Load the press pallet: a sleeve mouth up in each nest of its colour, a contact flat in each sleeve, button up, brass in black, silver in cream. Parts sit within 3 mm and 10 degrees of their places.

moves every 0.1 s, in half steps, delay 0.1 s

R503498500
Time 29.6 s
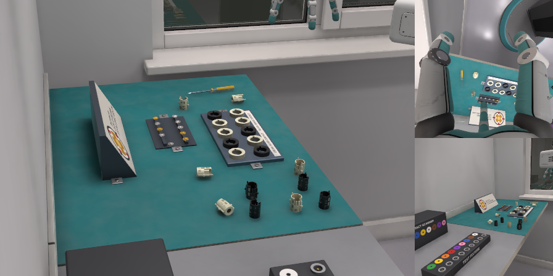C528 R565621653500600500457500410158t500410647i585472647m553573647r447573647l415472647e602478604

R501502498
R501514498e500516500
R501530498e500532500
R503542500e499542502
R503548500e496546505
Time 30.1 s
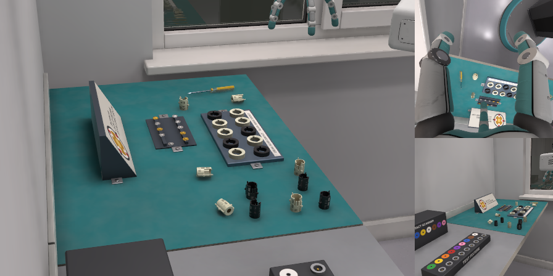C528 R565626652500600500457500410158t500410647i585472647m553573647r447573647l415472647e602481604

R503548500e498546503
R501544498e499544502
R501540498e500542500
R501540498e500542500
R503538500e501542498
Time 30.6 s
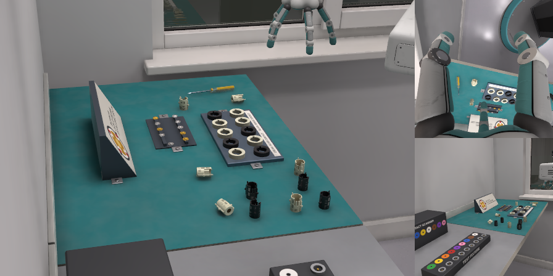C528 R565639652500600500457500410158t500410647i585472647m553573647r447573647l415472647e602493605

R503540500e500542500
R503538500e500542500
R500530500e504538495
R500516500e506524492
hold
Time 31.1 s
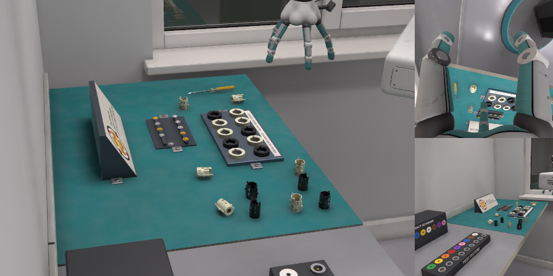C528 R565649653500600500457500410158t500410647i585472647m553573647r447573647l415472647e602504604

hold
hold
hold
hold
R500498497t500504500i496501500m498497500r502497500l504501500
R497498498t500507500i493502500m496494500r504494500l507502500
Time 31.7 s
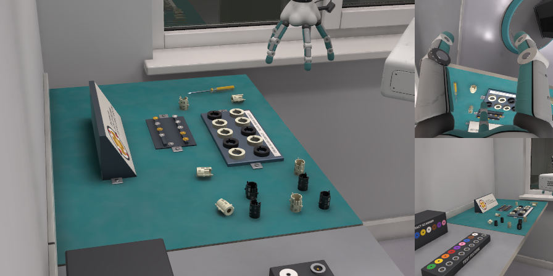C528 R565649653500600500457500410158t500410647i585472647m553573647r447573647l415472647e602505603

R491498495t500510500i491503500m494492500r506492500l509503500
R484500495t500510500i490503500m494491500r506491500l510503500
R479500494t500509500i490503500m494491500r506491500l510503500
R476500492t500506500i490504500m494491500r506491500l510504500
R470498489t500505500i490504500m493491500r507491500l510504500
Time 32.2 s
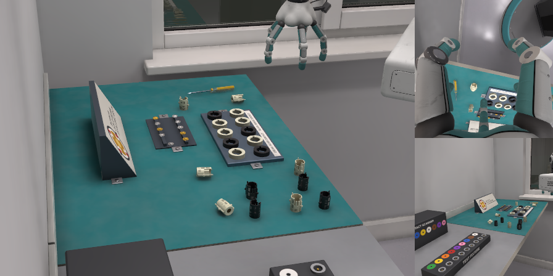C528 R561649652500600500457500410137t500423647i573476647m545562647r455562647l427476647e601506603

R465498490502502501500t500505500i490504500m493491500r507491500l510504500
R460498489t500507500i490503500m493491500r507491500l510503500
R457500487t500508500i489503500m493491500r507491500l511503500
R454498487t500508500i489503500m493491500r507491500l511503500
R453500486499502502500t500508500i489503500m493491500r507491500l511503500
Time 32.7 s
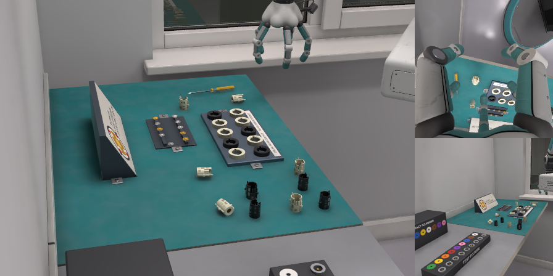C528 R551649649500600501456501410109t500433647i558481647m535548647r465548647l442481647e596507602

R448502485t500509500i489504500m493490500r507490500l511504500
R445504485t500509500i489504500m493490500r507490500l511504500
R444504484500502500500t500509500i489504500m493490500r507490500l511504500
R444508484t500509500i488504500m493490500r507490500l512504500
R444510484t500510500i488504500m495494500r505494500l512504500
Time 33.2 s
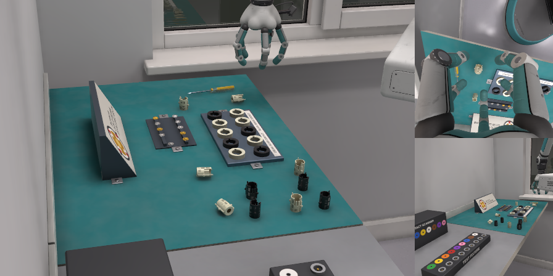C528 R536650645500600500455500411077t500446647i542486647m525535647r475535647l458486647e588511601

R442510483t500511500i494502500m496495500r504495500l506502500
R442512483499502502500t500512499i495502499m497496499r503496499l505502499
R441512485t500512499
R443514486t500504499i493502498m496494498r504494498l507502498
R444514484500502500500t500511496i481506492m489484492r511484492l519506492
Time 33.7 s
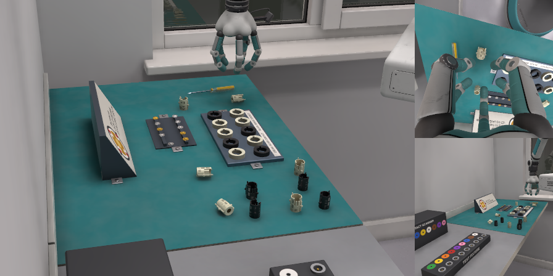C528 R520653641500600500453500411053t500463646i532490647m519527647r481527647l469490647e579518600

R445516485t500501500i500500501m500500501r500500501l500500501
R445516485t500501500i501500500m500500501r500500501l499500500
R448516485t500499502i510497504m506508504r494508504l490497504
R450514486
R454514487502502501500
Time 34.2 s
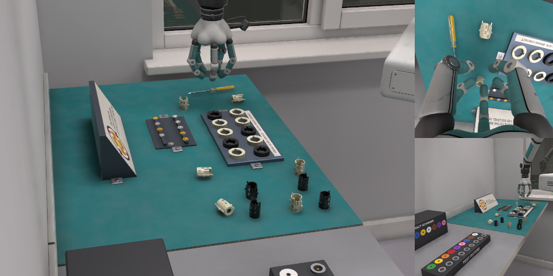C528 R505658637501600500453500412043t500467646i527492645m516522646r484522646l473492645e570527599

R456514488
R460514489m501501500
R465512490
R469510491499502502500
R472508493
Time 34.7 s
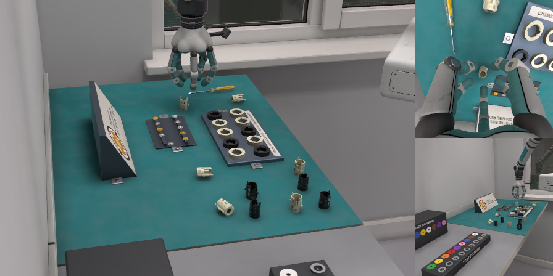C528 R493662633501600500452501412047t500468646i530491647m519526647r482525647l470491647e564535598

R477508494
R484506495
R490504497
R494500498
hold
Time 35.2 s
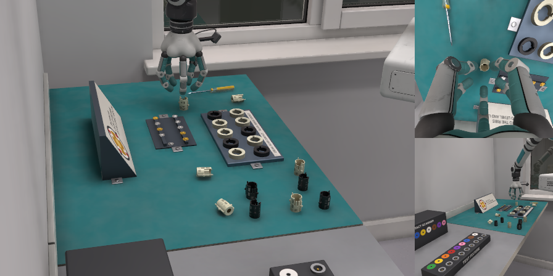C528 R487664632500600500451500413047t500468646i530491647m519526647r482525647l470491647e561540598

hold
R502498501
hold
R503500502t500501500i498500500m499499500r501499500l502500500
R506504502500502500500t500504500i495501500m497496500r503496500l505501500
R509510502
R510520503500504500500t500504500i495502500m497496500r503496500l505502500
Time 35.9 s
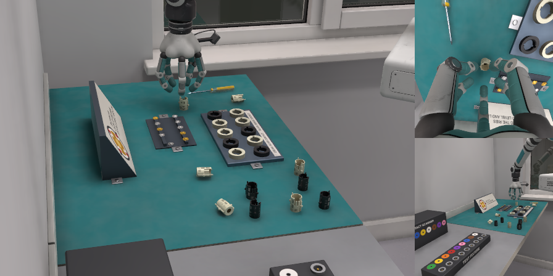C528 R486665632500600500450500413043t500470646i528491647m518524647r483524647l472491647e560540598

R512526501500504500500t500500501i499501500m499499500r501499500l501501500
R510528500500504500500t500503499i494502498m497495498r503495498l506502498
R507526501t500501500i499500500m499499500r501499500l501500500
R504522501i498500499r501499499l502500499
R504514501t500504499i495501498m497496498r503496498l505501498
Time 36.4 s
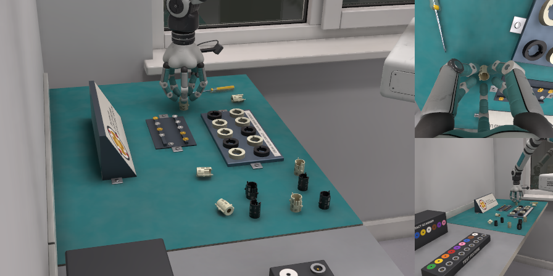C528 R488672632500600500448500415034t500474646i523493646m515520646r486519646l477493646e559544599

R502504501t500499500i501500500m500501500r500501500l499500500
R502500501t500502499i497501499m498497498r502497499l503501499
Rt500500501i503499502m501502502r498502502l497499502
Ri501500501m501501501r499501501l499500501
R503498500t500503500i498501501m499498501r501499501l502501501
Rt500506500i496501500m496494500r502497500l504501500
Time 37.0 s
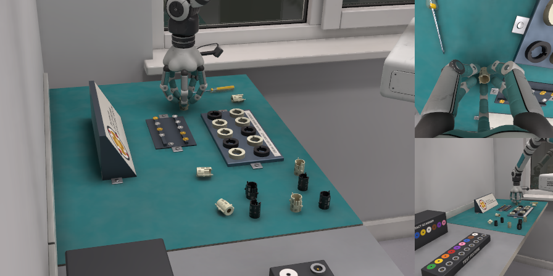C528 R488674632500600500448500414032t500475647i522493646m514520646r486519646l478493646e559545599

Rt500505500i496501500m494492500l504501500
Rt500504500i496501500m497496500r503496500l504501500
Rt500505500i496502500m497496500l504502500
Ri496502500m500500499r503497500l500501500
Rt500500499i498501499m498498499r501499499l502501499
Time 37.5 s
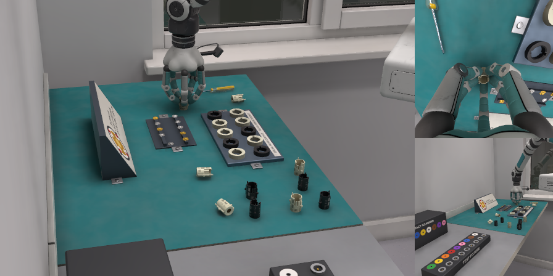C528 R488674632500600500448500414020t500482647i518494647m510514647r489515647l482494647e559545599

Rt500502497i494502496m495493495r504495496l507502496
Rt500506496i490504494m492489494r506491494l512504494
Rt500507496i489504493m492489493r507490493l512504493
Ri490505494r506491494l511505494
Rt500503499i495504497m495492496r504494497l506504497
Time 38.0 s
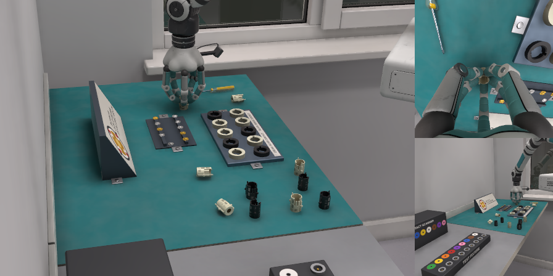C528 R488674632500600500448500414017t500484645i515493645m509513646r490514646l484493646e559545599

hold
Rm495492495
Rr504493496l507505496
hold
R504496501
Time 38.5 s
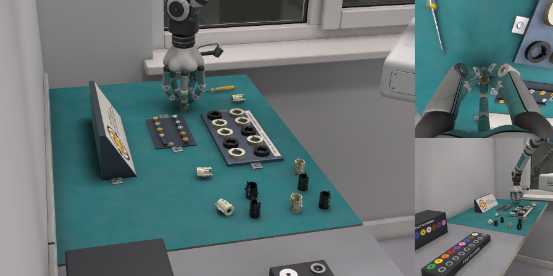C528 R488674632500600500448500414018t500483646i515493646m509513646r490514646l483494646e559545599

Ri496505497m496492495
hold
hold
R505482496500504500500i496505498m496492496l506505497
R511464489500510500500t500503499r503494497l505505497
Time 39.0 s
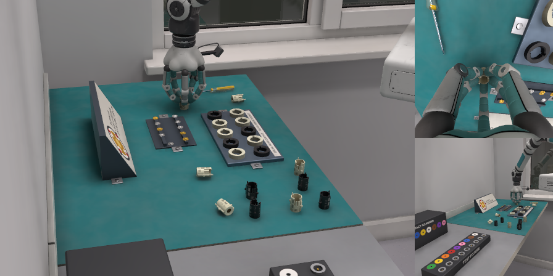C528 R489673632500600500448500415018t500483646i516494646m510513646r490514646l484494646e559545599

R527450468502524501500t500502499i497505498
R547450446500542500500
R563464425500558500500
R571484416500566500500t500503498i495505497r504493496l506505496
R570496413498566499500t500504498i494505497m495491495l507506496
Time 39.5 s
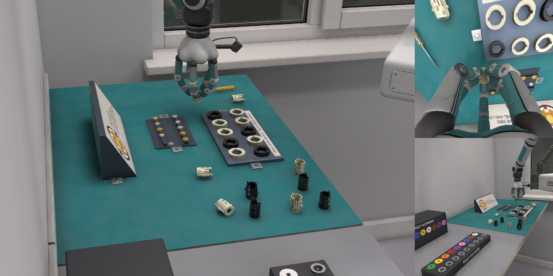C528 R499663619500600501421500438018t500483646i516494646m510513647r490514646l483494646e565529592

R563498422497560500500i494505496r505492495
R549506444500546500500
R533512465500530500500
R516510482498514499500t500502499i496505498m496492496r503493496l505505497
R506502495t500501499i498505498m496493496r502494497l504504497
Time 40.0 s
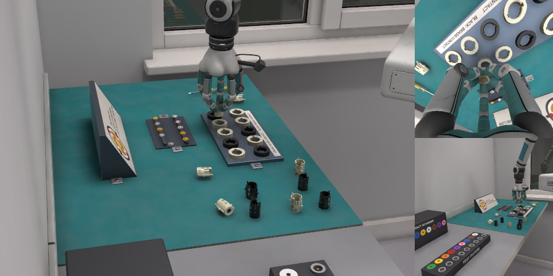C528 R512665603500600501403500476018t500484645i516494646m510513647r490514646l484494646e569520584

hold
Ri497505498m496492496
Rr503494497l504505498
R503502500t500502500
R503508500
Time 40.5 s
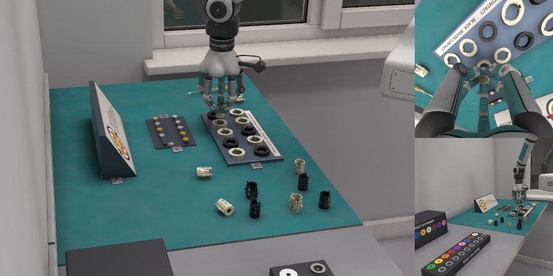C528 R512665603500600500403500477018t500483645i517494646m510513647r490514646l483494646e569520584

R503510500
R502510501
R502510501
R504510501
R504510501
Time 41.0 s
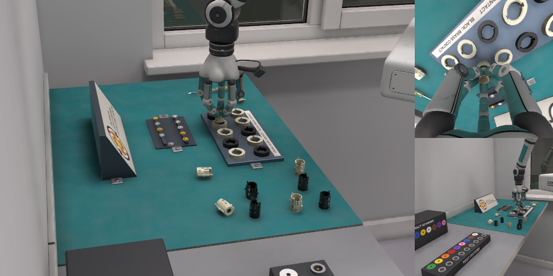C528 R512668603500600500403500477018t500483646i517494646m510513647r490514646l483494646e568522585

R502510501
R502510501
R502510501t500502499
R503510502t500503498i495505497m494491494r503493496l505505496
hold
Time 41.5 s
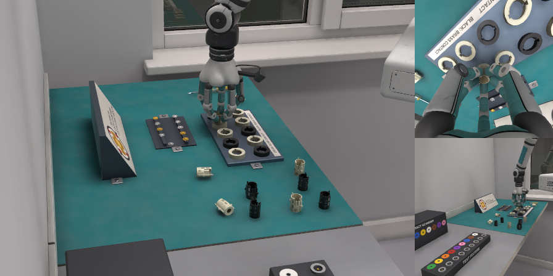C528 R512671602500600500403500477018t500483646i517494646m510513647r490514646l483494646e566524585

Rm495492495l505505497
Rm494491495r504493496l506505497
Ri494506497r504492496
Ri496504498m496493496r503494497l504504498
Rt500501500i499501499m499498499r501498499l501501499
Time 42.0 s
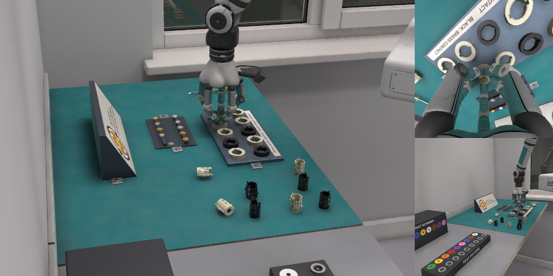C528 R512671602500600500403500477018t500483645i516494646m510513647r490514646l484494646e566524585

Rt500499500i501500500m501500500r499500500l499500500
Ri501500500r499501500
Rt500499500i501500500m500500499l499500500
Rt500498500i501500500m500501500r499501500l498500500
Rt500496500i504499500m502503500r498502500l496499500
Rt500497500m502503500
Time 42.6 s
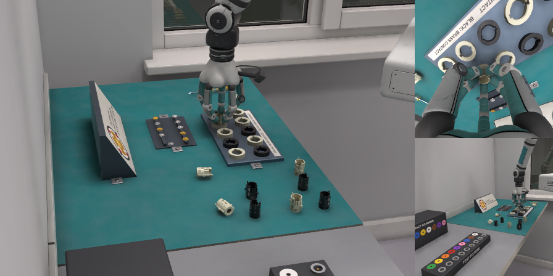C528 R512671603500600500403500477022t500481646i518493646m511515647r489516646l482494646e566524585

Rl498499500
Rt500499500m502502499r499501500l499500500
Rt500498501m501501500r499501500l499500500
R502496501m501501500
R503488500
R504472498
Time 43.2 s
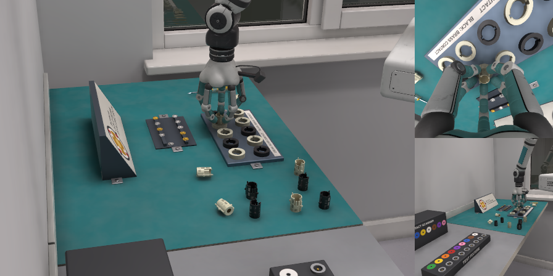C528 R512671603500600500403500477029t500477646i522492646m514518646r487518646l479493646e566524585

R511460489t500498500i502500500m501502500r498502500l498499500
R531464463500498500500t500494500i506499500m503505500r496505500l494498500
R554480438t500491500i509498500m505507500r495507500l491497500
R576492409500496500500
R592496389499494502500
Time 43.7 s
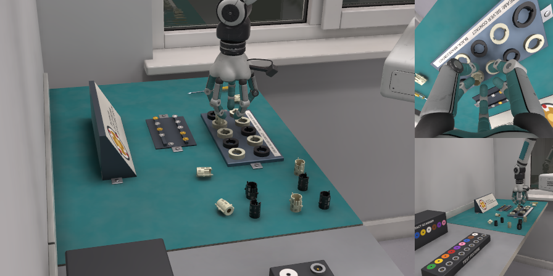C528 R520664593500600501403500476042t500470647i527491646m517523646r483523646l473491646e572516580

R602498376499494502500
R604498373498496499500
R598498381498496499500
R586500397498496499500
R565500424498496499500
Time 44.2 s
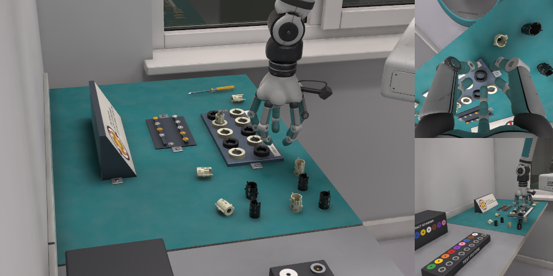C528 R546664560499600501404500471048t500468647i531490646m519526647r481525646l469490646e581506563

R541498451
R520498478
hold
hold
hold
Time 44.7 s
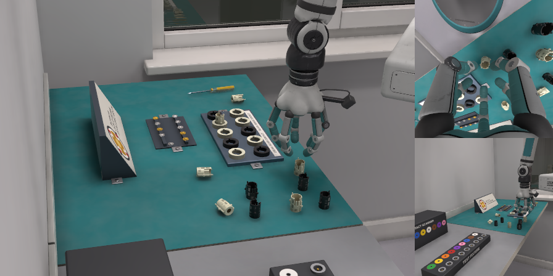C528 R553664551500600500405500470048t500468647i531490646m519526647r481525646l469490646e584504556

hold
R505504496t500502500i498500500m499498500r501499500l501501500
R509512495500502500500t500505500i496501500m497496500r502497500l504502500
R512522494500504500500t500505500
R512526494499506502500t500505500i496502500m497496500r502497500l504501500
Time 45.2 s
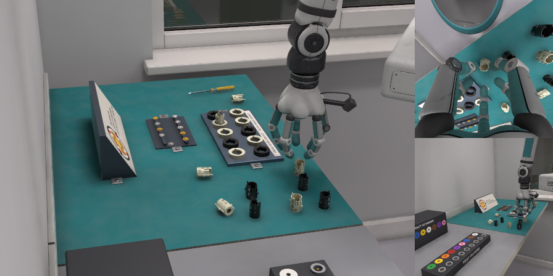C528 R554666550500600500404500471043t500471647i529491646m517524647r482524646l471491646e583505555

R511528496i496502500r502497500l504501500
R508528499500502500500t500503499i496501499m497497499r502497499l504501499
R506524499t500501500i499500500m499499500r500500501l501500500
R503516500i499500500r501500500l501500500
Rt500504499i495502498m497496498r503496498l505501498
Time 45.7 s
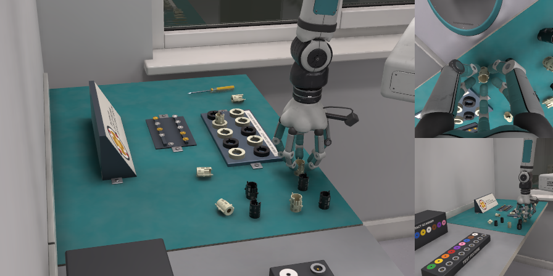C528 R556673549500600500404500473035t500475646i524492646m514520646r484521646l475492646e576511553

R502500501t500500501i500500501m500500501r501499500l500500501
Rt500499500m501500500l500500501
Rt500502500i499500501m500499501r500500501l500500501
Rt500505500i495502500m497496500r503496501l505502500
Rt500505500m497496500r505493500l508503500
Rt500504500i495502500m497496500r503496500l505502500
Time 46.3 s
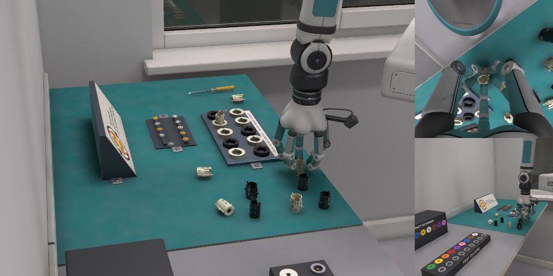C528 R556674549500600500404500473032t500477646i523493647m514519647r486520646l477492647e575511553

Rt500505500i495501500m497496500r503495500l505502500
Rt500505500i495501500m497496500r502496500l504502500
Rt500502498i496501497m497497497r503496497l505502497
Rt500504496i492503494m495493494r506492494l510503494
Rt500506495i489504493m493490492r508489492l513504492
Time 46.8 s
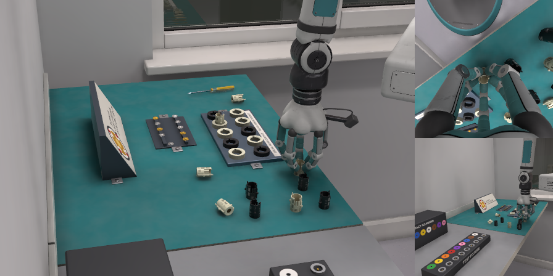C528 R556674549500600500404500473019t500483647i517494647m511515647r489515648l483494648e575511553

Ri490505495m493491494r507490494l510505494
Ri492505496m494491495
Ri492505495
hold
Rt500505498l509506495
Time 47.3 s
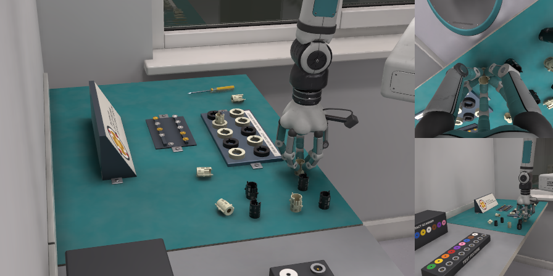C528 R556674549500600500404500473018t500484645i515494646m510514646r490514646l485494646e575511553

hold
R499490502i493505496m495492495r506491494l508506495
R495474504t500504498i494505496
R477460513500502500500i494505497m495493496r505491495l507505496
R452450523t500503498
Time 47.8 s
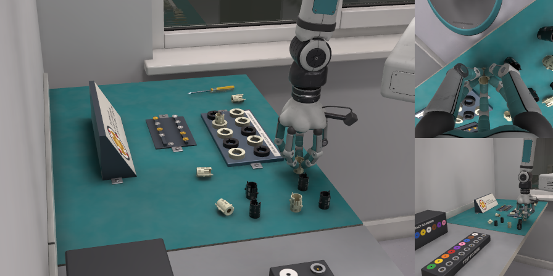C528 R555673549500600500404500473018t500484645i515494645m510514646r490514646l485494646e577510554

R425456535500502500500i494505497l506505496
R406474543
R402490545500502500500r504492495
R404498545i495505496
R423504537502502501500t500503499
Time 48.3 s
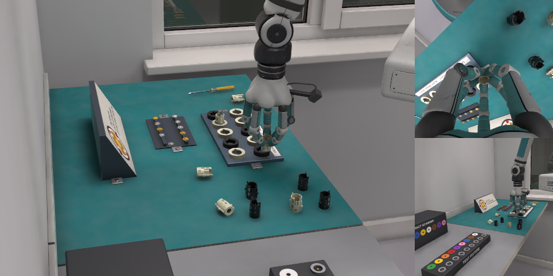C528 R534663559500600500403500475018t500484645i516494646m510514646r490514646l485494646e578509561

R448510525
R472510513i495505497m496492496
hold
R502500501m496492495
Rl505506496
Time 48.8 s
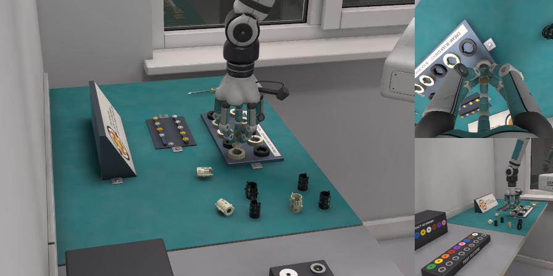C528 R521665564500600500403500476018t500484645i516494645m511514646r490514646l485494646e572514564

hold
R502500501m496493496l505506497
R503506502
R503510502
R503510502
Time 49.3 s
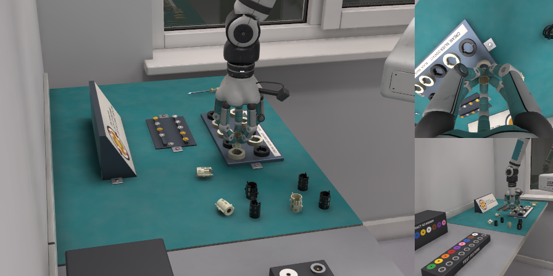C528 R521666565500600500403500476018t500484645i516494645m511514646r490514646l484494646e571514564

R504508501r505491495
R503508500i495506497
R503510500
R502510501r504492495
R502510501
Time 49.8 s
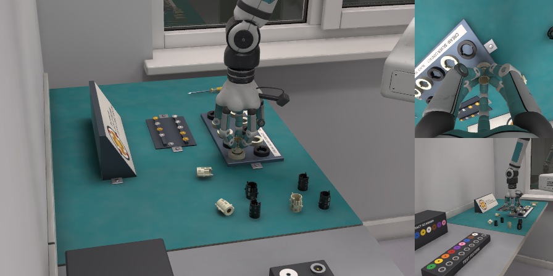C528 R522669565500600500403500476018t500484645i516494646m511514646r490514646l484494646e569516564

R502508501
R502506501r505491495
R502504501
hold
hold
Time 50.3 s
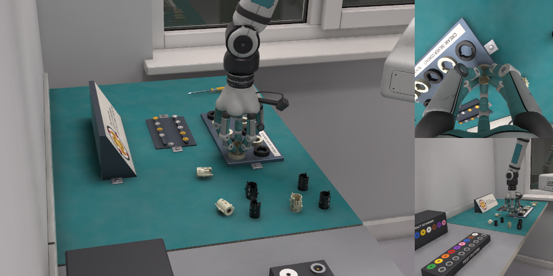C528 R521672565500600500403500476018t500484645i516494646m511514646r490514646l484494646e568518564

hold
Rt500501499i498503499m498496498r502495498l503503498
Rt500501500i499500500m500499500r500499500l501500500
R503496500t500499500i501500500m500501500r500501500l499500500
Rt500499500m500501500r500501500l499500500
Ri501500499m501501499r499501499l499500499
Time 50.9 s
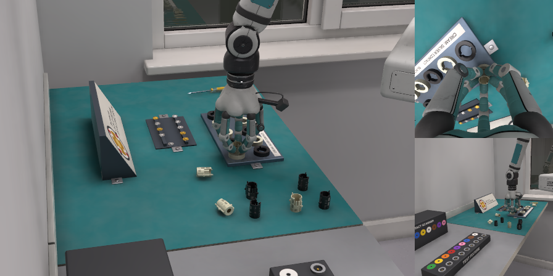C528 R521672565500600500403500476020t500483646i517493646m511515646r489515646l484493646e568518564

R503498502t500498500i502500500l498500500
Rt500497500i504499500m502502500r498502500l496499500
Rt500497500m502502500r498502500l497499500
Rt500497500i502500500l497499500
Rm501501500
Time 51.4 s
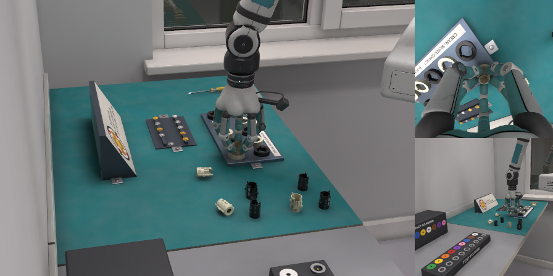C528 R522672565500600500403500476025t500480646i520493646m513517646r488517646l481493646e568518564

Rt500498501i501500501m500501501r499501501l498500501
R503496500t500498501m500501501
R503484500
R502466497i501500500
R505460481500490500500t500496500i504499500m502503500r498503500l496499500
R506470454500476500500t500493500i507498500m504506500r496506500l493498500
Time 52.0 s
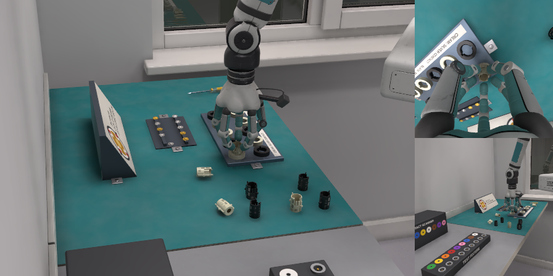C528 R522668564500600500403500476030t500477646i522493647m514519647r486519647l478492647e570516564

R509484421500462500500t500492500i508498500m505507500r495507500l492498500
R510492393500448500500i506498500
R511496382500442500500
R513498383498442499500
R512500400497450500500
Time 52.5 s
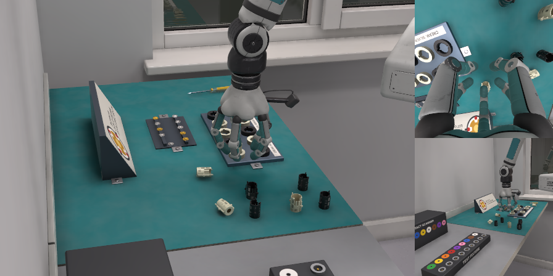C528 R523664542500600501419500442047t500469646i530490646m518525647r482525647l470490647e574513552

R508498428497464500500
R505498458498478499500
R504498482500490500500
hold
hold
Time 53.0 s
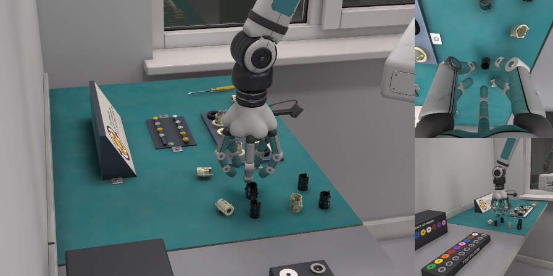C528 R525664525500600501440501420048t500468646i530490647m519526647r481526647l470490647e575514543

hold
R506504502499498502500t500503500i497501500m498497500r502497500l504501500
R509510502499496502500t500505500i495502500m497496500r503496500l505502500
R513520503498494499500r503496500l505502500
R514526501500492500500t500504500i495502500m497496500r503496500l504501500
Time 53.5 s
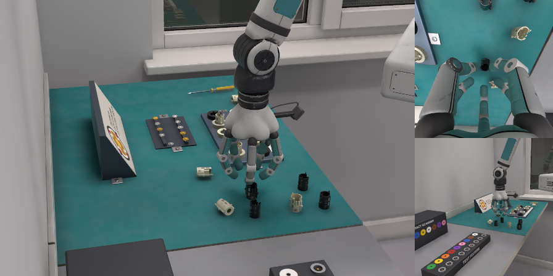C528 R526666525499600500441500419041t500472646i528491647m517523647r483523647l473491647e574515543

R513530500500494500500t500503499i496501498m497496498r503496498l505501498
R508528499500496500500t500501500i499500500m499499500r501499500l502500500
R504522501t500501500i498501499m499498499r502498499l503501499
R503514502t500504499i494502498m497495498r504495498l506502498
R503506502t500499500i501500500m501500500r500499500l500501500
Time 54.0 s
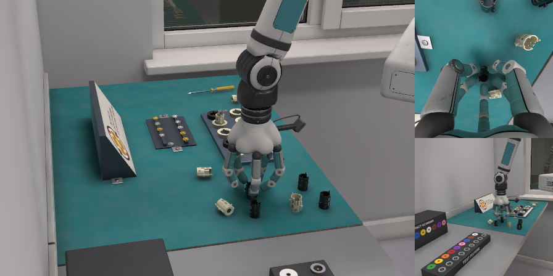C528 R527673525500600500445500417034t500475646i524492646m514520646r486520646l477493646e571519541

Rt500500501i501499501m501501501r499501501l498499501
Ri503499502
Ri501500501m500501501r500500501l500500501
Rt500504499i496501500m497497500r503496500l504501500
Rt500506499i493502500m495494500l505502500
Rt500506500i490503500m494492500r503496500l505502500
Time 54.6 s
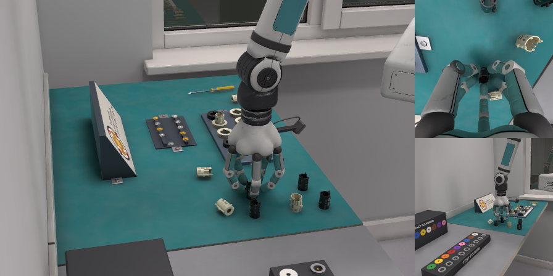C528 R527674525500600500445500417033t500475647i524492647m515520646r486519647l477493647e570520541

Rt500504500i495502500m497496500r503496500l505502500
Rt500504500i495502500m497496500r503496500l505502500
Rt500501499i497502498m498497498r501498498l503501498
Rt500504498i492503496m495493496r504495496l507503496
Rt500506496i488504493m493489493r506491493l511504493
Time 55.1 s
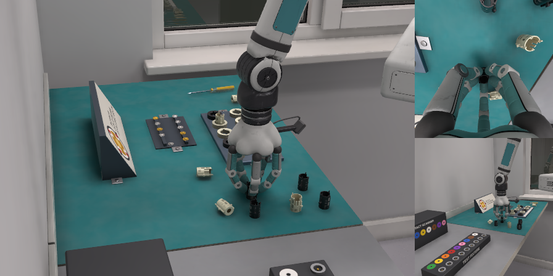C528 R527674525500600500445500417020t500483647i517494648m510515648r490515647l482494648e570520541

Rt500507496i488505493m492489493r507490494l512505493
hold
hold
R502480507500502500500t500505498i491506495m494490494r506492495l509505495
R505462519500508500500l508505495
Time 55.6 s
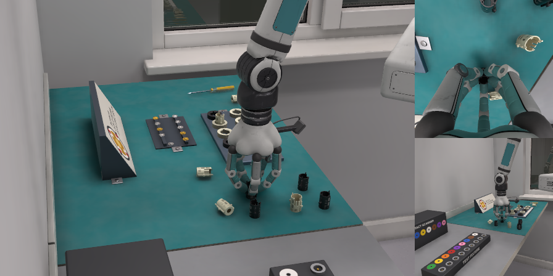C528 R527674525500600500445500417017t500484645i515494646m509514647r490514646l484494646e570520541

R512450550500524500500t500504498i492505495m494491494r505492495
R520450582500540500500l507505496
R524466610500554500500
R525486624500562500500i493505496r505493496
R526496626500562500500m495491495
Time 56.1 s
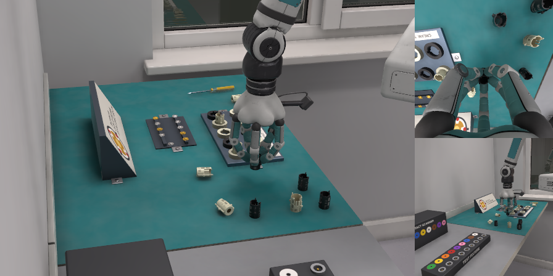C528 R531664541500600500424500435017t500484645i515494646m509514646r490514646l484494646e577510552

R524500615500556500500l506506496
R519506586501542498500r505492495
R514512554503528500500
R508510526502514501500
Rt500503498i493506496r504493496
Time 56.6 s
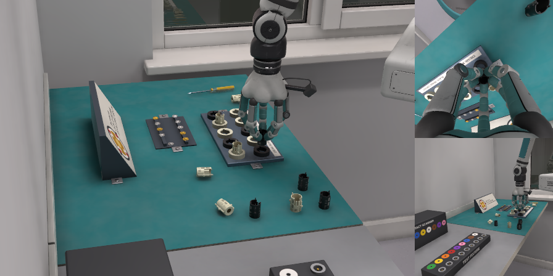C528 R536665567500600499403500474018t500484645i515494646m510514647r490514646l484494646e577509566

hold
R502498501
R502500501r504492496l506506497
R502504501
R502508501
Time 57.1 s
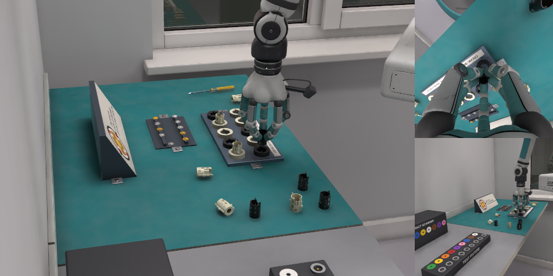C528 R536665568500600500403500476018t500484645i515494646m510514647r490514646l484494646e577509566

R502510501
R502510501i494507496m494491494r505491495l506506496
R502508501
R502508501t500503499
R503510502r504492496
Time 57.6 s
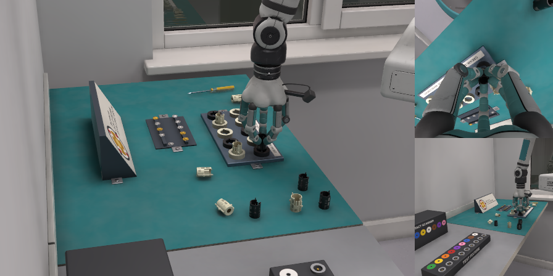C528 R536668568500600500403500476018t500484645i515494646m509514647r490514646l484494646e575511567

R504510501
R503510500
R502510501r505492495
R502506501l505507496
hold
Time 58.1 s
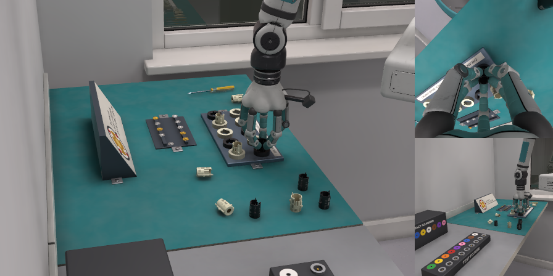C528 R536671568500600500403500476018t500484645i515494646m509514646r489514646l484494646e572513567

hold
Ri494505496m495491495r504493496l505506497
Rt500501499i497503498m498495497r502497498l502503498
Rt500499500i500500501m499500500r501500500l500500501
Ri501500500m500501500r500501500l499500500
Rt500499500m500501500r499501500
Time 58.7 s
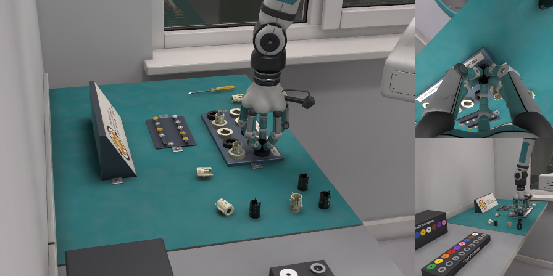C528 R536672568500600500403500476019t500483645i516494647m510514646r489515646l483494646e572514567

R502498501t500499500i501500499m501501500l499500499
Rt500498500i502500500r499501500l498500500
Rt500497500i504499500m502503500r498503500l496499500
Rr498502500
Rt500498500i504499500m502503500
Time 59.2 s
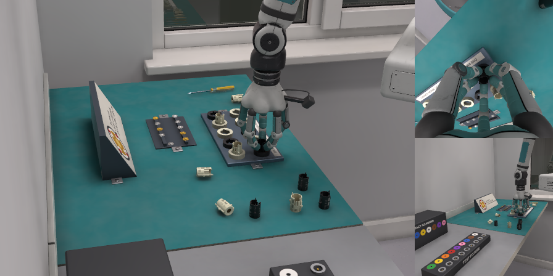C528 R536672568500600500403500476023t500481646i518493647m511516647r488516646l481493646e572514567

Rt500498501i503500500r499501500l499500500
Rt500498501m501501500l499500500
R504496501t500498501m501500500
R504484501
R503466500
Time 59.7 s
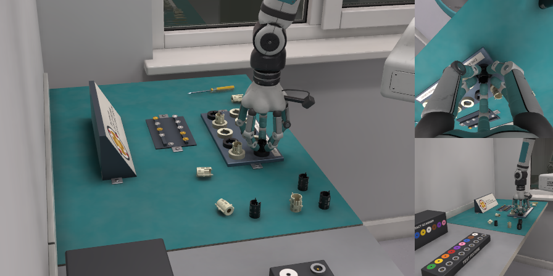C528 R536671568500600500403500476029t500478646i522493646m513519647r487518646l478492646e572513567

R511462483500510500500t500496500i504499500m503503500r498503500l496499500
R525470461500524500500t500493500i507498500m504506500r496506500l493498500
R539482434500538500500t500492500i508498500m505507500r495507500l492498500
R549492414500550500500t500494500
R557498405500554500500
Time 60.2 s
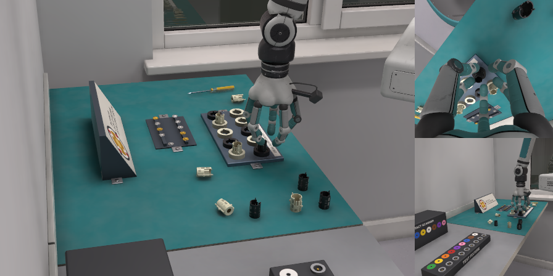C528 R540664560499600500400499492041t500471647i527491646m517523647r484523646l473491646e579507562

R557498405498556499500
R548498418498548499500
R535498441498536499500
R523498467497522500500
R510498487
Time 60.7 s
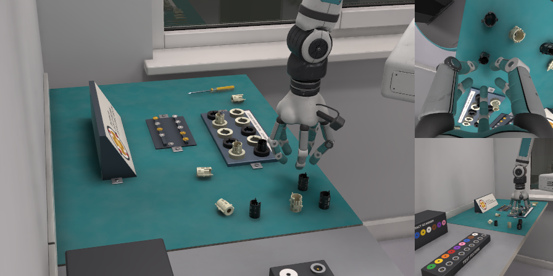C528 R553664538500600501407500536048t500468647i530490647m519526647r481526646l470490646e585505548

hold
R502500501500500500500
R502500501
hold
Rm500499500
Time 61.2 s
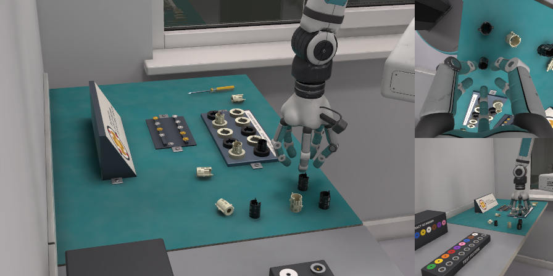C528 R554664536500600500408500539048t500468647i530490647m519526647r481526646l470490646e585505547

R503502500500502500500t500504500i496501500m498496500r502497500l503501500
R504508498500504500500t500505500i495501500m497496500r503496500l504501500
R506516495500506500500t500505500m497496500
R509524492500510500500t500504500i496501500m497497500r503496500l504502500
R508528493500510500500t500502499i498501499m498498499r501498499l502501499
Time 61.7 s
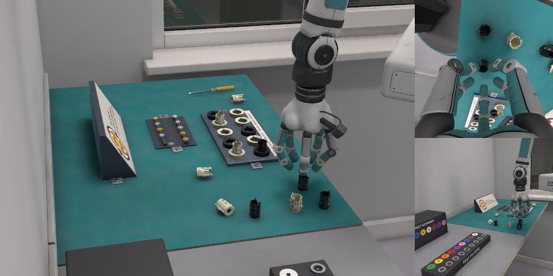C528 R555667535500600500410500543039t500473647i526491647m516522647r484522646l473491646e584506546

R505528496499506502500t500505498i493502497m495494497r504495497l507502497
R504526498t500501500i499501500m500499500r501499500l502501500
R503518500500502500500t500502500i497501500m498497499r502498500l502501500
R502510501t500503498i495502498m497495497r503496498l505502498
Rt500499501i501499501m501501501r499501501l498499501
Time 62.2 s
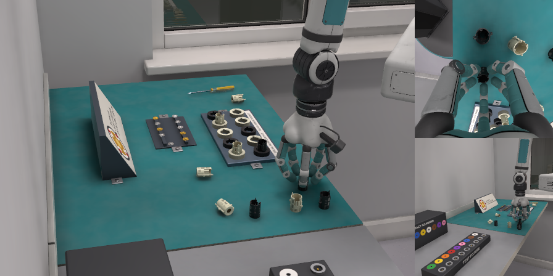C528 R555674534500600500412500547030t500476646i522493646m513518646r486519646l477493646e578512543

Rl498499501
Rt500496502i504499502
Rt500502501i498501501m499499501r501499501l501500501
Rt500506500i494502500m497496500r504495500l506502501
Rt500507500i495502500r506492500l509503500
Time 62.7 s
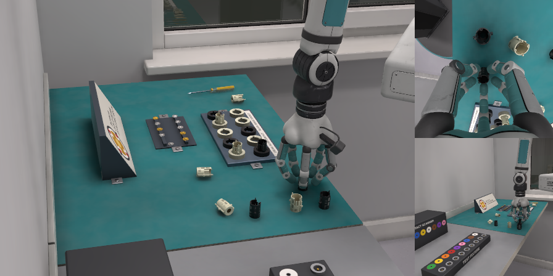C528 R555674534500600500412500547031t500476647i522493647m514519647r486519647l477492646e577512542

Rt500506500i495502500m497496500r503496500l505502500
Rt500505500i495502500m497496500r503496500l505502500
Rt500501499i497501499m499498499r501498499l503501499
Rt500504497i493502496m496495496r505493496l508503496
Rt500505496i492503494m495493494r506491494l509503494
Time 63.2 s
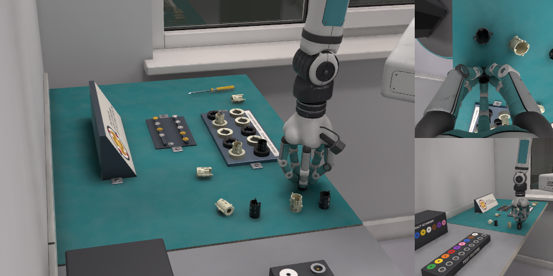C528 R555674534500600500412500547020t500483647i517494647m511515647r490515647l483494648e577512543

Rm495493496r505492495l508504495
Rt500504498i493504496m496494496
Ri494504497
Rl506505496
hold
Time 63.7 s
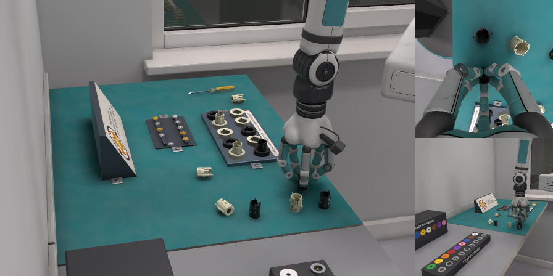C528 R555674534500600500412500547018t500484646i516494646m510514646r490514647l485494646e577512542

R500486503500498500500
R498468506t500503498i495504497m497495497l505504497
R484450523500490500500t500503499i496504498
R462438549500478500500t500502499r504493496l504504498
R437446575500464500500
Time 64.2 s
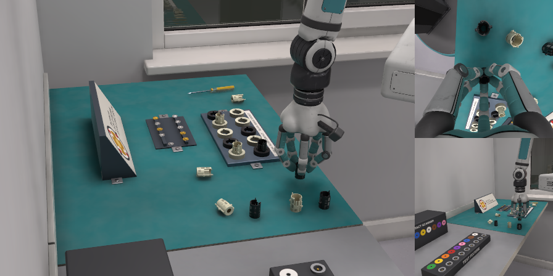C528 R553666537500600500409500542018t500484646i516494646m511514646r491514647l485494646e582508546

R419466594500454500500
R409486607500448500500t500504498i494505496m496494496r505492495l506505496
R404496613500446500500m495493496r505491494l507506496
R409502607502448501500
R421510595502454501500r505491495l506506496
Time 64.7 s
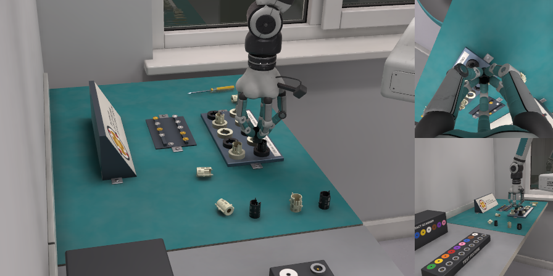C528 R530660564500600499400500499018t500484646i516494646m511514645r491514646l484494646e580507563

R442518571502466501500
R464528543502478501500
R485524519502488501500i494506497
R497510508t500502499i497505498m497495497r503493496l504505497
R502500501502500501500
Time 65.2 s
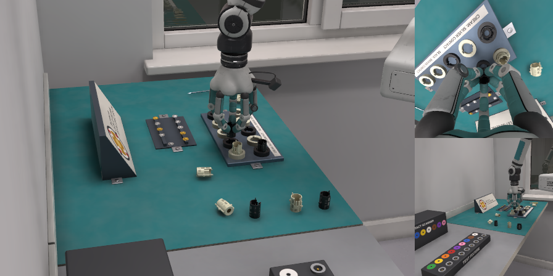C528 R518665577500600499403500476018t500484646i516494646m511514646r490514646l484494646e571515571

Rm497495498
Rr504492496l504505498
R502498501
R502502501m497494497
R503506502
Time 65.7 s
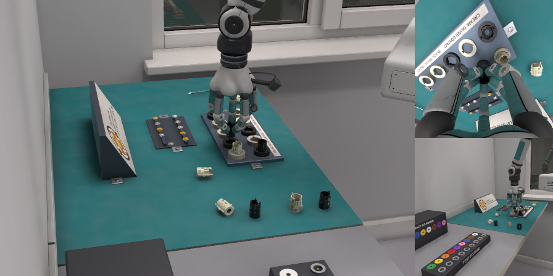C528 R518666577500600500403500476018t500484646i517494646m511515646r490514646l484494646e571515571

R503508502
R503508502t500501499
R503510502
R503510502
R502510501
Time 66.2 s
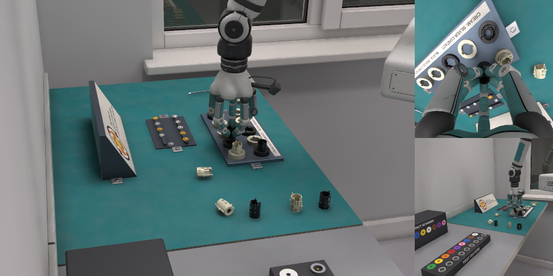C528 R518668577500600500403500476019t500483646i517494646m511514646r490514646l484494646e569517571

R503510500
R503510500
R502508501
R502506501
Rt500501500
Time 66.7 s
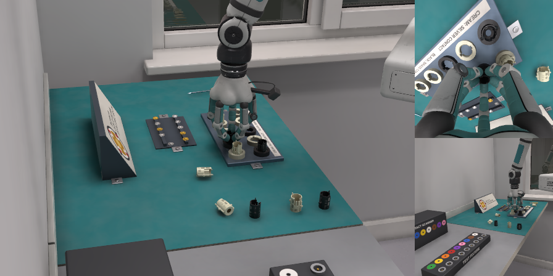C528 R518671577500600500403500476019t500483645i517494646m511514646r490514646l484494646e567519572

hold
hold
Ri497503499m497496498r503494497l503503498
Rt500500499i499501499m499499499r501498499l501501499
Rt500499500i501500500m500501500r500501500l499500500
Rm501501500r499501500
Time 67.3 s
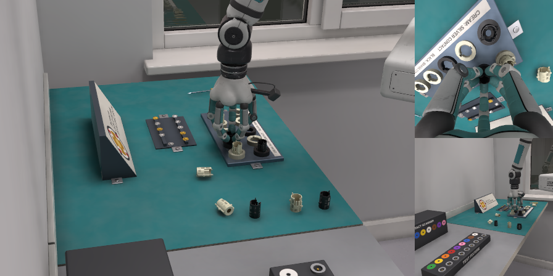C528 R518672577500600500403500476019t500483646i517494646m511514646r490514646l484494646e567519572

Rt500499500i501500500l499500500
Rt500498500i501500500m501501500r499501500l499500500
Rt500496500i504499500m502503500r498502500l496499500
Rt500497500
Rr498503500l496499500
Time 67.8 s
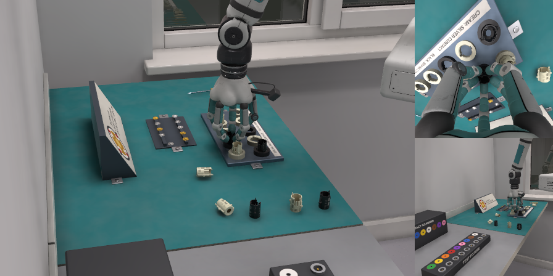C528 R518672577500600500403500476025t500480646i520493646m513517646r489516647l481493646e567519572

Rt500498501r498502500
Rl498500500
hold
R502494501t500499500
R503478500
R505464496t500498500i502500500m501502500r499502500l498500500
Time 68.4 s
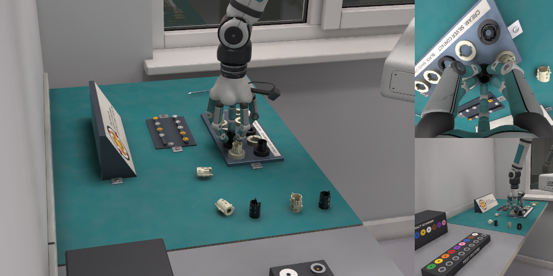C528 R518671577500600500403500476030t500477647i522492646m514519646r487519647l478493646e567519572

R514464478500496500500t500495500i505499500m503505500r497504500l495499500
R524472453500490500500t500491500i508498500m505507500r495507500l492498500
R535484423500484500500t500493500
R546494399500480500500
R559498379500476500500l498499500
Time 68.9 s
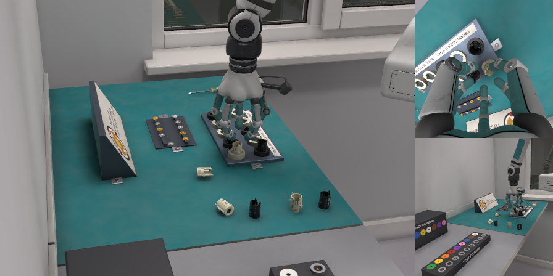C528 R524664565500600500405500468046t500469647i529491646m518525646r482525647l471491646e573513566

R563498367500474500500
R566498364498472499500
R563498367497474500500
R558498380497476500500
R550498397498478499500
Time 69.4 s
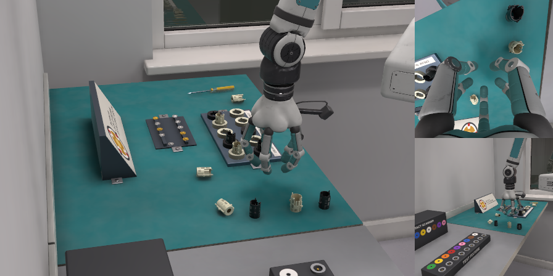C528 R538664533500600501414500448048t500468647i530490646m519526646r481526647l470490646e580509546

R536498424498484499500
R523498452498490499500
R512498479
hold
hold
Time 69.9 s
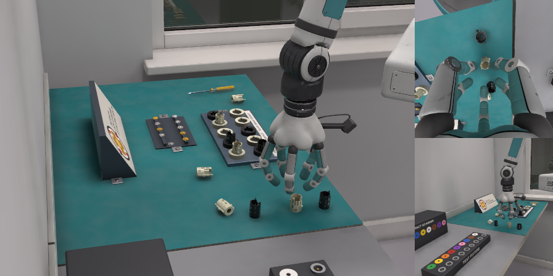C528 R547664515500600501422500438048t500468647i530490646m519526646r481526647l470490646e584509536

hold
R500500500
Rt500502500i498500500m499499500r501498500l502500500
R504506501499496502500t500505500i496501500m497496500r503496500l504501500
R508512499499492502500i496501500r503496500
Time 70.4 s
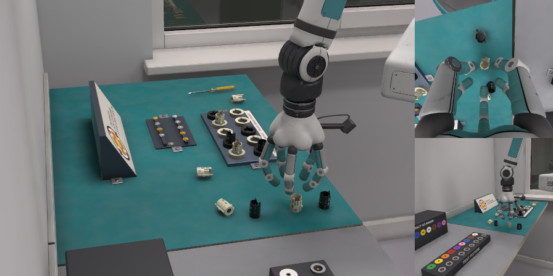C528 R546664515500600500422500437046t500469647i529490646m518525646r482525647l470490646e584509536

R513520500500488500500t500505500i496502500m497496500r503496500l504502500
R514526498500488500500t500502499i498501499m499498499r502498499l502501499
R511530499500490500500t500505498i493502497m496494497r504494497l507502497
R508528499500494500500t500501500i498500500m499499500r501499500l502501500
R504522501t500502500i497501499m498497499r502497499l503501499
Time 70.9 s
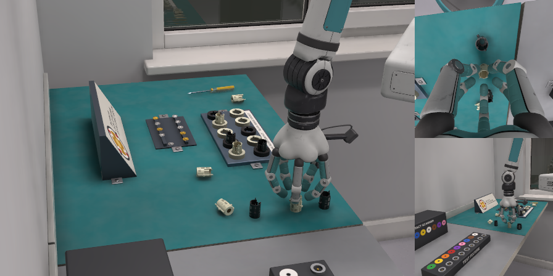C528 R549671514500600500428500430032t500476645i523492645m514520645r486519645l477492645e581513533

R502514501t500504499i495502498m497495498r504495498l505502498
R502506501t500499501i501500501m501501501r499501501l499499501
Rl498499502
hold
Rt500501500i500500501m500500501r500500501l499500501
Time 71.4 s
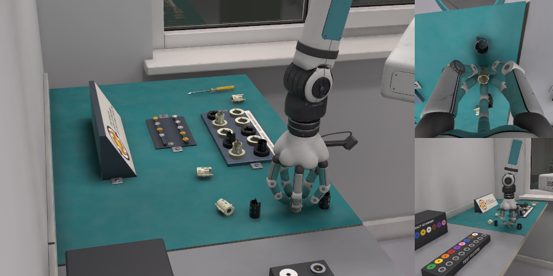C528 R549674514500600500428500430030t500476646i522493646m514519646r487518646l478493646e579515532

Rt500505500i496501500m497497500r503496500l504501500
Ri493502500m495493500r503496500l507503500
Rt500505500i495501500m497496500r503496500l505502500
Rt500505500i495502500m497496500r503496500l505502500
Rt500505500i495502500m497496500r503496500l505502500
Rt500502499i496502498m497496498r502497498l505501498
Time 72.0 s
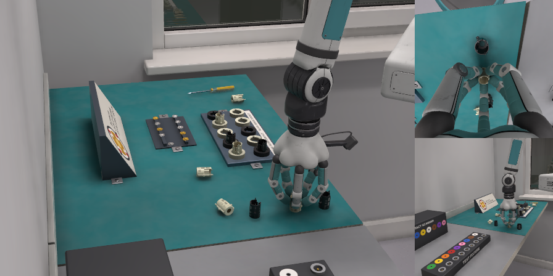C528 R549674514500600500428500430021t500482647i518494647m511515647r489516647l482494647e579515532

Rt500504497i492503495m495493495r505493495l509503495
Rt500506495i489504492m493490492r507490492l512504492
Ri490504494l510505493
Rm494491494r506491494
Ri492505495
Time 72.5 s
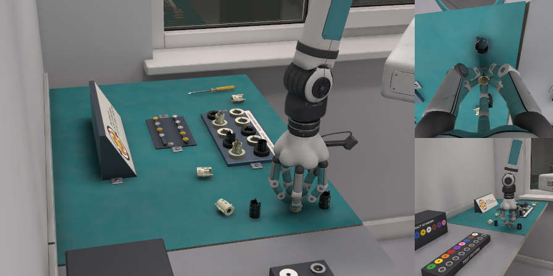C528 R549674514500600500428500430017t500484645i515493645m510513646r490514646l485493646e579515532

Rl509506495
hold
hold
R500482503
R499464512500502500500t500504498i494506496m495492495r505492495l507506495
R495446536500508500500r504493496l507506496
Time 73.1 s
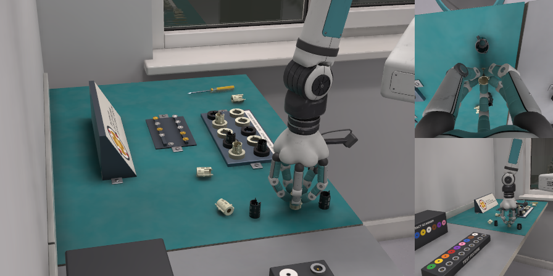C528 R549672514500600500428500430017t500484645i515493645m510513646r490514646l485494646e579515532

R487440566500514500500m495492496
R476450596500522500500i495505497l506506496
R471468619500528500500m495492496
R467486637500532500500t500503498
R465496645502532501500m495492495
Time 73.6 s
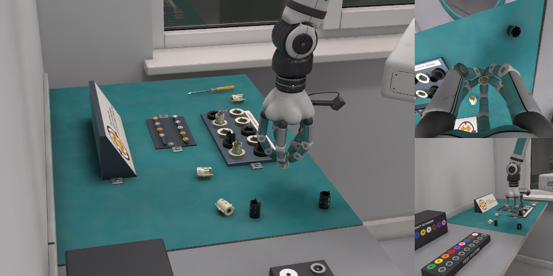C528 R543660537500600499417500445018t500484645i515494645m510514646r490514646l484494646e585505548

R467500647502534501500t500503499
R469500641503532500500
R471506625503528500500
R476514603502524501500i496506497
R484524569502516501500l506506496
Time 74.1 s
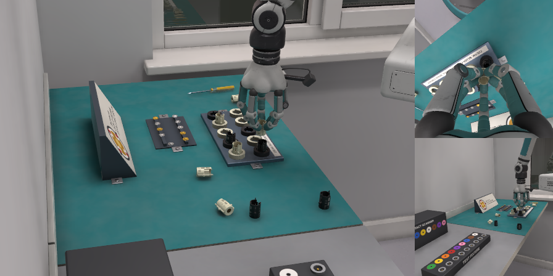C528 R535661573500600499405500470018t500484645i515494645m510514646r490514646l484494646e580507568

R492526539502510501500
R496518518
hold
Rr504492496
hold
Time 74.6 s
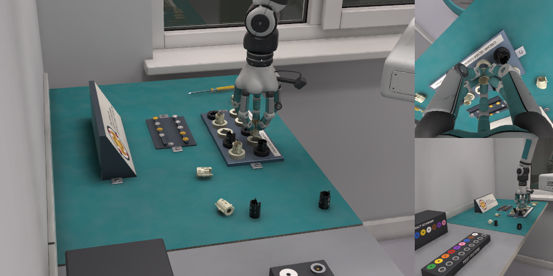C528 R533666581500600500403500476018t500484645i516494646m510514646r490514646l484494646e576511574

hold
R504502501l505507497
R504508501
R504510501
R502510501
R502510501
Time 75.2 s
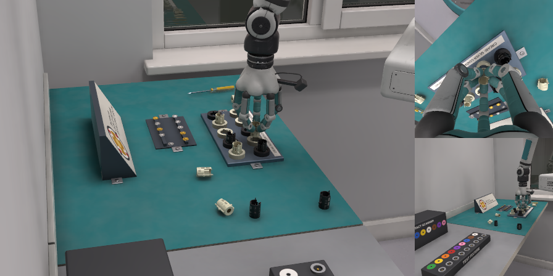C528 R533667581500600500403500476018t500484645i515494645m510514646r490514646l484494646e575512574

R502510501
R502510501
R503510500
R503510500
R502508501500500500500m496491495
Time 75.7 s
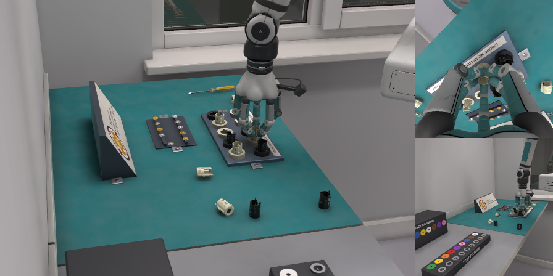C528 R533670581500600500403500476018t500484645i515494645m510514646r490514646l484494646e573514574

R502504501
hold
Ri496506498
hold
R502500501t500502499
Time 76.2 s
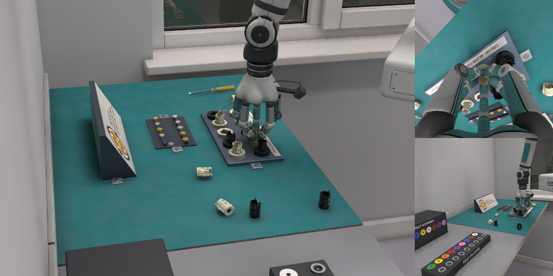C528 R533672581500600500403500476018t500484645i515494646m510514646r490514646l484494646e572515574

Rt500501499i498503499m498496498r502496498l503504498
R502498501t500501500i500500499m499500500r500500501l500501500
Rt500499500m500501500r500501500l499500500
Ri501500500r499501500
Rt500498500i501500500m501500500l499500500
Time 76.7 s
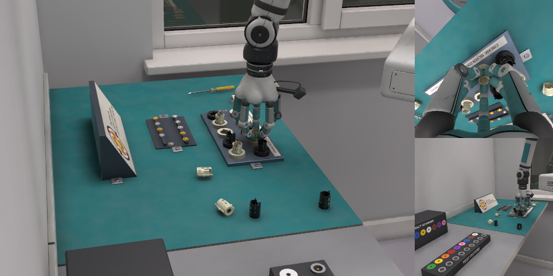C528 R533672581500600500403500476020t500483646i516493646m511515647r489516647l483494646e572515574

Ri502500500m501501500l499500500
Rt500496500i504499500m503503500r498502500l496499500
Rt500497500
hold
Rt500498500
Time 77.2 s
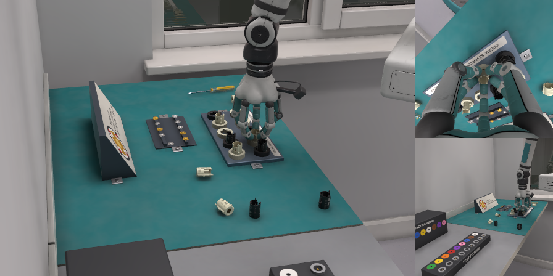C528 R533672581500600500403500476026t500479646i519493646m513517646r488517646l480493646e572515574

Rt500498501i502500501r499501500l499500500
Rl499500500
R503488500
R503472500m500501500
R507462491500506500500t500497500i504499500m502503500r498503500l496499500
R518466471500516500500t500493500i507498500m504506500r496506500l493498500
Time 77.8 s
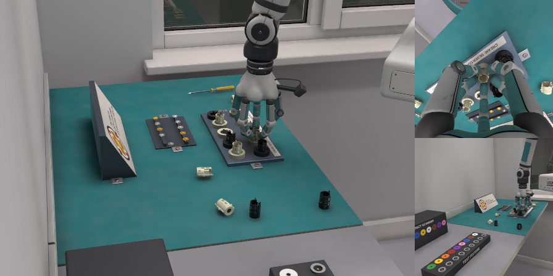C528 R533669581500600500403500476030t500477647i522492647m514518646r486519647l478493646e573513574

R531476443500530500500t500492500i508498500m505507500r495507500l492498500
R545488416500544500500t500494500
R553496397500554500500
R559498386500560500500
R560498384498562499500
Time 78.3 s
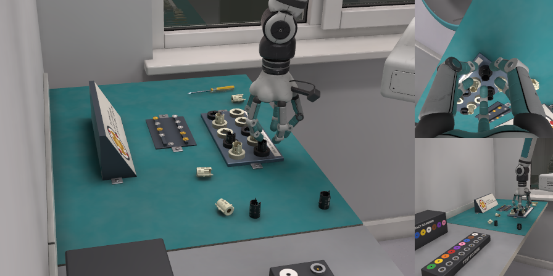C528 R542664563500600501400500507047t500469647i530490647m519525646r481525647l470491646e580507563

R563500384497564500500
R561500386497562500500
R559498389497560500500
R554498395498556499500
R543498419498544499500
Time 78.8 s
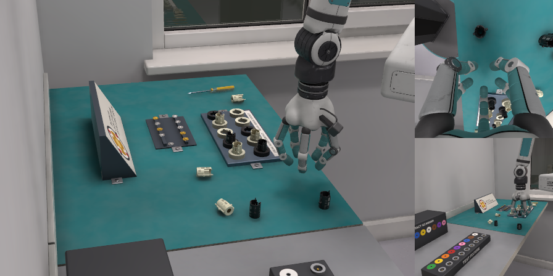C528 R557664532500600501420499560048t500468647i530490647m519526646r481526647l470490646e587505544

R529500447497528500500
R515500474497514500500
hold
hold
R500498503500500500500
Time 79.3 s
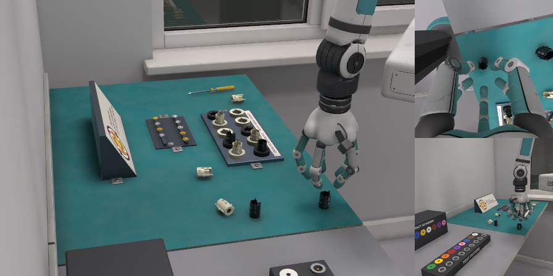C528 R564664519500600500436500577048t500468647i530490647m519526646r481526647l470490646e591505537

hold
hold
R502506497t500502500i498501500m499499500r501499500l501500500
R502512494t500505500i495502500m497496500r503496500l504501500
R503520492500502500500t500505500
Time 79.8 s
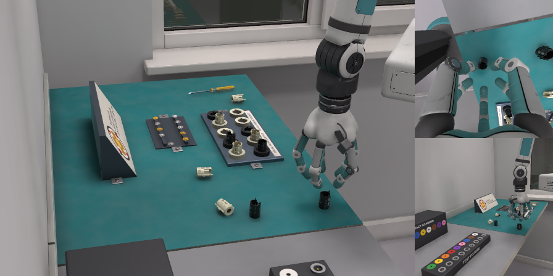C528 R564665519500600500436500577048t500469647i530490647m519526646r481526647l470490646e590505536

R505526491t500505500i495501500m497496500r503496500l504501500
R505530494t500501499i498500499m499499499r501499499l501500499
R504528495t500505499i493502498m496495498r504495498l506502498
R501522498t500501500i499501500m499499500r501499500l501500500
R503516500i499500500
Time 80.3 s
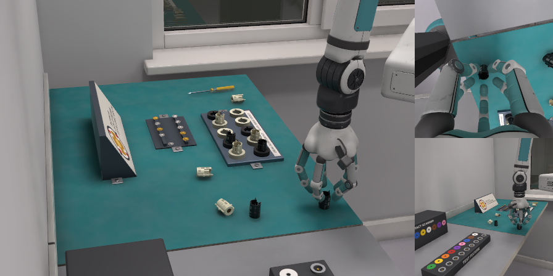C528 R564672517500600500437500578036t500475646i524492646m515521646r485521646l474492646e585510531

Rt500503499i496502499m497496499r503496499l504501499
Rt500499501i501500501m500500501r500500501l501500501
hold
Rt500501501i499500501m500500501r500499501l500500501
Rt500505500i496501500m497496500r503496500l504502500
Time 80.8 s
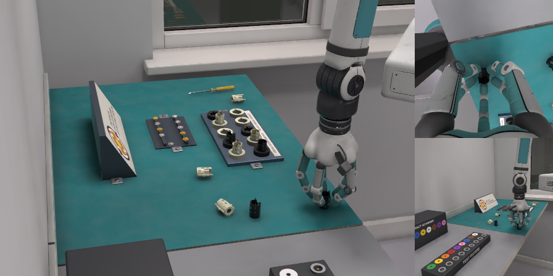C528 R564674517500600500437500578032t500476647i522493647m514519647r486519647l477492647e584512530

Rt500506500i495502500l505502500
Rt500506500i495502500m497496500r503496500
Rt500506500i495502500m497496500r503496500l505501500
Rm497496500r503496500l505502500
Rt500502499i497501499m499498499r501498499l502501499
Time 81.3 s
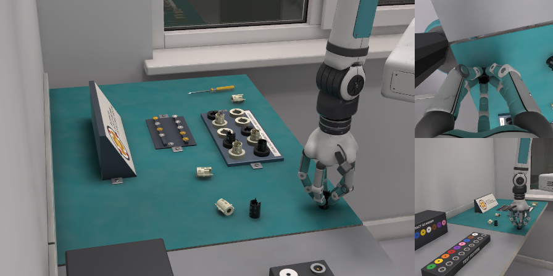C528 R564674517500600500437500578020t500483647i517495647m511515647r489515647l482494647e584512530

R500500503t500504497i493502496m496495496r504494496l506502496
Rt500508495i489504493m494491493r507490493l510504494
Ri489504493m493490493l510504494
Rt500508496r508489493
Ri490505494l509505495
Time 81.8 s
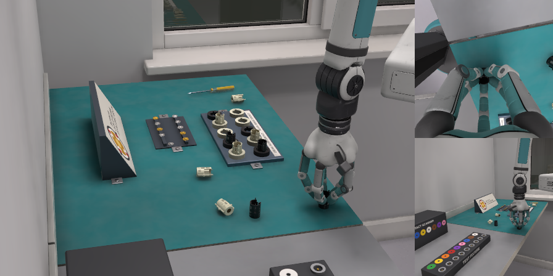C528 R564674517500600500437500578017t500485646i515494646m510514646r490514647l484494646e584512530

hold
Rm494490494
Ri491505495
R502490501t500507496i492505495m494491494r507490493l508505495
R499472504m495491495r506490494l507505496
R494454521500492500500t500506497i493505496m495492495
R483440545500482500500l506505496
R470444571500470500500r506491494
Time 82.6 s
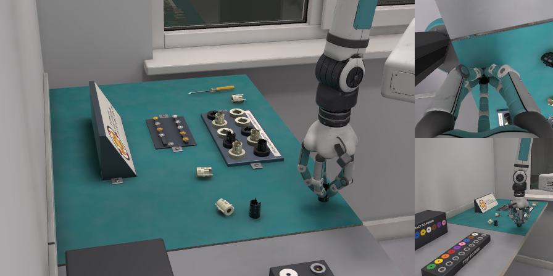C528 R563669519500600500435500576018t500485646i515495646m510514646r490515647l484494646e587508534

R458462596500460500500m495492496l506505497
R448480612500452500500i493505496
R444492624501448498500r505491495
R443498628503446500500t500505497i494506496m495491495
R442500633502444501500
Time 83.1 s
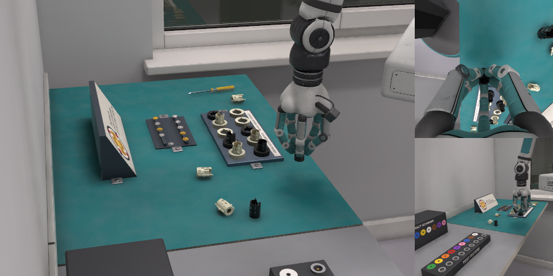C528 R552660544500600499412501547018t500485646i515495646m510514646r490515646l484495646e588502553

R441500634502442501500
R442500633502444501500
R444502627502446501500
R451508612503452500500
R461514592503462500500
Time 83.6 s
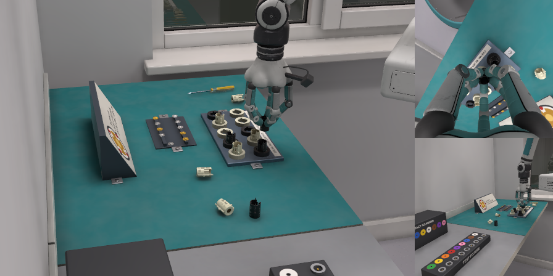C528 R536660578500600499400500498018t500485646i515495646m510514646r490515647l484495646e581506572

R475524562502474501500
R486526535502484501500
R493518515
R499506504502498501500t500504498r505490494l505505496
hold
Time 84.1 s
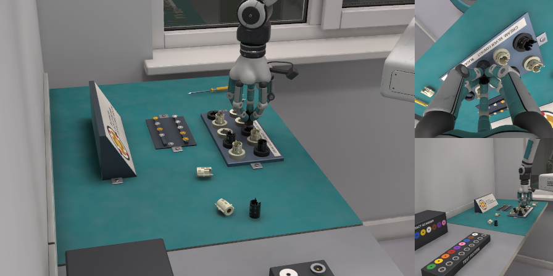C528 R530666593501600500403500476018t500485646i515495646m510514646r490515647l484495646e575513580

hold
hold
R502502501
R503508502
R503510502
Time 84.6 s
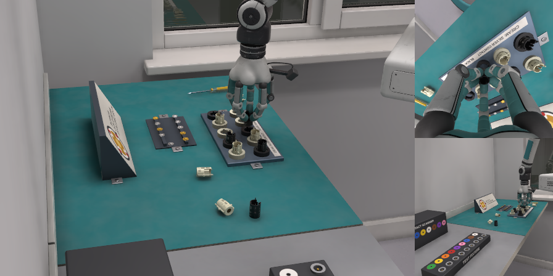C528 R530666593500600500403500476018t500485646i515495646m510514646r489515646l484495645e575513580

R503510502
R502510501i495506496l504506497
R503510500
R503510500
R504510501
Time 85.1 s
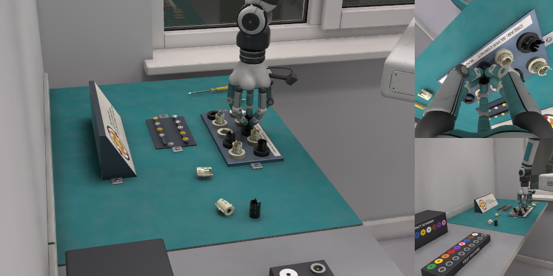C528 R530669594500600500403500476018t500485646i515495646m510514646r489515646l484495645e573515581

R502510501
R502508501
R502504501
hold
R502500501
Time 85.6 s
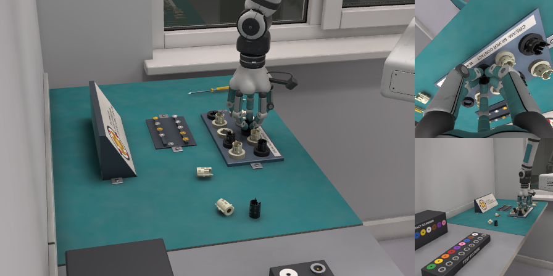C528 R530672593500600500403500476018t500485646i515495646m510514646r489515646l484495645e571517581

hold
Ri495505497l504505498
Rt500502499i497503499m497496498r503496498l502503499
R502498501t500499500i500501500m500500501r500500501l499500500
Ri501500500m500501500r500501500
Rt500499500m501501500r499501500
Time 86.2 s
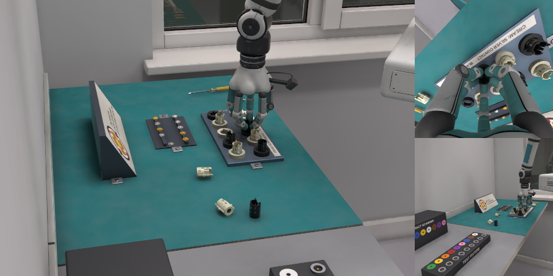C528 R530672593500600500403500476019t500484646i516495646m510515647r489515647l483494646e571517582

Ri501500499l499500499
Rt500498500i502500500m501501500r499501500l498500500
Rt500496500i505499500m503503499r497503499l495499500
hold
Rt500496500i503499500m502502500r498502500l498499500
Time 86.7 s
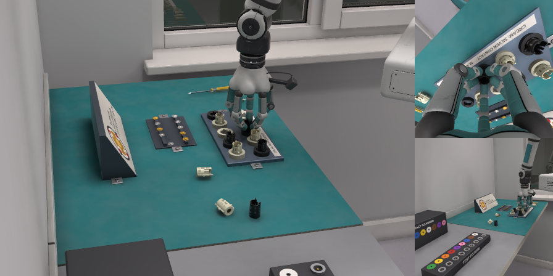C528 R530672593500600500403500476023t500482646i518494646m512516647r488517647l481494645e571517582

Rt500497500
Rl500500501
R502496501i501499500
R502484501
R503466500t500499500l499500500
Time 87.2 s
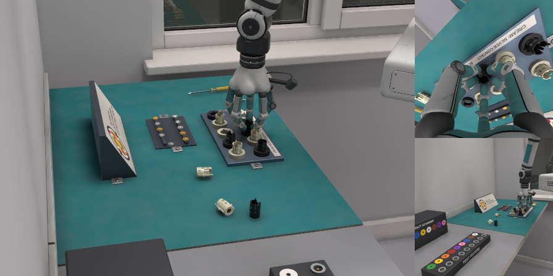C528 R530672593500600500403500476031t500477646i521493646m514519647r486519647l478493646e571517582

R502462484500502500500t500495500i504499500m502503500r498503500l496499500
R501470463500504500500t500492500i507498500m504506500r496506500l493498500
R499482433500506500500t500492500i508498500m505507500r495507500l492497500
R497490404500510500500
R496498378500512500500
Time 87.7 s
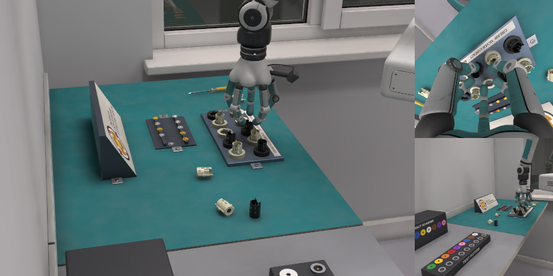C528 R529664586500600500402500479042t500470646i527491646m517523647r483523647l473491646e576511576

R496498362499514502500
R494498351499516502500
R495498344497516500500
R495500344498516499500
R496500349498516499500
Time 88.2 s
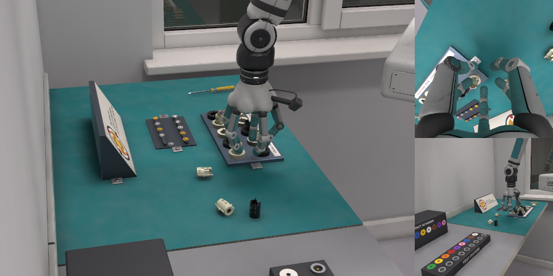C528 R527664548500600501400500492049t500468646i530490646m519526647r481526647l469490646e575511555

R496498362497514500500
R497498381497512500500
R497498409499508502500
R498498438499506502500
R500498467497504500500
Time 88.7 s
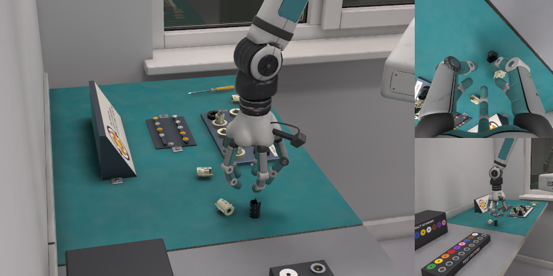C528 R526664514500600501400500504049t500468646i530490646m519526647r481526647l469490646e576516537

R501498488
hold
hold
R503504500t500501500i499500500m498498500r501498500l501501500
R507510498t500504500i496501500m497496500r503496500l504502500
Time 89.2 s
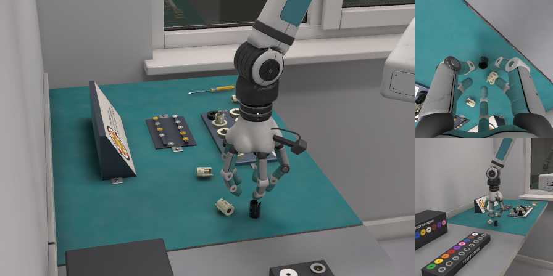C528 R526664510500600500400500506049t500468646i530490646m519526647r481526647l469490646e576516535

R511520496m497496500
R512526494t500504501m497495500r503496500l504501501
R512530494t500504500i496501500m498497500r502497500l504501500
R508528496t500502500m498497499r502497499l503501499
R506522499t500506497i492503497m495493496r505493496l508503496
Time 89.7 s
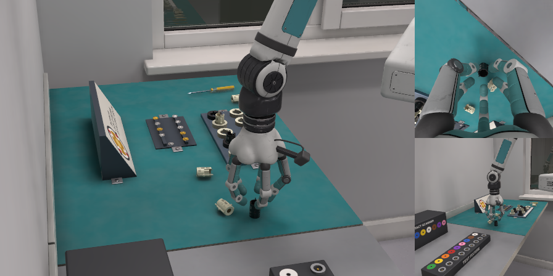C528 R528670508500600500400500505037t500473647i526492646m515521647r484522647l474492647e574520532

R502514501t500501500i499500500m499500500r501499500l501500500
Rt500502499i498500499m498498499r501498499l502500499
Rt500503499i496501498m497496498r503497498l504501498
Rt500499501i501500501m502502501r499502501l499500501
Rt500501502i500500502m500500502r500500502l500500502
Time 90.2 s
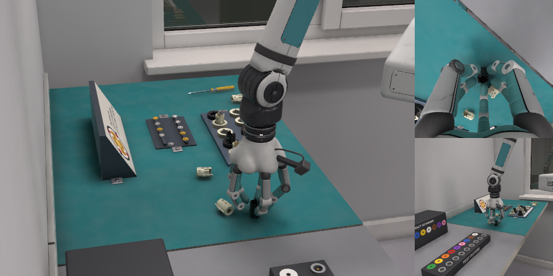C528 R528674508500600500400500505028t500477645i522493645m512517645r487518645l478493645e572522531

Rt500503501i498501502m500500502r501498502l502501502
Rt500506500i493502501m498498501r504494501l507502501
Ri496502500m497496500r503496500l504501500
Rt500504500i495502500m497496500r503496500l505501500
Rt500504501i499500500m497496500r500499500l500501500
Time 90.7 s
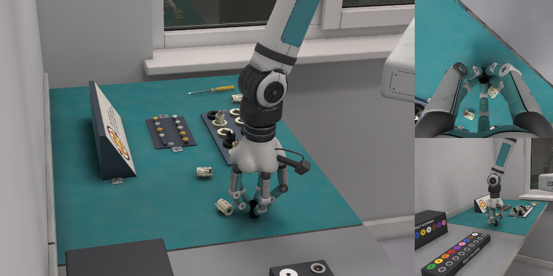C528 R528674508500600500400500505023t500481646i518494647m512517647r489515647l482494647e572522531

Rt500502498i495502497m498496497r503496497l505502497
Rt500505496i490504494m495493494r506492494l510504494
Rt500507494i487505492m493490492r508489492l513505492
Rt500506497i489505494r507490494l511505494
Rm494491494
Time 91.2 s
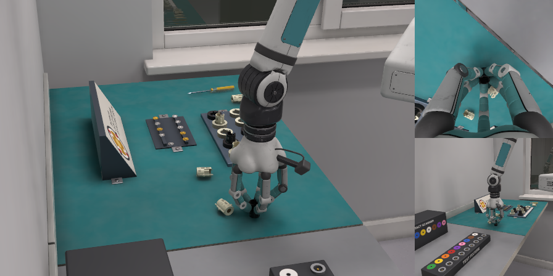C528 R528674508500600500400500505018t500484645i516494646m510514646r490514646l484494646e572522531

Rm494491495r507490494
Rl509505495
hold
hold
R502482504i491506495m494492495r506490494l508505496
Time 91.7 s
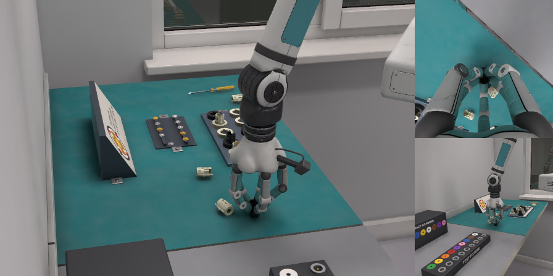C528 R528674508500600500400500505017t500484645i516494646m510514646r491514646l485494645e572522531

R501462508t500505497r506491495l507505496
R498444526500498500500i492506495m495493495
R492438549500496500500t500504498m495493496r505491495l506505496
R488450577500494500500i492505496m496493496
R485470597500492500500
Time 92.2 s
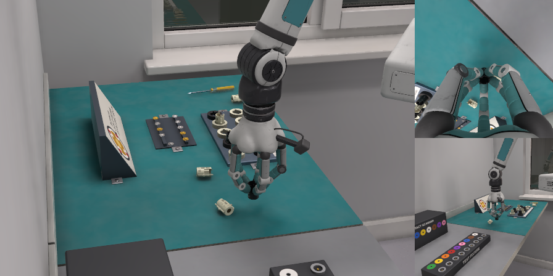C528 R527664514500600500400500504018t500484645i516494646m510515646r490514646l485494646e576515537

R480488616500492500500i493505496r506492495l506506497
R476496631502490501500l505506497
R477498644503488500500
R476498651503488500500
R474498657500488500500
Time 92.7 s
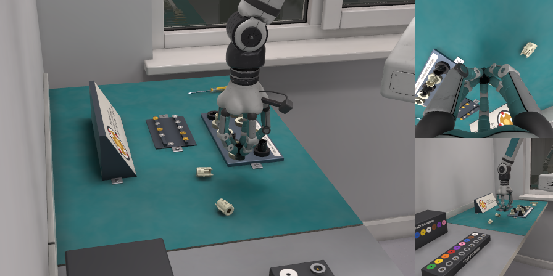C528 R521660545500600500400500495018t500484645i516494646m510515646r490514646l485494646e575511554

R473500659500488500500
R474500654502488501500
R474498650502488501500
R477498640503488500500
R478500625503490500500
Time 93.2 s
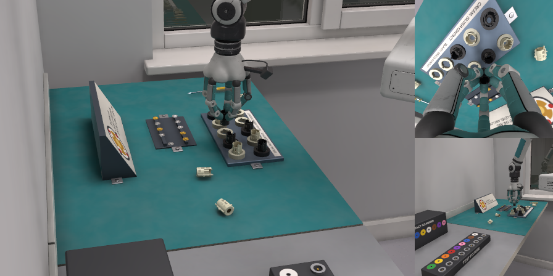C528 R514660586500600499401500484018t500484645i516494646m510515646r490514646l485494646e572515576

R480506606502492501500
R485512587502492501500t500503499i493506496r505491495
R490520561
R496526538502496501500
R499518517502498501500t500503498
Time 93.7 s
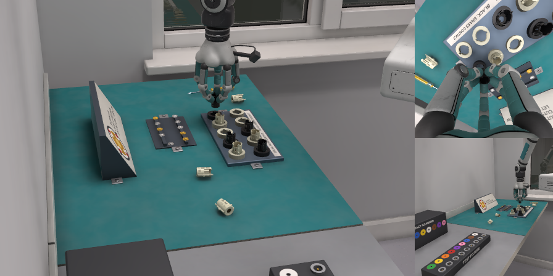C528 R509663613500600499403500477018t500484646i516495646m510515646r490514646l485494646e569522589

hold
Rl505506497
hold
hold
R503502502
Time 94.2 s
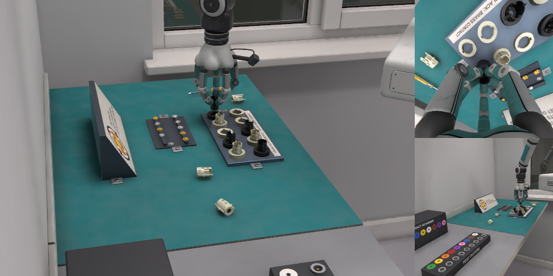C528 R509665615500600500403500476018t500484645i516495646m510515646r490514646l485494646e568524590

R503508502r505490495
R503510502
R503510502
R503508502
R502508501
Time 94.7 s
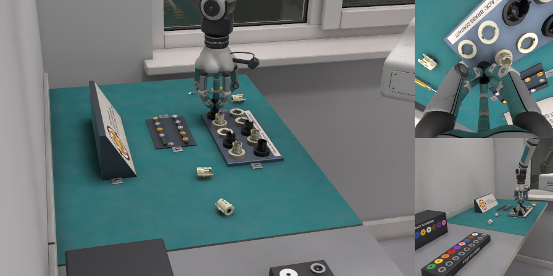C528 R509668615500600500403500476018t500484645i516495646m510515646r490514647l485494646e567525591

R502510501r505490494
R503510500i493507496
R503510500l505507497
R503510500
R502510501l504507497
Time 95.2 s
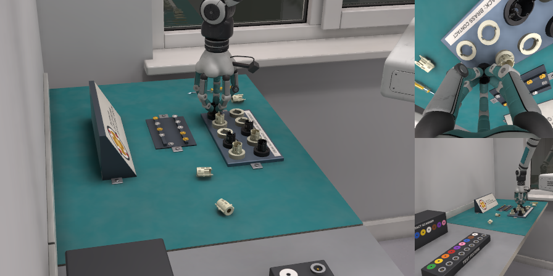C528 R509671615500600500403500476018t500484645i516495646m510515646r490514646l485494646e566527591

hold
Rm496492496
Rm496493496
Rt500502499i493506496r505491495l505506497
Rt500501499i497503498m498497498r503496497l502503498
Rt500499500i500500501m500499500r500500501l499500500
R502496501i501500500m500501500r499500500
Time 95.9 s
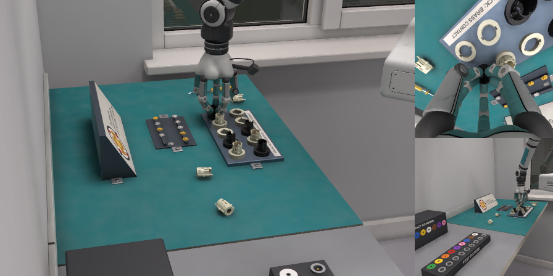C528 R509672615500600500403500476019t500484645i516495646m510515646r490514646l485494646e566528592

Rt500499500m500501500r499500500l499500500
Rt500499500i501500499m501501500r499501499l499500500
Rt500498500i502500500l498500500
Rt500497500i504499500m502502500r498503500l496499500
Rl497499500
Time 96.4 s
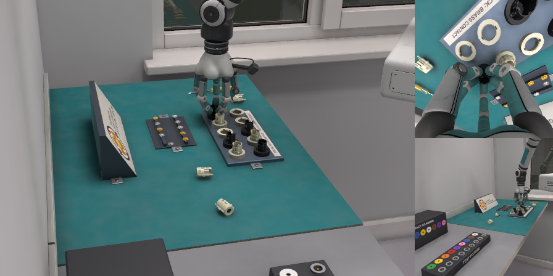C528 R509671615500600500403500476023t500482645i518494646m511517647r489516646l483493646e566527592

Rt500498500i503499500l497499500
Rt500498501m501501500l498500500
Rt500498501r499501500l498500500
R504494501t500498501i501500500
R506480502
R506462505
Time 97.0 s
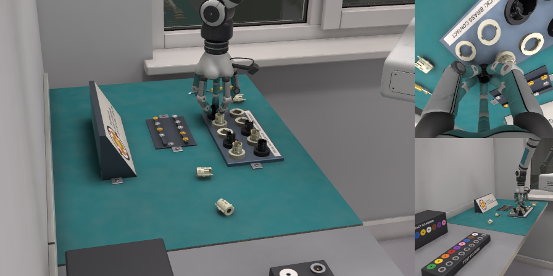C528 R509671615500600500403500476029t500478646i522493647m513519646r487519647l478493646e566527592

R519460525t500496500i504499500m503503500r498503500l496499500
R539474551500498500500t500492500i507498500m505506500r496506500l493498500
R559488577t500490500i510497500m506508500r494508500l490497500
R571494594500498500500t500489500i511496500m507510500r493509500l489497500
R578498599t500489500i511496500m507510500r493510500l489496500
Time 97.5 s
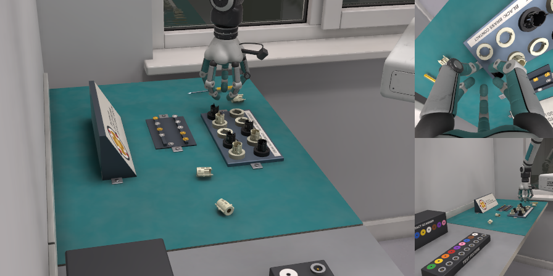C528 R515664623500600500403500475039t500472646i526492647m516522646r484522647l474491646e573522596

R575500596500498500500t500492500i508497500l492497500
R562506576t500495500
R542518550501498498500
R522518527
R508508509
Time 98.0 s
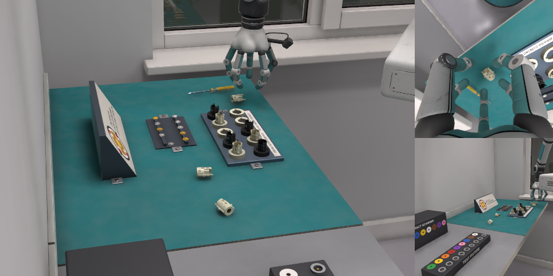C528 R533666647500600499404499474065t500459646i538487647m524533646r476533647l462487646e580522608

hold
hold
hold
hold
R501504498
R501512498
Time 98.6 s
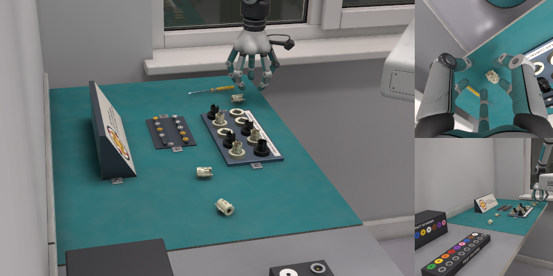C528 R534667648500600500404500473066t500459646i539487647m524533646r476533647l461487646e580523609

R502520497
R502526497
R502528497
R502526497
R504522498
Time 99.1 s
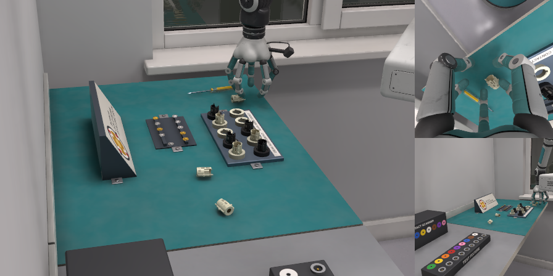C528 R534673648500600500404500473066t500459646i539487647m524533646r476533647l461487646e578526610

R503518500t500501500i499501500m499499500r501499500l501501500
R503512500t500503499i496501499m498497499r502497499l503501499
R501506498t500505499i493502498m496495498r504494498l506502498
R500500500t500502500i498501500m499498500r501498500l502501500
R500500500t500504501i497501501m498497501r502497501l503501501
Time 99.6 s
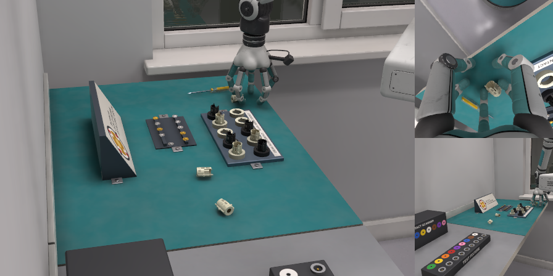C528 R534677647500600500404500473062t500461646i537488646m523532646r477532646l463488646e577529611

R500498500t500506501i498501501m497495501r503495501l505502501
R498498499t500504501i496501501m498497501r502497501l505502501
Rt500505500i495502500m500501500r501499500
Rt500504500i495502500m500502500r500501500l504501500
R500498500t500503499i498501499m497497499r503497499l502501499
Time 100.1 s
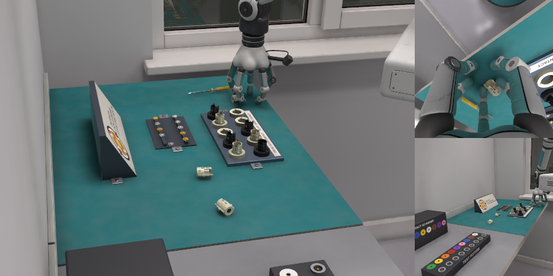C528 R534678647500600500404500473051t500468647i531490647m521527647r479527647l469490647e576530611

Rt500504498i494502497m493492497r506493497l506502497
Rt500504498r507492497l506502497
Rt500504498i494502498m493493497r507493497l506502498
Rt500503499i497501499m494496498
hold
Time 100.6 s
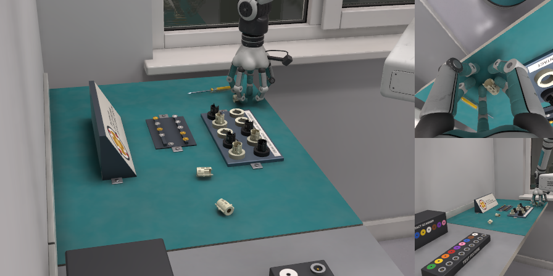C528 R533678647500600500404500473041t500473645i525492644m520522645r480522646l475492644e576530611

hold
R503494500
R501486498
R498478499500498500500
R494470501500492500500
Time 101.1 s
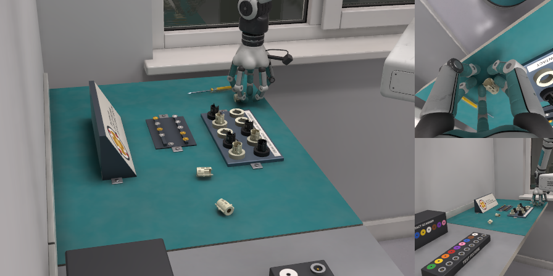C528 R534677647500600500404500473038t500475644i523493644m520520645r481520645l478493644e577529611

R486466502500484500500
R476466502500476500500
R468474503501468498500
R460484502504460495500
R450490502508454486500
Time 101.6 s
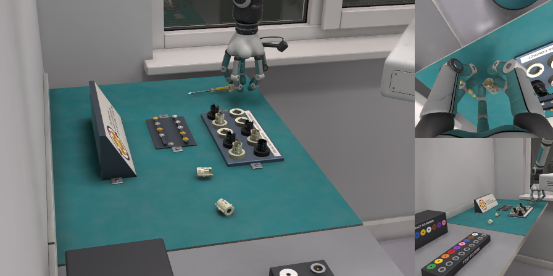C528 R529669647500600500408500460038t500475644i523493644m520520645r481520645l478493644e577526608

R443490499517450478500
R438490495528448471500
R436490491539448467500
R434492487548450464500
R434492484556450467500
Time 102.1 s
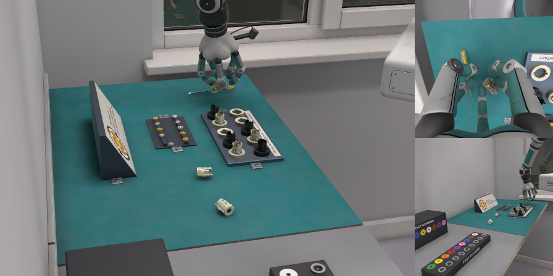C528 R513666648518596523441530425038t500475644i523493644m520520645r481520645l478493644e565534600

R438492482561454471500
R444494481564458476500
R449500481563464481500
R456506481559470485500
R467512484551480489500
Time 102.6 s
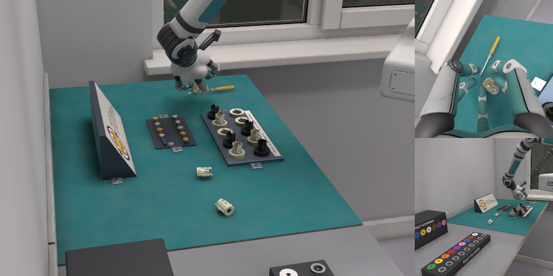C528 R497664645520562576485578440038t500476644i523493644m520520645r481520645l478493644e551549582

R474516488543488493500
R483516492531494496500
R494516495517498498500
R501510498507500501500
R503508500
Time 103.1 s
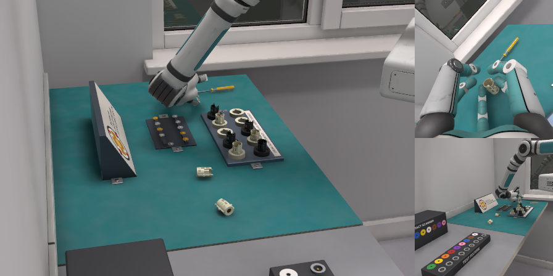C528 R489667642514532594496595468038t500476644i523493644m520520645r481520645l478493644e545569575

R502506501
R502506501
R503504502
R504504501
R504504501
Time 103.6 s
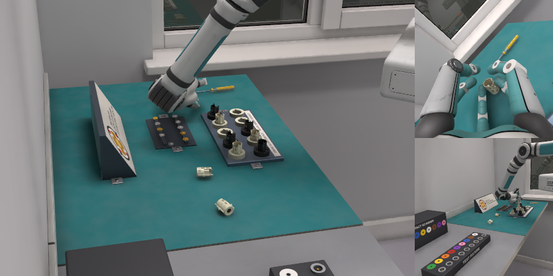C528 R489669642514531594495595469038t500476644i523493644m520520645r481520645l478493644e545571575

R503502500
R502500501
R502500501
hold
hold
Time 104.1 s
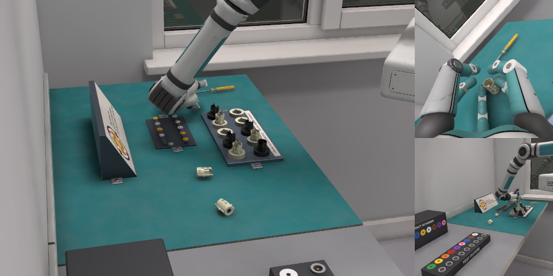C528 R489670642514531594495595469038t500476644i523493644m520520645r481520645l478493644e545572575

R503496500r505498498
Rt500497501i502499501m496500499r504500499l497499501
R502494501t500490502i510497502m501507501r499507501l490496502
R503492502t500484502i516495502m505513501r494513501l483494502
R504488501t500485501i516495502m506513501r494514501l484495502
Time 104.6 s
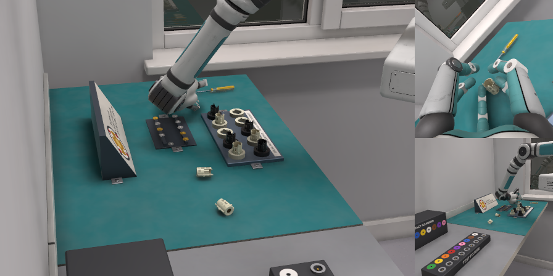C528 R489670642514531594495595469045t500470646i527491645m521523646r480522646l473491645e545572575

R503488500m505512501r495513501
R502488501m502505501r498507501
R502488501m500502500r500502500
R502484501
R503482500
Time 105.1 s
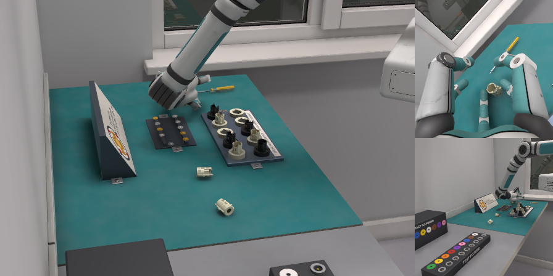C528 R489667642514531594495595469070t500458646i540487646m525535647r475535647l460487646e545569575

R503480500497500500500
R503478500494500501500
R502472501480500502500
R502468501465500506500t500501500i499500500m499499500r501499500l501500500
R500474503451502507500t500504500i495501500m497496500r503496500l504501500
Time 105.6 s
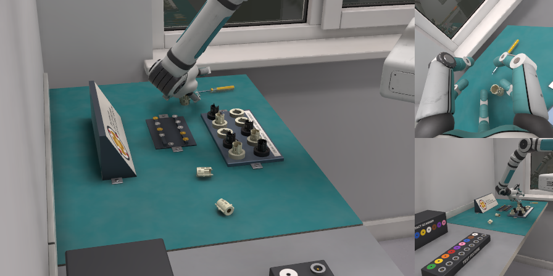C528 R489662642513541590494591460070t500458646i540487646m525535646r475535647l460487646e547561575

R502486504438502508500t500508500i492502500m495493500r505493500l508502500
R502494501431500510500i494502500m496494500r504494500l506502500
R500498500427500512500t500503500i495502499m497496499r503495499l505502499
R500502500430500512500i499500500m500499500r500499500l501500500
R499504502434500510500t500502500i497501500m498497500r502497500l503501500
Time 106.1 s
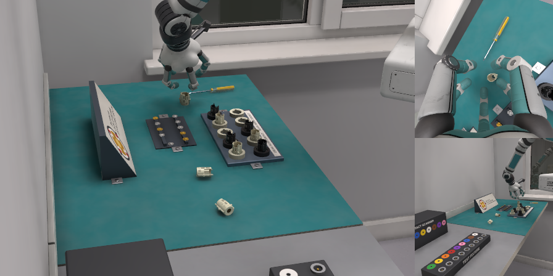C528 R489661641508585553487553416054t500465646i533489646m520528646r480528646l467489646e555541585

R498506499440500509500t500501500i498501500m499498500r501498500
R498508499443500509500t500505499i493502498m496494498r505494498l507502498
R500508497451500507500t500501500i499501500m499499500r501499500l501500500
R501506498465500506500t500501500i498501500m499498500r501498500l502501500
R502502497479500504500t500503499i495502499m497496499r503496499l505502499
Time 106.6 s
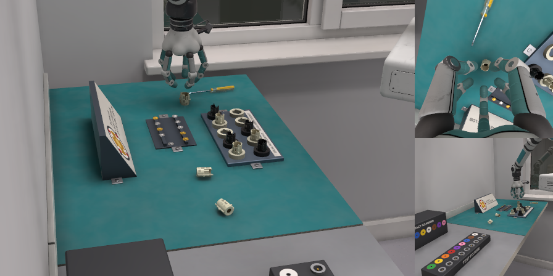C528 R487663639501600506485506401046t500468646i529491645m518525646r482525646l471490645e561540598

Rt500499500i501500500m500500501r500500501l499500500
Rt500503500i496501499m498497499r502497499l504501499
Rt500499501i503499501m502503501r498503501l496499501
hold
hold
R505506504t500501501i500500501m499499501r501499501l500500501
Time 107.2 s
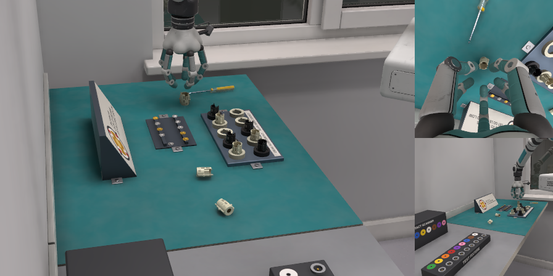C528 R487664638500600500485500401045t500469646i528491646m518524646r483524646l471491646e561541600

R506514505500502500500t500504501i497501501m498497501r502497501l503501501
R508522506500504500500t500505500r503496500
R508526506500504500500t500506500i495501500m497496500r503496500l505501500
R508530506500504500500t500503499i497501499m497497499r503497499l504501499
R505530504t500506498i492502497m495493497r505493497l508502497
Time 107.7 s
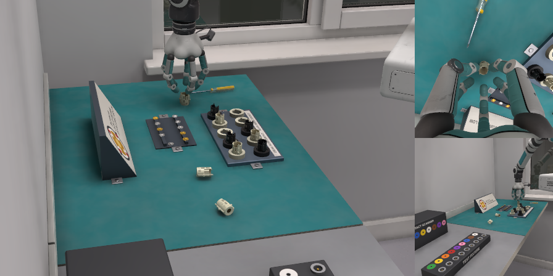C528 R488668639500600500483500401038t500473647i527492647m516522647r484522647l473491647e561544602

R503524502t500501500i499500500m499499500r500499500l501500500
R503516500i500500501l500500501
R502506501t500498501r498503501
hold
hold
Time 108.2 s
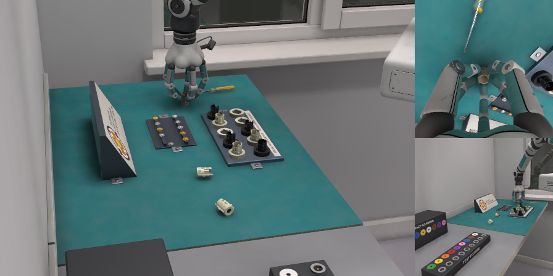C528 R489674640500600500482500402032t500476647i524492647m514520647r486519646l476492647e559548603

Rt500502500i498501500m499498500r501499500l502501500
R503498500t500505500i495502500m497496500r503496500l506502500
Rt500509500i495502500m497495500r505493500
Rt500505500i494502500m497495500r503496500l506502500
Rt500505500i494502500m497495500r503496500l506502500
Rt500501499i498501499m499499499r501499499l502501499
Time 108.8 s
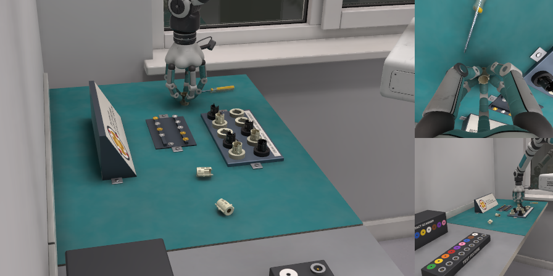C528 R489674640500600500482500402022t500482647i519494647m512516647r489515647l481494647e559548603

Rt500504498i495502496m497496496r503495497l506502496
Rt500507497i491503494m494492494r506492495l510503494
Rt500508496i488504493m493490493r507490494l512504493
Ri490504495l510505494
hold
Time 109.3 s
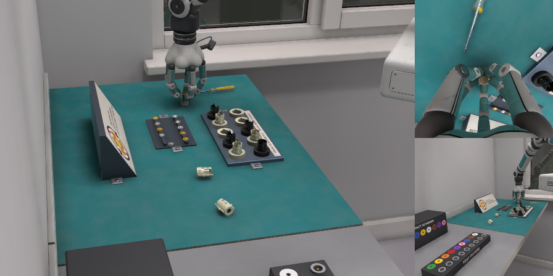C528 R489674640500600500482500402018t500484646i516494646m510514646r490514646l485494646e559548603

Rl508505495
Ri492505495r506490494
R503496500500502500500m494491495r506491494
R507480498500504500500t500506497i493505496m495491495r506491495l507505496
R512464494500508500500i494504497m495492496r505491495l506505497
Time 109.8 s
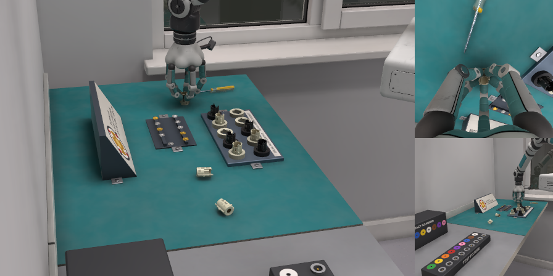C528 R489674640500600500481500402018t500485646i515494645m510514646r490514646l485494646e559547603

R528450484500524500500t500505497r505492495
R548450471500544500500i495505497l505505497
R565464462500560500500
R578484455500572500500
R585496450498578499500m495492496
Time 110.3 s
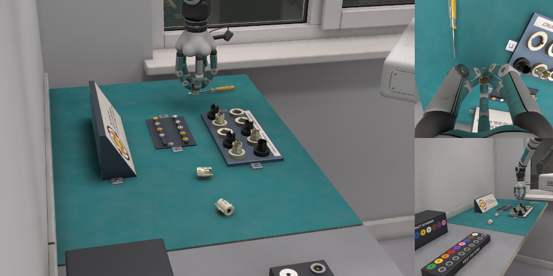C528 R498664634500600501453500412018t500485646i516494646m510515646r490515646l485494646e565533599

R586498448498580499500i495505497
R581498451500576500500
R570500458500566500500
R553506471498548499500
R535512481498532499500
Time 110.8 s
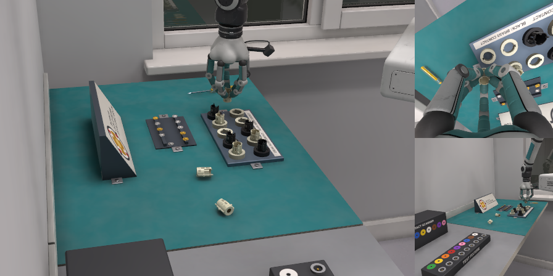C528 R519664621500600501408500462018t500485646i516494646m510515646r490515646l485494646e574519593

R517510491500516500500
Rt500504498i496505497m496491495l504506497
hold
hold
R503500502
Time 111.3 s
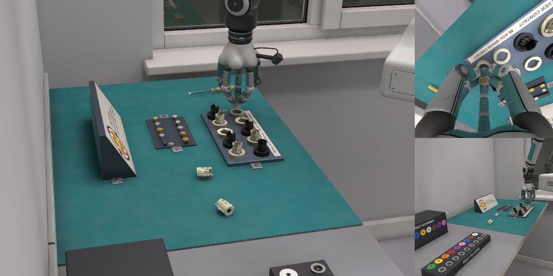C528 R523666618500600501403500476018t500485646i516494646m511514646r490515646l485495646e574518593

R503506502
R503510502
R503510502
R504510501i496506497m495492495r504491495l503505497
R504510501
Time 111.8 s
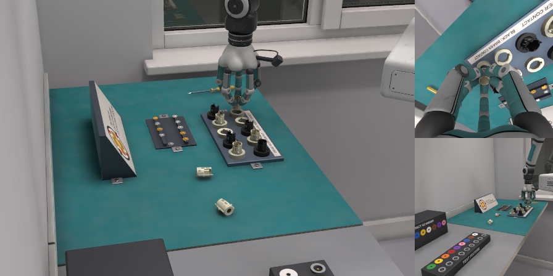C528 R524667619500600500403500476018t500485646i516494646m511514646r490515646l485495646e574519594

R503510500
R502510501
R503510500
R503508500
R502510501
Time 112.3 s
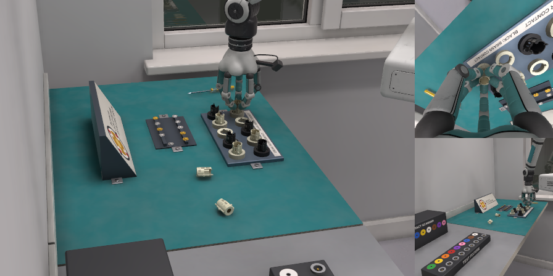C528 R524670619500600500403500476018t500485646i516494646m511514646r490514646l485494645e572521594

R502506501
hold
hold
Ri497504498m496493496r504492496l502505499
R502496501t500501500i499502500m499497499r501497499l501502500
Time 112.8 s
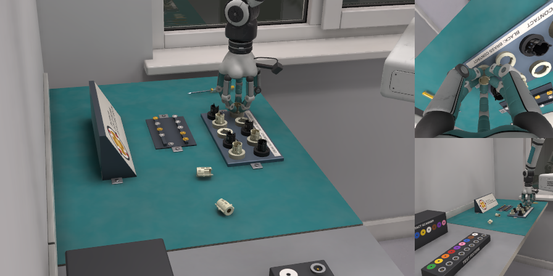C528 R524672619500600500403500476018t500485646i516495646m511514646r490514646l484494645e571522595

Rt500499500i501500500m500501500r500501500l500500499
Rl500500499
Rt500499499m501501499r500501499l499500499
Rt500499500i501500500m501500500r499500500
Rt500497500i503499500m502502500r498502500l497499500
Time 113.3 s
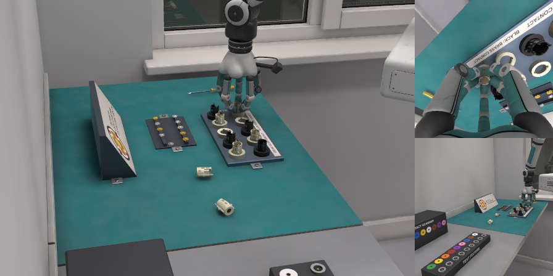C528 R524672619500600500403500476022t500483646i517494646m511516646r489516646l483494645e571522595

Rt500496500i504499500m502503500r497503500l496499500
Rt500497500m502502500r498502500l497499500
Rt500497500m501501500l498500501
Rt500497500l498500501
Rt500498501i501500501
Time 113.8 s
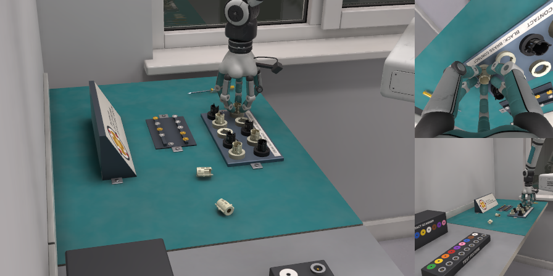C528 R524672619500600500403500476028t500479646i521493646m513518646r487518646l480493645e571522595

R503494500t500498501
R503480500r499501501l499500501
R501464498t500498500i502499500m501502500r498502500l498499500
R499462484500492500500t500495500i505498500m503505501r496505501l494498501
R496470466498482499500t500492500i508497500m505507500r495507500l492497500
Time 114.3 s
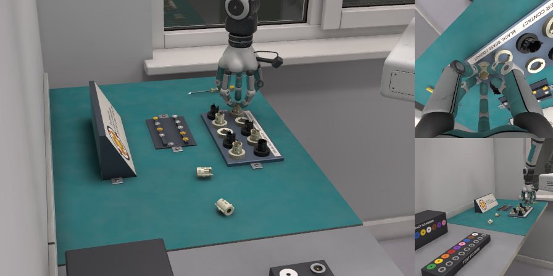C528 R524667618500600501403500475032t500476647i523493647m514519646r486519646l478493646e573520594

R491484443498468499500t500489500i511497500m507509500r494509500l489497500
R489494420499456502500t500489500i512497500m507510500r493509500l489496500
R487498399499444502500t500490500i510497500m507509500r494509500l490497500
R484498384500436500500m504506500r496506500
R481500371500428500500l496499500
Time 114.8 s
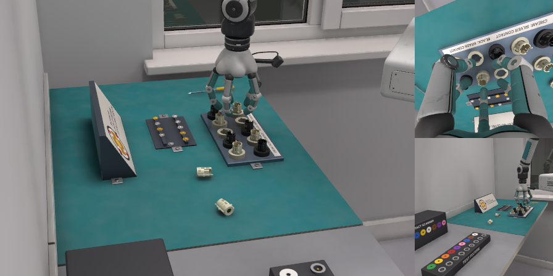C528 R520664598500600500420500440061t500461647i537488647m523531646r477531646l464488646e573516584

R479498362500422500500
R478498356497420500500
R479498354497420500500
R479498357499420502500
R480498360499422502500
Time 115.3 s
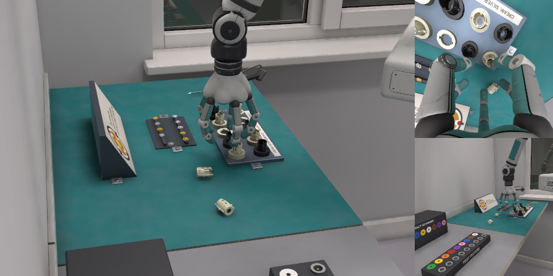C528 R514664560500600500480501402066t500459647i539488647m524533646r476533646l461487647e570516564

R481498368498428499500
R482498380498434499500
R484500396497442500500
R488502415497452500500
R491510440499466502500
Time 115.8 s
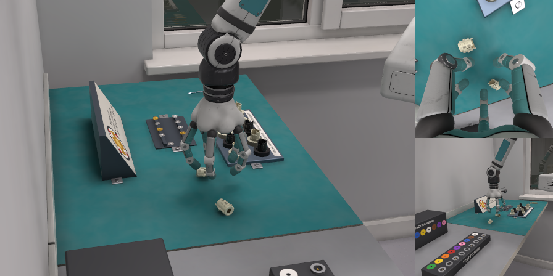C528 R509665528500600500541500409066t500459647i539488647m524533646r476533646l461487647e568520546

R495514461499478502500
R499512482
R501504496500496500500
hold
hold
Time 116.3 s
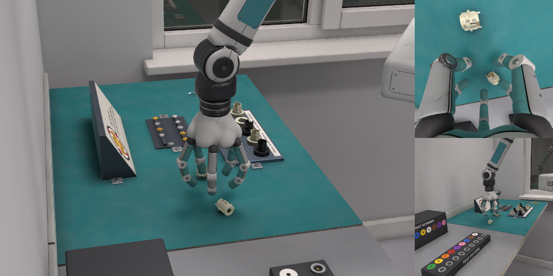C528 R507667520500600501554500416066t500459647i539488647m524533646r476533646l461487647e566524541

R504502501
R506510499499502502500
R507518498
R507524498
R504526498
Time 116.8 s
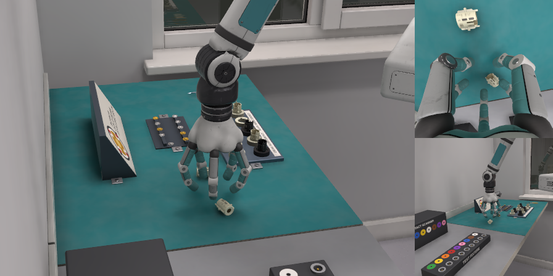C528 R508670520500600500553500415066t500459647i539488647m524533646r476533646l461487647e566525540

R503526500
R503522500
R504518501t500502500i499500500m500499500r501499500l501500500
R504512501t500503499i497501499m498497499r502497499l503501499
R502504501t500505498i493502498m496494498r504494498l507502498
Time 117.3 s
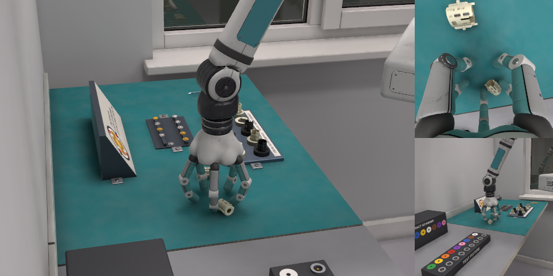C528 R508677519500600500553500415065t500460647i538488647m524533646r476533646l461487646e563529539

R503500500t500502500i498501500m499498500r501498500l502501500
Rt500504501i496501501m498497501r502497501l504501501
Rt500507501m497496501r503496501l505502501
R504498498t500504501i496501501m497496501r502497501l504501501
Rt500505500i495502500m500501500r500501500l505501500
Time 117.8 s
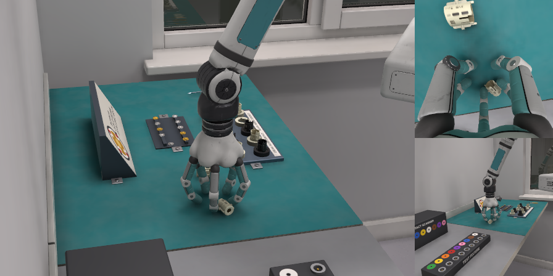C528 R509678519500600500553500415052t500467647i533489647m521528647r479528647l468490647e562530539

Rt500504500i495502500m501502500r500502500l504501500
Rt500503498i496501498m496497498r504496498l504501498
Rt500504498i494502497m494492497r506492497l506502497
Rr506492497
Rt500503499i496501498m494494498r506494498l505502498
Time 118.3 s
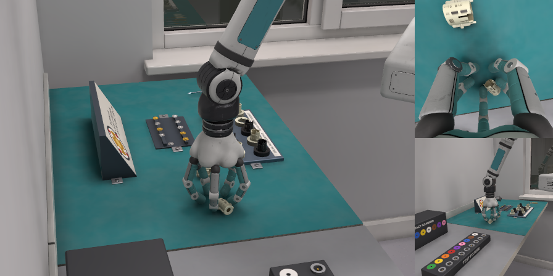C528 R509678519500600500553500415044t500472645i526492645m520524646r480524646l474491645e563530538

hold
Rl502501500
hold
R503492500
R503486500
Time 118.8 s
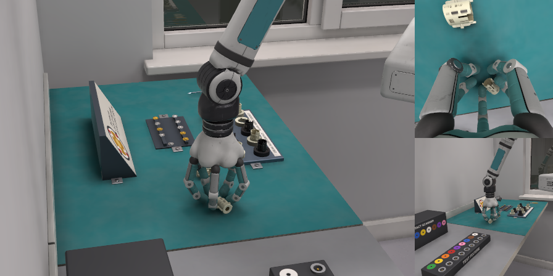C528 R509678519500600500553500415039t500475644i523492644m520521645r480521645l478493644e563530538

R505476504503500502500
R505466509509498505500
R511462516519496512500
R513462523529494518500
R516468525534494521500
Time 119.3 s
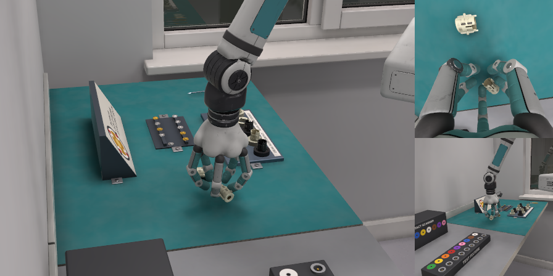C528 R510670522494599510554512417039t500475644i523492644m520521645r480521645l478493644e567525538

R516476525534494524500
R518484526536494525500
R518490529539494528500
R521492532541494532500
R525494537547492537500
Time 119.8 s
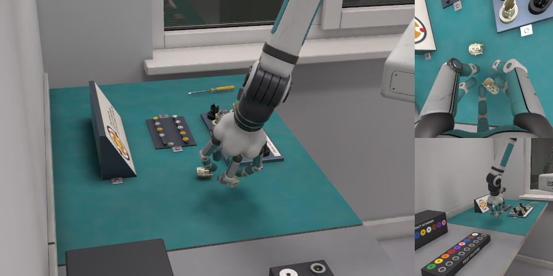C528 R513665530471587540552550431039t500475644i523492644m520521645r480521645l478493644e574521530

R528496539552492541500
R526502538551492542500
R523506536545494540500
R521512532540496534500
R519516525532498527500
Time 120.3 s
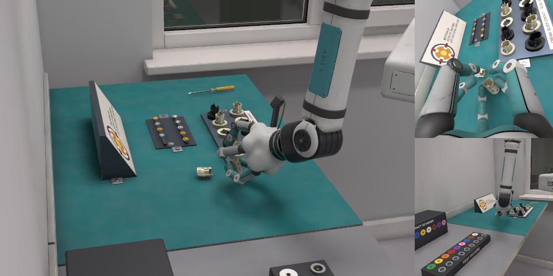C528 R519665540443547567530588464039t500475644i523492644m520521645r480521645l478493644e573534515

R515516517519500518500
R510514510511500509500
R504510505
R500506503
R500504503
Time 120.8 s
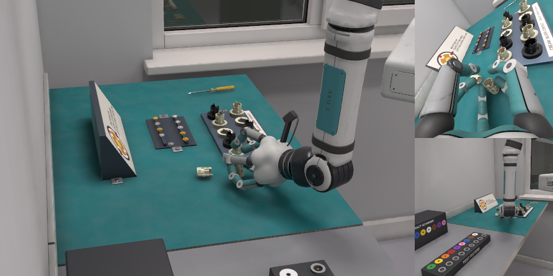C528 R521668543438531572520595477039t500475644i523492644m520521645r480521645l478493644e571548508

R503506502
R503506502
R502504501
R500504500
hold
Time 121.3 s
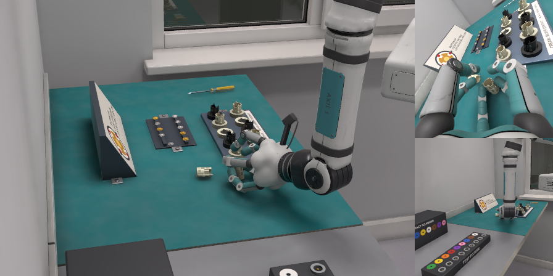C528 R521670543438531572520595477039t500475644i523492644m520521645r480521645l478493644e570549508

R502500501
hold
hold
Rm495499499r505499499l499500500
R502496501t500495501i505499501m498503500r502503500l494498501
R502494501t500487502i512496503m503509501r497510501l487496502
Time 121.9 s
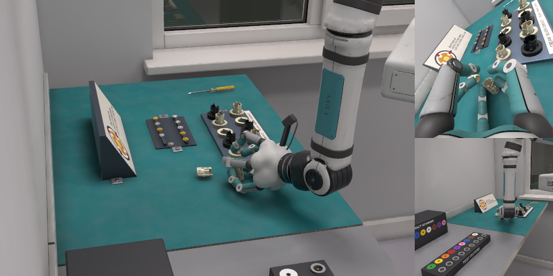C528 R521670543438531572520595477039t500475644i523492644m520521645r480520645l478493644e570550507

R502492501t500483502i517495503m506513501r494513501l483494502
R502490501m505513501r495513501l486495502
R502490501r496509501
R502488501m501504500r499504500
R503486502m500501500
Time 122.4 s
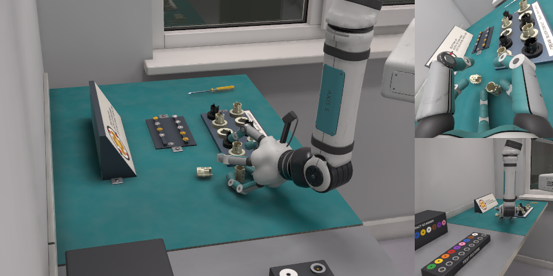C528 R521668543438531572520595476070t500457647i540487647m525535646r475535647l460487647e570548508

R503484502
R502484501r500499500
R500482500497500500500
R502480501495500496500
R502474501487500490500
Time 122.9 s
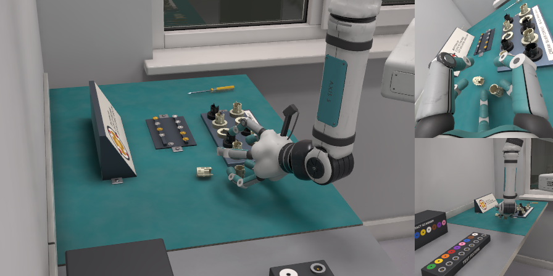C528 R521665543438532572520595476070t500457647i540487647m525535646r475535646l460487647e572544509

R502470501478500480500t500502500i498500500m500499500r501499500l502501500
R500474500467500471500t500505500i495501500m498496500r503496500l505502500
R500484500457500464500t500508500i492503500m495493500r505493500l508503500
R500494500452500458500t500505500i495502500m494491500r503496500l505502500
R500498500450502456500t500505500i495502500m497496500r503496500l505502500
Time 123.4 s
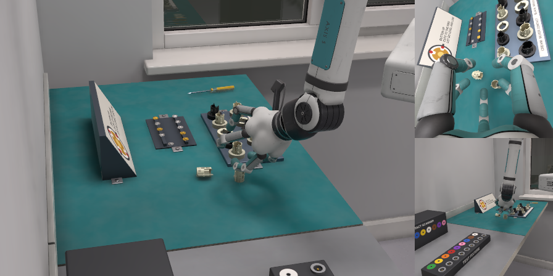C528 R521660543450564558542577451059t500463647i535489647m522531647r478530647l465489647e576524521

R501502498454502459500t500504500i496501500m497496500r503496500l504501500
R501502498457500464500t500503499i495501499m498497499r503496499l505501499
R500502497462498470500t500501500i499500500m499499500r500499500l501500500
R501502498467500474500i499500500m499499500r501499500l501500500
R501504498473500476500t500504499i495502498m497496498r503496498l505502498
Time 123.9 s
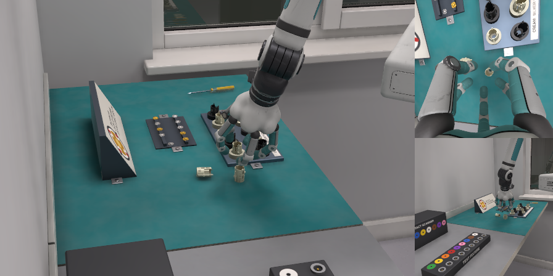C528 R521662541477594527561535429049t500467646i530490646m519526646r481526646l470490646e578512540

R501504498476500479500t500501500i500500501m500500501r501500500l500501500
R504504498476498479500t500502499i497501499m498498499r502498499l503501499
R504504498478498480500t500499501i502499501m501502501r499502501l498499501
R506504499481500482500
R504502498484500488500t500499501
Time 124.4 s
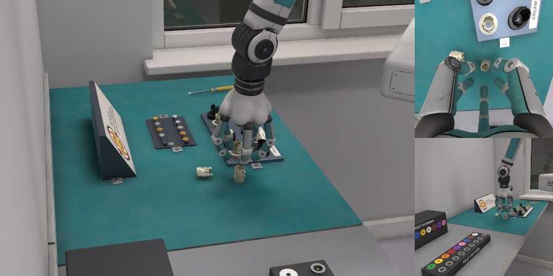C528 R522663540496600506565507424045t500469646i529491646m518525646r482525646l471491646e575512549

hold
R503498500497500498500i501500500
hold
hold
R502506504t500502500i499501500m500499500r500499500l501500500
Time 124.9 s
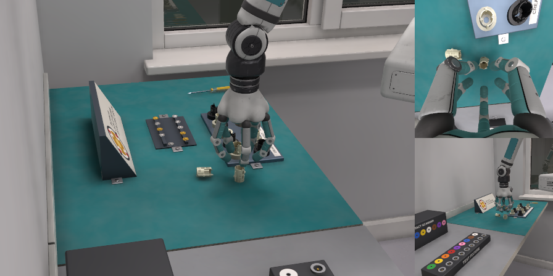C528 R522664539500600500565500424047t500468647i530490646m518526646r482526646l470490646e573513551

R502514507500502500500t500505500i496502500m498496500r502497500l504501500
R503522510500504500500t500505500
R501526511t500505500i495501500m497496500r502497500l504502500
R501530508499504502500i496501500m498497500r502497500l504501500
R501530506t500502499i497501499m498498499r502498499l503501499
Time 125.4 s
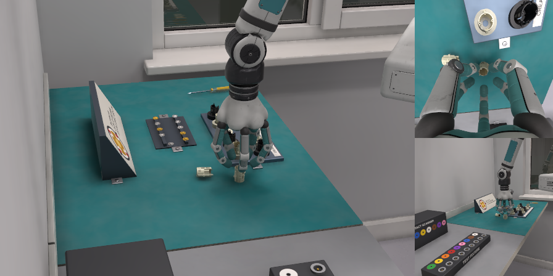C528 R522669541500600500563500423038t500474647i526492647m516522646r483523646l474491646e570516551

R503524502t500506498i492502497m495494497r505494497l508503497
R502514501t500501500i499500500m499499500r501499500l501500500
R503506500t500501500i498500500m499499500r500499500l502501500
Rt500497501i503499502m502502502r499501502l497499502
hold
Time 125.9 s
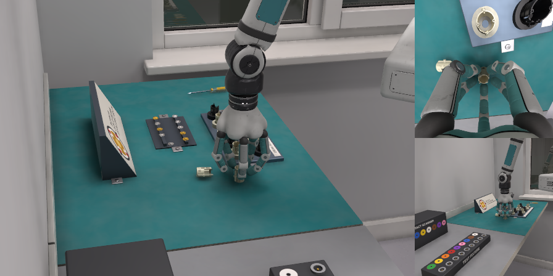C528 R522674541500600499562500422031t500477646i522493646m513519646r486520645l478493646e567520551

Rt500501501i500500501m500500501l500500501
Rt500505500i496502500m498497500r502497500l504501500
Rt500509500i495502500m497496500r504495500l505502500
Rt500505500i495502500m497496500r506492500l505502500
Rt500505500i495502500m497496500r503496500l505502500
Rt500503500i495502500m497496500r503495500l505502500
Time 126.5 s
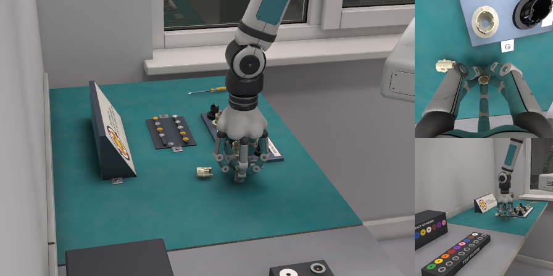C528 R522674541500600499562500422023t500483647i519494647m512517647r488516647l481494647e567520551

Rt500502499i497501498m498498498r502497498l503501498
Rt500504497i493502496m496494496r505493496l506502496
Rt500507495i489504493m493491493r508490492l510504493
Rt500508495i489504493m493490493r508489492l511504493
Ri489505493m493491494r507490493l510505494
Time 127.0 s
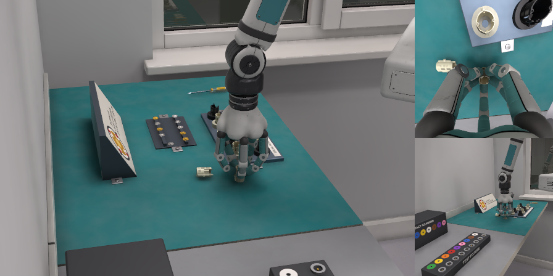C528 R522674541500600499562500422018t500484646i517494647m511515646r490514647l484494646e567520551

Rl509505495
Rm494491495
Rt500507497i491505495
hold
R503494502
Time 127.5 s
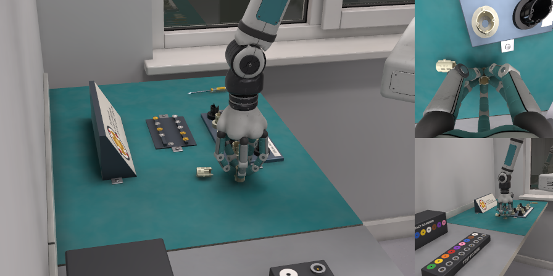C528 R522674541500600499562500422017t500485646i516494645m510514646r490514646l484494646e567520551

R502480504t500506497i493506496m494492495r505490495l507505496
R501462506500504500500m495492495r505491495l506505496
R500444513500516500500l505505497
R500436523500526500500i494506497m495492496r505491495
R499452534500540500500t500505497
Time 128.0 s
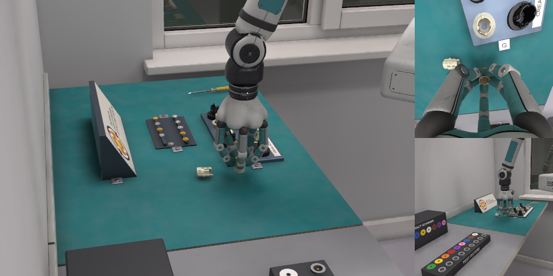C528 R522667543500600499558500419018t500485646i516494646m510515646r490514646l485494645e571515552

R497474543501552498500
R495490552501562498500m495492495
R492496559500570500500l504505497
R492498565500576500500
R493498568500580500500
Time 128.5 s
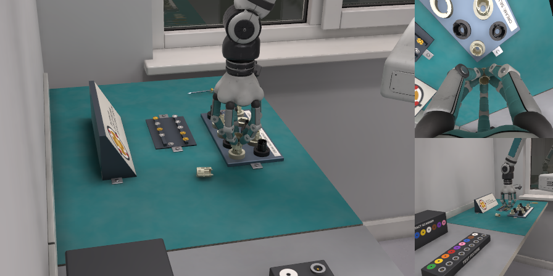C528 R520660555500600500512500401018t500485646i516494646m510515646r490514646l485494645e575511559

R493498571500584500500
R493498571502584501500
R493498571502582501500
R493498568500580500500
R492498562500576500500i495506497m496492496l504506498
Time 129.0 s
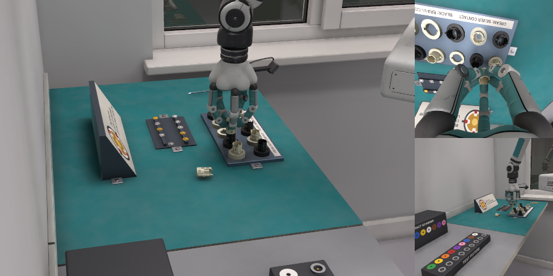C528 R518660573500600500440500420018t500485646i516494646m510515646r490514646l485494645e574512569

R493500555500568500500
R496504548500556500500
R498510539501546498500
R499520527503534500500
R499526517502520501500
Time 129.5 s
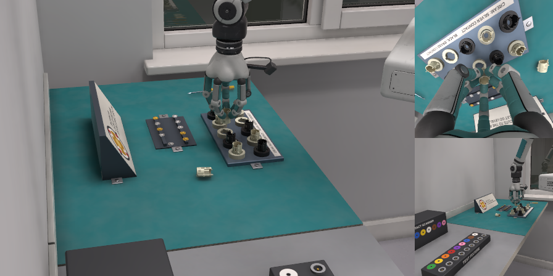C528 R516662587500600499406500467018t500485646i516494646m511515646r490514646l485494646e572515576

R501518508
R502506504500502500500t500504498i495507496m496491495r504490495l503507497
hold
hold
hold
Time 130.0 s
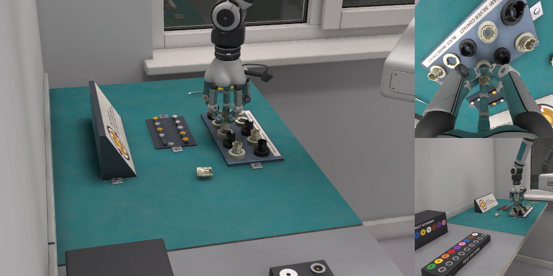C528 R515666590500600500403500476018t500485646i516494646m511515646r490514647l485495646e570518578

R504502501499500502500
R504506501
R503510502
R503510502
R503510502
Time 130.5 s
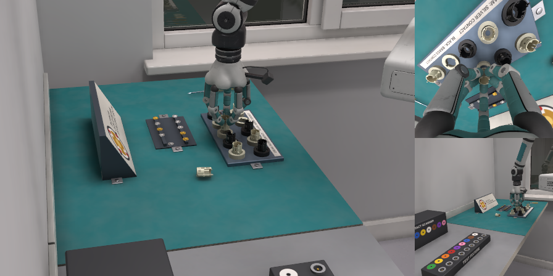C528 R515668590500600500403500476018t500484646i516494646m511515646r490514647l484495646e569518578

R503510500
R503510500
R502510501
R502508501i496506497r506490494
R503508500
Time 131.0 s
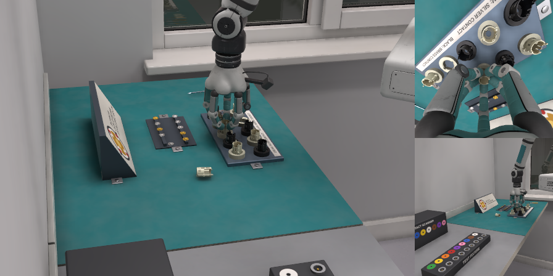C528 R515671590500600500403500476018t500484646i516494646m511515646r490514647l484495646e567520579

R503504500
hold
hold
Rt500503499i497504498m497494497r504493496l503505498
Rt500501500i499502500m499498499r501497499l501502500
Rt500499500i501500500m500501500r500501500l499500500
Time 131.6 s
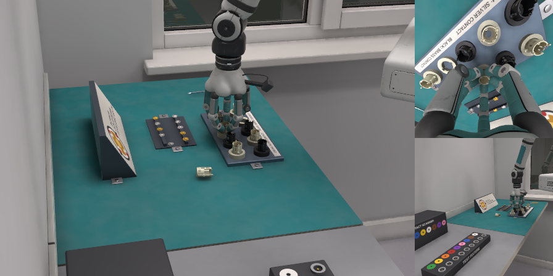C528 R515672590500600500403500476018t500484646i516494646m511515646r490514647l484495646e566521579

hold
Rm501500500r499500500
Rt500499500i501500500m501500500r499500500l499500500
Rt500497500i503499500m502502500r498502500l496499500
Rt500496500i505499500m503503499r497503499l495499500
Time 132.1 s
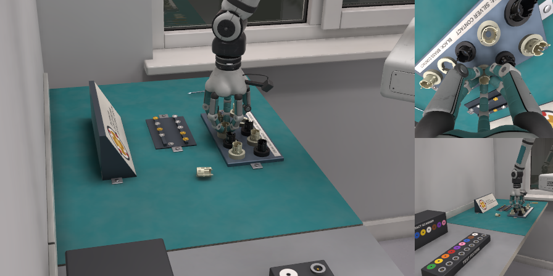C528 R515672590500600500403500476022t500483646i517494646m512516647r489516647l483494646e567521579

Ri504499500
Rt500497500m501501500
Rt500497500
hold
R502494501
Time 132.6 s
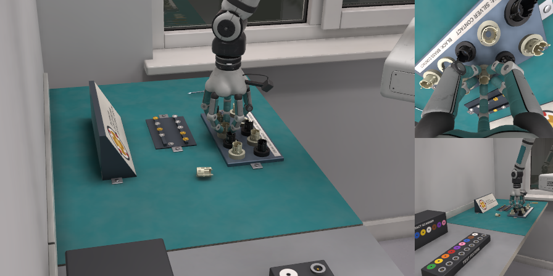C528 R515672590500600500403500476030t500478646i522493646m514519646r486519646l478493646e566521579

R502480501
R501468498t500497500i503499500m501502500r499502500l497499500
R500464480500504500500t500494500i506498500m503505500r497505500l494498500
R500470457500508500500t500491501i509497501m505508501r495507501l491497501
R495480428500510500500t500489501i511497501m507509501r494509501l489496501
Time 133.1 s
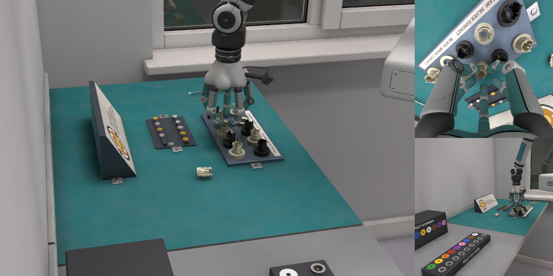C528 R515666587500600500403500478037t500473646i525492646m515521646r485521646l475492646e569518577

R491492404500514500500t500489500i512497500m507510500r493510500l488496500
R490498389500516500500t500491500i510497500m506508500r494508500l491497500
R490498383500518500500i506498500l494498500
R490498389499516502500
R492502403499514502500
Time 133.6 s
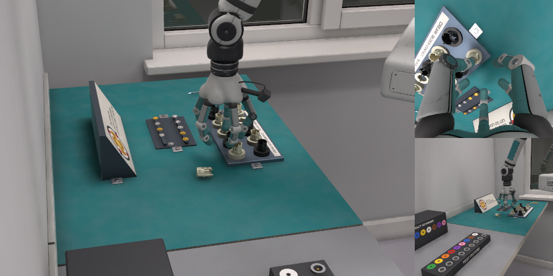C528 R512664559500600501400500491064t500460647i538488647m523532647r477532647l462488647e569517563

R496512434497510500500
R498518460498506499500
R501512483
R502502497499502502500
R503498502
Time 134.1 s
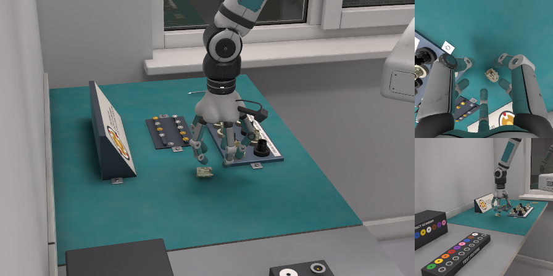C528 R511667546500600500400500498065t500459647i538488647m524533647r476533647l462487647e567520554

hold
R503500500500500497500
R501502498499498484500
R500508497501496470500
R498514499502496461500
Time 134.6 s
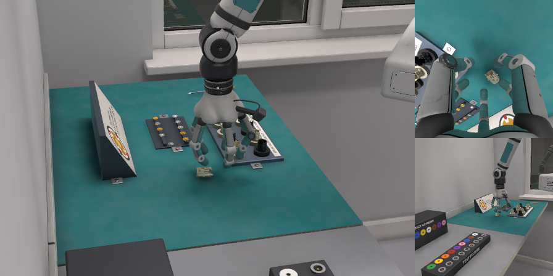C528 R511668546507600500400507498065t500459647i538488647m524533647r476533647l462487647e566521554

R498520499501496460500
R501522498501498470500
R503522500501498483500
R503516500501500493500
R502512501500500497500t500502500i499500500m499499500r501499500l501501500
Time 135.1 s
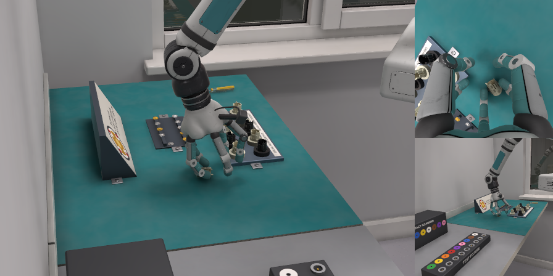C528 R511673545533594502406533495065t500459647i538487647m524533647r476533647l461487647e556535553

R502508501t500504499i495502499m497495499r503496499l505502499
R502506501t500502500i498501500m499499500r501499500l501500500
Rt500504500i496501500m498497500r502497500l504501500
R502498501t500506500i496501500m497496500r504495500l505502500
R500496500t500505500i495501500r503496500
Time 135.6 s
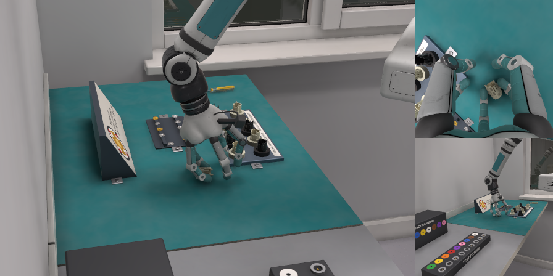C528 R511676545534594501406534495059t500463647i535489647m522530647r478530647l464488646e554538553

R500498500t500505500i495502500m497496500r503496500l504501500
R500498500t500505500i496502500m500501500r500501500l504501500
R500498500i496502500r500501500l504501500
Rt500501499i498501499m497498499r503497499l502500499
Rt500503498i494502497m494493497r506493497l505502497
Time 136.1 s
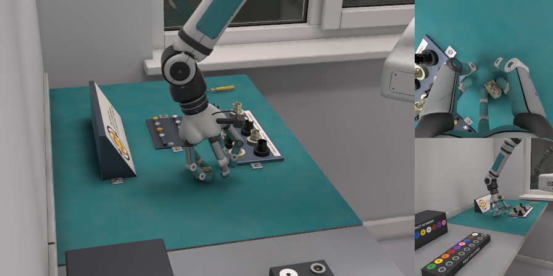C528 R511675545534594501406534495050t500471646i529491647m521528647r479528647l471491646e554538553

Rm493492497r506492497l505502498
Rt500504499i495501498m493493497r506493497l505502498
Rm494496498r506496498
Rt500501500
hold
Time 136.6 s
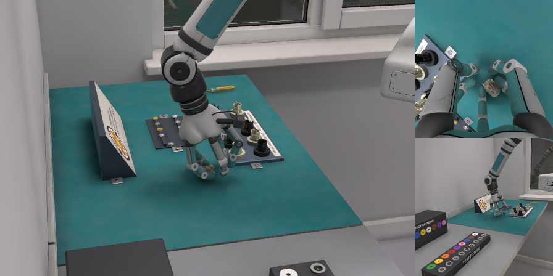C528 R511675545534594501406534495039t500475645i523492644m519521645r480521645l477493644e554538553

R502486501500504500500
R500472500500510500500
R500468497500526500500
R498476493500544500500
R496486489500564500500
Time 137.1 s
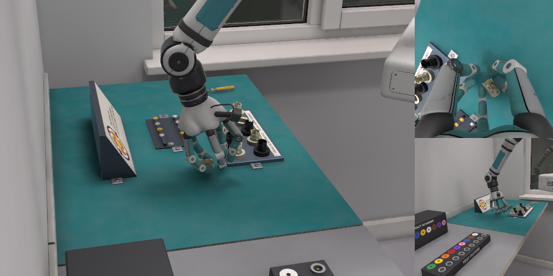C528 R510671544534594497406534509039t500475645i523492644m520521645r480521645l477493643e556535554

R494494488500576500500
R493498487499582502500
R494500485499584502500
R496506489500576500500
R497518490500562500500
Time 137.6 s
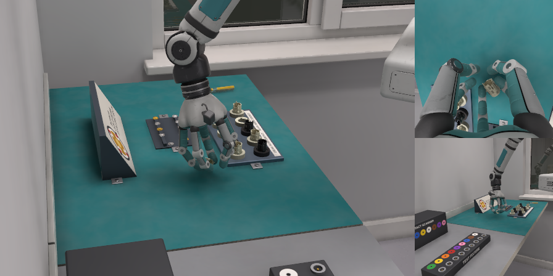C528 R508670540525594477430534563039t500475645i523492644m520521645r480521645l477493643e557532559

R498522493499542502500
R501520496499522502500
R501512498500508500500
hold
hold
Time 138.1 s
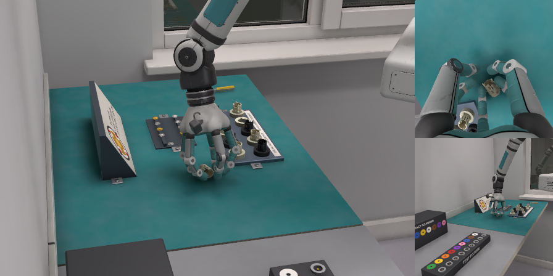C528 R507675538516594470456534583039t500475645i523492644m520521645r480521645l477493643e556533560

R503498502
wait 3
Rt500497500i503499501m496500499r503501499l497499501
Rt500491501i509497502m500506500r499506500l491497502
Rt500486502i515495503m504511501r496511501l485495503
Rt500487501i514496502m504512501r496511501l486495502
Rt500492501m504510501r497510501
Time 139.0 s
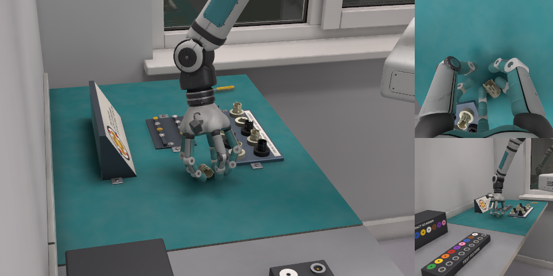C528 R507675539516594470456534583050t500467646i529490645m521526645r479525645l470491645e556534560

Rm502504501r498505501
Rr500501500
hold
Rm500499500r500499500
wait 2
R503484500
R503468500
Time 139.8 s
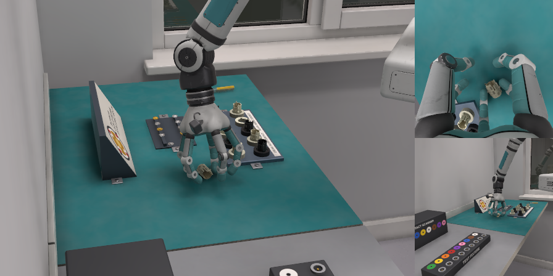C528 R507675539516594470456534583066t500459647i539488646m524533647r476533646l461487646e556533560

R503454500502500501500
R503450500505500504500
R505460496515500509500
R506476495526500512500
R507490491532500517500
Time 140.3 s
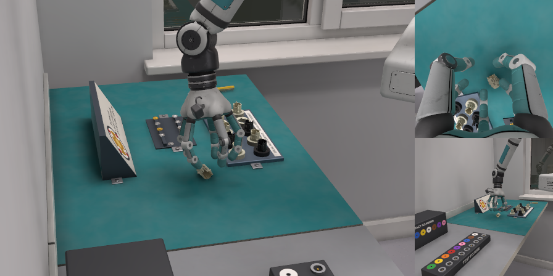C528 R507665538513596475455528585066t500459647i539488646m524533647r476533647l461487646e562525559

R507500491534500519500
R506510492526500515500
R504516495515500509500
hold
R503502502
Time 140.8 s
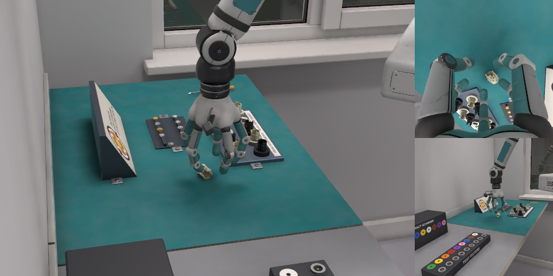C528 R508666537501600498453502588066t500459647i539488646m524533647r476533647l461487646e566521550

hold
hold
R501504498500502500500
R500512500501504498500
R500520500500506500500
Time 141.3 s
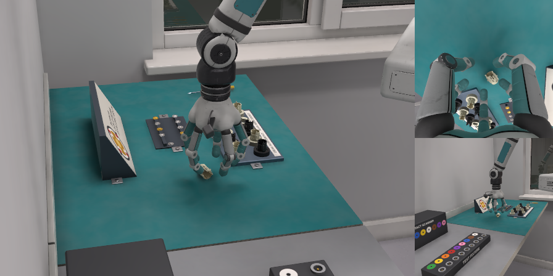C528 R508668537500600499453500588066t500459647i539488646m524533647r476533647l461487646e566522550

R500524500500506500500
R502526501
R502526501502502501500
R502522501
R503518500t500502500i499500500m499498500r501499500l501500500
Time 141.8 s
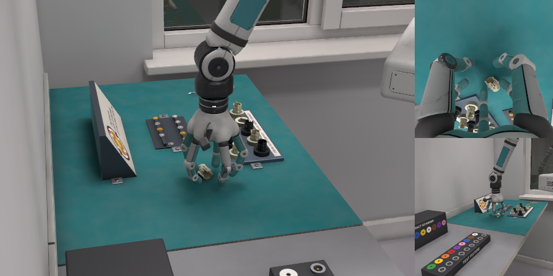C528 R507674537500600500457500590066t500459647i539488646m524533647r476533647l461487646e562527549

R502510501i498500500m498498499r502498500l502501500
R502506501t500505499i493502499m495494498r504494499l506502499
Rt500502500i498501500m498498500r501498500l502501500
R503498502t500505500i496501500m497496500r502497500l504501500
R502498504t500507501i497501501r502497501l505502501
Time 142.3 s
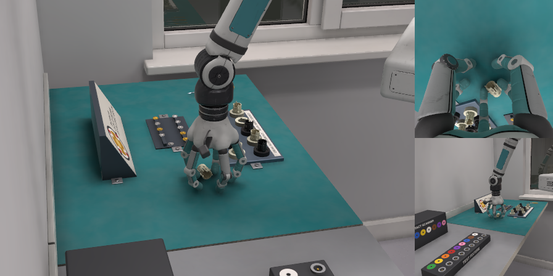C528 R507678537500600501457500590057t500463646i535489646m521529646r478529646l464488646e561529548

Rt500504500i496501500m498497500r503497500l509503500
R500498503t500505500i496501500m500501500r501500500l504501500
Rt500504500i495502500r500501500l505502500
hold
Rt500502499i497501499m497496499r504495499l504501499
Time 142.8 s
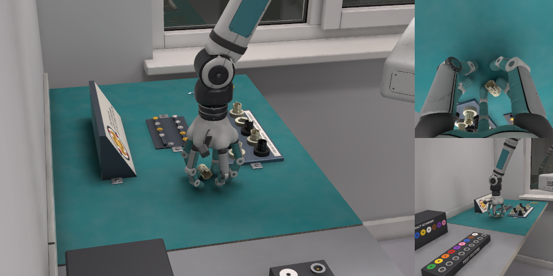C528 R507678537500600501457499590051t500470647i530490646m521528646r479528647l471490646e560529549

Rt500503498i495502497m494492498r506492497l506502497
hold
Rt500504499i495502498m494493498r506494497l506502498
hold
hold
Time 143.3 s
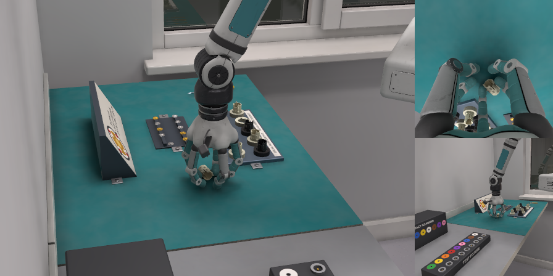C528 R507678537500600501457500590041t500474645i524492644m520522645r480522645l477493644e560529549

R503492502t500495502i505498503m498503502r503502502l493498503
R503486502t500496502i505498503m497503502l493498503
R502476501497504500500r504502502
R498468499496508499500m495501500r505501500
R496462499488514496500m494500499r506500499
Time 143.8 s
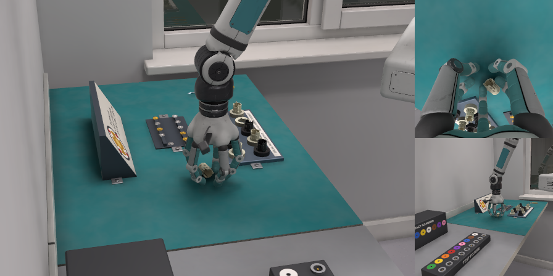C528 R507675538500600500458500591044t500472647i527491646m520524648r480524648l474492646e562527549

R494462501477520490500
R492468504464526487500m493499498r507499499
R489476504453532486500m492499498r507499498
R491484505444534487500r508499498
R489488507438534492500m492499498
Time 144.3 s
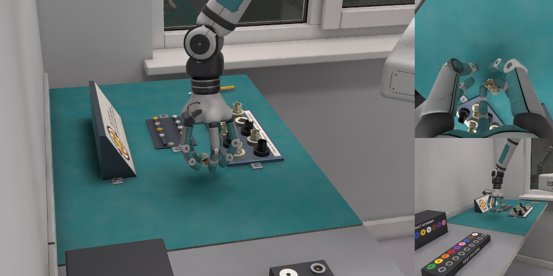C528 R505667537506596474478526594044t500472647i527491646m520524648r480524648l473491646e562525558

R491492508432534496500m491498497r509498497
R493496509430532499500
R496500512433530501500m490498497
R497504513436526504500r510498497
R500508510444518507500m489498497
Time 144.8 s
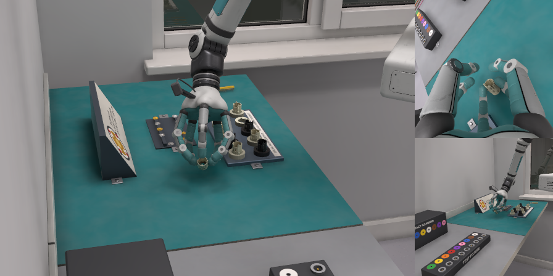C528 R501664538495565424505576565044t500472647i527491647m519524647r481524647l473491646e556536577

R501514508451510507500r511498497
R502516504465506506500
R503518502480502502500m488498497r512498496
R504512501492500501500
R504508501m487498496r513498496
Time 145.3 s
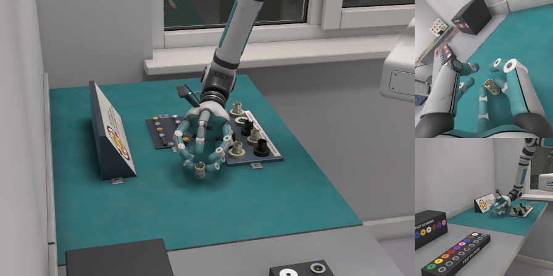C528 R500667539484533407506594533043t500472647i527491647m519524647r481524647l473491646e551554586

R502506501r513498496
R502506501m486497496
R502506501r514498496
R504504501m486497496
R504504501m485498496
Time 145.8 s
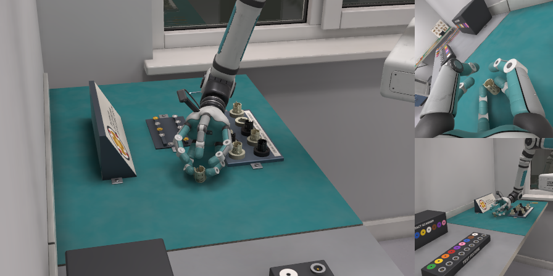C528 R500669539484531406505595531043t500472647i527491647m519523647r481523647l473491646e550557587

R503504500r515498496
R503504500
R503502500m484500496r516500496
Rm484501496
Rr517501496
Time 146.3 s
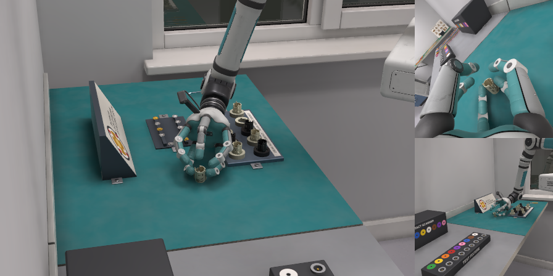C528 R500670539484531406505595531040t500472647i527491647m519521646r481521646l473491646e550557587

Rm483502496
Rt500496500i503499500m485506496r515505497l497499500
R503500500t500493500i506498500m487510497r513509497l493498500
R503498500t500490500i509497500m490514497r510514497l490497500
R503496500t500489500i511496500m493518498r508518498l489496500
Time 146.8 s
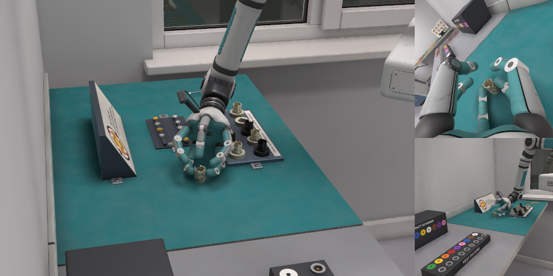C528 R500670539484531406505595531046t500467647i531490646m519523645r481523646l469490646e550557587

R504494498t500491500i509497500m495518498r506518498l491497500
R504494498m496517499r506516499
R503494500m497515500r505515500
R503494502m497514501r504513501
R503490502500500500500m497513501r503512501
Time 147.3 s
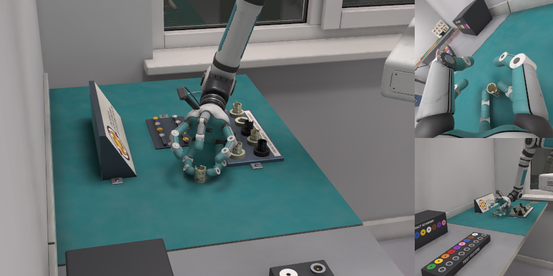C528 R500667539484531406505595531067t500457647i541487647m520536644r480536644l459487647e550555587

R503488502r503511501
R503484502m499508502r501508501
R504480501506500499500m500504502r501504501
R504474501517500498500m500500502r500500501
R503466500532500495500t500501500m502499500r498500500
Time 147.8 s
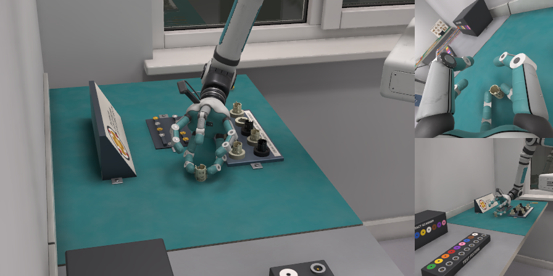C528 R500664539484533407506595532080t500457647i541487647m521546646r480546646l459487647e552551586

R504470498549500493500t500504500i496501500m507495500r493496500l504501500
R507482498564498489500t500508500i493502500m507495500r493495500l507502500
R507494501571498487500t500506500i490503500m506495500r494495500l510503500
R506500502574500487500t500506500i495502500l505501500
R503502502569500490500t500505500i495502500l505502500
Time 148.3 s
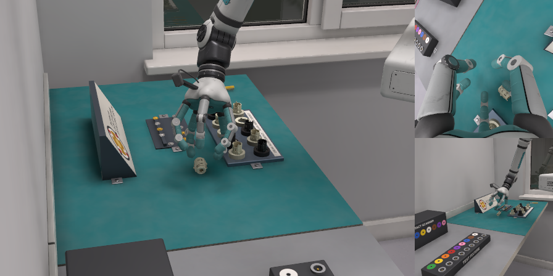C528 R502661540490577437513564576074t500464647i534489647m528541647r472540647l466489647e561528575

R500502503560500491500t500503499i497501499m497495499r503496499l503501499
R503504502552500492500t500506498i493502497m494491498r506491498l507503497
R505506504549500493500t500501500i499500500m498497500r502497500l501500500
R505506504546500493500m498497501r502497501
R503504502538500494500m498497501r502497501
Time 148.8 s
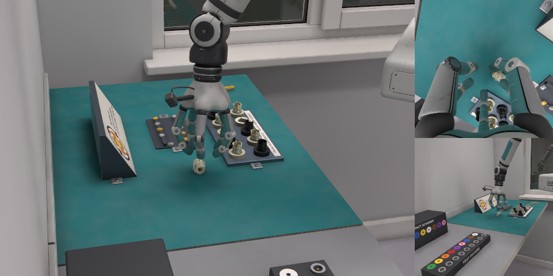C528 R502663542497598483516517597061t500469646i529491645m525534646r475535646l471491645e566520559

R503504502528500497500m495493500r505493500
R502500504517500498500m496495500r506492500
Rm497496500r503496500
Rm497496500r503496500
R504500501r501498500
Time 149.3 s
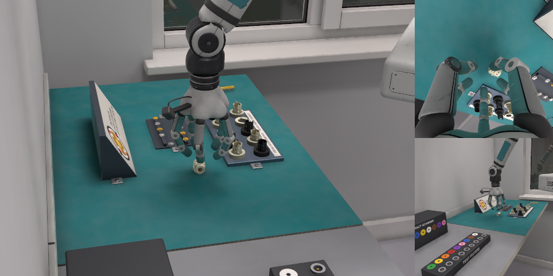C528 R502664543500600500517500599052t500468647i530490646m521529647r480528647l470490646e566521553

hold
hold
R503498502500496500500t500496500i504499500m502503500r498503500l496499500
R503498502500492500500t500493500i507498500m504506500r496506500l493498500
R502498504500484500500t500491500i508497500m505507500r495507500l492498500
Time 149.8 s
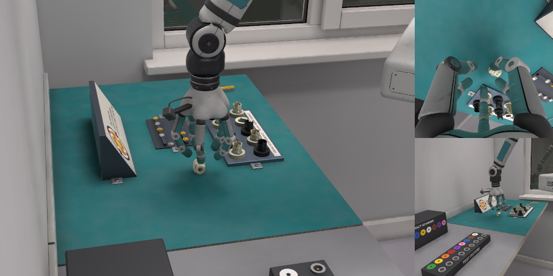C528 R502664543500600500515500599051t500466647i532490646m520527647r480527647l468489646e565521553

R501498506500476500500t500494500i506498500l494498500
R501498506500468500500
R501498508499460502500
R500498510499452502500
R500498510500448500500
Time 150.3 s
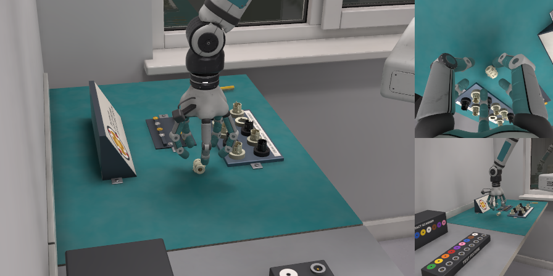C528 R502664544500600500486500599066t500459647i539487646m524533647r476533647l461487646e565521553

R500498510500442500500
R500498513500436500500
R500498513500432500500
R499498514500428500500
R499498514500426500500
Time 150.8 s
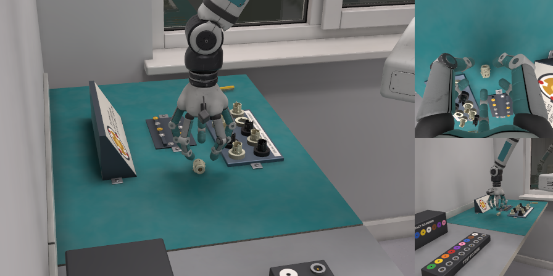C528 R501664547500600500434500575066t500459647i539487646m524533647r476533647l461487646e565522555

R499498514500422500500
R499498514500420500500
R499496514500418500500
R498496516500416500500
R498498516500416500500
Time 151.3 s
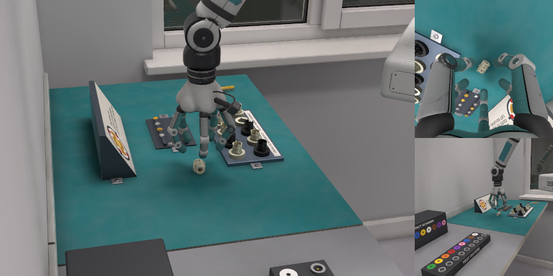C528 R500664551500600500401500511066t500459647i539487646m524533647r476533647l461487646e565522557

R499498514500416500500
R499498514500418500500
R499498514502418501500
R499498514500420500500
R499498514500424500500
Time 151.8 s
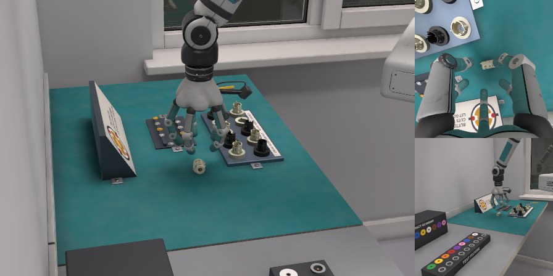C528 R499664554500600500421500439066t500459647i539487646m524533647r476533647l461487646e564522559

R499498514500426500500
R500498513500430500500
R500496513500434500500
R499498512499438502500
R499498512499444502500
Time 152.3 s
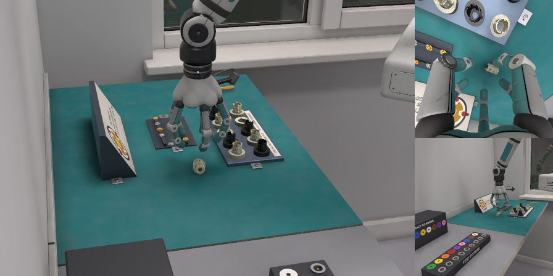C528 R498664558500600500474500403066t500459647i539487646m524533647r476533647l461487646e564523561

R500498510500450500500
R501498508502456501500
R501506506502464501500
R502512504500472500500
R502514504500480500500
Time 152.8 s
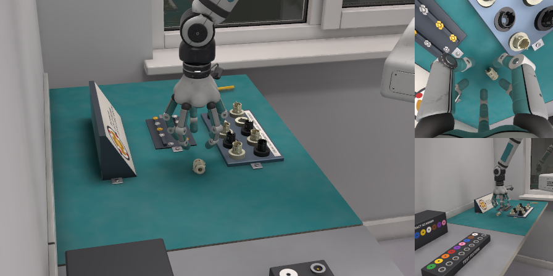C528 R498665560500600500515500401066t500459647i539487646m524533647r476533647l461487646e563523562

R502512504500488500500
hold
R502500501
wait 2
R503504500
R504510501499502502500
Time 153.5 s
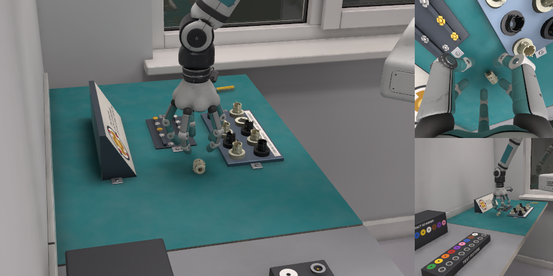C528 R498667560500600500523500403066t500459647i539487646m524533647r476533647l461487646e562525562

R504518501499504502500
R504524501500506500500
R503528500
R502526501
R503522502
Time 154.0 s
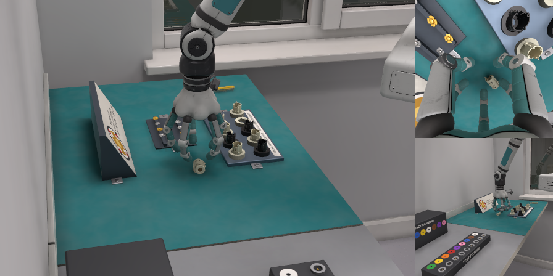C528 R498673560500600500520500402066t500459647i539487646m524533647r476533647l461487646e559529562

R503518502t500502500i499501500m499498500r501499500l501500500
R503512500t500503499i497501499m498497499r502497499l503501499
R503506500t500505498i494502498m496494498r504494498l507502498
Rt500502500i498501500m498498500r501498500l502501500
R503498500t500505501i496501501m497497501r502497501l504501501
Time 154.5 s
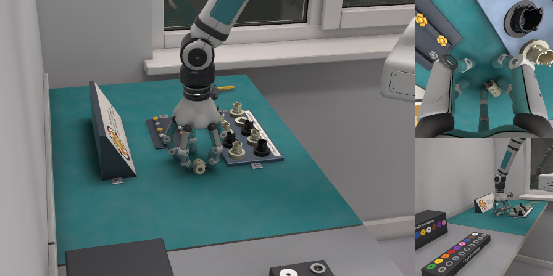C528 R498678560500600500520500402060t500462646i536488646m522531646r477531646l463488646e557532562

R501498498t500507501i495502501m498498501r503496501l505502501
R502498497t500504500i497501500m498497500r502497500
Rt500505500i496501500m497496500r503496500
Rt500503500i496501500m497496500r503496500l504501500
hold
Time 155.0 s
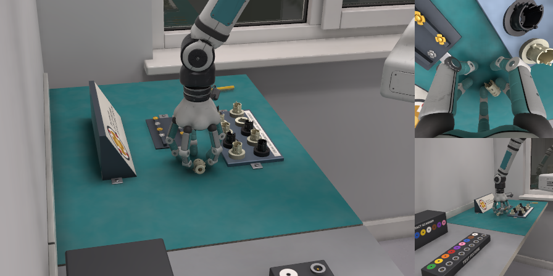C528 R498678560500600500520500402049t500468646i531490646m519527647r480527646l470490646e557532562

Rt500502499i497501499m498497499r502497499l503501499
Rt500505498i494502497m496494497r504495497l507502497
Rr504495497
Rt500504498i495502498m495495497r505495497l506502498
Rt500502499
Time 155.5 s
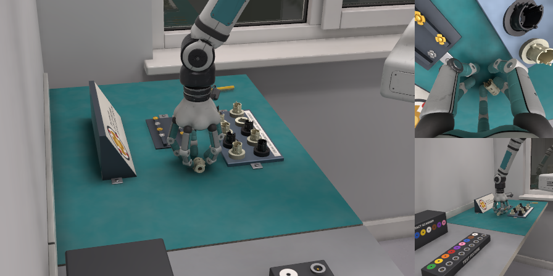C528 R498678560500600500520500402037t500474645i525492644m517521645r483521645l476492644e557532562

R503496500t500501500m496498499r504498499
R503492500
R503486500t500495502i505498503m500504502r501504502l494498503
R501476498504498501500t500495502m500505502r501505502
R501468498509496502500m500506503r501505503
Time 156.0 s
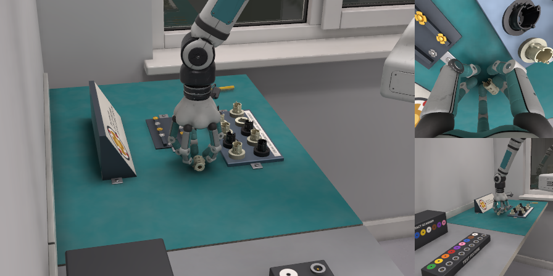C528 R498677560500600500520500402035t500476645i523493644m517519645r482520645l479493644e558531562

R502462497519492505500r501504501
R502460494531486509500m498502501
R503468490540482511500
R504478488543480513500m498500499r502500499
R503484487546480516500m498499498r502499499
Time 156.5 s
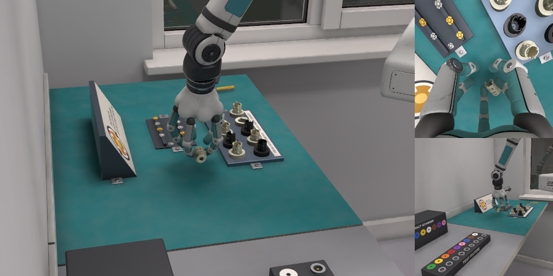C528 R498668559494598521529522407045t500471646i527491646m518526648r482526648l474491646e563525554

R504488485546480518500r503498499
R505492486548480523500m498498498
R508494486553480526500m498498499r503498499
R508496483557478531500r503498499
R509502482554480535500
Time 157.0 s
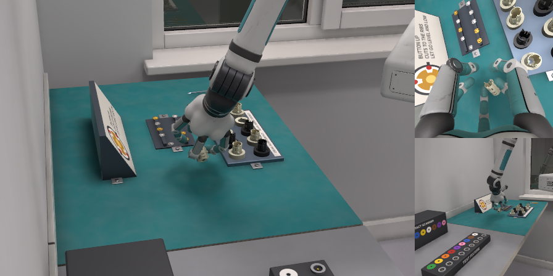C528 R498665556471576557536564432043t500471646i527491646m518524646r483524647l473491646e564528538

R508506483550484534500m497498499r502498499
R507512488542490528500
R509516492533494523500
R508516496521498516500m497499500r503498499
R507514498511500509500
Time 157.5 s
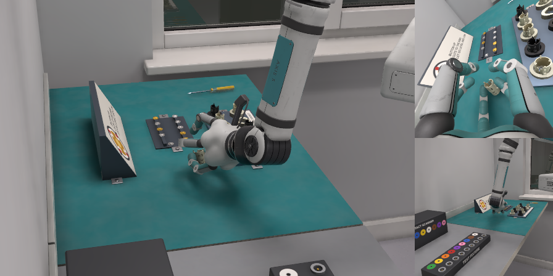C528 R499666552447537576521593470042t500471646i527491646m517523646r483523647l473491646e561547522

R504508501m497499500
R502506501
R502504501
R502506501r504500499
R502504501m496499499
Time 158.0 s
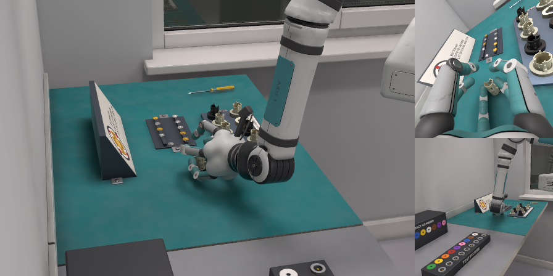C528 R500669552445531578517595475041t500471646i527491646m517523647r483522647l473491646e560552519

R503504502
R503504502m496500499r504500500
Rr504501500
hold
Rr504503500
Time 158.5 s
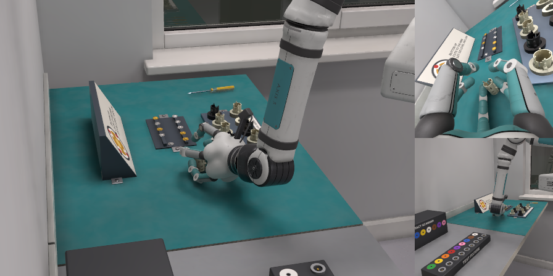C528 R499670552445531578517595475039t500471646i527491646m517521646r483521646l473491646e560553519

Rm497502499
hold
Rt500498500i502499500m498505500r503506500l497499500
Rt500494500i506498500m501508500r501510500l494498500
R503498502t500491500i509497500m503512500r498514500l491497500
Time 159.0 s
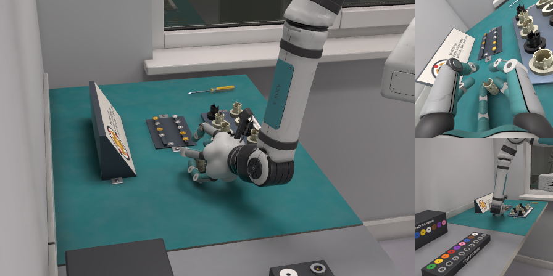C528 R499670552445531578517595474040t500471646i527491646m517522646r483521646l473491646e560553519

R503496502t500489500i511497500m506515499r495516499l489497500
R503494502t500491500i509497500m508513500r493517499l490497500
R502490501i506498500m506505501r493509500
R503490500m506503501r494507501
R503488500m504500501r495505501
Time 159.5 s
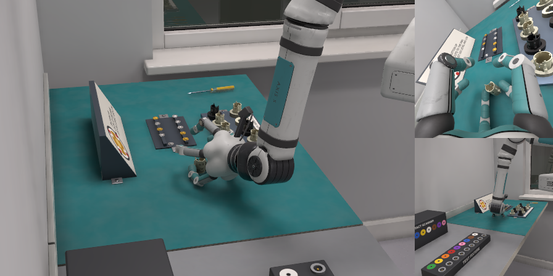C528 R499669552445531578518595474069t500458647i539487646m523537646r478537645l460487646e560552520

R503486500m501498500r496502501
R502484501r499497500
R502482501m499498500r501495500
R502478501498500499500r502495500
R503476500494500495500
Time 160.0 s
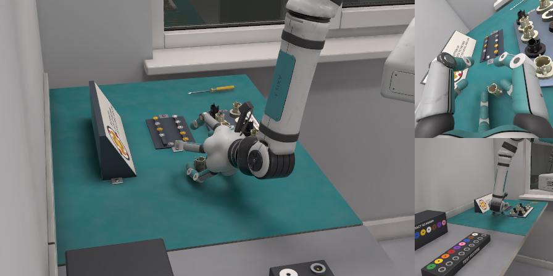C528 R500666552445531578518595474073t500457646i541487646m526535646r473538646l459487646e561549520

R503472500481500488500
R502468501470500479500t500502500i498501500m499499500l502500500
R500474503459500471500t500505500i495502500m497496500r502496500l505502500
R500486500450500463500t500509500i492503500m495493500r504494500l508503500
R501496498444500461500t500505500i496501500m494492500r506492500l509503500
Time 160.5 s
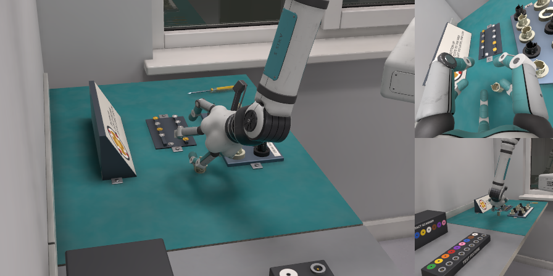C528 R500660552452554569531584456068t500459646i539487646m525534646r475535646l460487646e566533528

R501500498444500461500t500505500i495501500m497496500r502496500l504501500
R500502497451500465500t500503500i496501500m497497500r503496500l504501500
R500502497458500470500t500502500i498501500r501499500
R500502497463500476500m499500500r501500500l501500500
R501502498466500479500
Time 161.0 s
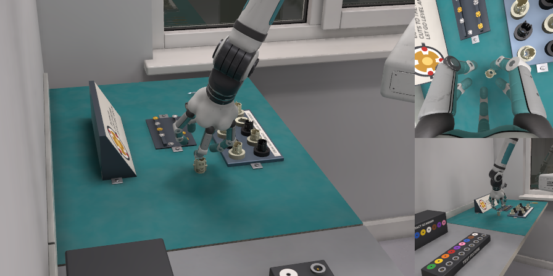C528 R500662550476591535552542426051t500467646i532490646m519527646r480528646l468490646e569520544

R503504500467500477500t500504499i495502499m497496499r503496499l504501499
R504506498467500474500t500501500i498500500m500499500r501498500l501500500
R502506497470500479500t500502499i497501499m499497499r501498499l503501499
R502504497477500484500t500499501i501500501m501501501r500500501l499500501
R504500498485498491500
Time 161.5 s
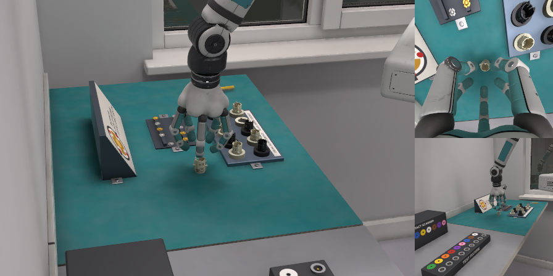C528 R500663549496600507557508418046t500469646i529490646m518525646r482526646l471490646e566521554

hold
hold
hold
R503498502500514500500t500503500i497501500m498497500r502497500l503501500
R502500504500530500500t500503499i496501499m498497499r502497499l504501499
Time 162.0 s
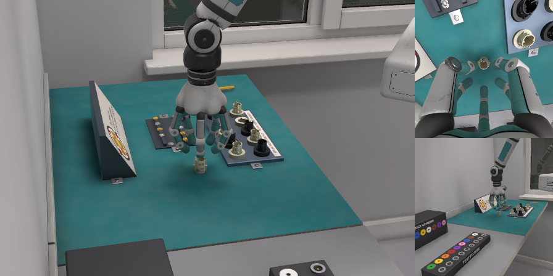C528 R501664548500600500558500418048t500468647i531490647m519526647r481526647l469490647e565522556

R502504507500546500500t500506498i491502497m495493497r505493497l509503497
R502510507500560500500t500503500i497501500m498498500r501498500l503501500
R502520507500564500500t500499500i500499500m500500501l499500500
R502528507500560500500t500502499i497501499m498497499r502497499l503501499
R502530507500544500500t500501500i500500501m500499500r500500501l500500501
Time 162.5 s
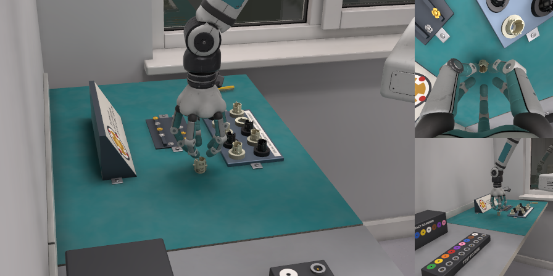C528 R501666549500600500517500402038t500473646i525492646m516522646r484522646l475492646e563523556

R504530505500526500500t500501500i499500500m499499499r501499499l501500500
R503524502500512500500t500502499i496501498m497496498r503496498l504501498
R502516501t500506498i490503496m494492496r506491496l510503496
R502506501t500501501i500500501m500500501r500500501l500500501
Rt500500501i500500501m500501501r500501501l500500501
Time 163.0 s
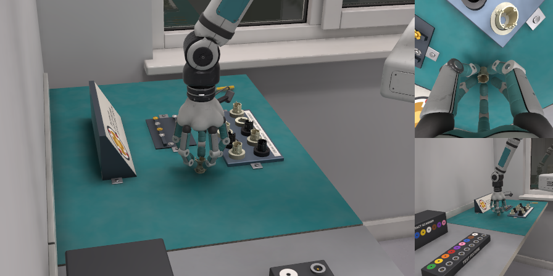C528 R501674550501600500494500400029t500475645i521493644m513517644r487518644l479493644e560528556

Rt500503499i496502499m498498499r502498499l504501499
Rt500507497i490504496m494492496r506492496l510503496
Rt500499501i502500502m502502502r499501502l498500502
Rt500500503r497504503
Rt500502502i505499502l495499502
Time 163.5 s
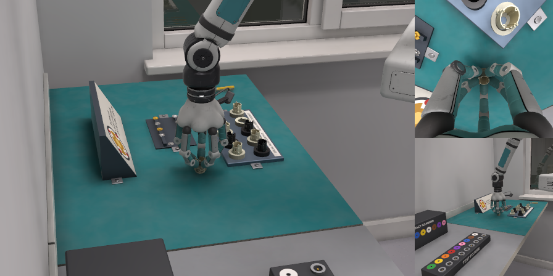C528 R501674550500600500494500400021t500480644i517494645m510515644r489515644l483493644e560529556

Rt500504501r498503501
Rt500506500m501501500
Rt500501499i498500499m499499499r501498499l501501499
Rt500504498i493502497m496494497r504493497l507503497
Rt500502500i499500500m499499500r501499500l501500500
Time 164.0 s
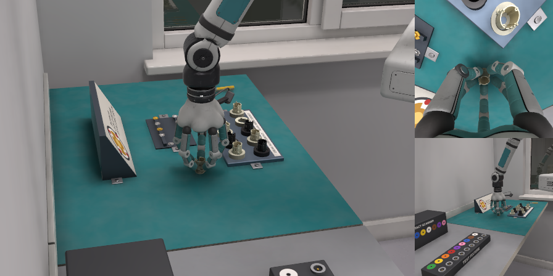C528 R501674550500600500494500400027t500483647i522493646m514519646r486519647l478493646e560529556

Ri497501501m498497501r502498501l503501501
Rt500498501r499502502l501500502
Ri497501501m498497501r499501500l503501501
Ri495502500m497496500l505502500
Rt500503499i497501498m498497498r503496498l503501498
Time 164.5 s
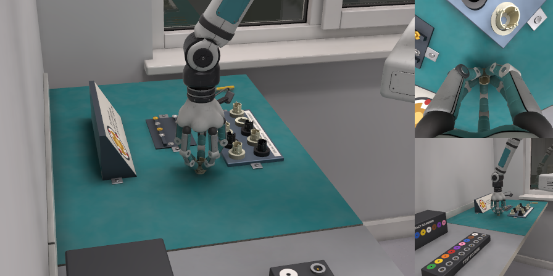C528 R501674550500600500494500400023t500483647i518494647m512516647r488517647l482494647e560528556

Rt500507497i493502495m495494495r506492496l507502495
Rt500510496i490504493m493490493r508489494l511504493
Rt500509496i490504494
Rt500508496i491504495
Rr507490495
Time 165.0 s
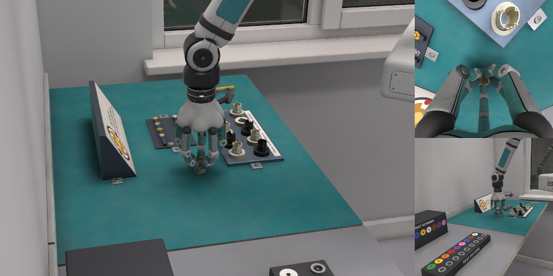C528 R501674550501600500494500400018t500486646i514495645m510514646r489515646l484495646e560529556

hold
Rm493490494
R503494500i492504496m494491495l509504495
R503480502499502502500t500507496i493503496m494492495r506491494l508504495
R507462511499506502500i494503496m495492495
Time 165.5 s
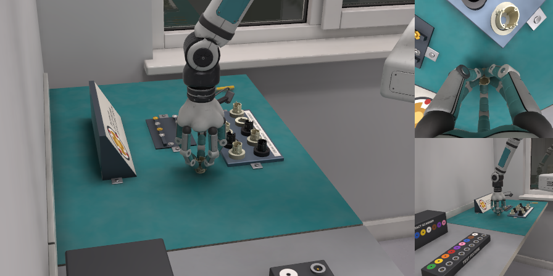C528 R501674550500600500494500400018t500486646i514495645m511515646r489515646l484495646e560528556

R517446531500520500500t500506496l507503496
R527438554501536498500t500506497i494503497m495493496r505491495
R539450581500552500500t500505497i496503498m496494496r504493496l505503497
R549470599500564500500t500504498i497502499m496495497r504494497l504503498
R555488614500574500500r503494497l503503498
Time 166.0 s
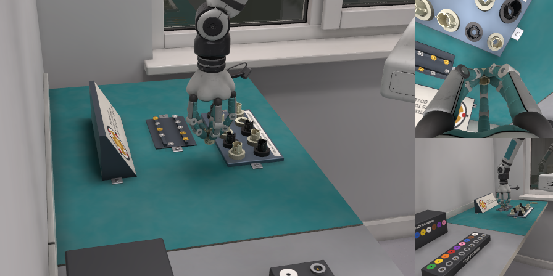C528 R507661564500600499464499407018t500485646i515495645m511515646r489515646l484495646e568518563

R556496620500578500500t500505498i496503498m496494497r504493497l504503498
R559498620501578498500i495503497m495493496r505492496l505503497
R555498614501576498500t500506497i494503497r505492495l506503497
R550506602501566498500
R542512586501554498500i495503497
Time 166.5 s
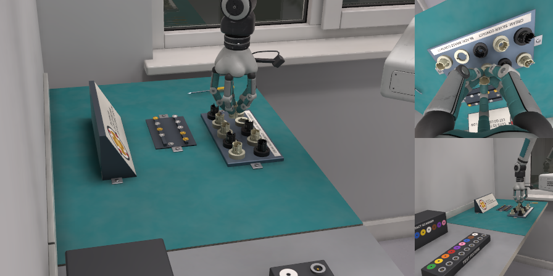C528 R522660595500600499412500453018t500485646i515495646m511515646r489515646l484495646e575513579

R529522558502538501500i496503498m496494497r505493496l504503498
R518526532502522501500m496494496l505503497
R510518513
Rr505492495
hold
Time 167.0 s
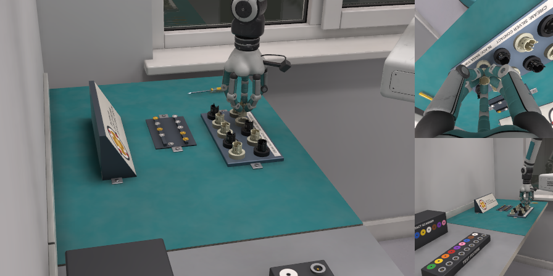C528 R527666606500600500403500476018t500486646i515495646m511515646r490515646l484495646e575515587

R501498498500500500500t500504498i497503498m496494497r504493496l503502498
Rm497495498l502502499
R502504501
R503508502
R503510502
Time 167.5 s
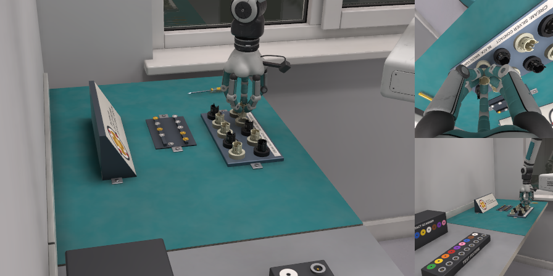C528 R527666606500600500403500476019t500485646i515495646m511515646r489515646l484495646e575515587

R503508502
R503508502
R502510501
R502510501
R503510500
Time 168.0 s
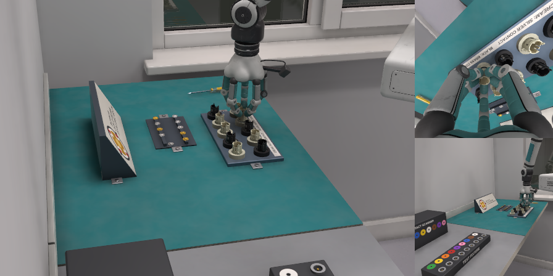C528 R527669606500600500403500476019t500485646i515495646m511515646r489515646l484495646e573517588

R503510500
R502508501
R502506501
hold
hold
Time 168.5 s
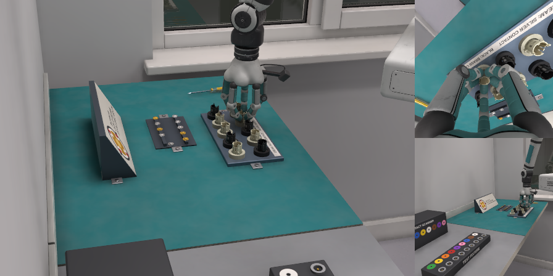C528 R527672606500600500403500476019t500485646i515495646m511515646r489515646l484495646e571519588

hold
Rt500503499i499501499m498497498r502496498l502502499
Rt500501500i499500500m500499500r500499500l501500500
Rt500499500i501500500m500501500r500501500l499500500
Rm501501500r500501500l499500500
Rt500499500i501500500r499501500l498500500
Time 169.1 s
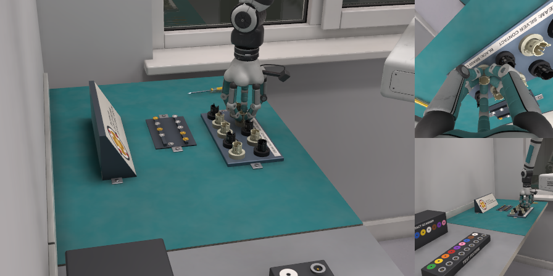C528 R527672606500600500403500476020t500484647i516494646m511515647r489516646l483494646e571519588

Rt500499500i502500500m501501500
Rt500495500i505499500m502503500r497503500l496499500
Rt500493500i506499500m502504500r497504500l495499500
Ri504499500m502503500r498503500l497499500
Rm501501500
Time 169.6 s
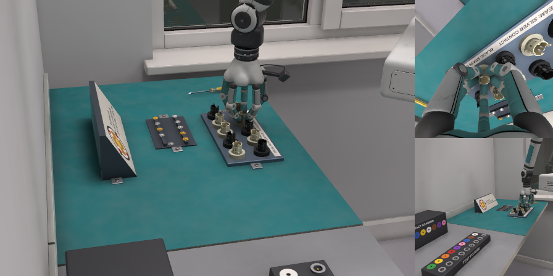C528 R527672606500600500403500476026t500481646i519494646m513517647r487518646l481494646e571519588

Rr500499500l499500500
hold
R504490501i501500501
R504474501
R502462501
R502458501
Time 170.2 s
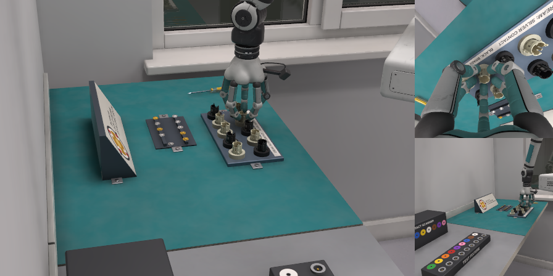C528 R527670606500600500403500476031t500477647i522493647m514519647r486519646l478493646e573518588

R502466501
R502482501
hold
hold
hold
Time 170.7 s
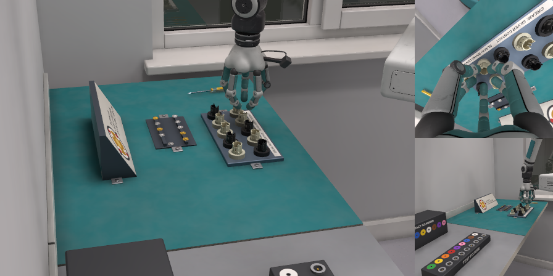C528 R527663606500600500403500476031t500477647i523493647m514519647r486519646l478493646e576514586

Rr500500501
Rt500493502i509497503m503505502r496505503l491497504
Rt500474506i533489506m515521506r485521506l473491507
Rt500454505i566478498m529540504r472539504l438480500
Rt500444499i579474481m533546499r468544499l422475483
Rt500459495m526536494r474537494l440480481
Rt500475494l467489483
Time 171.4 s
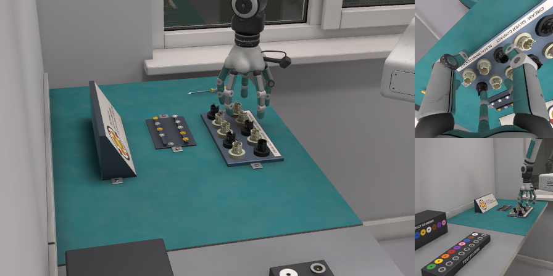C528 R527663606500600500403500476113t500434653i579474650m538552653r463551653l426476651e576514586

Ri513496489l488496491
Rl491497493
hold
Rt500509500m498497500r502497500
Rt500513500m496494500r504494500
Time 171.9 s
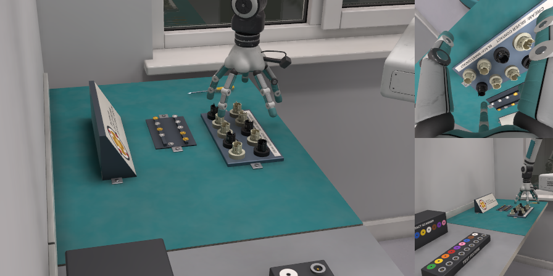C528 R527663606500600500403500476158t500409647i612464630m552572647r448573646l389464631e576514586

Rm494492500r506491500
Rt500509499m494492500r506491500
Rt500506500m494491500r506491500
Rt500505500m494491500r506491500
Rt500505500m493491500r507491500
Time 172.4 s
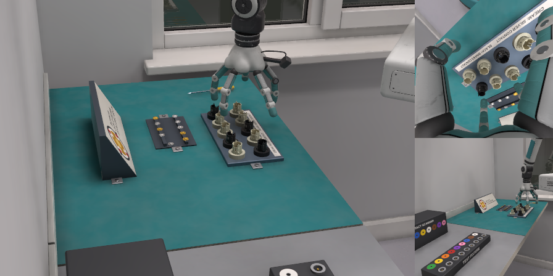C528 R527663606500600500403500476135t500425647i612464629m545561647r455561647l388464629e576514586

Rt500505500m493491500r507491500
Rt500506500m493491500r507490500
Rt500507500m493491500r507490500
Rt500508500m493491500r507490500
Rt500508500m493490500r507490500
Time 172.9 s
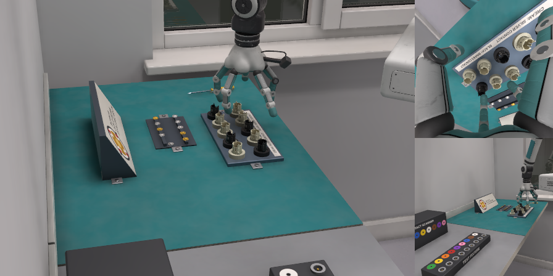C528 R527663606500600500403500476107t500434647i612464629m535548647r465548647l388464629e576514586

Rt500508500m493490500r507490500
Rt500508500m493490500r507490500
Rt500509500m493490500r507490500
Rt500510500m493490500r507490500
Rt500511500m493490500r507490500
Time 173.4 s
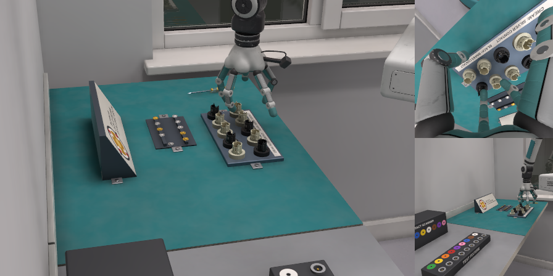C528 R527663606500600500403500476076t500446647i612464629m525534647r475534647l388464629e576514586

Rt500511500m493490500r507490500
Rt500511500m493490500r507490500
Rt500511500m493490500r507491500
Rt500512500m496495500r504495500
Rt500512499m497496499r503496499
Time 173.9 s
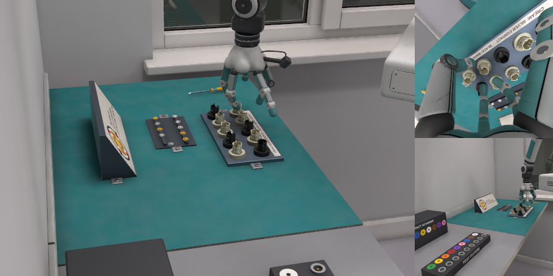C528 R527663606500600500403500476042t500463647i612464629m515520647r485520647l388464629e576514586

Rt500512499
Rt500504499m498498499
Rt500502498i499500501m497496498r503496498l502501502
Rt500500501i501500500m500499500r501500500l499500500
Rt500503501
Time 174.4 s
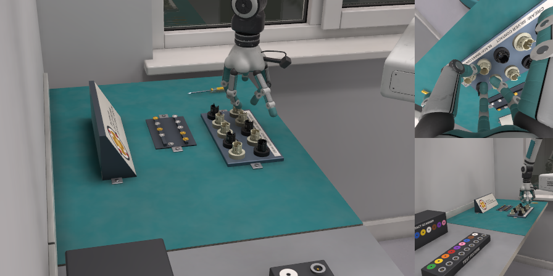C528 R527663606500600500403500476027t500475646i612464629m511516646r488516646l388464630e576514586

Rt500502501m501501501r499502501
Rt500501500i499500501r499500500
Rt500503499i498500501m498498499r501497499l502500501
R500498500t500501500i499500500m500501500r499500500l501500500
R498498499m499499500r501500500
R496498499t500504499i499501501m498498499r502498499l501500501
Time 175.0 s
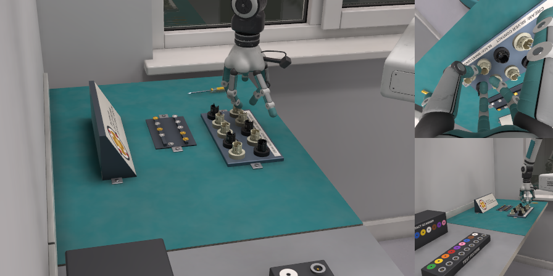C528 R527663606500600500403500476023t500478646i612464630m511515646r489515646l388464630e576514586

R493498499t500507497i497501503m496495497r504495497l502501502
R491498498t500501501i501500500m501501501r499501501l499500500
R491498498500498500500t500498501m502503501
R490498500
R488498499
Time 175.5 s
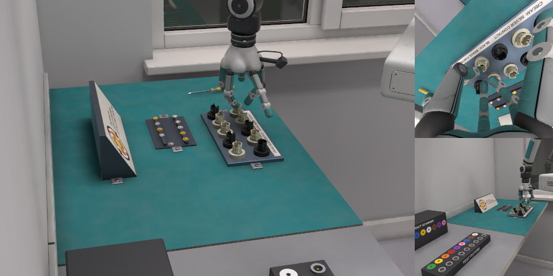C528 R524663605500600500403500475020t500482646i612464630m510514646r490514646l388464629e575515586

R487498497
R486498499
R486500499500498500500
R484500498
R482498496
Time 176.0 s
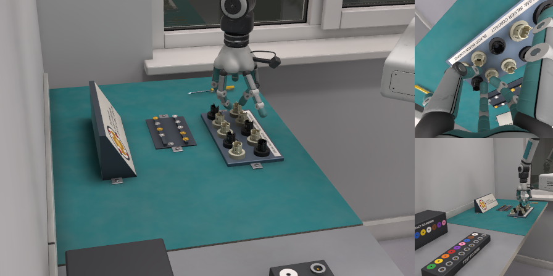C528 R520663605500600500403500475024t500480646i613463629m512516646r489516647l387463629e573516585

R482496496500498500500
R480498497
R480498497
R480498497
R480498497499498502500
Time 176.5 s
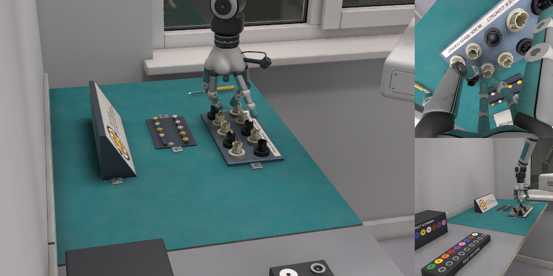C528 R515663604501600500404501473024t500480646i613463629m512516646r489516647l387464629e571518585

R478498498
R478498498502498501500
R480498497
R478498496500498500500
R478498496
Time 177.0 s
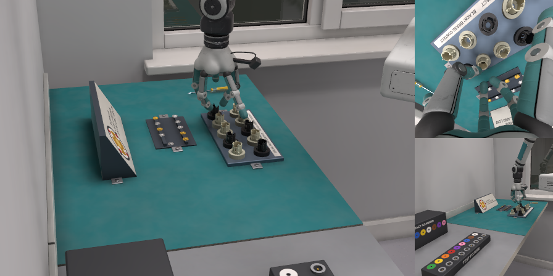C528 R508663603500600500404500472024t500480646i613463629m512516646r489516647l387464629e569521584

R480498497500498500500
R480498497
R480498497499498502500
R477498497499498502500
R480498497500498500500
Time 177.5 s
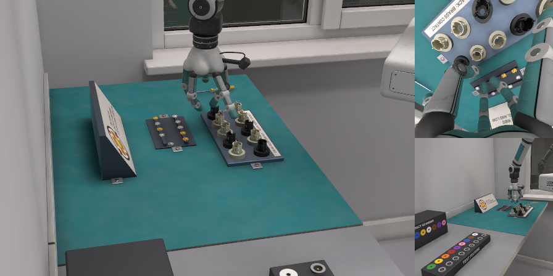C528 R502663602500600500404500470024t500480646i613463629m512516646r489516647l387464629e566523583

R480498497
R481498498
R481498498499498502500
R482498496
R484498498500498500500
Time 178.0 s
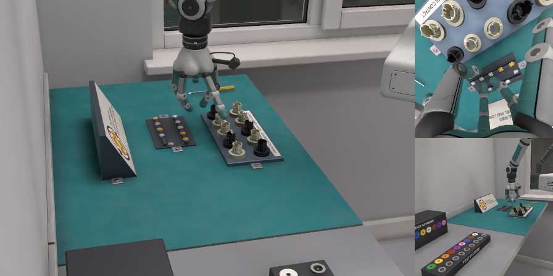C528 R496663601500600500405500469024t500480646i613463629m512516646r489516647l387464629e563526583

R484498498
R484498498
R487498497
R488498499500498500500
R488498499
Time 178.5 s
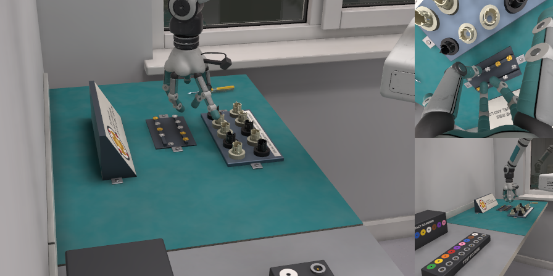C528 R491663600501600500405500468024t500480646i613463629m512516646r489516647l387464629e561529582

R490506500
R493522499
R493540499
R496550499
R498548499
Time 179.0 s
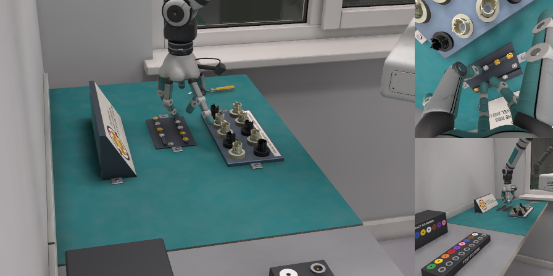C528 R488668599501600500406501467024t500480646i613463629m512516646r489516647l387464629e558534582

R500534500
R502518501
hold
hold
hold
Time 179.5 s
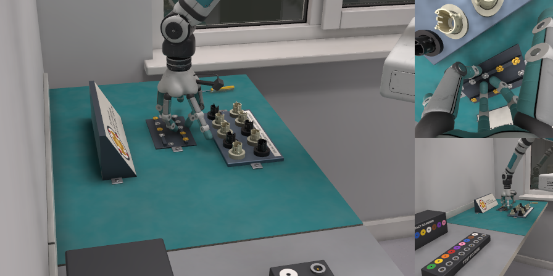C528 R487676599501600500406501467024t500480646i613463629m512516646r489516647l387464629e555540583

R502500501500504503500
R502502501500510503500
R502502501500508500500
R502502501
hold
R503500500
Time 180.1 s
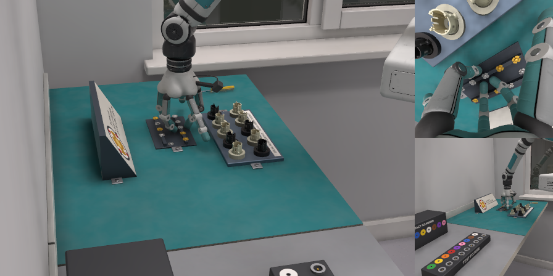C528 R487677599500600500404500472024t500480646i613463629m512516646r489516647l387464629e555540583

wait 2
R503498500r500501500
Rt500501500m499499500r501499500
Rt500504500m497496500r503496500
hold
Rt500504500m497496500
R503498502t500501499i499500500m499499499r501499499
Rt500501499i498500501m499499499r501499499l501500501
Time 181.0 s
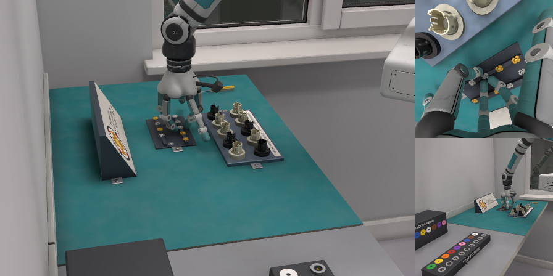C528 R487677599500600500404500472015t500484646i613463629m509513647r491512647l387464629e555540583

Ri498500502l502501502
Rt500501500i497501503r501499500
Rm500499500l502501502
hold
hold
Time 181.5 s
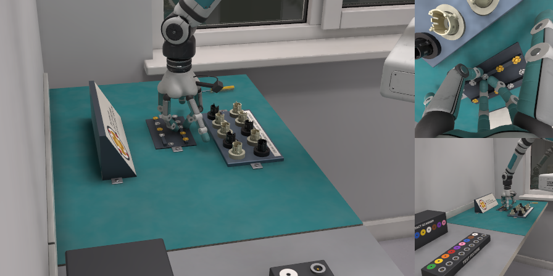C528 R487677599500600500404500472014t500485646i609464632m509513646r492511646l389464631e555540583

R506482499
R511464496
R534448489500498500500
R563446478498496499500
R589460468498494499500i499500501
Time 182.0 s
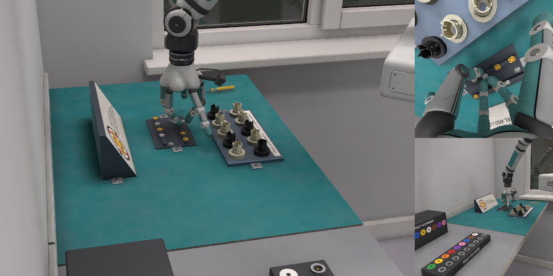C528 R488673599500600500404500472013t500485646i608465633m509512646r492511646l390465632e558534582

R606480461498492499500
R616492456498492499500m499499499
R618498455497492498500i501500499
R610500459497492498500
R593502466498492499500m500499500
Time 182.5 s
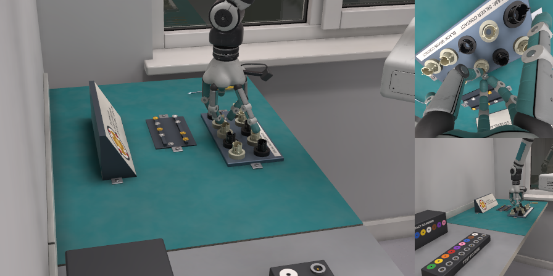C528 R517666587501600499406500465013t500485646i608465634m508512646r492511646l390465632e570517577

R564508476
R537512488498498499500
R515508497
hold
hold
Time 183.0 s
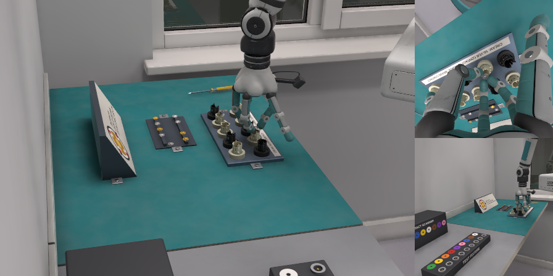C528 R532668582501600498408500461013t500485646i607465635m509512646r492511646l390465632e574513575

R503498500
Ri501500499m499500500
Rt500499500i501500500m500501500
Rm501501500r499501500
Rt500498500
Rt500498500m502502500r498503500
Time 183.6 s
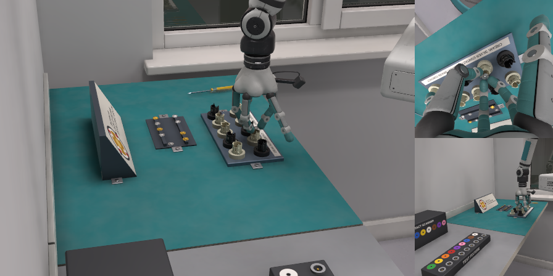C528 R532668582502600498408501461014t500484646i606466635m509513646r492511646l390465632e574513575

Rt500497500i504499497m502503500r497505500l499499499
Ri505498496l498499498
Rr498503501
Rt500499501i502499497l498499498
hold
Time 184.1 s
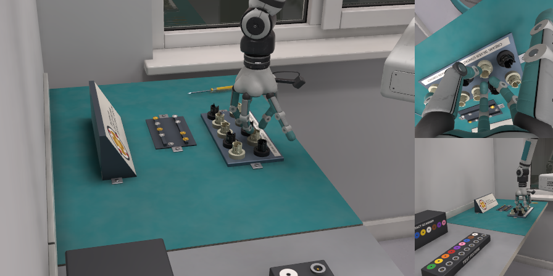C528 R532668582502600498408501461023t500481646i611464631m511516646r489516646l389464631e574513575

Ri502499498m501500500
Ri504499496l499500499
R502498501i504499496
R492490501500498500500
R479482501
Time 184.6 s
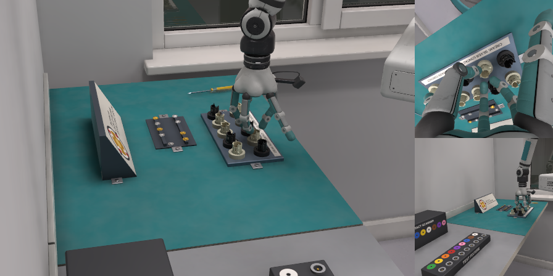C528 R532668582502600498408501461024t500480647i610464632m512516646r489516647l389464631e574513575

R448484502500496500500i502499498l498499498
R418494504502496501500
R392500505502494501500
R381500506502494501500i504499496l499500499
R384502506503494502500
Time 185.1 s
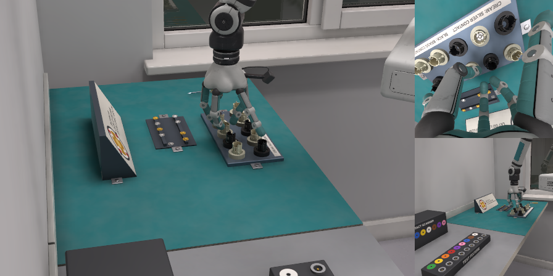C528 R511666582502600499410501457024t500480647i610464632m512516646r489516647l387463629e569518574

R399510505502494504500
R429526503
R459540504500498503500l498499498
R483542502
R497534500
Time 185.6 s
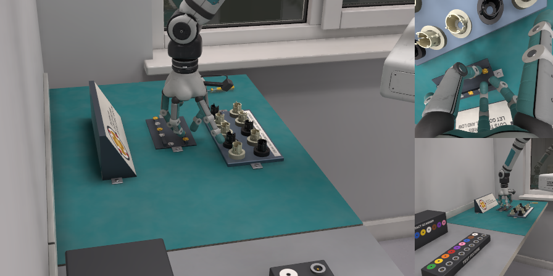C528 R491673584501600500411501454024t500480647i610464632m512516646r489516647l388464630e558532574

R504518501l499500499
R504504501
hold
hold
R502500501500496500500
R502502501500494500500l498499498
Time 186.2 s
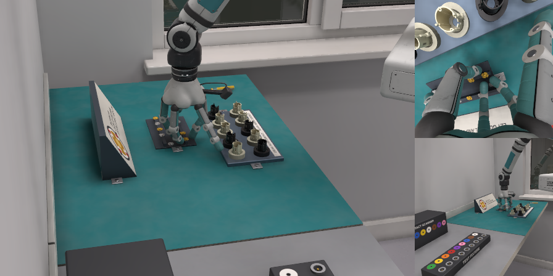C528 R491676583500600500411500454024t500480647i610464632m512516646r489516647l389464631e556535574

R503502502
R503502502
Rl499500499
hold
hold
R503498500
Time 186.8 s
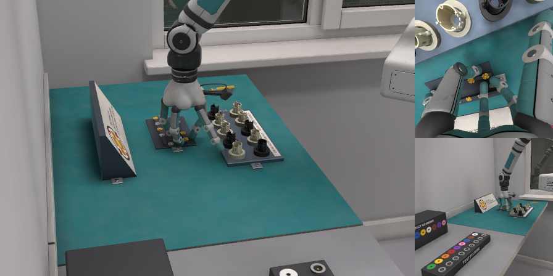C528 R491677584500600500412500452023t500480647i610464632m512516646r489516647l388464630e555536575

Rt500502500i502499497m499499500r501498500
Rt500506500m497497500r503496500
Rr503496500
Rm497496500
Rt500502499i503499497m499498499r501498499l499500499
Rt500502499i502499498r501498499l501500500
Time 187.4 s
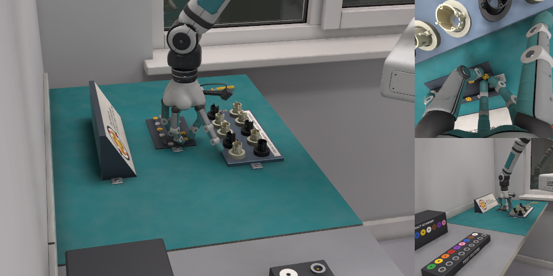C528 R491677584500600500412500452014t500486647i609465633m509513647r491512647l389464631e556536575

Rm499499499
R502496501
Ri502500498l498499498
hold
Rl497499497
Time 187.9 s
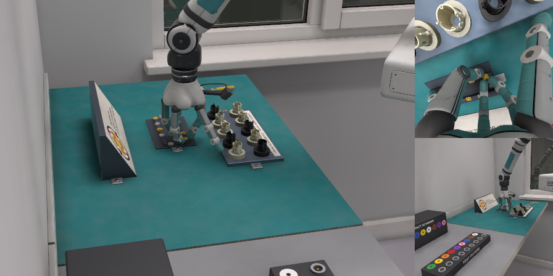C528 R491677584500600500412500452013t500486647i607465634m509513646r492511646l393465635e556536575

R503496500m499498499
R506482499i503499497
R511466499
R533452490500502500500
R560448481500504500500
R588460472500506500500
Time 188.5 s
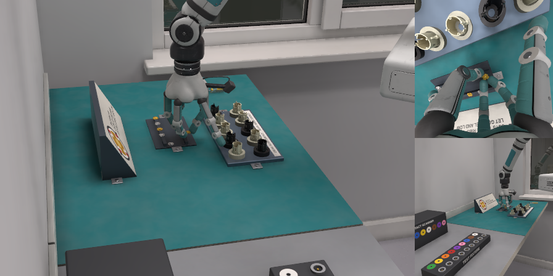C528 R494671583500600500412500452013t500486646i605466636m509513646r492511646l394466636e559530574

R607478467500506500500
R617492464500508500500
R617498464498508499500
R607500467498506499500
R592502473500506500500
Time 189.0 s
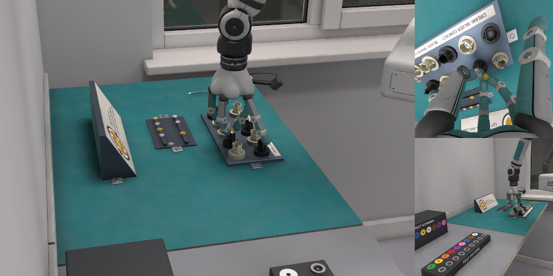C528 R521666574500600500409500458013t500486646i605466636m509513646r492511646l394466636e571514569

R565508482
R536512490m500498499
R515508497
hold
hold
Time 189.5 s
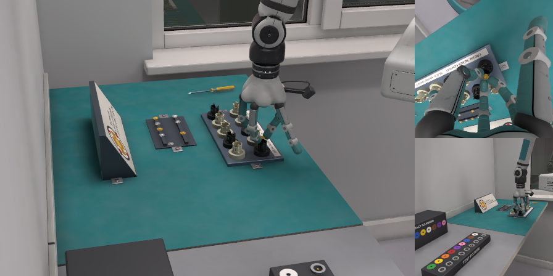C528 R535668569499600500408500460013t500486647i605466636m509513646r492511646l394466636e575511567

hold
Rt500501500i502499498m500499500l498499498
Rt500499500i501500500m499500500l499500500
Rm500501500r500501500
Rm501501500r499501500l499500499
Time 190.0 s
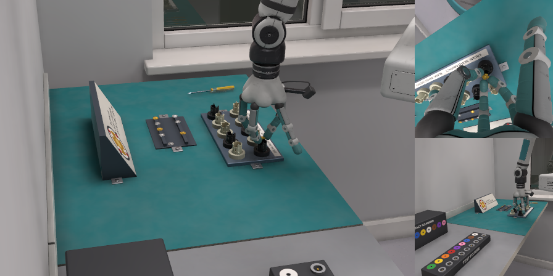C528 R535668569500600500408500460013t500486647i604466637m510513647r492511646l395466636e575511567

Rt500499500r499502500
Rt500498500m502501500r498502500l502500501
Rt500495500i502499498m502503500r497504500l498499499
Ri505498496l495498496
Ri506498495m501501500r498503501l493498494
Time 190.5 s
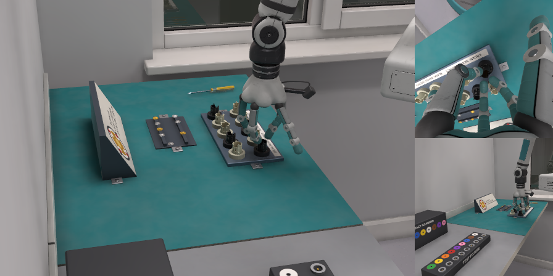C528 R535668569500600500408500460020t500482647i606466635m511515646r490513646l394465635e575511567

hold
Ri503499497l497499497
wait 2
R495490504i502499498l496499496
R483482509498502499500i503499497
R458484521
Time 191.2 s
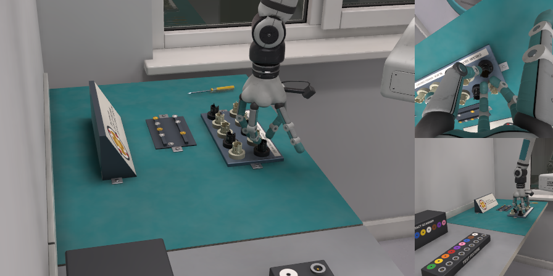C528 R535667569500600500408500460023t500480647i611464631m512516646r489516647l390464632e575511567

R433494534i502499498
R409500546
R394500554
R387498557502502501500
R389498555
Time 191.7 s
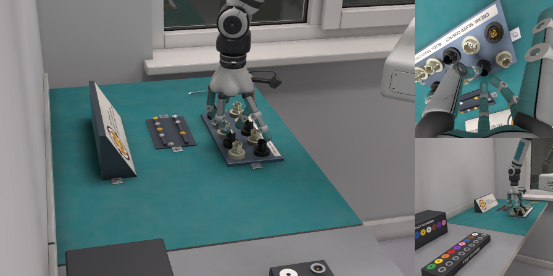C528 R515666579501600499408500461023t500480647i613463629m512516646r489516647l389464631e569517572

R401504549
R418514543
R445530528
R471542515
R491538505
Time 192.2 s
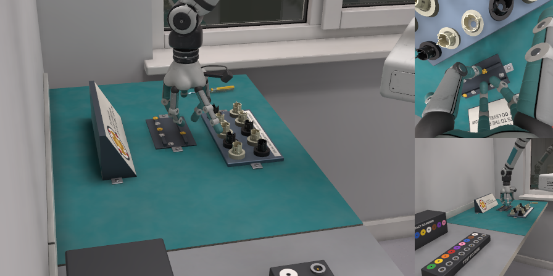C528 R491668590501600500408501462023t500480647i613463629m512516646r489516647l389464631e559532578

R500528503
R503514500
R502504501
hold
hold
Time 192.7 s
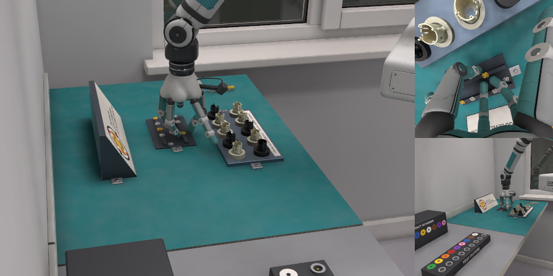C528 R489676592500600500408500462023t500480647i613463629m512516646r489516647l389464631e556537579

R503500500
hold
R501502498
R502502501
hold
hold
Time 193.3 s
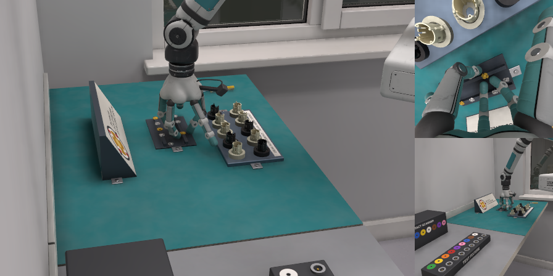C528 R489677591500600500408500462023t500480647i613463629m512516646r489516647l389464631e555538579

R503498500
hold
Rt500502500m499499500r501499500l498499498
Rt500505500m497497500r503496500
Rt500505500
Rt500504500m497496500
Rt500502499i499501501m499499499r501498499l499500499
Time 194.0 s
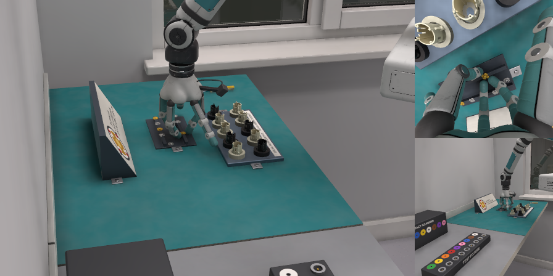C528 R489677591500600500408500462016t500485647i613463629m510514647r491513647l389464631e555538579

Rt500502499i498501502m499499499r501498499
Ri498501502m499499499l501500500
Ri497501502
hold
Ri498501502
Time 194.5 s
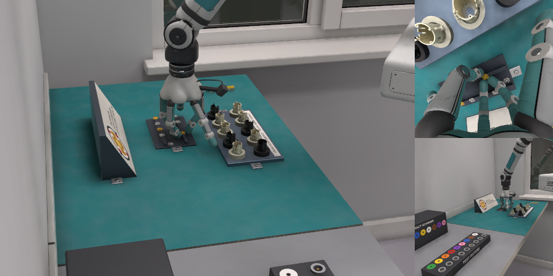C528 R489677591500600500408500462013t500486646i610465632m509513646r492511646l393465635e555538579

Ri498500502
Ri499500501l497499497
Rt500501500i499500500m500499500l499500499
Rt500499500i501500499m500501500l499500500
Rm501501500r499501500
Rt500498500i501500499
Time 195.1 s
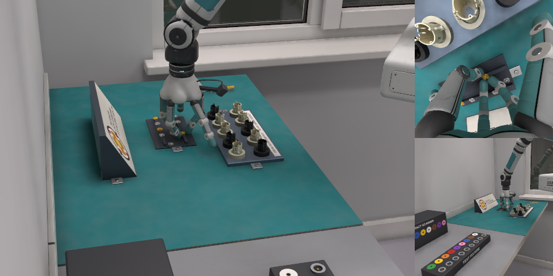C528 R489677591500600500408500462013t500486646i608465633m509513647r492511646l396466637e555538579

Rm501501500r499502500
Rt500496500i501500499m502503500r497504500l497499498
Rt500496500i503499498m502502500l495498496
Rr498504501l495498496
Ri502499498l496499496
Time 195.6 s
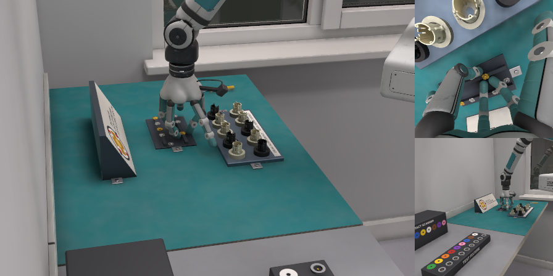C528 R489677591500600500408500462020t500482646i610464631m511516646r490514646l392465633e555538579

hold
Ri501500499r499501500l497499497
Ri502499498
Ri502499498
Ri504499496
Rt500501500i503499497m499499500r501499500
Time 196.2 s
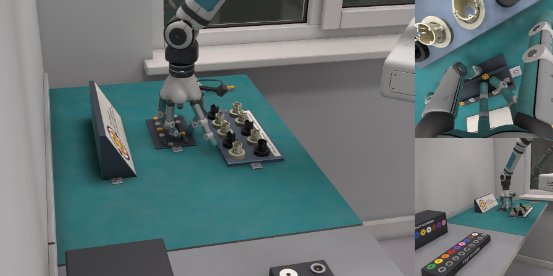C528 R489677591500600500408500462024t500480646i610464632m512516646r488516646l389464631e555538579

Rt500504500m497496500r502496500
hold
Rt500505500i502499498m497496500r503496500
Rt500501499m499499499r501499499l499500499
Rt500501499i500500499m499499499r501499499
Rt500501499i499500500m499498499l501500500
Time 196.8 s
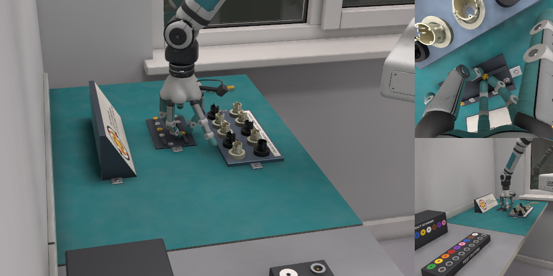C528 R489677591500600500408500462015t500485646i611464631m509513646r491512646l389464631e555538579

Rt500502500i499500501
Ri501500499
Rl498500498
hold
R503494500i499500501
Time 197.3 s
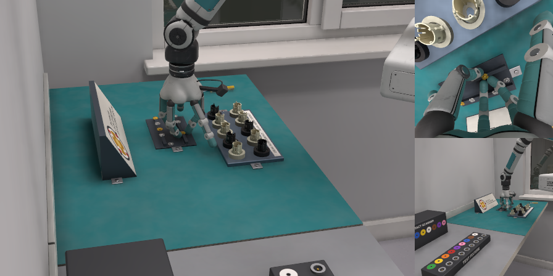C528 R489677591500600500408500462014t500485646i609465632m509512646r491512646l394465635e555538579

R507478501
R516460502i498501502
R548448504502498501500i500500499
R582446506503498502500i501500499
R611462508503498502500i501500499
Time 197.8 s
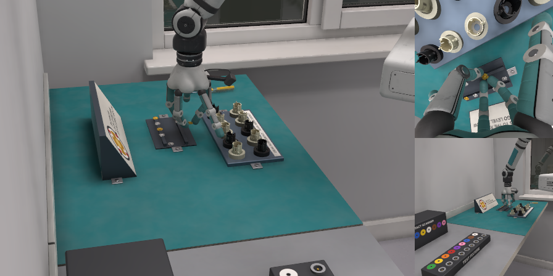C528 R495669592500600501408500461014t500485646i608465634m509512646r491512646l395466636e559531578

R625484509503498502500i499500501
R625498509503498502500
R612502506503498502500
R580508504503500502500
R548512504502500501500
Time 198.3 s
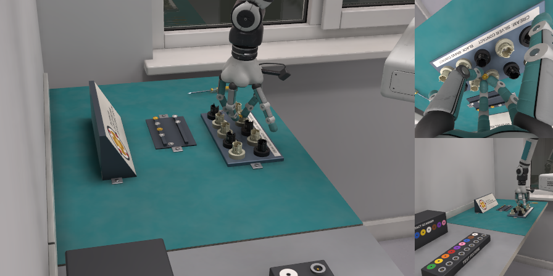C528 R526666594496600504409498460014t500485646i607465634m509512646r491512646l395466636e573514579

R522508502
hold
hold
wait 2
R502496501m499499499
R502498501
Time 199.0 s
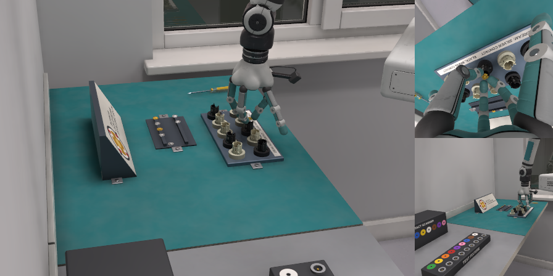C528 R529668594496600504409498460014t500485646i607465634m509512646r491512646l395466636e575513580

R502500501
Rm500499500
hold
hold
Rl498499498
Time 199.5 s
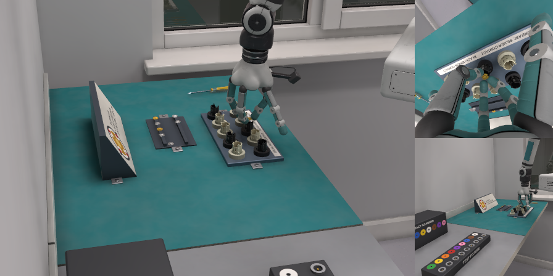C528 R529668594496600504409498460014t500486646i607465634m509513647r491512646l395466636e574513580

Rt500499500m500500499l499500500
Rr500501500
Rt500499500m500501500r499501500
Rt500499500m501501500r499502500
Rt500498500m501502500r498502500
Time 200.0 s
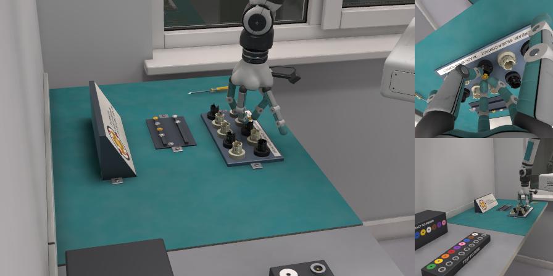C528 R529668594496600504409498460016t500484646i607465634m509513646r491513646l395466636e574513580

Rt500496500i501500499m502503500r498503500
Ri503499497r499502501l496498497
Ri504499496r499502501l495498495
Ri504499496m501501500l494498495
Ri503499497
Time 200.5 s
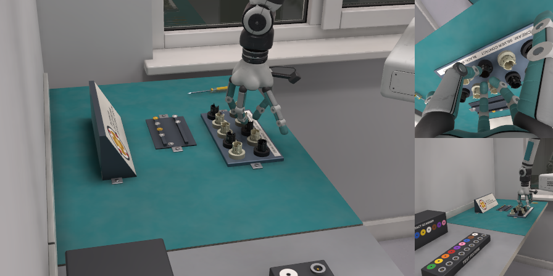C528 R529668594496600504409498460023t500481646i610464631m511516646r489516646l391465633e574513580

hold
Rl499500499
hold
Ri501500500
R498494503l498499498
R488486506
R462484513498498499500
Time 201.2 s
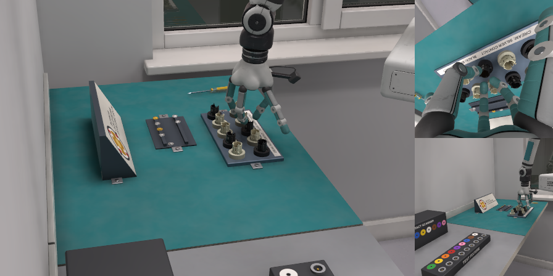C528 R529668594496600504409498460023t500480646i613463629m511516646r489516646l389464631e575513580

R427490522497498498500l499500499
R396498533497498498500
R378500539497498498500
R375500540497498498500
R382502537497498498500
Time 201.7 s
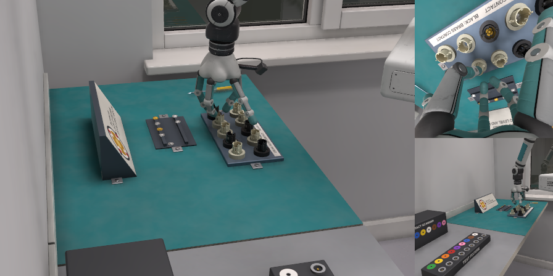C528 R507666600498600502409499458023t500480646i613464629m511516646r489516646l387464629e567522582

R405516530498498499500
R437534519497498500500
R467542510499498502500
R489538504
R499526502
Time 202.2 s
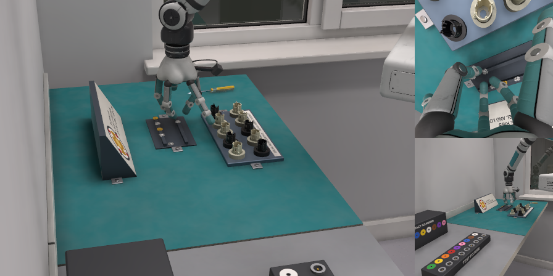C528 R485672607501600500410501456023t500480646i613464629m511516646r489516646l387464629e556540586

R503512500
hold
hold
hold
R502498501
R500500500
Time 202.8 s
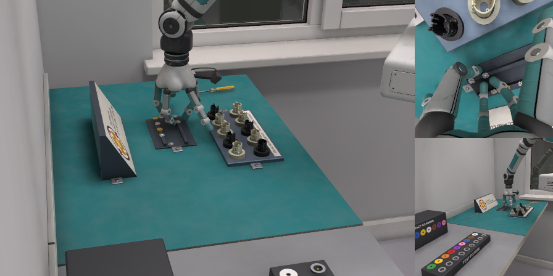C528 R485676607500600500410500456023t500480646i613464629m511516646r489516646l387464629e555542587

R500502500
R503502500
hold
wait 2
Rt500503500m499498500r502498500
Rt500505500m498496500r502496500
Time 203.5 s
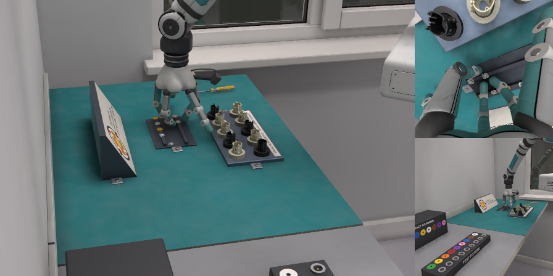C528 R485677607500600500410500456023t500480646i613464629m511516646r489516646l387464629e555543587

Rr503496500
Rt500503500m498496500
Rt500501499i499500501m499499499r501499499l502500501
Rt500502499i498500501r501499499l503501503
Ri498501502m500499499l504501503
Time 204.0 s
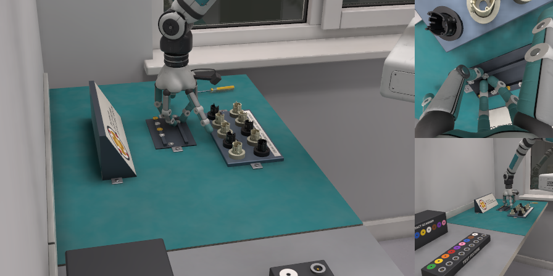C528 R485677607500600500410500456014t500485646i612464630m509513646r492512646l388464630e555543587

Rm500499500l503501503
Ri497501503
Ri498500502l502500501
Ri499500501
R504488501m499498499
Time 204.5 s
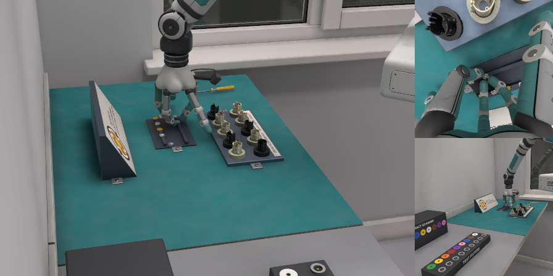C528 R485677607500600500410500456014t500486646i609464633m510513646r492512646l392465634e555543587

R509470502
R530454501
R566444500500502500500
R598452501500504500500
R620474502500504500500
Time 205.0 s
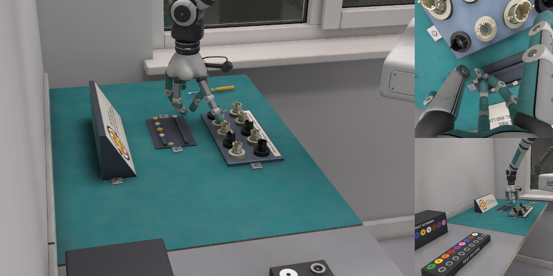C528 R491669607500600500410500457013t500486646i609464632m509513646r492512646l393465633e560533586

R628492501500504500500
R623500502498504499500
R598504501498504499500
R563512501m499499499
R533512500
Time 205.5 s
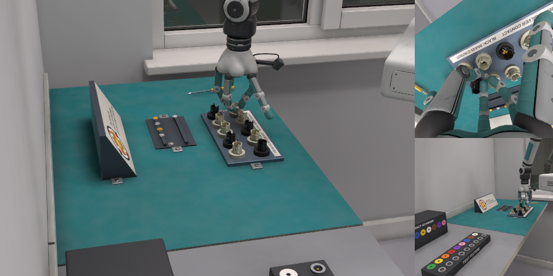C528 R523666607499600500408499460013t500486646i609464632m509513646r492512646l393465633e573517587

R513506500501500498500
hold
hold
Rt500500501
Rt500500501m500499500
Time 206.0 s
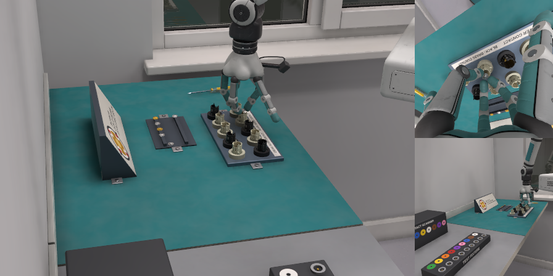C528 R526668607500600500408500460013t500486646i609464632m509513646r492512646l393465633e573517588

Rt500500499m500501500
Rt500500499m501501500r499501500
Rt500499499m501501500
Rt500498500m501501500r499502500
Rt500497500m502502500r498503500
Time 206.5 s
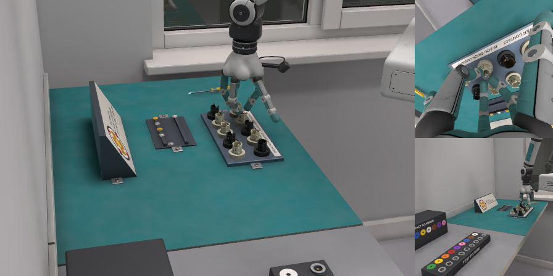C528 R526668607500600500408500460015t500485646i609464632m510514646r491512646l393465633e573517588

Rt500496500i502500499l497499498
Ri502499498r498503501l496499497
Rt500498501i503499497l496499497
Rt500499501l497499498
hold
Ri503499497
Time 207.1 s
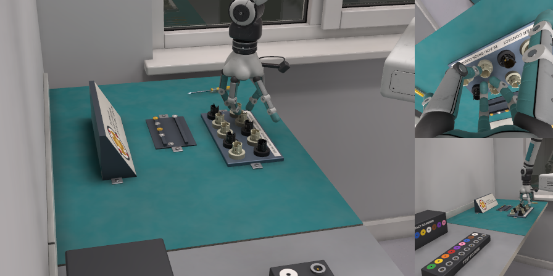C528 R526668607500600500408500460023t500481647i610464632m511516646r489516646l387463629e573517588

Rm500500501
Rl499500499
R502496501
R493490502500502500500
R478482506l498499498
R446486511500504500500
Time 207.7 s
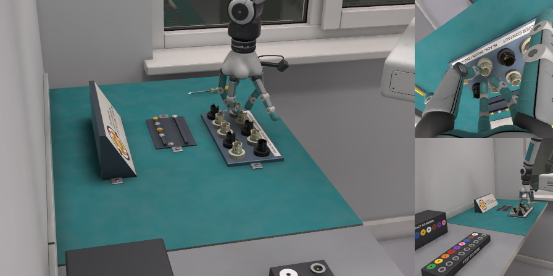C528 R524667607500600500408500461023t500480647i611464631m511516647r489516646l389464631e573517588

R412494518500506500500
R389500522500508500500l499500499
R378500527499510502500
R382502525499510502500
R394508522500508500500
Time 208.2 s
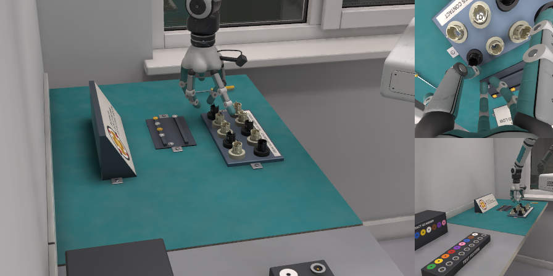C528 R498666612500600500405500468023t500480647i611464631m511516647r489516646l388464630e565527589

R425526515502506501500l498499498
R455540508
R481542505r499500500
R496532502l499500499
R503518502
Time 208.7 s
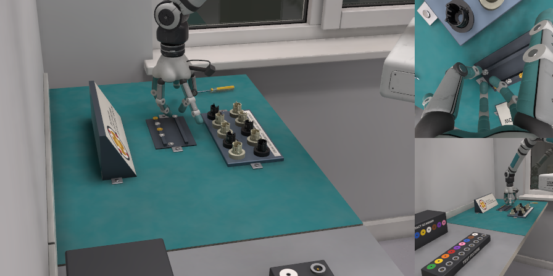C528 R483675615501600500404501471023t500480647i611464631m511516647r489516646l387463629e555544590

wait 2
R503498500
hold
R503500500499502502500
R503502500499504502500l498499498
R502502501
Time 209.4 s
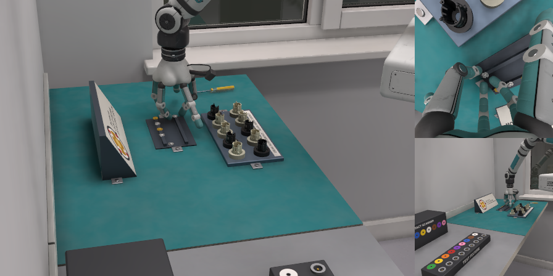C528 R483676615500600500404500472023t500480647i611464631m511516647r488516646l389464631e555546590

R502502501
Rl499500499
hold
hold
Rt500504500m498496500r502498500
Rt500506500m497495500r503497500
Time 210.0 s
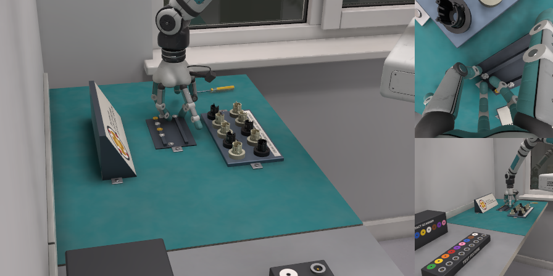C528 R483677615500600500404500473023t500480647i611464631m511516647r488516646l388464630e555546591

Rr503496500
Rt500502499i501500499m498498499r501499500
Rt500502499m498498499r501499500l500500499
Rt500503498i499500500m498497498r501499499l501500500
Rt500503499m499497499
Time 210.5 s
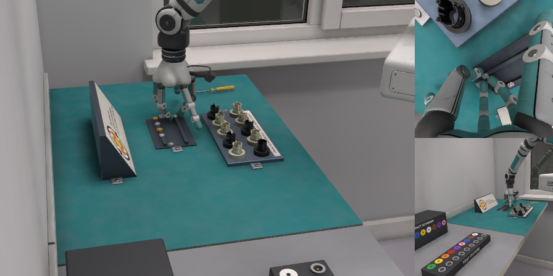C528 R483677615500600500404500473015t500485647i611464631m509512647r491513647l389464631e555546591

Rl499500499
Ri502499498
hold
Ri503499497
R504488501
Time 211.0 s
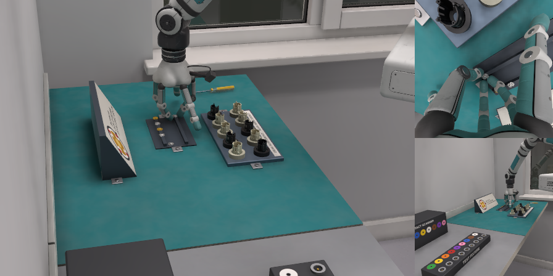C528 R483677615500600500404500473013t500486647i607465635m509512647r491512646l393466635e555546591

R510470500
R532454505500498500500
R564444509500494500500
R594452513500492500500
R619474514500490500500
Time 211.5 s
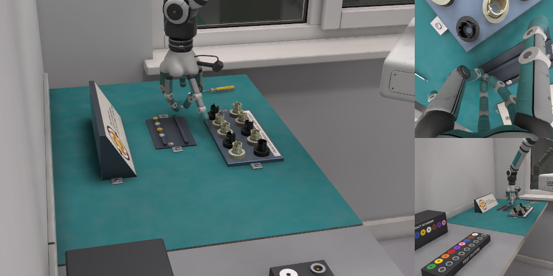C528 R489669616499600500404499471013t500486647i605465636m509512647r491512646l393466635e560536591

R626492514500488497500
R620498512500488497500
R594504510500492500500
R563512506500496500500
R533512503
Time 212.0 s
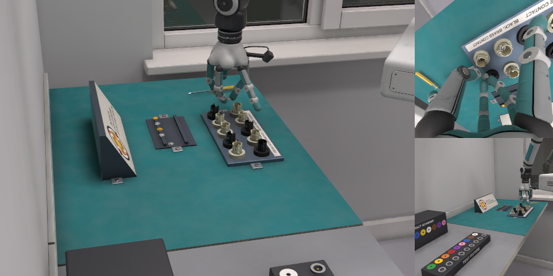C528 R519666619499600500407499462013t500486647i605465636m509512647r491512646l393466635e572520593

R513506503500498497500
hold
hold
hold
R501496498
R500494500
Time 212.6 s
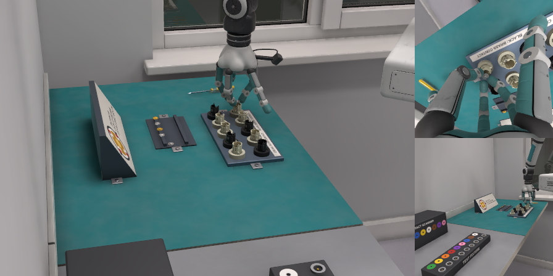C528 R523668620500600500408500461013t500486647i605465636m509512647r491512646l393466635e573520594

R500496500
R502500501
R503502500
hold
hold
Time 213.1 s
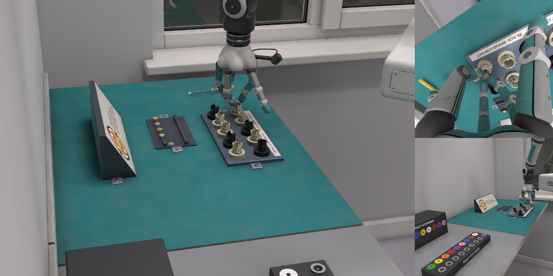C528 R523668619500600500408500461013t500486647i605465636m509512647r491512646l393466635e573520594

R504496501
hold
hold
R502500501
hold
hold
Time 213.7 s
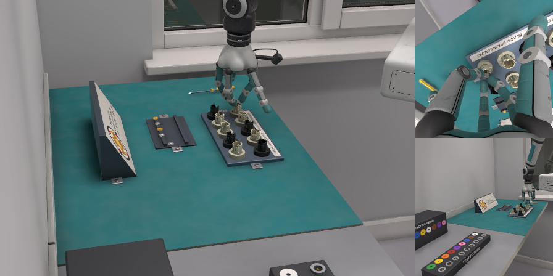C528 R523668620500600500408500461013t500486647i605465636m509512647r491512646l393466635e573520594

hold
Rt500501500i502499498m499498499l498499499
Rt500501500i501500500m500499500l499500500
Rt500499500m500501500r500501500
Rm501501500r499501500
Rt500498499r499502500l501500501
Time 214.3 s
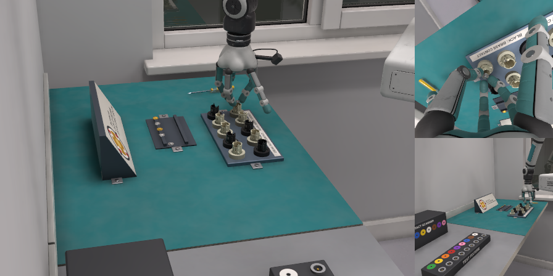C528 R523668620500600500408500461014t500485647i605466636m509513648r491512646l393466635e573520594

Rm501501500r498502500
Rt500496500m503503500r497503500
Rt500496500i503499498l497499497
Ri505498496m502503499l495498496
Ri506498495m501501499r500501501l495498495
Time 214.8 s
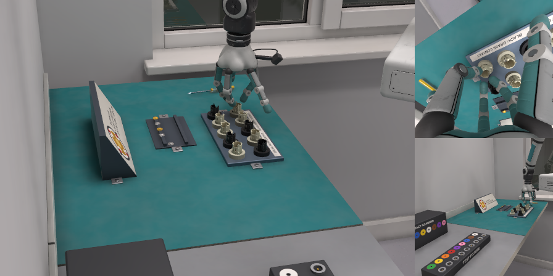C528 R523668620500600500408500461022t500481646i607465635m512516647r489515646l393465634e573520594

Rl496498496
Ri503499497r500500501
Rl498499498
Rl499500499
hold
R500494500
R496488502
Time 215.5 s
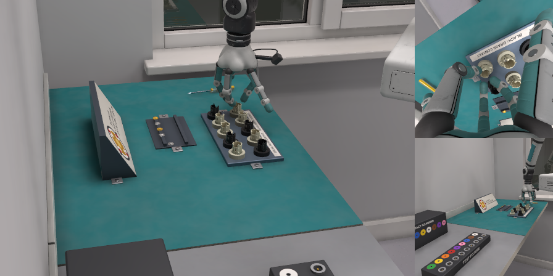C528 R523668620500600500408500461024t500480646i611464631m512516646r488516647l388463629e573520594

R482486504
R461490508i503499497
R446496511
R437498512
R443498511
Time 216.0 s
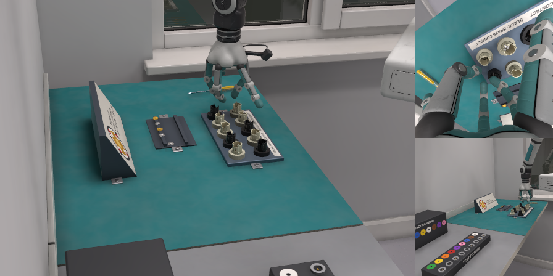C528 R515666621500600500408500461024t500480646i612464630m512516646r488516647l388463629e571522594

R457498510
R475498506500500503500
R490498503
hold
hold
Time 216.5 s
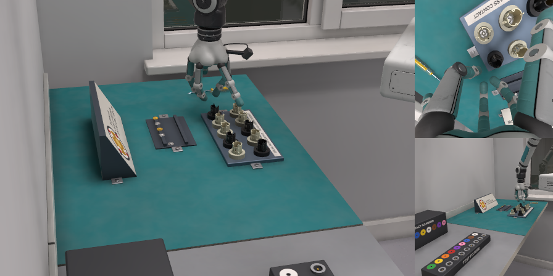C528 R505666623500600500408500461024t500480646i612463630m512516646r488516647l388463629e567527594

hold
R489498489500502500500
R472498473
R450498453500504500500
R434498438500504500500
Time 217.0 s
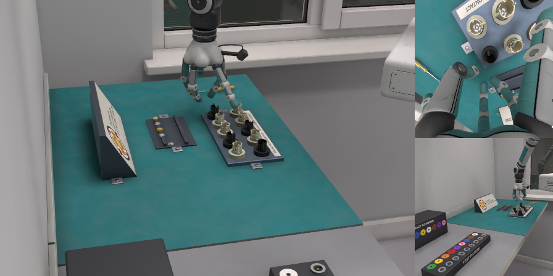C528 R500666619500600500408500462024t500480646i612463630m512516646r488516647l388463629e566528593

R421498429500504500500
R418500426500506500500
R423506430
R436514440499504502500
R457528461
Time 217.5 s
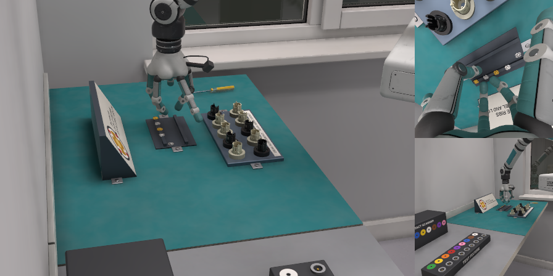C528 R479667600501600500406501466024t500480646i612463630m512516646r488516647l388463629e556538583

R478540480
R493540492i501500499
R500528500
R503514502
hold
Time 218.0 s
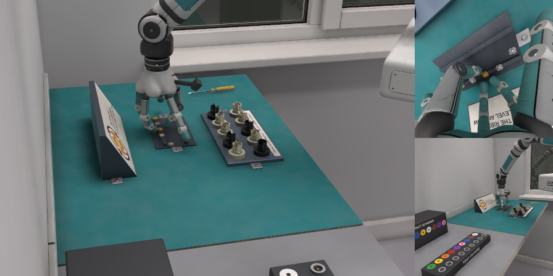C528 R474676596500600500406500467024t500480646i611464631m512516646r488516647l388463629e551548580

hold
R503498500
R503498500500502500500
R503500500500506500500
R502502501500508500500
R502502501
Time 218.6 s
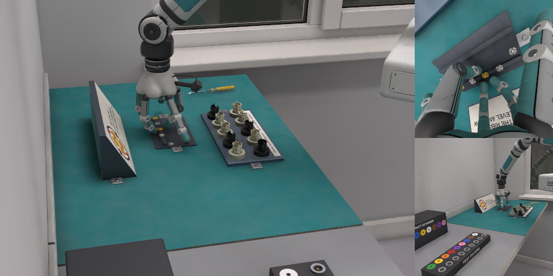C528 R474676596500600500405500469024t500480646i611464631m512516646r488516647l388463629e551548580

R502502501
hold
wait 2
Rt500503500m498498500r502497500
Rt500504500m497496500r503496500
Rt500504500r503496500
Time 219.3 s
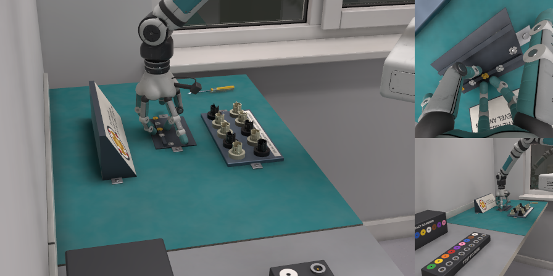C528 R474677596500600500404500471023t500481646i611464631m512516646r489515647l388463629e551549581

Rt500501500m499500500r501499500
Rt500501499i501500499m499499499r501499499l502501502
Rt500501499i499500500r501499499l503501503
hold
Rt500501500l503501503
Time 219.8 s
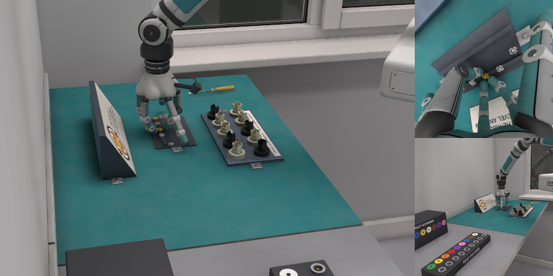C528 R474677596500600500404500471015t500484646i610464632m509513646r491512646l389464630e551549581

Rt500501501i505498495m499498501r500500501l497499498
Rt500499500i505498495m500499500r501500500l498499498
Rt500499500i505499496r501499500l500500499
R504490501t500501499i503499498m499499499r501498499
R507474501t500502500
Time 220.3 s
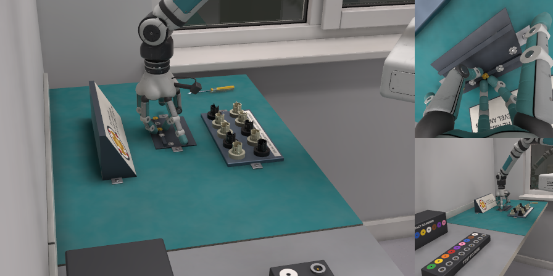C528 R474677596500600500404500471014t500484646i608465634m509512646r492512646l390464632e551549581

R521458493l498499498
R545446482498496499500i499500500
R572452470498494499500i498501501
R595468463497492498500i498501502
R609486458495492496500
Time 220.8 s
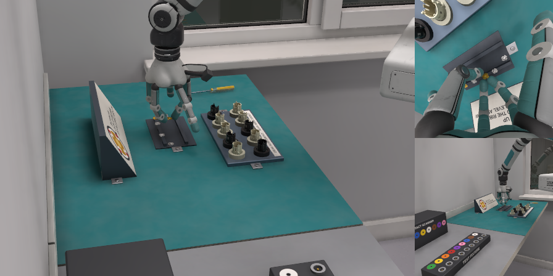C528 R483667593500600499405500469012t500485646i609464633m508513646r492510646l394465635e557535579

R614494455495492496500
R610500456495492496500
R599502461497492498500
R576504471497494498500
R546510483i501500499
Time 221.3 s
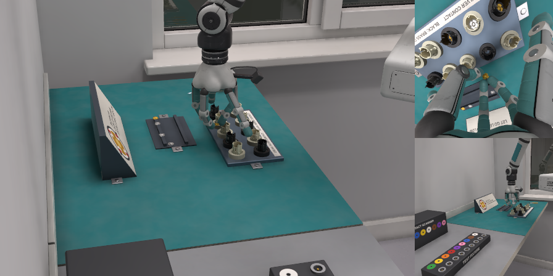C528 R511666581503600496408501461012t500485646i608465634m509513646r492510646l393465635e567520574

R523510493500498497500
R510506497
Ri499500500m500499500
Ri499500501
hold
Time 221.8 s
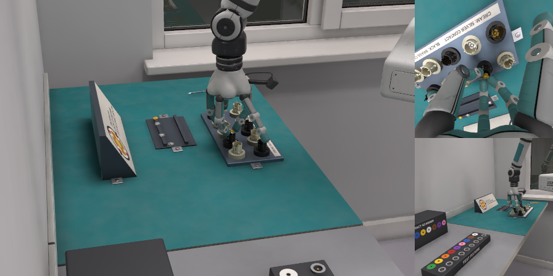C528 R517668578504600496408502460012t500485646i608465633m509513646r492510646l393465635e568519573

R502496501
R502494501m500498499
Ri501500499
R503500502
Rm499499500
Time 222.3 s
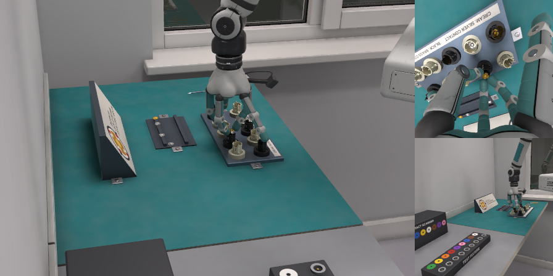C528 R517668578504600496408502460012t500485646i608465634m509512646r492510646l393465635e568518573

R502500501i499500500
hold
Ri499500501
hold
Rl498500499
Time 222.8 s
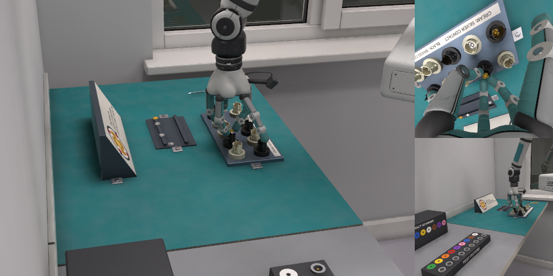C528 R517668578504600496408502460012t500485646i607465634m509512647r492510646l393465635e568519573

Rt500501500i499500500m501500500l499500500
Rt500499500r500501500
Rm501501500r499501500
Rt500498500m501501500r499502500
Rt500498500m501502500r498502500
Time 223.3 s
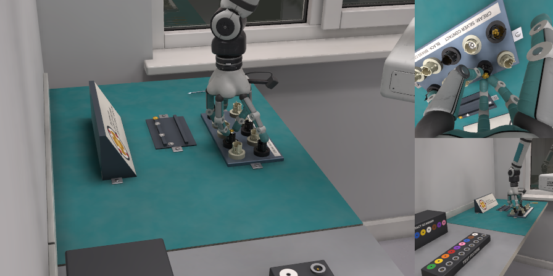C528 R517668578504600496408502460014t500485646i606465634m510513647r492510646l393465635e568519573

Rt500496500i502500499m502503500r497504500l498499498
Ri504499497r497504501l495498496
Ri504499497
Ri504499497r498502501
Rl496499496
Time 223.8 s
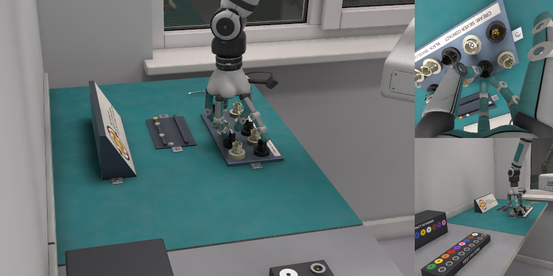C528 R517668578504600496408502460022t500480646i610464632m511516647r489515646l391464633e568519573

Rr499501500
Rr500501500
hold
hold
R499490502
R492482504
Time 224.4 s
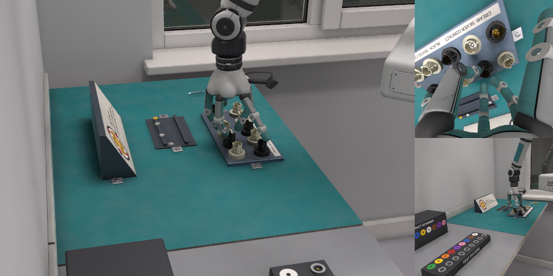C528 R517668578504600496408502460024t500480646i613464629m512516647r488516646l388463629e568519573

R472484506502500504500
R455492508504502505500
R441498510505502504500
R439498510505502504500
R450498509
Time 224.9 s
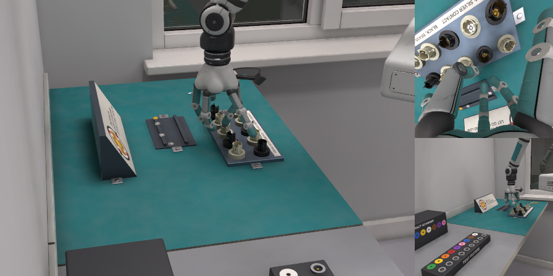C528 R508666580502600498408501461024t500480646i613464629m512516647r488516646l387463629e566520573

R467498507502500504500
R484498505
R496498502
hold
hold
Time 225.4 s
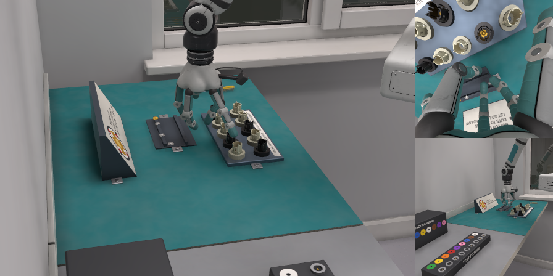C528 R499666581500600500408500461024t500480646i613464629m512516647r488516646l387463629e563524573

R486498505500498500500
R466498511500496500500
R442498519500492500500
R426498523500490500500
R423504524500490500500
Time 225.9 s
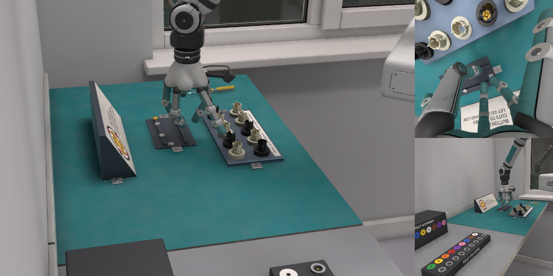C528 R490666584500600500410500457024t500480646i613464629m512516647r488516646l387463629e561528574

R432514523502492501500
R452530516500494503500
R475540509
R492538504
R499528502
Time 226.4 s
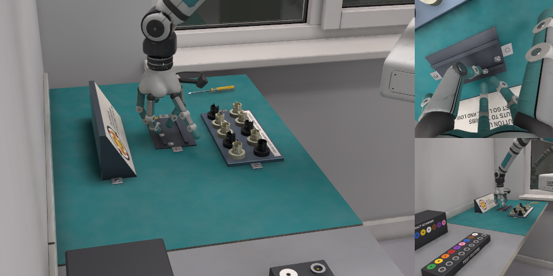C528 R476673588500600500412500452024t500480646i613464629m512516647r488516646l387463629e553542576

R503516500500500500500
hold
hold
hold
R503500502500510500500
R503502502500518500500
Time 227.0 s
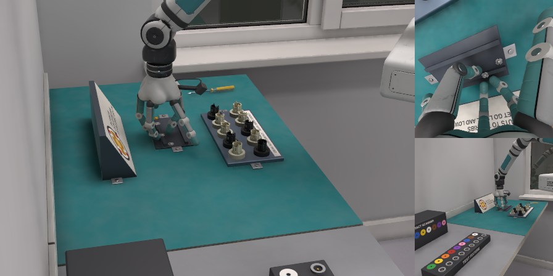C528 R476676588500600500412500452024t500480646i613464629m512516647r488516646l387463629e551545577

R502502501500514500500
R503500500
R503500500
hold
hold
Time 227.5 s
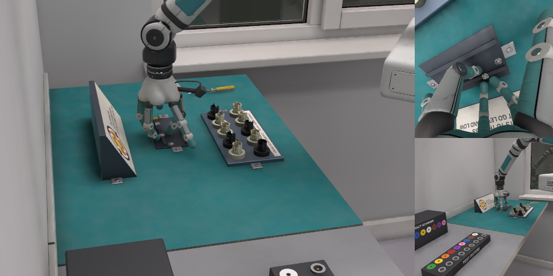C528 R476677588500600500408500460024t500480646i613464629m512516647r488516646l387463629e551546577

hold
Rt500503500m498497500r502497500
Rt500505500m497496500r503496500
Rm497496500
Rt500501499m498498499r501499499
Rt500501499i499500501m498498499r501499499l502501502
Ri498500502r501499500l503501503
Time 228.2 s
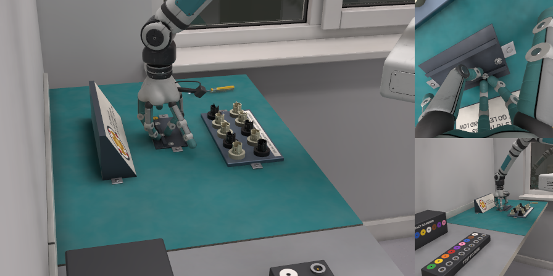C528 R476677588500600500408500460015t500484646i613464629m509512647r491513646l387463629e551546577

Rt500502500r501499500l504501504
Ri498501502
Rl503501502
Rl500500499
Rm499498499l499500499
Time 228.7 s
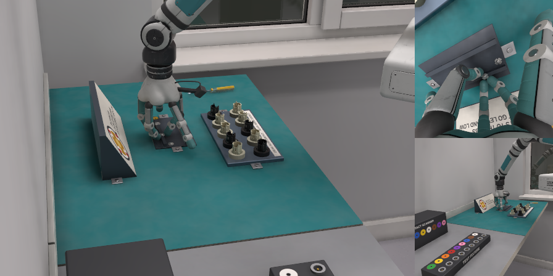C528 R476677588500600500408500460014t500485646i610464632m508512647r492512646l392465634e551546577

R504488501l500500501
R506474499
R522458492
R548446477502500501500m500498499l499500499
R575450462
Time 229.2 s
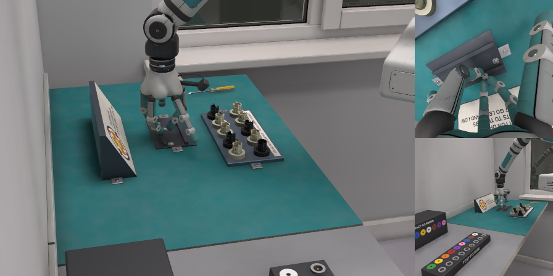C528 R479671587500600500408500460013t500485646i610464632m508512647r492512646l394465635e553541576

R598470452l497499497
R611488445500498500500
R617496441502498501500
R613498443502498501500m499499500
R603500449
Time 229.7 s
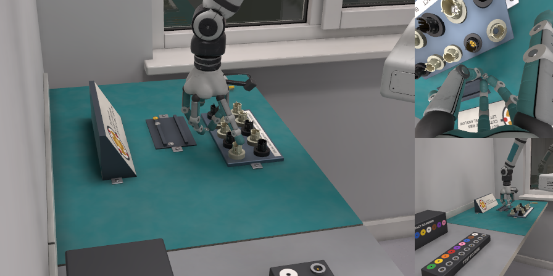C528 R506666573498600502409499459013t500485646i610464632m509512646r492512646l394466636e565521569

R579504463
R550510478
R526512490m499498499r500499500
R511506496500498500500t500502499
hold
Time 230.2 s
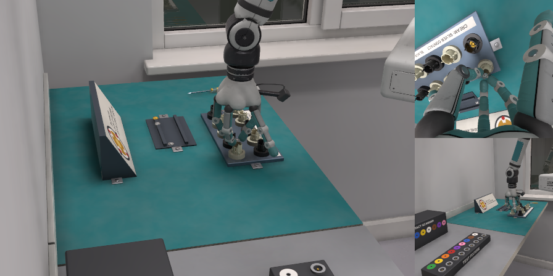C528 R521668565498600502409499459013t500485646i610464632m508512647r492511646l395466636e570515564

hold
R502498501
Rt500501500m500499500l498499498
Rt500499500m500499500l499500500
Rm500501500r500501500
Rt500499500m500501500r499501500l499500499
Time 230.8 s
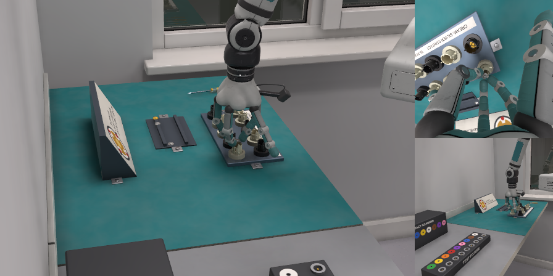C528 R521668565498600502409499458014t500485646i610464632m509512647r492511646l395466636e570515564

Rt500499500m501501500r499502500
Rt500498500m501502500r498502500l502500502
Rt500496500i501500499m503504499r497504500l499500500
Rt500497500i502499498m503503499l495498496
Rl494498495
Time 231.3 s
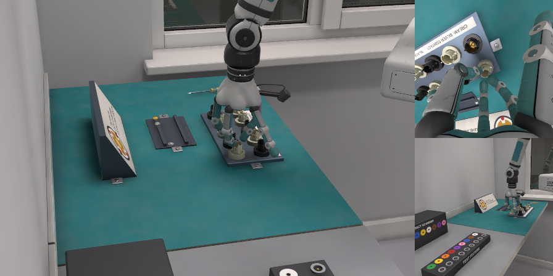C528 R521668565498600502409499458020t500482646i610465632m510515647r490514646l394466636e570515564

Rr499502501
Ri502499498l496499496
hold
Rl498499498
Rl496499496
Ri501500499l496499496
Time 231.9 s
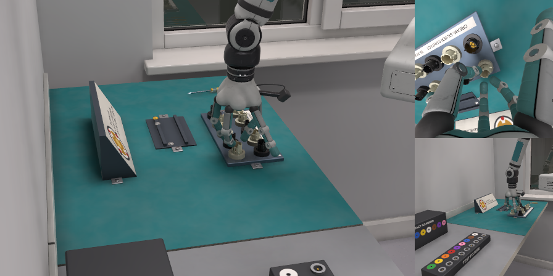C528 R521668565498600502409499458024t500481646i612464630m512516646r488516647l390464632e570515564

R500494500
R496486502l497499497
R481484505498502499500i502499498l498499498
R461490510
R445496513498502499500l498499497
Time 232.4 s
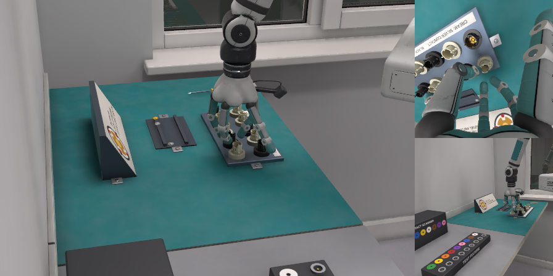C528 R517666566499600501409499459024t500481646i611464631m512516646r488516647l389464631e571515564

R437498512498504499500i501500499
R443496511498504499500
R457496510l496499496
R474498508l496499496
hold
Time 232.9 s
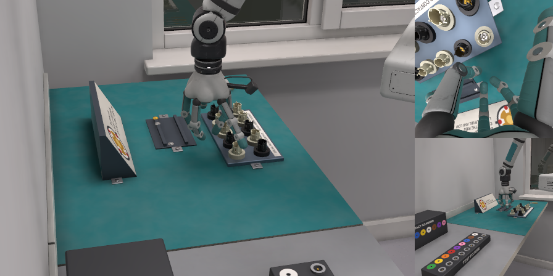C528 R503666569500600500408500461024t500481646i613463629m512516646r488516647l390464632e565521566

hold
hold
hold
R488498516
R473498535498498499500
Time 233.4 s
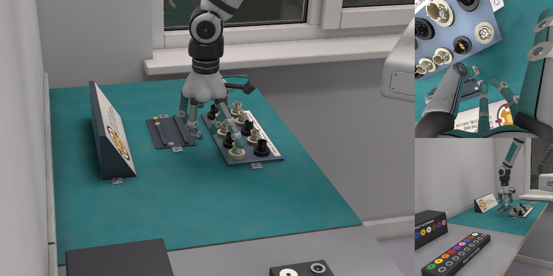C528 R502666569500600500408500461024t500481646i613463629m512516646r488516647l390464632e564522566

R450498560498496499500
R433498580499494502500
R422498594500492503500
R421498598502492501500
R426504592500492500500
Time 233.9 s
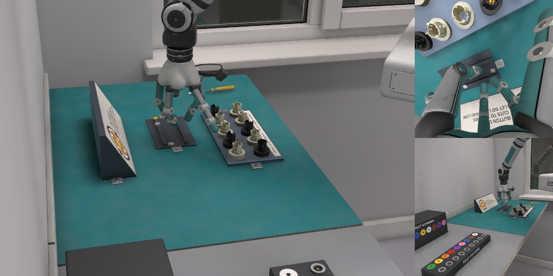C528 R485666588500600500410500456024t500481646i613463629m512516646r488516647l390464632e559530575

R434512581500492500500
R454528556
R475540532502498501500
R492540514
R499530504
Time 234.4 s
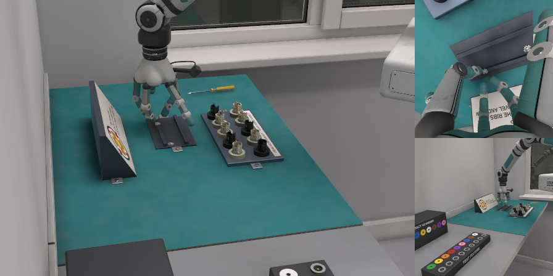C528 R472673604501600500412501452024t500481646i613463629m512516646r488516647l390464632e552548584

R503516500500500503500
hold
hold
hold
R502500501500506500500
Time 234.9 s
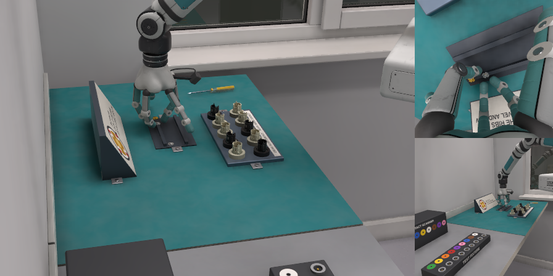C528 R472676604500600500412500452024t500481646i613463629m512516646r488516647l390464632e551551584

R502502501500510500500
R503504500
R503502500
hold
hold
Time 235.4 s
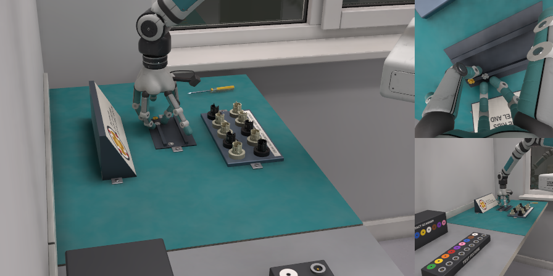C528 R472677604500600500410500456024t500481646i613463629m512516646r488516647l390464632e551552584

hold
Rt500501500m499499500r501498500l497499497
R502496501t500505500m497496500r503496500
Rr503496500
Rt500504500m497496500r503496500
Rt500501499i499500501m499499499r502498499l498499498
Rt500501499i497501503m499499499r501498499l499499499
Rt500502499r501498499
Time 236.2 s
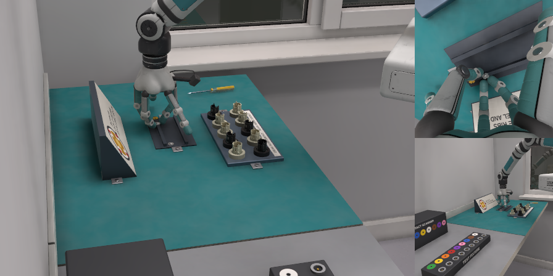C528 R472677604500600500410500456014t500485646i613463629m509513646r492512647l390464632e551552584

Rl501500500
hold
Rt500501500m499498500
Rl502501501
R503496500
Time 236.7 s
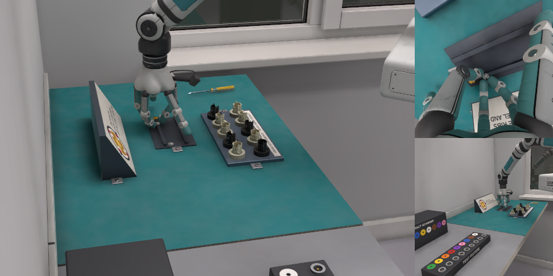C528 R472677604500600500410500456012t500486646i610464632m509513646r492510646l391464632e551552584

R506484499
R511468499
R532452492l499500500
R558448484498502499500
R582460476
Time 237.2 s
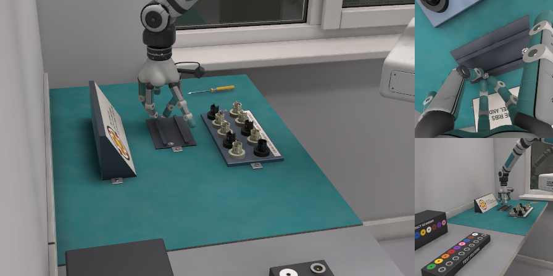C528 R476670603500600500410500456012t500486646i610464632m509513647r492510646l392465633e553545584

R602476470497502498500l501500501
R610490466496502495500
R611496468
R602500470497502498500
R587502476497502498500
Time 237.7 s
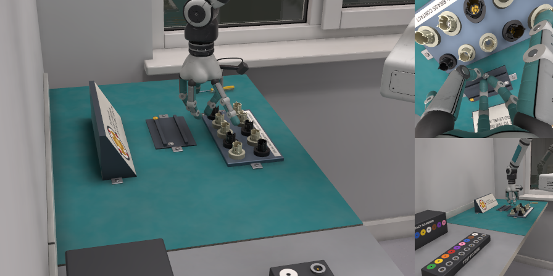C528 R503666594502600498410501457012t500486646i610464632m509513647r492510646l393465634e564525581

R558508484
R533512490
R514508495
R507502501
hold
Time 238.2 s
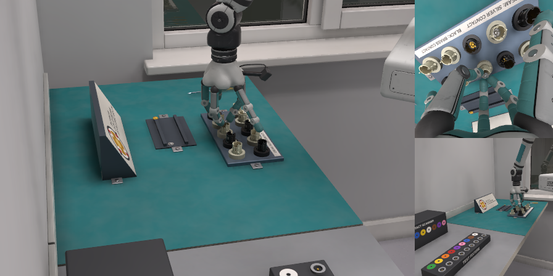C528 R514668591503600497409501458012t500486646i610464632m509513647r492510646l393465634e567520579

hold
hold
Rm500499500
Rt500499500m500501500
Rr499501500
Rt500498500m501501500
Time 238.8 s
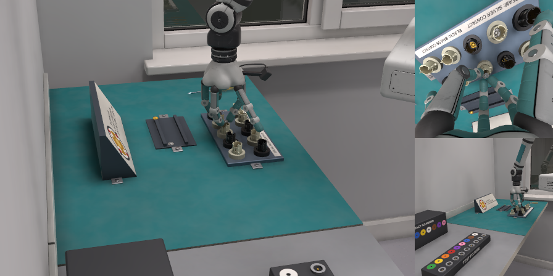C528 R514668591503600497409501458013t500485646i610464632m509513647r492510646l393465634e567520580

Rm501501500r499502500
Rt500497500m502503500r497504500l499500499
Rt500496500i502499499m502503500r497505501l497499498
Ri502499498m502502500l496499497
Ri502499498l496499497
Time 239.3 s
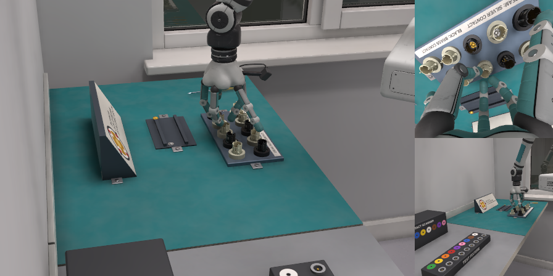C528 R514668591503600497409501458021t500481646i610464632m511516647r490514646l391464632e567520580

Rl498499498
hold
Ri502500498
Rl498500498
hold
R502496501i503499497
R499490502l497499497
R490484503500502500500
R474486505502502501500i502499498
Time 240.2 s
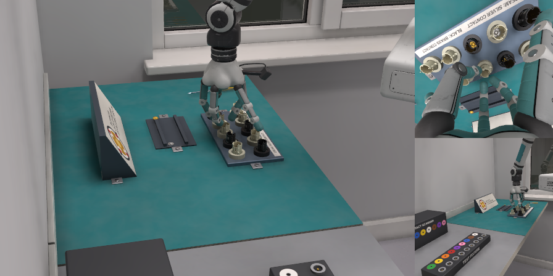C528 R514667591503600497409501458023t500480646i611464631m511516647r489516647l389464631e568520580

R455492508503502502500l498499498
R441496510503504502500
R437498512502504504500
R449498511502502504500
R465498509
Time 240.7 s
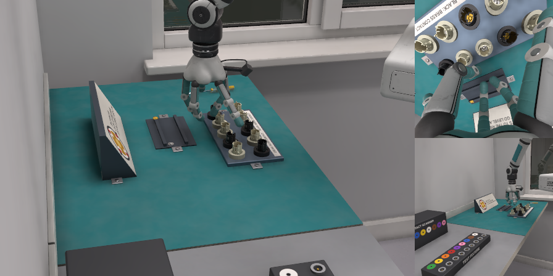C528 R501666593501600499408501461023t500480646i613463629m511516647r489516647l387463629e564524579

R484498505502500501500
hold
hold
hold
R486498512500502503500
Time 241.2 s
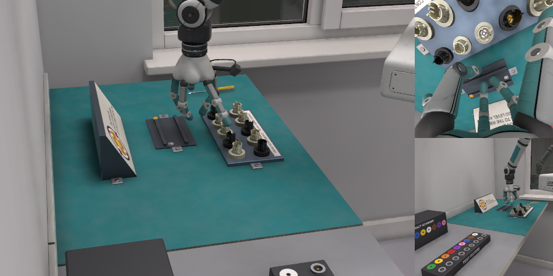C528 R496666594501600500408500461023t500480646i613463629m511516647r489516647l387463629e562527580

R465498526500504503500
R438498543500508500500
R423500557500510500500
R418502560500508500500
R423508557500508500500
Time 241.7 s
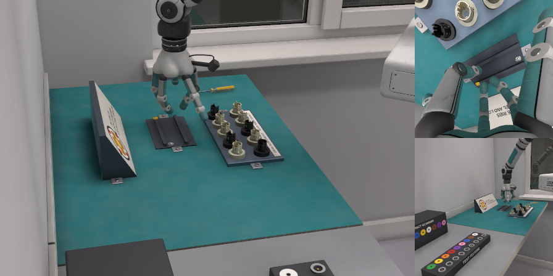C528 R482666604500600500406500466023t500480646i613463629m511516647r489516647l387463629e558535583

R445526541
R468542525500504503500
R487542510l501500500
R498532503
R502516501
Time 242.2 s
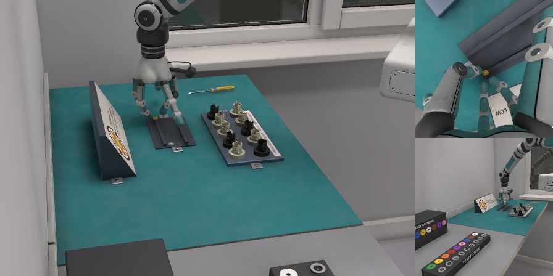C528 R471674612500600500405500470023t500480646i613463629m511516647r489516647l387463629e551553588

Rl497499497
R502498501l496499496
R503498500l496499496
Rl496499496
R501498498500496500500
R501502498500492500500l496499496
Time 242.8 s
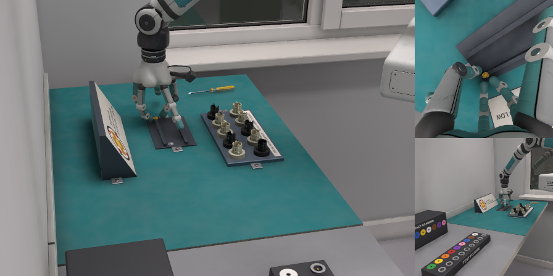C528 R470676612500600500405500470023t500480646i613463629m511516647r489516647l390464632e551555588

R502502501500492500500
R502502501
hold
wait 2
Rt500503500m498497500r502497500l498499498
Rt500505500m497495500r503496500
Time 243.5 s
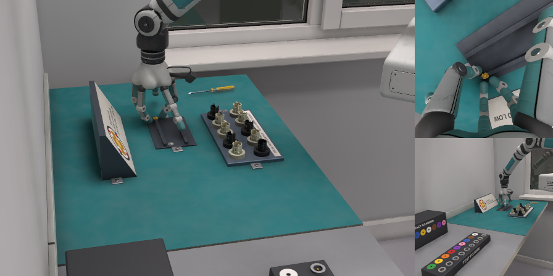C528 R470677612500600500406500466023t500480646i613463629m511516647r489516647l389464631e551556588

Rr503496500
Rt500501499i499500501m499498499r501498499
Rt500501499i498501502m499498499r501498499l499500499
Rt500502499m499498499r501498499l500500499
Rt500502500i498501502l501500500
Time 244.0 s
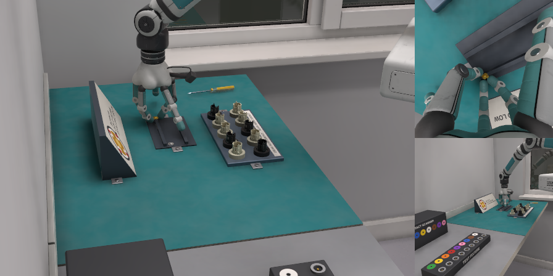C528 R470677612500600500406500466014t500484646i612464630m509512647r492512646l390464632e551556588

hold
Ri498500501
hold
Ri499500501
R506488502i498501502
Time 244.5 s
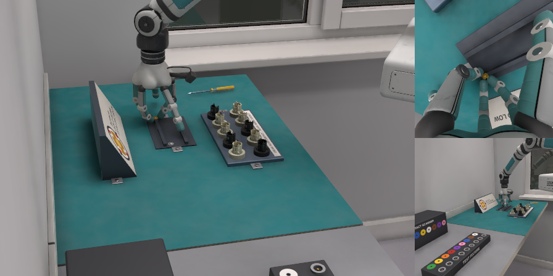C528 R470677612500600500406500466013t500485646i609464632m509512647r492510646l394465636e551556588

R509472502
R528454504i499501501
R558444507498498499500i499500500
R590450512495496496500
R613472514495496496500
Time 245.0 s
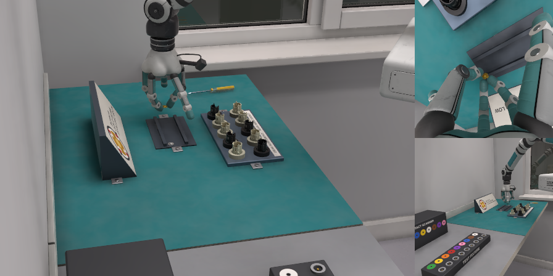C528 R479668613500600499406500465013t500485646i607465634m509512647r492510646l394466636e554545588

R620492515496496495500
R613500514496496495500
R588504510495498496500
R558510507
R530512503
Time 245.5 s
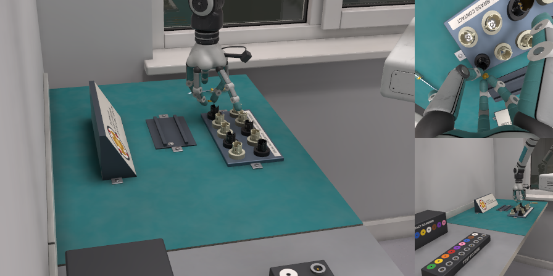C528 R506667616503600495407501462013t500485646i607465633m509512647r492510646l394465636e566528592

R513506503
Rm499499499
hold
R500498500500498500500
hold
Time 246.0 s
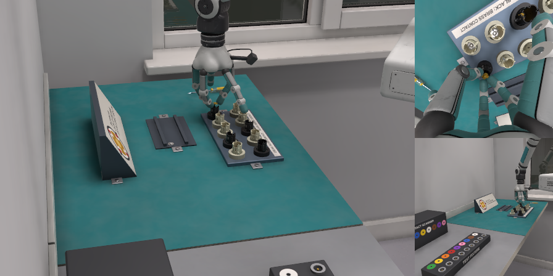C528 R508668616504600495408501462012t500485646i607465633m508512646r492510646l394465636e566527593

hold
Rm500499500l498499498
Rt500499500m500500501l499500500
Rm500501500r500501500
Rm501501499r499501500l499500499
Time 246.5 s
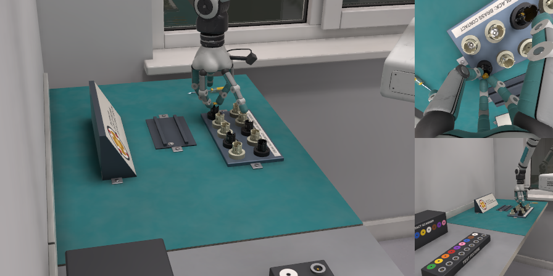C528 R508668616504600495408502461013t500484646i607465633m509513647r492510646l395466636e566528593

Rt500499500m501501499r499502500
Rt500498500m501502500r498502500
Rt500497500i502499499m503503500r497504500l498499498
Rt500497500i504499497r497504501l495498496
Ri504499497m502502500l494498495
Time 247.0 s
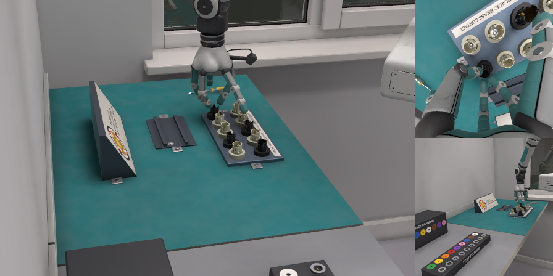C528 R508668616504600495408502461019t500482646i609464632m510515646r490513646l394465635e566528593

hold
Ri502499498l497499498
hold
Ri501500499
Rl499500499
hold
R502492501
R496484502l498499498
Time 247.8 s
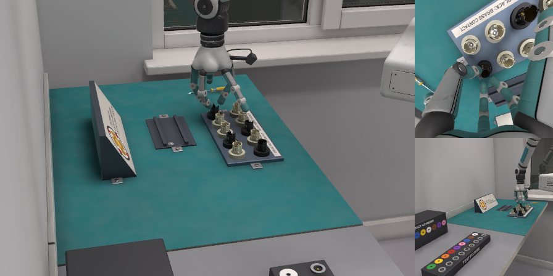C528 R508668616504600495408502461023t500480646i613463629m512516646r489515646l389464631e566528593

R484484505502500501500
R464490507503500502500
R447496509505500504500l499500499
R437498512505500504500
R443498511505500504500
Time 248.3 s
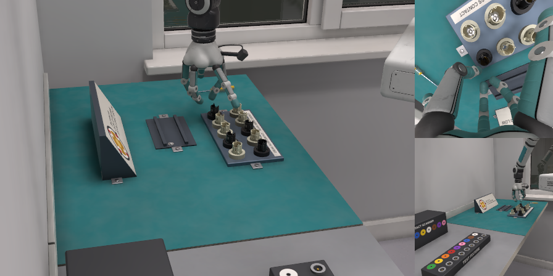C528 R500666617502600497408501461023t500480646i613464629m512516646r489515646l387463629e564530592

R458498508
R474498505502500504500
Rl498499498
hold
hold
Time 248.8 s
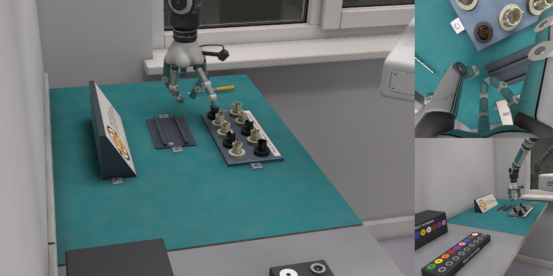C528 R490666619500600500408500461023t500480646i613464629m512516646r489515646l389464631e561535592

R521498493l499500499
R542498482
R561496471
R573496465
R566498468l498499498
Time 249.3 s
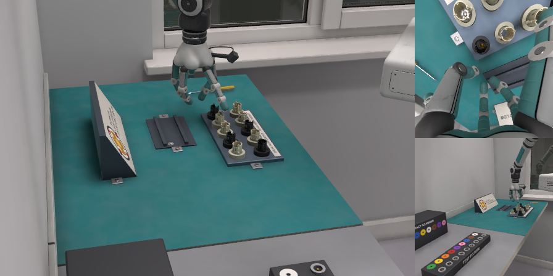C528 R497666616500600500408500461023t500480646i613464629m512516646r489515646l389464631e564529590

R550498475
R527500488
Rl499500499
hold
hold
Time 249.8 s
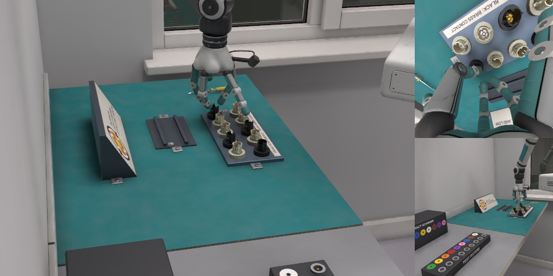C528 R508666610500600500408500461023t500480646i613464629m512516646r489515646l387463629e568523588

R507496488
R511496473
R512498459
R513498451
R512498456
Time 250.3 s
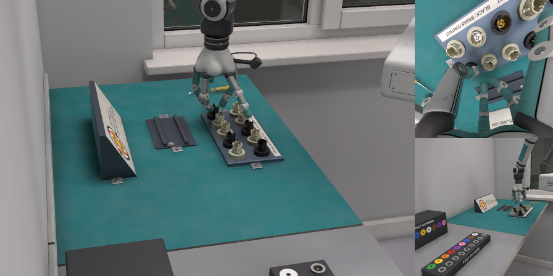C528 R509666605500600500408500461023t500480646i613464629m512516646r489515646l387463629e568522585

R513498467
R508498483
hold
hold
hold
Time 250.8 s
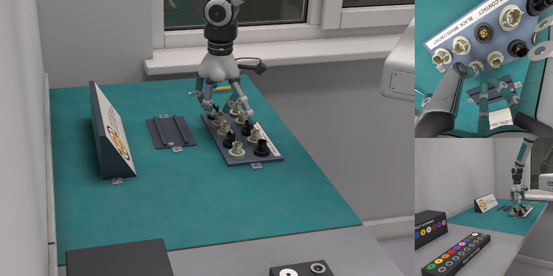C528 R511666598500600500408500461023t500480646i613464629m512516646r489515646l387463629e568520582

R506498489
R508498473
R512498459
R515498451
R514498455
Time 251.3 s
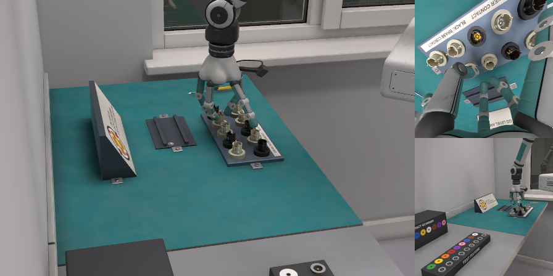C528 R512666593500600500408500461023t500480646i613464629m512516646r489515646l387463629e569519579

R511498466
R506498482
R504498495
hold
hold
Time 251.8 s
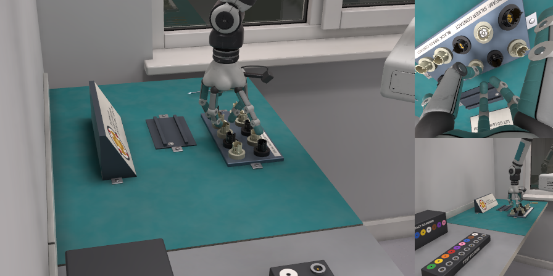C528 R514666585500600500408500461023t500480646i613464629m512516646r489515646l387463629e569518575

R506498489
R510498475
R512498459
R514498450
R514498455
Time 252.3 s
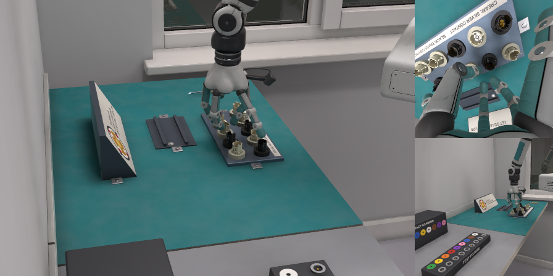C528 R515666580500600500408500461023t500480646i613464629m512516646r489515646l387463629e569517572

R513498467
R506498482
hold
hold
hold
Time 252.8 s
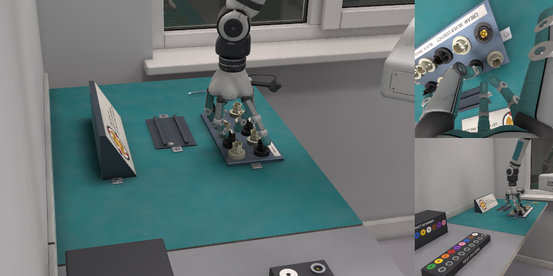C528 R517666572500600500408500461023t500480646i613464629m512516646r489515646l387463629e570516568

R503488502
R503480502
R502484501
hold
hold
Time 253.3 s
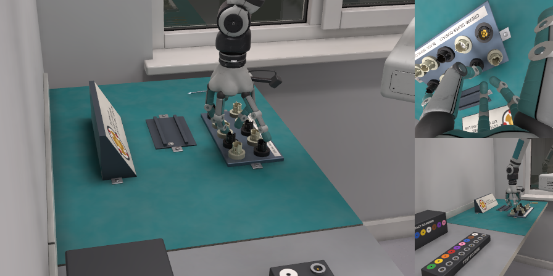C528 R517663572500600500408500461023t500480646i613464629m512516646r489515646l387463629e571514568

hold
Rt500499500r499501500
Rt500490504i496501504m506508504r494509504l504501504
Rt500467507i488504510m519527507r480527507l512504510
Rt500446504i479507515m533545504r467545504l522507515
Rt500444497i477508514m535548497r465548497l524508514
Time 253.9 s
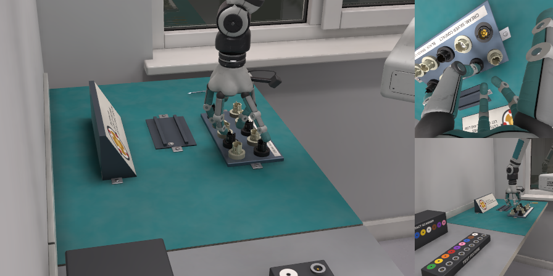C528 R517663572500600500408500461033t500475649i611464630m514519648r486520648l388464630e571514568

Rt500460493i483506509m526535493r475535493
Rt500478494l509503504
hold
hold
R503498502t500502500i498500500m500500499r500500499l502501500
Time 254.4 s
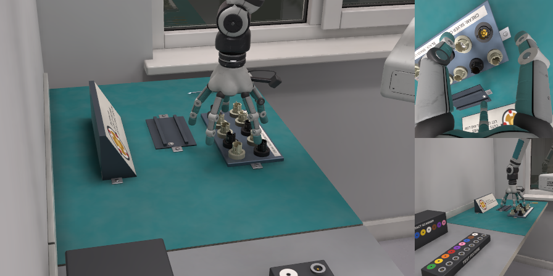C528 R517663572500600500408500461158t500410647i587472646m552572647r448571647l414472646e571514568

R502498504t500513500i495501500m497497500r502497500l505501500
R502498507t500513500i492502500m495494500r504494500l508502500
R501498508t500511500i491503500m494492500r505492500l509503500
R500498513t500507500i490503500m494491500r506492500l510503500
R499498514500502500500t500505500i490503500m494491500r506491500l510504500
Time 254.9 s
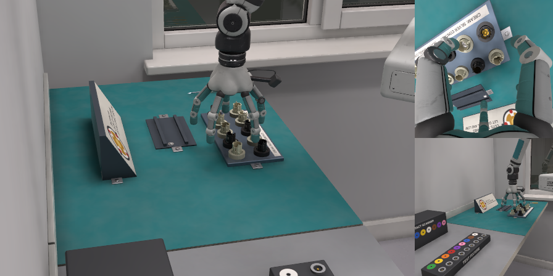C528 R517663573500600500408500461148t500421647i580474647m549568647r451568647l421474647e571514569

R499498517t500504500i490503500m494491500r507491500l510504500
R499498517500502500500t500504500i489504500m493491500r507491500l511504500
R498498522500502500500t500505500i489504500m493491500r507491500l511503500
R497498523500502500500t500506500i489504500m493490500r507491500l511503500
R498498526500502500500t500507500i489504500m493490500r507491500l511503500
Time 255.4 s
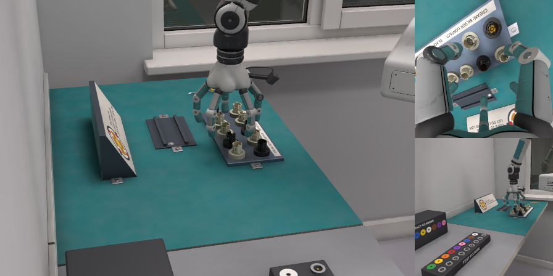C528 R516663578500600500407500463119t500430647i563480647m538553647r461553647l438480647e571515571

R498498526500504500500t500508500i489504500m493490500r507491500l511504500
R499498527t500509500i489504500m493490500r507491500l511504500
R499498527500502500500t500509500i489503500m493490500r507490500l511504500
R496498528500502500500t500509500i488503500m493490500r507490500l511504500
R495498529500504500500t500509500i488503500m493490500r507490500l511504500
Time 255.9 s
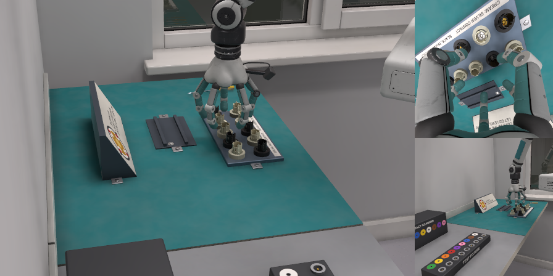C528 R515663585500600500406500465088t500442647i547485647m528539647r471540647l453485647e571516575

R495498532500504500500t500510500i488504500m493490500r507490500l512504500
R497498533t500511500i489504500m493490500r507490500l512503500
R497498533502504501500t500511500i490504500m497496500r504493500l511503500
R497498530t500511500i495502500m497496500r503495500l505501500
R497498530500504500500t500511500i496501500m498497500r503496500l504501500
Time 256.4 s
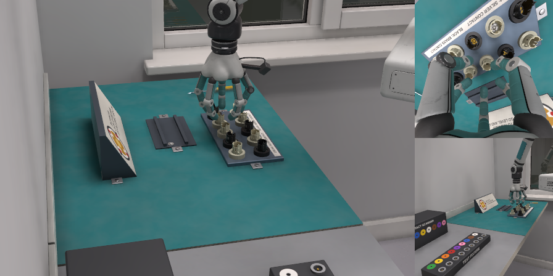C528 R513663593500600500405500468056t500457647i531490647m519526647r481526647l469490647e570517579

R497498530t500512500
R497498530500504500500t500502499i496501499m498497499r503497499l504502499
R497498530t500501499m498497499r502497499
R497498530499502502500t500503500i499500500m499500500r500500499l500501500
R497498530499504502500t500504499i498501499m499499499r501499499l501500499
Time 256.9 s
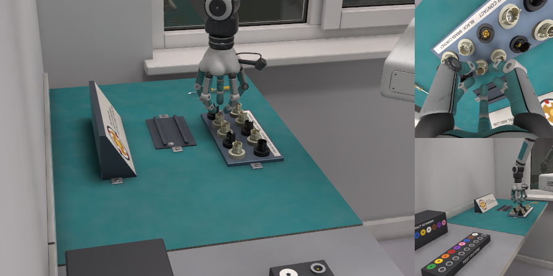C528 R512663601501600500404501471042t500468646i526492646m516522646r484522647l475492646e570519583

R498498529
R498498526t500501500i501500500m501501500r499501500l499499500
R499498524502502501500r499501501
R497498523
R498498522500502500500
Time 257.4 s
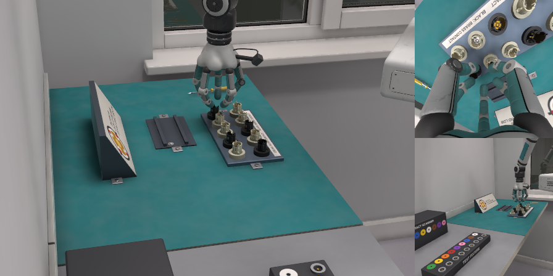C528 R510663608500600499404500473039t500472646i525492646m516522646r484522646l474492646e570520587

R500498520500504500500
R499498517
R499500514
R500502513
R500506510
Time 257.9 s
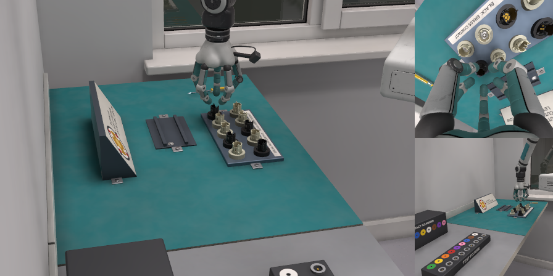C528 R509663613500600500403500475040t500472646i526492646m516523646r484523647l474491646e570522589

R499506507500502500500
R501504506
hold
hold
hold
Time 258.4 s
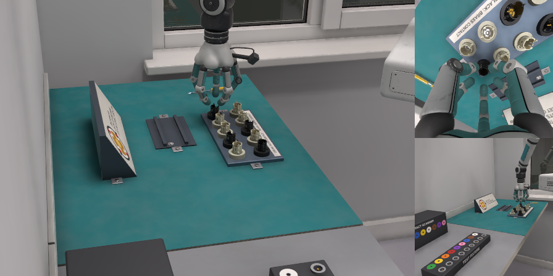C528 R509665615500600500403500476040t500472646i526492646m517523646r484523647l474491646e569523590

R503502500t500503500i498501500m499498500r502498499l502501500
R503506500t500502499i498501499m499498499r502497498l502501499
R503512500t500505498i493502497m496494497r505493497l507502497
R502518501t500501500i499500500m499499500r501499500l501500500
R503520502i499500500
R503518502t500503499i496501499m498497499r502498499l503501499
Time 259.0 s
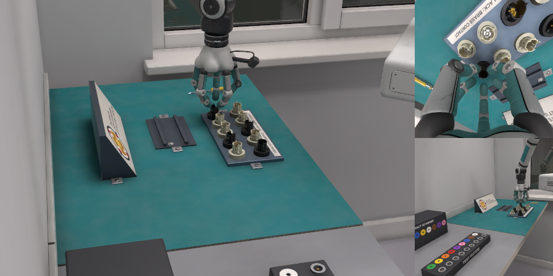C528 R509668615500600500403500476031t500476645i522493645m514519644r487518645l478493644e567525591

R503514500t500500501i501500501m500500501r499501501l499500501
R503510500t500501500i499500500m499499500r501498500l502501500
R502504501t500498502i503499502m501502502r498502502l498499502
R502500501t500499500
hold
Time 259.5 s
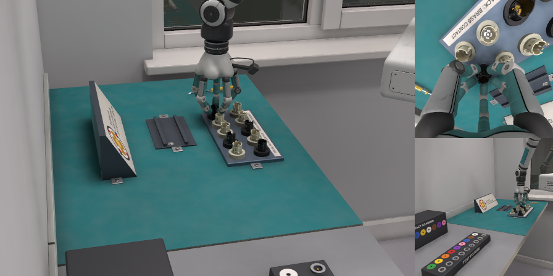C528 R509671615500600500403500476031t500476646i522493646m514519646r487518646l478493646e566527592

Rt500502500i499500500m499499500r501499500l501501500
Rt500506500i496501500m497496500r503496500l505502500
Rt500509500i492503500m495493500
Rt500505500i496502500m497496500r503496500l505502500
Rt500505500i495502500m497495500r503495500l505502500
Rt500503500i496501500m497496500r503496500l505502500
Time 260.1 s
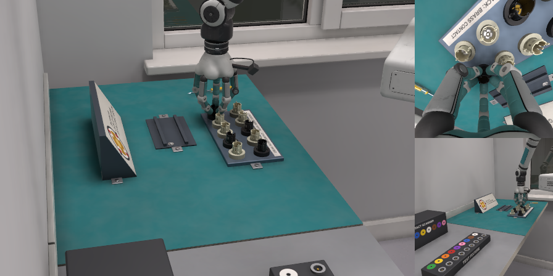C528 R509671615500600500403500476022t500482647i518494647m511516647r488516647l481494647e566527592

Rt500503499i495501498m497496498r503497498l504501498
Rt500505497i491503495m494492495r505493495l508503495
Rt500508495i488505492m492489492r507490492l511504492
Ri490505493
Rt500504498i495504497m495493495r504493496l505503497
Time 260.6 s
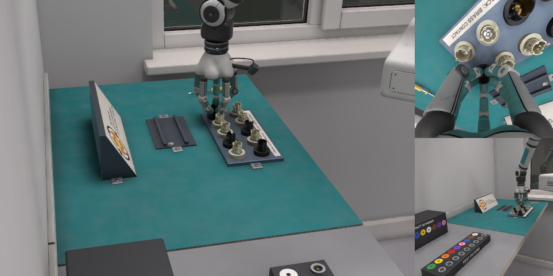C528 R509671615500600500403500476018t500484646i515494646m510514647r490514647l484494646e566527592

Rt500504498l505504497
hold
R502496501l505504497
R503482500
R501464496
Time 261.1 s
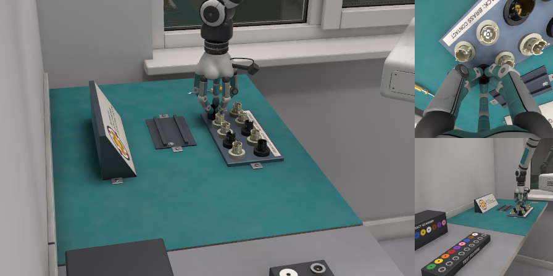C528 R509671615500600500403500476018t500484646i515494646m510514647r490514646l484494646e566527592

R494448475500506500500
R487444449500512500500
R476458418500518500500
R468476394500522500500i495505497m496492495l504505498
R460490372500528500500t500505497i494505496m495491494r504492495l505505497
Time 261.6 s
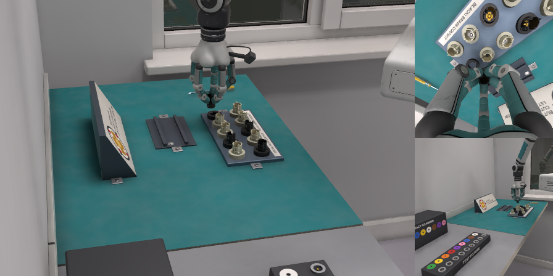C528 R506660604500600500401500484018t500484646i515494646m510514647r490514646l484494646e569520584

R457496360498532499500i493505496m494490494r505491495l506506497
R456500352498532499500t500506496i492506495m494489494r506490494l508506495
R456502354499532502500t500507496m493489493
R459514364499530502500r506489493
R465530379499526502500t500506497
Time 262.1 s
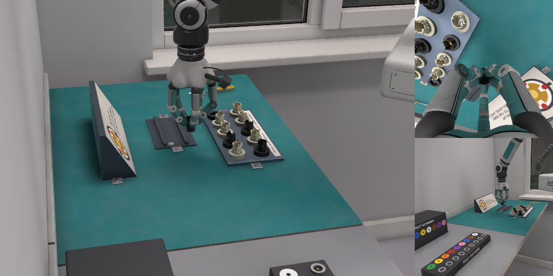C528 R494659567500600501401500512018t500485645i515495646m510514646r490514646l484495646e564523565

R471546404499522502500
R480552431497516500500
R491544463497510500500
R498532486499504502500
R501518498t500503498i496505497m496491495r504492496l503505498
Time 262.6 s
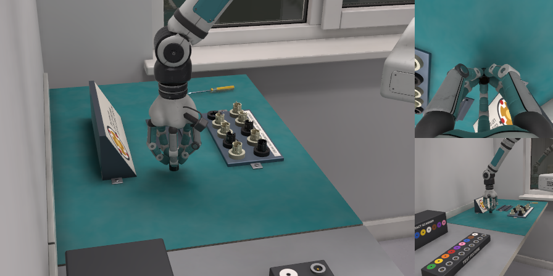C528 R486671544501600500404501529017t500485645i515495646m510514646r490514646l484494646e556534553

R502510501
hold
R503502502i496506497
hold
hold
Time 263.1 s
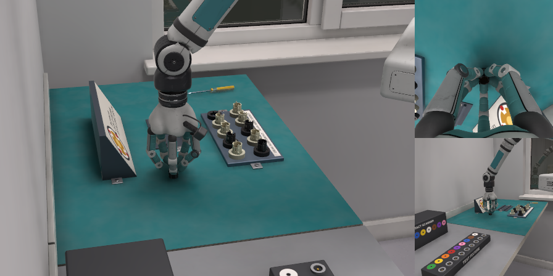C528 R486674543500600500405500530018t500484645i515495646m510514646r489514646l484494646e555536553

hold
Rt500502500i498503499m498495498r502495498l502503499
R502496501t500499500i499500500m500499500r500499500l501500500
Ri501500500m500501500r500501500l499500500
Rm500501500r500501500
Rt500499499i501500499m501501499r499501499l499500499
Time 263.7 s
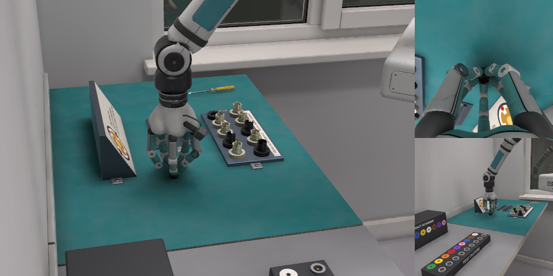C528 R486674544500600500405500530020t500483646i516494646m511515647r489515647l483494646e555536553

Ri502500500l498500500
Rt500495500i506499500m504504499r497504499l494499500
Rt500491501i509498500m505507500r495507500l491498500
Rt500487502i512497501m507509501r493509501l489497501
Rt500487501i512496501m507510501r493510501l488496501
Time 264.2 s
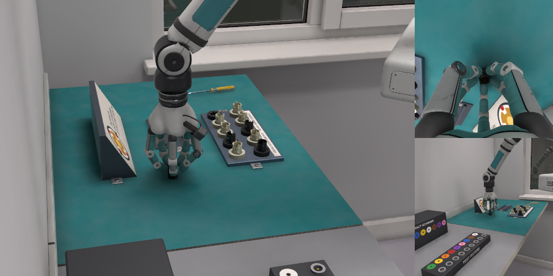C528 R486674544500600500405500530029t500479645i521493646m514519646r487519646l478493646e555536553

Rt500488501i512496501m507509501r493509501l489496501
Rt500492500
Rm503504500
hold
hold
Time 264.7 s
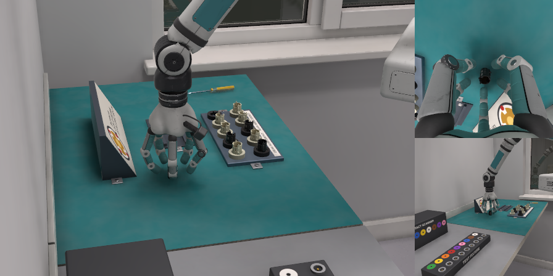C528 R486674544500600500405500530059t500463647i535489647m522530647r478530647l465488647e555536553

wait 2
R503496500
R503490500
R502480501
R502468501
R502462501498502499500
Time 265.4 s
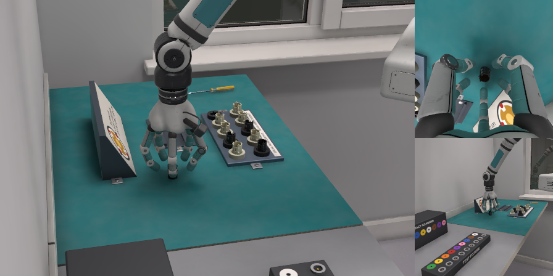C528 R486671544500600500405500530060t500462647i536488647m522531647r478531647l464488647e556535553

R501460498498508493500
R501464498497516488500
R500472497494524482500
R501482496488534476500
R499488494482542471500
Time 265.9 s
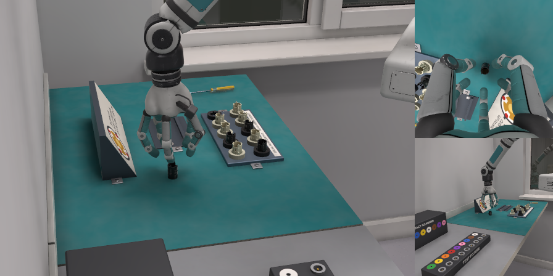C528 R486663543510599495410511543060t500462647i536488647m522531647r478531647l464488647e557533554

R496490495477548467500
R496492499472552468500
R497492500466556469500
R498492503462560470500
R501494506458562472500
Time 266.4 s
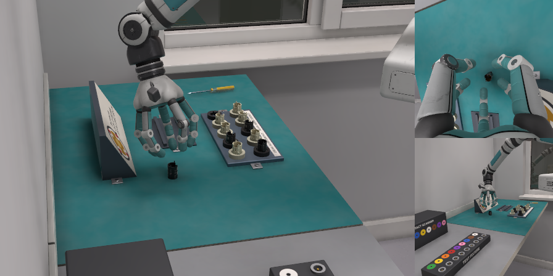C528 R485660541529588461447548570060t500462647i536488647m522531647r478531647l464488647e551544563

R501494508454562477500
R503494510454560484500
R505496509453558492500
R508498509455556496500
R510502510458552498500
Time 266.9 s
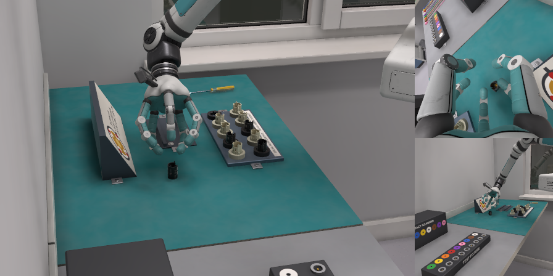C528 R485659541507558419495581558060t500462647i536488647m522531647r478531647l464488647e550549578

R509506507463546502500
R509512507471538505500
R508518506478530506500
R508518503484520505500
R504514501490510503500
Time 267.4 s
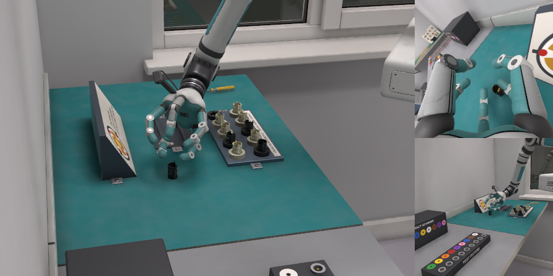C528 R485662543475534409509594532060t500462647i536488647m522531647r478531647l464488647e551552586

R504514501t500501500i499500500m499499500r501499500l501501500
R504516501
R502516501l502501500
R502518501t500504499i494502498m496495498r504494498l507502498
R503516500t500501500i499501500m499499500r501498500l502501500
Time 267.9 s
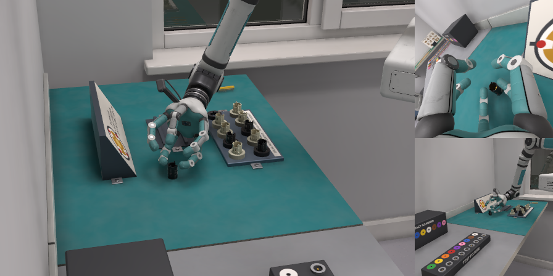C528 R485665543472531409510595529058t500463646i535488647m522530647r478530647l465489647e550557587

R503512500t500501500r501499500l501500500
R503508500t500502499i497501499m498497499r503497499l504501499
R503506502t500501500i499500500m500499500r501499500l501500500
R502502501t500504500i496501500m498497500r503496500l504501500
R502500501t500503501m498497501l503501501
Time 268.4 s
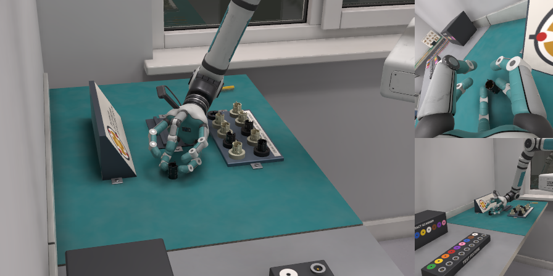C528 R486669543472531409510595530050t500466646i532490646m520527646r481526646l470490646e549560587

Rt500503500i497501500
Rt500499500i500500501m499500500r500499500l501500500
Rt500502499i496501499m497497498r503496498l504501498
Rt500504499i494502498m496495497r505494497l507502497
Ri494502497l506502497
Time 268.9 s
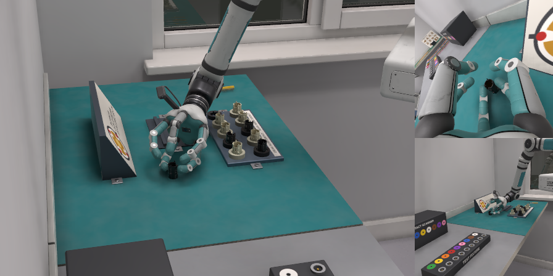C528 R485670543472531409510595530044t500469646i529491646m518524646r483522646l474491646e549560587

Rt500504499i495502498m496495498r505495498l505502498
Ri497501499
R502496501r504498499
R502488501
R503478500
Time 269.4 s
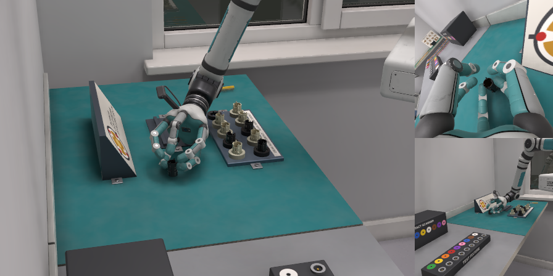C528 R485669543472531409510595530035t500474645i522493644m518520645r484517645l480493644e549560587

R503466500t500497502i505498503m499504502r499506502l493498503
R504460498503498500500t500498502r499507502
R502458497510492497500m498504502r499508502
R503464492518488496500m498503501
R504476488526482495500
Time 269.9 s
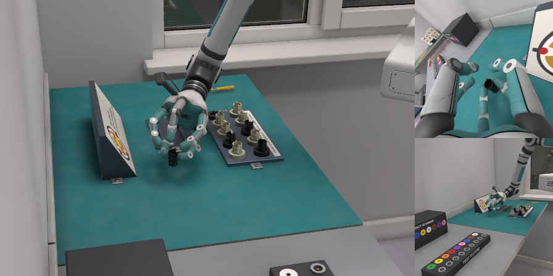C528 R486661542476536410510593535043t500472647i527491646m518524647r482524647l474492646e551552586

R505486484533478493500r502501500
R506492482541474494500m498500499
R510496477546470496500m498499499r502500500
R511498476552468498500r502499500
R512500474558466500500m498498499r503498499
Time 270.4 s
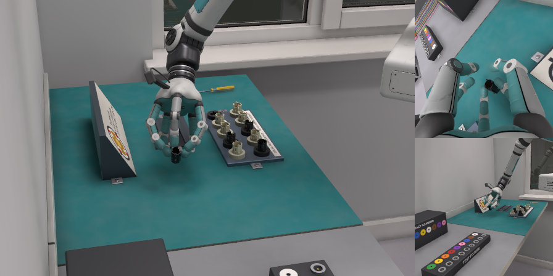C528 R488659538497567426502574567044t500472647i527491647m517525647r482526648l473491646e554540577

R515502474562466505500
R518504474564466509500m498498499r503497499
R518504476564466512500
R519506479563468516500m497498499r503497499
R518508481559472518500
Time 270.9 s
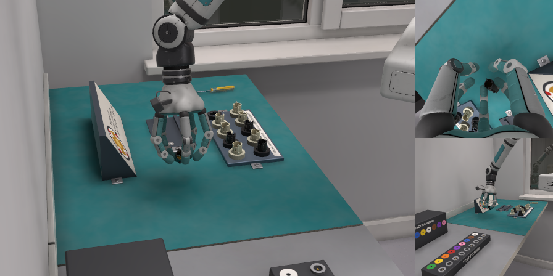C528 R491662532507597475473526593042t500472647i527491647m518524647r483524647l473491646e559530558

R518510484555474520500
R517510488551478522500r503499499
R515510491547480524500m497499499
R515510494546484523500
R514512495547486524500
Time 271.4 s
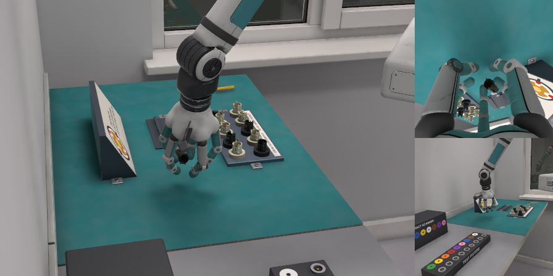C528 R494664530490598518455479587041t500472647i527491647m517523647r483523647l473491646e564527540

R511512496548488527500
R508514499546492528500m496499499
R506512502545496530500r503500499
R502510504542498528500
R500508503537500524500m496500499
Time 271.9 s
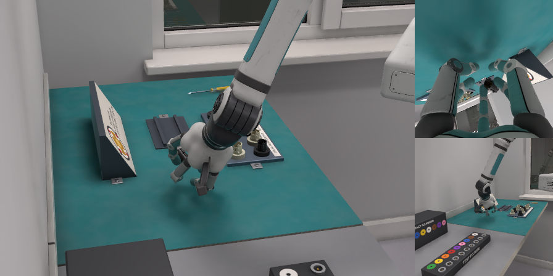C528 R495668530464574556460433562041t500472647i527491647m517523647r483523647l473491646e566534525

R502506504530500521500
R503504502523500516500r504500499
R503502502514500511500
R503502502508500506500
hold
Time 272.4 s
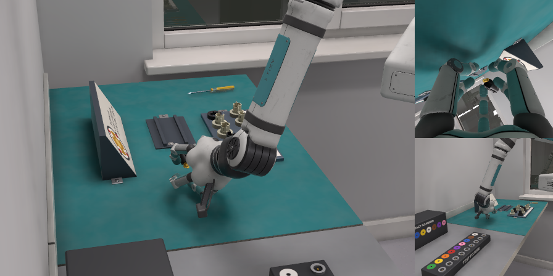C528 R495669530455555570470417546041t500472647i527491647m517523647r483523647l473491646e565546516

R502498501502500501500
hold
hold
hold
R503496502497500498500
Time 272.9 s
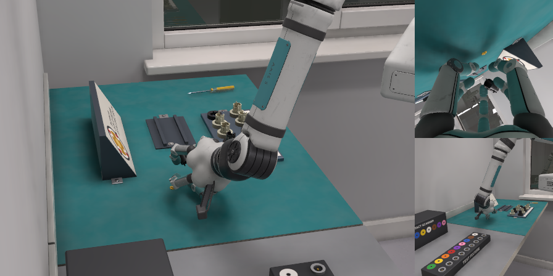C528 R495669530454553571471415545041t500472647i527491647m517523647r483523647l473491646e565547515

R504494501492500494500m496500499
R503492500485500491500
R503492500480500487500
R502490501472500483500
R503488500466500479500r505500499
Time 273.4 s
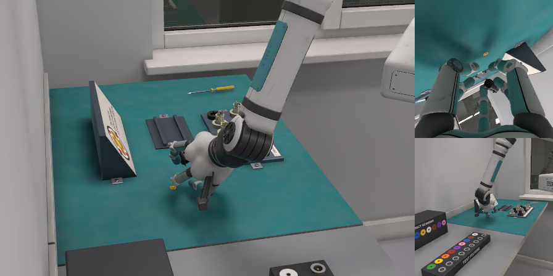C528 R495668530459565564465424555041t500472647i527491647m517523647r483523647l473491646e565541519

R503486502460502474500
R500484503457504471500
R498484506454508472500
R495484506454512472500
R492484507454514474500
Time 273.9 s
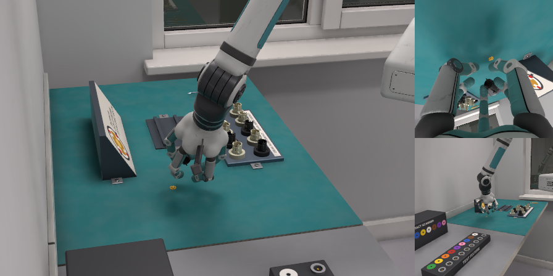C528 R495666530480592534453460579041t500472647i527491647m517523647r483523647l473491646e566529532

R493486509453516476500
R492486514450520476500
R491488515449522478500
R489488517446524478500m495499499
R490490520440528479500
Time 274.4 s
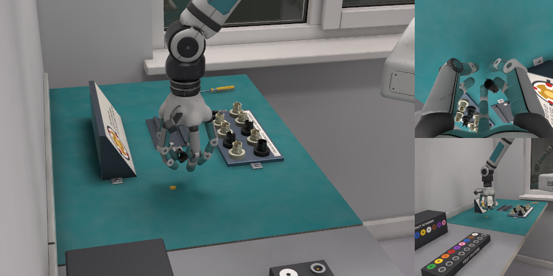C528 R493663531502600492465508593041t500472647i527491647m517523647r483523647l473491646e562527548

R487490523436532481500
R489492527434534487500m495499498
R491492528435534490500
R493494528437534494500
R493496525440534499500
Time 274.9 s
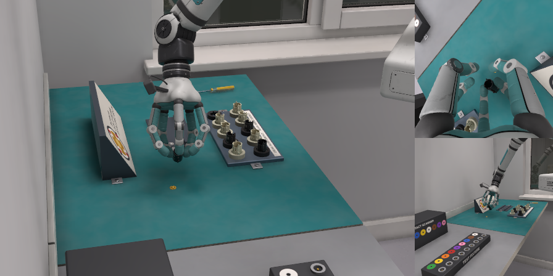C528 R489660536504578438495562578041t500472647i527491647m517523646r483523647l473491646e556534568

R495498526445534503500
R497500523451530505500
R498506522457526507500
R499514517464522507500
R500524513472518506500m495500499
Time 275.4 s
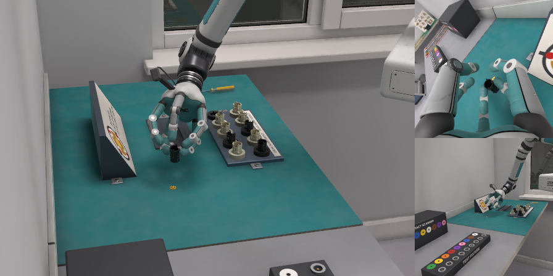C528 R486660542481543412509590542041t500472647i527491647m517523646r483523647l473491646e553546583

R501528508481514505500
R504530505490508503500
R503526502496504502500r504499498
R504520501
R504514501
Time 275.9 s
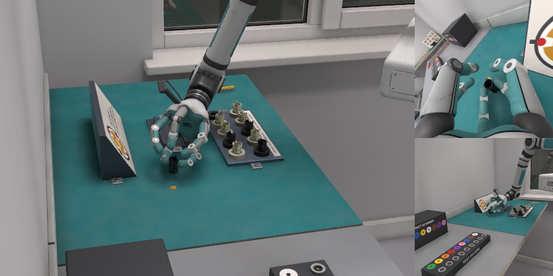C528 R486667543472531409509595529041t500472647i527491647m517523646r483523646l473491646e550557587

R502508501m495499500r505499499
R502506501
R503504500
R503504500
hold
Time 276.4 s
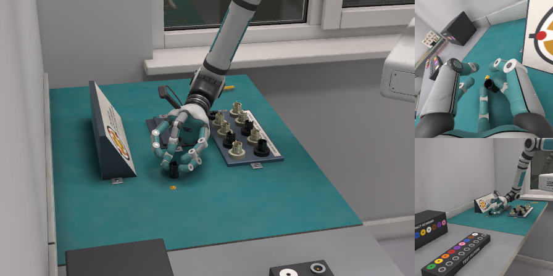C528 R486670543472531409509595529041t500472647i527491647m517523647r483523646l473491646e549560587

R502502501m495499498
Rr505499500
hold
Rm495499498r505500500
hold
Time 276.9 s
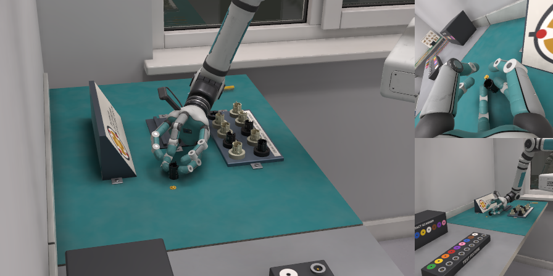C528 R486670543472531409509595530040t500472647i527491647m517523647r483522647l473491646e549560587

Rt500499500m495500498r504501499
Rt500496500i504499500m497503499r502505499l496498500
R503496500t500492500i507498500m500507499r499509499l493497500
R503494500t500490500i510497500m503511499r496513499l490497500
R503492502t500489500i511496500m506514499r494515499l489496500
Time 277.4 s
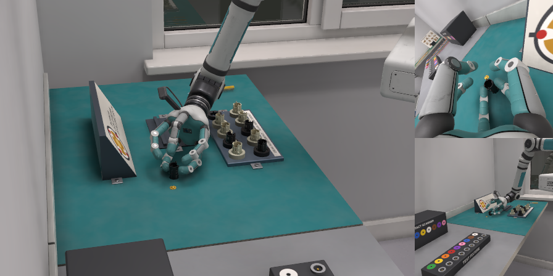C528 R486670543472531409509595530049t500466647i531490647m517526646r482526646l469490646e549560587

R503490502m507513499r493513499
R502488501m506505501r494504500
R503488500m504499501
R503486500i501500500r498498501l499500500
R503484500r500497501
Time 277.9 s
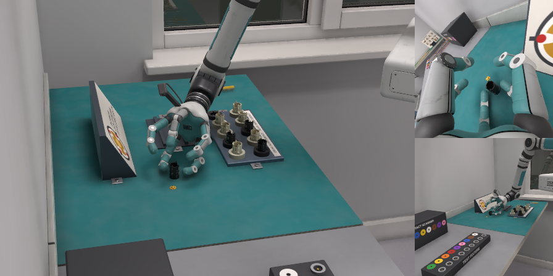C528 R486668543471531409509595530073t500457647i541486647m525537646r474538646l460486646e550558587

R502482501
R502480501500498500500
R502480501501496498500
R502474501507492498500
R497468500512484497500t500502500i499500500r501499500l501500500
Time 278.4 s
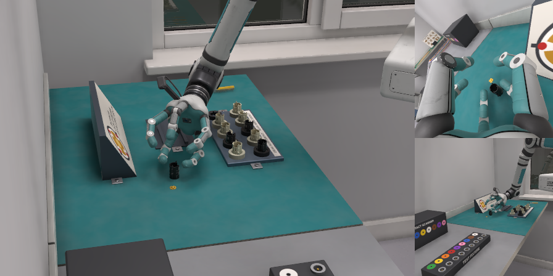C528 R486663543474532409510595531070t500457647i541487647m525535646r475535647l459487646e551555587

R496472499520474498500t500505500i496502500m498497501r503496500l504501500
R494482498525468497500t500508500i492503500m496494501r505494500l507503500
R495492496532460497500t500505500i494502500m494492500l509503500
R495496496536454500500t500506500i495501500m497496500r503496500l504502500
R495496496540448504500t500504500i495501500m497495500r503496500l505501500
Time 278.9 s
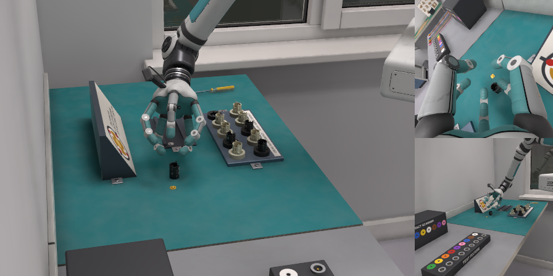C528 R485659543500553415500585553057t500464647i535489647m521529647r479530647l466489647e551549583

R495498496543446506500t500504499i495501499m498497499r502496499l503501499
R498498496546444513500t500501500i499500500m499499500r500499500l501500500
R502500497544440519500i499501500m499499500r500499500l501500500
R503500500543440523500
R506502502540442526500r501499500
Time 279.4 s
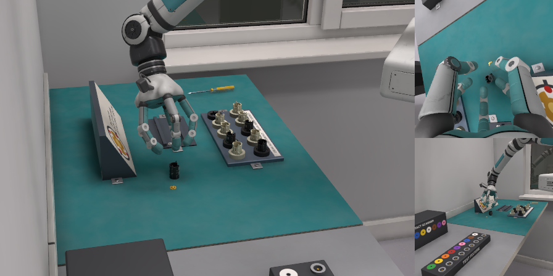C528 R485660543527580446463560571050t500468647i531490646m520527647r480527646l469490646e549549570

R506502505535444530500
R508502506531444532500
R507504508525450532500
R507504508521454532500
R505502509516460528500
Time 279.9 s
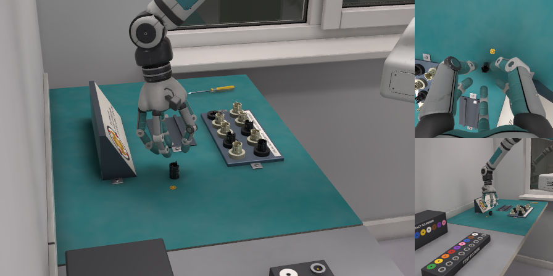C528 R485663545516598489416519551049t500467647i530490647m519526647r481526646l469490646e554538558

R504502508512468524500
R504502505506478518500
R505500504504486511500
R503498502504492505500
hold
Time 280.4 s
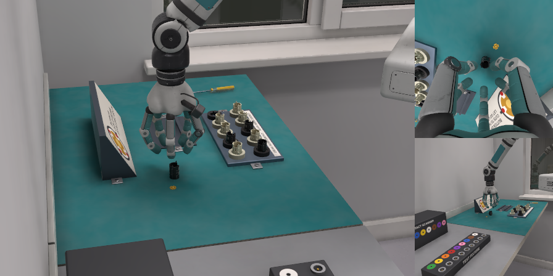C528 R485664547501600500405501530049t500467647i530490647m519526647r481526646l469490646e558530555

hold
R504504498t500503500i497501500m498498500r501498500l502501500
R505512494499502502500t500505500i495501500m497496500r503496500l504502500
R509520489499504502500t500505500m497496500
R508526486500504500500t500505500i495501500m497496500r503496500l504502500
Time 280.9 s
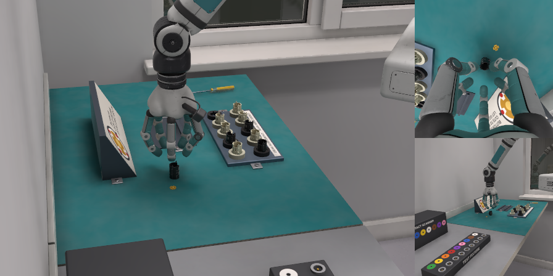C528 R486666546500600500405500530043t500471647i528491647m517524647r483524646l472491646e558531555

R506530489t500501500i499500500m499499500r500499500l501500500
R505530494t500504498i494502498m496495498r503496498l505502498
R504524498t500501500i499501500m499499500r501499500l501500500
R503514500t500501500i499501500m499498500r501499500l501500500
Rt500503499i496501498m498496498r503497498l504501498
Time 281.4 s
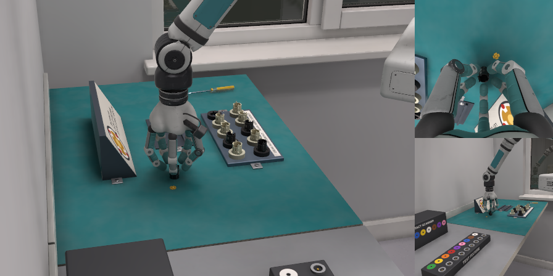C528 R486673544500600500405500532033t500475646i523493646m514520646r485520646l476492646e556536553

R502500501t500507497i490503496m494491496r506492496l510503496
Rt500501501i500500501m500499501r500500501l500500501
Rt500502501i499500502m499499502r500499502l500500502
Rt500504502i505499503m503504503r501498503l495498503
Rt500504501i503499501m501502501r502498501l497499501
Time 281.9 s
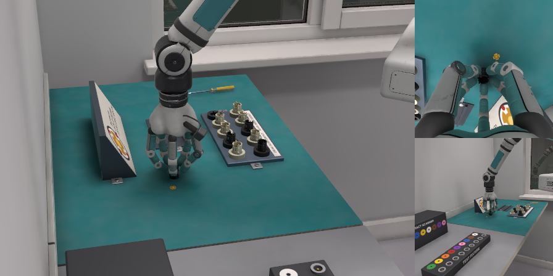C528 R486674544500600500405500532027t500478646i520493646m512517646r487518646l478493646e555536553

Rt500504500m501502500r503496500
Rt500501499i498501499m498498499r501499499l502501499
Rt500504498i492503497m495493497r504495497l507502498
Rt500506496i489503495m493491495r505493495l510503496
Rt500503499i494502498m497495498r503496498l505502498
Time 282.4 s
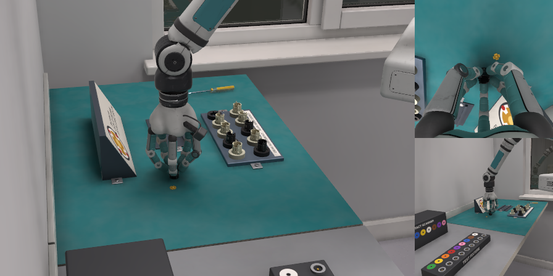C528 R486674544500600500405500532019t500483646i519494646m511515646r490514646l480493645e555536553

Rt500503499i497501499r503496498
Rt500504498i497502499m498496498r503495497l502501499
Rt500505497i495503497m497495497r504493496l503502498
hold
R503494502t500504498i496503498r504494497
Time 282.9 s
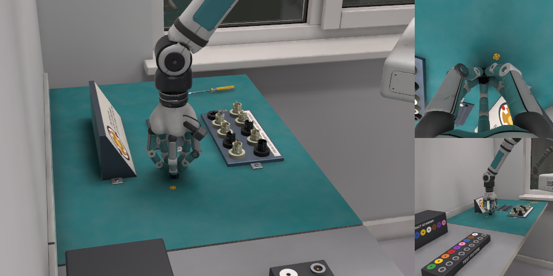C528 R486674544500600500405500532018t500484646i517494645m510514645r490514646l482494644e555536553

R504480505i497502499
R506460512500498500500m498496498r503495497l502501500
R515442539500492500500t500503499i497502499l501501500
R524436570500484500500
R534452603500476500500
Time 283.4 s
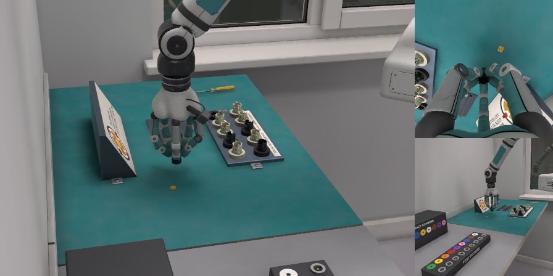C528 R488665549500600500404500528018t500483646i517494646m510514645r490514646l482494645e558531555

R541474626500472500500t500504498i497503498l503502498
R548490644500468500500t500505497i496503497m497495497r504494497l504502498
R550496653500466500500i495503497r504493496
R550498653501464498500m497494497
R548500647501466498500r505493496
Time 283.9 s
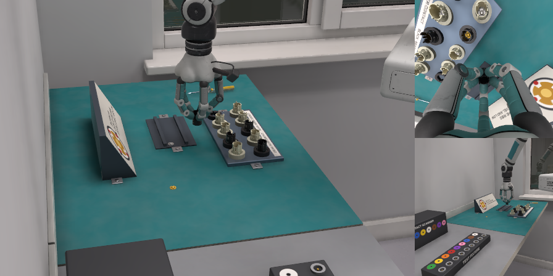C528 R500660585500600499400500500018t500484646i516494645m510514645r490514646l482494645e566521573

R543504630501470498500l504503498
R536510609502474501500
R525520575502482501500
R515526542503490500500
R506520518t500503499i497503498m497495497r503494497l502502499
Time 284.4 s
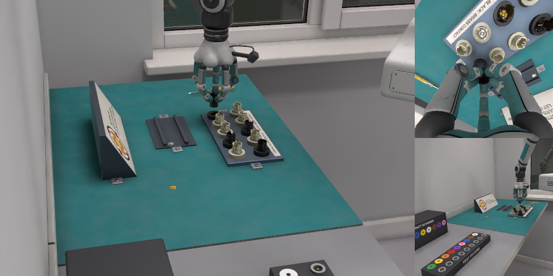C528 R509664614500600499403500477018t500484645i516494645m510514645r490514646l483494644e569522589

R504506505500498500500t500502499i499503499m498496498r502495497l501501499
R503498500
Rr503495498l501502499
Ri498502499r503496498
R502504501
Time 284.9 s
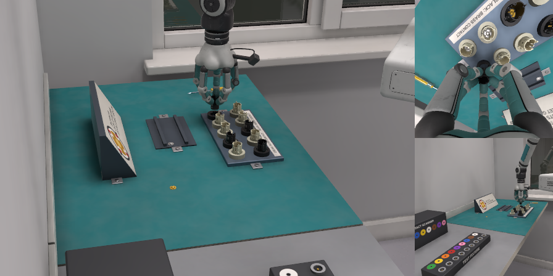C528 R509665615500600500403500476018t500483646i517495645m510514645r490514646l482494645e568523591

R502508501
R504510501
R504510501
R502510501
R502510501
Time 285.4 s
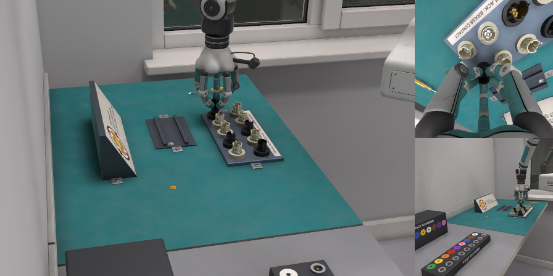C528 R509668615500600500403500476018t500483646i517494645m510514645r490514646l482494645e567525591

R502510501
R503510500
R503508500
R502506501
R502504501
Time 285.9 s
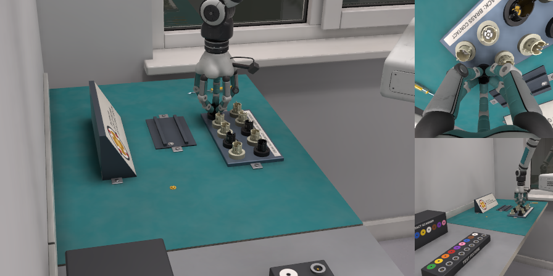C528 R509671615500600500403500476018t500483646i517494645m510514645r490514646l482494645e566527592

hold
hold
Ri497502498l502501499
Rt500501500i499501499m499498499r501498499l501501500
Rt500499500i501500500m500501500r500501500l499500500
hold
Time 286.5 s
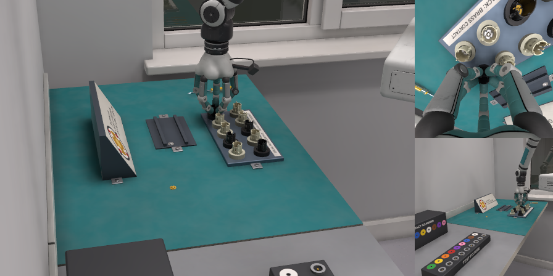C528 R509672615500600500403500476019t500483646i517494645m510514645r490514646l481494645e566527592

Ri501500500m501501500r499501500
Rt500499500i501500500l499500500
Rt500498500i502500500m501501500r499501500l498499500
Rt500497500i503499500m501502500r499502500l497499500
Rt500496500m502502500r498503500
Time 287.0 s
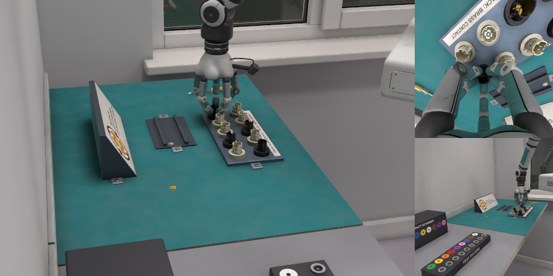C528 R509672615500600500403500476023t500481646i519494645m511516646r489516646l480493645e566527592

Ri502499501l497499501
Rm502502501
Rt500499500l499500501
Rr499501500l501500501
R504486501
R504470501
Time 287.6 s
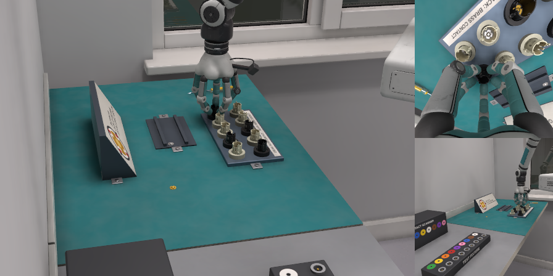C528 R509671615500600500403500476030t500477646i522493646m513519646r487519646l477492646e566527592

R502460501
R502460501
R502470501
hold
hold
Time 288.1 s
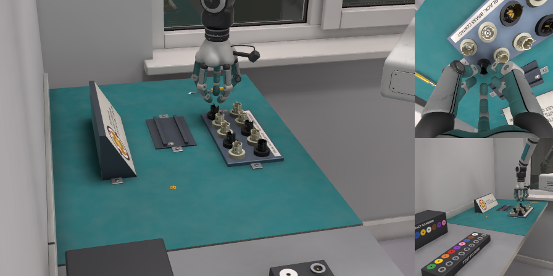C528 R509663615500600500403500476030t500477646i522493646m514519646r486519646l478492646e569522590

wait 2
Rt500500501
Rt500505501i500501502m500500502r501499502l500502502
Rt500525497i500502504m500500505r498505507l494502507
Rt500541488i501503507m500500507r502502508l495504508
Rt500539485i502503506m500500506r501502506l498505506
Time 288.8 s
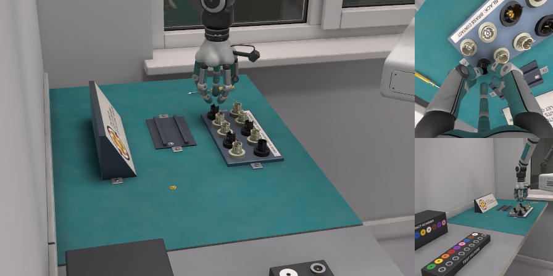C528 R509663615500600500403500476024t500490646i523494649m514520650r485522651l474494651e569522590

Ri502502504m500501504r503499503l502504502
Rt500511493i499502501m499500501l504503500
Ri496502500r502498500
Rt500498502i494501495m498497496r504494495l504500496
Rt500494504i494499483m498496484r502494483l506498484
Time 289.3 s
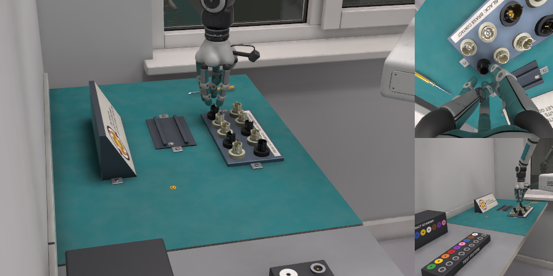C528 R509663615500600500403500476033t500523632i524497654m514520655r488522656l475498655e569522590

Rt500483511i500496465m498496466r500496465l502495466
Rt500480512i507495460m504504459r494505459l497494459
Ri511495471m505508468r495508468l491494472
Rt500485510
Rt500494503i504498495
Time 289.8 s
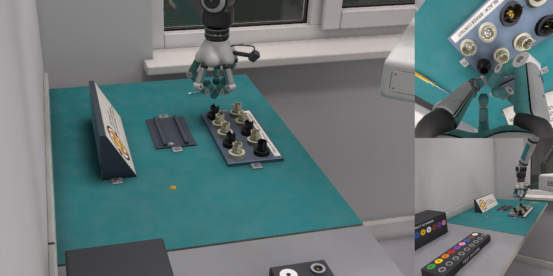C528 R509663615500600500403500476018t500503645i523493611m514519611r486519611l478493612e569522590

Ri502499498r499502498l497499497
R500498497
R488498483
R473498463
R450498438
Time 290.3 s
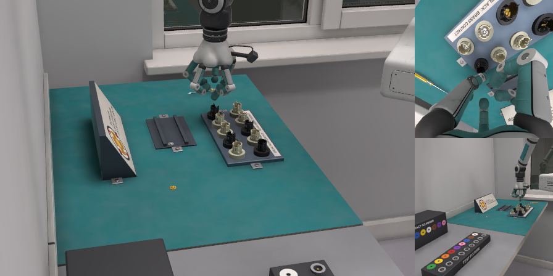C528 R507663613500600499403500476020t500500646i526492608m516522609r484522608l474492609e569522589

R431498419
R423498404
R421502403
R429514412
R441528429
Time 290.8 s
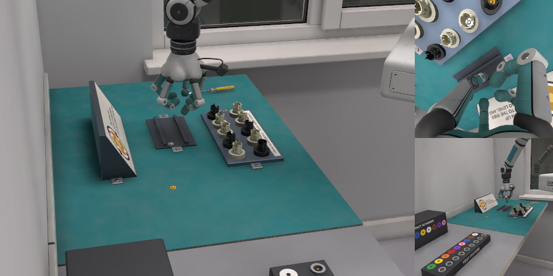C528 R488664590501600500403501476020t500500646i526492608m516522609r484522608l474492609e561529578

R463534453
R483532476
R496518495
R502504501
hold
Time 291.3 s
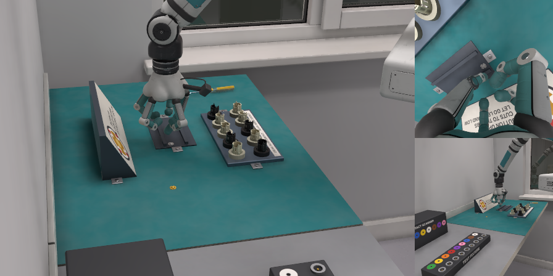C528 R480671581500600500403500476020t500500646i526492608m516522609r484522608l474492609e554538573

hold
R508508509
R516518515
R513524513
R506522505502500501500
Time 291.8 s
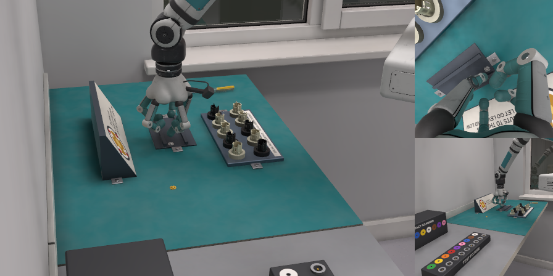C528 R482674583500600500403500476020t500500646i526492608m516522609r484522608l474492609e554539574

R503514500
hold
R502498497
R502498494
R500498490
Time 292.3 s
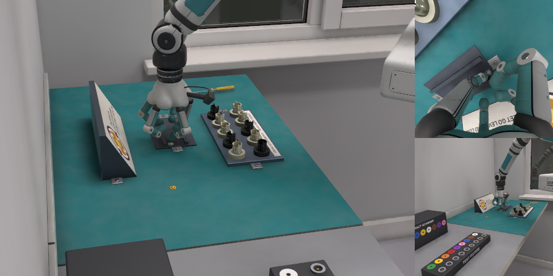C528 R482677582500600500403500476020t500500646i526492608m516522609r484522608l474492609e553541574

R501498488
R503498490
R505498491
R505498491
R506498492
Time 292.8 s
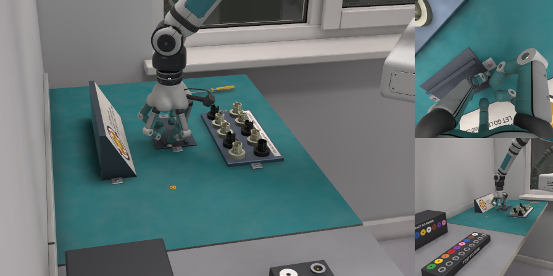C528 R482677579500600500403500476020t500500646i526492608m516522609r484522608l474492609e553541572

R506498492
R506500492
R505500491
R505500491
R502500491
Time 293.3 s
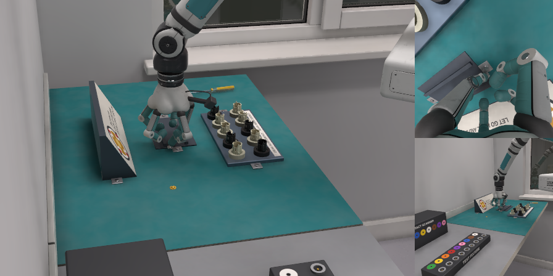C528 R483677577500600500403500476020t500500646i526492608m516522609r484522608l474492609e553540571

R501502493t500500501
R498502493
R496502492t500498502
R495502494
R494498495
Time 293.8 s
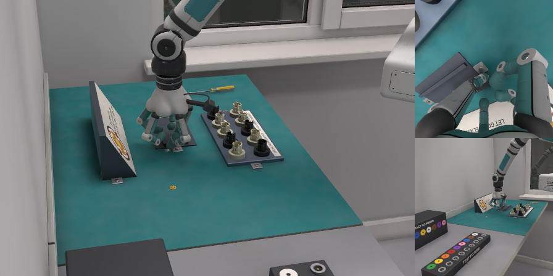C528 R482678575500600500403500476020t500500647i526492608m516522609r484522608l474492609e553541570

R492498497
R492498497t500499500
R492498497
R494498498t500499500
R491498498t500500499
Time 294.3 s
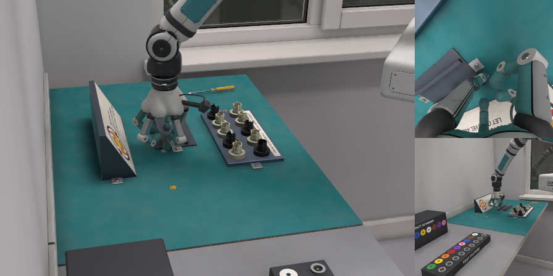C528 R480678573500600500403500476020t500499647i526492608m516522609r484522608l474492609e552543569

R488498499
R487498497
R485498496
R482498496
R484498498
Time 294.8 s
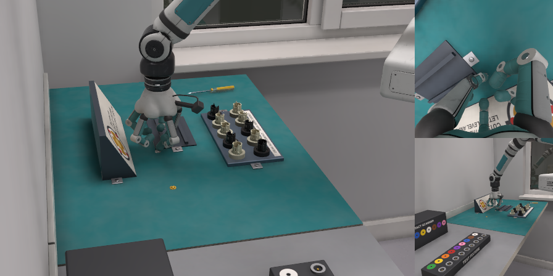C528 R476678572500600500403500476020t500500646i526492608m516522609r484522608l474492609e551545568

R487498497
R491498498t500501500
R497498498t500500501
R500498500t500501500
hold
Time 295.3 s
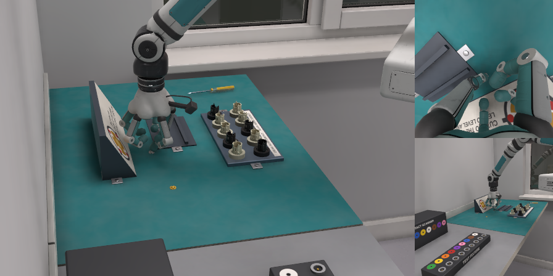C528 R472678572500600500403500476020t500500646i526492608m516522609r484522608l474492609e550548568

hold
R503494502t500499501
R502490501
R500484500
R497478500
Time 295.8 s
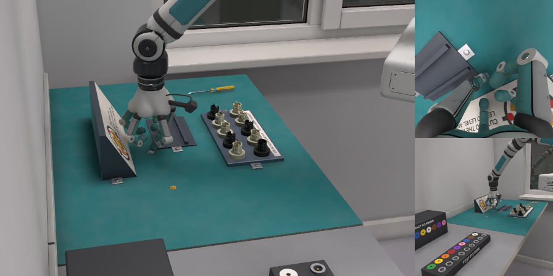C528 R472677572500600500403500476020t500500647i526492608m516522609r484522608l474492609e550547568

R492472504
R484470508
R481476508
R481482505
R488488503
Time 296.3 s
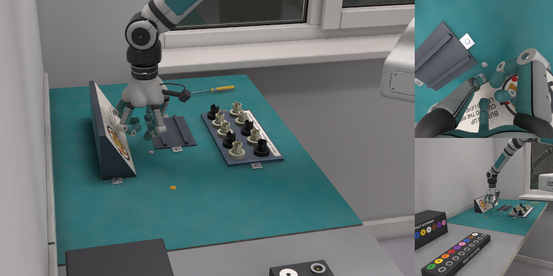C528 R468671573500600500403500476020t500500647i526492608m516522609r484522608l474492609e550546568

R493490502
hold
hold
hold
R502478501
R502454501
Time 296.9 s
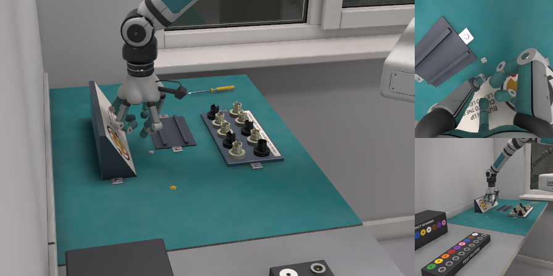C528 R467670573500600500403500476020t500500647i526492608m516522609r484522608l474492609e550547568

R502424501
R504406501
R504394501
R504398501
R503418500
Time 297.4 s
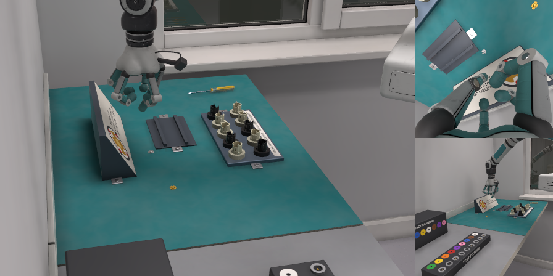C528 R467653573499600500403500476020t500500647i526492608m516522609r484522608l474492609e555535568

R502442501
R502470501
hold
hold
Rt500499500i500500501r500500501
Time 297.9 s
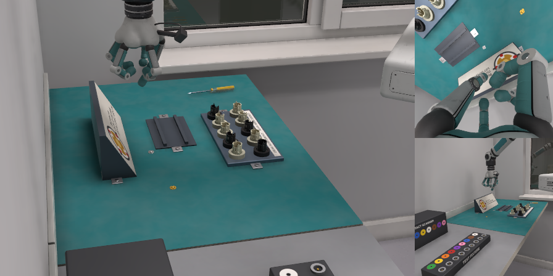C528 R467637573500600500403500476020t500500647i526492608m516522609r484522608l474492609e559530568

Rt500487505i503499512m502503511r498503512l497499511
Rt500461510i519494531m512517531r488516531l481494531
Rt500429505i544486538m527538538r473537538l456486538
Rt500427496i553482526m533546526r467546526l447483526
Ri540487510m524534510r475534510l461487510
hold
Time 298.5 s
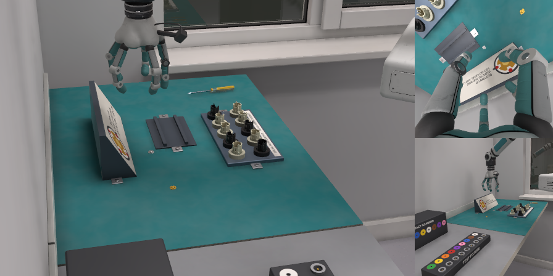C528 R467637573500600500403500476114t500437655i562480647m539553647r462553648l438480647e559530568

Rt500490496i509497499m506508499r494508499l490497499
Rt500494498i505498499m503504499r497504499
Rt500497498i502499499m501501499r499501499l498499499
Rt500509500i496501500m497496500r503496500l505501500
Rt500513500i492503500m495493500r504494500l509503500
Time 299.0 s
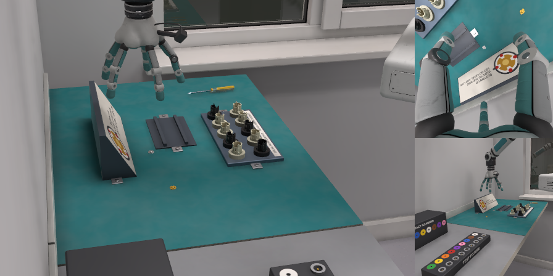C528 R467637573500600500403500476158t500410647i585472647m552572647r448572647l415472647e559530568

Rt500513500i490503500m494492500r506492500l510503500
Rt500508499i490503499m494492499r506492499l510503499
Rt500505499i490503499m494492499r506492499l510503499
Rt500503500i490503500m494491500r506492500l510503500
Rt500504500i490504500m494491500r506491500l510504500
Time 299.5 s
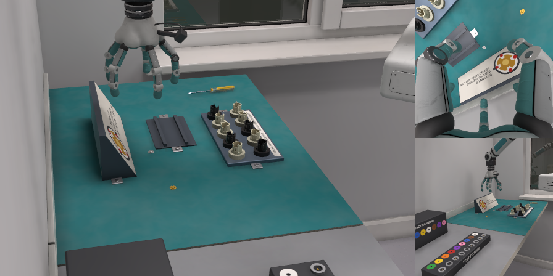C528 R467637573500600500403500476133t500426647i571477646m544561646r456561647l429477647e559530568

Rt500505500i489504500m493490500r507491500l511504500
Rt500507500i488504500m493490500r507491500l511504500
Rt500508500i488504500m493490500r507491500l511504500
Rt500508500i489504500m493491500r507490500l511504500
Rt500508500i489504500m493490500r507490500l511504500
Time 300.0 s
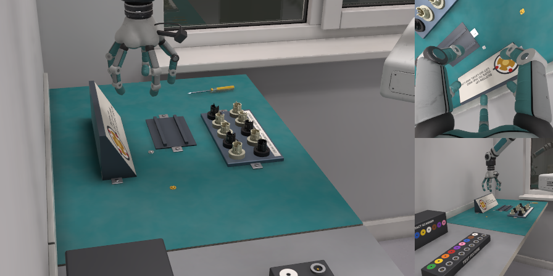C528 R467637573500600500403500476109t500433647i557482646m535548646r464549647l443482647e559530568

Rt500509500i489504500m493490500r507490500l511504500
Rt500509500i489503500m493490500r507490500l512503500
Rt500510500i489503500m493491500r507490500l512503500
Rt500510500i489503500m493491500r507490500l512503500
Rt500511500i489504500m493490500r507490500l511504500
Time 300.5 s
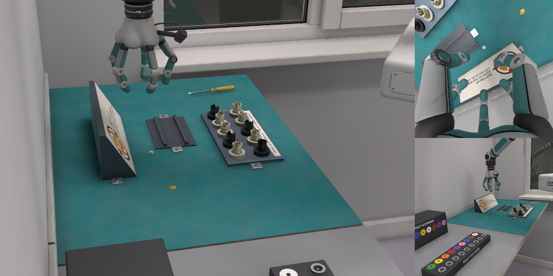C528 R467637573500600500403500476074t500448647i540487647m524533647r476534647l461487647e559530568

Rt500511500i489504500m493490500r507490500l511504500
Rt500512500i488504500m493490500r507490500l512504500
Rt500511500i488504500m493490500r507490500l512504500
Rt500511500i488504500m493490500r507490500l512504500
Rt500511500i488504500m493490500r507490500l512504500
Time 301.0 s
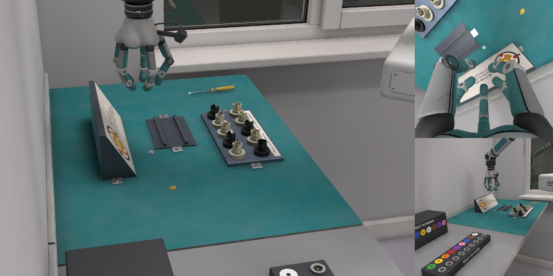C528 R467637573500600500403500476040t500465647i524493647m514520647r485520647l477492647e559530568

Rt500512499m496495499r504495499l506502499
Rt500512500i494502499m496495499r504495499l506502499
Rt500512500i496501499m497496499r503496499l504501499
Rt500509500i498500499m499498500r501498500l502501500
Rt500502498i493502497m496494497r504494497l507502497
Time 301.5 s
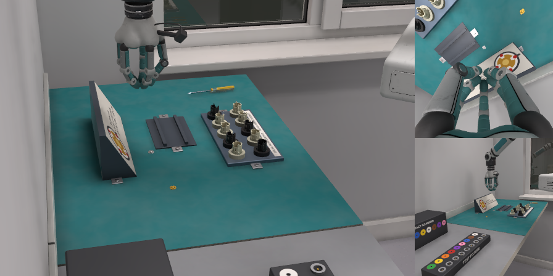C528 R467637573500600500403500476013t500482647i512496647m508511647r492511647l488496647e559530568

Rt500501500i499501500m499499500r501498500l501501500
Rt500502500r501499500
Rt500504499i497502498m497496498r503496498l504502498
Rt500501500i499501500m499499500r501499500l501501500
Rt500501499i499501499m499498499r501498499l501501499
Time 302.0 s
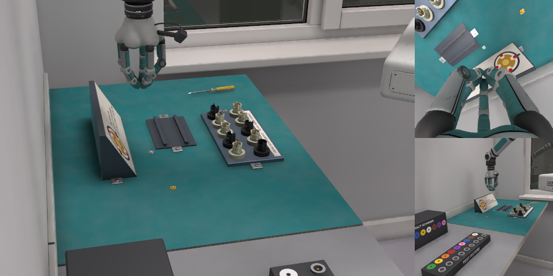C528 R467637573500600500403500476008t500487647i510496647m507509647r493509647l490496647e559530568

Rt500504498i495502497m497495497r504495497l505502497
Rt500502500i499501500m499499499r501499499l500500499
Rt500502499i497501498m498497498r502497498l503501498
Rt500503499i495502498m497495497r503495497l505502498
Rt500503499i500500499m499499499r501499499l500501500
Rt500502500
Rt500502500
Ri499501500
hold
R504496501
hold
R503498500
R503498500
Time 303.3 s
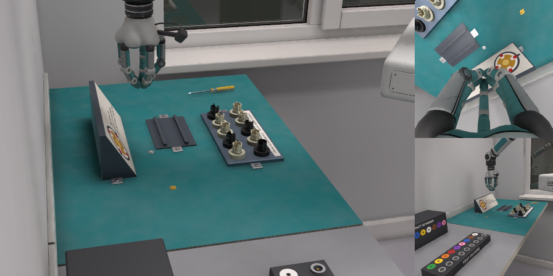C528 R467637573500600500403500476009t500488648i511497647m507510647r493510647l489497647e559529568

hold
R504498501
R506500499
R506502499
R504504501
R504508501
R504510501
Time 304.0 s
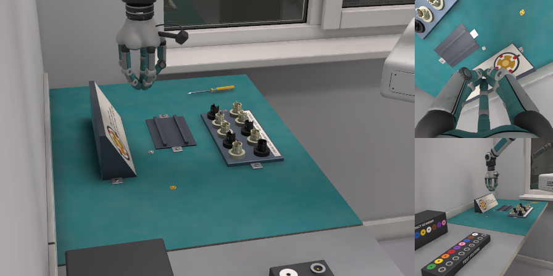C528 R467638573500600500403500476009t500488647i511497647m507510647r493510647l489497647e559529568

R504510501
R504512501
R504514501
R504516501
R503518500
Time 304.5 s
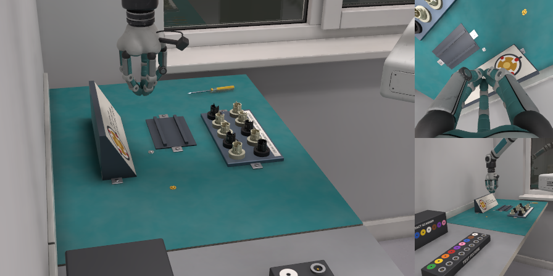C528 R468642573500600500403500476009t500488647i511497647m507510647r493510647l489497647e558531568

R504518498
R506518499
R504520501
R503522502
R504522501
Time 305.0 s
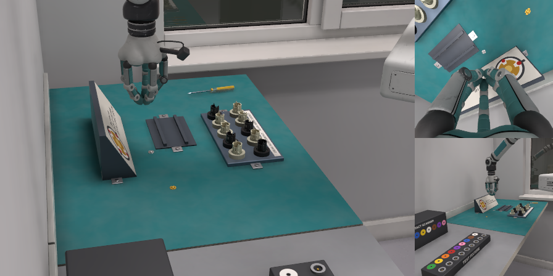C528 R468647573500600500403500476009t500488647i511497647m507510647r493510647l489497647e556533568

R504522501
R503522500
R503522500
R504522501
R504522501
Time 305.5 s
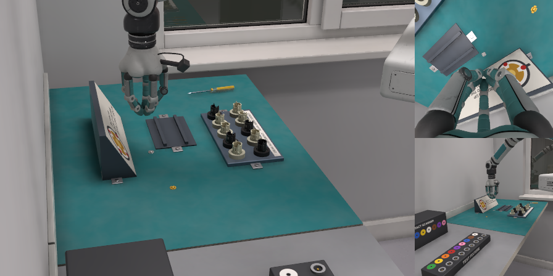C528 R468654572500600500403500476009t500488647i511497647m507510647r493510647l489497647e555537568

R504522501
R503520500
R503520500
R504520501
R504520501
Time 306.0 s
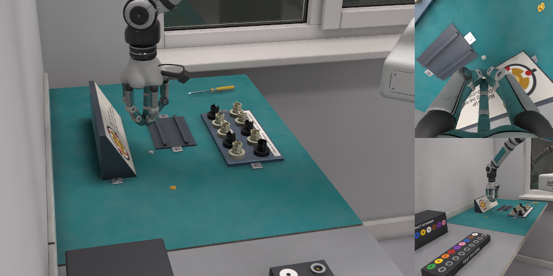C528 R469660572500600500403500476009t500488647i511497647m507510647r493510647l489497647e553540568

R504518501
R503516500
R503514500
R503514500
R504512501
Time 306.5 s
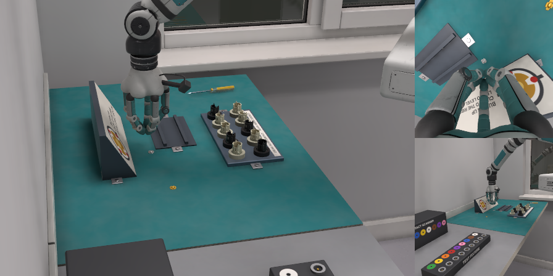C528 R469666572500600500403500476009t500488647i511497647m507510647r493510647l489497647e552543568

R503510502
R502508501
R502506501
R503504500
hold
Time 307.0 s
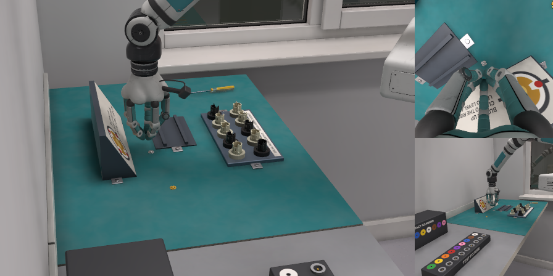C528 R469669572500600500403500476009t500488647i511497647m507510647r493510647l489497647e551545568

hold
R504500501
R512506497
R518514494
R514522495
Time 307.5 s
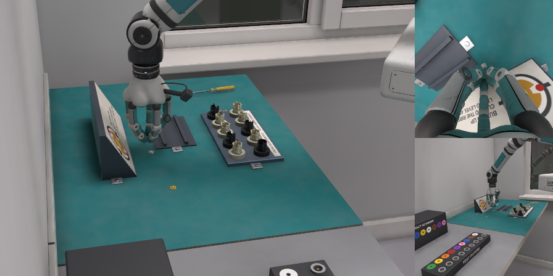C528 R470671572500600500403500476009t500488647i511497647m507510647r493510647l489497647e551545568

R507528498
R503528500
R502520501
R502510501
R502504501
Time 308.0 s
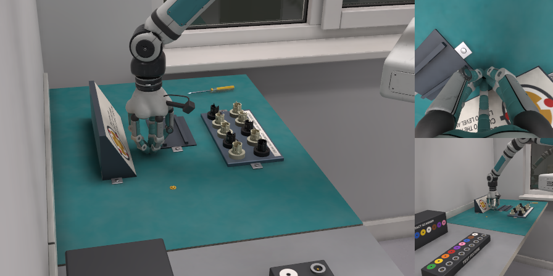C528 R471678571500600500403500476009t500488647i511497647m507510647r493510647l489497647e549548568

hold
R504498501t500502499
R510498497
R515498494
R519498489
R521498489
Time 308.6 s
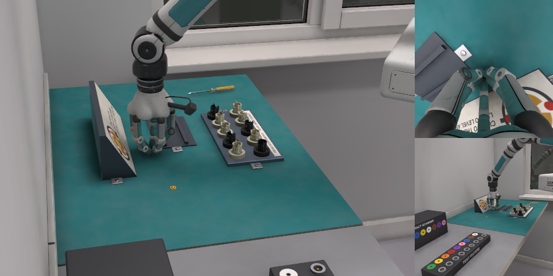C528 R472678571500600500403500476008t500488647i511497647m507510647r493510647l489497647e550548567

R521498489
R520498490
R517498491
R516498489
R515498487
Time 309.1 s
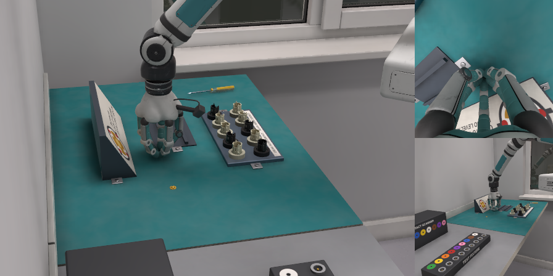C528 R477678567500600500403500476009t500488647i511497647m507510647r493510647l489497647e551544566

R518498484
R522498482
R524498478
R530498475
R533498470
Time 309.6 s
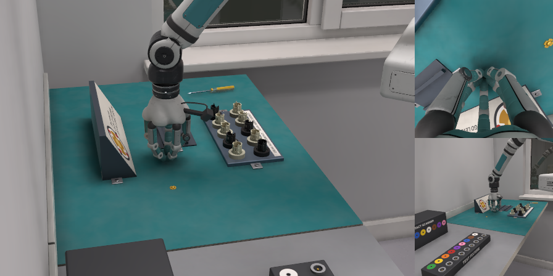C528 R482678563500600500403500476009t500488647i511497647m507510647r493510647l489497647e552541563

R535498469
R536498467
R535498469
R533498470
R527498475
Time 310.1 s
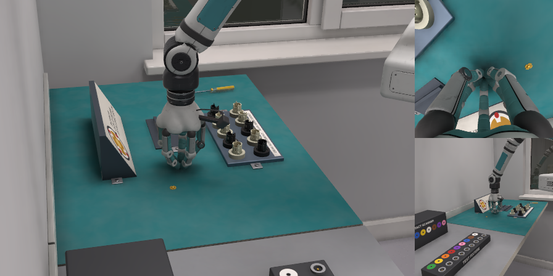C528 R490678554500600500403500476008t500488647i511497647m507510647r493510647l489497647e555536558

R522498482
R515498487
R512498491
hold
hold
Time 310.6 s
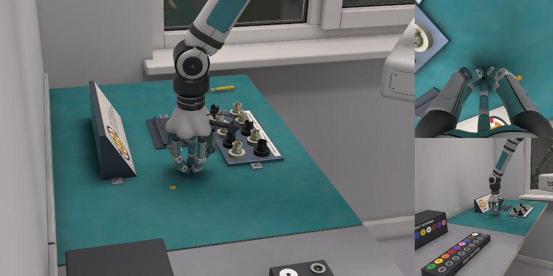C528 R495678549500600500403500476008t500488647i511497647m507510647r493510647l489497647e556534556

hold
R502494501
R502488501
R502478501
R499470502
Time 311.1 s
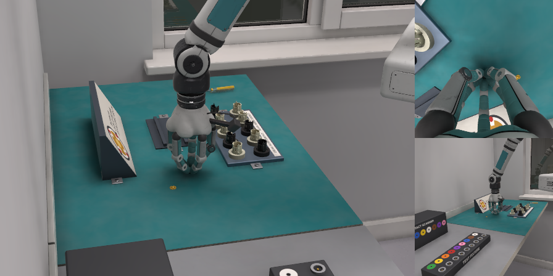C528 R495677549500600500403500476008t500488647i511497647m507510647r493510647l489497647e557533556

R495466504
R491464505
R489470507
R489476507
R492484504
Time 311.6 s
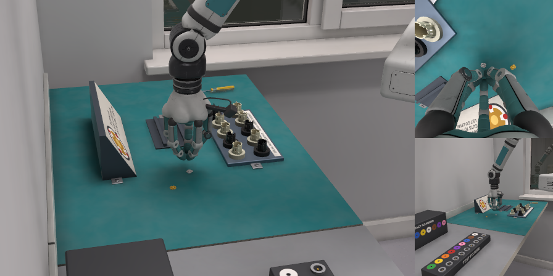C528 R493669550500600500403500476008t500488647i511497647m507510647r493510647l489497647e559529557

R496490502
hold
R502496501
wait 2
Rt500501500i500499500m500499500r501499500
Rt500490504i514495505m506508504r494508504l491497504
Rt500470508i545485508m520527508r481526507l452484508
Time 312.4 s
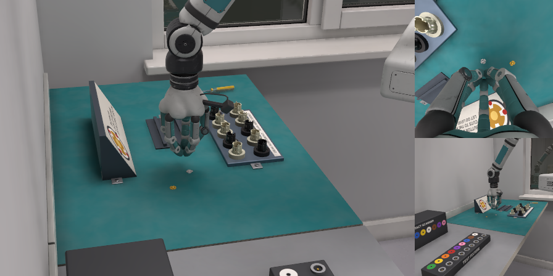C528 R491667551500600500403500476009t500488647i511497647m507510647r493510647l489497647e560528557

Rt500444505i580474496m536549504r465548504l417472495
Rt500436497i586472480m537551498r463550498l412471480
Rt500456494i562480476r473537494l442481478
Rt500474492i529491483r485520494l474492485
Rt500490496i510497492m508511495r491512495l488496491
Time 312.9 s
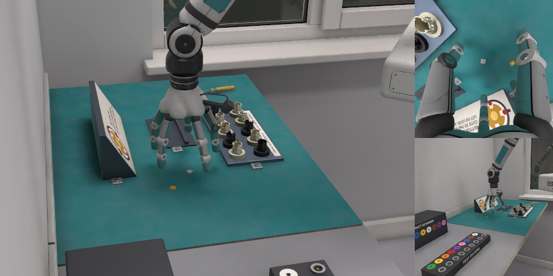C528 R492667551500600500403500476137t500422651i599468640m545561652r456561652l401468640e560528557

Ri507498494l491497493
Rt500501500r497504498
Rt500511499m499499499r501498499
Rt500514499m496495499r504494499
Rt500511499m494492500r506492500
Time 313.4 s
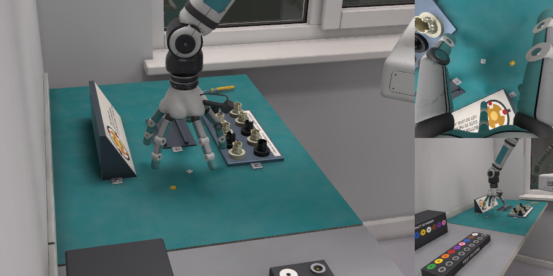C528 R492667551500600500403500476158t500415648i613464629m552571647r448571647l388464630e560528557

R504498501500498500500t500506500m494492500r506492500
R504498501500496500500t500504500m494492500r506492500
R503498500500494500500t500504500m494491500r507491500
R502498501500494500500t500504500m494491500r507491500
R502498501500494500500t500505500m494491500r507491500
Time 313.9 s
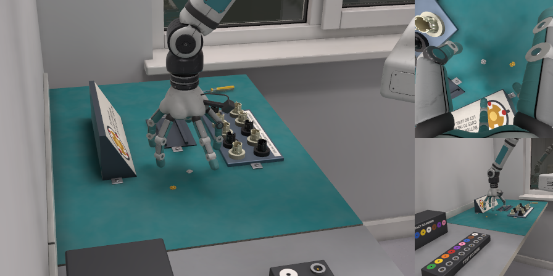C528 R492667551500600500404500473129t500429647i613463629m543559647r457559647l388464630e560528557

R503498500500492500500t500506500m493491500r507491500
R503498500500492500500t500507500m493491500r507491500
R503498500499492502500t500507500m493491500r507490500
R503498500499490502500t500507500m493491500r507490500
R503496500500490500500t500507500m493491500r507490500
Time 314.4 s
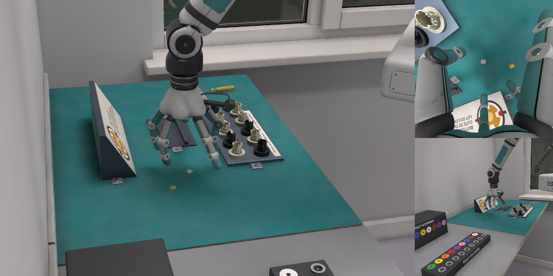C528 R492667550500600500406500467101t500438647i613463629m533546647r467546647l388464630e560528557

R503496500500490500500t500508500m493490497r507490496
R503498500500488500500t500509500m493490493r507490492
R503498500500488500500t500510500m493490490r507491489
R503498500500488500500t500511498m494491488r506491489
R502498501500488500500t500511494m494492492r506492493
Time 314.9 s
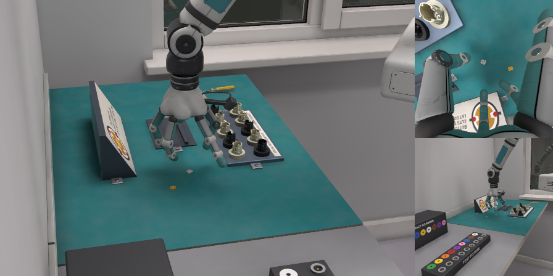C528 R492667550500600500410500457068t500450647i613463629m523531641r478530640l388464630e560528557

R503498500500488500500t500511490m494492495r506491496
R503498500500486500500t500511488m494491499r506492499
R503498500500486500500t500511491m494491499r506491499
R503498500500488500500t500510495m497496500r503496500
R503498500500488500500t500508499m497496500r503496500
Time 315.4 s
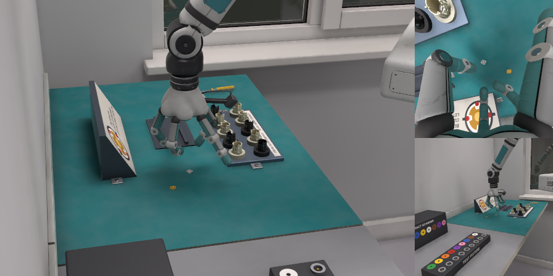C528 R492667550500600500415500447039t500466635i613463629m515520633r486519633l388464630e560528556

R503498500500486500500t500506500m498497500
R503496500499486502500t500505500
R503496500499486502500t500505500
R504498501500486500500t500505500
R503498500500486500500t500501499m499499499r501499499
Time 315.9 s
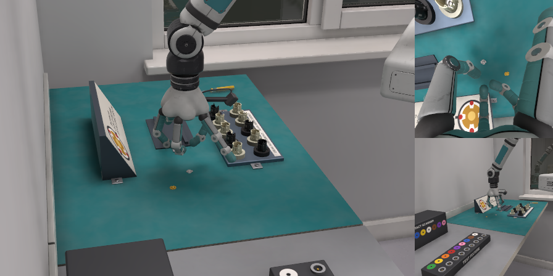C528 R492667549500600500423500436023t500478633i613463629m511514633r489514633l388464630e560528556

R503498500500488500500t500501499i498501502m498498499r501498499l501500501
R503498500500488500500t500502500i500499500m499500500r500500499l499500499
R503498500500488500500t500502499i499500500m499499499r501499499l500500499
R503498500500488500500t500502499i498501502l502501501
R503498500500488500500t500501501i501500499m501501501r500501501l497499497
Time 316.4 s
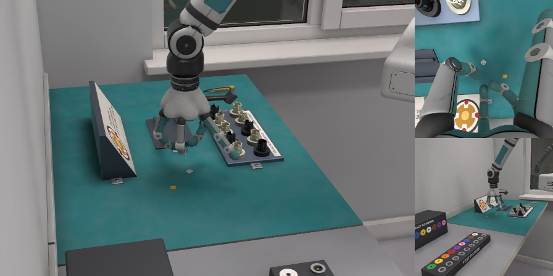C528 R492667549500600500431500427018t500482632i612463630m509513632r490513632l389464631e560528556

R502498501500488500500t500500501m501501501r499501501l496499496
R502496501500490500500t500500501l496499497
R503498500500490500500l496499496
R503498500499490502500
R504498501499492502500l498499498
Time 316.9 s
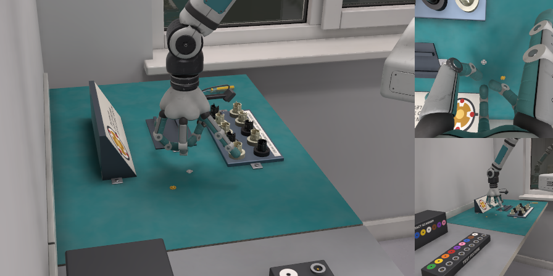C528 R492667549500600500438500421019t500482633i611464631m510514633r490514632l390464632e560528556

R504496501500492500500
R503498500500492500500
R500500500500494500500
R502502501500494500500
R504514501
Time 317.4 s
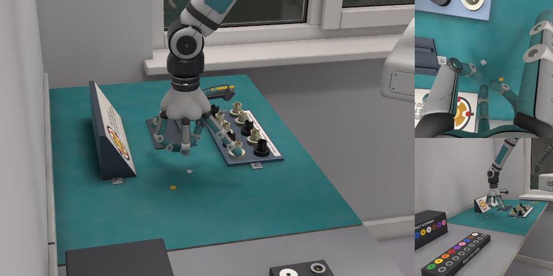C528 R492667549500600500445500416019t500482633i611464631m510514633r490514632l387463629e560528556

R504532501500496500500
R503532500
R502518501
R502504501
hold
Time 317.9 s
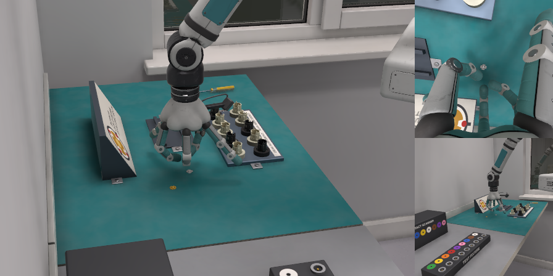C528 R492674549501600500448500415019t500482633i611464631m510514633r490514632l387463629e557532556

hold
R510506503
R516514505
R515524504
R508528503
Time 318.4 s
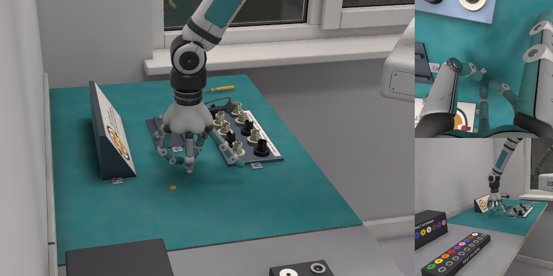C528 R494676549500600500448500415019t500482633i611464631m510514633r490514632l387463629e557533556

R504526501
R502520501
R503512500
hold
hold
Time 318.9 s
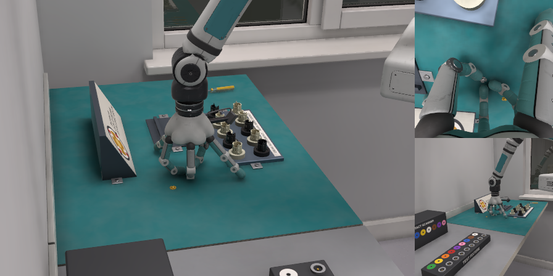C528 R495682549501600500448500415019t500482633i611464631m510514633r490514632l387463629e555537556

hold
Rt500503500m498497500r502497500
Rt500505500m497496500r503496500
Rt500505500m497496500
Rt500505500m497496500r503496500
Rt500505500m497496500r503496500
Rt500505500m497496500r503496500
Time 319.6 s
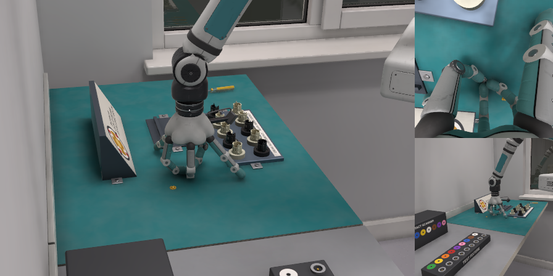C528 R495682549500600500448500415009t500488633i611464631m507510633r492510633l387463629e555537556

Rt500502498i501500499m499498498r501498498l501500501
Ri499500501l503501502
Ri498500502l504501503
Rl503501503
Ri498501501m498499498r502499498l505502504
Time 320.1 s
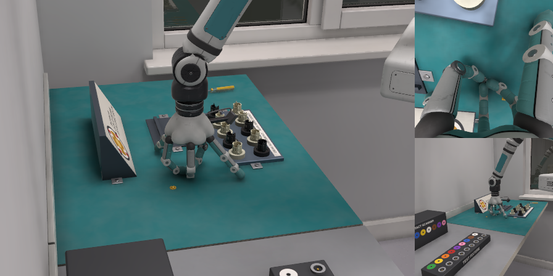C528 R495682549500600500448500415009t500488634i610464632m507510634r492510633l389464631e555537556

hold
Ri498501501l503501503
R503488502i496501503l503501503
R502472501
R501454511500506500500l501500500
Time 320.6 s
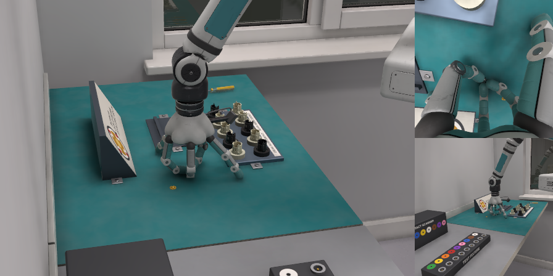C528 R495682549500600500448500415009t500488633i607465634m507510633r492510633l393465634e555536556

R499446530500520500500l498499498
R496454558500538500500
R495476585500556500500
R494494602500568500500
R490498607500572500500
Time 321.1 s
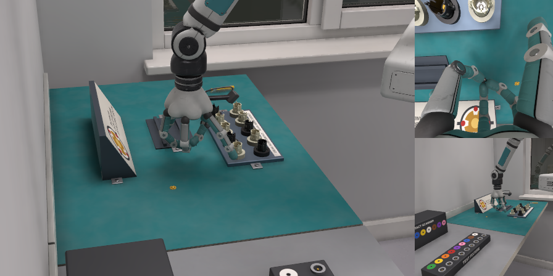C528 R494671561500600500427500431009t500488633i604466637m507510633r492510633l396466637e559530562

R492506595500564500500
R495520572502548501500
R500530543502528501500
R501532518502512501500
R502524504
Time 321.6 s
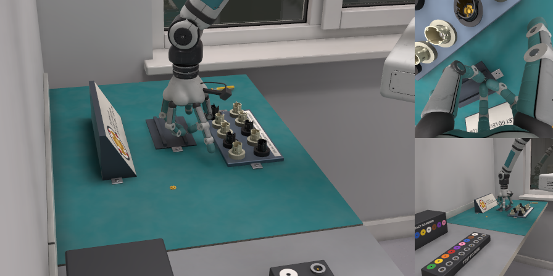C528 R491675582500600500403500475009t500488633i603466637m507510633r492510633l396466637e557534574

R501512498500500500500
R501504498
hold
hold
hold
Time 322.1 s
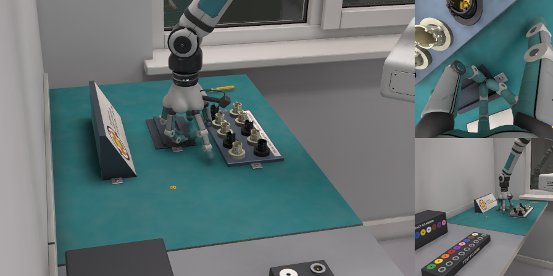C528 R491679583500600500403500476009t500488633i603466637m507510633r492510633l396466637e555537574

Rt500501499m499499499r501499499l498500499
Rt500501500m500499500r500499500l499500500
Rt500499500m500501500r500501500
Rm501501500r499501500
Rt500498500m501502500r499502500
Rt500495500i504499497m502504500r498504500l496498497
Ri507498495m502504500r498503500l495498496
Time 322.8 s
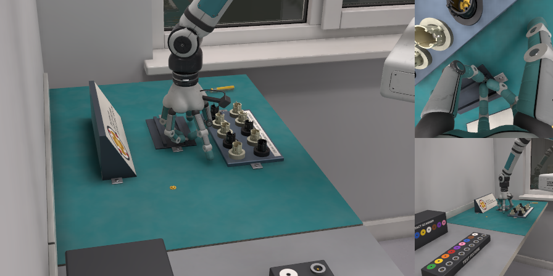C528 R491679583500600500403500476011t500487633i603466637m508511633r492511633l396466637e555537574

Ri507498494l493498494
Ri505498495m501501500l495498495
Ri502499498l496499496
Ri504499496l496499496
Ri504499496l497499498
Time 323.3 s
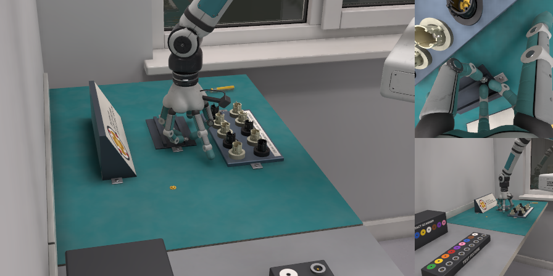C528 R491679583500600500403500476019t500483633i609464633m510514633r490514633l392465633e555537574

Ri504499496
Ri502499498l496499496
hold
R501490498
R501478493i504499496
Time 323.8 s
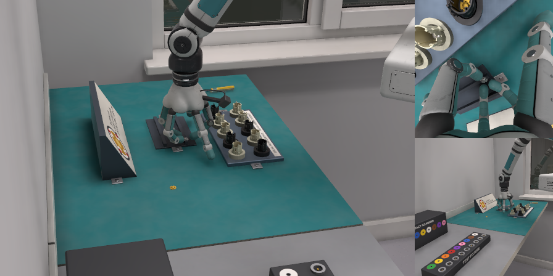C528 R491679583500600500403500476019t500483633i609464632m510514633r490514633l388464629e555537574

R498466473
R496460446
R490466419
R487482396i503499497
R486494385
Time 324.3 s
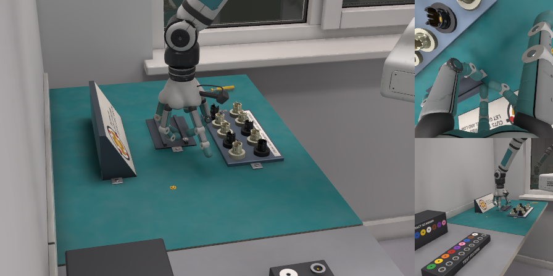C528 R489671569500600500403500476019t500483633i610464632m510514633r490514633l387463629e557532568

R484498381
R486500385499498502500i504499496
R489500397
R491504420
R495512448
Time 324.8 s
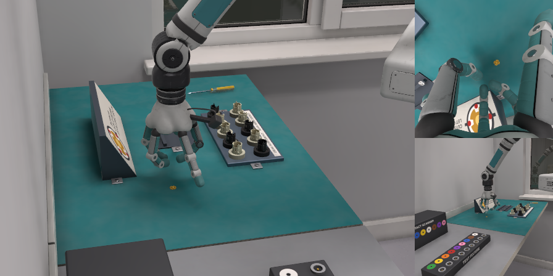C528 R485671539500600500403500475019t500483633i611464631m510514633r490514633l387463629e556535552

R498514473
R500506490
hold
hold
R510506500
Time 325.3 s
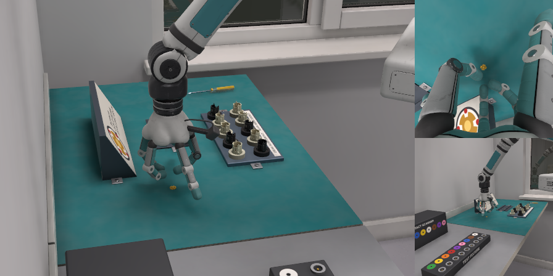C528 R484674533500600500403500475019t500483633i611464631m510514633r490514633l387463629e555538548

R516514495500502500500
R514524495
R507528498
R503526500
R503520500
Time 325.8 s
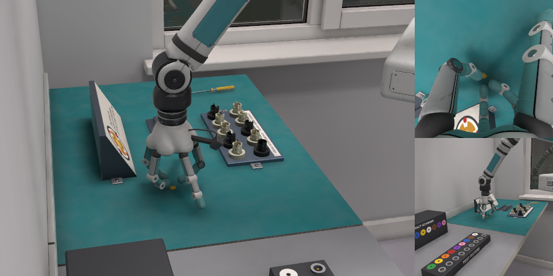C528 R486679533500600500403500476019t500483633i611464631m510514633r490514633l387463629e554541547

R502510501
hold
hold
R504498501
hold
hold
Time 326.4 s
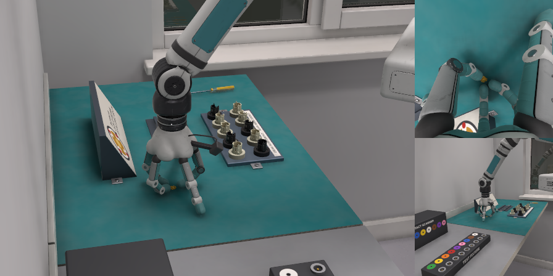C528 R486682533500600500403500476019t500483633i611464631m510514633r490514633l387463629e553543547

Rt500502500i502499498m499498500r501498500
Rt500506500m497495500r503496500
Rr503496500
Rt500506499m497495499r504495499
Rt500506499m496495499r504495499
Rt500501499m499499499r501499499
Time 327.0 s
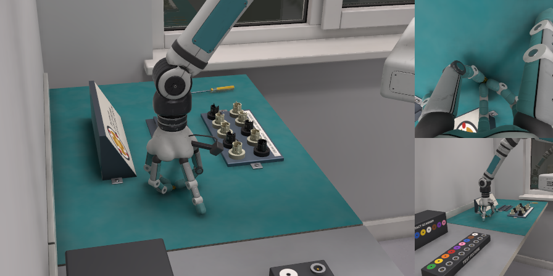C528 R486682533500600500403500476009t500488633i611464631m508510633r492510633l387463629e553543547

Rt500503497i500500499m498498497r501498497l503501503
Ri498500501m498498497l505501504
Ri498501502r502498498l505502505
Ri499500501l506502505
hold
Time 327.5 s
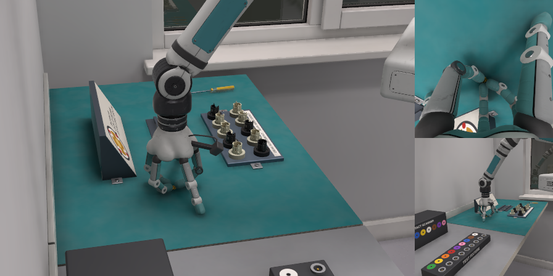C528 R486682532500600500403500476009t500488633i607465634m507510633r492510633l391464632e553543547

hold
R502484501l503501502
R502470501
R500468513
R498474529
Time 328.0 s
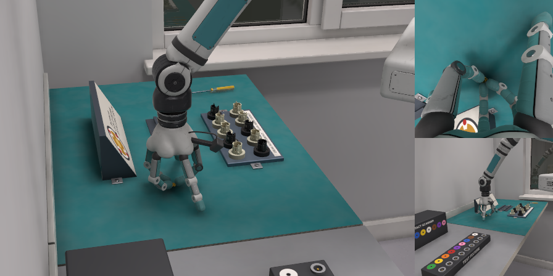C528 R486679533500600500403500476009t500488633i608465634m507510633r492510633l395466636e554541547

R492486559
R487494589
R486498613
R484498625
R483496626
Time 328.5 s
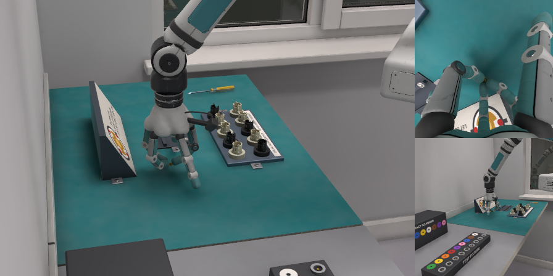C528 R483676551500600500403500476009t500488633i608465634m507510633r492510633l396466636e553539557

R482498618
R487500594
R493502568
R497506536
R500512513
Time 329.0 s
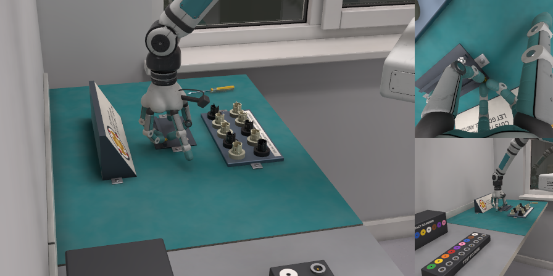C528 R479676578500600499403500476009t500488633i608465634m507510633r492510633l396466636e552542571

R502512501
hold
R503500500
hold
hold
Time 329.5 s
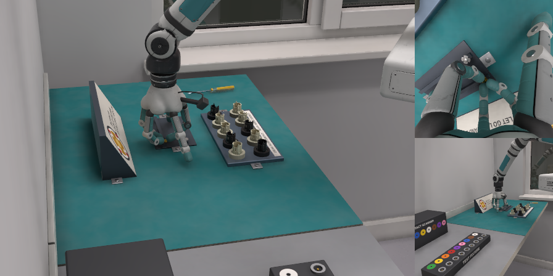C528 R479679580500600500403500476009t500488633i608465634m507510633r492510633l396466636e551544572

Rt500502499m499498499r502499499
R502498501t500501500m500499500r501500500
Rt500499500m500501500r500501500
Rm500501500r499501500
Rt500498500m501502500
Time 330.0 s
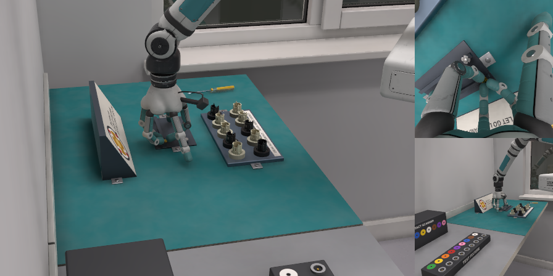C528 R479679580500600500403500476009t500488633i608465634m508510633r492511633l396466636e551544572

Rt500496500i502499498m502503500r498503500l497499497
Rt500495500m503504500r497504500l496498497
Ri503499497m502503499r498503499l494498495
Rt500498499i504499496l495498496
Rl496499497
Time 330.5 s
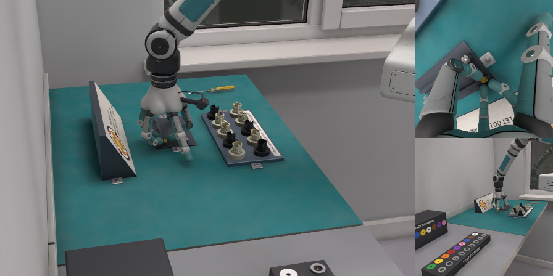C528 R479679580500600500403500476019t500483633i608464633m510514633r490514633l391465633e551544572

Rl497499497
hold
hold
R503486500
R503472500l498499498
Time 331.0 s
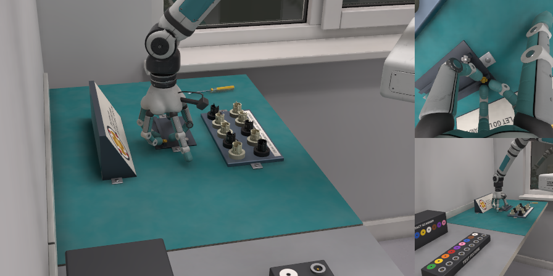C528 R479679580500600500403500476019t500482632i609464633m510514632r490514632l391465633e551544572

R502458501l498499498
R502452501
R502456501
R504468501l496499496
R503482500
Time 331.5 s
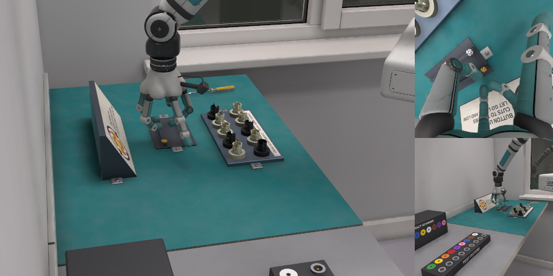C528 R479669580500600500403500476019t500482632i609464633m510514632r490514632l392465633e554538572

R502492501l497499498
hold
Rl496499496
Rt500500501m500500501
Rt500491507m505507507r495507507
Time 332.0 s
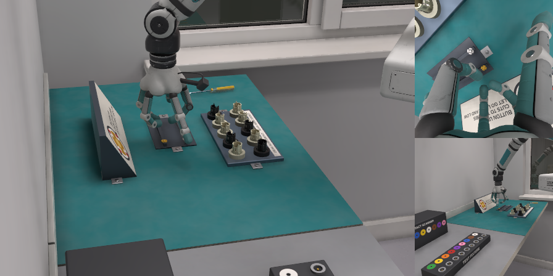C528 R479667580500600500403500476019t500482632i609464633m510514632r490514632l389464631e555537572

Rt500473515m518525516r482525516
Rt500448516m533546516r467545517
Rt500444508m535548508r466548508
Rt500454500r475534500
Rt500474496m515520495r485520495
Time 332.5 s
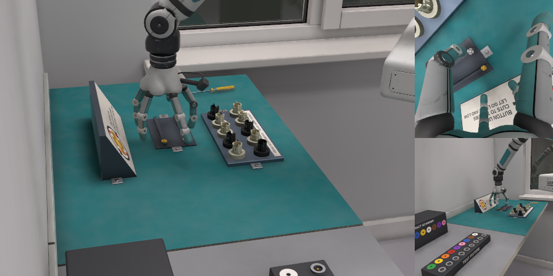C528 R479667580500600500403500476129t500428650i609464633m543559651r457559651l388463629e555537572

hold
Rr496505498
Rt500501500i504499496m500501499r500501499
Rt500512500m497496500r503497500
Rt500516500m495493500r505494500
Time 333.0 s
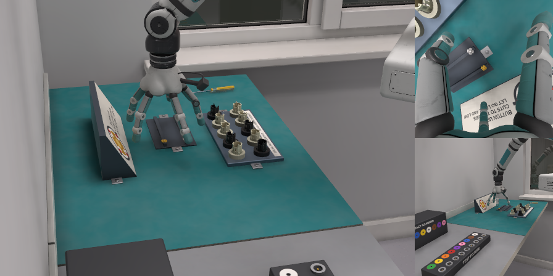C528 R479667580500600500403500476158t500411647i609464633m552572646r448572647l388463629e555537572

R504498501t500512500m494492500r506492500
Rt500507500m494492500r506491500
R504496501500498500500t500504500m494492500r506491500
R506496502t500504500m494491500r506491500
R506498502t500504500m493490500r507491500
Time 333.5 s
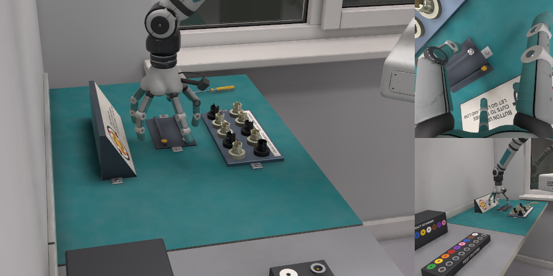C528 R479667580500600500403500475130t500428647i609465633m543560647r457559647l388463629e555536572

R506498502t500505500m493490500r507491500
R506498502500498500500t500506500m493491500r507491500
R506498502t500507500m493491500r507491500
R508498503500498500500t500507500m493491500r507490500
R508498503500498500500t500508500m493490500r507490500
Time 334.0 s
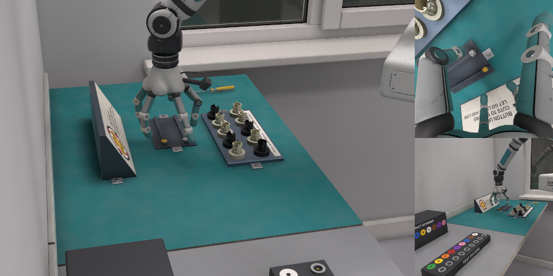C528 R480667580500600500403500474102t500436647i609465633m533546647r467546647l388463629e555536572

R508498503500498500500t500508500m493490500r507490500
R510498503500498500500t500508500m493490500r507490500
R510498503500498500500t500509500m493490500r507490500
R510498503500496500500t500510500m493490500r507490500
R509496505t500511500m493490500r507490500
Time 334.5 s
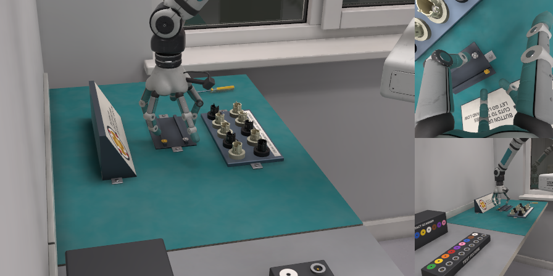C528 R482667581500600500404500472071t500449647i609465633m523532647r477532647l388463629e556535572

R509496505500498500500t500511500m493490500r507490500
R510498503500498500500t500511500m493490500r507490500
R510498503499496502500t500511500m493491500
R510498503t500512499m496495499r504495499
R509498505500498500500t500512499m497496499r503496499
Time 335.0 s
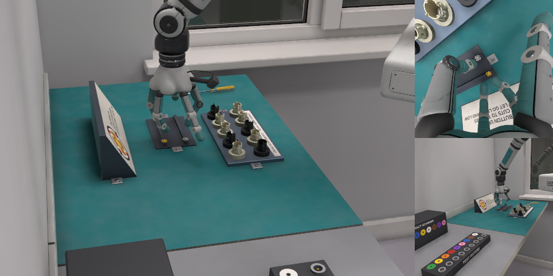C528 R484667581500600500405500469038t500466647i609465633m514519647r486519647l388463629e557533573

R510498503500498500500t500512500
R510498503500496500500t500501499m498497499r502498499
R510498503t500499500m500500501r500500501
R509498502500498500500t500502500r500500501
R509496502500498500500t500502500m500500499r500499500
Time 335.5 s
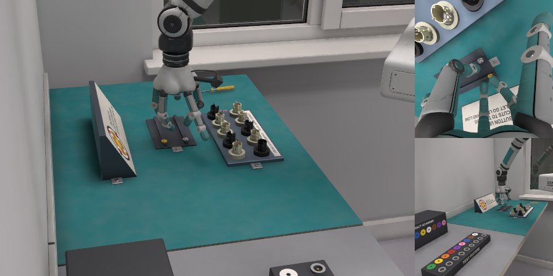C528 R486667582500600500405500467028t500474646i609465633m511516647r488517647l388463629e558532573

R510496503500496500500t500506498i503499498m497496498r502496498l502501502
R509498505t500501500i504499496m500500499r500500499l499500500
R509498505500498500500r501500499
R508498503500498500500t500502499i500500499m499499499r502498499l501500501
R509498502500498500500t500506497i494502505m497496498r504495498l506502505
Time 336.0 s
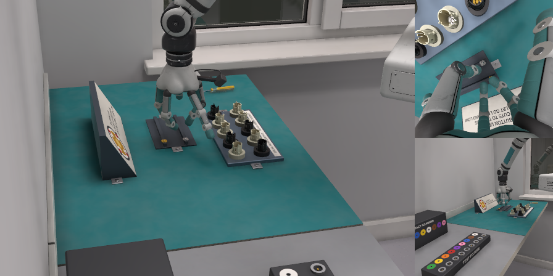C528 R488667583500600500406500465024t500478646i612464630m511515646r489515646l387464629e558531574

R509498502500498500500t500507496i494502505m496495497r504494497
R509498502500498500500i494502505m497496498l506502505
R508498503500498500500t500503499i494502505r501498499l506502505
R508498503500498500500t500501500i494502504l506502505
R508498503500498500500t500492504i499500500m504506503r496506503l501500500
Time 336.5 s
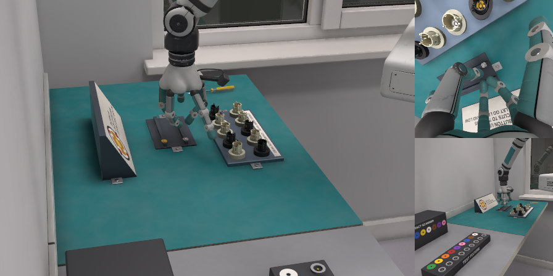C528 R489667583500600500407500463010t500486642i604466636m508510643r493510643l395466636e559530574

R508498503t500494504i510497492r496507503l491497492
R506502502499498502500i509497493m504505503r496506503
R506510502i507498495l492497494
R506524502500498500500i504499497
R504538501
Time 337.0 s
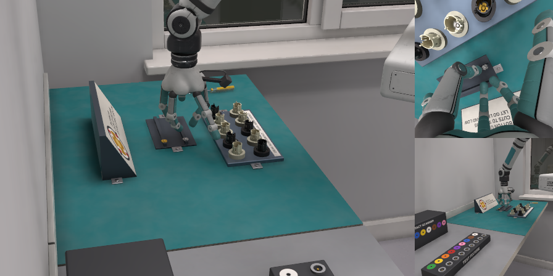C528 R490669584500600500408500462024t500480647i611464631m512516646r489516646l388463629e559530574

R504538501
R504524501
R502510501
R502502501
hold
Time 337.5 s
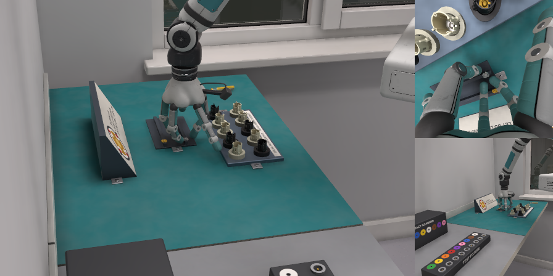C528 R491676584500600500408500461024t500480647i613464629m512516646r488516646l388463629e556535575

hold
R503500500500498500500
R501502498500496500500
R501502498
R503502500
hold
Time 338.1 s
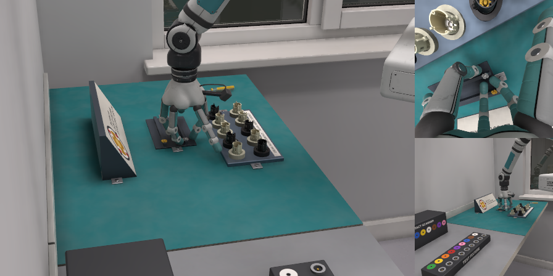C528 R491677584500600500409500460024t500480647i613464629m512516646r488516646l388463629e556536575

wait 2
Rt500504500m498498500r502497500
Rt500505500m497496500r503496500
Rt500505500
Rt500501499m499499499r501499499
Rt500502499i498500501m499499499r501499499l502501502
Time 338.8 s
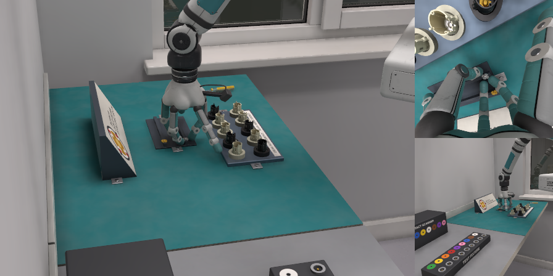C528 R491677583500600500409500460016t500484647i613464629m510513647r491513647l388463629e556536575

Ri498500502r501499499
Rl503501502
Ri497501503l502501502
Ri498501502l503501502
hold
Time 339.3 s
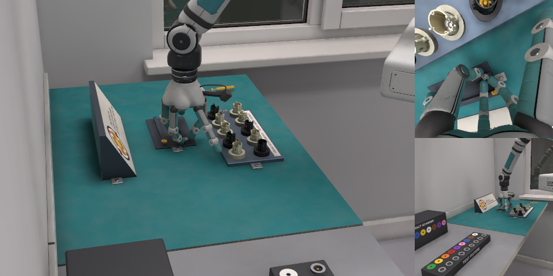C528 R491677583500600500409500460014t500485646i611464631m509513646r492512646l390464632e556536575

hold
R503482502
R508466506
R524452521502500501500
R543446539503500502500
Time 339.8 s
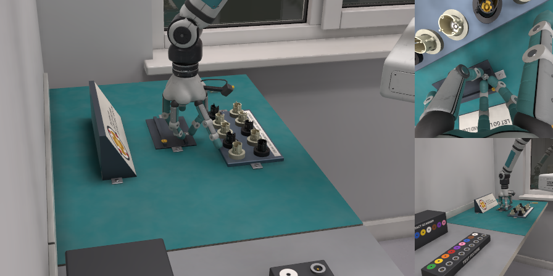C528 R492673584500600500409500459014t500485646i610464632m509513646r492512645l393465633e557534575

R559458554504500505500
R568478563505500504500
R568494563503500502500
R559500554503502502500
R542506538
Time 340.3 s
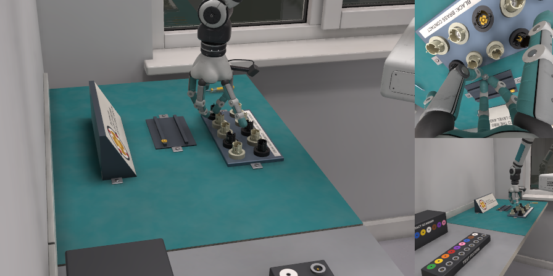C528 R507666599497600503408498460014t500485646i609464632m509513646r492512645l393465633e567522581

R524510521502500501500
R511508509
hold
hold
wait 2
Rm500499500
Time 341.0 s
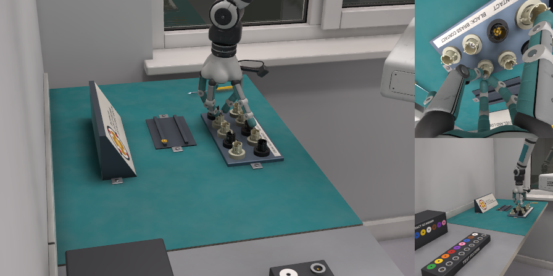C528 R512668603496600504408498460014t500485646i609464632m509513646r492512645l393465633e568521584

Rt500499500m500501500r500501500
Rm501501500r499501500
Rt500498500m501502500r499502500
Rt500497500r498502500
Rt500496500i502499498m502502500r498503500l497499498
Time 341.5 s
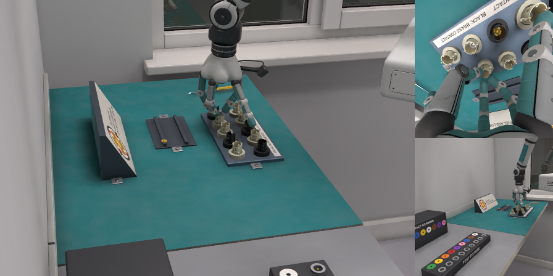C528 R511668603496600504408498460017t500484646i609464632m510514646r491513645l393465633e568521584

Rr498502501l496499497
Ri503499497r498502501l496499497
Rt500499501
Rl498499498
Ri503499497m500500501
hold
R500494500
R496486502
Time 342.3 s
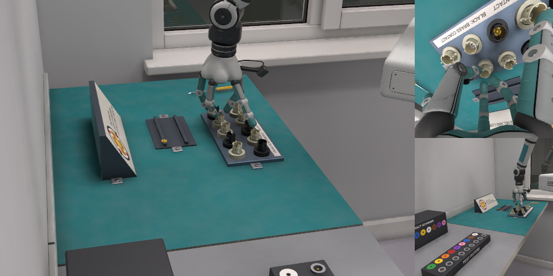C528 R511668603496600504408498460024t500480647i611464631m512516647r489516646l387463629e568521584

R481484505498500499500
R461490510497500498500
R445496513496502495500
R436498514495502496500
R442498513497500498500
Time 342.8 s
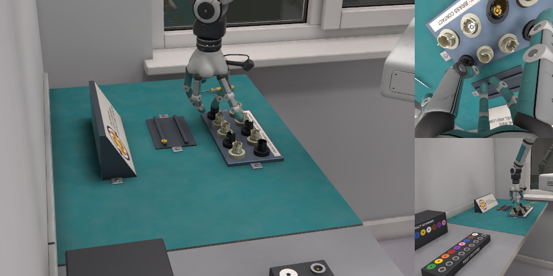C528 R502666605499600502408500461024t500480647i611464631m511516647r489516646l387463629e566524584

R457498510497500498500
R475498506
R492498504
hold
hold
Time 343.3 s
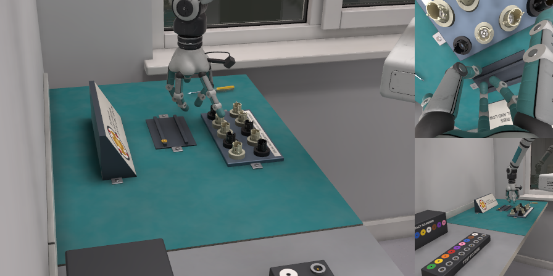C528 R493666607500600500408500461024t500480647i611464631m511516647r489516646l387463629e562530586

R491498483
R480498461
R466498436
R456500420500498500500
R451504413
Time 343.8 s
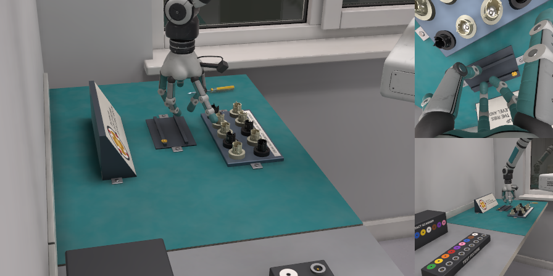C528 R487666597500600500408500461024t500480647i611464631m511516647r488516646l387463629e560531582

R454510419
R469526443499498502500
R483540466
R494542488
R500532497
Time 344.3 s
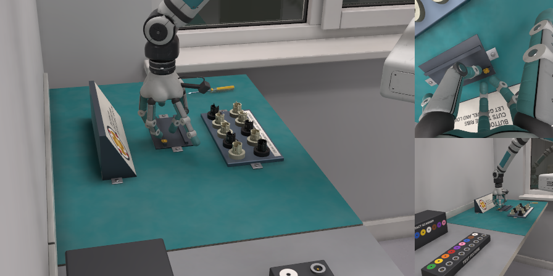C528 R478673581500600500409500459024t500480647i611464631m511516647r488516646l387463629e553540573

R502518501
hold
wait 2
R504498501
R503500500
R502502501
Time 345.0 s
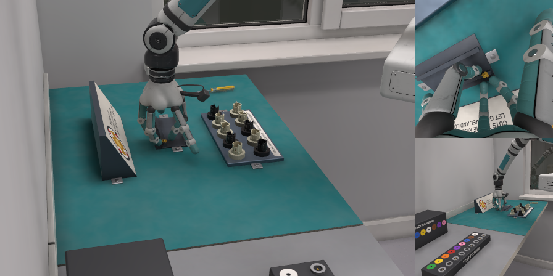C528 R478676581500600500409500459024t500480647i611464631m511516647r488516646l387463629e552543573

R502502501
hold
R503498500
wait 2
R502498501t500502500m499498500r501499501
Rt500506500m497495500r503497501
Rr503496500
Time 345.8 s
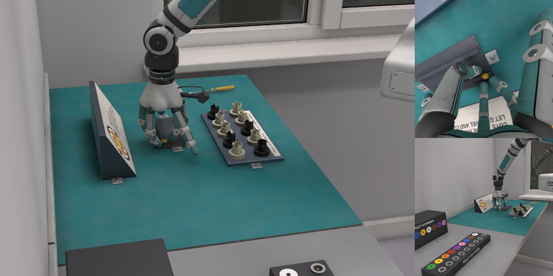C528 R478677581500600500409500459023t500480647i611464631m511516647r488516646l387463629e552544573

Rt500502499i501500499m498498499r501498499l501500501
Rt500502499m498498499r502497499l502501502
Ri503499498l500501500
Rt500501500i502499498r500499500
Rt500501499i501500499l501500501
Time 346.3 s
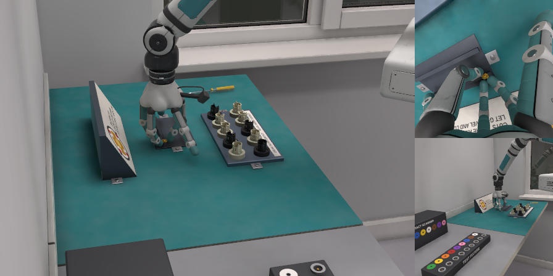C528 R478677581500600500409500459014t500485647i611464631m509512647r491512646l388464630e552544573

Rt500502499i498501502m499498499r500500499l503500502
R503496502i497501503l504501503
R505482504r501500500l503501503
R509466507
R523452526l501500501
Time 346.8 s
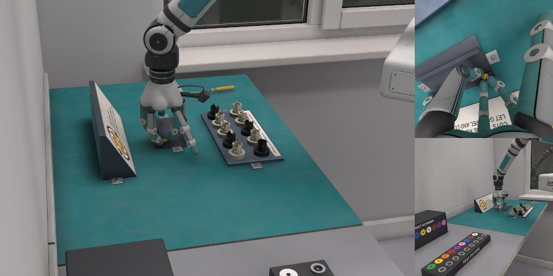C528 R478676581500600500409500459013t500485646i610464632m508512647r492511646l391465632e552543573

R542448548498500499500l501500501
R558460568l499500499
R573478582498502499500l500501500
R580490593498502499500m499497499l499500499
R580496593498502496500
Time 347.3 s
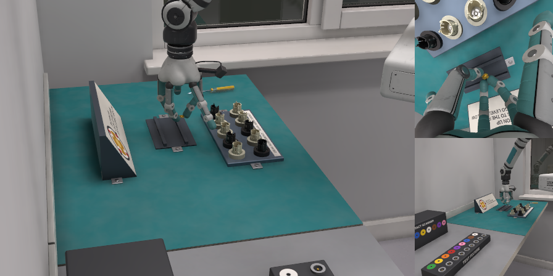C528 R490666595500600499408500460013t500485646i609465633m508512647r492511646l392465634e560531580

R573500585
R564504570
R543506549500502500500
R525510527
R511508511
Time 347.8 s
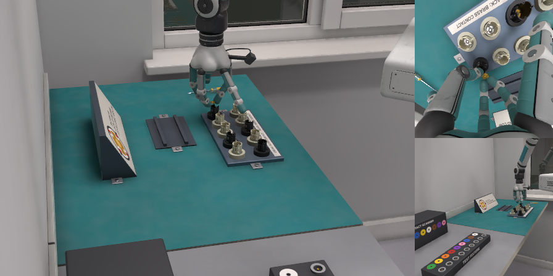C528 R507667615501600498408500461013t500485646i609465633m508512647r492511646l393465634e567526591

hold
hold
hold
hold
R501496498
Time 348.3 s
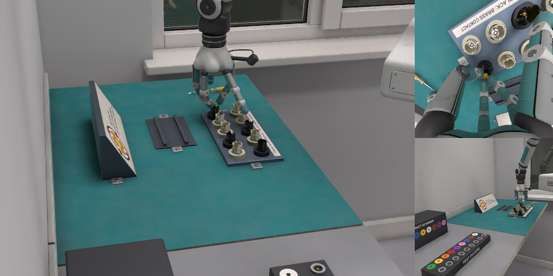C528 R508668616502600498408501461013t500485646i609465633m508512647r492511646l393465634e567526592

hold
R502500501
hold
hold
hold
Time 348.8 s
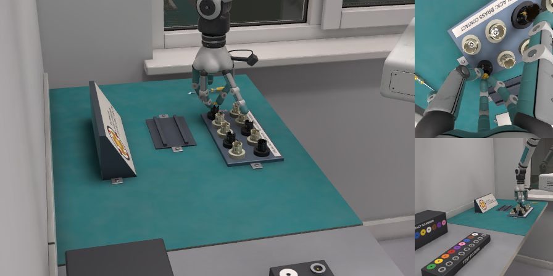C528 R508668616502600498408501461013t500485646i609465633m508512647r492511646l393465634e567527592

Rt500501500m499498499l498499498
Rm500499500l499500499
Rt500499500m500501500l499500500
Rm501501500r499501500
hold
Rt500499500m501501500r499502500l499500500
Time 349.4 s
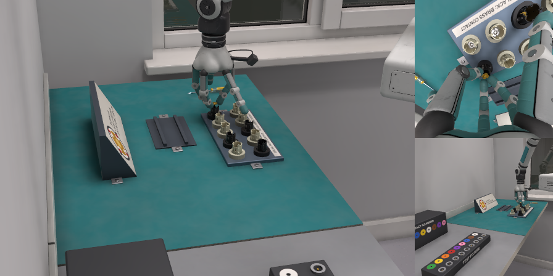C528 R508668616502600498408501461014t500484647i609465633m509513647r492511646l393466635e567527592

Rt500497500m502503500r498503500l502500502
Rt500496500i501500499m503504500r497503500l499499499
Ri502499498l497499497
Ri503499497m501502500r498502501l495498495
hold
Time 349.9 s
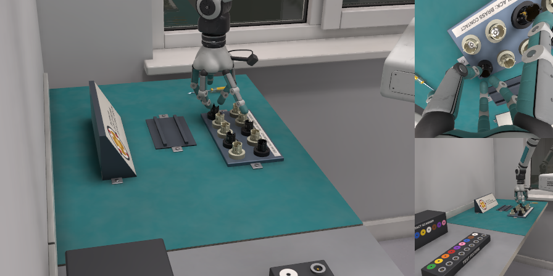C528 R508668616502600498408501461022t500481647i609465633m511516647r489515646l392465634e567527592

Ri504499496l497499497
hold
hold
R499490502
R492482501
R474484505
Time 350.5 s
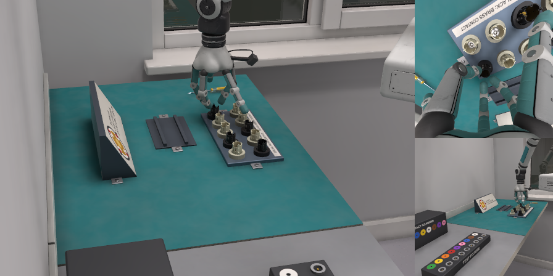C528 R508667616502600498408501461024t500480647i610464632m512517647r488516647l388464629e567526592

R454494510502500501500
R442498513
R439498513503498502500
R450498509
R465498506
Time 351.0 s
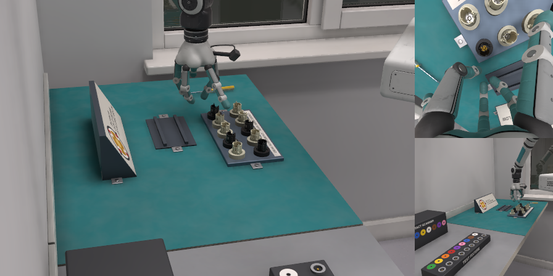C528 R495666619501600499408501461024t500480647i610464632m512517647r488516647l388464629e563532592

R482498504
hold
hold
hold
R503480502t500497500m502502500r498503500
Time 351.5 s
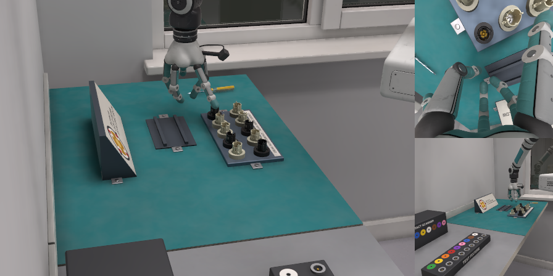C528 R490666619501600500408500461024t500480647i610464632m512517647r488516647l388464629e561535592

R506460502502502501500t500493500m504505500r496506500
R515434504t500490500m506507500r494508500
R528416507t500489500m507509500r493509500
R535406510t500489500m507510500r493510500
R537410508t500491500m506508500r494508500
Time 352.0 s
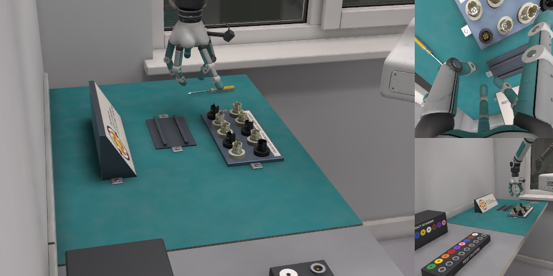C528 R494651620500600500408500462045t500469647i610464632m518524647r482524647l388464629e566526590

R523428506
R510450503
R502476501
hold
R502498501
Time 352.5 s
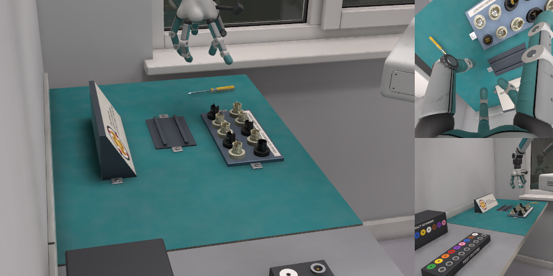C528 R497637621500600500408500461060t500462647i610464632m522531647r478531647l388464629e575516588

hold
hold
hold
hold
hold
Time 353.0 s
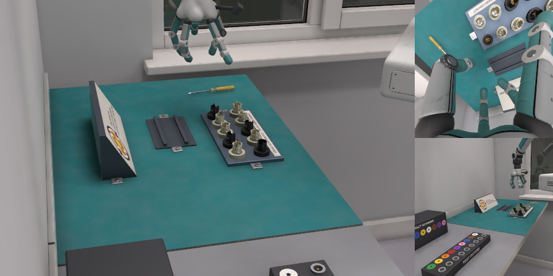C528 R497637621500600500408500461060t500462647i610464632m522531647r477531647l388464629e574516588

hold
hold
hold
hold
hold
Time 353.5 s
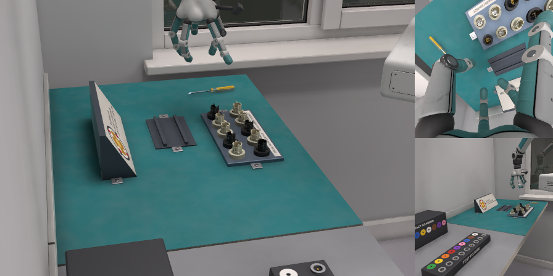C528 R497637621500600500408500462060t500462647i610464632m522531647r477531647l388464629e574516588

done
